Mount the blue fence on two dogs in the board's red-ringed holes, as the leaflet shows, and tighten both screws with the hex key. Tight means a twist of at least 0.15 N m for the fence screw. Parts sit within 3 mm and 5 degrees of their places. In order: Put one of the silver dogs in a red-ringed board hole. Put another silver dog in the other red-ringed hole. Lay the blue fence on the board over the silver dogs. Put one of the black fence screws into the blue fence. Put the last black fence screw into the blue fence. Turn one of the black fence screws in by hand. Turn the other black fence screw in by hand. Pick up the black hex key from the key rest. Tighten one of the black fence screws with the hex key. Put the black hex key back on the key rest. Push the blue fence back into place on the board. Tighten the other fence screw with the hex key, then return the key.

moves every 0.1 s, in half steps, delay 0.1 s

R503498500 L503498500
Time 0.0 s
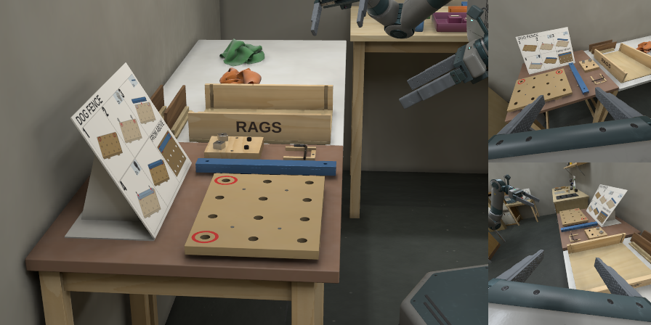C521 R566629830480550416410523536128e632645930 L586630670420554526530499595128e696657647

B501502500
B502506500
B504511499
B507518499
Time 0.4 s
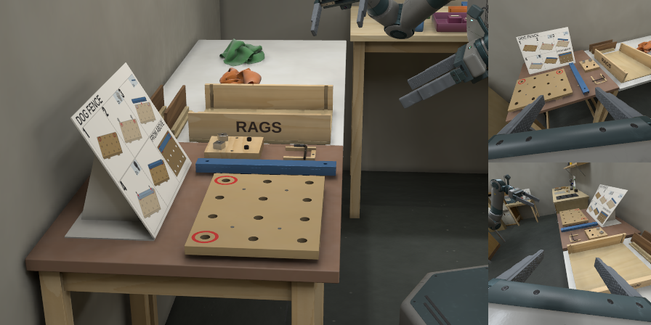C521 R565629829480550416410524536128e631645929 L586629669420554526530499595128e696657646

B510524499
R501498496 B512530499
B514535498
B516540497
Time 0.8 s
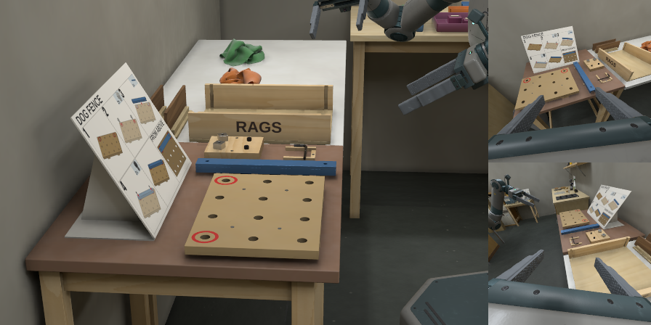C521 R564629818479550416410524536128e630645920 L584630658420554526530499595128e694657636

B518545497
B520550498
B522555498
B523558497
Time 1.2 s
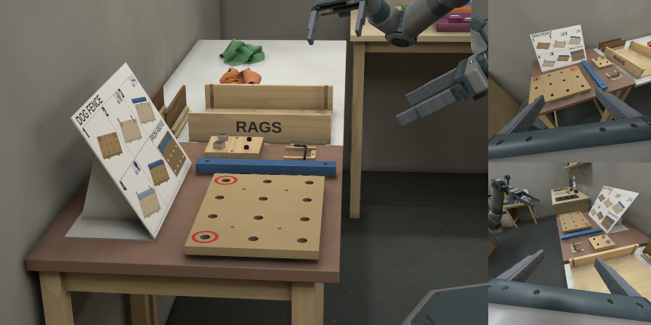C521 R560629799479550416410524537128e628645901 L579629639420554527531499595128e690657617

B525561496
B526564496
B527567497
B527569497
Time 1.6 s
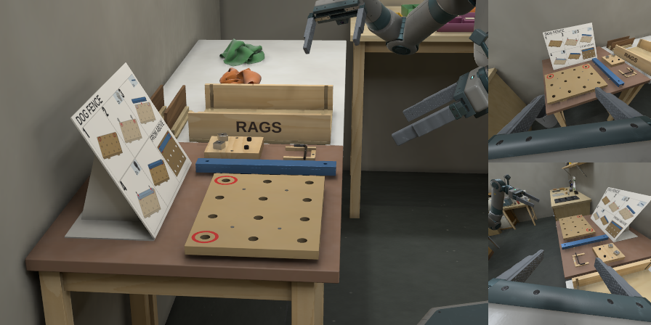C521 R555629773478550416410524538128e624645875 L573630612420554528532499595128e683657590

B528571496
B528572496
B529572496
B529571496
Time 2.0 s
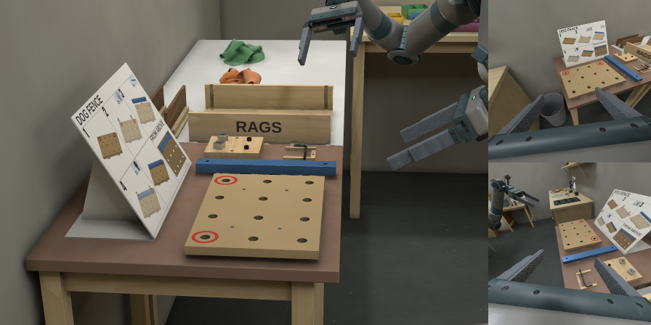C521 R550629743477550417411524539128e620645845 L566630582421554528533499594128e676657559

B529571496
B528570497
B527569497
B526566496
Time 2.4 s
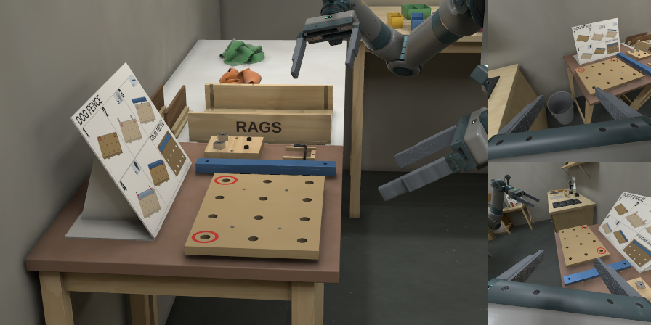C521 R544629713476550417411524540128e615645814 L558630552421554529534499594128e668657528

B526564496
B525560497
B523557497
B521553497
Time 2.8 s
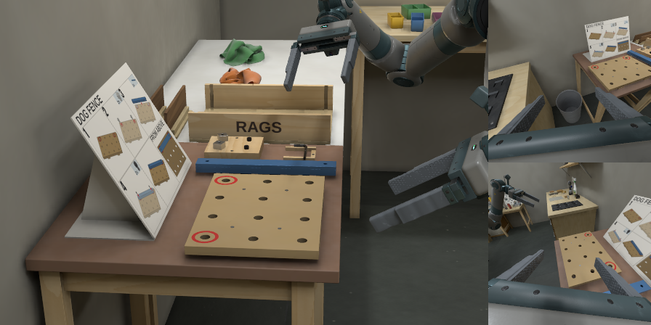C521 R538629687475550417412524541128e610645787 L550630526421554530535499594128e660657500

B519549497
B517544498
B515539498
B514533498
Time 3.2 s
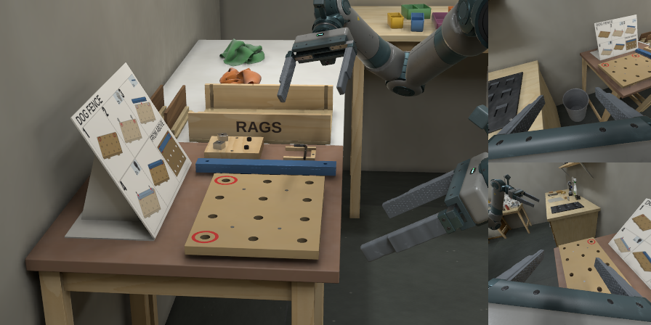C521 R534629667475550417412523541128e606645766 L545630506422554531536499593128e654657479

B511528499
B509522499
B506516499
B504510499
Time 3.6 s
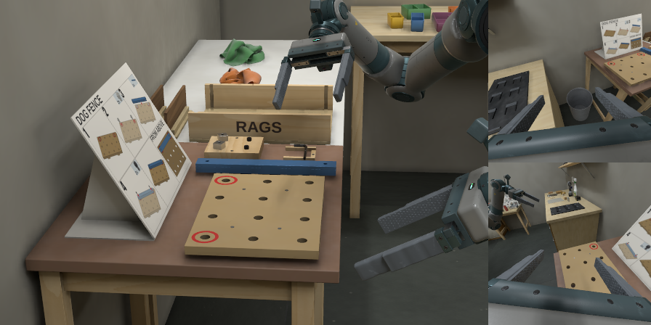C521 R531629656474550417412523542128e604645753 L542630495422554531536499593128e651657466

hold
hold
hold
R487510531502504501460
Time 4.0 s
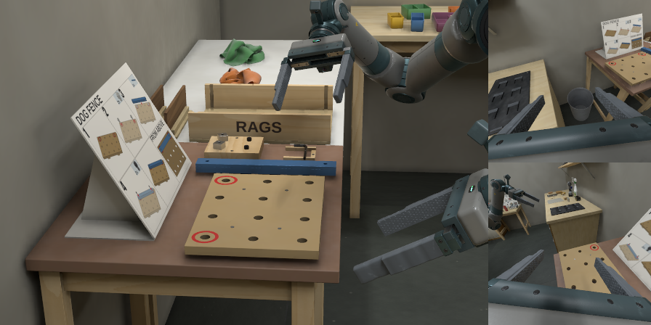C521 R531629654474550417412524542128e604645750 L541630493422554531536499593128e650657463

R470522558506510502460
R453536591509514502460
R445542610510518503460
R441546622510520503460
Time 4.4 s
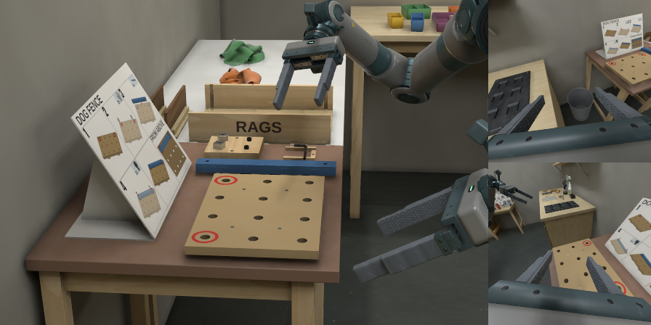C521 R526633664470552420414521547072e607646751 L541630493422554531536499593128e650657463

R439548624512520505500
R438548625513520503500
R438548625513520503500
R438546625513522503500
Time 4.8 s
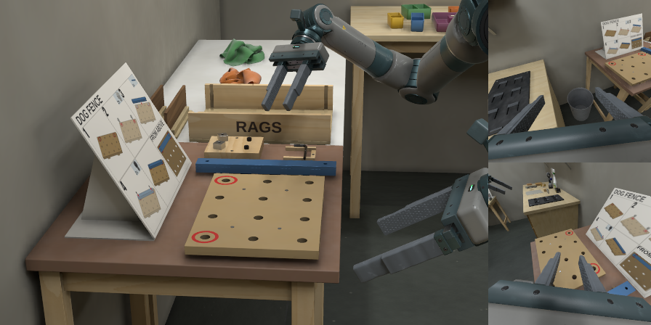C521 R516640682461555426419517556046e612647751 L541630494422554531536499593128e650657463

R438546625513522503500
R438546625513522503500
R438548625513522503500
R438546625515522504500
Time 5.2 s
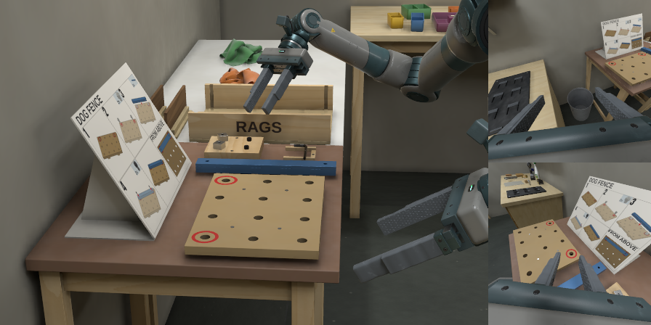C521 R504649706451560436427512567046e614645752 L541630494422554531536499593128e650657463

R440546627515520504500e483494502
R440546627513520503500
R438548622512520505500
R440554604510520503500
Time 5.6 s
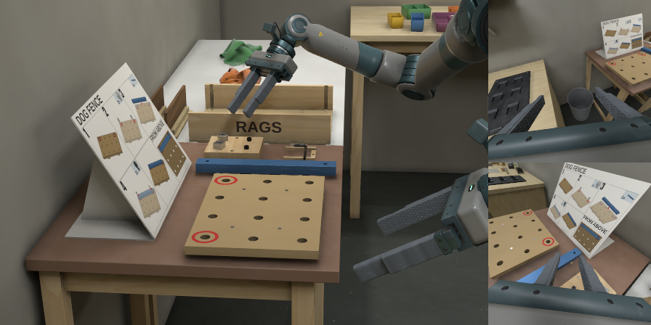C521 R493657727444563446434505575046e611644753 L541630494422554531536499593128e650657463

R447562580510516503500
R457562545
R469558519506506502500
R482538503
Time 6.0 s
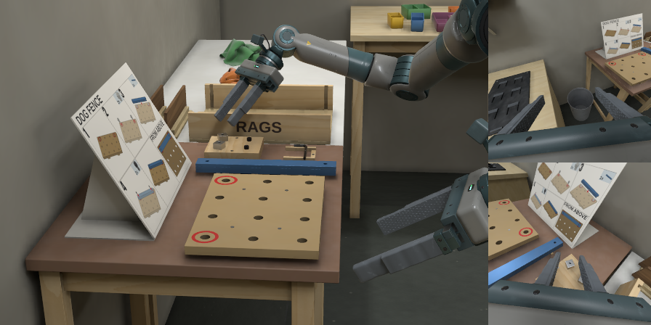C521 R484667739439564453440501580046e607644752 L541630494422554531536499593128e650657463

R493520499
R498504499
hold
hold
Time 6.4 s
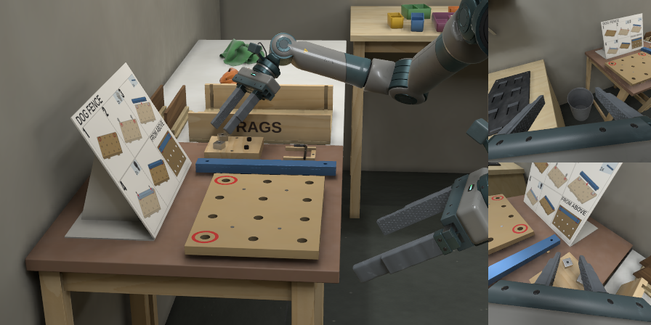C521 R483671739438564455441500581046e605646751 L541630494422554531536499593128e650657463

hold
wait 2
R504494498
hold
hold
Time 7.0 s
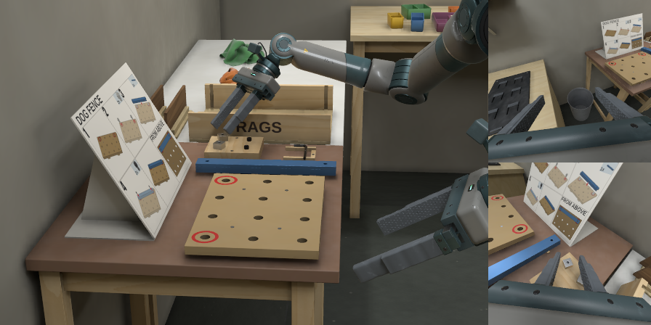C521 R483671739438564455441500581046e606646750 L541630494422554531536499593128e650657463

hold
hold
R498506496500486500500
R496514492500472500500
R495522491500460500500
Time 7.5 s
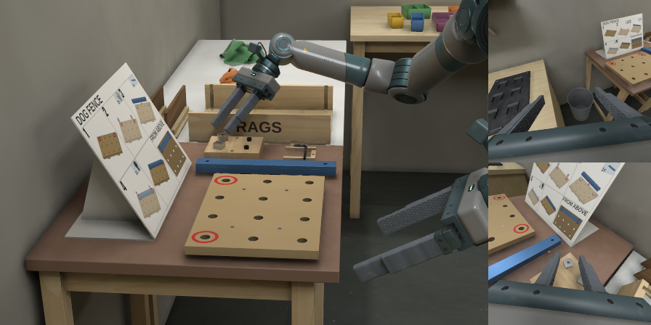C521 R483672739440564453438500579046e605646751 L541630494422554531536499593128e650657463

R496524489500456500500
R496524489500454500500
R498524490500456500500
R499528492500466500500
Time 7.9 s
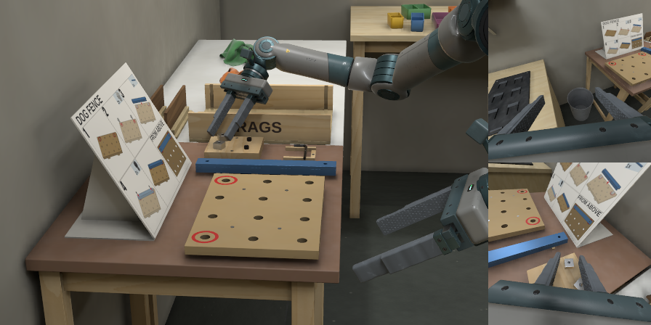C521 R481676737454564439420500561046e594643749 L541630494422554531536499593128e650657463

R499528494500478500500
R501522496
hold
hold
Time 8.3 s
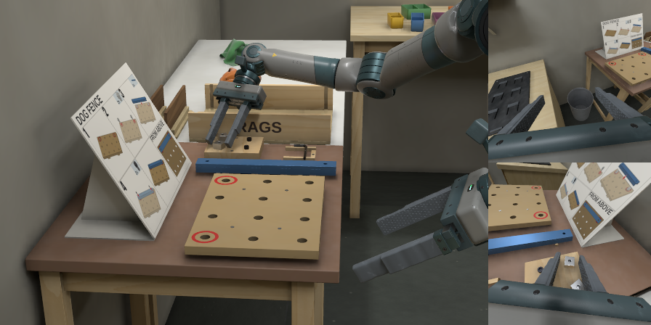C521 R481681736462564433413500550046e585640747 L541630494422554531536499593128e650657463

R503498500501500498460
R503498500500500500460
R503498500500500500460
R503498500500500500490
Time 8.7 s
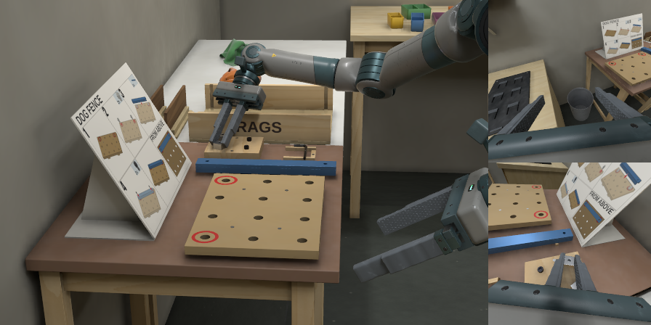C521 R481681736462564433413500549023e584640746 L541630494422554531536499593128e650657463

R503494500500500500490
R503474500500500500490e497498500
R501450498
R500432490
R502428476500498500500
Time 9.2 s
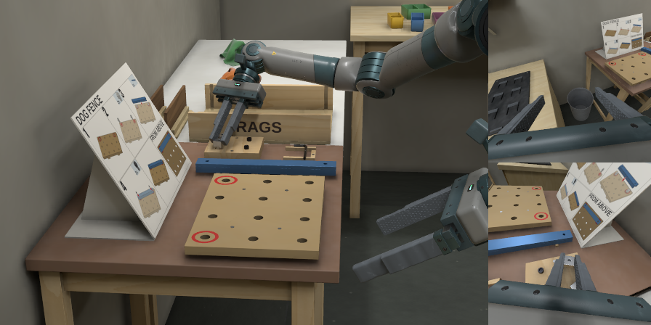C521 R481678736462564433413501550023e584640747 L541630494422554531536499593128e650657463

R500446440500494500500
R500466406500492500500
R498484379500490500500e498532477
R497494368499488502500
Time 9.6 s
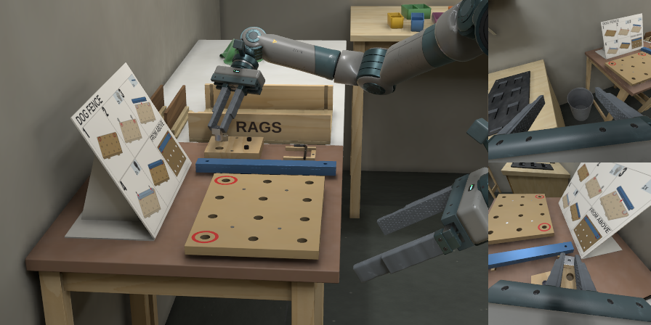C521 R481669728464565433412500548023e585639748 L541630494422554531536499593128e650657463

R498496364499488502500
R498498364499488502500
R498496364499488502500
R498496364497486500500e468534458
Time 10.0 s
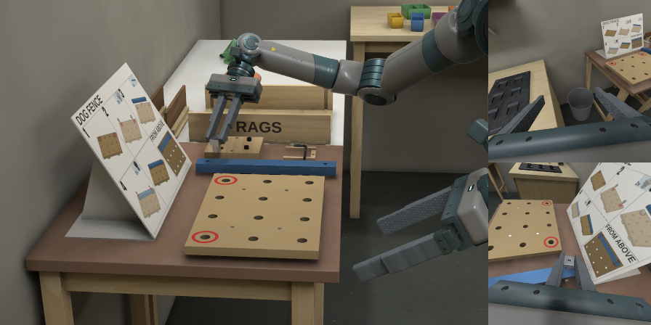C521 R480668706468565431409500542023e584645743 L541630494422554531536499593128e650657463

R495498364497486500500e463534451
R497498365500488500500e460532448
R497498365500488500500
R498498364500488500500
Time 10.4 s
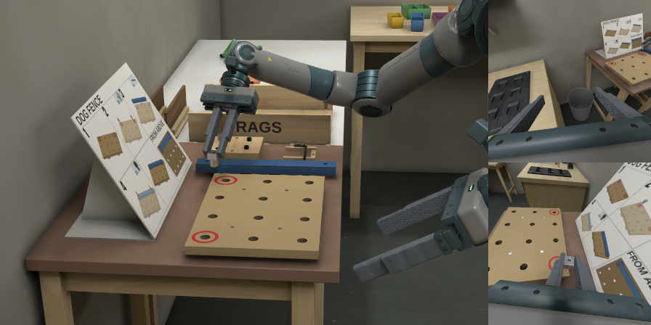C521 R480668683473564428406500535023e579650736 L541630494422554531536499593128e650657463

R498498364499488502500
R497498365499488502500
R497498365499488502500e452524432
R497498365500488500500e449522427
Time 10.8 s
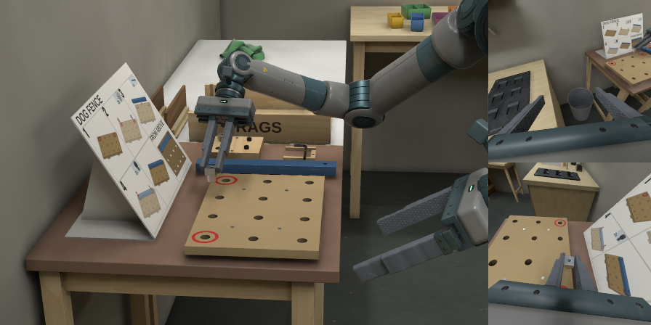C521 R479668660478564427404500528023e572654727 L541630493422554531536499593128e650657463

R497498365500488500500e447520423
R497496365500488500500e448516421
R499498367499488502500
R499498367499488502500
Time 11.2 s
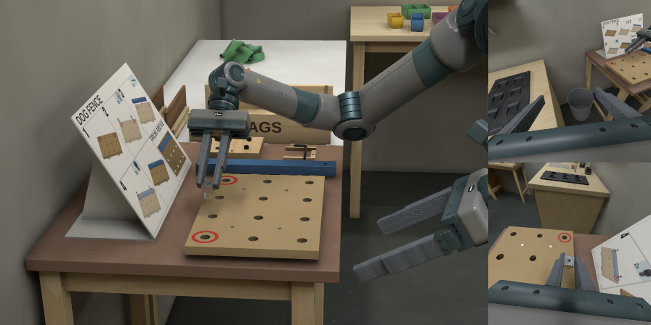C521 R479669637484565425402500521023e564657715 L541630493422554531536499593128e650657463

R498500371499488502500
R498504377500490500500
R498516408500492500500
R500526443e490514453
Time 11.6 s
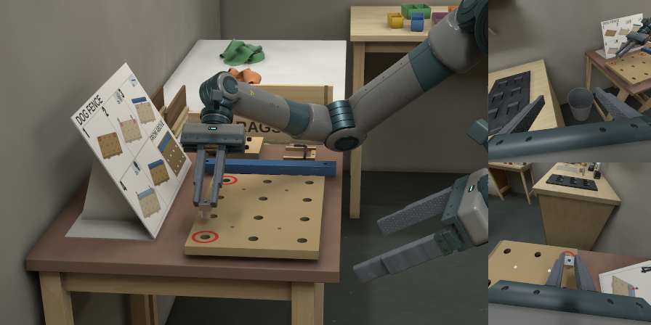C521 R478669615489564424401500514023e556658702 L541630493422554531536499593128e650657463

R502524478
hold
R502504501
hold
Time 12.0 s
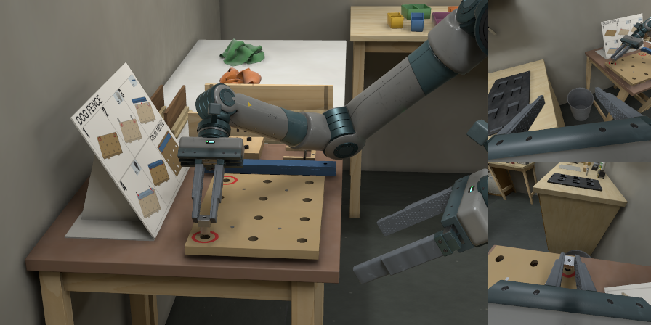C521 R478673608491564424401500512023e555660696 L541630493422554531536499593128e650657463

hold
hold
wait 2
R502498504
hold
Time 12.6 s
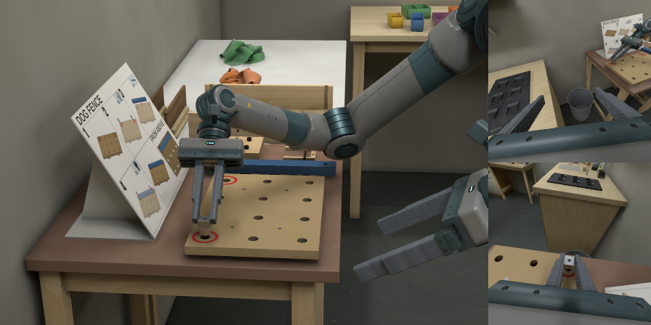C521 R478673608491564424401500512023e555660696 L541630493422554531536499593128e650657463

R502498504
hold
hold
R502504504
R502510504
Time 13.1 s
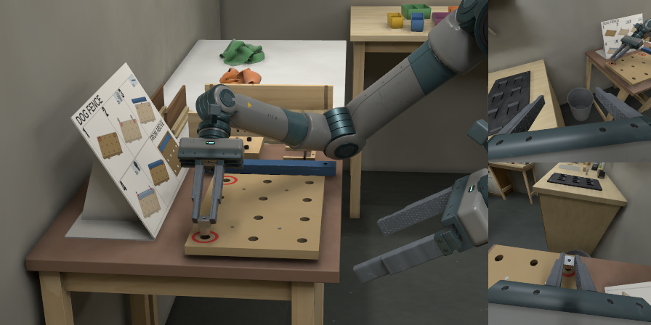C521 R478673608491564424401500513023e555660696 L541630493422554531536499593128e650657463

R502518504
R502522501
R502528501
R503530503
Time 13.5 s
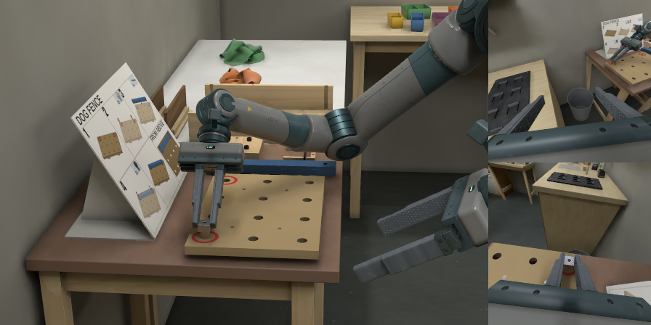C521 R478676608491564424401500512023e556661696 L541630493422554531536499593128e650657463

R503522503
hold
hold
hold
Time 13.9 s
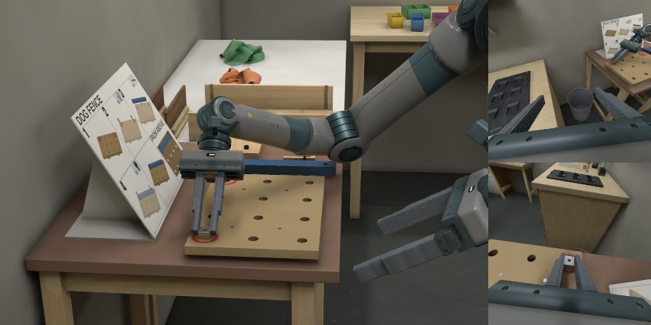C521 R478680608490564424401500513023e557662696 L541630493422554531536499593128e650657463

R503502503500500500517
hold
hold
R500496503
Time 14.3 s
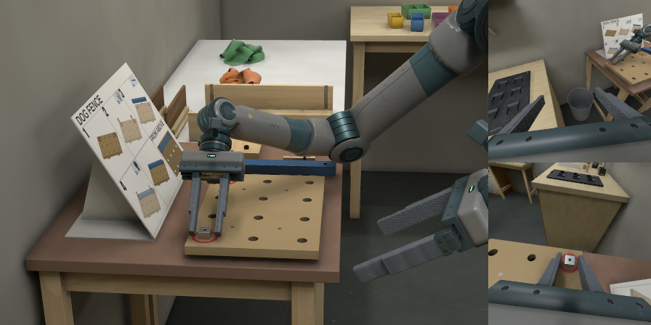C521 R478680608490564424401500513040e558663696 L541630493422554531536499593128e650657463

R500490503
R500466503
R501440508500500500506
R502430538500508500500
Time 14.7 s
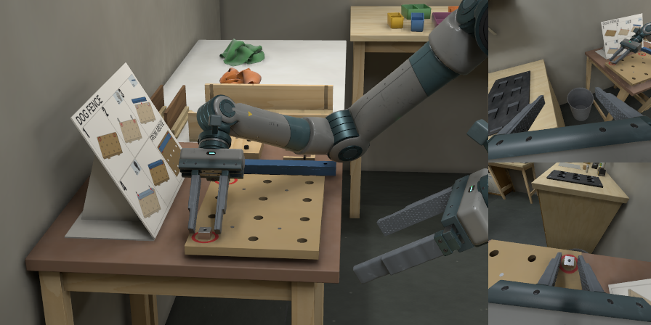C521 R478678608490564424401500513040e557662696 L541630493422554531536499593128e650657463

R506442575500518500500e518490551
R508464610500528500500e544502572
R508482631500532500500e562506582
R508492641500534500500e571504587
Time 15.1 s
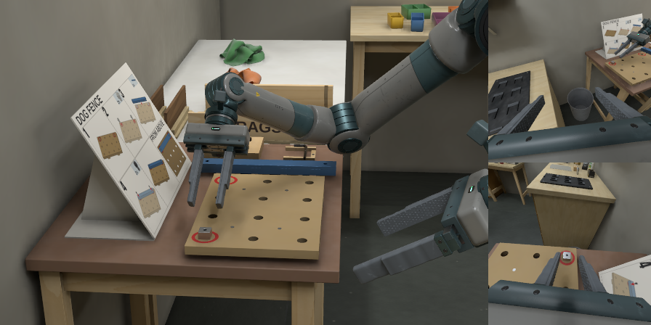C521 R478669621482564426403500523046e559660704 L541630493422554531536499593128e650657463

R508496644498534499500e575502585
R509496643498534499500e576498581
R508496641500536500500e576496578
R507496643500536500500e577492574
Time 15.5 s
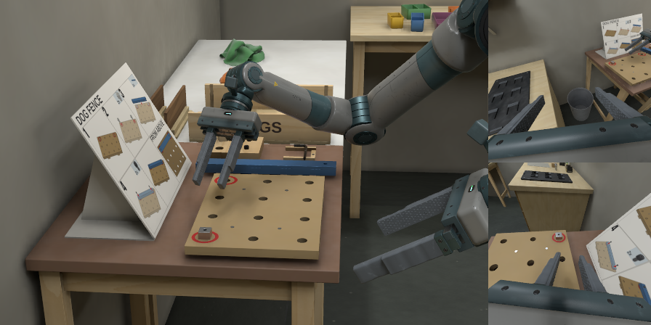C521 R479668645468564430409501542046e571661719 L541630493422554531536499593128e650657464

R508496644500536500500e576490568
R508496644500534500500e576486562
R510496645500534500500e572486557
R510496645500536500500e572484551
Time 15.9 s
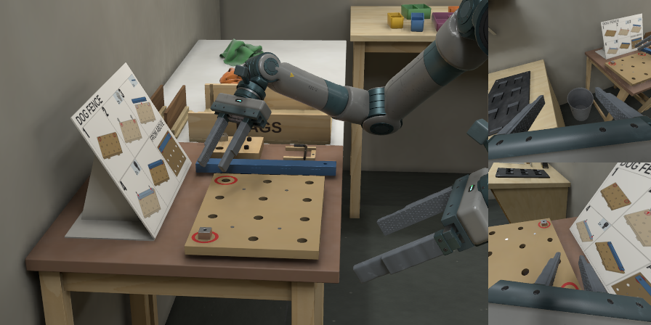C521 R480668669454564438420500560046e584659731 L541630493422554531536499593128e650657463

R510496645500536500500e568486546
R511496644502536501500e565484541
R510496645502536501500e562486535
R510496645502536501500e555486530
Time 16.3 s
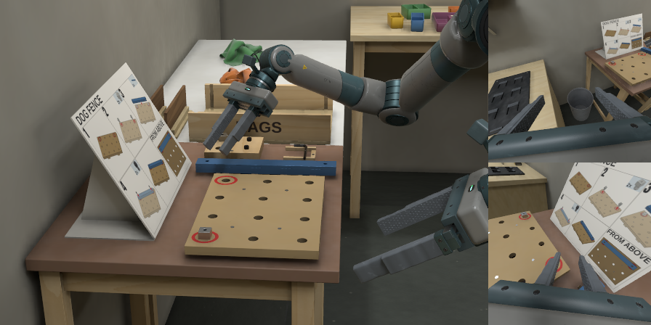C521 R481667693442564449434501575046e596656739 L541630493422554531536499593128e650657463

R510496645501536498500e549488525
R511498647501536498500
R511496647500536500500
R511496647502536501500
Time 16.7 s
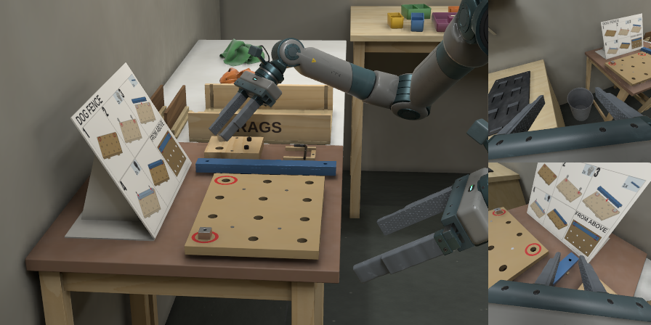C521 R482667718433564462451501587046e606654744 L541630494422554531536499593128e650657463

R513496645502536501500
R514498644501536498500e524492509
R513504635501534498500
R510518601501526498500
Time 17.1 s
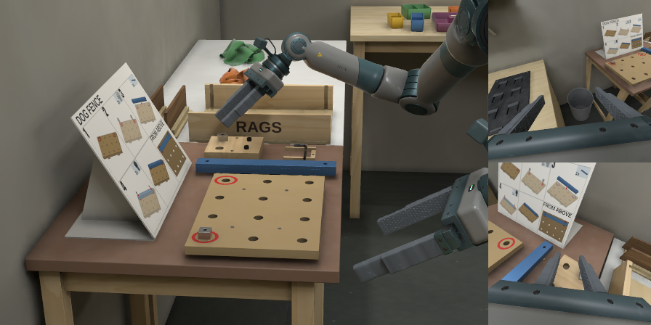C521 R484667743427564477470501595046e612652747 L541630494422554531536499593128e650657463

R506532562502516501500
R504528527502508501500
hold
hold
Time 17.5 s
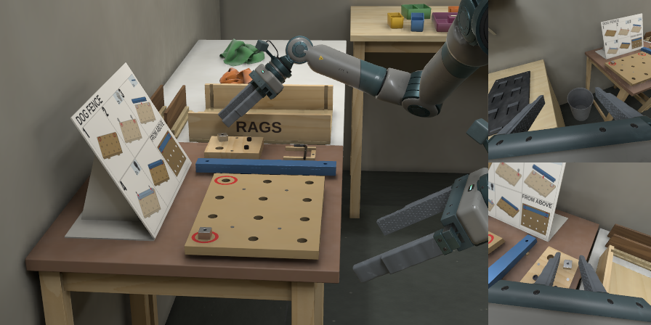C521 R484671753425564483479500598046e614653747 L541630494422554531536499593128e650657463

hold
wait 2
R501498498
R503498497
hold
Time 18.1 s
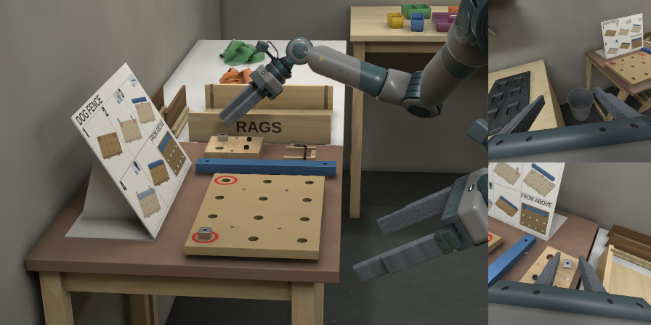C521 R484671753425564484479500598046e614654746 L541630494422554531536499593128e650657463

hold
R501498498
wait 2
R495514496500498500500
R491528495500496500500
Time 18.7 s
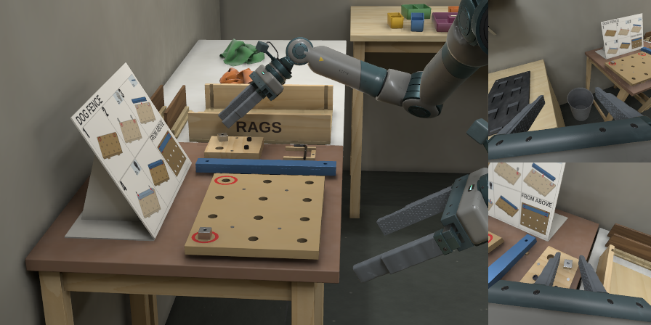C521 R484671753425564484479500598046e614654746 L541630494422554531536499593128e650657463

R487540494
R490540497500496500500
R494534498
R498526499
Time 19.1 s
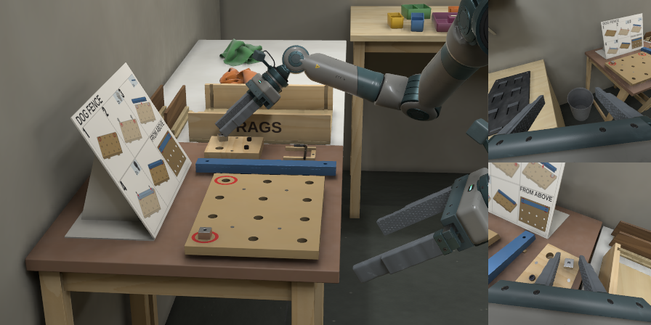C521 R482678752425564482477500597046e613655745 L541630494422554531536499593128e650657463

R500516497
hold
hold
R503498500500500500460
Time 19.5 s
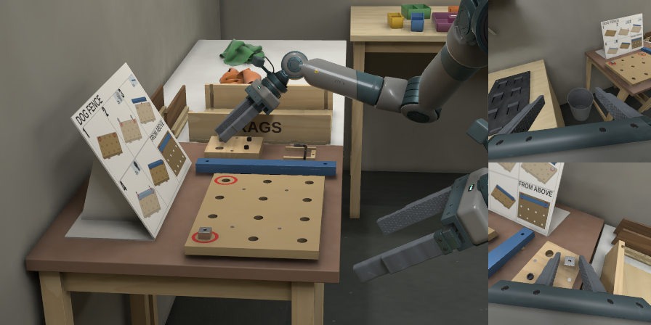C521 R482681752425564482477500597046e612656744 L541630494422554531536499593128e650657463

R503496500500500500460
R503496500500500500468
hold
R502494501
R502472501
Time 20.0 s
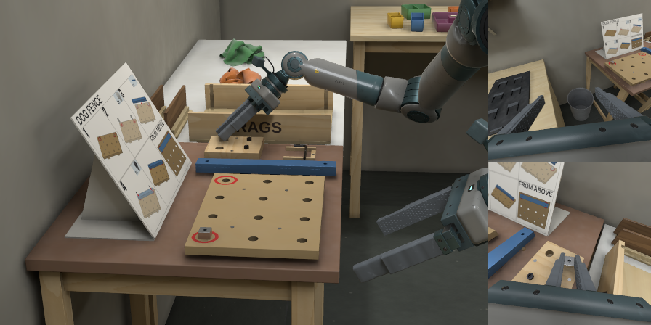C521 R482681752425564482477500597023e613656744 L541630494422554531536499593128e650657463

R501448498500498500500
R501430486500494500500e488476518
R501430470500486500500
R503448443500474500500
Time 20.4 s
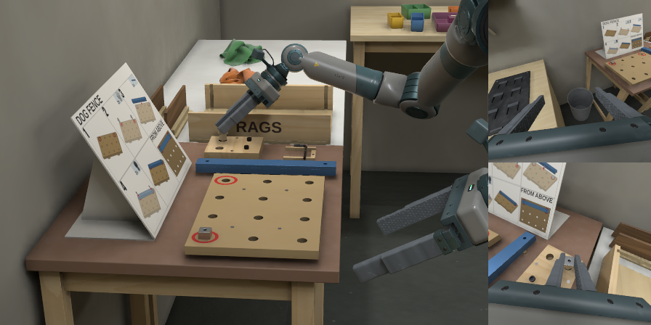C521 R482675752426564481476500597023e612654746 L541630494422554531536499593128e650657463

R504468420500462500500
R505486403500456500500
R506494399500452500500
R506498396498452499500e465496495
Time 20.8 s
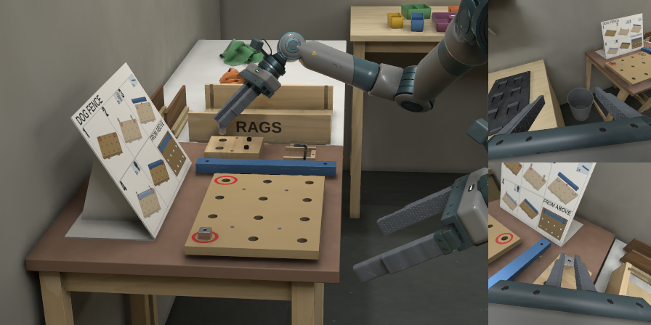C521 R482668740430565469459500591023e609650748 L541630494422554531536499593128e650657463

R507498397497450500500e458498491
R507498397497452500500e455500489
R509498398499452502500e452496489
R509498398500452500500e446496487
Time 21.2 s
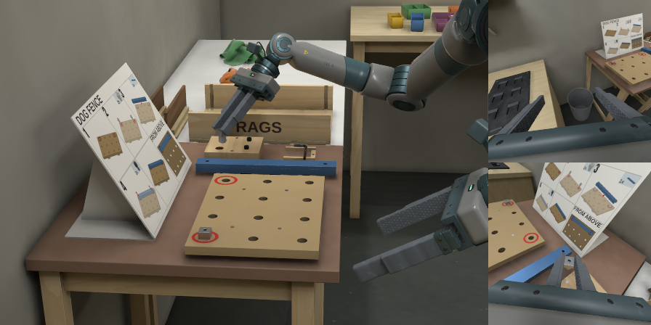C521 R483668723442564450435500576023e603649747 L541630494422554531536499593128e650657463

R509498398500450500500e442496483
R510498400500450500500e437498479
R510498400500452500500e435498475
R512498401500452500500e433500471
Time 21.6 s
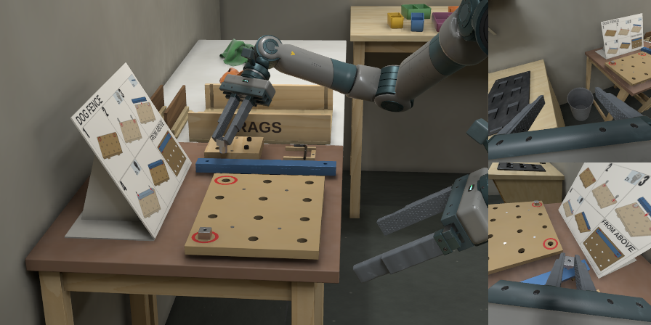C521 R484669706458564436416500555023e594649745 L541630494422554531536499593128e650657463

R511498402500452500500e430500466
R511498402500452500500e427500460
R510502407500454500500
R509516430500464500500
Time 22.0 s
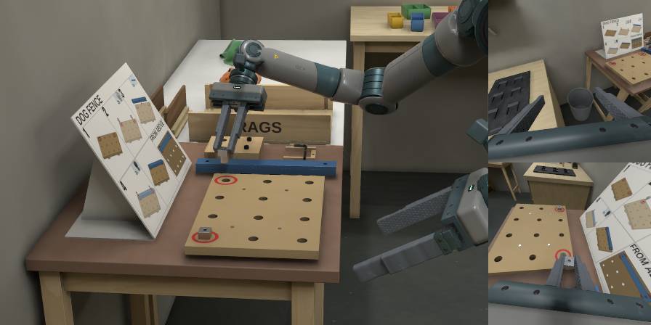C521 R486669689478565427404500529023e583649739 L541630494422554531536499593128e650657463

R508528452500476500500
R505526478
hold
hold
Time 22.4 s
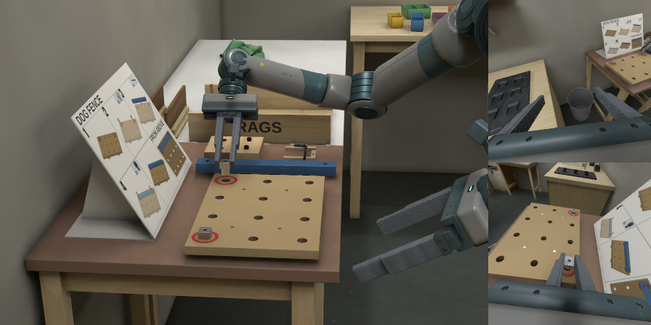C521 R487672680491565424401501513023e576650734 L541630493422554531536499593128e650657463

hold
R503498500
hold
R503502500499500502500
R503508500
R501516498
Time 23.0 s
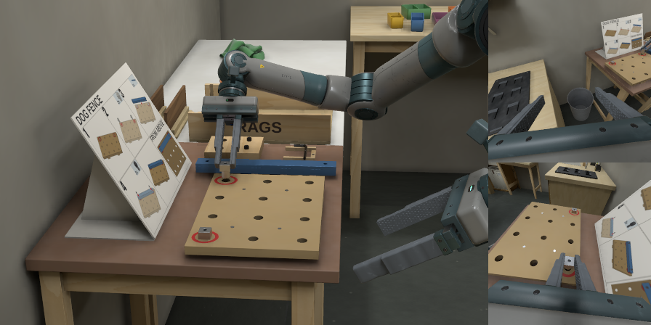C521 R487673679491565424401500513023e576650734 L541630493422554531536499593128e650657463

R501520498
R503526500
R503530500
R503528500
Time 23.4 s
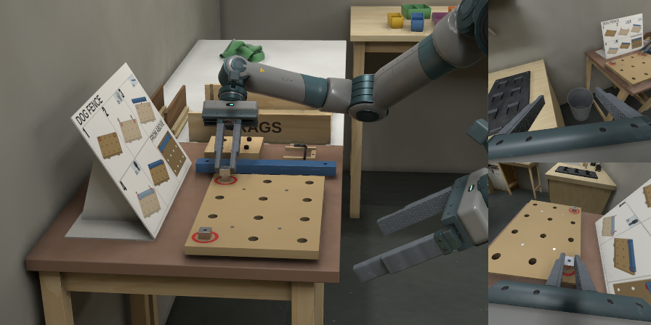C521 R487676679490564424401500512023e577651733 L541630493422554531536499593128e650657463

hold
hold
hold
hold
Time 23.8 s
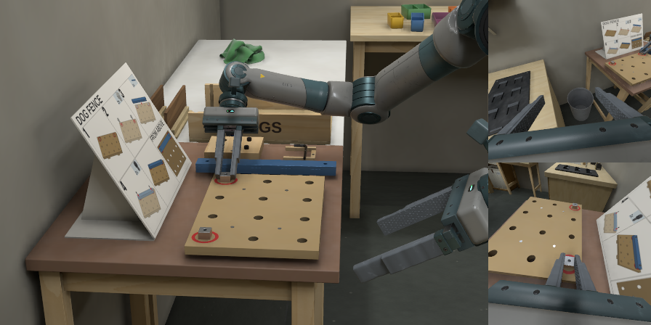C521 R487680679490564424401500513023e577652733 L541630493422554531536499593128e650657463

R503502500500498500517
hold
hold
hold
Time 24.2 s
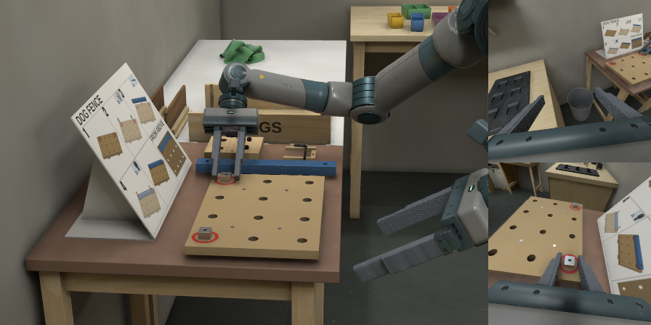C521 R487680679491564424401500512040e577652733 L541630493422554531536499593128e650657463

R502492501500502500500
R502470501500504500500
R505446504500508500510
R510442510501518498500e523494522
R517456517503532497500e547502528
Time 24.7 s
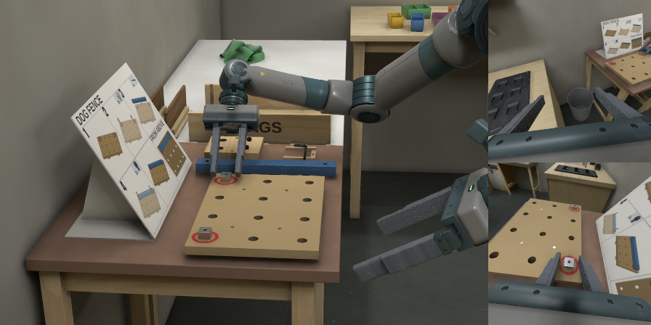C521 R487677679489564424401500514050e577651734 L541630493422554531536499593128e650657463

R522478521504540495500
R524488525503544497500
R524494525501546496500
R524498525501546496500
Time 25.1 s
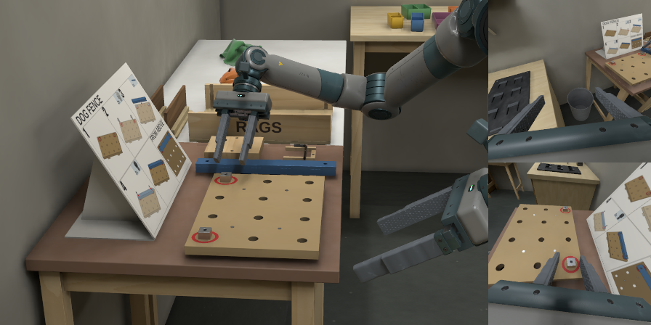C521 R490671683476566429406501534050e587652739 L541630493422554531536499593128e650657463

R524498525501546496500
R524498528504544495500
R525498526504544495500
R526498529504546495500e559512504
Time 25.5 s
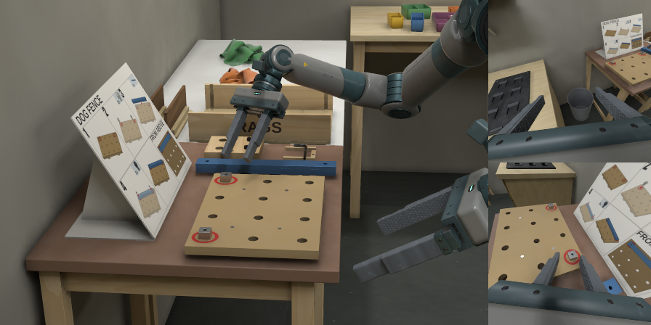C521 R493671687459568439418503558050e600653744 L541630493422554531536499593128e650657463

R527498527503546497500
R526498529503546497500
R526498529504544495500
R526498529504546495500
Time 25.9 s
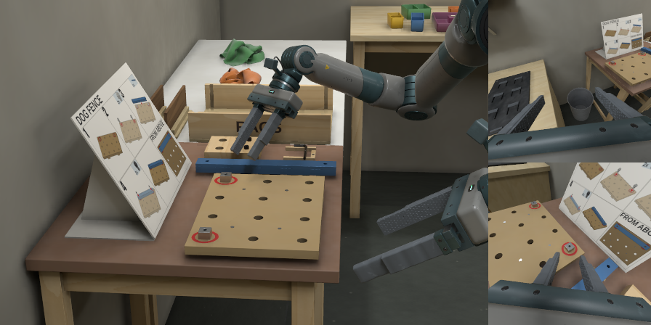C521 R498671692447570453437504577050e610655744 L541630493422554531536499593128e650657464

R528498529504546495500
R528498529504546495500
R530498530504546495500
R530498530504546495500
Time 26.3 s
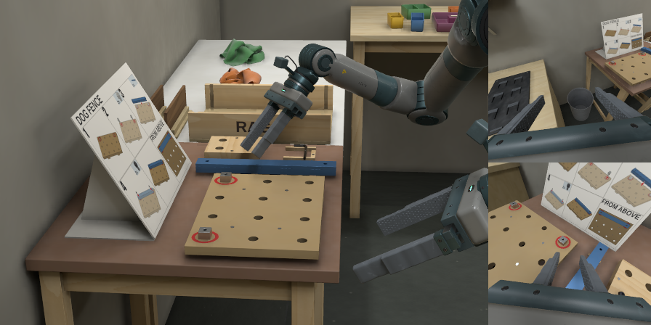C521 R502671697438572470459503591050e616658743 L541630493422554531536499593128e650657464

R531498531504546495500
R530496533503546497500
R531498531503546497500
R531500531504544495500
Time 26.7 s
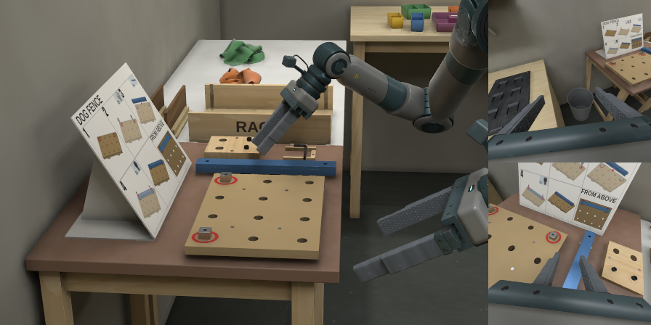C521 R506671702434575488485502599050e619663739 L541630493422554531536499593128e650657463

R528508526504538495500
R522514521504530495500
R514516511503520497500
hold
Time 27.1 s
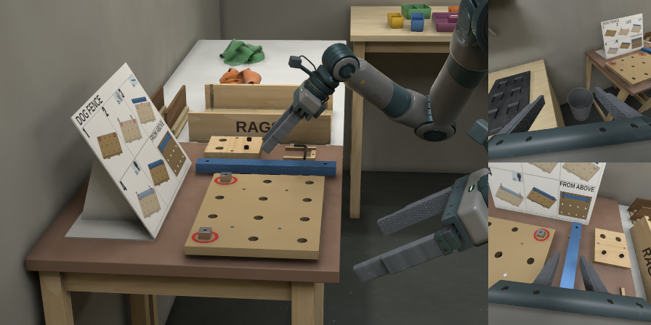C521 R511672706435576505508501600050e619666735 L541630493422554531536499593128e650657463

R503502503
hold
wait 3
R503500503
hold
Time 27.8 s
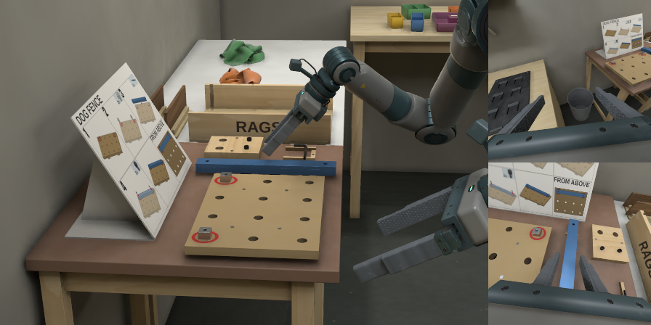C521 R512673707436576508512500599050e619667734 L541630493422554531536499593128e650657463

hold
hold
R490514502
R479530506
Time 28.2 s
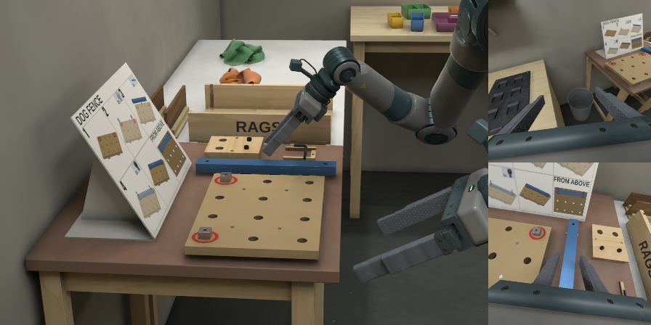C521 R512674707436576508512500599050e619667734 L541630493422554531536499593128e650657463

R479542506499498502500
R485542506
R495538503
R499530502
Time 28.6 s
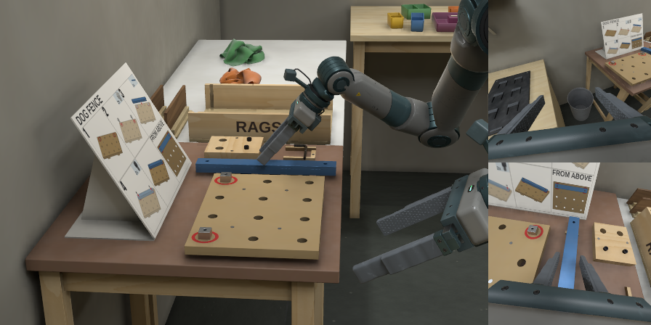C521 R508680708436576507512500599050e620669732 L541630493422554531536499593128e650657463

R502520501
hold
hold
R500500500500500500460
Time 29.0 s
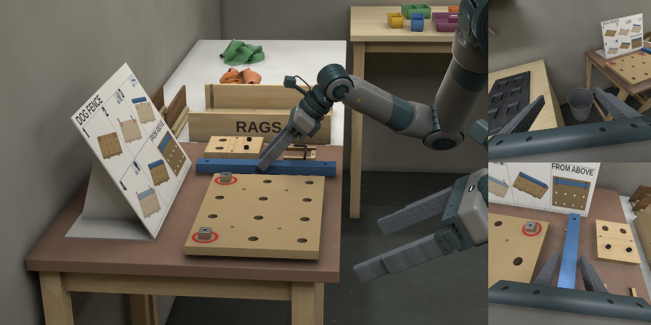C521 R508684708436576507512500599050e622670731 L541630493422554531536499593128e650657463

R500500500500500500460
R502498501500500500460
R503498500500500500490
R502494501500500500490
R502468501500500500490
R500438497
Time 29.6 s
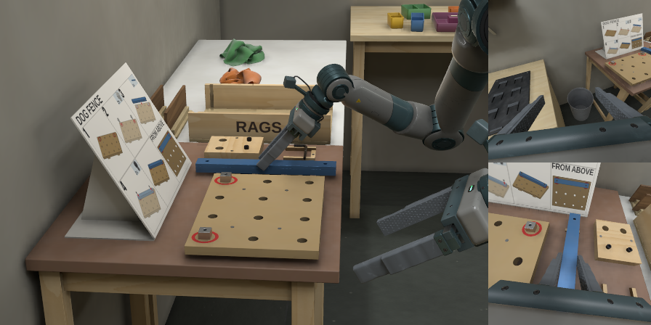C521 R508684708436576507512500599037e622670731 L541630493422554531536499593128e650657463

R494416485500490500500
R487418469500480500500
R480444449500466500500
R473468439500458503500
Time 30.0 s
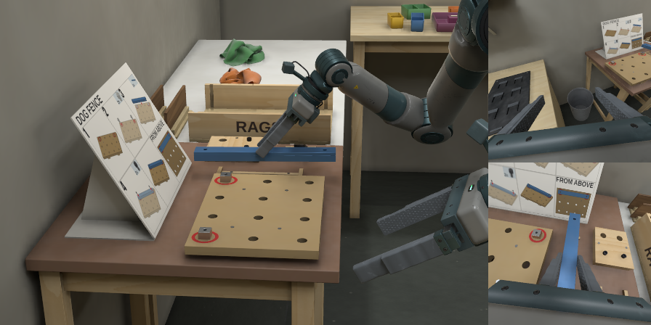C521 R507673706436577504507500600037e615666735 L541630493422554531536499593128e650657463

R471488432500454503500
R470494429499452502500
R470494429499452502500
R472496427499452502500
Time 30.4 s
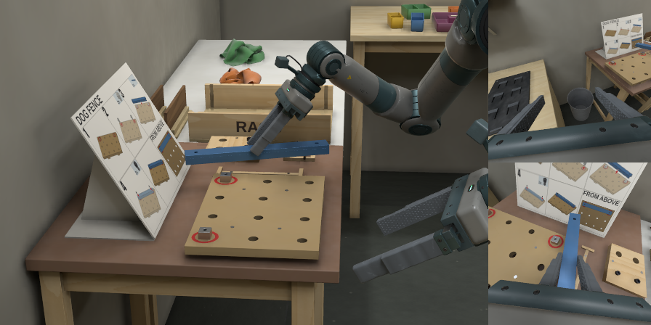C521 R502670695437577488482500598037e609662738 L541630493422554531536499593128e650657463

R472496427499452502500e453488500
R473496429499452502500
R473494429500452500500
R475496430500452500500
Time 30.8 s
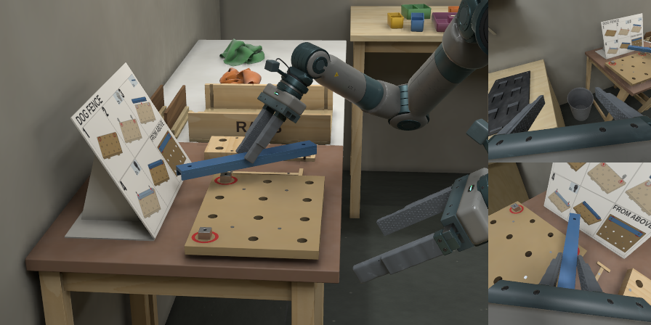C521 R497670683443576471455501589037e601659739 L541630493422554531536499593128e650657463

R473496429499452502500
R475496430499452502500
R475494430499452502500
R476494431499452502500
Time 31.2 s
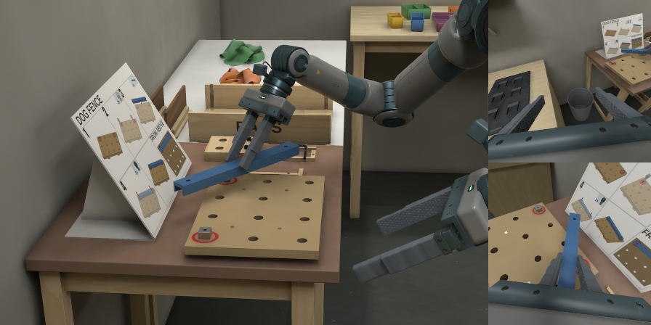C521 R493670671453577456432501573037e591656737 L541630493422554531536499593128e650657463

R475496433499454502500
R475496433499454502500e425496456
R477494434500454503500e424494450
R478494433502452501500
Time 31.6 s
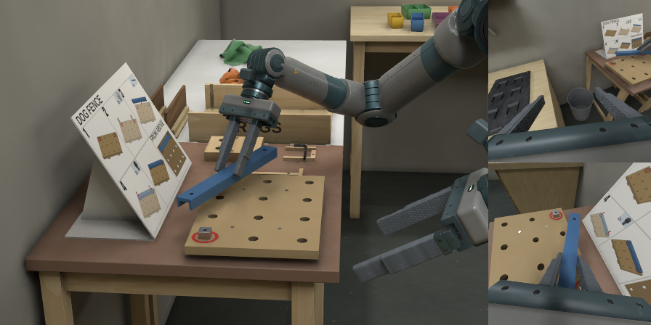C521 R488670660468576444414501551037e579655732 L541630493422554531536499593128e650657463

R478494435500452503500
R480496437500454500500
R482504449499462502500
R486512460500472500500
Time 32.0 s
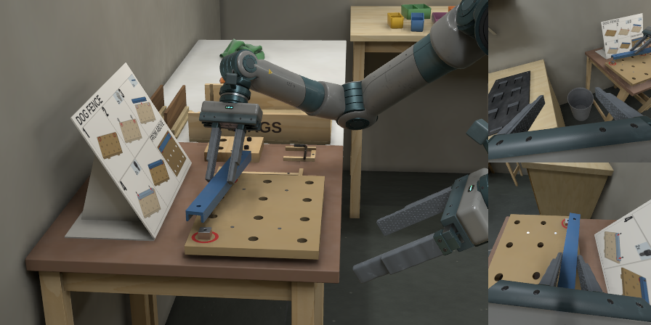C521 R484670648484576438403500525037e566652723 L541630493422554531536499593128e650657464

R493512476499484502500
hold
hold
hold
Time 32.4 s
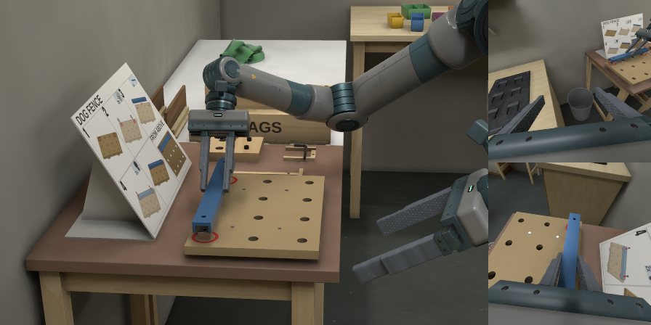C521 R482672643493576436401500512037e560652718 L541630493422554531536499593128e650657464

R502496501
hold
hold
R502502501
R503508503
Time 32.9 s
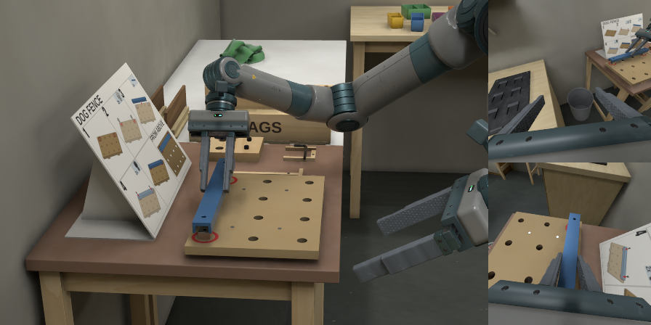C521 R482673643492576436401500512037e560652718 L541630493422554531536499593128e650657464

R503514503
R502518501
R502520501
R502522501
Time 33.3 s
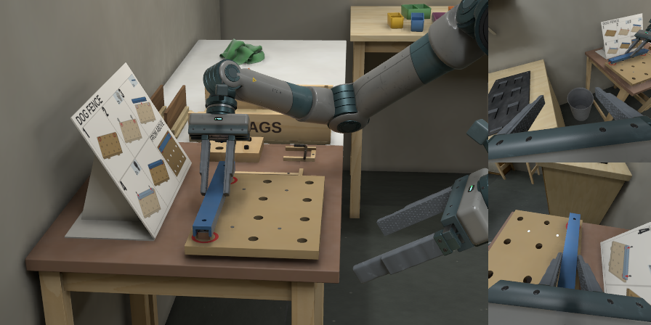C521 R482675643492576436401500512037e561652718 L541630493422554531536499593128e650657464

hold
hold
hold
R503502500503500500515
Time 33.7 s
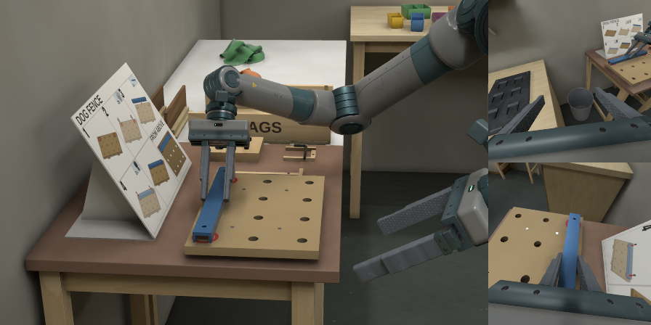C521 R482678643492576436401500512037e562653717 L541630493422554531536499593128e650657464

hold
hold
R502498501500500500500
R502482504
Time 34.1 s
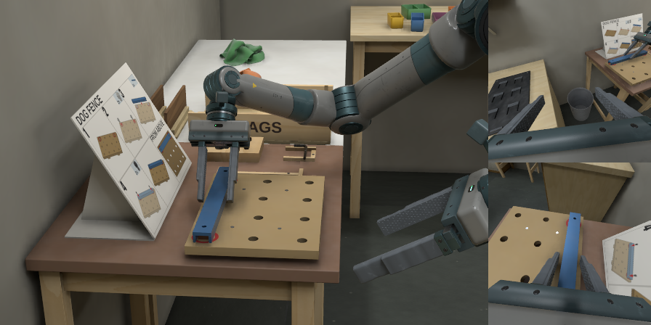C521 R482678643492577436401500512052e562653717 L541630493422554531536499593128e650657464

R502456504e487488500
R507442526506500499474e487476513
R514448561513500497500e493466531
R522468599521500497500
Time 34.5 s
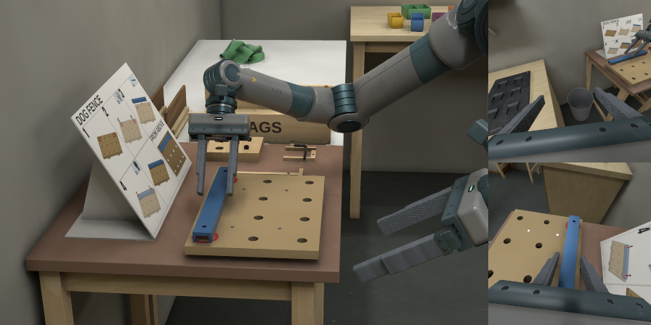C521 R482673644492577437401500512040e561652718 L541630493422554531536499593128e650657464

R526486623527500496500
R527496634528500497500
R529502638529500496500
R530502639529500496500e527456559
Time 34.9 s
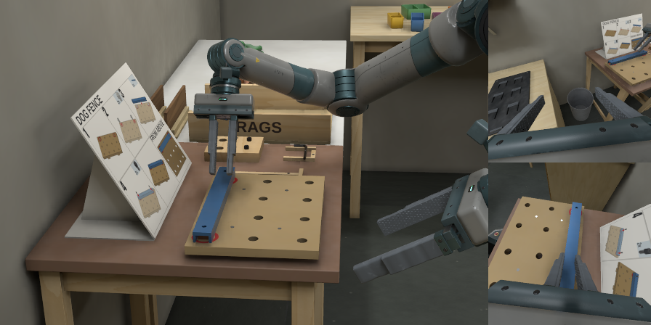C521 R486670662493585448401500512026e563644728 L541630493422554531536499593128e650657464

R529502638531500494500e529444563
R529502638529500496500e531434567
R529500638531500494500
R530500639529500496500
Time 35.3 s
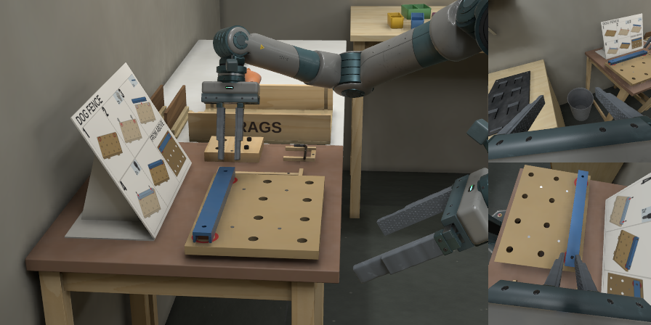C521 R490670685495593463401500512026e568635739 L541630493422554531536499593128e650657464

R530500639529500496500
R530502639529500496500
R529500638531500494500
R529500638532500495500
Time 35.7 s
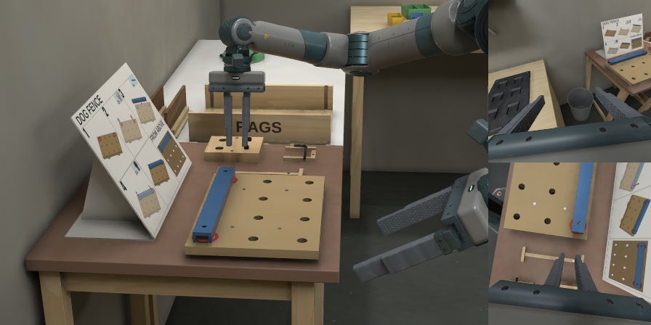C521 R494671708497598479401500512026e574626749 L541630494422554531536499593128e650657464

R527502634529500496500
R524510613525500498500
R517524576517500498500
R509528539
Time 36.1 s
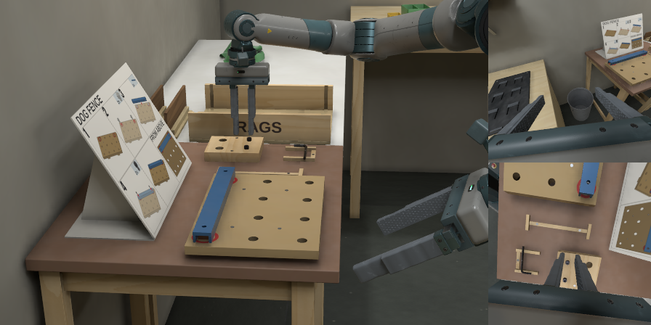C521 R498672731500600495401500513026e580619755 L541630494422554531536499593128e650657464

R506520515506500499500
hold
hold
hold
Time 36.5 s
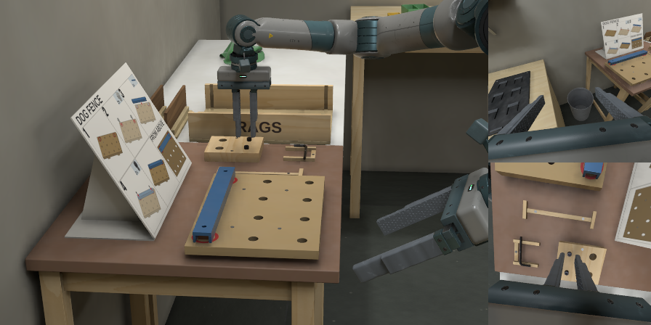C521 R499676736500600500401500512026e581618756 L541630494422554531536499593128e650657463

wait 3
R501496498
R501496496
hold
hold
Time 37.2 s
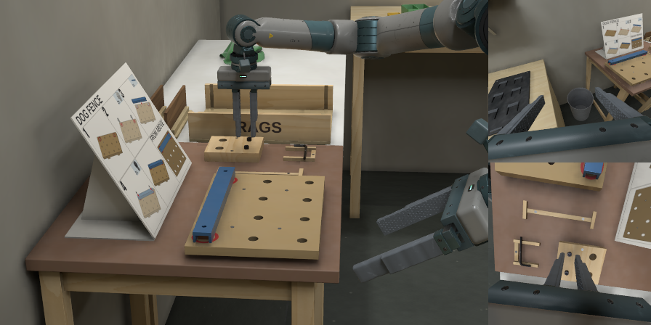C521 R499675736500600500401500512026e581618755 L541630494422554531536499593128e650657463

R503498500
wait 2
R502518501
R502538501e501522493
R503548500
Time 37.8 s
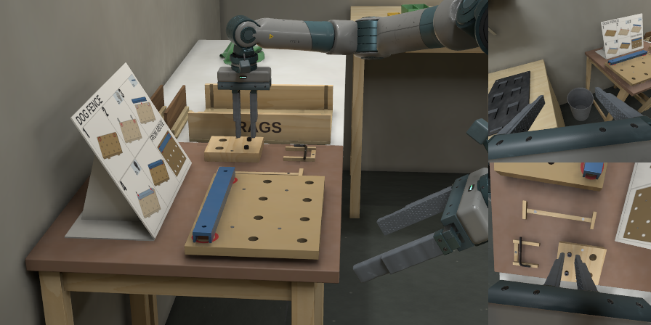C521 R499677736500600500401500513026e581618755 L541630494422554531536499593128e650657463

R503540500
R503522500499500502500
hold
hold
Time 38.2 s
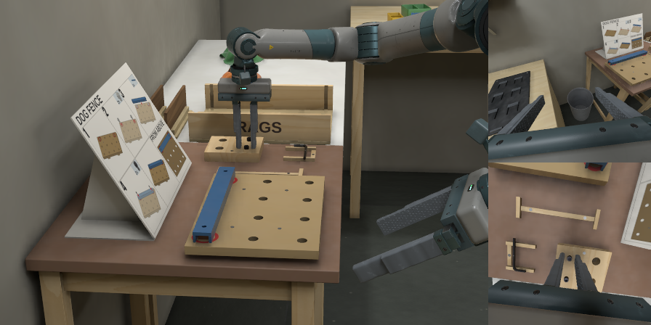C521 R499683736500600500401500513026e582622755 L541630494422554531536499593128e650657463

R503498500500500500474
hold
hold
hold
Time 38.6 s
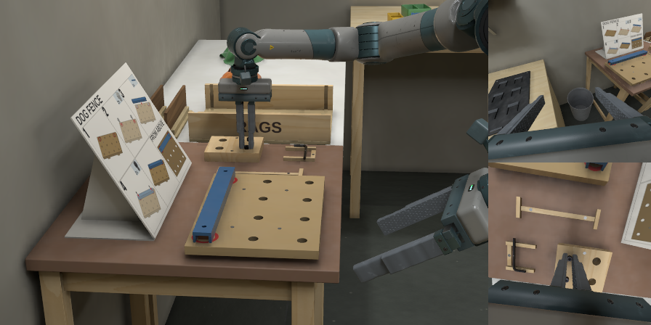C521 R499683736500600500401500513012e582622755 L541630494422554531536499593128e650657463

R501494498
R501468498
R501438496
R498414480500496500500
R494412454500490500500e469478493
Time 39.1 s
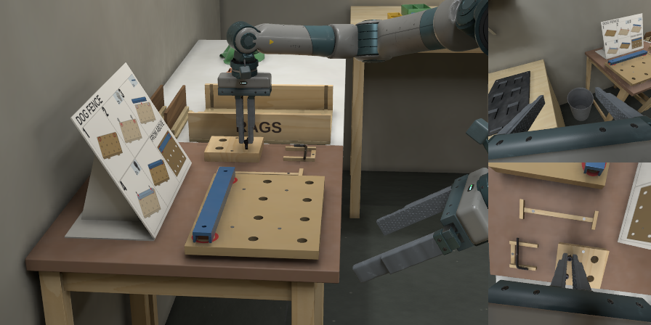C521 R499678735500600500401500512012e582620755 L541630494422554531536499593128e650657463

R488438417500482500500e454490480
R482466387500478500500e442496470
R477488367500474500500e434502461
R475496360500474500500e429498457
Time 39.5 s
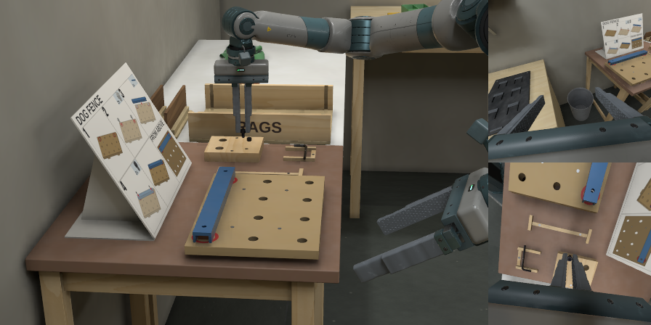C521 R497668722500600500400500503012e576618753 L541630494422554531536499593128e650657463

R476498359498472499500e427502450
R478498360498472499500e425500446
R478498360497472500500e425502440
R478498360499472502500e423492439
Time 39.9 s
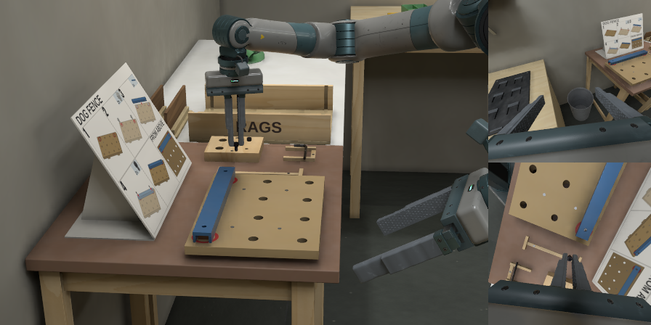C521 R493668698501600500401501486012e564618745 L541630493422554531536499593128e650657463

R478498360499474502500e422494431
R477496362499474502500e420484427
R477496362500474500500e423488421
R477498362500472500500e423496411
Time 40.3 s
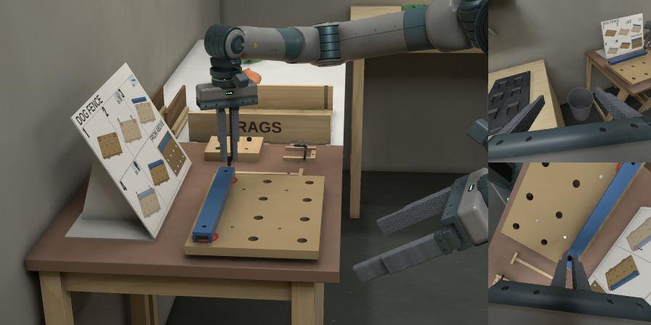C521 R489668674500600500404500471012e551617734 L541630493422554531536499593128e650657463

R477498362500472500500e427494406
R477498362499472502500e430486403
R477496362499472502500
R477498362499472502500
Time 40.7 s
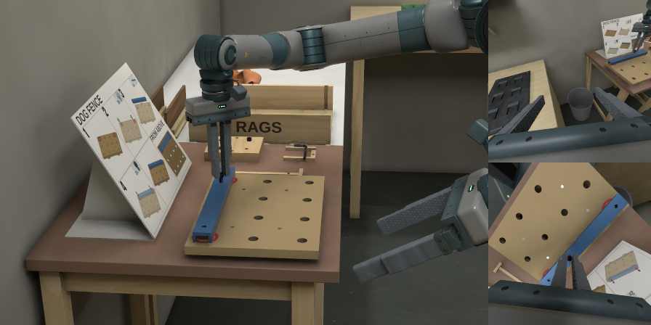C521 R485668651501600500410501456012e539615718 L541630493422554531536499593128e650657463

R477498362497472500500
R477498362499474502500
R478498363499474502500
R479500368499474502500
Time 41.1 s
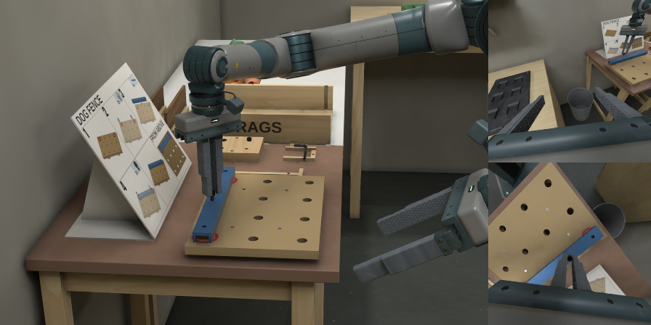C521 R481668627501600500418501442012e529614700 L541630493422554531536499593128e650657464

R485512399499480502500
R489522434499486502500
R496522471
hold
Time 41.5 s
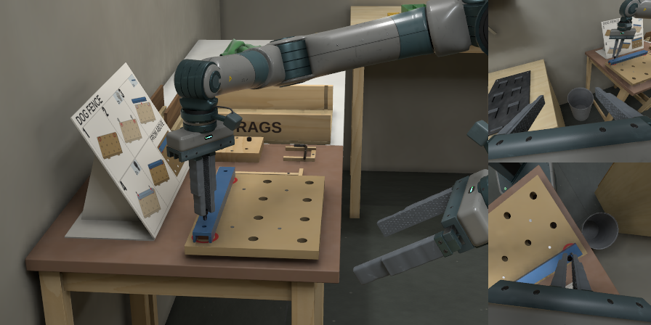C521 R479670611501600500425501433012e524613683 L541630493422554531536499593128e650657464

hold
hold
hold
hold
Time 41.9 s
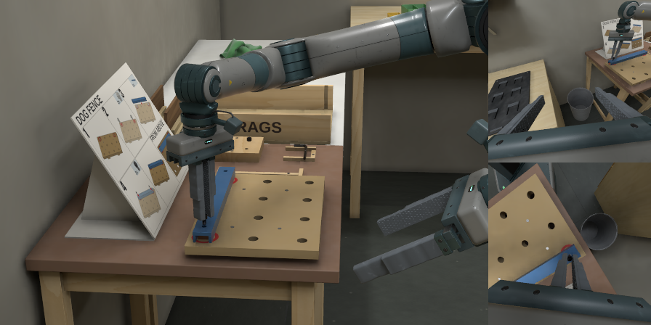C521 R478672610500600500426500433012e524614681 L541630493422554531536499593128e650657464

hold
R502498504
R503498505
hold
R502498504
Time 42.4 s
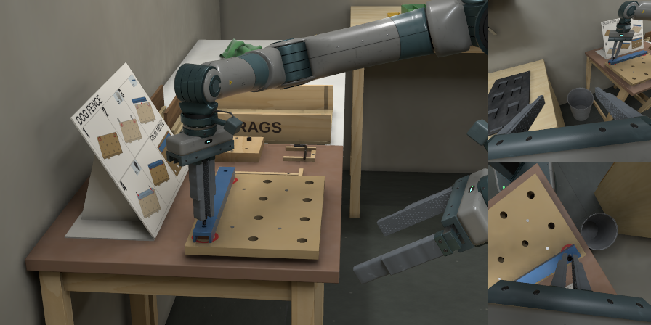C521 R478671610500600500426500433012e524614681 L541630493422554531536499593128e650657464

hold
hold
R502502501
R502506501
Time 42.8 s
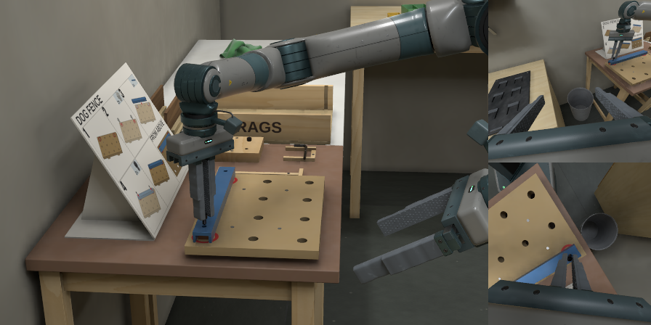C521 R478672610500600500426500433012e524614682 L541630493422554531536499593128e650657464

R502512501
R503514503
R503514503
R503512503500508500500
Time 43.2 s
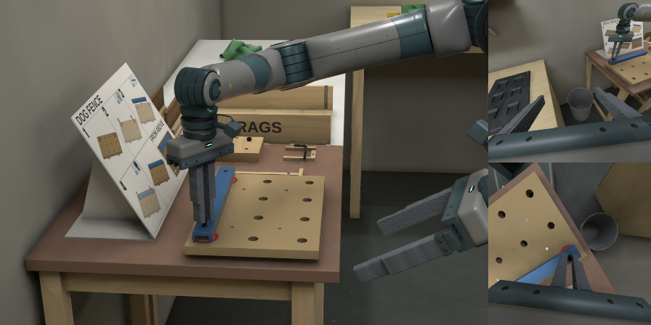C521 R478674610500600500426500433012e524615682 L541630493422554531536499593128e650657464

R502508501500546500500
R502504501500590500500
R502502501500624500500
R502502501500638500500e507530488
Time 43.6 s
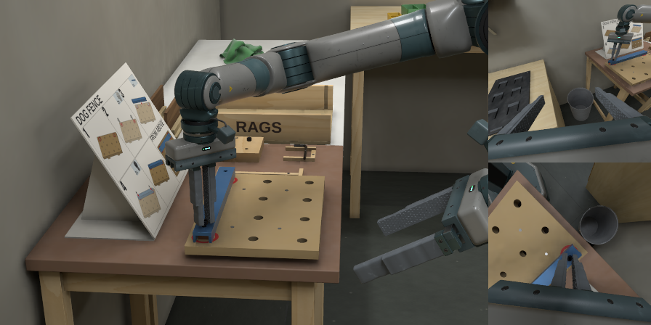C521 R478675610500600500409500458012e525616681 L541630493422554531536499593128e650657464

R502502501500642500500
R502502501500642500500
R503502503500642500500
R503502503500642500500
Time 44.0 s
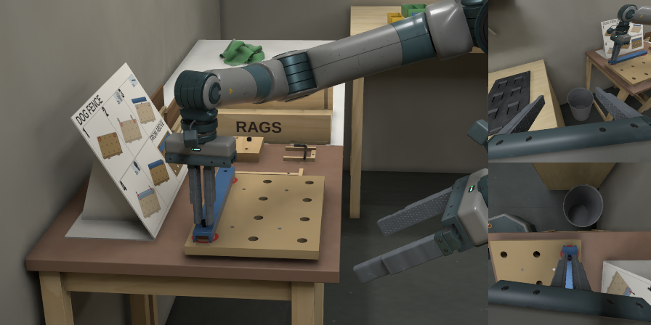C521 R478675610500600500407500537012e526621680 L541630493422554531536499593128e650657464

R503502503500642500500e510536482
R503502503500636500500
R503502503500598500500
hold
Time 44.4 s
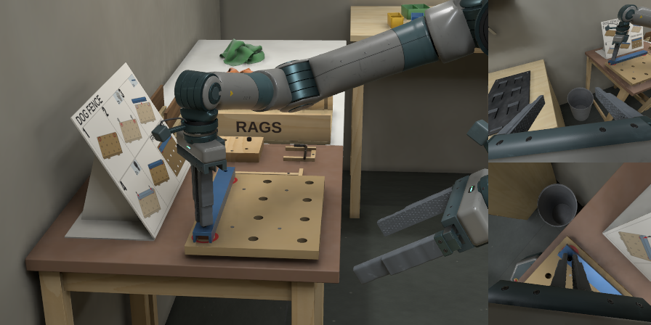C521 R478675610500600500462500593012e527626678 L541630493422554531536499593128e650657464

R503502503500518500500
hold
hold
hold
R502502501500500500512
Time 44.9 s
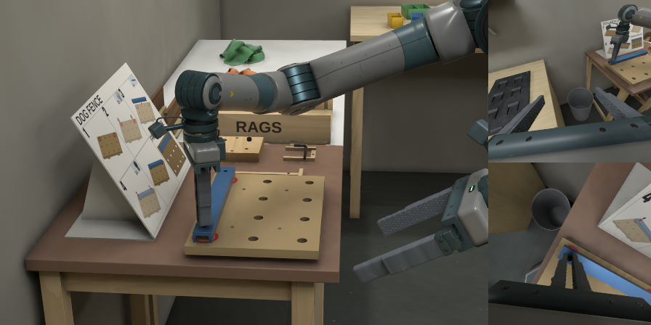C521 R478675610500600500476500597012e528627677 L541630493422554531536499593128e650657463

hold
hold
hold
R504484508500498500500e495484506
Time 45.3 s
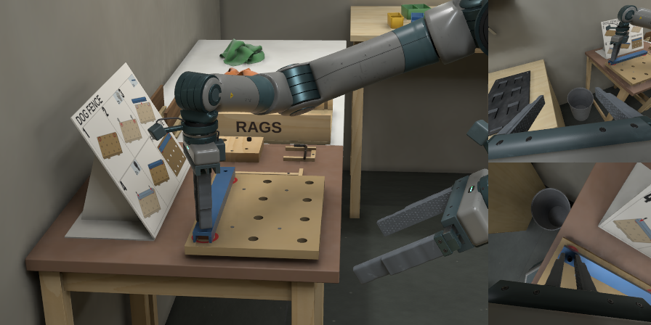C521 R478675610500600500476500597024e528627677 L541630493422554531536499593128e650657463

R504464517500496500500e488458524
R508454543500486500500e487434557
R516464581500474500503e496426596
R522482614498464499500e514444621 L495500519500498497460
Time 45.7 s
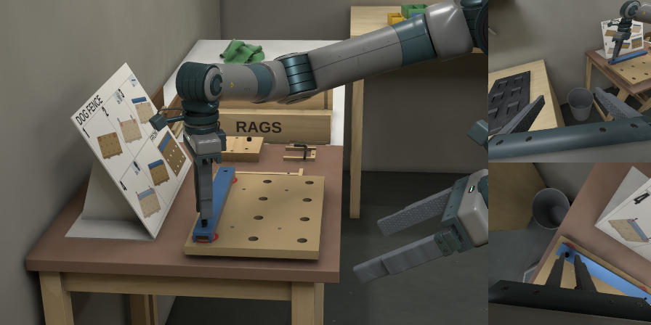C521 R479670614500600500471499596025e527622681 L541630493422554531536499593128e650657463

R527494634498458499500 L482508544498496493460
R528500639498456499500 L463516576496492489460
R526500638498454499500 L450524599496490486460
R525500637501456498500 L444528612496488483460e368488500
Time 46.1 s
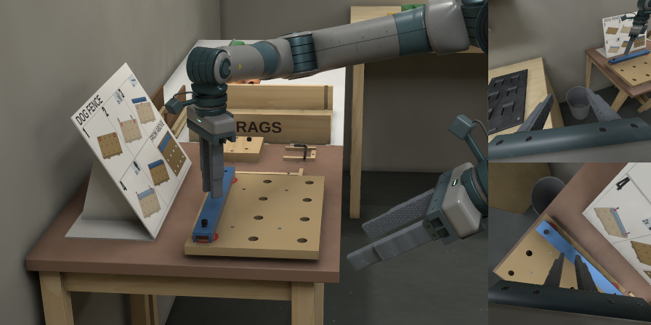C521 R482669635499600500449500586027e530615702 L537632501423557528534498594069e645655462

R526500635501456498500 L443530616496488483473e343498524
R527500637501456498500 L440528619496486483500e326508548
R526500638498454499500 L440528619497488482500e328498555
R526500638498454499500 L441526622497488482500e334476550
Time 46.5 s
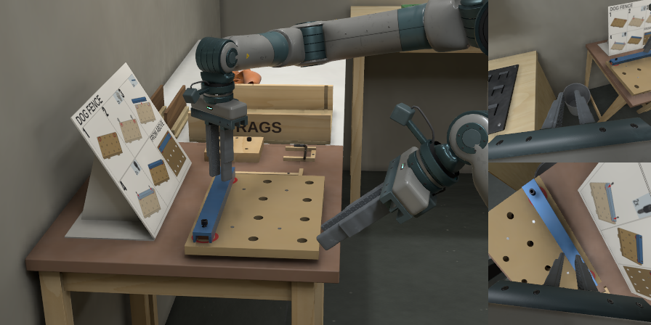C521 R486670658500600500429500570027e539613721 L527637520427565521526497597026e622654464

R526500638500456500500 L442526621497488482500e345454543
R529500635501456498500 L443528619496488483500e352440544
R527500634501456498500 L445530618497488482500e357434551
R527500634500454500500 L445530618497488482500e362430560
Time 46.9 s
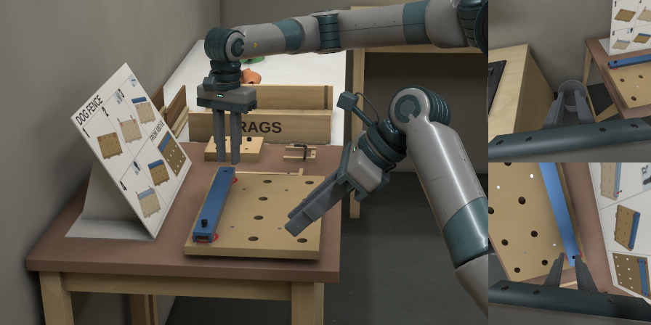C521 R490670681500600500413500549027e551609737 L516642540433573514518497598026e594649472

R526498635500454500500 L443530616497488482500e369424568
R526498635500456500500 L442530618497488482500e376420574
R526498635500456500500 L443530619497488482500e383414579
R527500634502456501500 L445530618497488482500e389410587
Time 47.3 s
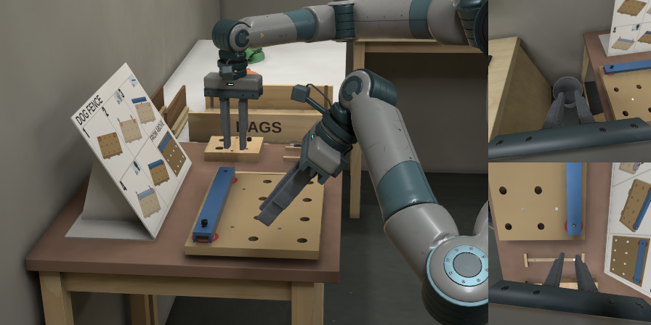C521 R493670704500600499403500525027e564605749 L505648560440580508510498599026e571636482

R527500634502454501500 L445530618498488480500e397404594
R527498634502454501500 L443530616498486477500e408418608
R527498634501454498500 L443532613500484472500e421444627
R527500631501456498500 L445532610502484466500
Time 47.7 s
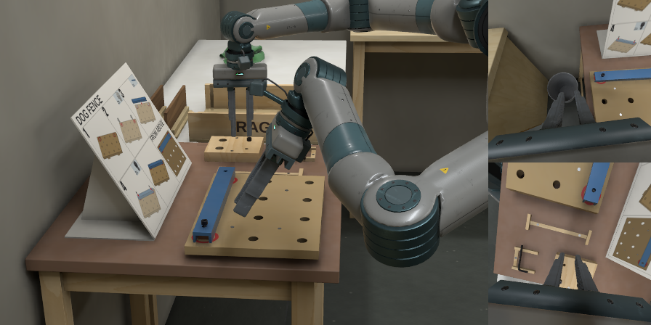C521 R497671727500600499400500498027e576601757 L495653579450586501502500600026e553621498

R525502630500456500500 L450532604505482460500
R522510609502464501500 L454528594504482457500
R517522574502474501500 L461526585506482455500
R511528537 L465526577507484457500
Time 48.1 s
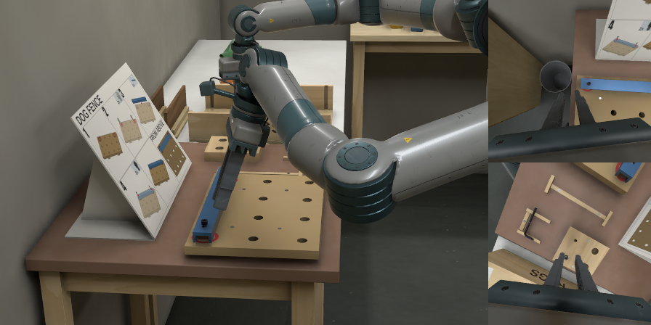C521 R500672748500600499403500475027e584597761 L486658596471596497491500600026e543616521

L467526571507484460500
L472530562506486464500
L482538547504488473500
L491540529504494483500
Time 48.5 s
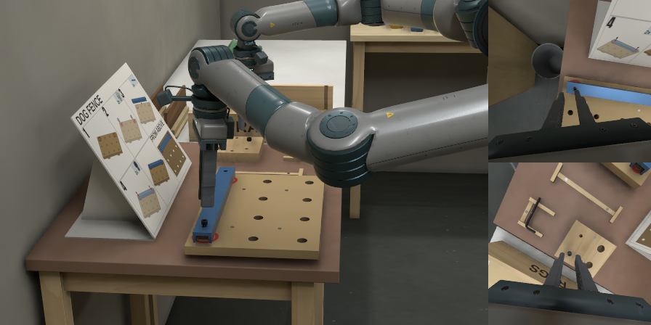C521 R501675751500600500404500471027e586598762 L479663607494600498482501598026e539611543

L499530514
hold
L504502501503500500500
hold
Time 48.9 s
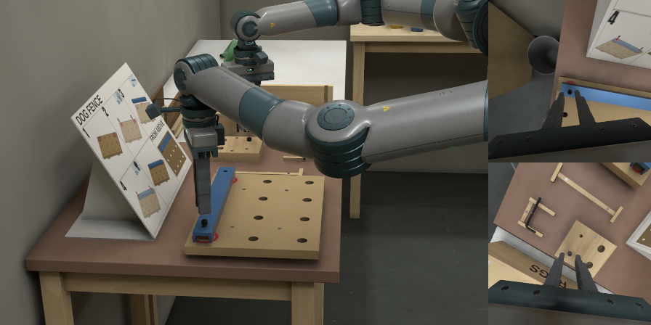C521 R501675751500600500404500471027e586598762 L478668610500600499480501598026e539611551

hold
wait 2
L503498497
R502496494 L504496495
hold
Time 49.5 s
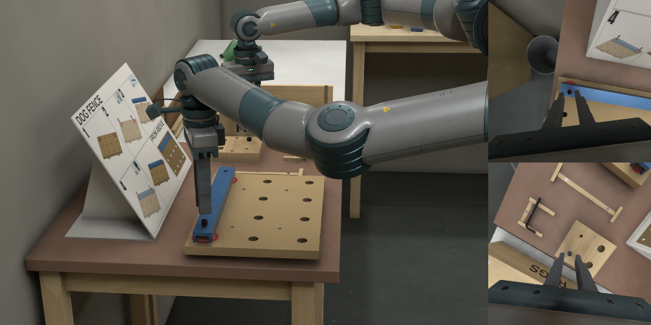C521 R501675751500600500404500471027e586598762 L478668610500600500480500598026e539611551

hold
hold
R504518498
R504538498
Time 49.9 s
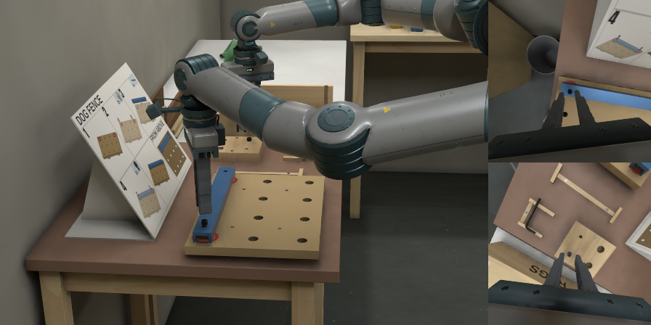C521 R501675751500600500404500471027e586598762 L479667610500600500480500598026e539611551

R504546498
R503538500
R503522500
hold
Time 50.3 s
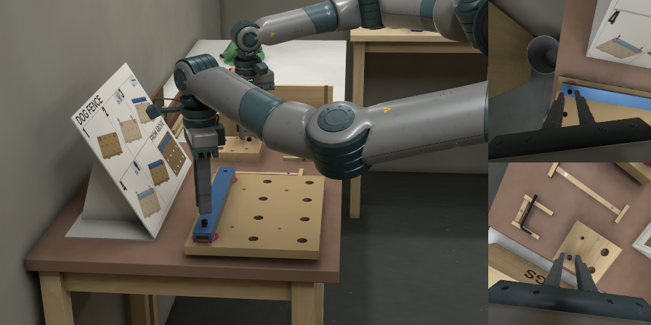C521 R501683751500600500404500471027e585600762 L478667610500600500480500598026e539611551

hold
R503496497500500500473
hold
hold
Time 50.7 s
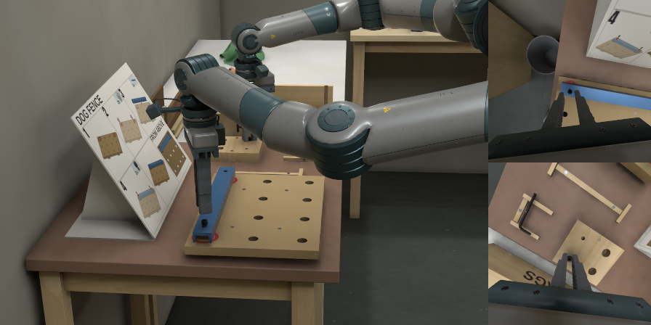C521 R501683751500600500404500471012e585600761 L479667610500600500480500598026e539611551

hold
R501492498
R501466498
R501436496500498500500
R500416484500490500500
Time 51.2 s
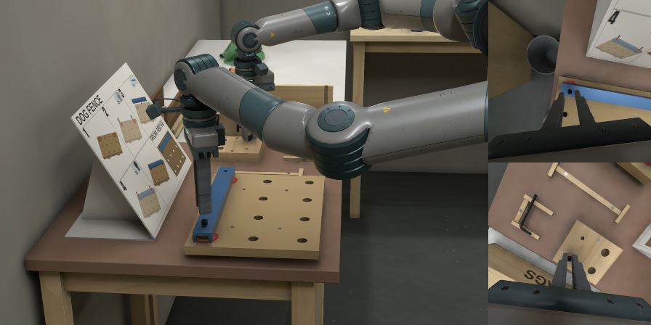C521 R501681751500600500404500471011e585600761 L478667610500600500480500598026e539611551

R497416466500480500500
R492438447500466500500
R488464433500458500500
R487486427500454500500
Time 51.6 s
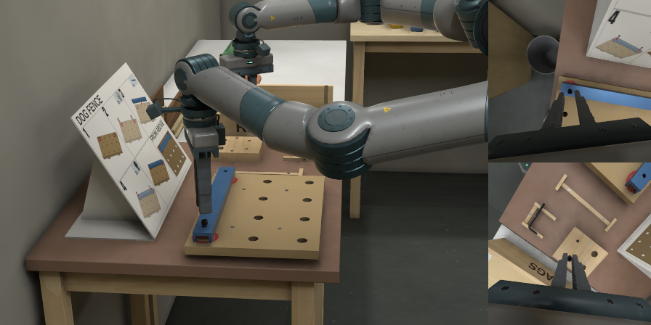C521 R500669745500600500409500459011e585597762 L479667610500600500480500598026e539611551

R487496425500452500500
R487496425500452500500
R487496425500452500500
R486496423500452500500
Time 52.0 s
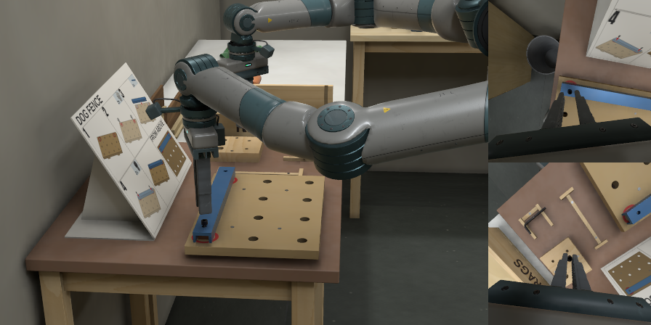C521 R498668733500600500423500436011e580599759 L478667610500600500480500598026e539611551

R486498423500452500500e455506476
R486498423500452500500e458508476
R487498425500452500500
R487498425498452499500
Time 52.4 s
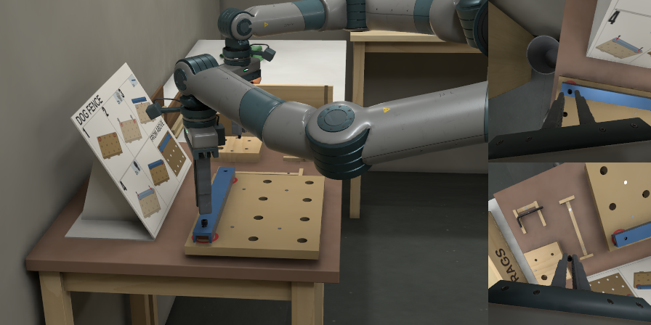C521 R495668720500600500444500417011e574600756 L478667610500600500480500598026e539611551

R487498425500452500500 L504498498
R486496423500452500500
R486496423499452502500
R486496423500452500500
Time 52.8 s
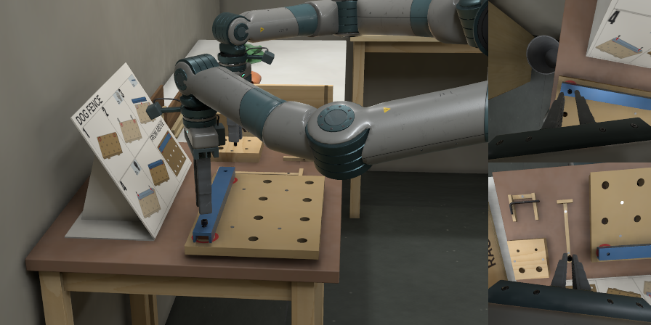C521 R493668708500600500470500405011e567602751 L479667610500600500480500598026e539611551

R487498425500452500500
R487498425500452500500
R487498425500452500500
R486496423500452500500
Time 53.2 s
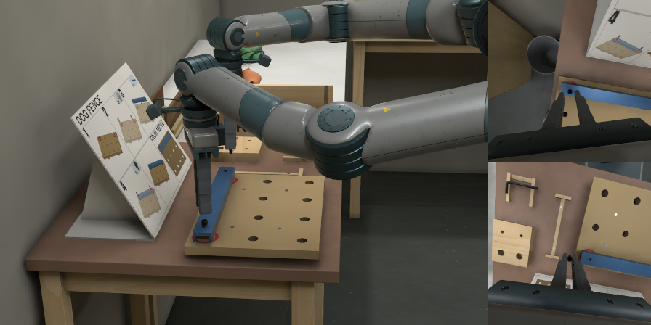C521 R490668695501600500498500400011e560604746 L479667610500600500480500598026e539611551

R487498425500454500500
R490510440499462502500
R494522456499472502500
R498522475
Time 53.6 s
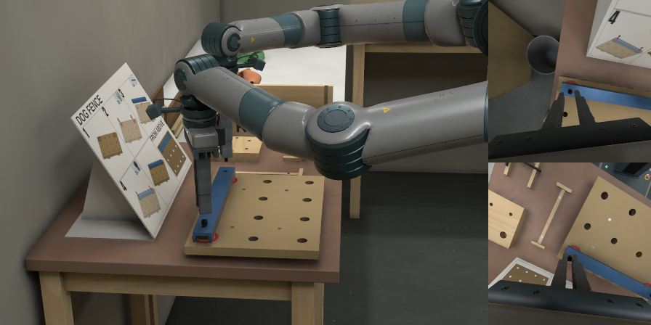C521 R488669684500600500523500403011e553606739 L479667610500600500480500598026e539611551

hold
hold
hold
hold
R503502500 L503510497
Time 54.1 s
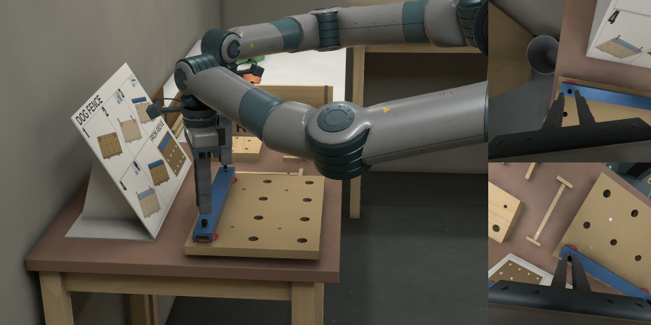C521 R487672682500600500527500404011e552608738 L479667610500600500480500598026e539611551

R503506500503500500500 L503524497
R503510500 L503532497
R501512498 L501532498
R501512498 L501528498
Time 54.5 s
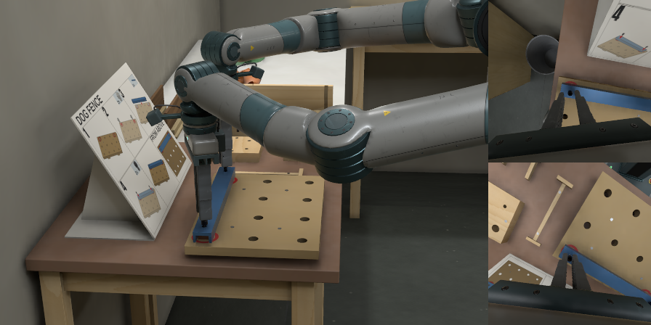C521 R487673682500600501527500404011e552608737 L478671610500600500480500598026e539612551

R503512500 L504522498
L504512498
hold
hold
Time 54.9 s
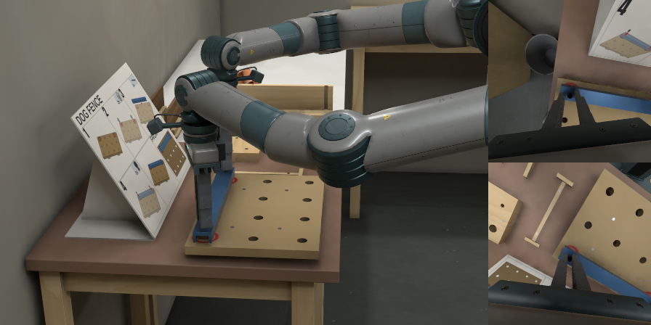C521 R487675682500600501527501404011e552609737 L479675610500600500480500598026e540615551

L501498498502500501474
hold
hold
hold
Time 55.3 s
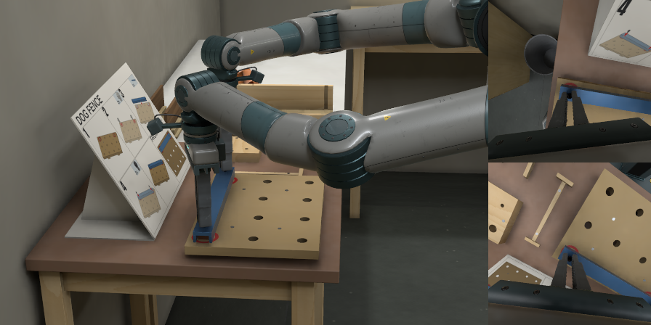C521 R487675682500600501527500404011e552609737 L478675610500600500480500598012e540615551

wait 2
R503498497500542500508 L503498497500530500508
R503498497500586500500 L503498497500560500500
R503498497500620500500 L503498497500586500500
R503498497500630500500 L503498497500594500500
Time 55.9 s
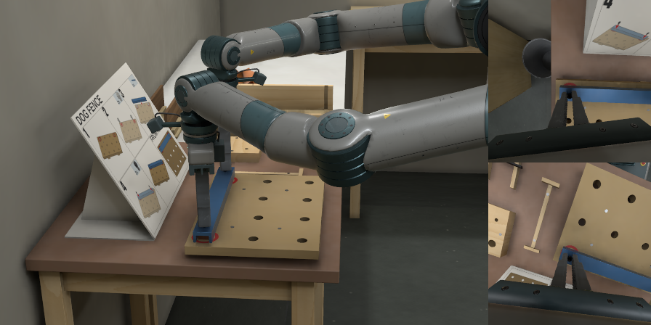C521 R487675682500600501499501400012e552609737 L478675610500600500500500600013e540614551

R501498498500632500500 L503498497502596501500
R501498498500632500500 L503498497502594501500
R501498498500632500500 L503498497500594500500e501494506
R503498500500634500500 L503498497500594500500
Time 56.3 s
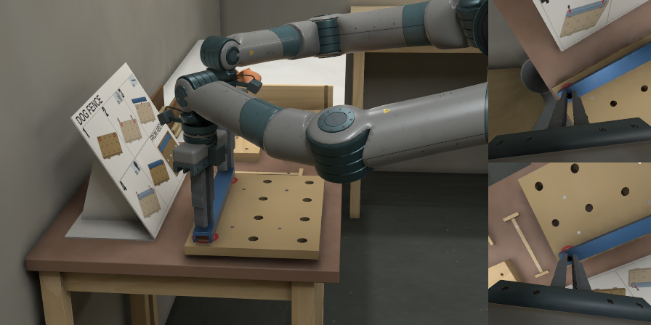C521 R487675682501600500430501428012e552611737 L478675610500600501552499585013e539612550

R503498500502634501500 L503498497500596500500
R503498500502634501500e500508497 L503498497500596500500
R503498497502632501500 L503498497500596500500
R503498497500632500500 L503498497499594502500
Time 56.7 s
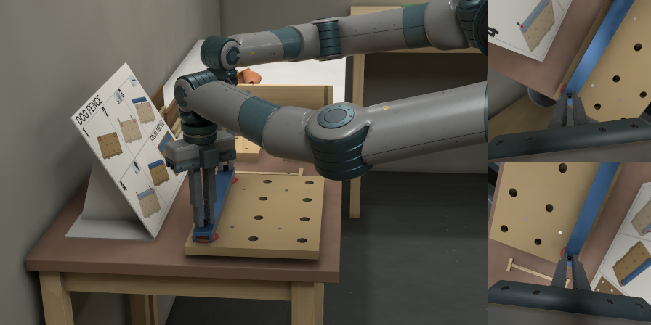C521 R487675682500600500400500498012e552613736 L478675610500600501590499544013e539611549

R503498497500632500500 L503498497499594502500
R503498497500634500500 L503498497500594500500
R503498497500634500500 L503498497500596500500
R503498497500634500500 L503498497500596500500
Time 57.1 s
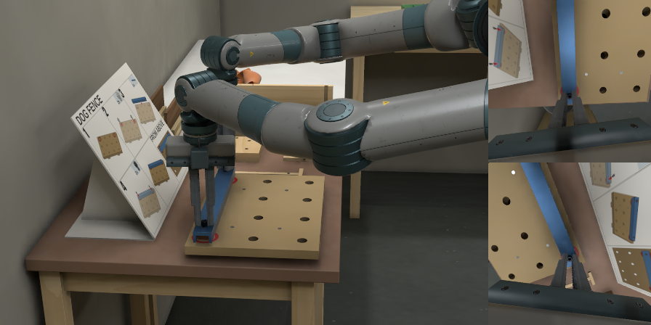C521 R487675682500600500427501568012e552615736 L478675610500600500600500491013e538609549

R503498497500632500500 L503498497500596500500
R503498497500632500500 L503498497500594500500
R504498498500632500500 L503498497500594500500
R503498497500634500500 L503498497500594500500
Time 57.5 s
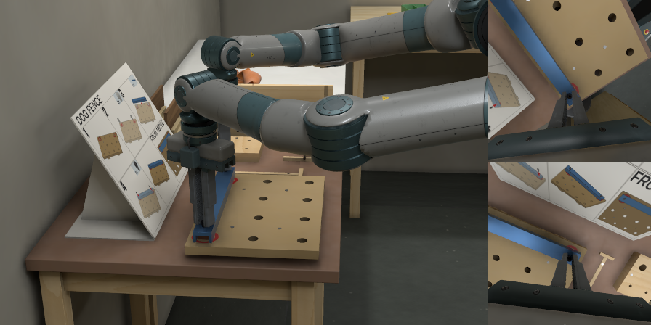C521 R487675682500600500496501600012e553617735 L478675610501600500580500440013e538607549

R503498497500634500500 L503498497500596500500
R503498497500634500500 L503498497500596500500
R503498497500632500500 L503498497500596500500e502502510
R504498498502632501500 L503498497500594500500
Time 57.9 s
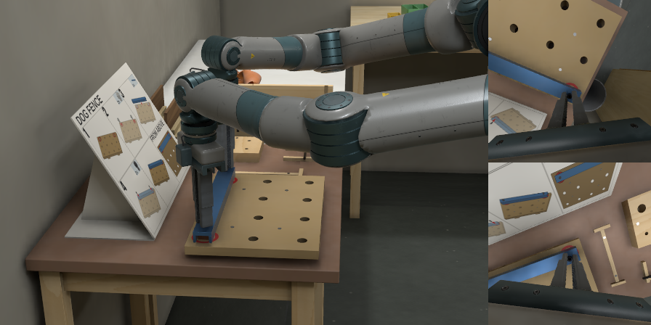C521 R487675682500600500559500580012e553620734 L478675610501600500542500409013e538605549

R504498498502632501500 L504498498500594500500
R503498497500634500500 L504498498499594502500
R503498497500634500500 L504498498500596500500
R501498498500628500510 L504498498500590500510
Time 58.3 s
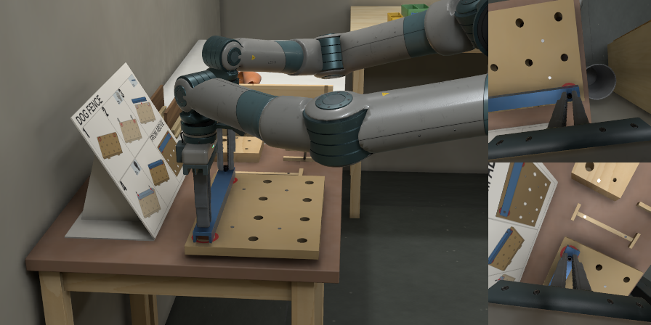C521 R487675682499600501600501506012e554623733 L478675610500600500482500402013e538605549

R501498498500594500508 L503498497500568500507
R501498498500548500500 L503498497500534500500
R503498500500478500500 L503496497500474500500
R503498500500418500500 L503496500500418500500
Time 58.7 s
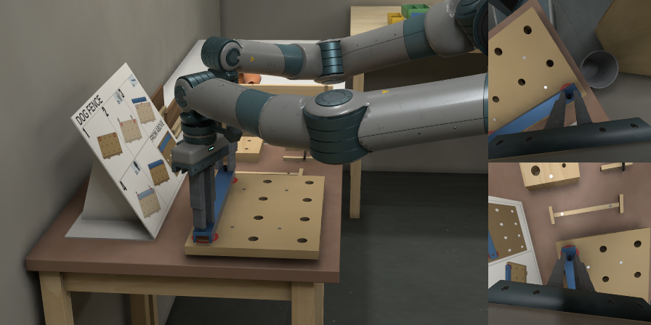C521 R487676682500600501591500458020e554626732 L478675610500600499449500414020e538604548

R503496500500378500500 L503496500502380501500
R503496497500364500500 L503498500500364500500
R503496497500362500500 L504498498500360500500
R501496498499362502500 L504498498500360500500e504516511
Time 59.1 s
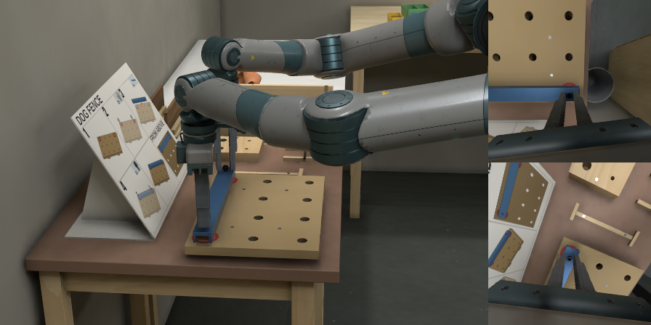C521 R487675682500600501597500523020e553624733 L478675610500600500512500401020e538605548

R503498500500360500500 L504498498500360500500
R503498500500360500500 L504498498500360500500
R503498497500360500500 L504498498500360500500
R503498497500360500500 L503498497499360502500
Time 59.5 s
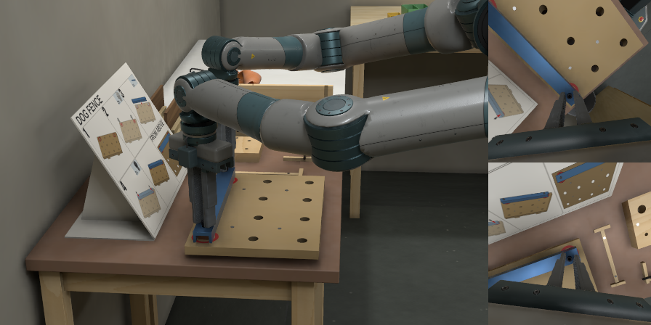C521 R487676682500600500550500586020e553620735 L478675610501600500581499441020e538607549

R503496497500360500500 L504498498499360502500
R501496498500360500500 L503498500500362500500
R503498500500360500500 L503498500502362501500e504520511
R503498500498360499500 L501498498502360501500
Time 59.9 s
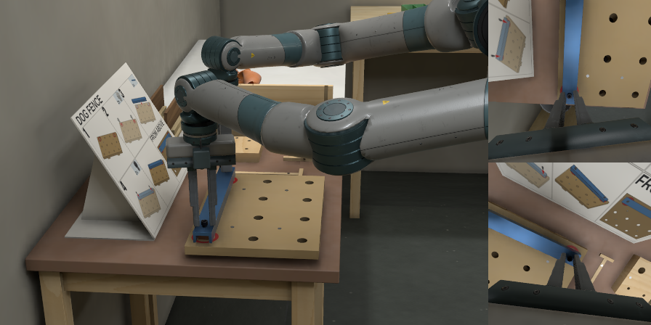C521 R487676682500600500472500596020e553617735 L478675610501600500598499518020e538609549

R504498498498362499500 L503498497499360502500
R503496497500362500500 L503498497500360500500
R503496497500360500500 L504498498500360500500
R503496497500360500500 L503498497500360500500
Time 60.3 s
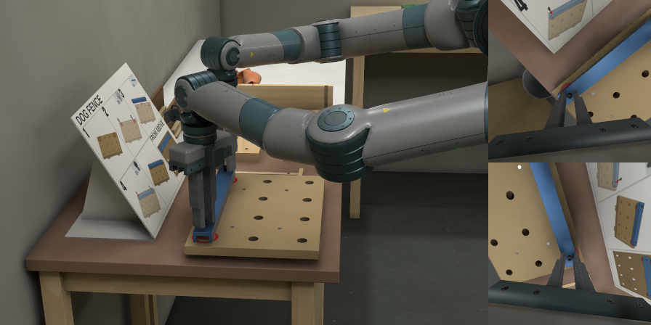C521 R487676682501600500411501546020e553615736 L478675610500600500555500584020e539612550

R504498498500360500500 L504498498500360500500
R503498500500360500500 L504498498500360500500e505522519
R503496500500360500500 L503498500499362502500
R503498500500360500500 L504498498499362502500
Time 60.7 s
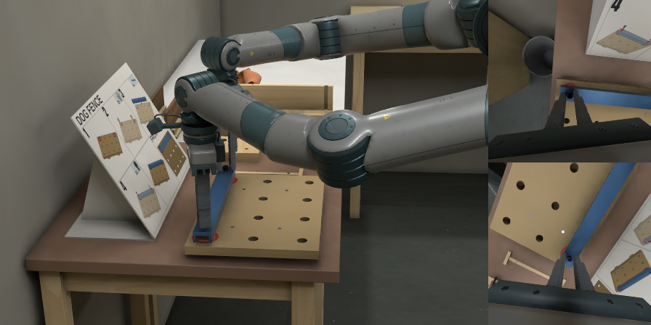C521 R487676682501600500406501466020e552613736 L478675610500600501477500597020e540614550

R501496498500362500500 L501498498499362502500
R501498498500362500500 L503498497500360500500
R501496498500360500500 L503498497500360500500
R503498500500360500500 L503498497500360500500
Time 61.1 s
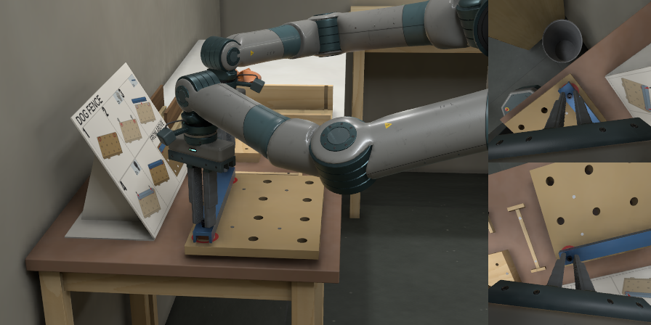C521 R487675682500600500459500409020e552611737 L478675610500600500414500550020e541618552

R503498500500360500500 L504498498500360500500
R501496498500368500497 L504498498500368500497e508518525
R503496497500402500496 L504498498500402500500
R503498497500442500497 L504498498500442500497
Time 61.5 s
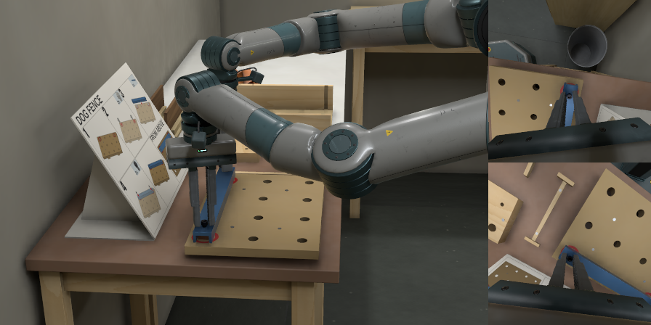C521 R487675682500600500537500407016e552609737 L478675610500600500403500474017e542621554

hold
R501498498502492501497 L501496498500492500497
hold
hold
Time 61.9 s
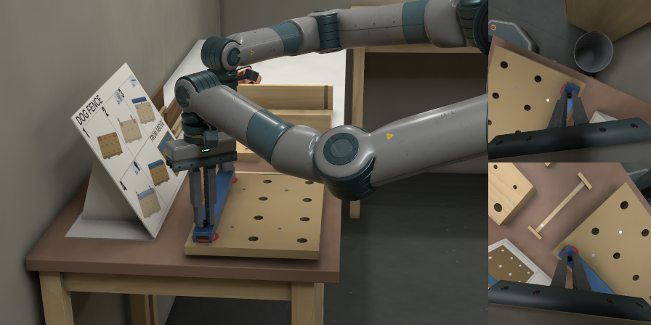C521 R487676682500600500552500415012e552608737 L478675610500600500409500458013e543623555

hold
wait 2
R501496498500546500500 L504498498500544500500
R501496498500590500500 L504498498500590500500
R503496497500626500500 L504498498500626500500
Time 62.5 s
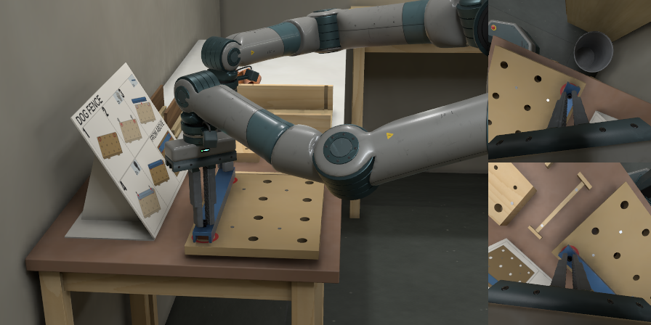C521 R487676682500600501548501412012e552609737 L478675610500600500408500462013e543622556

R504496498500636500500 L504498498500636500500
R504496498500640500500 L504498498500636500500
R504496498500640500500 L504498498502638501500
R501496498500640500500e498506496 L504498498502638501500
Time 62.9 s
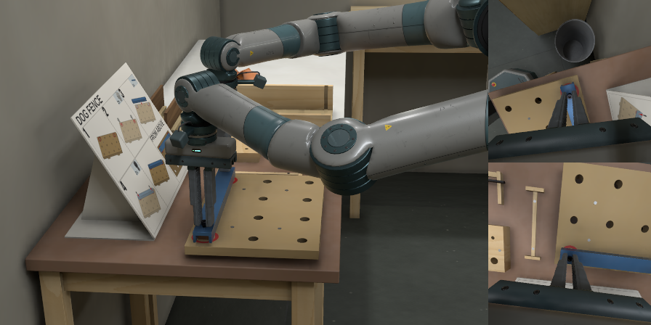C521 R487676682501600500475501403012e552610737 L478675610500600500406500535013e541618553

R501496498500640500500 L503498497502638501500
R501498498502640501500 L503498497500638500500e496484502
R504498498502640501500 L503498497500638500500
R504498498502640501500 L503498497500638500500
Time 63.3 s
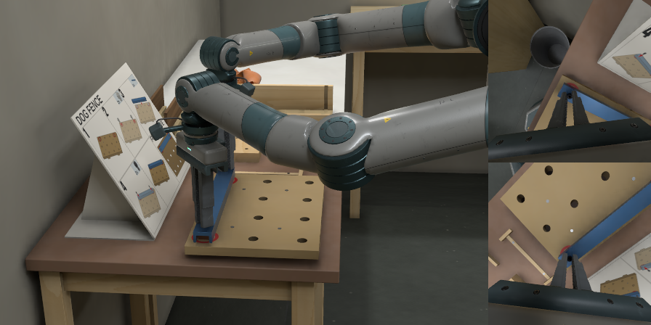C521 R487676682501600500412501452012e552612737 L478675610500600500460500592013e540615551

R504498498500640500500 L503498497500636500500
R501498498500640500500 L503498497500636500500
R501498498500640500500 L503498497500638500500
R501498498500638500500 L503498497500638500500
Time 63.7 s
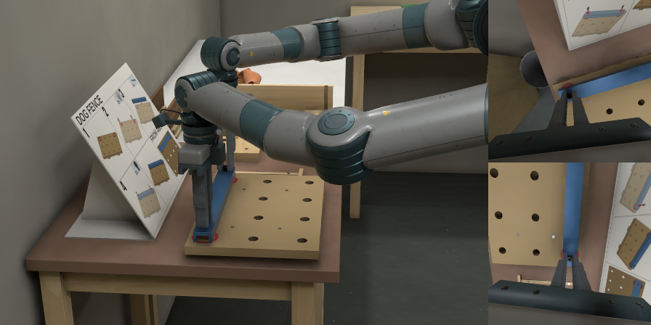C521 R487676682501600500405501531012e552614736 L478675610500600500538500593013e539612550

R503498497500638500500 L503498497500638500500
R503498497500640500500 L503498497500638500500e499488504
R503498497500640500500 L503498497500638500500
R501498498502640501500 L503498497500638500500
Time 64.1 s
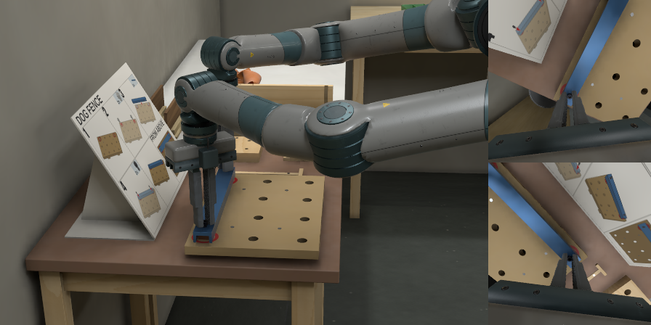C521 R487676682500600499457501590012e553616736 L478676610500600500593500537013e539609549

R501498498502640501500 L503498497500638500500
R501498498500640500500 L503498497500638500500
R503498500500640500500 L503498497500638500500
R503498500500640500500 L503498497500638500500
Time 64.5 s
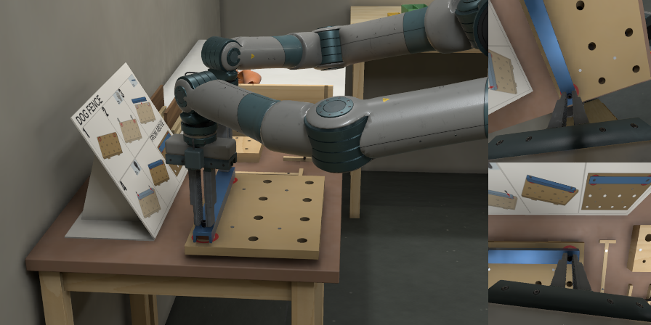C521 R487676682500600500536500593012e553619735 L478676610500600500591500459013e538607549

R503498500500640500500 L503498497500638500500e500496510
R503498497500640500500 L503498497500636500500
R503498497502638501500 L503498497500636500500
R503498497502638501500 L503498497500638500500
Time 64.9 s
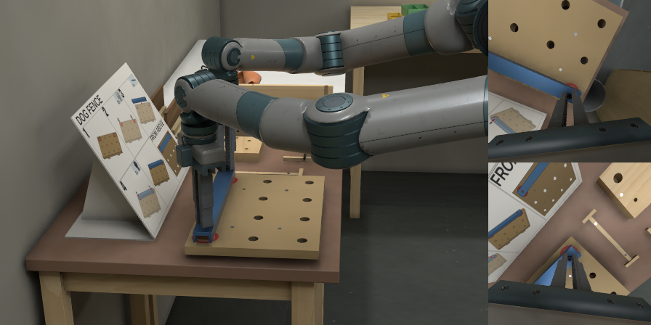C521 R487676682500600500592501538012e554622734 L478676610501600500534500406013e538606549

R503498497500632500508 L503498497500632500507
R501498498500600500500 L503498497500598500500
R501498498500552500500 L504498498500550500500
R503496500500478500500 L503496500500478500500
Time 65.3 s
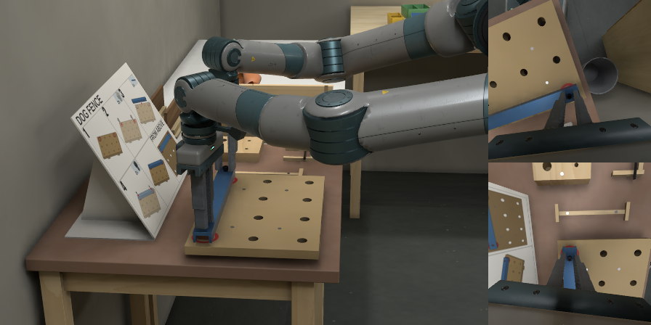C521 R487676682499600500594501465020e554626732 L478676610501600500461500408020e538604549

R503496500500418500500 L503496500502420501500
R503496500500378500500 L503496500500380503500
R503498497500364500500 L504498498499364502500
R503498497500362500500 L504498498500360500500e503516513
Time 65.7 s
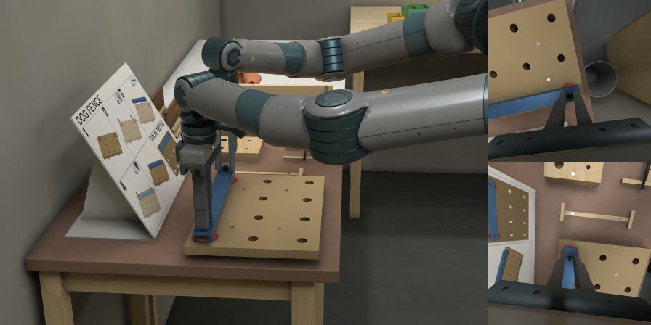C521 R487676682499600500600501493020e554625733 L478676610500600500489500401020e538604548

R501496498500362500500 L504498498500360500500
R503496500500360500500 L504498498500360500500
R503496497500360500500 L503498497500360500500
R503496497500360500500 L501498498502360501500
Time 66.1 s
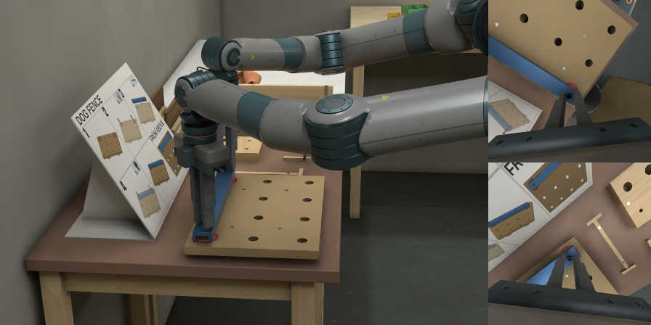C521 R487676682500600500574500567020e553621734 L478676610500600500565499424020e538607549

R504498498500360500500 L503498497502360501500
R501498498499360502500 L504498498500362500500
R503498500499360502500 L504498498500360500500e505520512
R503498500500362500500 L503498500500360500500
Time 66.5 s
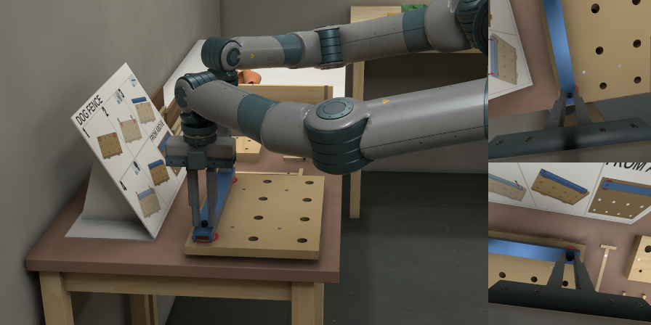C521 R487676682500600500502500600020e553618735 L478676610500600500600500495020e538608549

R504496498500362500500 L503498500500360500500
R503496497500360500500 L503498497500360500500
R503498497500360500500 L503498497499362502500
R501498498500360500500 L504498498499362502500
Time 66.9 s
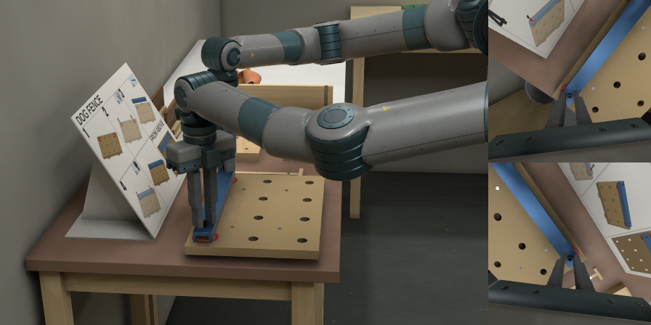C521 R487676682500600499429501570020e553615736 L478676610501600500572499569020e539611550

R501496498500360500500 L503496500499360502500
R503496500500360500500 L504498498500360500500
R504496498500360500500 L501498498500360500500e508520519
R504498498500362500500 L503498497500360500500
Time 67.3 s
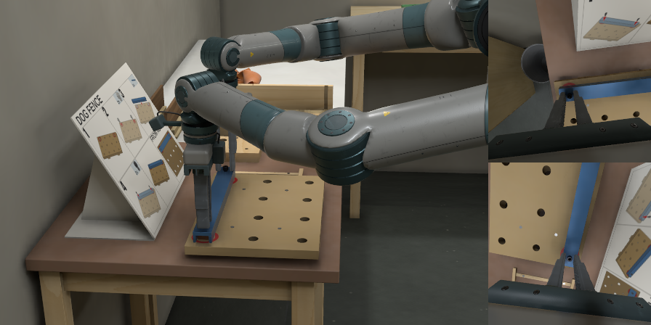C521 R487676682501600500400501496020e552613736 L478675610500600500500500600020e540613550

R504498498500362500500 L504498498500360500500
R501498498500360500500 L504498498499360502500
R501496498500360500500 L504498498499362502500
R501496498500360500500 L503498497499362502500
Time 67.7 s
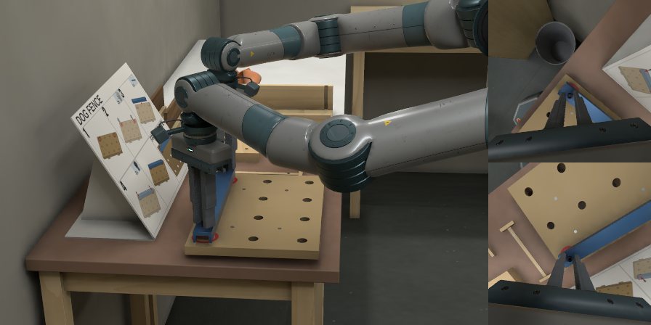C521 R487676682501600500434500425020e552611737 L478676610500600500427500569020e541617552

R503496500500360500500 L503498497500360500500
R503498500500360500500 L504498498500360500500
R501498498500368500497 L504498498500366500497e508518525
R501498498502402501496 L503498500500402500496
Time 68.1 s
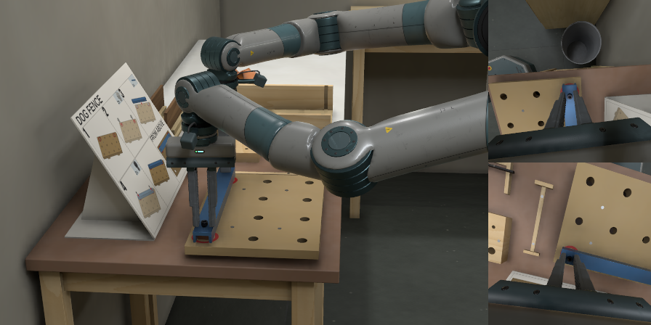C521 R487676682500600500509500400020e552610737 L478676610500600500400500494020e542620554

R503498497502442501497 L504498498500442500497
hold
R503496497500492500497 L503498497500492500497
hold
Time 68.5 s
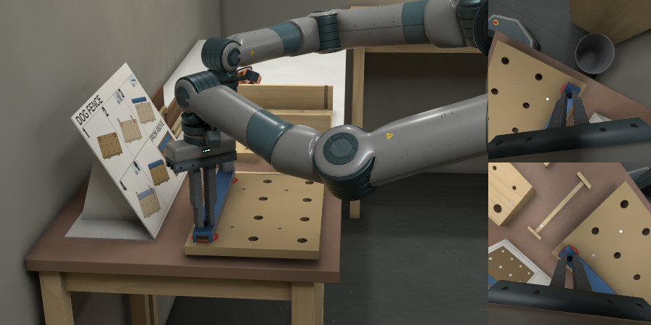C521 R487676682500600501551501414014e552609737 L478676610500600500412500453014e543622555

hold
hold
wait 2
R501496498500546500500 L503498497499546502500
R501496498500590500500 L503498497499592502500
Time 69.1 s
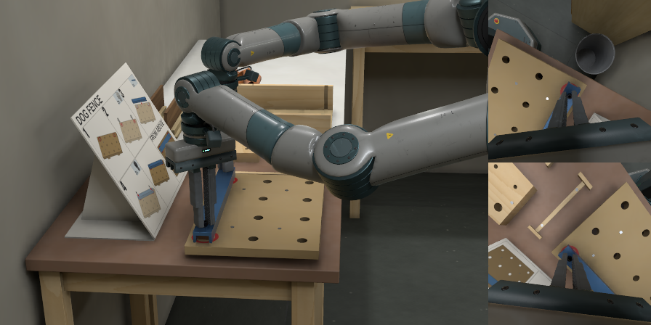C521 R487676682500600501552500415012e552609737 L478676610500600500413500451013e543622556

R501496498500626500500 L503498497500628500500
R504496498500636500500e498506496 L503498497500636500500
R504496498500640500500 L504498498500638500500
R504496498500640500500 L504498498500640500500
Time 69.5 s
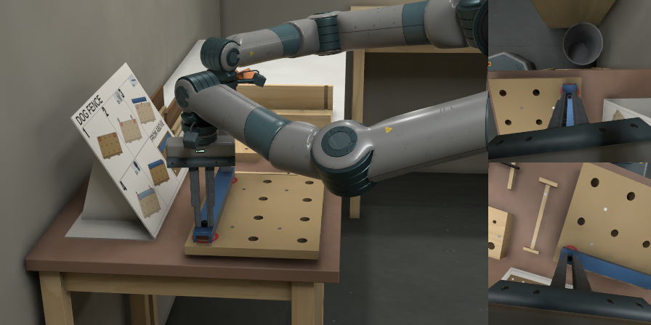C521 R487676682501600500495500400012e552610737 L478676610500600500400500509013e542619554

R503496500500640500500 L504498498500640500500e494482498
R501496498500640500500 L503498497500640500500
R501498498500640500500 L503498497500640500500
R503498497500640500500 L503498497500640500500
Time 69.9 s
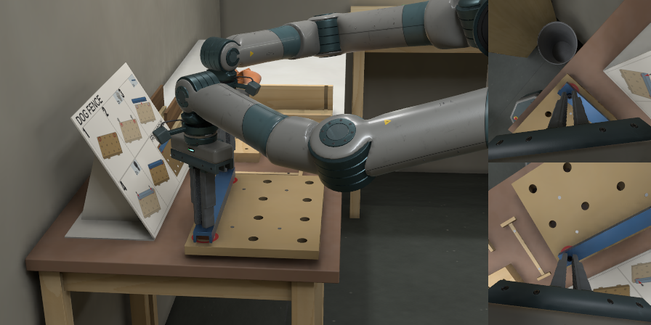C521 R487676682501600500431500428012e552611737 L478676610500600500430500572013e540616552

R504498498502640501500 L504498498500640500500
R504498498500640500500 L504498498500640500500
R504498498500640500500 L504498498500638500500
R501498498500640500500 L503498497500638500500e498488506
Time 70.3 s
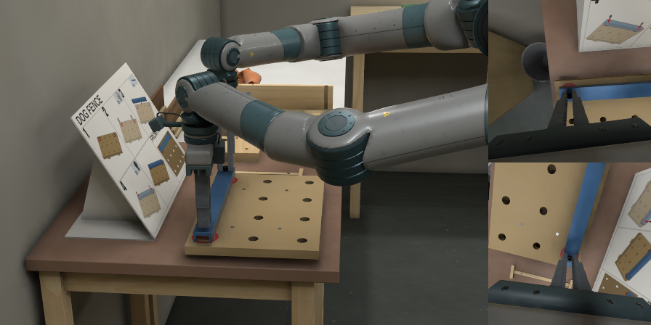C521 R487676682500600500401500511012e552614736 L478676610500600500515500599013e539613550

R501498498500640500500 L503498497500640500500
R501498498500640500500 L503498497500640500500
R501498498500640500500 L503498497500640500500
R501498498500640500500 L503498497500640500500
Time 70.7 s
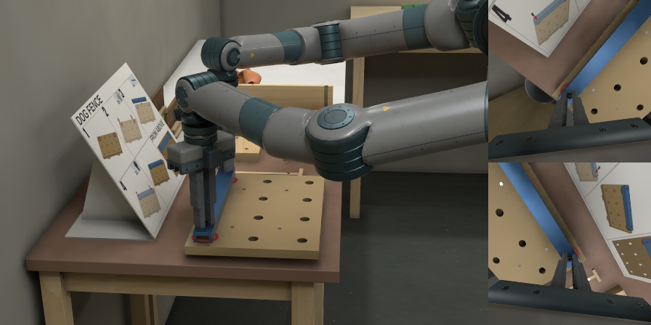C521 R487676682500600499440501580012e553616736 L478676610500600500582500557013e539611549

R503498497500640500500 L503498497500640500500
R503498497500640500500 L503498497500640500500
R501498498500640500500 L503498497500640500500
R501498498500640500500 L503498497500640500500e498494512
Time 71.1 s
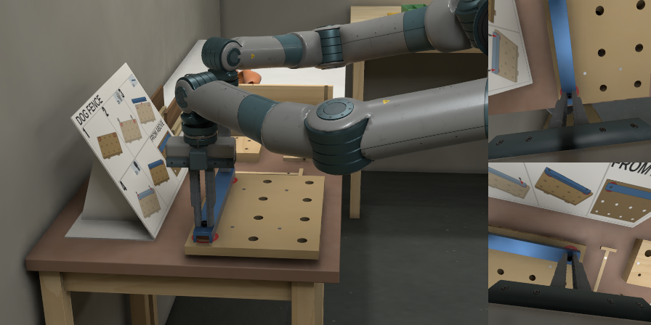C521 R487676682500600499517501599012e553619735 L478676610500600501598500480013e538608548

R501498498500638500500e496512492 L503498497500640500500
R503498500500638500500 L503498497499640502500
R504498498500640500500 L503498497499640502500
R504498498501640498500 L503498497499640502500
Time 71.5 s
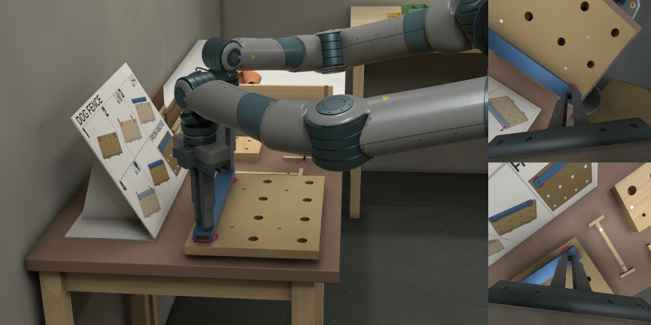C521 R487676682499600499583501556012e554621735 L479676610501600500553500415013e538607549

R503498497501640498500 L503498497500638500500
R501498498500632500508 L503498497500632500508
R501498498500598500500 L503498497500598500500
R501498498500552500500 L503498497499552502500
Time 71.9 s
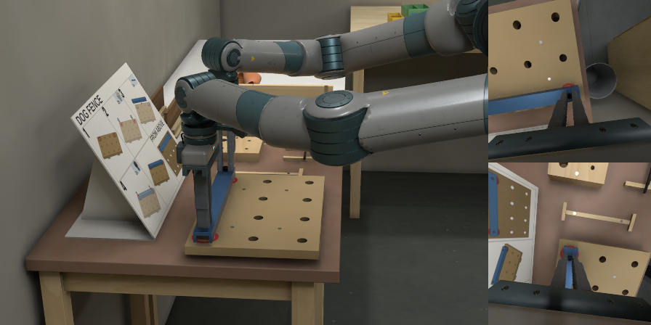C521 R487676682500600500598500479020e554624733 L479676610501600500475500403014e538604548

R504498498500480500500 L503496500500480500500
R504496498500420500500 L503496500500420500500
R503496500500378500500 L503498500500378500500
R501496498500364500500 L504498498500364500500e503518513
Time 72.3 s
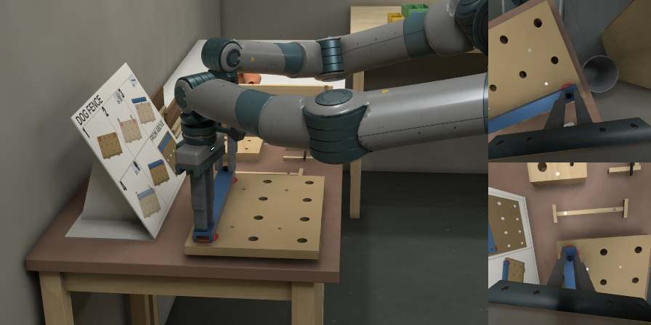C521 R487676682500600500596500474020e554625733 L478676610500600500470500405021e538604548

R501496498500360500500 L504498498500360500500
R503498497500360500500 L504498498500360500500
R503498497499360502500 L504498498500360500500
R501496498499360502500 L503498500500360500500
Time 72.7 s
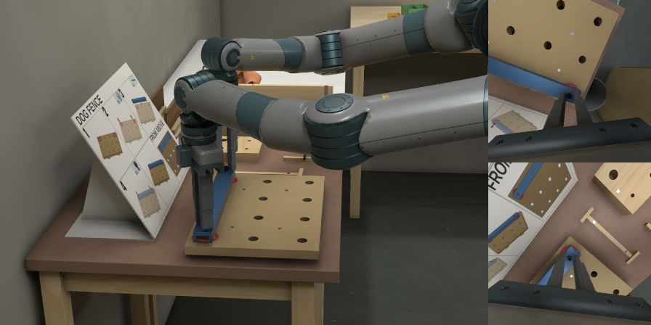C521 R487676682500600500586500551020e553621734 L478676610501600500548500412021e538606549

R504498498500360500500 L501498498500360500500
R503496500500362500500 L503498497499360502500
R503498500500362500500 L503498497499362502500
R503496500499362502500 L504498498500362500500
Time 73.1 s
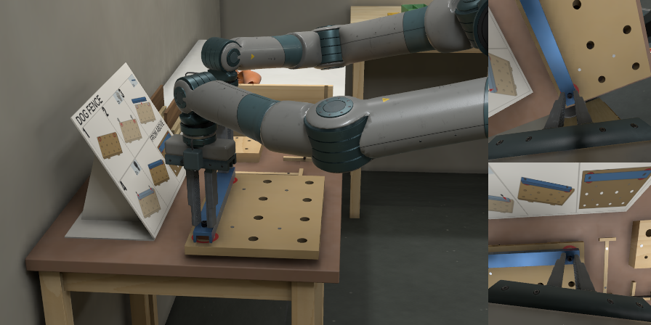C521 R487676682500600500522500598020e553618735 L478676610501600500597499474021e538608549

R503496497499360502500 L504498498500360500500e507522511
R503496497499360502500 L504498498502360501500
R503498497500360500500 L503498500499360502500
R501498498500360500500 L503498497500360500500
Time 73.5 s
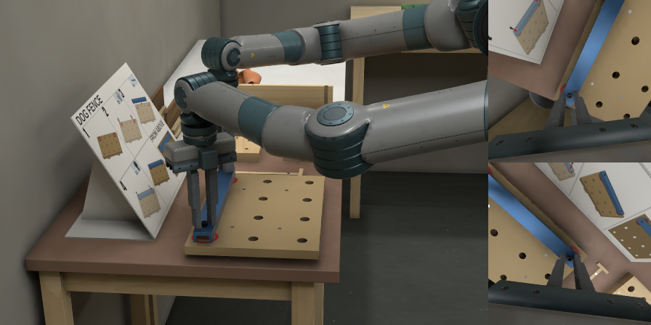C521 R487676682500600499445501583020e553616736 L478676610500600500585499552021e539611549

R501498498500360500500 L501498498500360500500
R503498500500360500500 L503498497500360500500
R504496498500360500500 L504498498499362502500
R504496498500360500500 L504498498499362502500
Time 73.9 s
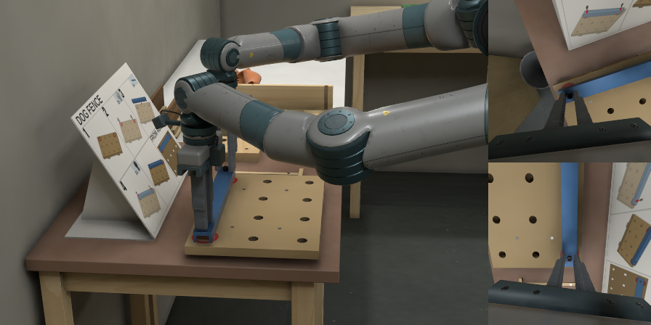C521 R487676682501600499401501517020e552613736 L478676610500600500520500598021e540613550

R504496498500360500500 L503498500499360502500
R503498500500362500500 L501496498500360500500e508518519
R501498498500362500500 L504498498500360500500
R501498498500360500500 L504498498500360500500
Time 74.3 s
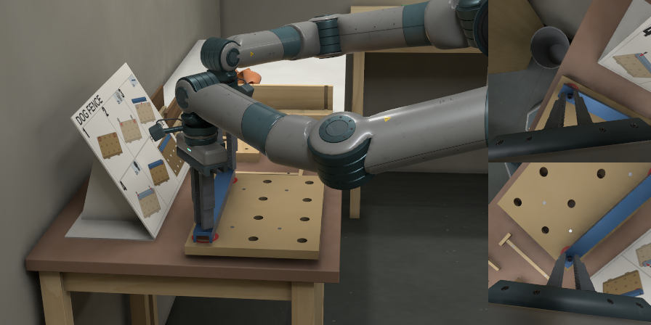C521 R487676682501600500420501440020e552611737 L478676610500600500443500582021e540616551

R501496498500360500500 L504498498500360500500
R503496500500360500500 L503496497500360500500
R501496498500360500500 L503498497500360500500
R503498497500368500497 L503498497500368500497
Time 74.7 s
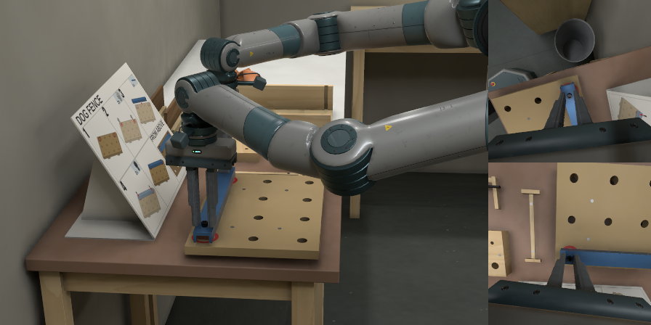C521 R487676682501600500488500401020e552610737 L478676610500600500401500515021e541619553

R503498497500402500500 L503498500499402502500
R501498498500442500497 L504498498500442500497
L504498498
R503498500502492501497 L503498497500492500497
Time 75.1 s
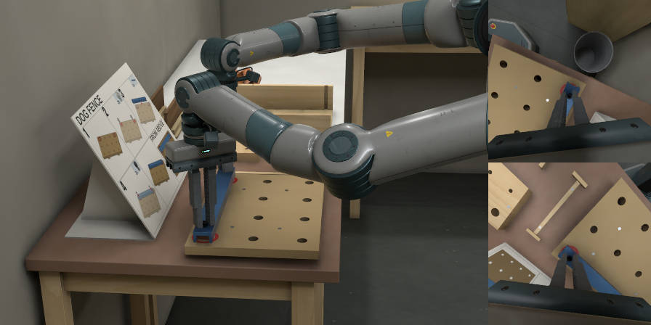C521 R487676682501600500549500413014e552609737 L478676610500600500411500454015e542622555

hold
L503498497500500500497
hold
R503496497500500500497
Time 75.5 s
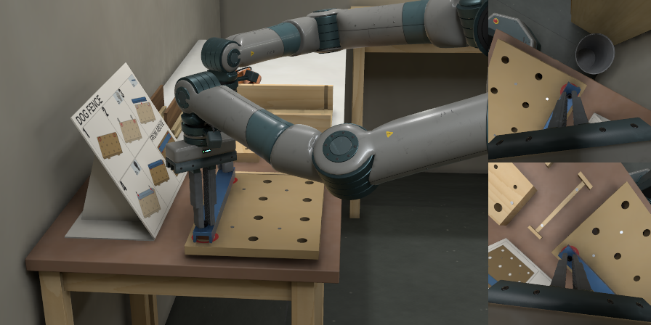C521 R487676682500600501552501414012e552608737 L478676610500600500413500451012e542622555

L503498497500500500496
L503498497499500502508
hold
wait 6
R501496498500546500500 L503498497500546500500e499496507
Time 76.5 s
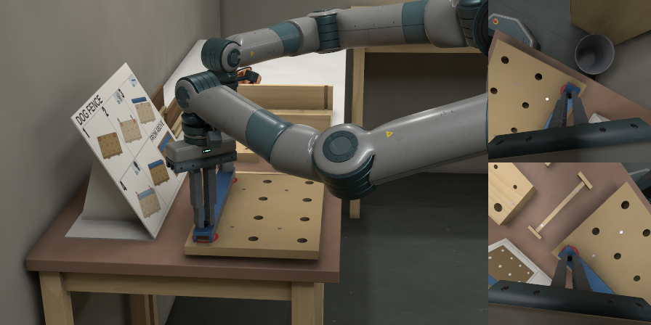C521 R487676682500600501552501414012e551608737 L478676610500600500413500451012e542622555

R503496500500590500500 L503498497500592500500
R503496500500626500500 L503498497500628500500
R504496498500636500500 L503498497500636500500
R504496498500640500500 L503498497500638500500
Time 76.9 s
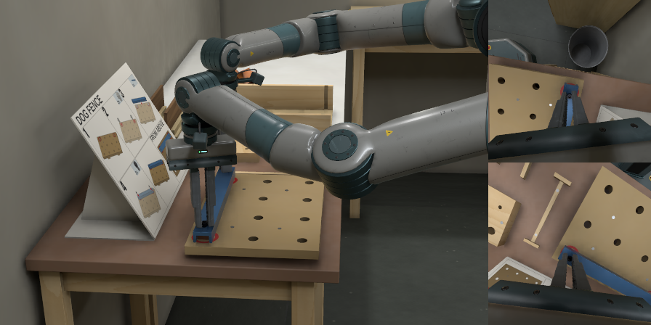C521 R487676682501600501515501401012e552609737 L478676610500600500401500490012e542621554

R503496497500640500500e498506496 L503498497500640500500
R503496497500640500500 L503498497500640500500
R503496497500640500500 L503498497500640500500
R503496497502640501500 L503498497500640500500
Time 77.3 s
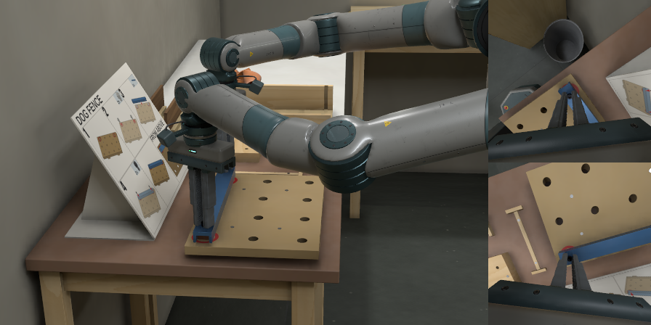C521 R487676682501600500439501421012e552611737 L478676610500600500424500565012e541617552

R503496497502640501500 L504498498500640500500
R503496497500640500500 L505498497502640501500
R501496498500640500500 L505498497500640500500e499490502
R501496498500640500500 L504498495500640500500
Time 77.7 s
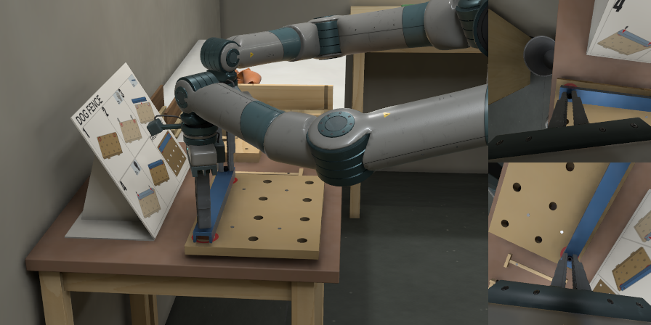C521 R487676682501600500400501491012e552613736 L478676610500600500495500600012e540613550

R503496500500640500500 L504498495500640500500
R504496498502640501500 L504498495500640500500
R504496498502638501500 L504498495500640500500
R503496497502638501500 L504498495498640499500
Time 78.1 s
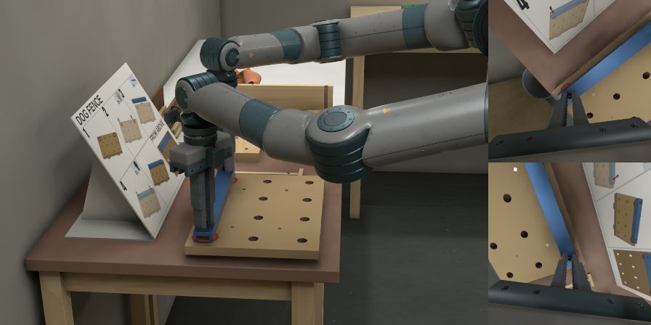C521 R487676682501600499425501566012e553615736 L478676610500600501569500572012e539611549

R503496497500638500500 L504498495498640499500
R501496498500640500500 L504498495500640500500
R501496498500640500500 L503498497500640500500
R501496498500640500500 L504498495500640500500
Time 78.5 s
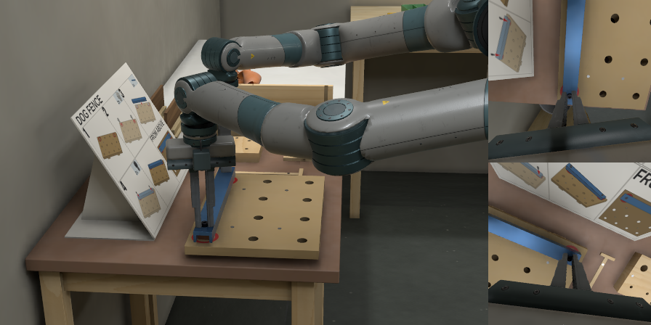C521 R487676682500600499496501600012e553618735 L478676610500600500600500499012e538608549

R503496497502640501500 L503500497500640500500
R501496498502640501500 L503500497500640500500e500496513
R501496498502640501500 L503498497500640500500
R501496498500640500500 L503498497499640502500
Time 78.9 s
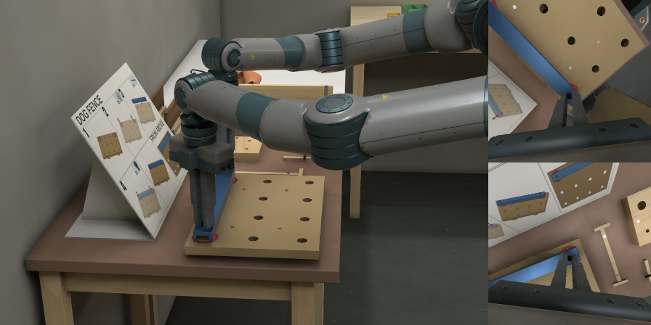C521 R487676682500600500570500572012e553621734 L478676610501600500568500426012e538606548

R504496498500640500500 L503498497499640502500
R504496498500640500500 L501498496499640502500
R504496498500632500508 L501498496500632500510
R501496498500598500500 L501498496500598500508
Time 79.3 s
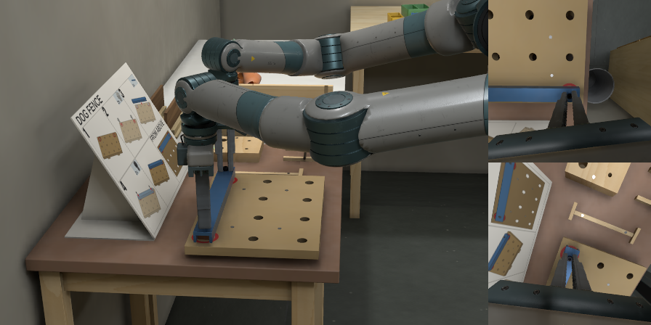C521 R487676682500600500600500498012e554624733 L479676610500600500493500400012e538605548

R503498497500550500500 L503498497500550500500
R503498497500478500500 L504498501500480500500
R503498500500418500500 L504498501500420500500
R503496500500380500500 L504496498500380500500
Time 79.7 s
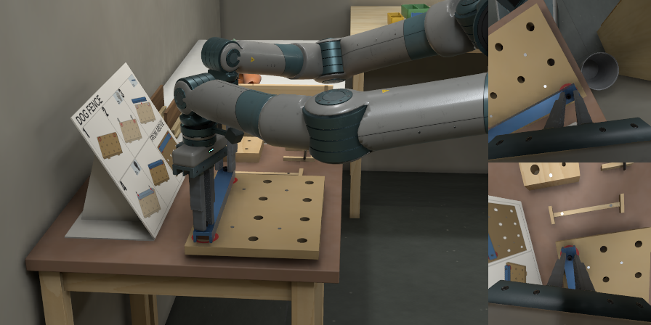C521 R487676681500600500592500461020e554626732 L478676610501600500456500410020e538604548

R503496500500366500500 L504496498500364500500e504516508
R503498497502362501500 L504498498500360500500
R501498498502360501500 L504498498500360500500
R503498497500360500500 L504498498499360502500
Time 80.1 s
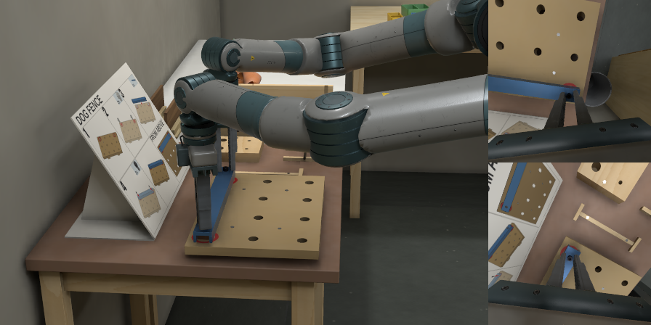C521 R487676682500600500595500532020e553622734 L478676610501600500527500404020e538606548

R501496498500360500500 L501498498499360502500
R504496498500360500500 L501498498500360500500
R504496498500360500500 L501498498502360501500
R503496497498360499500 L503498497502360501500
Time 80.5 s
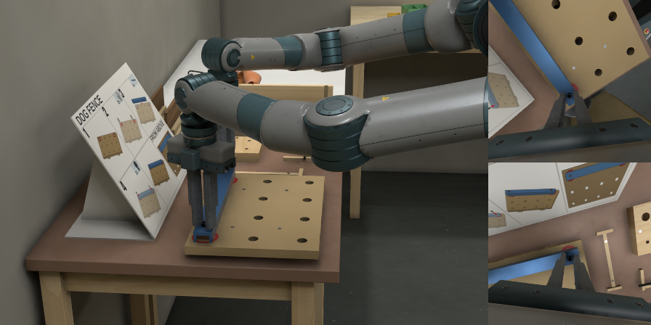C521 R487676682500600500541500591020e553619735 L478676610501600500589499454020e538607549

R501498498498360499500 L504498498500360500500e505518509
R501498498500360500500 L504498498500360500500
R503498500499360502500 L504498498500362500500
R504498498499362502500 L503498500499362502500
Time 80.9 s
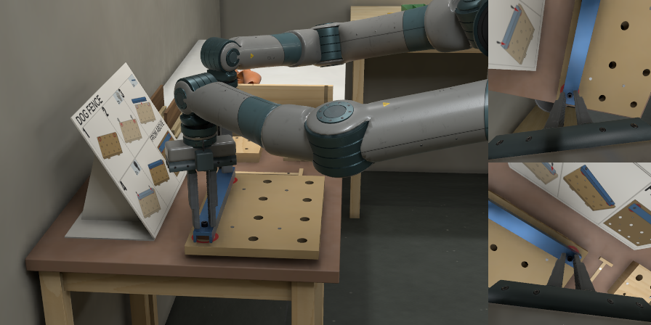C521 R487676682500600500462501592020e553616736 L478676610501600500594499533020e539610549

R504496498500362500500 L504498498500360500500
R503496497500360500500 L504498498500360500500
R501496498500360500500 L503498497500360500500e506520515
R501498498500360500500 L503498497500360500500
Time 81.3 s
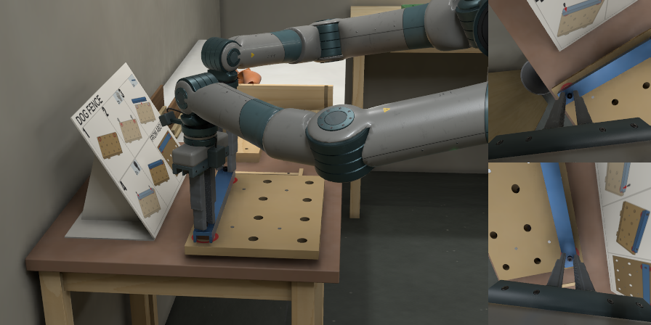C521 R487676682500600500407500536020e553614736 L478676610500600500541500591020e539612549

R503496500500360500500 L503498497500360500500
R503498500500360500500 L503498497499360502500
R503498500500360500500 L503496500499362502500
R501498498500362500500 L503498500500362500500
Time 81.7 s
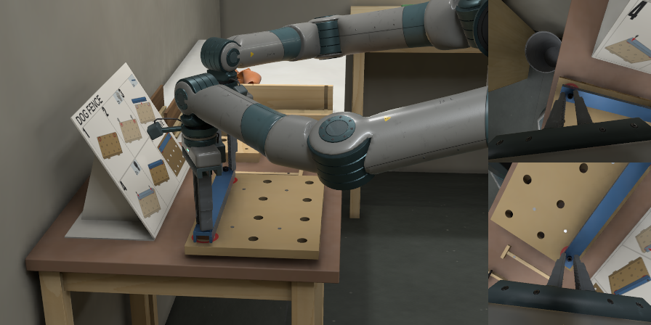C521 R487676682501600500410500457020e552612737 L478676610500600500462500592020e540615550

R501496498500362500500 L503498500500360500500
R501496498500360500500 L504498498500360500500
R504498498500360500500 L503498497500360500500e508522525
R504498498500360500500 L503498497500360500500
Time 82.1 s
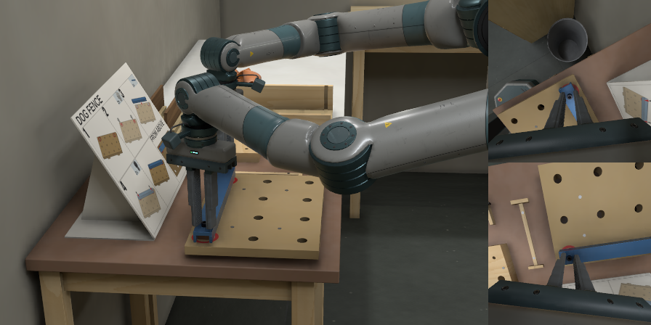C521 R487676682501600500469500405020e552610737 L478676610500600500407500536020e541618552

R503496497502368501497 L504498498500368500497
R501496498502402501496 L504498498500402500500
R501496498502442501497 L504498498500442500497
R501498498500476500500
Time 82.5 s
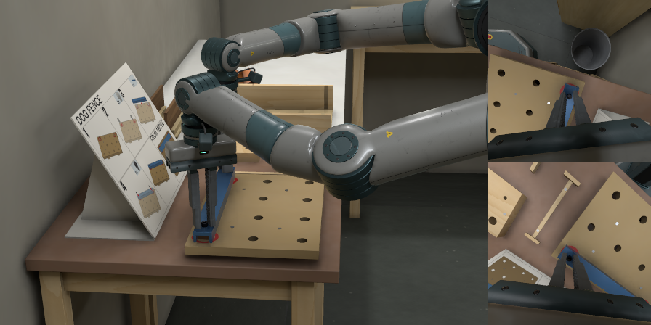C521 R487676682500600500537500407016e552609737 L478676610500600500405500468017e543622554

R503498497500492500497 L501496498500492500497
hold
hold
hold
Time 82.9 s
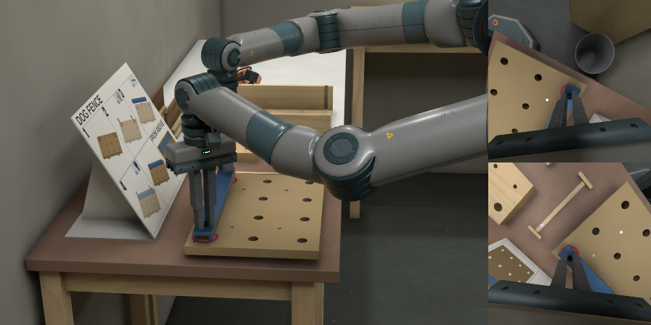C521 R487676682500600501552501415012e552609737 L478676610500600500412500453012e543622555

hold
hold
R504498498500544500500 L503496497499540502500
R504498498500588500500 L503496497499580502500
R504498498500622500500e497506495 L503496497500612500500
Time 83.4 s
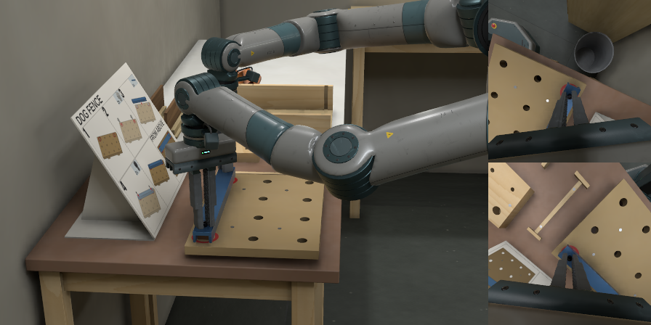C521 R487676682500600501548501412012e552609737 L478676610500600500410500456012e543622555

R504498498500632500500 L504496498500622500500
R504498498500634500500 L504496498500624500500
R503498497500636500500 L504496498502624501500
R503498497500636500500 L503498497500622500500
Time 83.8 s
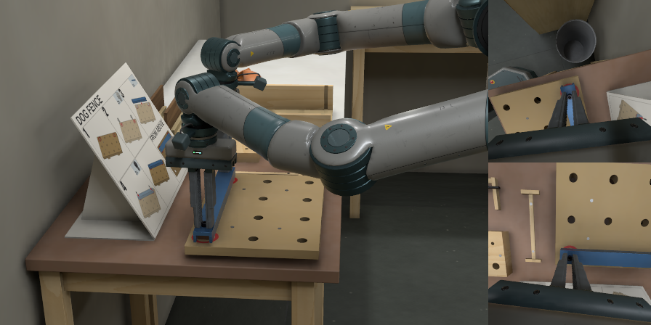C521 R487676682500600501468501405012e552610737 L478676610500600499405500531012e541619553

R503498497500636500500 L503498497500622500500
R503498497500634500500 L504498498500624500500
R504498498499634502500 L504496498500624500500
R503498497499634502500 L504496498500624500500e497488503
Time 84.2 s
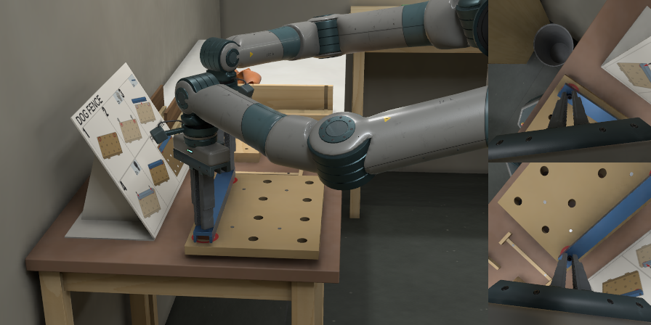C521 R487676682501600500410501456012e552612736 L478676610500600500448500586012e540615551

R503498497499636502500 L504496498500622500500
R501498498500636500500 L503496497500622500500
R501498498500636500500 L504496495500624500500
R501496498500634500500 L504496495500624500500
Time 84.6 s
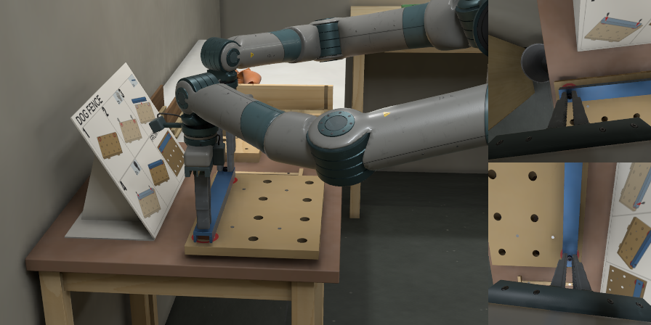C521 R487676682501600500405501532012e553614736 L478676610500600500517500599012e540613550

R503496497500634500500 L504496495500624500500
R503496497500634500500 L504496495500622500500
R503496497500636500500 L504496495500622500500
R501496498502636501500e499512494 L504496495500622500500
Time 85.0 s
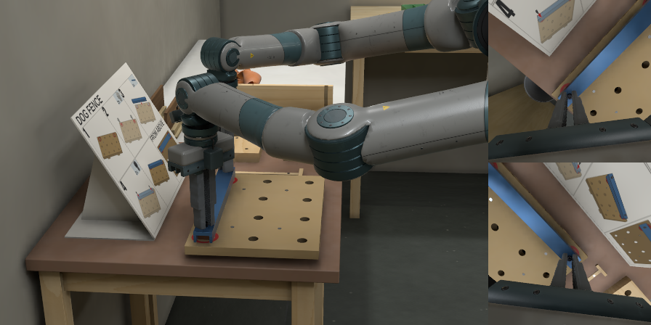C521 R487676682501600499456501590012e553616736 L478676610500600500578500563013e539611549

R501496498502636501500 L504496495500624500500
R501496498502634501500 L504496495498624499500
R503496500500634500500 L502496494498624499500e500490513
R504496498500634500500 L503496497500624500496
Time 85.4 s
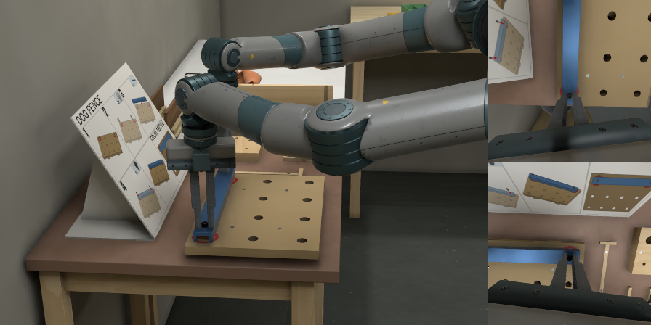C521 R487676682500600500532500595012e553618735 L478676610500600500600500496013e538608548

R504496498500636500500 L504496498500624500509
R503498497500636500500 L504496498500624500500
R503498497500636500500 L504498498500624500500
R501498498500634500496 L504498498500622500500
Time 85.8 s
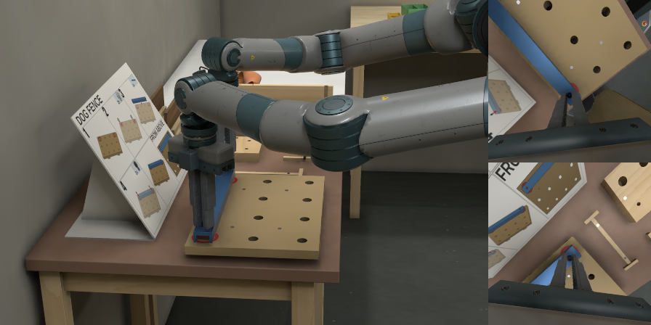C521 R487676682500600500590500544013e554621734 L478676610500600500572500431013e538607548

R503498500502628501509 L504498498500616500500
R503498500502592501500 L505498497500584500500
L505498497
R503498497500516500500
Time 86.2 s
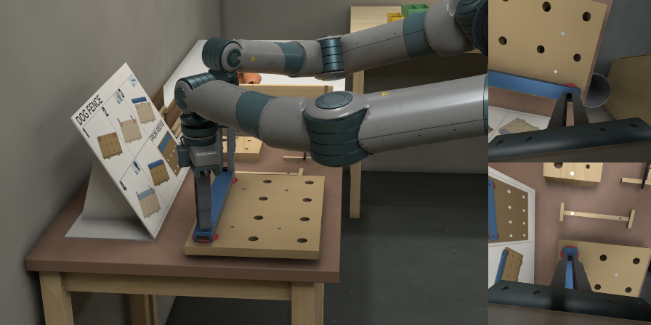C521 R487676682499600500598501479013e554625733 L478676610500600500520500402013e538605548

R503498497
hold
R503498497500500500500
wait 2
R503496497500500500513 L504496495500500500513
R503492497 L504490495
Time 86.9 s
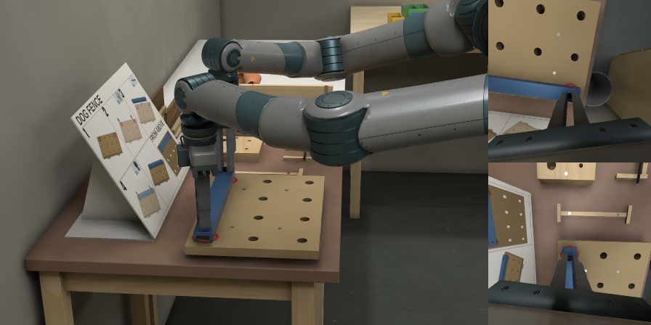C521 R487676682499600501597501476013e554625733 L478676610500600500517500401013e538605548

R504478498 L503474497
R506462502499500502540 L503456497500496500534
R524460525493498502540 L502436488503484497500
R543468548485498503540 L501426477505470491500
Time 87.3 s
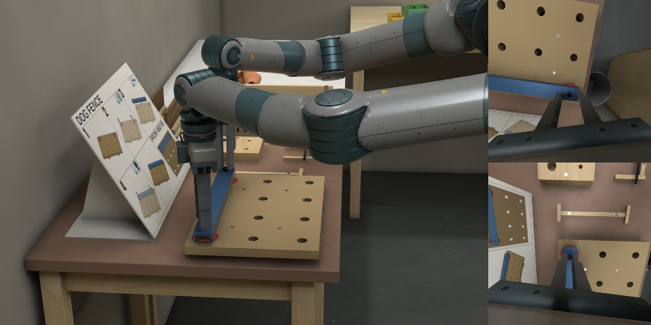C521 R487675681500600500597500476012e553624733 L478674610500600500517500401041e537603548

R564484573478496505532 L497428466509456486500
R575494585472496506500e615460603 L495438459511446483500
R581502590472494506500 L493448455514440480500
R582502589471494504500 L494452454515438479500
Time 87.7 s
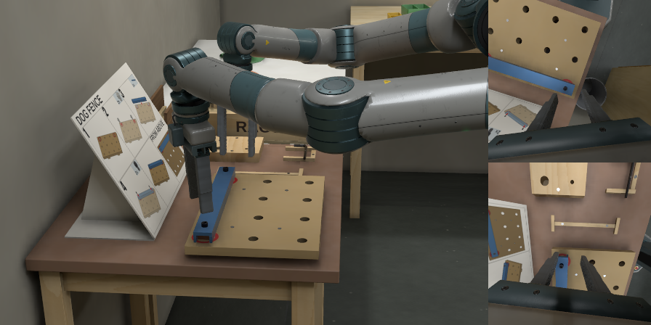C521 R496670692497599490597500478055e567620746 L477662605506600505538502407060e537598544

R582502589471494504500 L491452454517438480500e499498473
R582502589471494504500 L490452453515438481500
R583500592469494506500 L490454455518438484500
R583500592469496506500 L490456455521438484500
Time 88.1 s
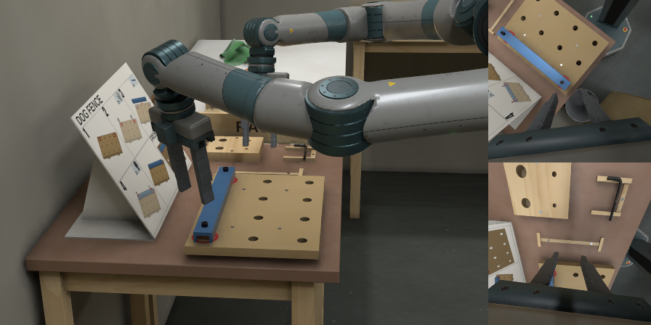C521 R509672707495596473598499481055e589607762 L476654598513598518568504427060e537597537

R581498593471496507500 L489458457524438486500
R580498592472496506500 L486460457527440486500
R580498592472496506500 L485460459529440490500
R578500590472496506500 L483460460530442491500
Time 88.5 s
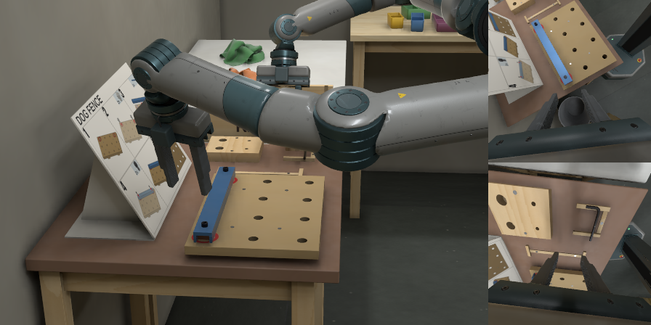C521 R522672723493590457599500484055e606583769 L473647591512593535590505457060e539598525

R575506588474496507500 L483460460532442493500
R567514579476494507500 L481462461534442494500
R551526555483496504500 L479462459535442495500
R530536530490496502500 L480464458535444495500
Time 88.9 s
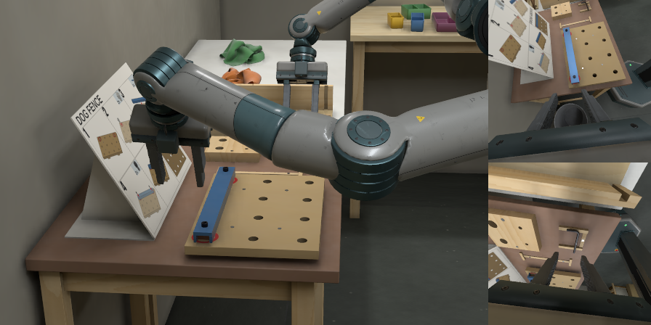C521 R535673739492582443599500486055e612572769 L470641584501585553599505491060e543603510

R514530509494498501500 L482464459532446495500
L484466463529452496500
R504504498 L489476475520466498500
L496486486
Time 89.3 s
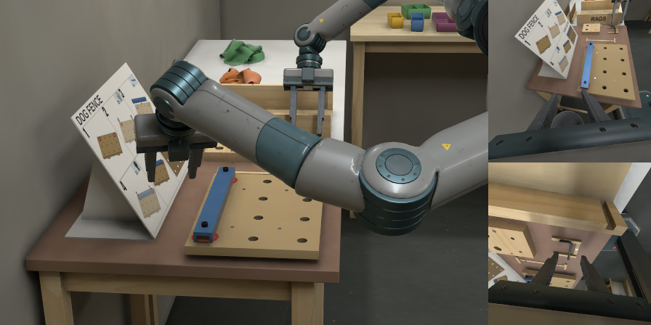C521 R538678743492579439599501487055e611575769 L466635578483574565597501524060e551610496

hold
hold
hold
hold
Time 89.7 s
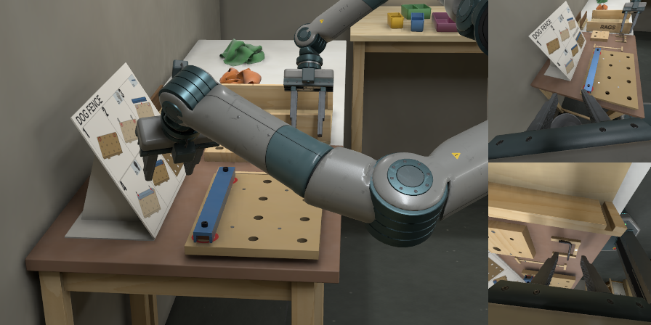C521 R538679743492579439599501488055e611575769 L466634576478571567595500531060e552611493

R502512494501500498468
R499528492
R498538490
R498534493
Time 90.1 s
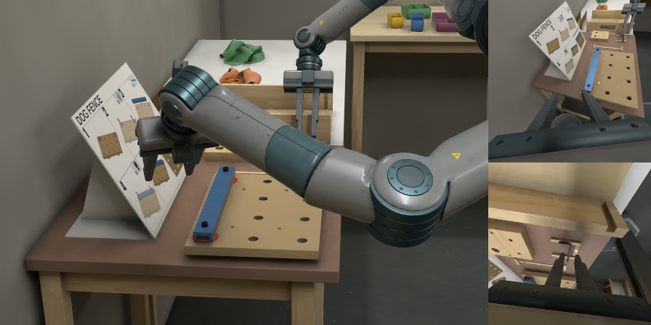C521 R538680742492579439599500488024e611577769 L466634576478571567595500531060e553611493

R501526496
R503520497
R503512497
R503506497502502501476
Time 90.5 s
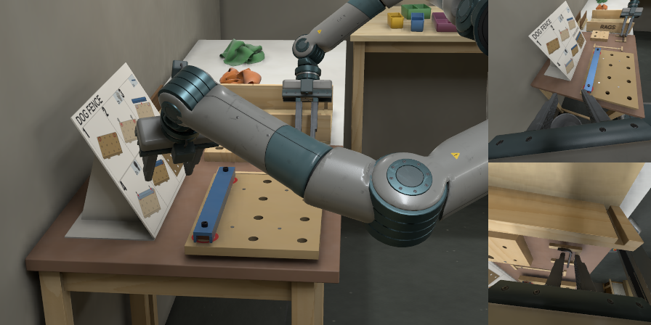C521 R537686742493579439599500488023e609580769 L466634576478571567595500531060e552611493

hold
hold
R503498500500500500500
R503494500
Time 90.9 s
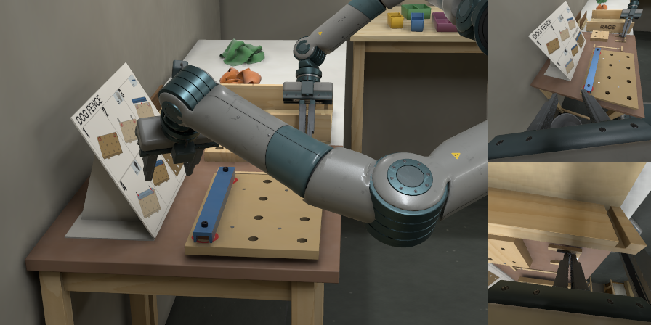C521 R538687741492579439599500487006e609581769 L466634576478571567595500531060e553611493

R501472498
R500446497502496501500
R493426489508486506500
R488424477515470510500
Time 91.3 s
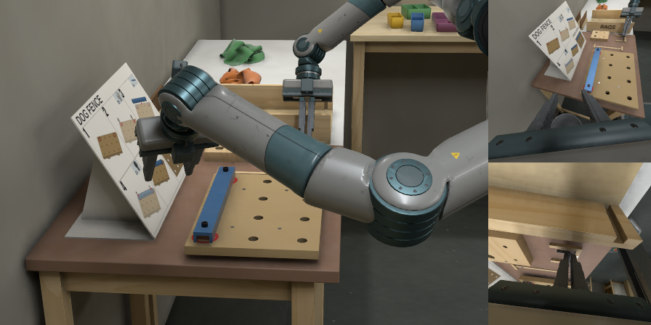C521 R537684742492579440599500487006e610579769 L465634577478571567595500531060e553611493

R475432464524452518500
R464444455532436521500
R457452452536426525500
R454454452540424527500
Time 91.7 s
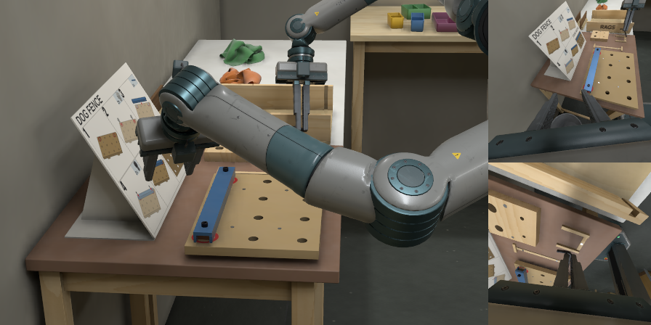C521 R535674738497584446600507506006e610575769 L466633576478571567595500531060e553611493

R451454452538424529500
R451454452538424529500
R450456451535422529500
R447458451534422531500e442586486
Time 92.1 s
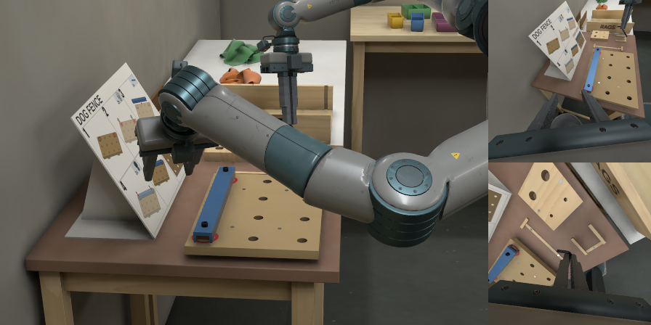C521 R526665728503595469581516556006e605584769 L466634576478571567595500531060e552611493

R448460450529420531500
R448462447524418530500
R449468445517416530500
R451472444511414530500
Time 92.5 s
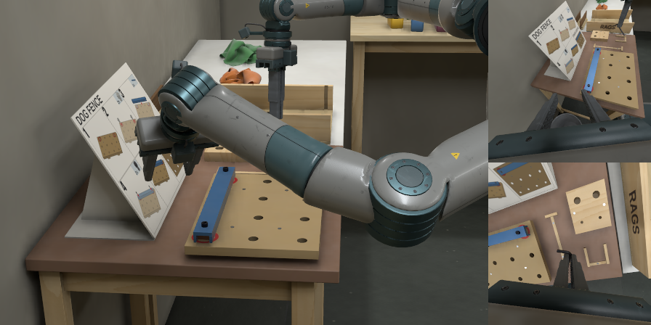C521 R517659720496599486544514589006e597596766 L465634576478571567595500531060e552611493

R451476444504414529500
R455478442499414530500
R457482442491414526500
R461486444487414525500
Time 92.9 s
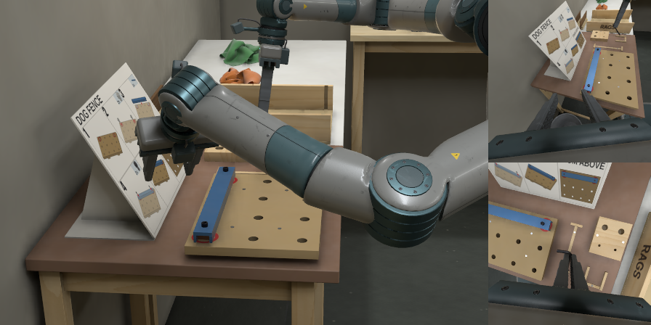C521 R508655711485598486493513599006e591602763 L466634576478571567595500531060e553611493

R465490445482414522500
R468494445481414520500
R469496446479414519500
R472496446478412518500
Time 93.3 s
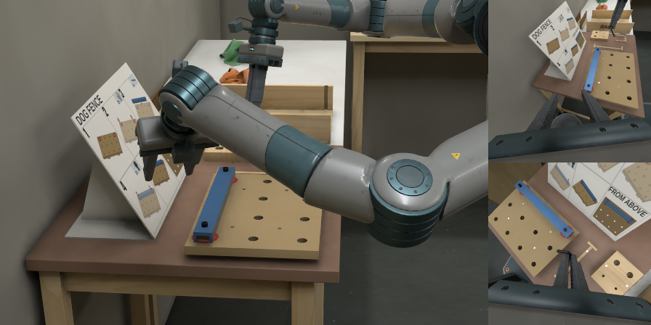C521 R502653702484594469445518581006e587607761 L466634576478571567595500531060e553611493

R474496447478412518500
R475496448478412518500
R477496450478414518500
R478496451479414516500
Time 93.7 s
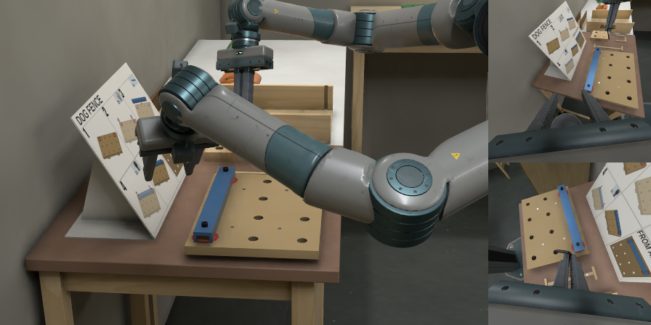C521 R497653693496587451411519541006e577615754 L466634576478571567595500531060e553611493

R480496452479412516500
R479496454479412516500e399502424
R479498454479412516500e399476427
R479498459479416516500e404458431
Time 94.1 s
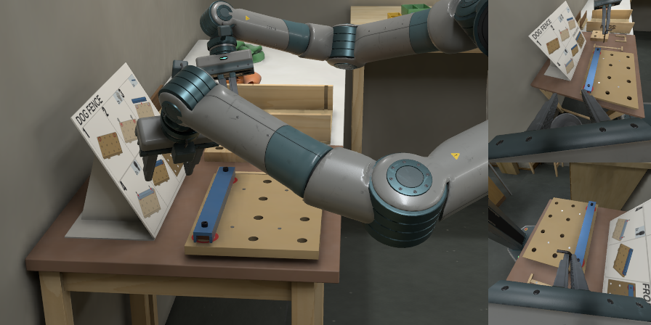C521 R493653685516580443401512490006e563621743 L466634576478571567595500531060e553611493

R485508467484434513500e423462442
R491520480490454510500e448474457
R496520489495476506500e472488474
Re486496486
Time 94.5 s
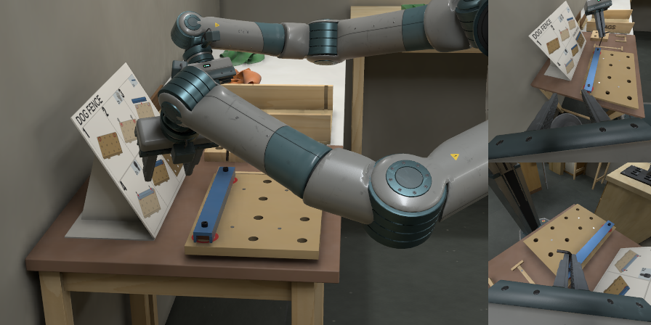C521 R489655679534576445413502450006e550614733 L465634576478571567595500531060e553611493

hold
hold
hold
R501502498502500501500
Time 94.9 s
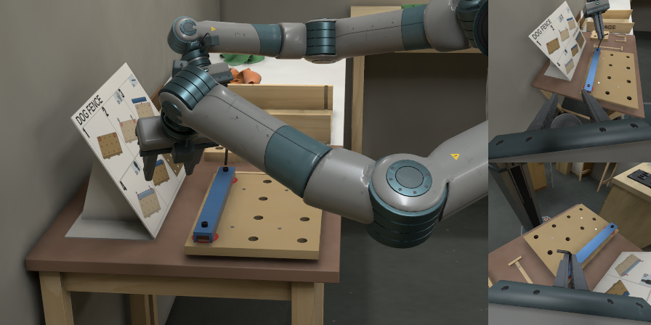C521 R489656679535576445416500446006e549614733 L466634576478571567595500531060e553611493

R503508500
R503510500
hold
R504502495502504501500
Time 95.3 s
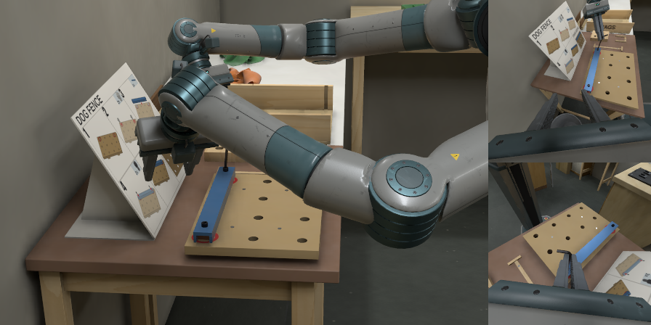C521 R489658679535576446416500446006e549614733 L466634576478571567595500531060e553611493

R505500494502508501500
R505498491500512500500
R505498491498516499500
R501498496494524498500
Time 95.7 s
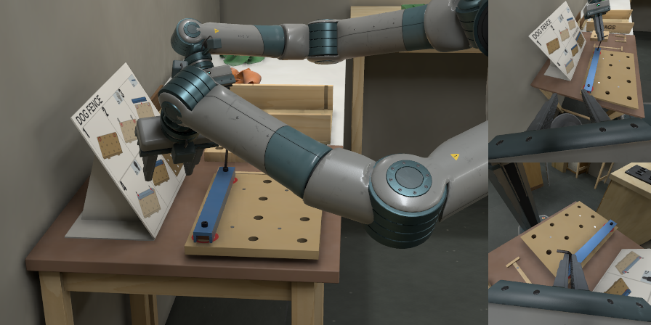C521 R489658679532577445413500450006e551615734 L466634576478571567595500531060e553611493

R497498500488532495500
R496498505487540494500
R496498505487542494500
R497498503493544496500
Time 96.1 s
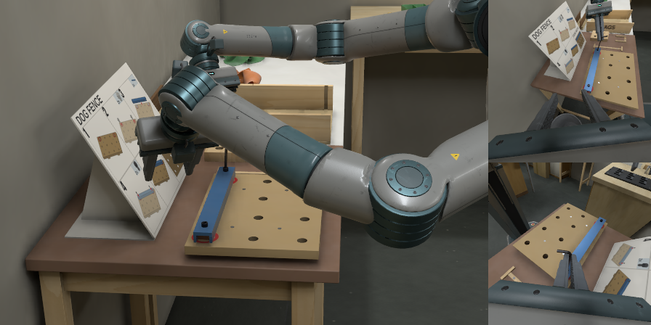C521 R488658679522573435406500467006e556616739 L466634576478571567595500531060e553611493

R499496502496544499500
R498498499500544500500
R498498499500544500500
R498498499500544500500
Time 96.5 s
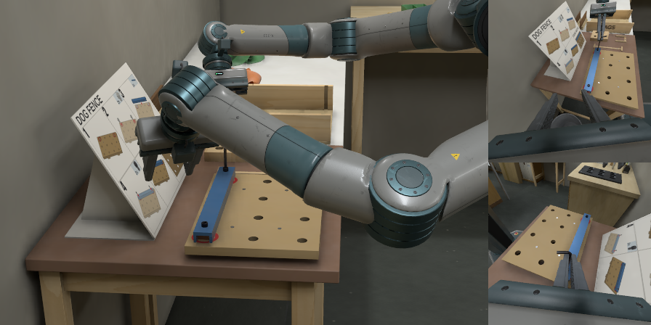C521 R487658679506571430400500492006e565617747 L466634576478571567595500531060e553611493

R498498499500544500500
R500498500500544500500
R500496500500542500500
R500496500500542500500
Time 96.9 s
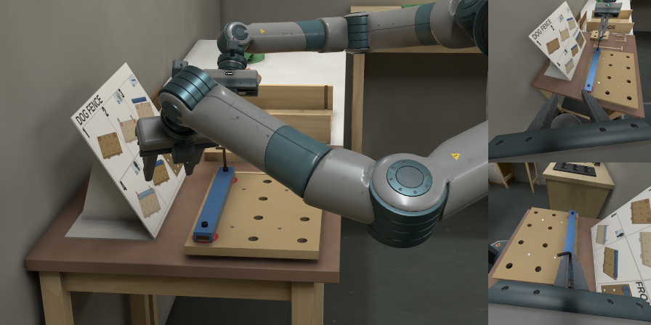C521 R487658679487571430402500518005e575614754 L466634576478571567595500531060e553611493

R500496500498540499500
R505498504493524502500
R506498508485504506500
R508500512481488508500
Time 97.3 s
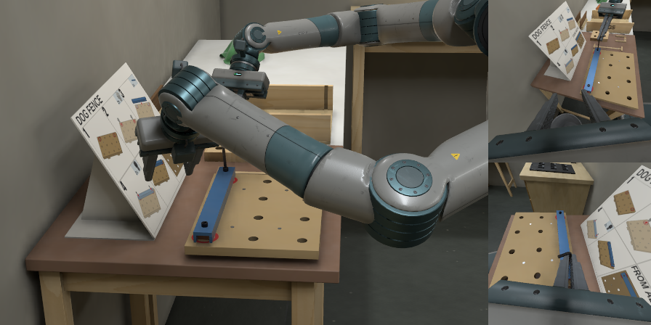C521 R487658680474569433407500536005e582611758 L466634576478571567595500531060e553611493

R508502512483480504500
R506502508490484502500
R503500503496490502500
hold
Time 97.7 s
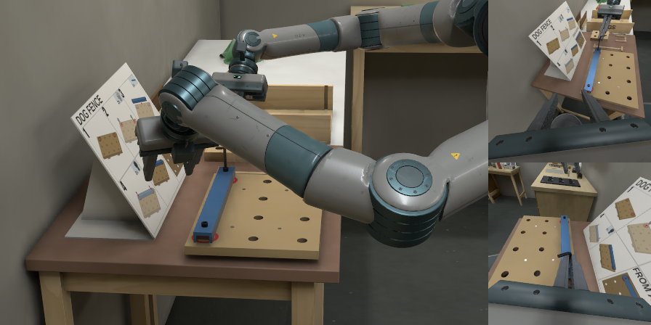C521 R487659682478561424404500528005e584613758 L465634576478571567595500531060e553611493

hold
hold
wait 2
R501500498501516498500
R501500498503530500500
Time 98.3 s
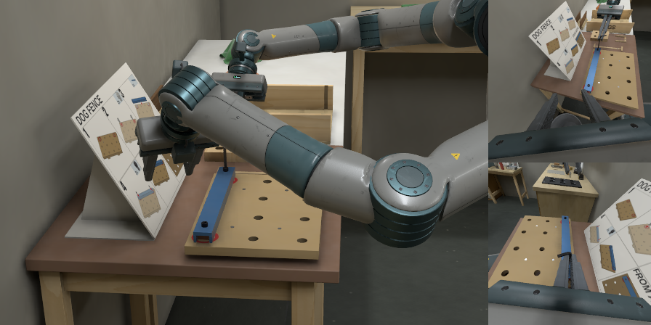C521 R487659682479561424404500527005e583613758 L466634576478571567595500531060e553611493

R504500498503542500500
R506500499503546500500
R504500498501548498500
R503500500501548498500
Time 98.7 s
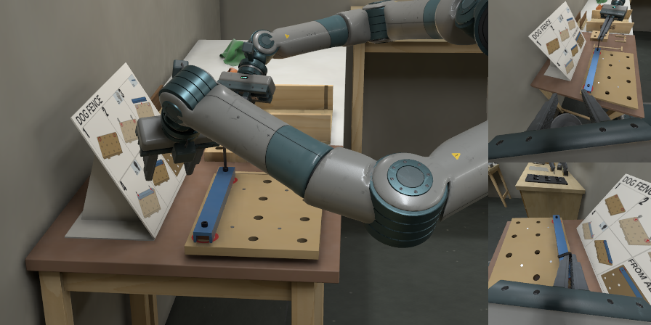C521 R487659682464562430411499545005e590608762 L466633576478571567595500531060e553611493

R503500500501548498500
R504500498500546500500
R504500498500546500500
R503500497498546499500
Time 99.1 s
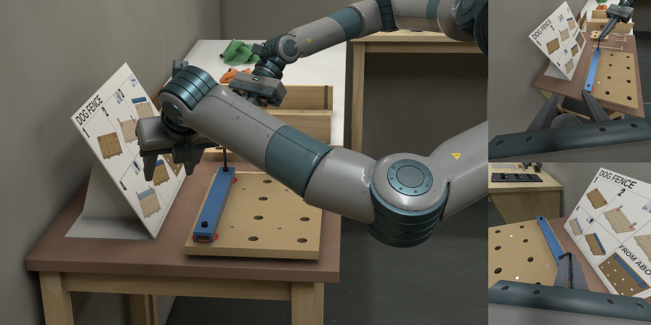C521 R487659682447562442426499567005e595602765 L466634576478571567595500531060e552611493

R503500497500548497500
R503500497500548497500
R501500496501548498500
R501500496501548498500
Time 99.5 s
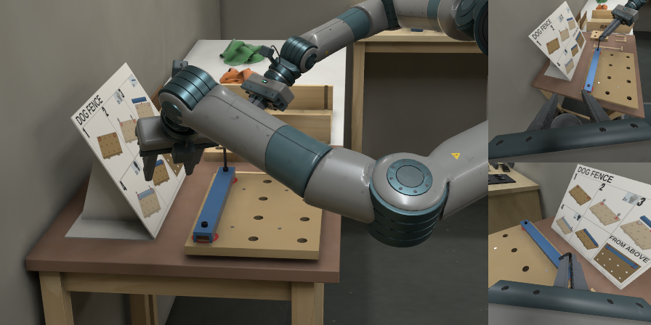C521 R488659682434562457446500584005e596602765 L466634576478571567595500531060e552611493

R500500497500538500500
hold
hold
R501498498
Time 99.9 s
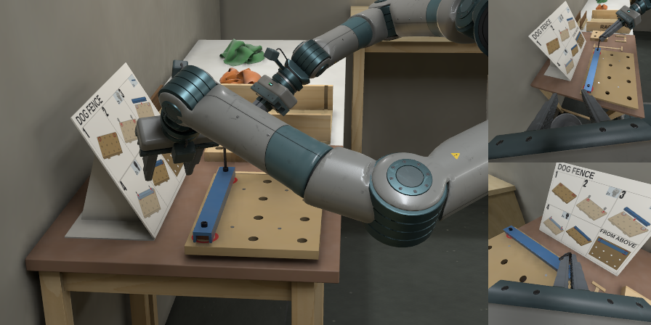C521 R488659682426562472465500593005e594608764 L466634577478571567595500531060e552611493

hold
hold
R504500498503490500500
R506500499502478501500
R506500499502466501500
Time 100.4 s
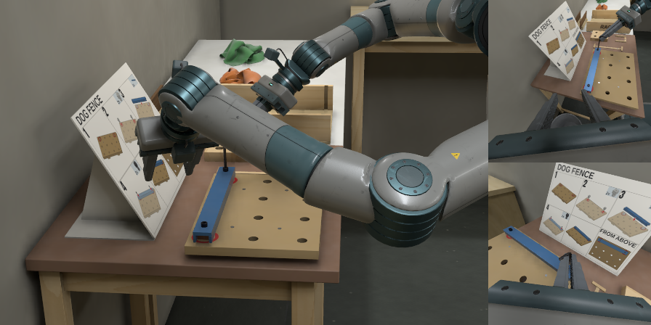C521 R488659682427561470462500593005e594607764 L466634576478571567595500531060e552611493

R506500499500462500500
R506500499500460497500
R506498499500460497500
R503496500500468500500
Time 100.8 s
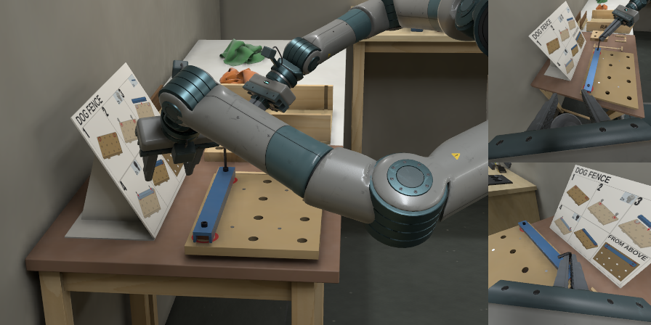C521 R488659682433561457445500584005e596601765 L466634576478571567595500531060e553611493

R501494498500476500500
R501492498500484500500
R503488497500488500500
R503484497
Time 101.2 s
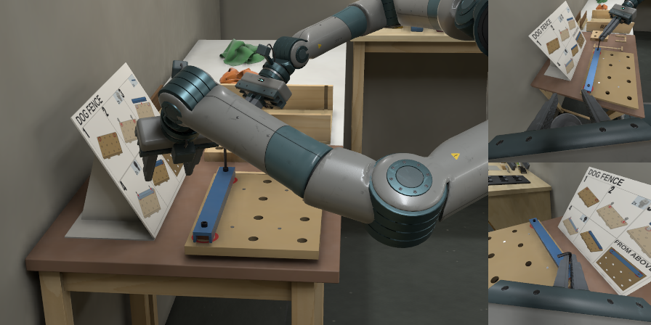C521 R488659682442561446432500573005e596600765 L466634576478571567595500531060e552611493

R503482497
R503486497500498500500
hold
hold
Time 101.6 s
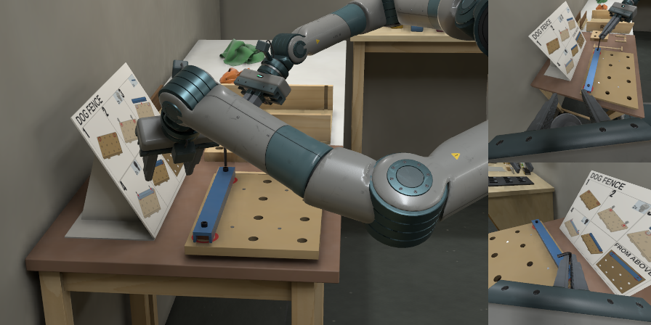C521 R488656682443561445430500572005e596599766 L466634576478571567595500531060e553611493

hold
R500484484502492501500
R498472467503486503500
R494472441504474501500
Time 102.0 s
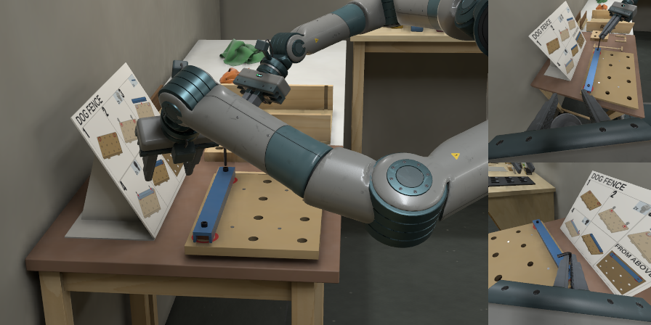C521 R488655681445561444429500570005e596599765 L466634576478571567595500531060e552611493

R492484421506466499500
R491494410507458498500
R490498406508456499500
R492498406508456499500
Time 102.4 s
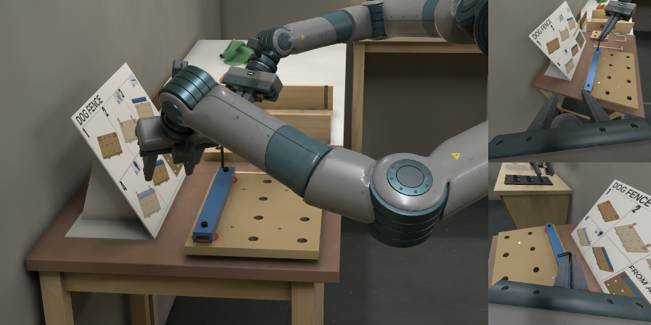C521 R486653669457564436416498555005e587607761 L466634576478571567595500531060e552611493

R492498406508456499500
R494496407507456498500
R493498408508456499500
R493498408508456499500
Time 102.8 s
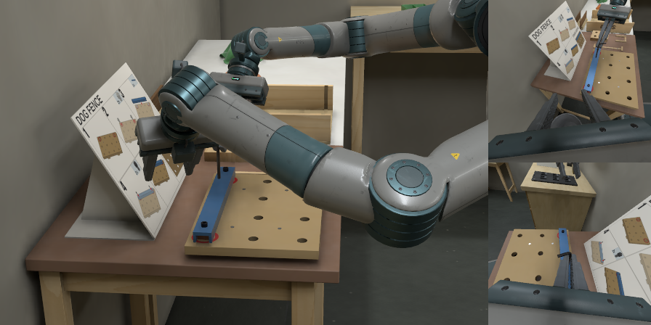C521 R485653653475567430405497531005e572616751 L466634576478571567595500531060e552611493

R493498408508456499500
R493498408508458499500
R493498408508458499500
R491498410508458499500
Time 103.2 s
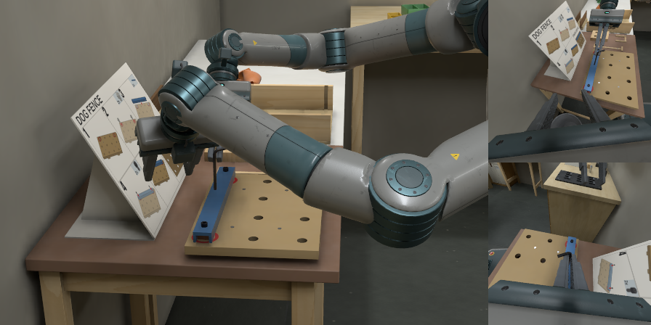C521 R483654638494570429400497506005e557621738 L465634576478571567595500531060e553611493

R493498411508456499500
R493498411508456499500
R492498413508456499500
R492498413508458499500
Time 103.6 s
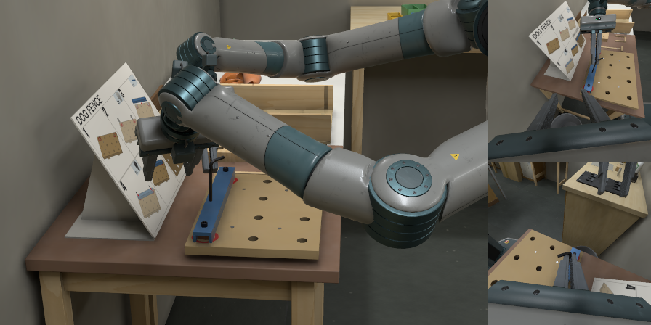C521 R481654623512573433402498480005e542621720 L466634576478571567595500531060e553611493

R491500417508458499500
R494508432507466501500
R498514452504476501500
R500514474502488501500
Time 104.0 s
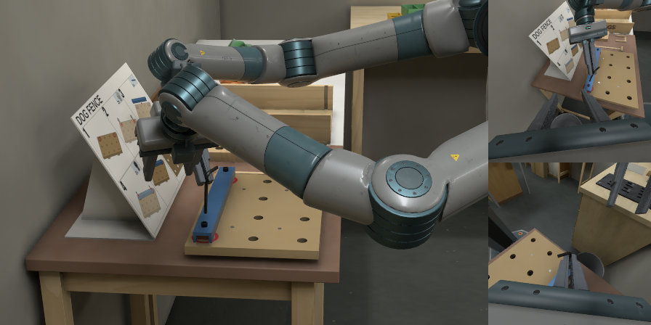C521 R480655610528576441409500458005e531618700 L465634576478571567595500531060e553611493

hold
hold
hold
hold
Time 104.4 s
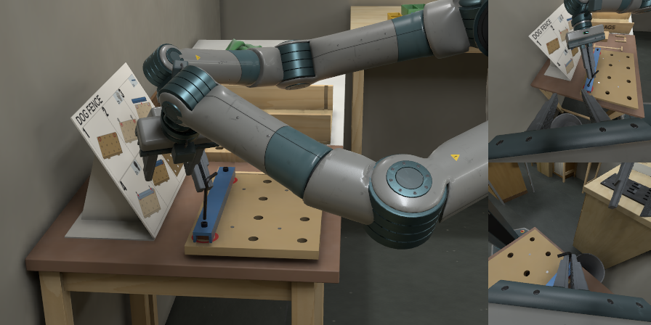C521 R480656608529576442411500455005e529618696 L466634576478571567595500531060e553611493

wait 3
R502498501
hold
hold
R503498500
hold
hold
R503504503
R503508503
R503510503498500499500
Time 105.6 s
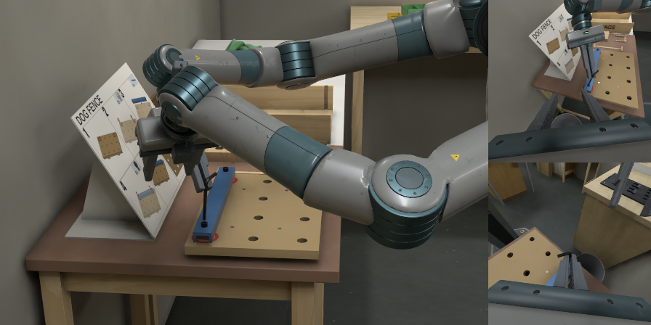C521 R479656608529576442411500455005e529618696 L466634576478571567595500531060e553611493

R502506501
R503502497500504500500
R504500495500508500500
R504500493500512500500
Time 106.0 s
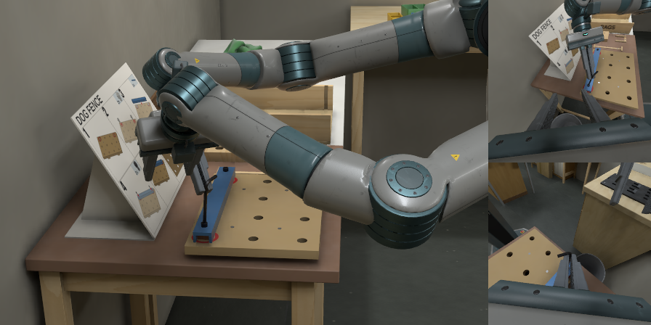C521 R479658608530575441411500455005e529619696 L466634576478571567595500531060e553611493

R505502494498516499500
R501500498494524498500
R499500504490534497500
R499500507487542497500
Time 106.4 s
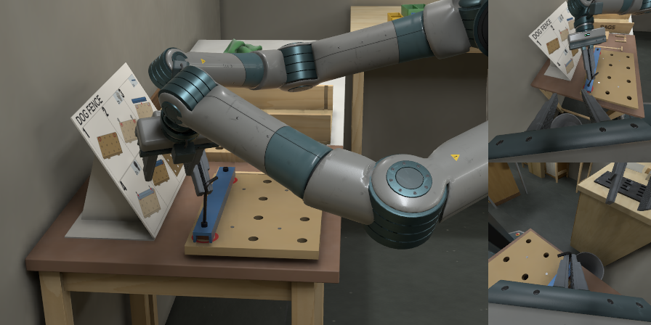C521 R479658607524575439407500463005e531621699 L466634576478571567595500531060e553611493

R498498509487546497500
R499498507491546498500
R499500504497548497500
R500500500500548497500
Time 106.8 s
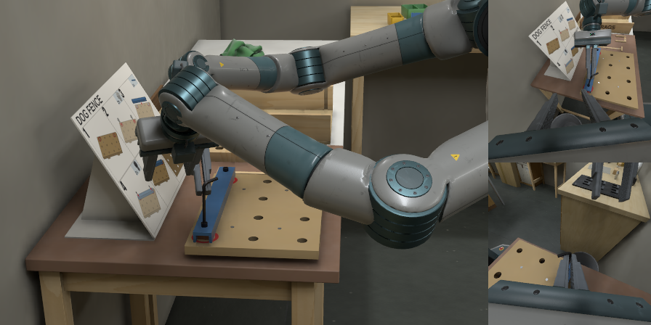C521 R479658608508570429401499488005e538626710 L466634576478571567595500531060e553611493

R500500500498544499500
R501500506492526501500
R503500513483506502500
R503502515482488500500
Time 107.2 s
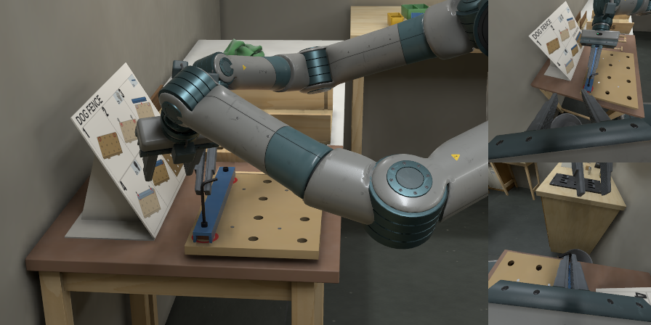C521 R478658609491568428401499512005e543628717 L466634576478571567595500531060e553611493

R504504514484480500500
R504506508492484501500
hold
R503500500500496500500
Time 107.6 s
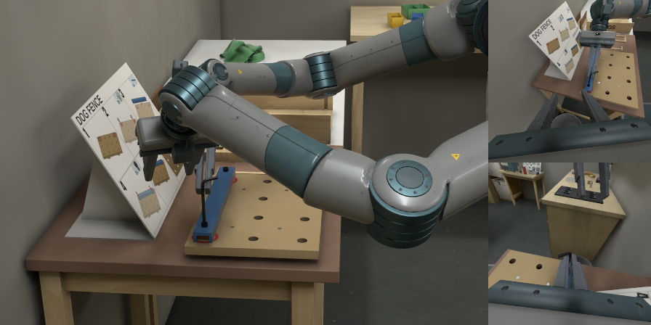C521 R478659611497560420400500504005e546632718 L466634576478571567595500531060e553611493

hold
hold
hold
R503500500503516500500
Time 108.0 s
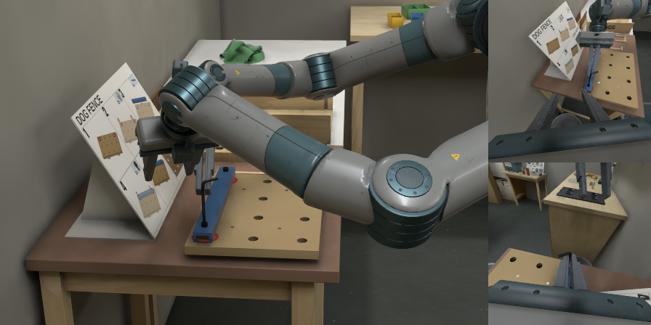C521 R478659611498560420400500503005e546632718 L466634576478571567595500531060e553611493

R503500500503530500500
R504500501503542500500
R504500501501546498500
R504500501501548498500
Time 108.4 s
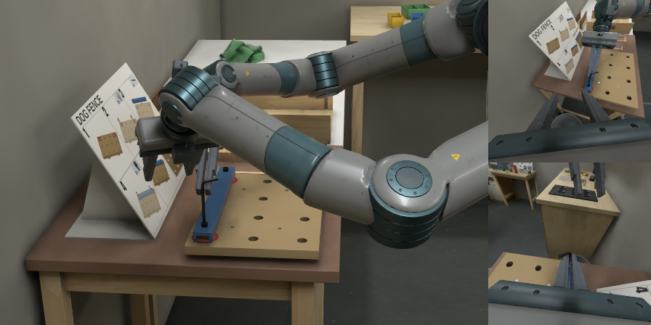C521 R478659611488561422401500515005e548632721 L466634576478571567595500531060e553611493

R504500501501548498500e519498524
R504502501500548500500
R504502501500548500500
R506502499501550498500
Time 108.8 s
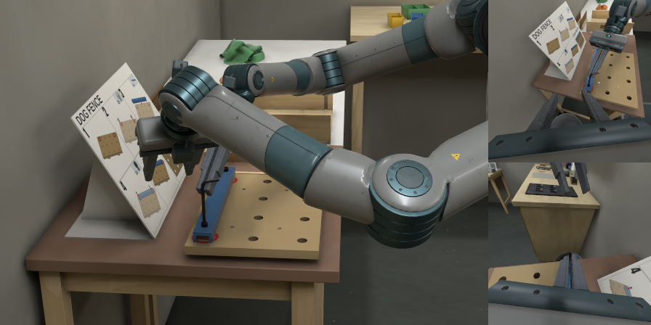C521 R479659611468561428409500541005e552632726 L466634576478571567595500531060e553611493

R503502500501550498500
R503502500501550498500
R503500500501548498500
R502500501501536498500
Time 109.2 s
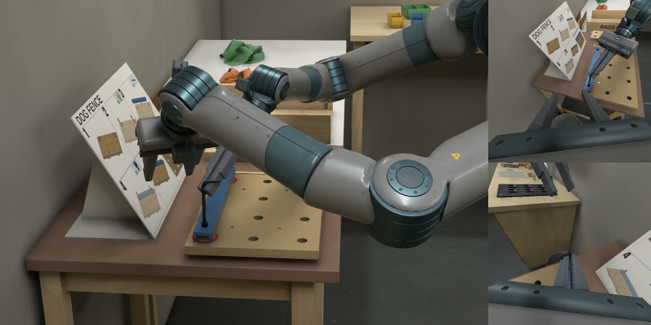C521 R479659611449561439423500563005e554637724 L466634576478571567595500531060e553611493

hold
hold
hold
hold
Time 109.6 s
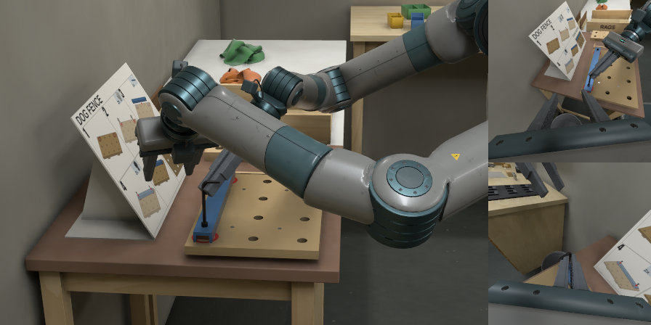C521 R479659611442561446432500574005e554641721 L466634576478571567595500531060e553611493

R500500500504492498500
R500500500505478497500e487466515
R500500500505468497500
R502500501503464497500
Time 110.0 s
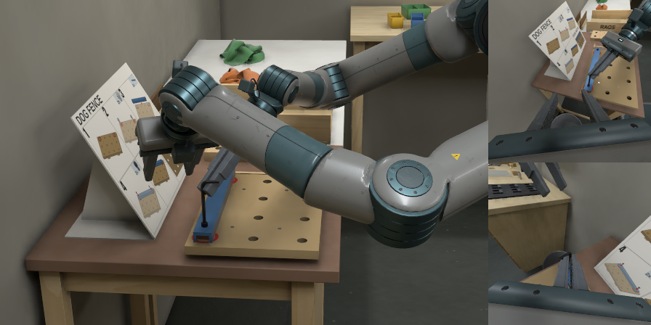C521 R479659611446562443427500569005e553639722 L466634576478571567595500531060e553611493

R504500501501462498500
R504500501501462498500
R504498501501468498500
R502496501500476500500
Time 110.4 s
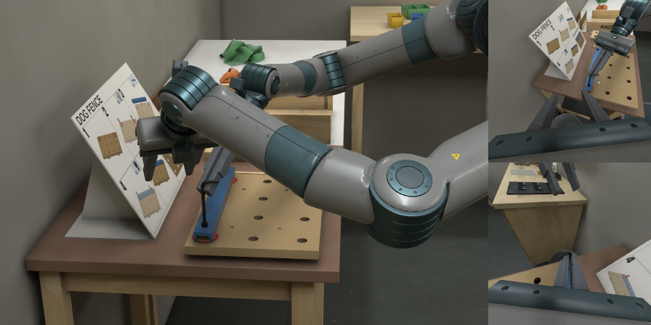C521 R479659611460563433414500551005e552632726 L466634576478571567595500531060e553611493

R501492498500484500500
R501488498502490501500
R501484498502492501500
R501482498
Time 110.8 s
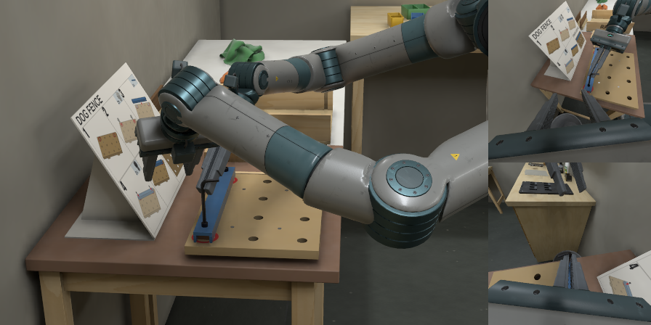C521 R479658611467563430410500543005e551630726 L466634576478571567595500531060e553611493

hold
hold
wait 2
R503504500
R503508500
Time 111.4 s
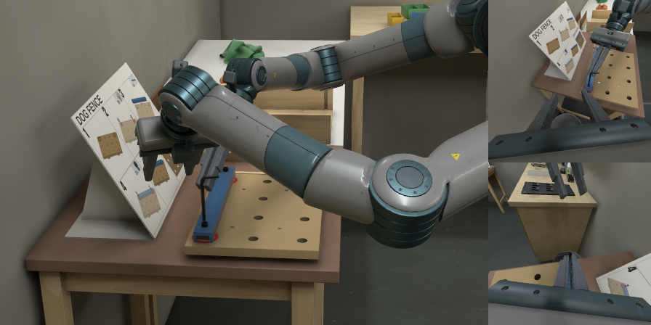C521 R478656611468563429409500541005e550629726 L466634576478571567595500531060e553611493

R503514500
R503512500
R503508500500494500500
R503502500500490500500
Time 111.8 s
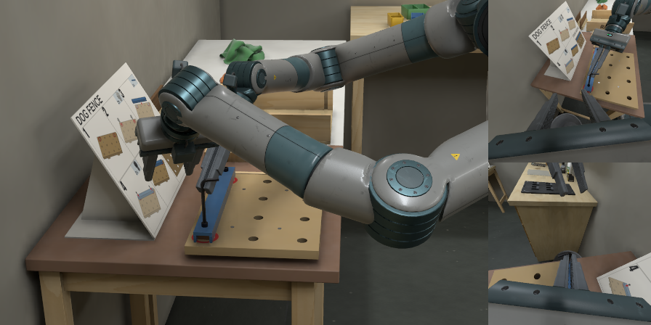C521 R479658611468563429409500541005e551630726 L466634576478571567595500531060e553611493

R503498500500486500500
R501494498500486500500
R501492498500488500500
R501488498502490501500
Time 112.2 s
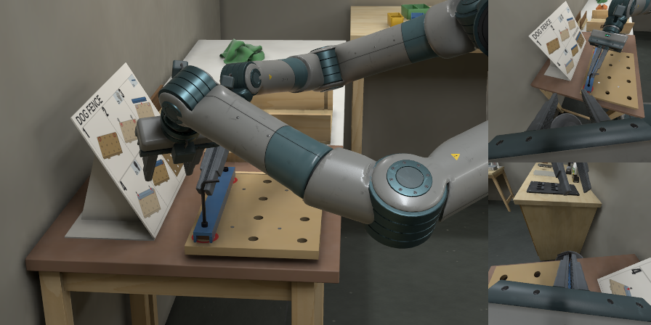C521 R479659611473563427406500535005e550629726 L466634576478571567595500531060e553611493

R503486500502492501500
R503484500
hold
R503488500
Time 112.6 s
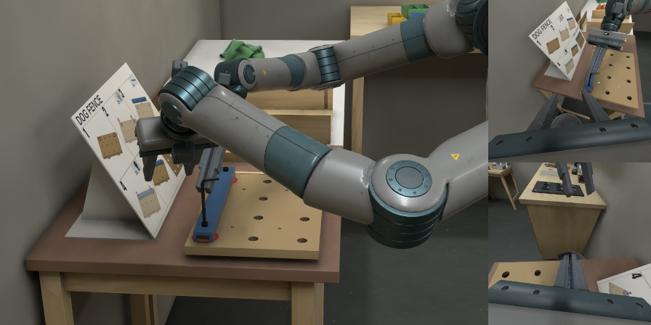C521 R478658611477563426405500530005e549628725 L465634576478571567595500531060e553611493

hold
hold
hold
R504502498
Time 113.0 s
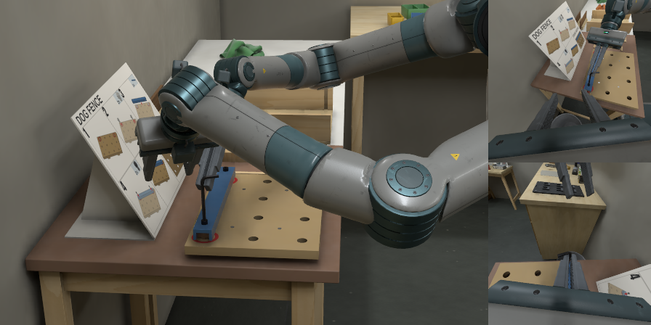C521 R478657611477563426405500530005e549628725 L466634576478571567595500531060e553611493

R504510498
R503516500
R501514498500498500500
R503510500500494500500
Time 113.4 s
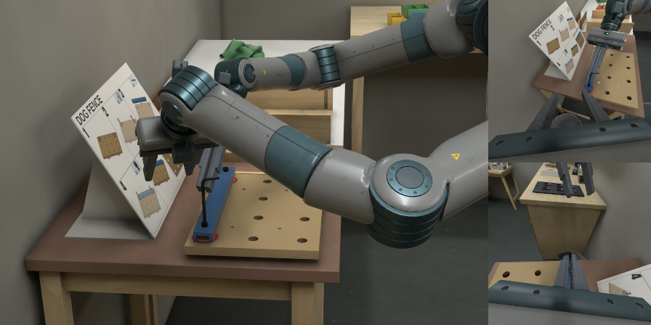C521 R479658611477563426405500530005e549628725 L466634576478571567595500531060e553611493

R503506500500490500500
R501502498500488500500
R501500498501486498500
R501496498501486498500
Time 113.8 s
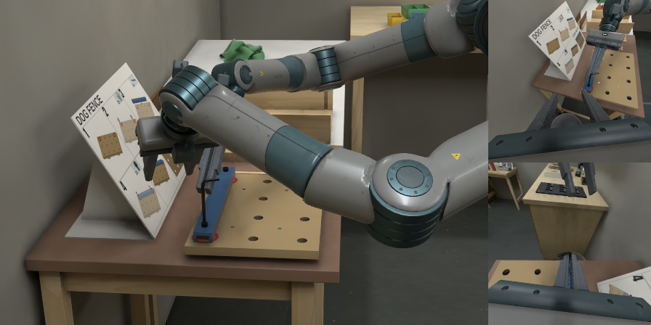C521 R479658611479562424403500526005e549629725 L466634576478571567595500531060e553611493

R501492498503488500500
R503488497502492501500
R503484500502494501500
R504484498499496502500
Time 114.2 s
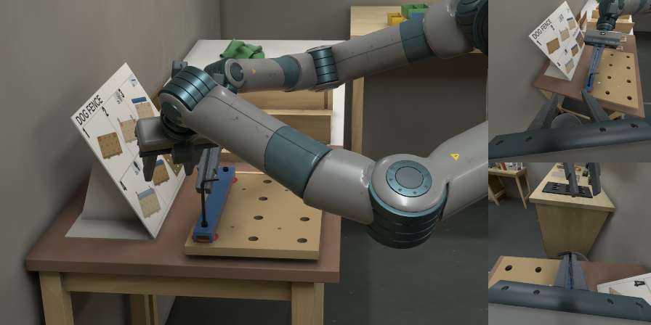C521 R478658611485563424402500520005e547628723 L465634576478571567595500531060e553611493

hold
hold
hold
hold
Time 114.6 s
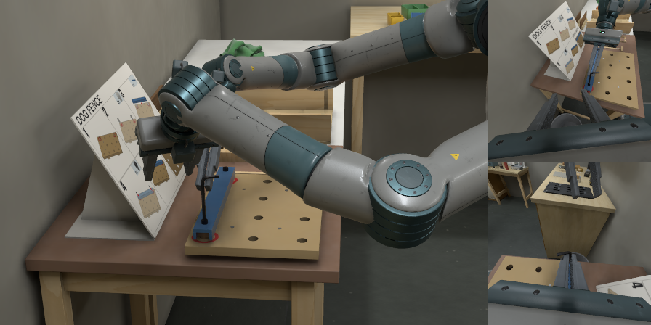C521 R478657611486563424402500518005e547628723 L466634576478571567595500531060e553611493

R507478511501508496500e500482513
R513464529505522491500
R523464563510544482500
R537480593514562473500
R544494617517576467500
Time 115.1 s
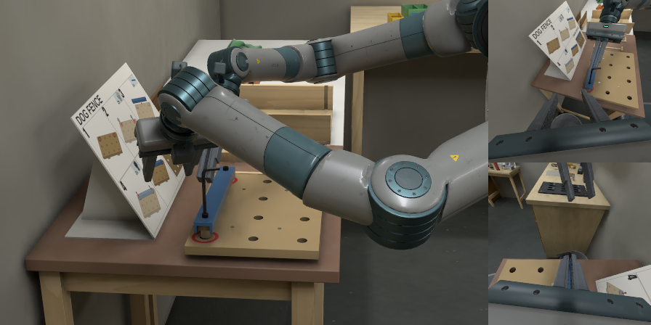C521 R480653615480566427404503529005e548623727 L465634576478571567595500531060e553611493

R546502623516582464500
R546506623518584463500
R548506625519584461500
R550504624521584463500
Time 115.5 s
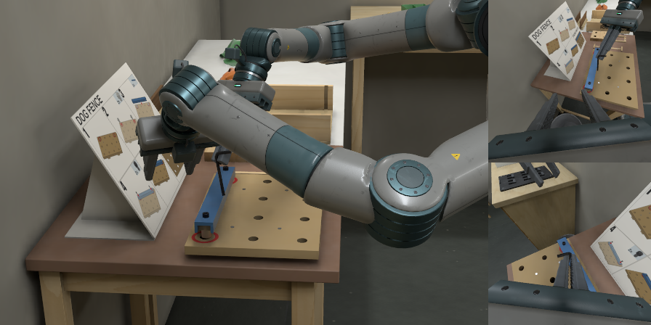C521 R487652635465577446429515568005e557616740 L466633576478571567595500531060e553611493

R553502624521584463500
R556504624521584463500
R559506626519584461500
R561508628515584460500
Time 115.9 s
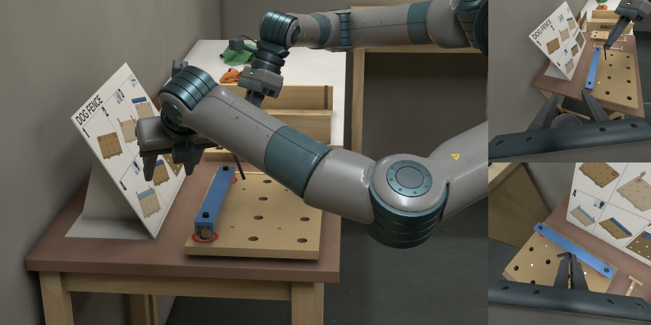C521 R495653656463589473473517595005e561610746 L466634576478571567595500531060e552611493

R565512629510584459500
R569518627503584456500
R572522627497582453500e552476538
R573528622488580454500e567470545
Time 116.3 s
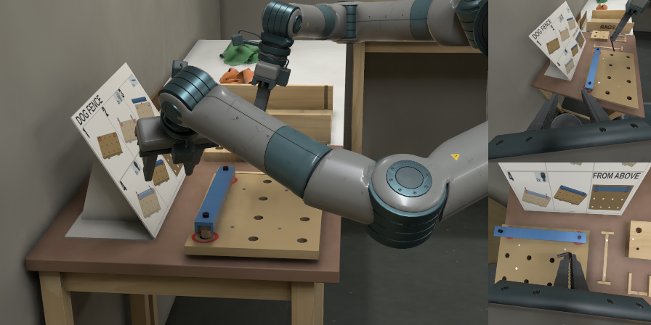C521 R504655678477597494524511596005e567606751 L466634576478571567595500531060e552611493

R571532618484576456500
R570538613478574458500
R567540610471572460500
R563540606467570462500
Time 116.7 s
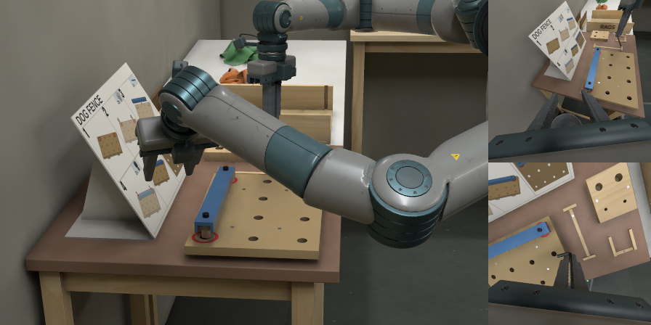C521 R516661698501600491566506575005e580601759 L466634576478571567595500531060e552611493

R561540605465570464500
R560540604467570465500
R560540604467570465500
R557538604467570465500
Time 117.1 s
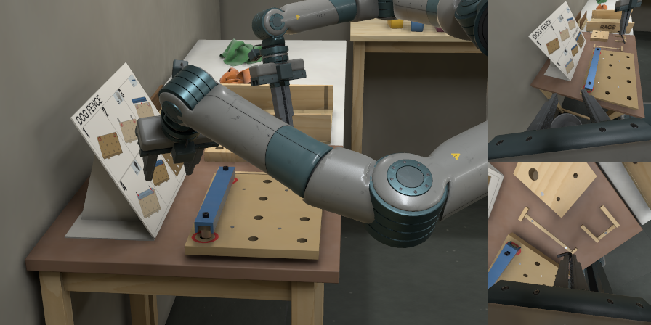C521 R526668716515594468591500541005e596594766 L466634576478571567595500531060e553611493

R554538604467568465500
R549538598470564467500
R542540587473556473500
R531546560482540480500
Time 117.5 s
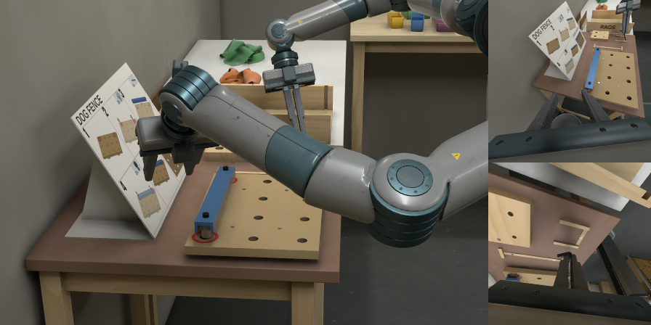C521 R534675734515582444599484504005e604590768 L466634576478571567595500531060e553611493

R520550532490522490500
R510546510
R504534501
R501518498
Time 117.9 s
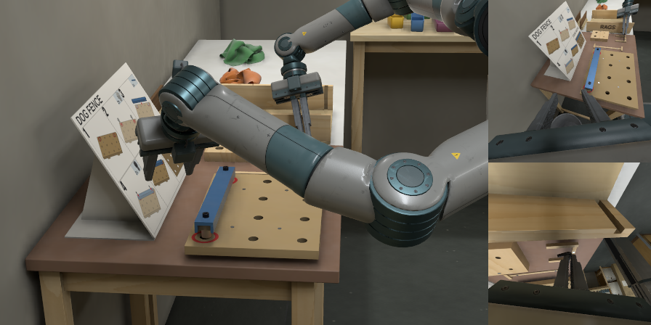C521 R538684742512575435596475488005e604592768 L466634576478571567595500531060e553611493

hold
hold
hold
R501500498500502500510
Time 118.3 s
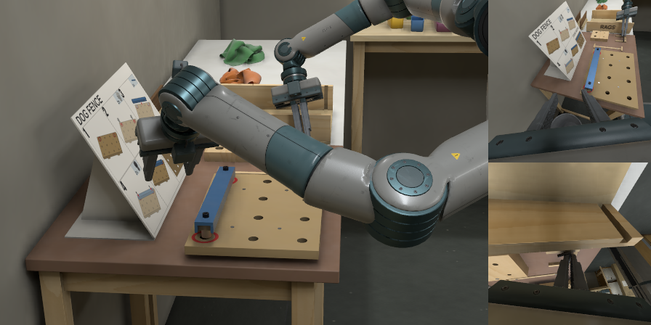C521 R538686742512575435596475488005e603593768 L466634576478571567595500531060e552611493

R501498498500502500508
hold
hold
R504494498
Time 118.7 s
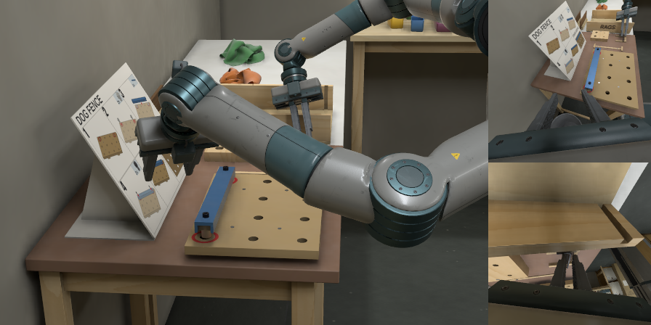C521 R538686742511575435596475487013e603593768 L466634576478571567595500531060e552611493

R504476498
R507454498502500501540
R513432497501500506540
R525418495501500511540
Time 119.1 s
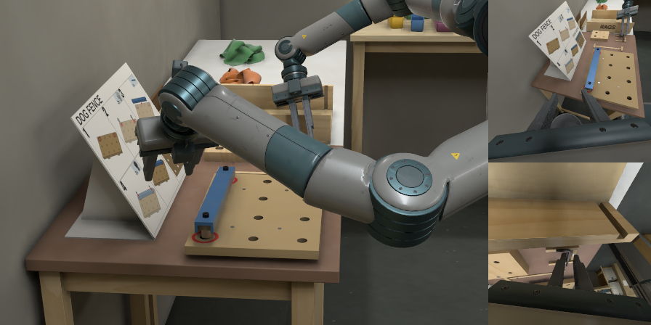C521 R538684742511575435596475487034e604591768 L466634576478571567595500531060e552611493

R540404492502498517537
R554392490504498524500e593400504
R560384490504500527500e608390495
R561384488503500528500e611398488
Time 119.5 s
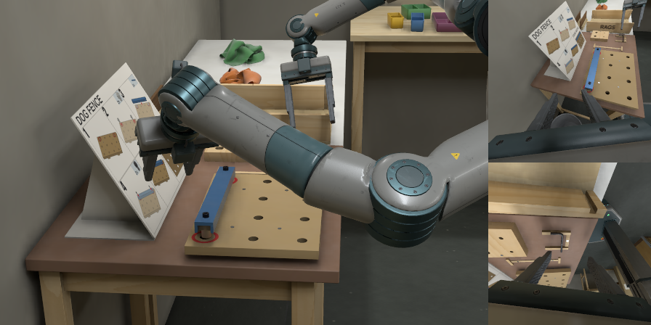C521 R543669742505577437598483488090e615578770 L466634576478571567595500531060e553611493

R554400490501500524500
R543422492500500518500
R525452495
R513476497499500504500
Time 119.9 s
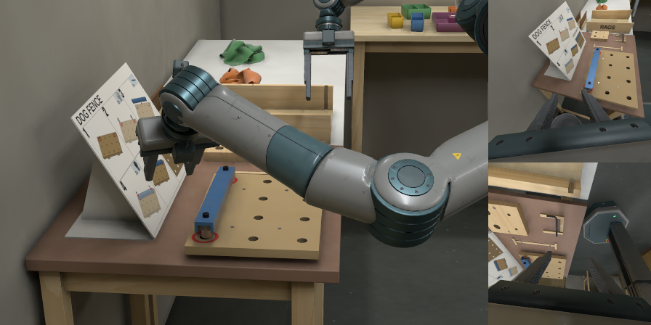C521 R552652740493578438599498487090e632562767 L466633576478571567595500531060e552611493

hold
hold
hold
hold
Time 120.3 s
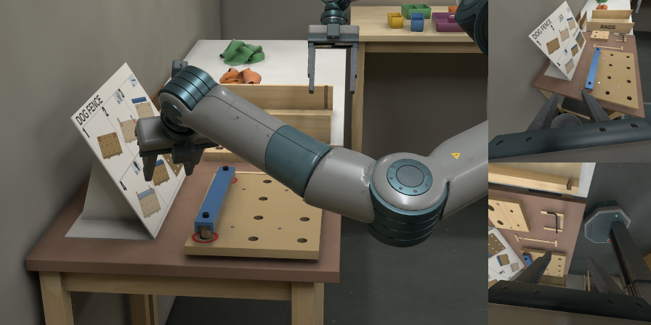C521 R554649740492578438599500487090e635560767 L465634576478571567595500531060e552611493

hold
hold
R503496497
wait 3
L512518523503510500496
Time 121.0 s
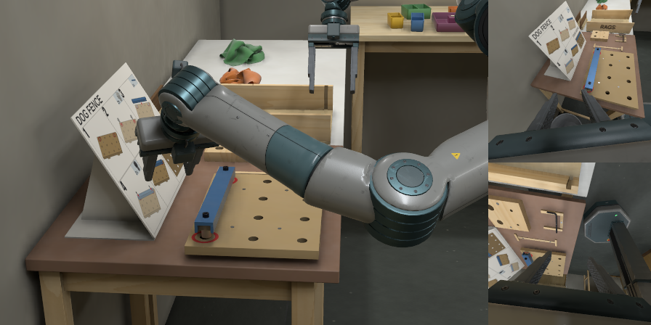C521 R554649740492578438599500487090e635560767 L466634576478571567595500531060e552611493

L523540548504518501500
L534566575507530501500
L540578590507534501500
L544584598508538499500
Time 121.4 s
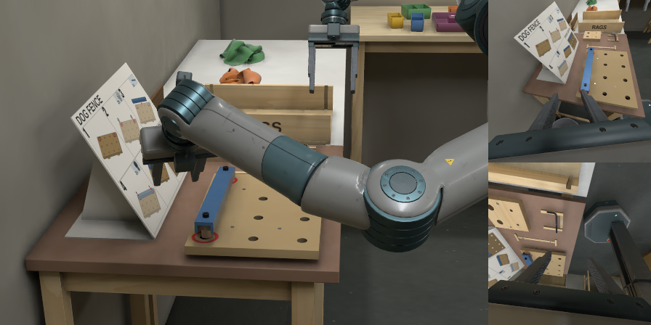C521 R554649740492578438599500487090e635560767 L469641585486569571598499520056e552615497

L545586599507538501500
L546586598509538502500
L543584592507536501500
L536574576507528501500
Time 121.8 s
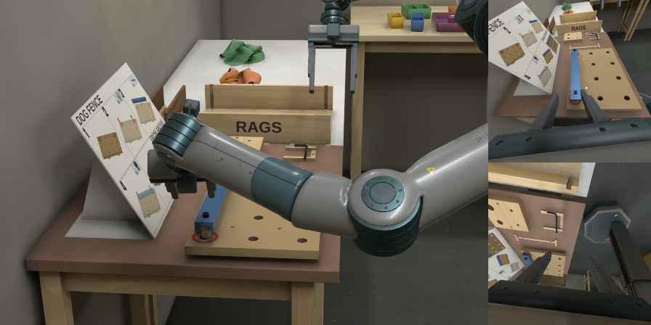C521 R554649740492578438599500487090e635560767 L476656602502566575600499498056e549623509

L524560556
L514536530502506501500
hold
L503502500
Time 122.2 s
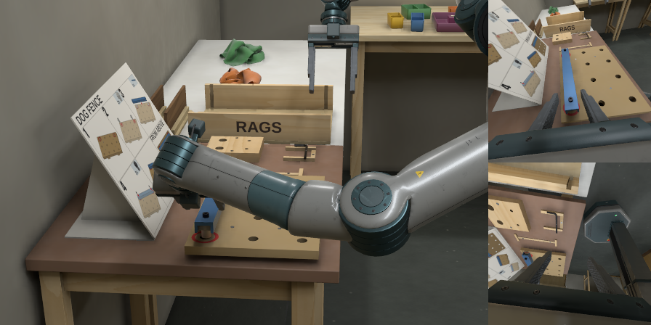C521 R554649740492578438599500487090e635560767 L479665611510564576599500488056e548629519

L501498498500500500500
hold
hold
hold
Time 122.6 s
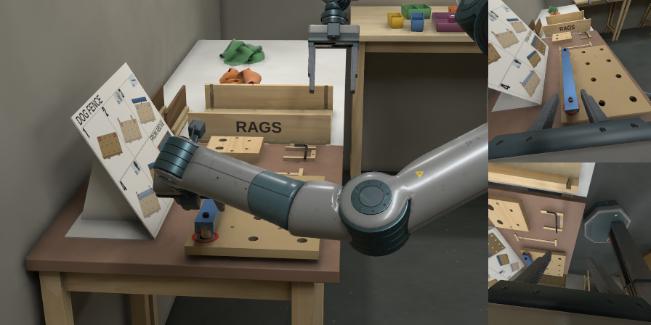C521 R554649740492578438599500487090e635560767 L479666611510564576599499488056e548629520

hold
L505512507500500500495
L504528514
L505538519
L503536515500500503500
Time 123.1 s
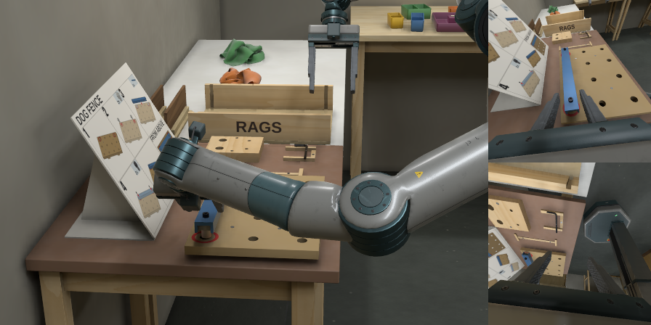C521 R554649740492578438599500487090e635560767 L479668612510564576599499488051e548630521

L504530508
L503526503
L503516500500500500500
hold
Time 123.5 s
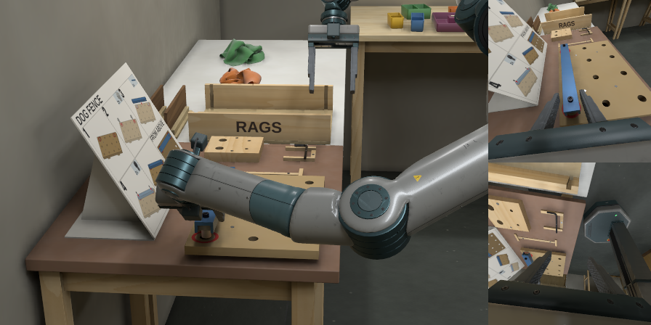C521 R554649740492578438599500487090e635560767 L479673615509564576599500488051e549632523

hold
L501498498500500500495
hold
L503498497500500500495
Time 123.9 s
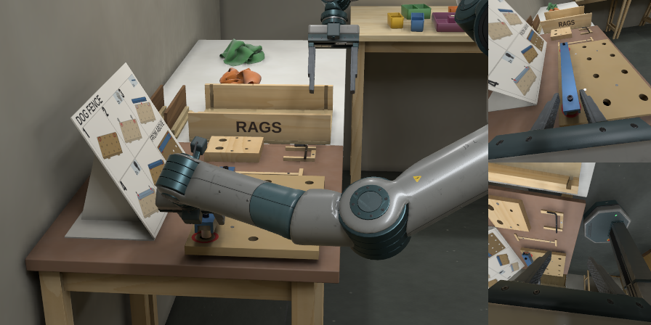C521 R554649740492578438599500487090e635560767 L479675615510564576599500487046e549633524

hold
L504496498500500500495
hold
L503496500500500500495
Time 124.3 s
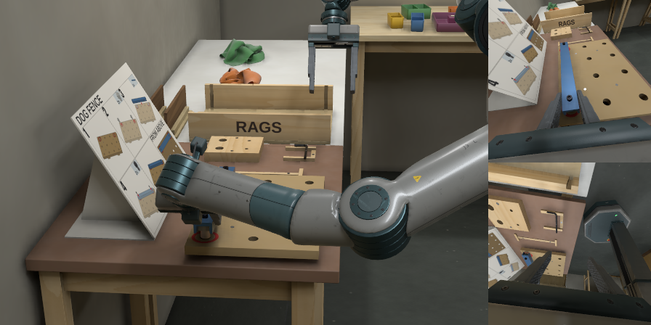C521 R554649740492578438599500487090e635560767 L479675614510564576599500488037e549633524

hold
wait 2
L501498498502500501500
L501500498
L501504498503500500500
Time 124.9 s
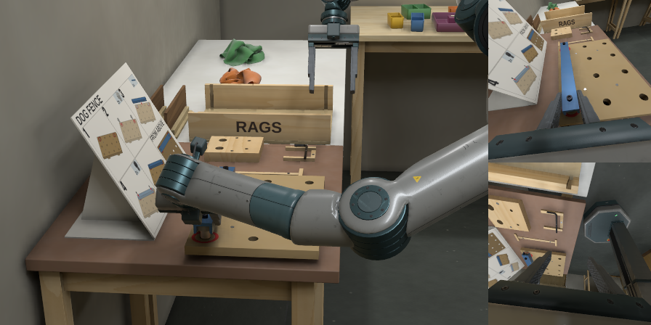C521 R554649740492578438599500487090e635560767 L479675614509564576599500488037e549633524

L501510498506500499500
L501516498506500499500
L503518497507500501500
L503518497506500499500
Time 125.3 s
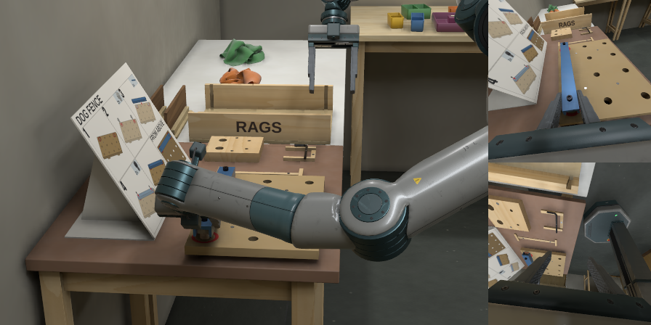C521 R554649740492578438599500487090e635560767 L479677614510562578599500487037e549634524

hold
hold
L503500500500500500500
hold
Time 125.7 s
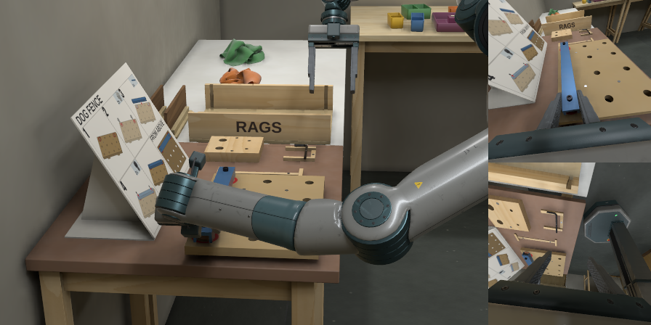C521 R554649740492578438599500487090e635560767 L479679614510560579599500487037e550636525

hold
R486524501502500501466 L503500500500500500517
R469550506 L503496497
R453580510 L501472486
R443596513 L496442471500498500500
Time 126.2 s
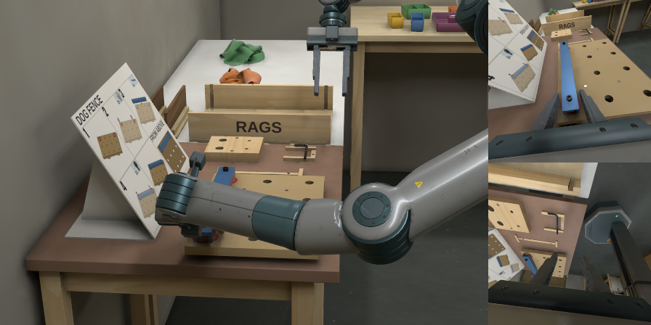C521 R552652740492578438599501487056e633562767 L479679614510560579599500487054e550636525

R440604513503500500500 L489414450499492502500
R443602513 L485402436497486500500
R457588508 L477396421493478499500
R475570505 L470394413490470500500
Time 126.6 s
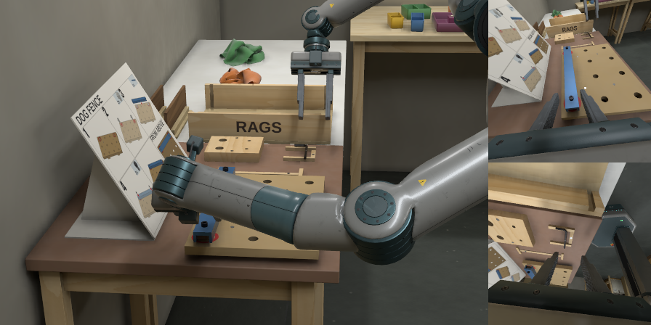C521 R542669743492578438599500488056e620574770 L477668608507561579600500491054e550632517

R490542502 L467396408488466498500
L467396405488464498500
L465396404490464500500
L465398407490466500500
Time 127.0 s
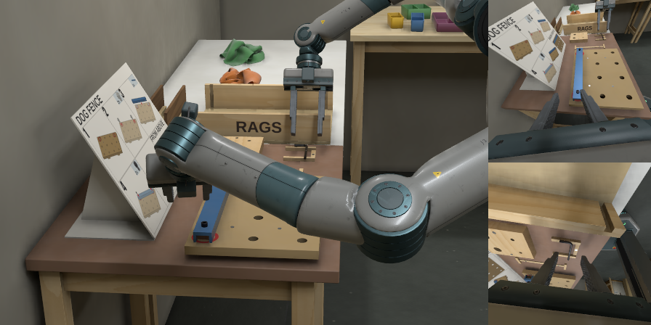C521 R538678744492578438599500487056e615580770 L472651593493566575600499510054e551622503

R501498498 L471412419490470500500e505448460
R501498498 L477430437493476499500e500458474
L488458461
L495480481
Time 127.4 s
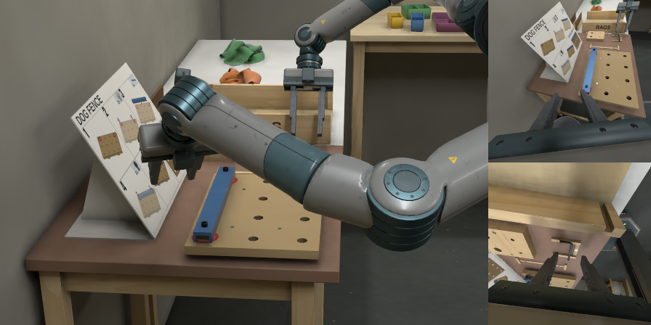C521 R538678743492579439599500487056e614580770 L466636579480570568596500528054e552613495

hold
hold
hold
R502514494500500500467
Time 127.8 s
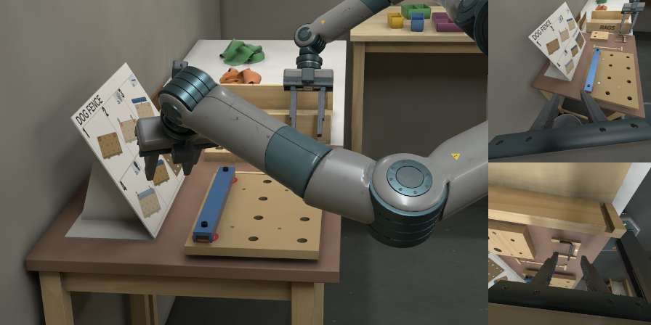C521 R538679744492579439599500487056e614580770 L465634577478571568595500530054e552611493

R502528491
R502536488
R502532491
R502526494
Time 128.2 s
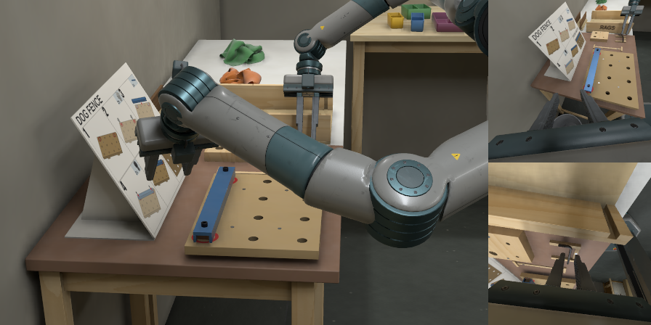C521 R538683742492579439599500487023e613581770 L465634577478571568595500530054e552611493

R503522497
hold
R501506498503500500477
hold
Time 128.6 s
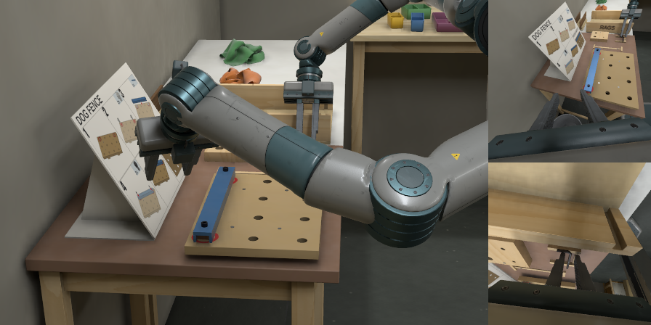C521 R538687742492579439599500487023e612583770 L465634577478571568595500530054e552611493

hold
R503498500500500500500
R503494500
R501472498
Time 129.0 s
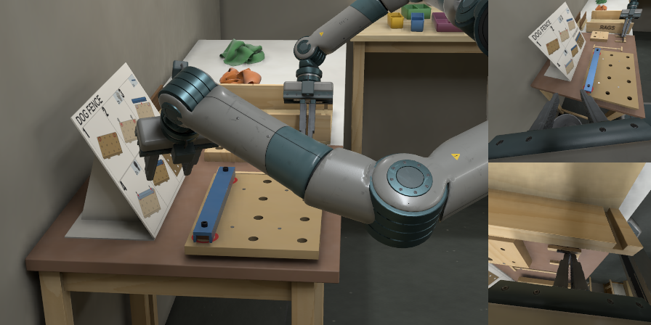C521 R538687742492579439599500487006e611583770 L465634577478570568595500530054e552611493

R499446494502498501500
R495428481506488505500
R488424461511476509500
R474436432521458515500
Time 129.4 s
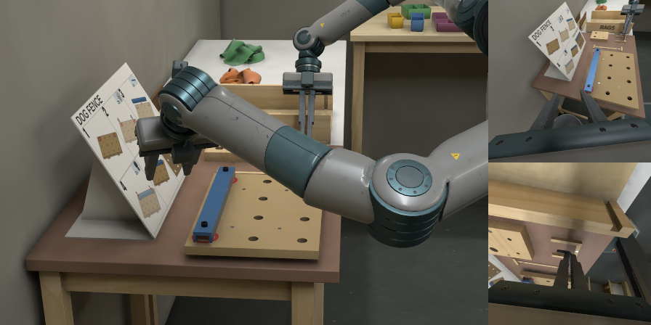C521 R537679741493580440600502491006e614580770 L466634577478571568595500530054e552611493

R461448409529442519500
R451456392535432524500
R448458390535428526500
R447458391537430528500
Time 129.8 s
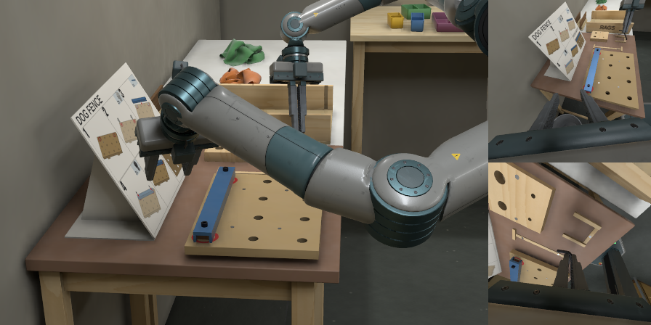C521 R531671726502589453596511525006e611581769 L465634577478571568595500530054e552611493

R447458391535430526500
R444456392537430528500e390574469
R443456390535428526500e377572458
R439456388534428528500e368566446
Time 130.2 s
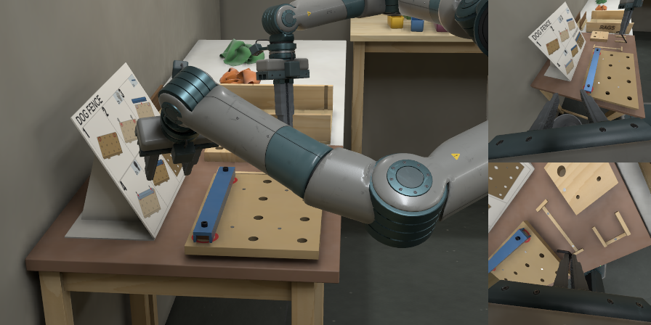C521 R522664708502597474575516564006e598593767 L465634577478571568595500530054e552611493

R441460386531426528500e366560436
R439462382526422529500e373548434
R440466381520418529500
R440470381510414529500
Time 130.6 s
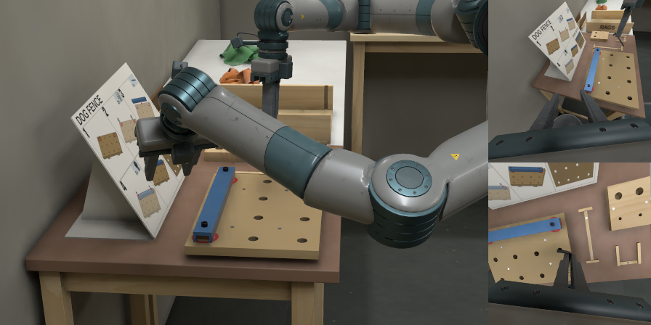C521 R512658688494599490538511592006e577603757 L465634577478571568595500530054e552611493

R443476380503412528500
R447482381494412529500
R449486383488412527500
R452490385482412524500
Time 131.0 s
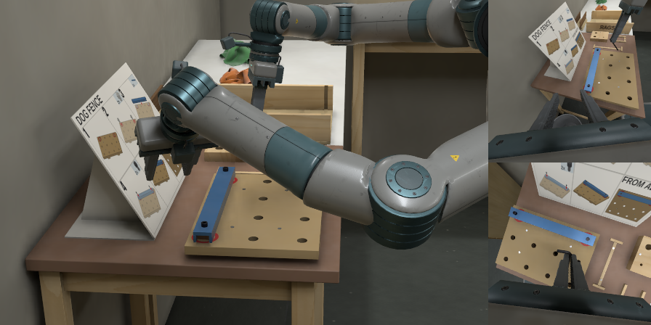C521 R502654668483598486486512598006e562607747 L465634577478571568595500530054e552612493

R455494388479412522500
R460496392478412521500
R461496393476412519500
R463496394476412519500
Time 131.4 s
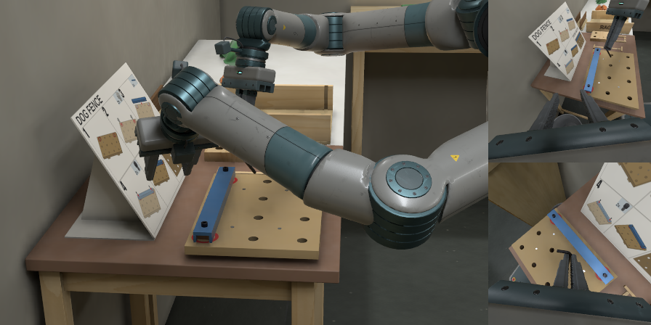C521 R494653650484593466438517576006e555611740 L465634577478571567595500530054e552612493

R464496395476412519500
R466496397476412519500
R466496397476412519500
R467496398476412519500
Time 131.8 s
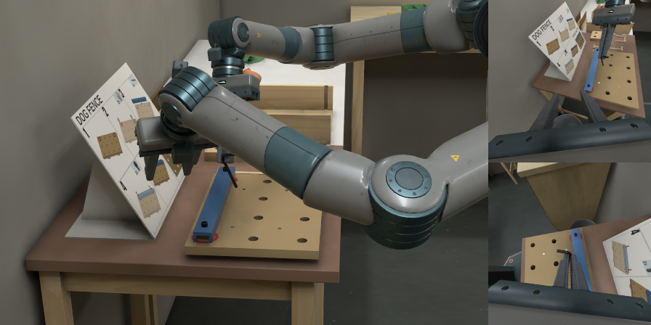C521 R488653632498586448407517533006e547617729 L465634577478571567595500530054e552612493

R469496399478412521500
R471496401478412521500
R471498406478414521500
R479512425483432514500
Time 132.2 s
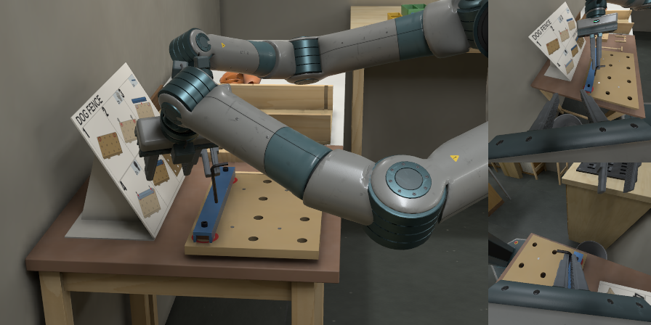C521 R482653616518579441402508480006e536620711 L465634577478571568595500530054e552612493

R488522451488454511500
R496522476
hold
hold
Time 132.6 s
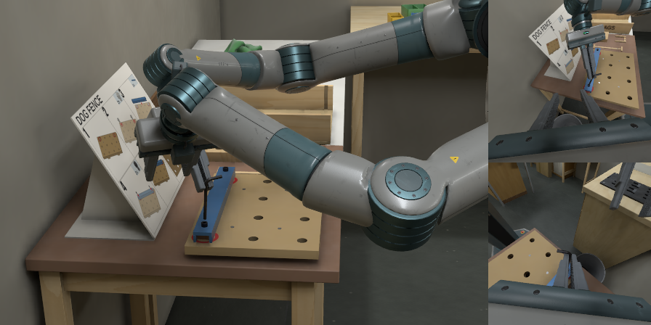C521 R480656607529576442411500455006e529620695 L465634576478570568595500530054e552612493

hold
hold
hold
hold
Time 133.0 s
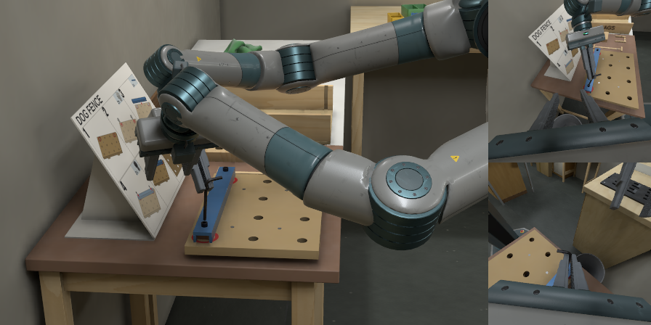C521 R480656607529576442411500455006e529620695 L465634576478570568595500530054e553612493

hold
R503496503
hold
hold
hold
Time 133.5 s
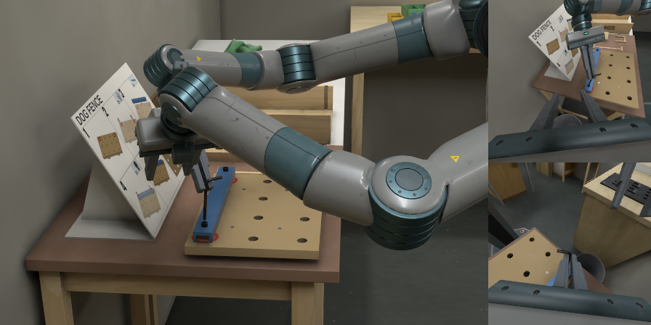C521 R480656607529576442411500455006e529620695 L465634576478570568595500530054e553612493

R500504503
R499508504
R499510504
R502508501
R504504498502504501500
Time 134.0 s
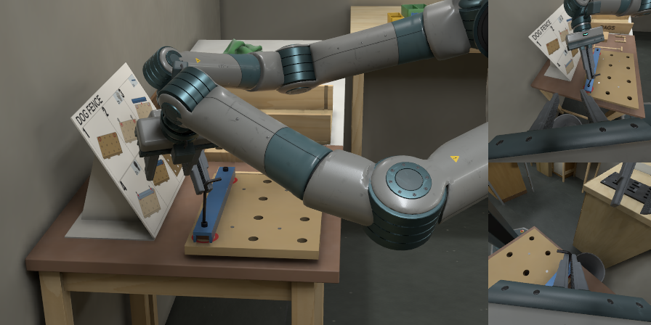C521 R479658608529576442411500455006e529621695 L465634576478570568595500530054e552612493

R504500495502508501500
R505500494500512500500
R504500493498516499500
R501500498494524498500
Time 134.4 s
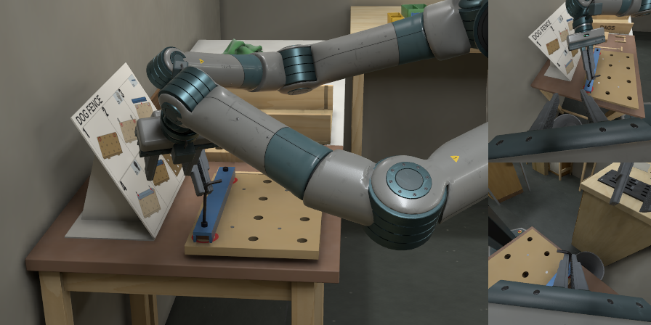C521 R480658607526577441409500459006e530621696 L466634576478570568595500530054e552612493

R499500504490532497500
R496500507485540496500
R498500509487542497500
R498500506491544498500
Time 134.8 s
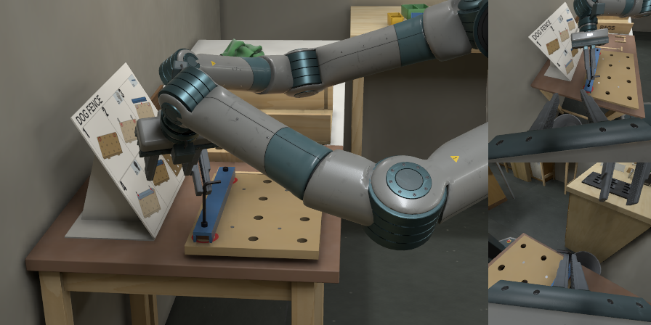C521 R479658608515572433403500477006e534625703 L466634577478570568595500530054e552612493

R499500504497544497500
R499500502498544499500
R499498502500544500500
R500498500500544500500
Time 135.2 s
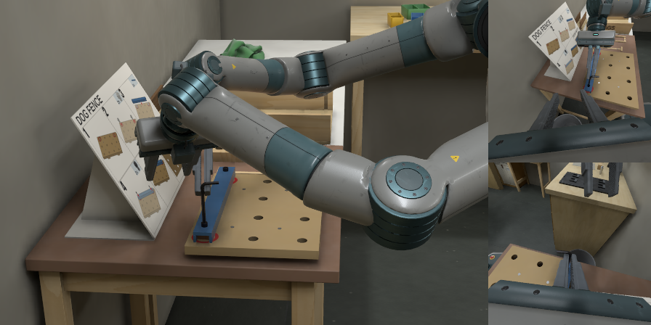C521 R478658608498571429400500502006e540629712 L465634576478570568595500530054e553612493

R500498500500544500500
R500498500500544500500
R500498500500544500500
R500498500500542500500
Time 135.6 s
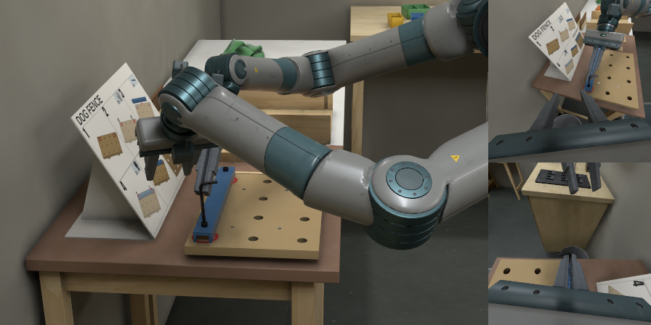C521 R478658609482571432403500525005e544630718 L466634577478570568595500530054e552612493

R500498500497540500500
R503498505490522502500
R505500509485504506500
R507502514484488507500
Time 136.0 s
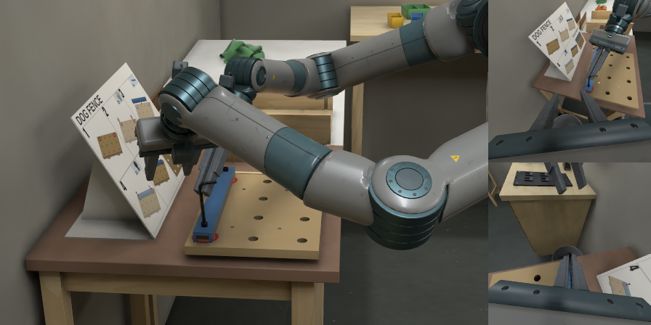C521 R478658609467569435411500546005e547632720 L465634576478570568595500530054e552612493

R508504512486480507500
R506502508491484505500
hold
hold
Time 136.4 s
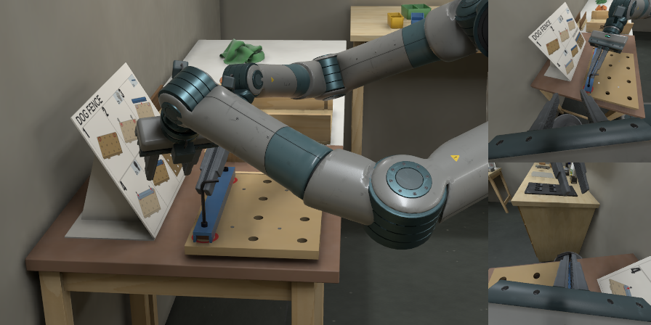C521 R478659611470561427407500538005e552634724 L466634577478570568595500530054e552612493

R503500500
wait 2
R503502500501514498500
R503502500503528500500
R504502498503540500500
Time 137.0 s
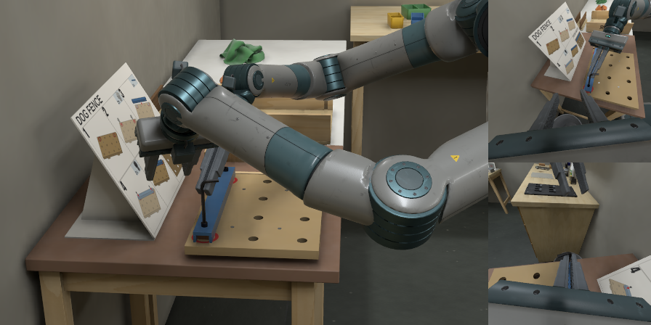C521 R478659611468561428409500541005e552634725 L465634577478570568595500530054e552612493

R504502498501544498500
R504502498501546498500
R503502500501548498500e500534469
R503502500501548498500
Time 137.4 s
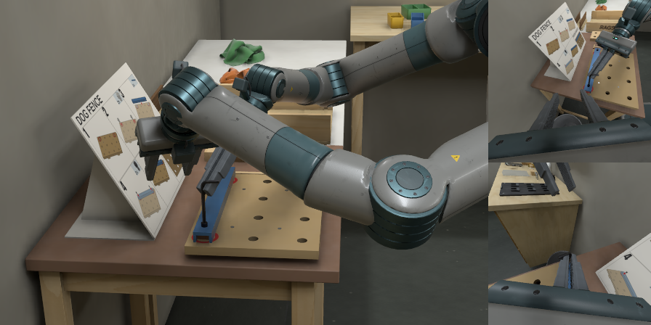C521 R479659611452562438421499561005e554638724 L466634577478570568595500530054e552612493

R501502498500550497500
R501502498501550498500
R501500498501548498500
R500500500500536500500
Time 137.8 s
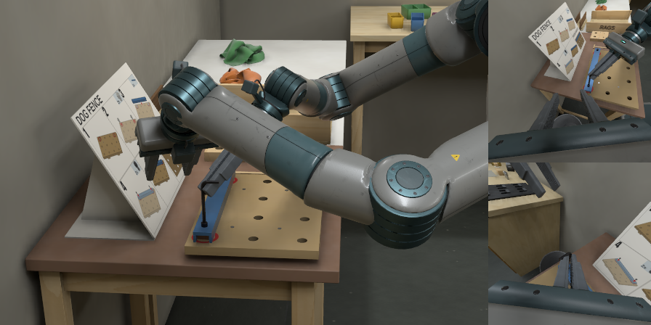C521 R479659611439562450437500578005e553644717 L466634577478570568595500530054e552611493

hold
hold
R502500501503506500500
hold
hold
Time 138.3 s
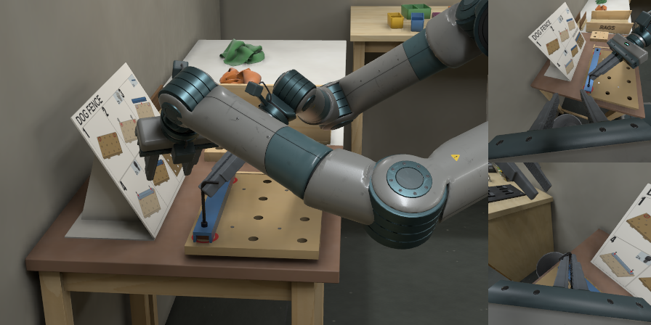C521 R479659611433561458448501586005e553648712 L466634577478570568595500530054e552611493

hold
R502500501503492500500
R502500501503478500500
R502500501503468500500
R502500501503464500500
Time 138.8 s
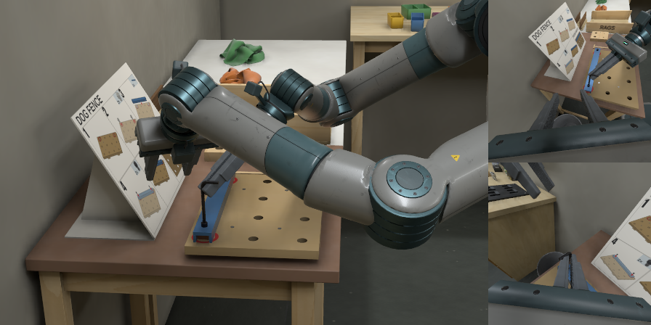C521 R479659611435561454442500582005e553647714 L465634576478570568595500530054e552611493

R502500501503462497500
R503500500501462498500
R502498501501468498500
R502496501500476500500
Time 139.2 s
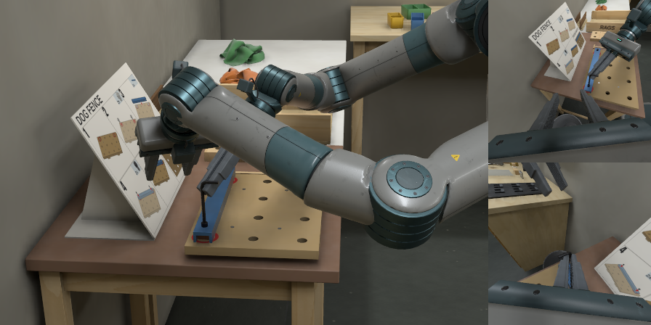C521 R479659611447562442426500567005e554641721 L466634577478570568595500530054e552611493

R502492501500484500500
R503488500500488500500
R503484500
R503482500502496501500
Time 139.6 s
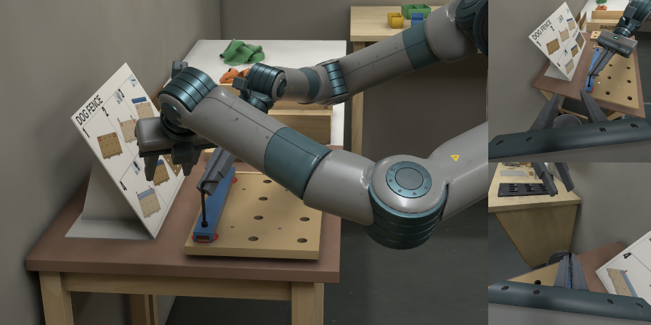C521 R479658611453562437420500560005e553637724 L465634577478570568595500530054e552611493

hold
R501492498
hold
hold
hold
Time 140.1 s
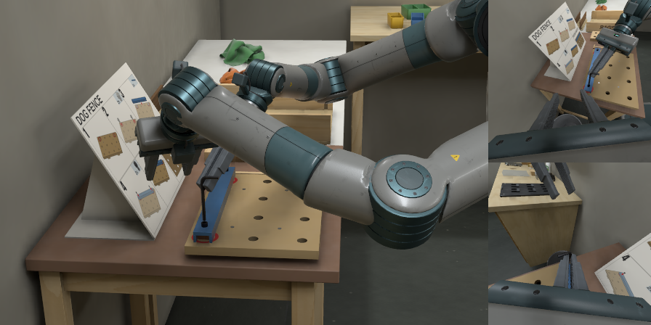C521 R479657611454562437419500559005e553636724 L465634577478570568595500530054e552611493

R509480515501508496500e496484507
R515464536502518488500
R530466574505536478500
R544482607508554468500
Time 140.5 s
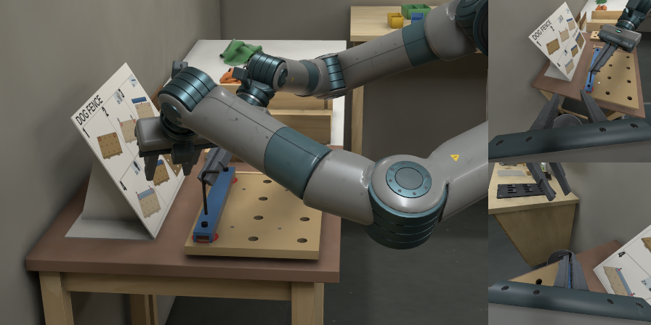C521 R480653614452564440423502563005e552634725 L465634577478570568595500530054e553611493

R554498633512566461500
R558502644513572456500
R559504645514574455500
R562504645514574455500
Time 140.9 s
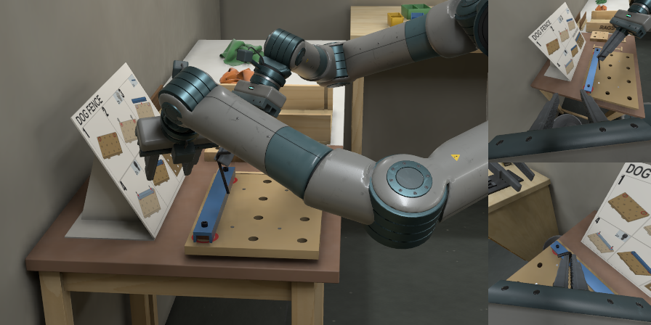C521 R488653636450578462452512587005e556629733 L466634577478570568595500530054e553611493

R565506644514574455500e512458533
R566504643511574455500
R569506643508574455500
R570510638504574454500
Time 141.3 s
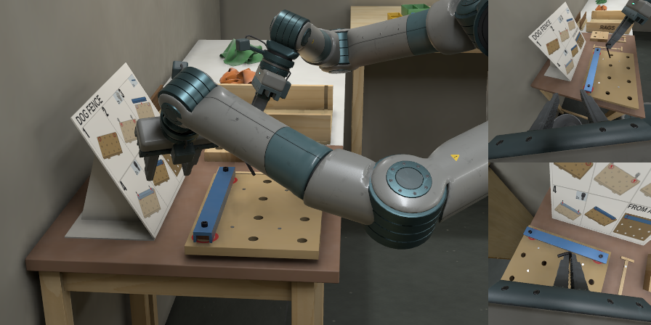C521 R498654660461591487496512599005e559622739 L465634577478570568595500530054e552611493

R571516637500572453500e546448554
R571520631494572454500e562442564
R571524628487572453500e574448564
R570530623480572455500e586456563
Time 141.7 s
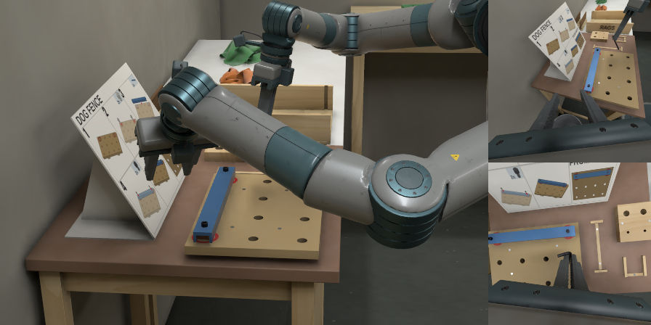C521 R509657683484599498540508591005e567614748 L465634577478570568595500530054e552611493

R568534618475570458500
R566540614471570460500
R565540610468570460500
R563542609467572462500
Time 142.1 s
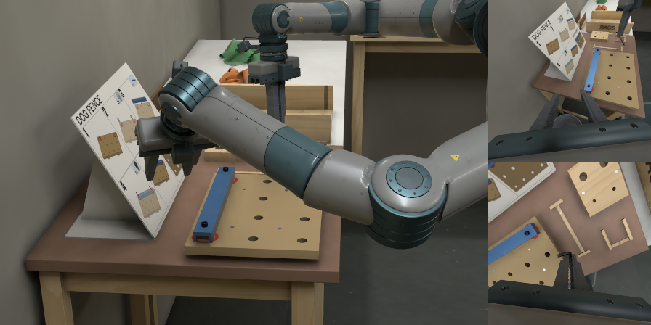C521 R519663703506599485575505566005e583606760 L465634577478571568595500530054e552612493

R559542608465572464500
R559540608467572465500
R556540608467572465500
R553538609467570465500
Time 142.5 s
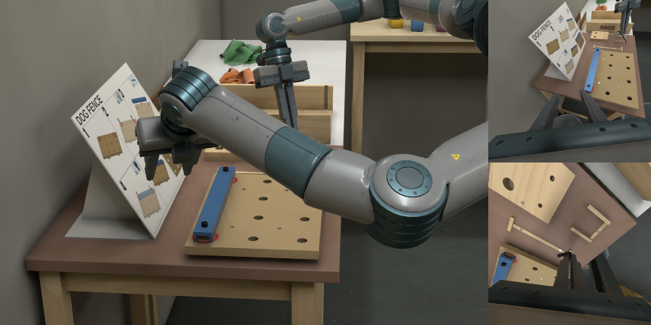C521 R529671722516590461596495529005e599595767 L465634577478570568595500530054e552612493

R548540602468566466500
R543540592473560470500
R530548564481542479500
R519550537490524487500
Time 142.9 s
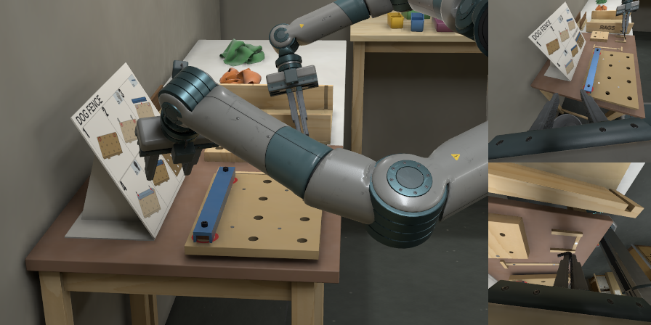C521 R536678739514578439597478494005e604590768 L465634577478571568595500530054e552612493

R510546510
R504534501
R503518500502500501500
hold
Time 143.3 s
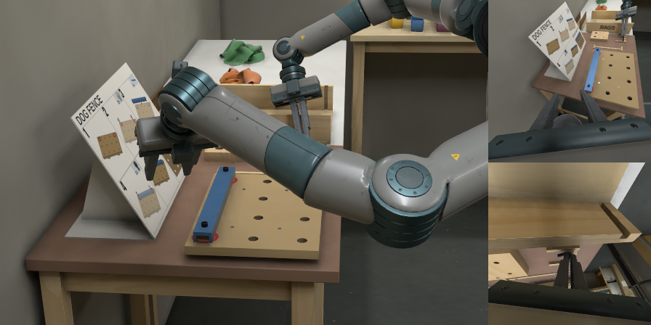C521 R538686742513576436596474488005e603594768 L465634577478571568595500530054e552612493

R503500497
R503498497
hold
hold
hold
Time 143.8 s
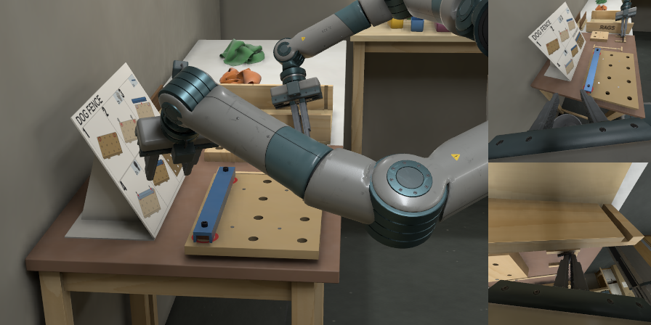C521 R538686742512576436596475488005e603594768 L465634577478571568595500530054e552612493

hold
hold
R503496497
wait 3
R503498497500500500510
R503498497500500500508
hold
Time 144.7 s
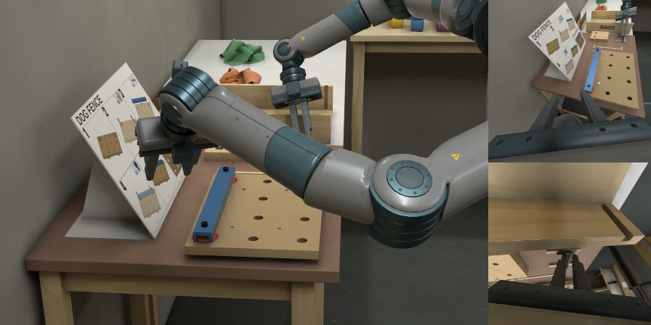C521 R538686742512576436596475488014e603594768 L465634577478571568595500530054e552612493

hold
R503486500
R504466498
R510442498500500503540
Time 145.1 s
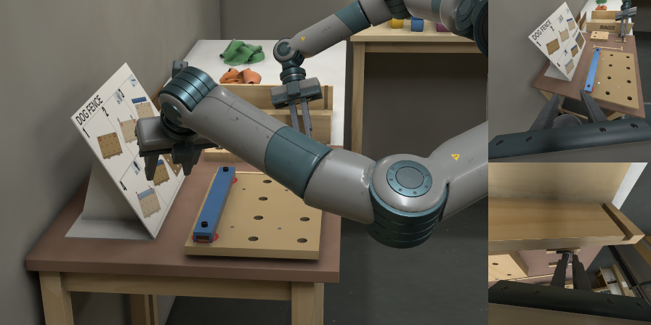C521 R538686742512576436596475488013e603594768 L465634577478571568595500530054e552612493

R518424497501500508540
R532410495501500514540
R548396493502500523538
R557386490502500525500
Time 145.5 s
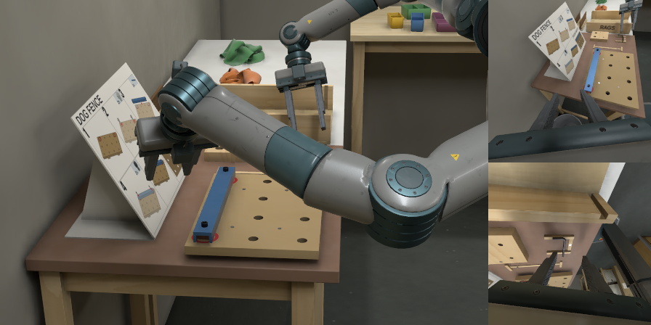C521 R541673742508577437597480488077e608583769 L465634577478571568595500530054e552612493

R563382490503500528500
R559390489502500525500
R549410491502500523500
R534436494500500516500
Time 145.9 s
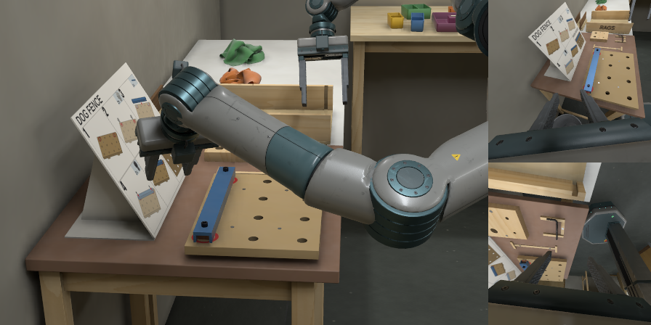C521 R550655740496579438599495488090e622558767 L466634577478570568595500530054e552612493

R518466497
hold
R504496498
hold
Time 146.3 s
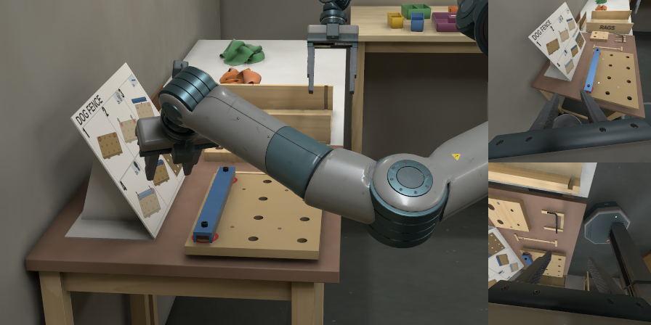C521 R553649740492578438599500488090e629551764 L465634577478571568595500530054e552612494

hold
hold
hold
hold
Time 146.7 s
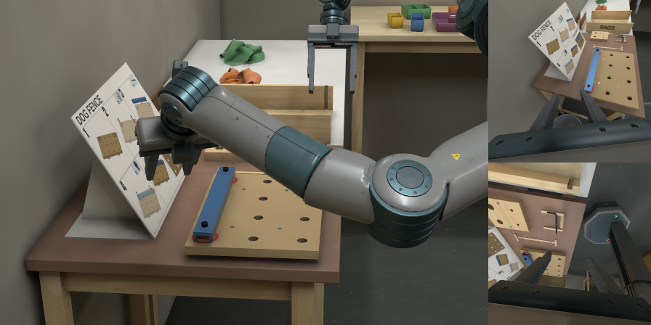C521 R553649740492578438599500488090e629551764 L466634577478570568595500530054e552612494

hold
hold
hold
hold
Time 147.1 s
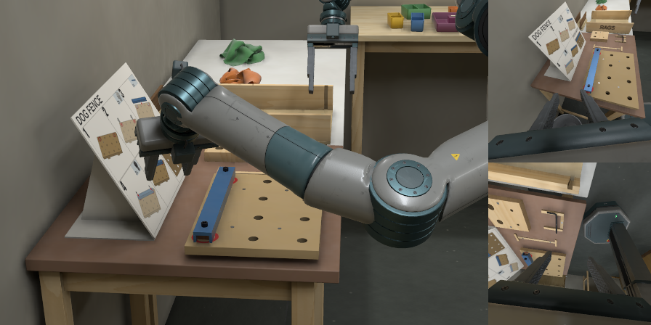C521 R553649740492578438599500488090e629551764 L465634577478571568595500530054e552612494

hold
hold
hold
hold
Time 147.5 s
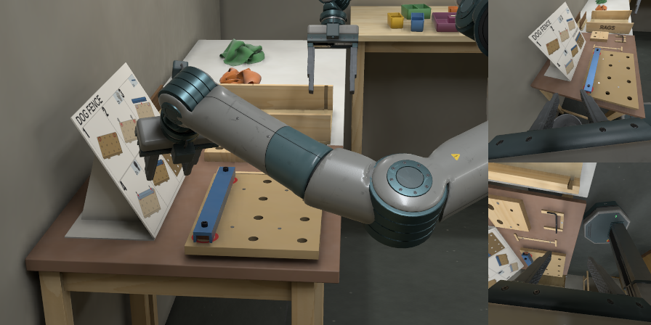C521 R553649740492578438599500488090e629551764 L465634577478571568595500530054e552612494

done
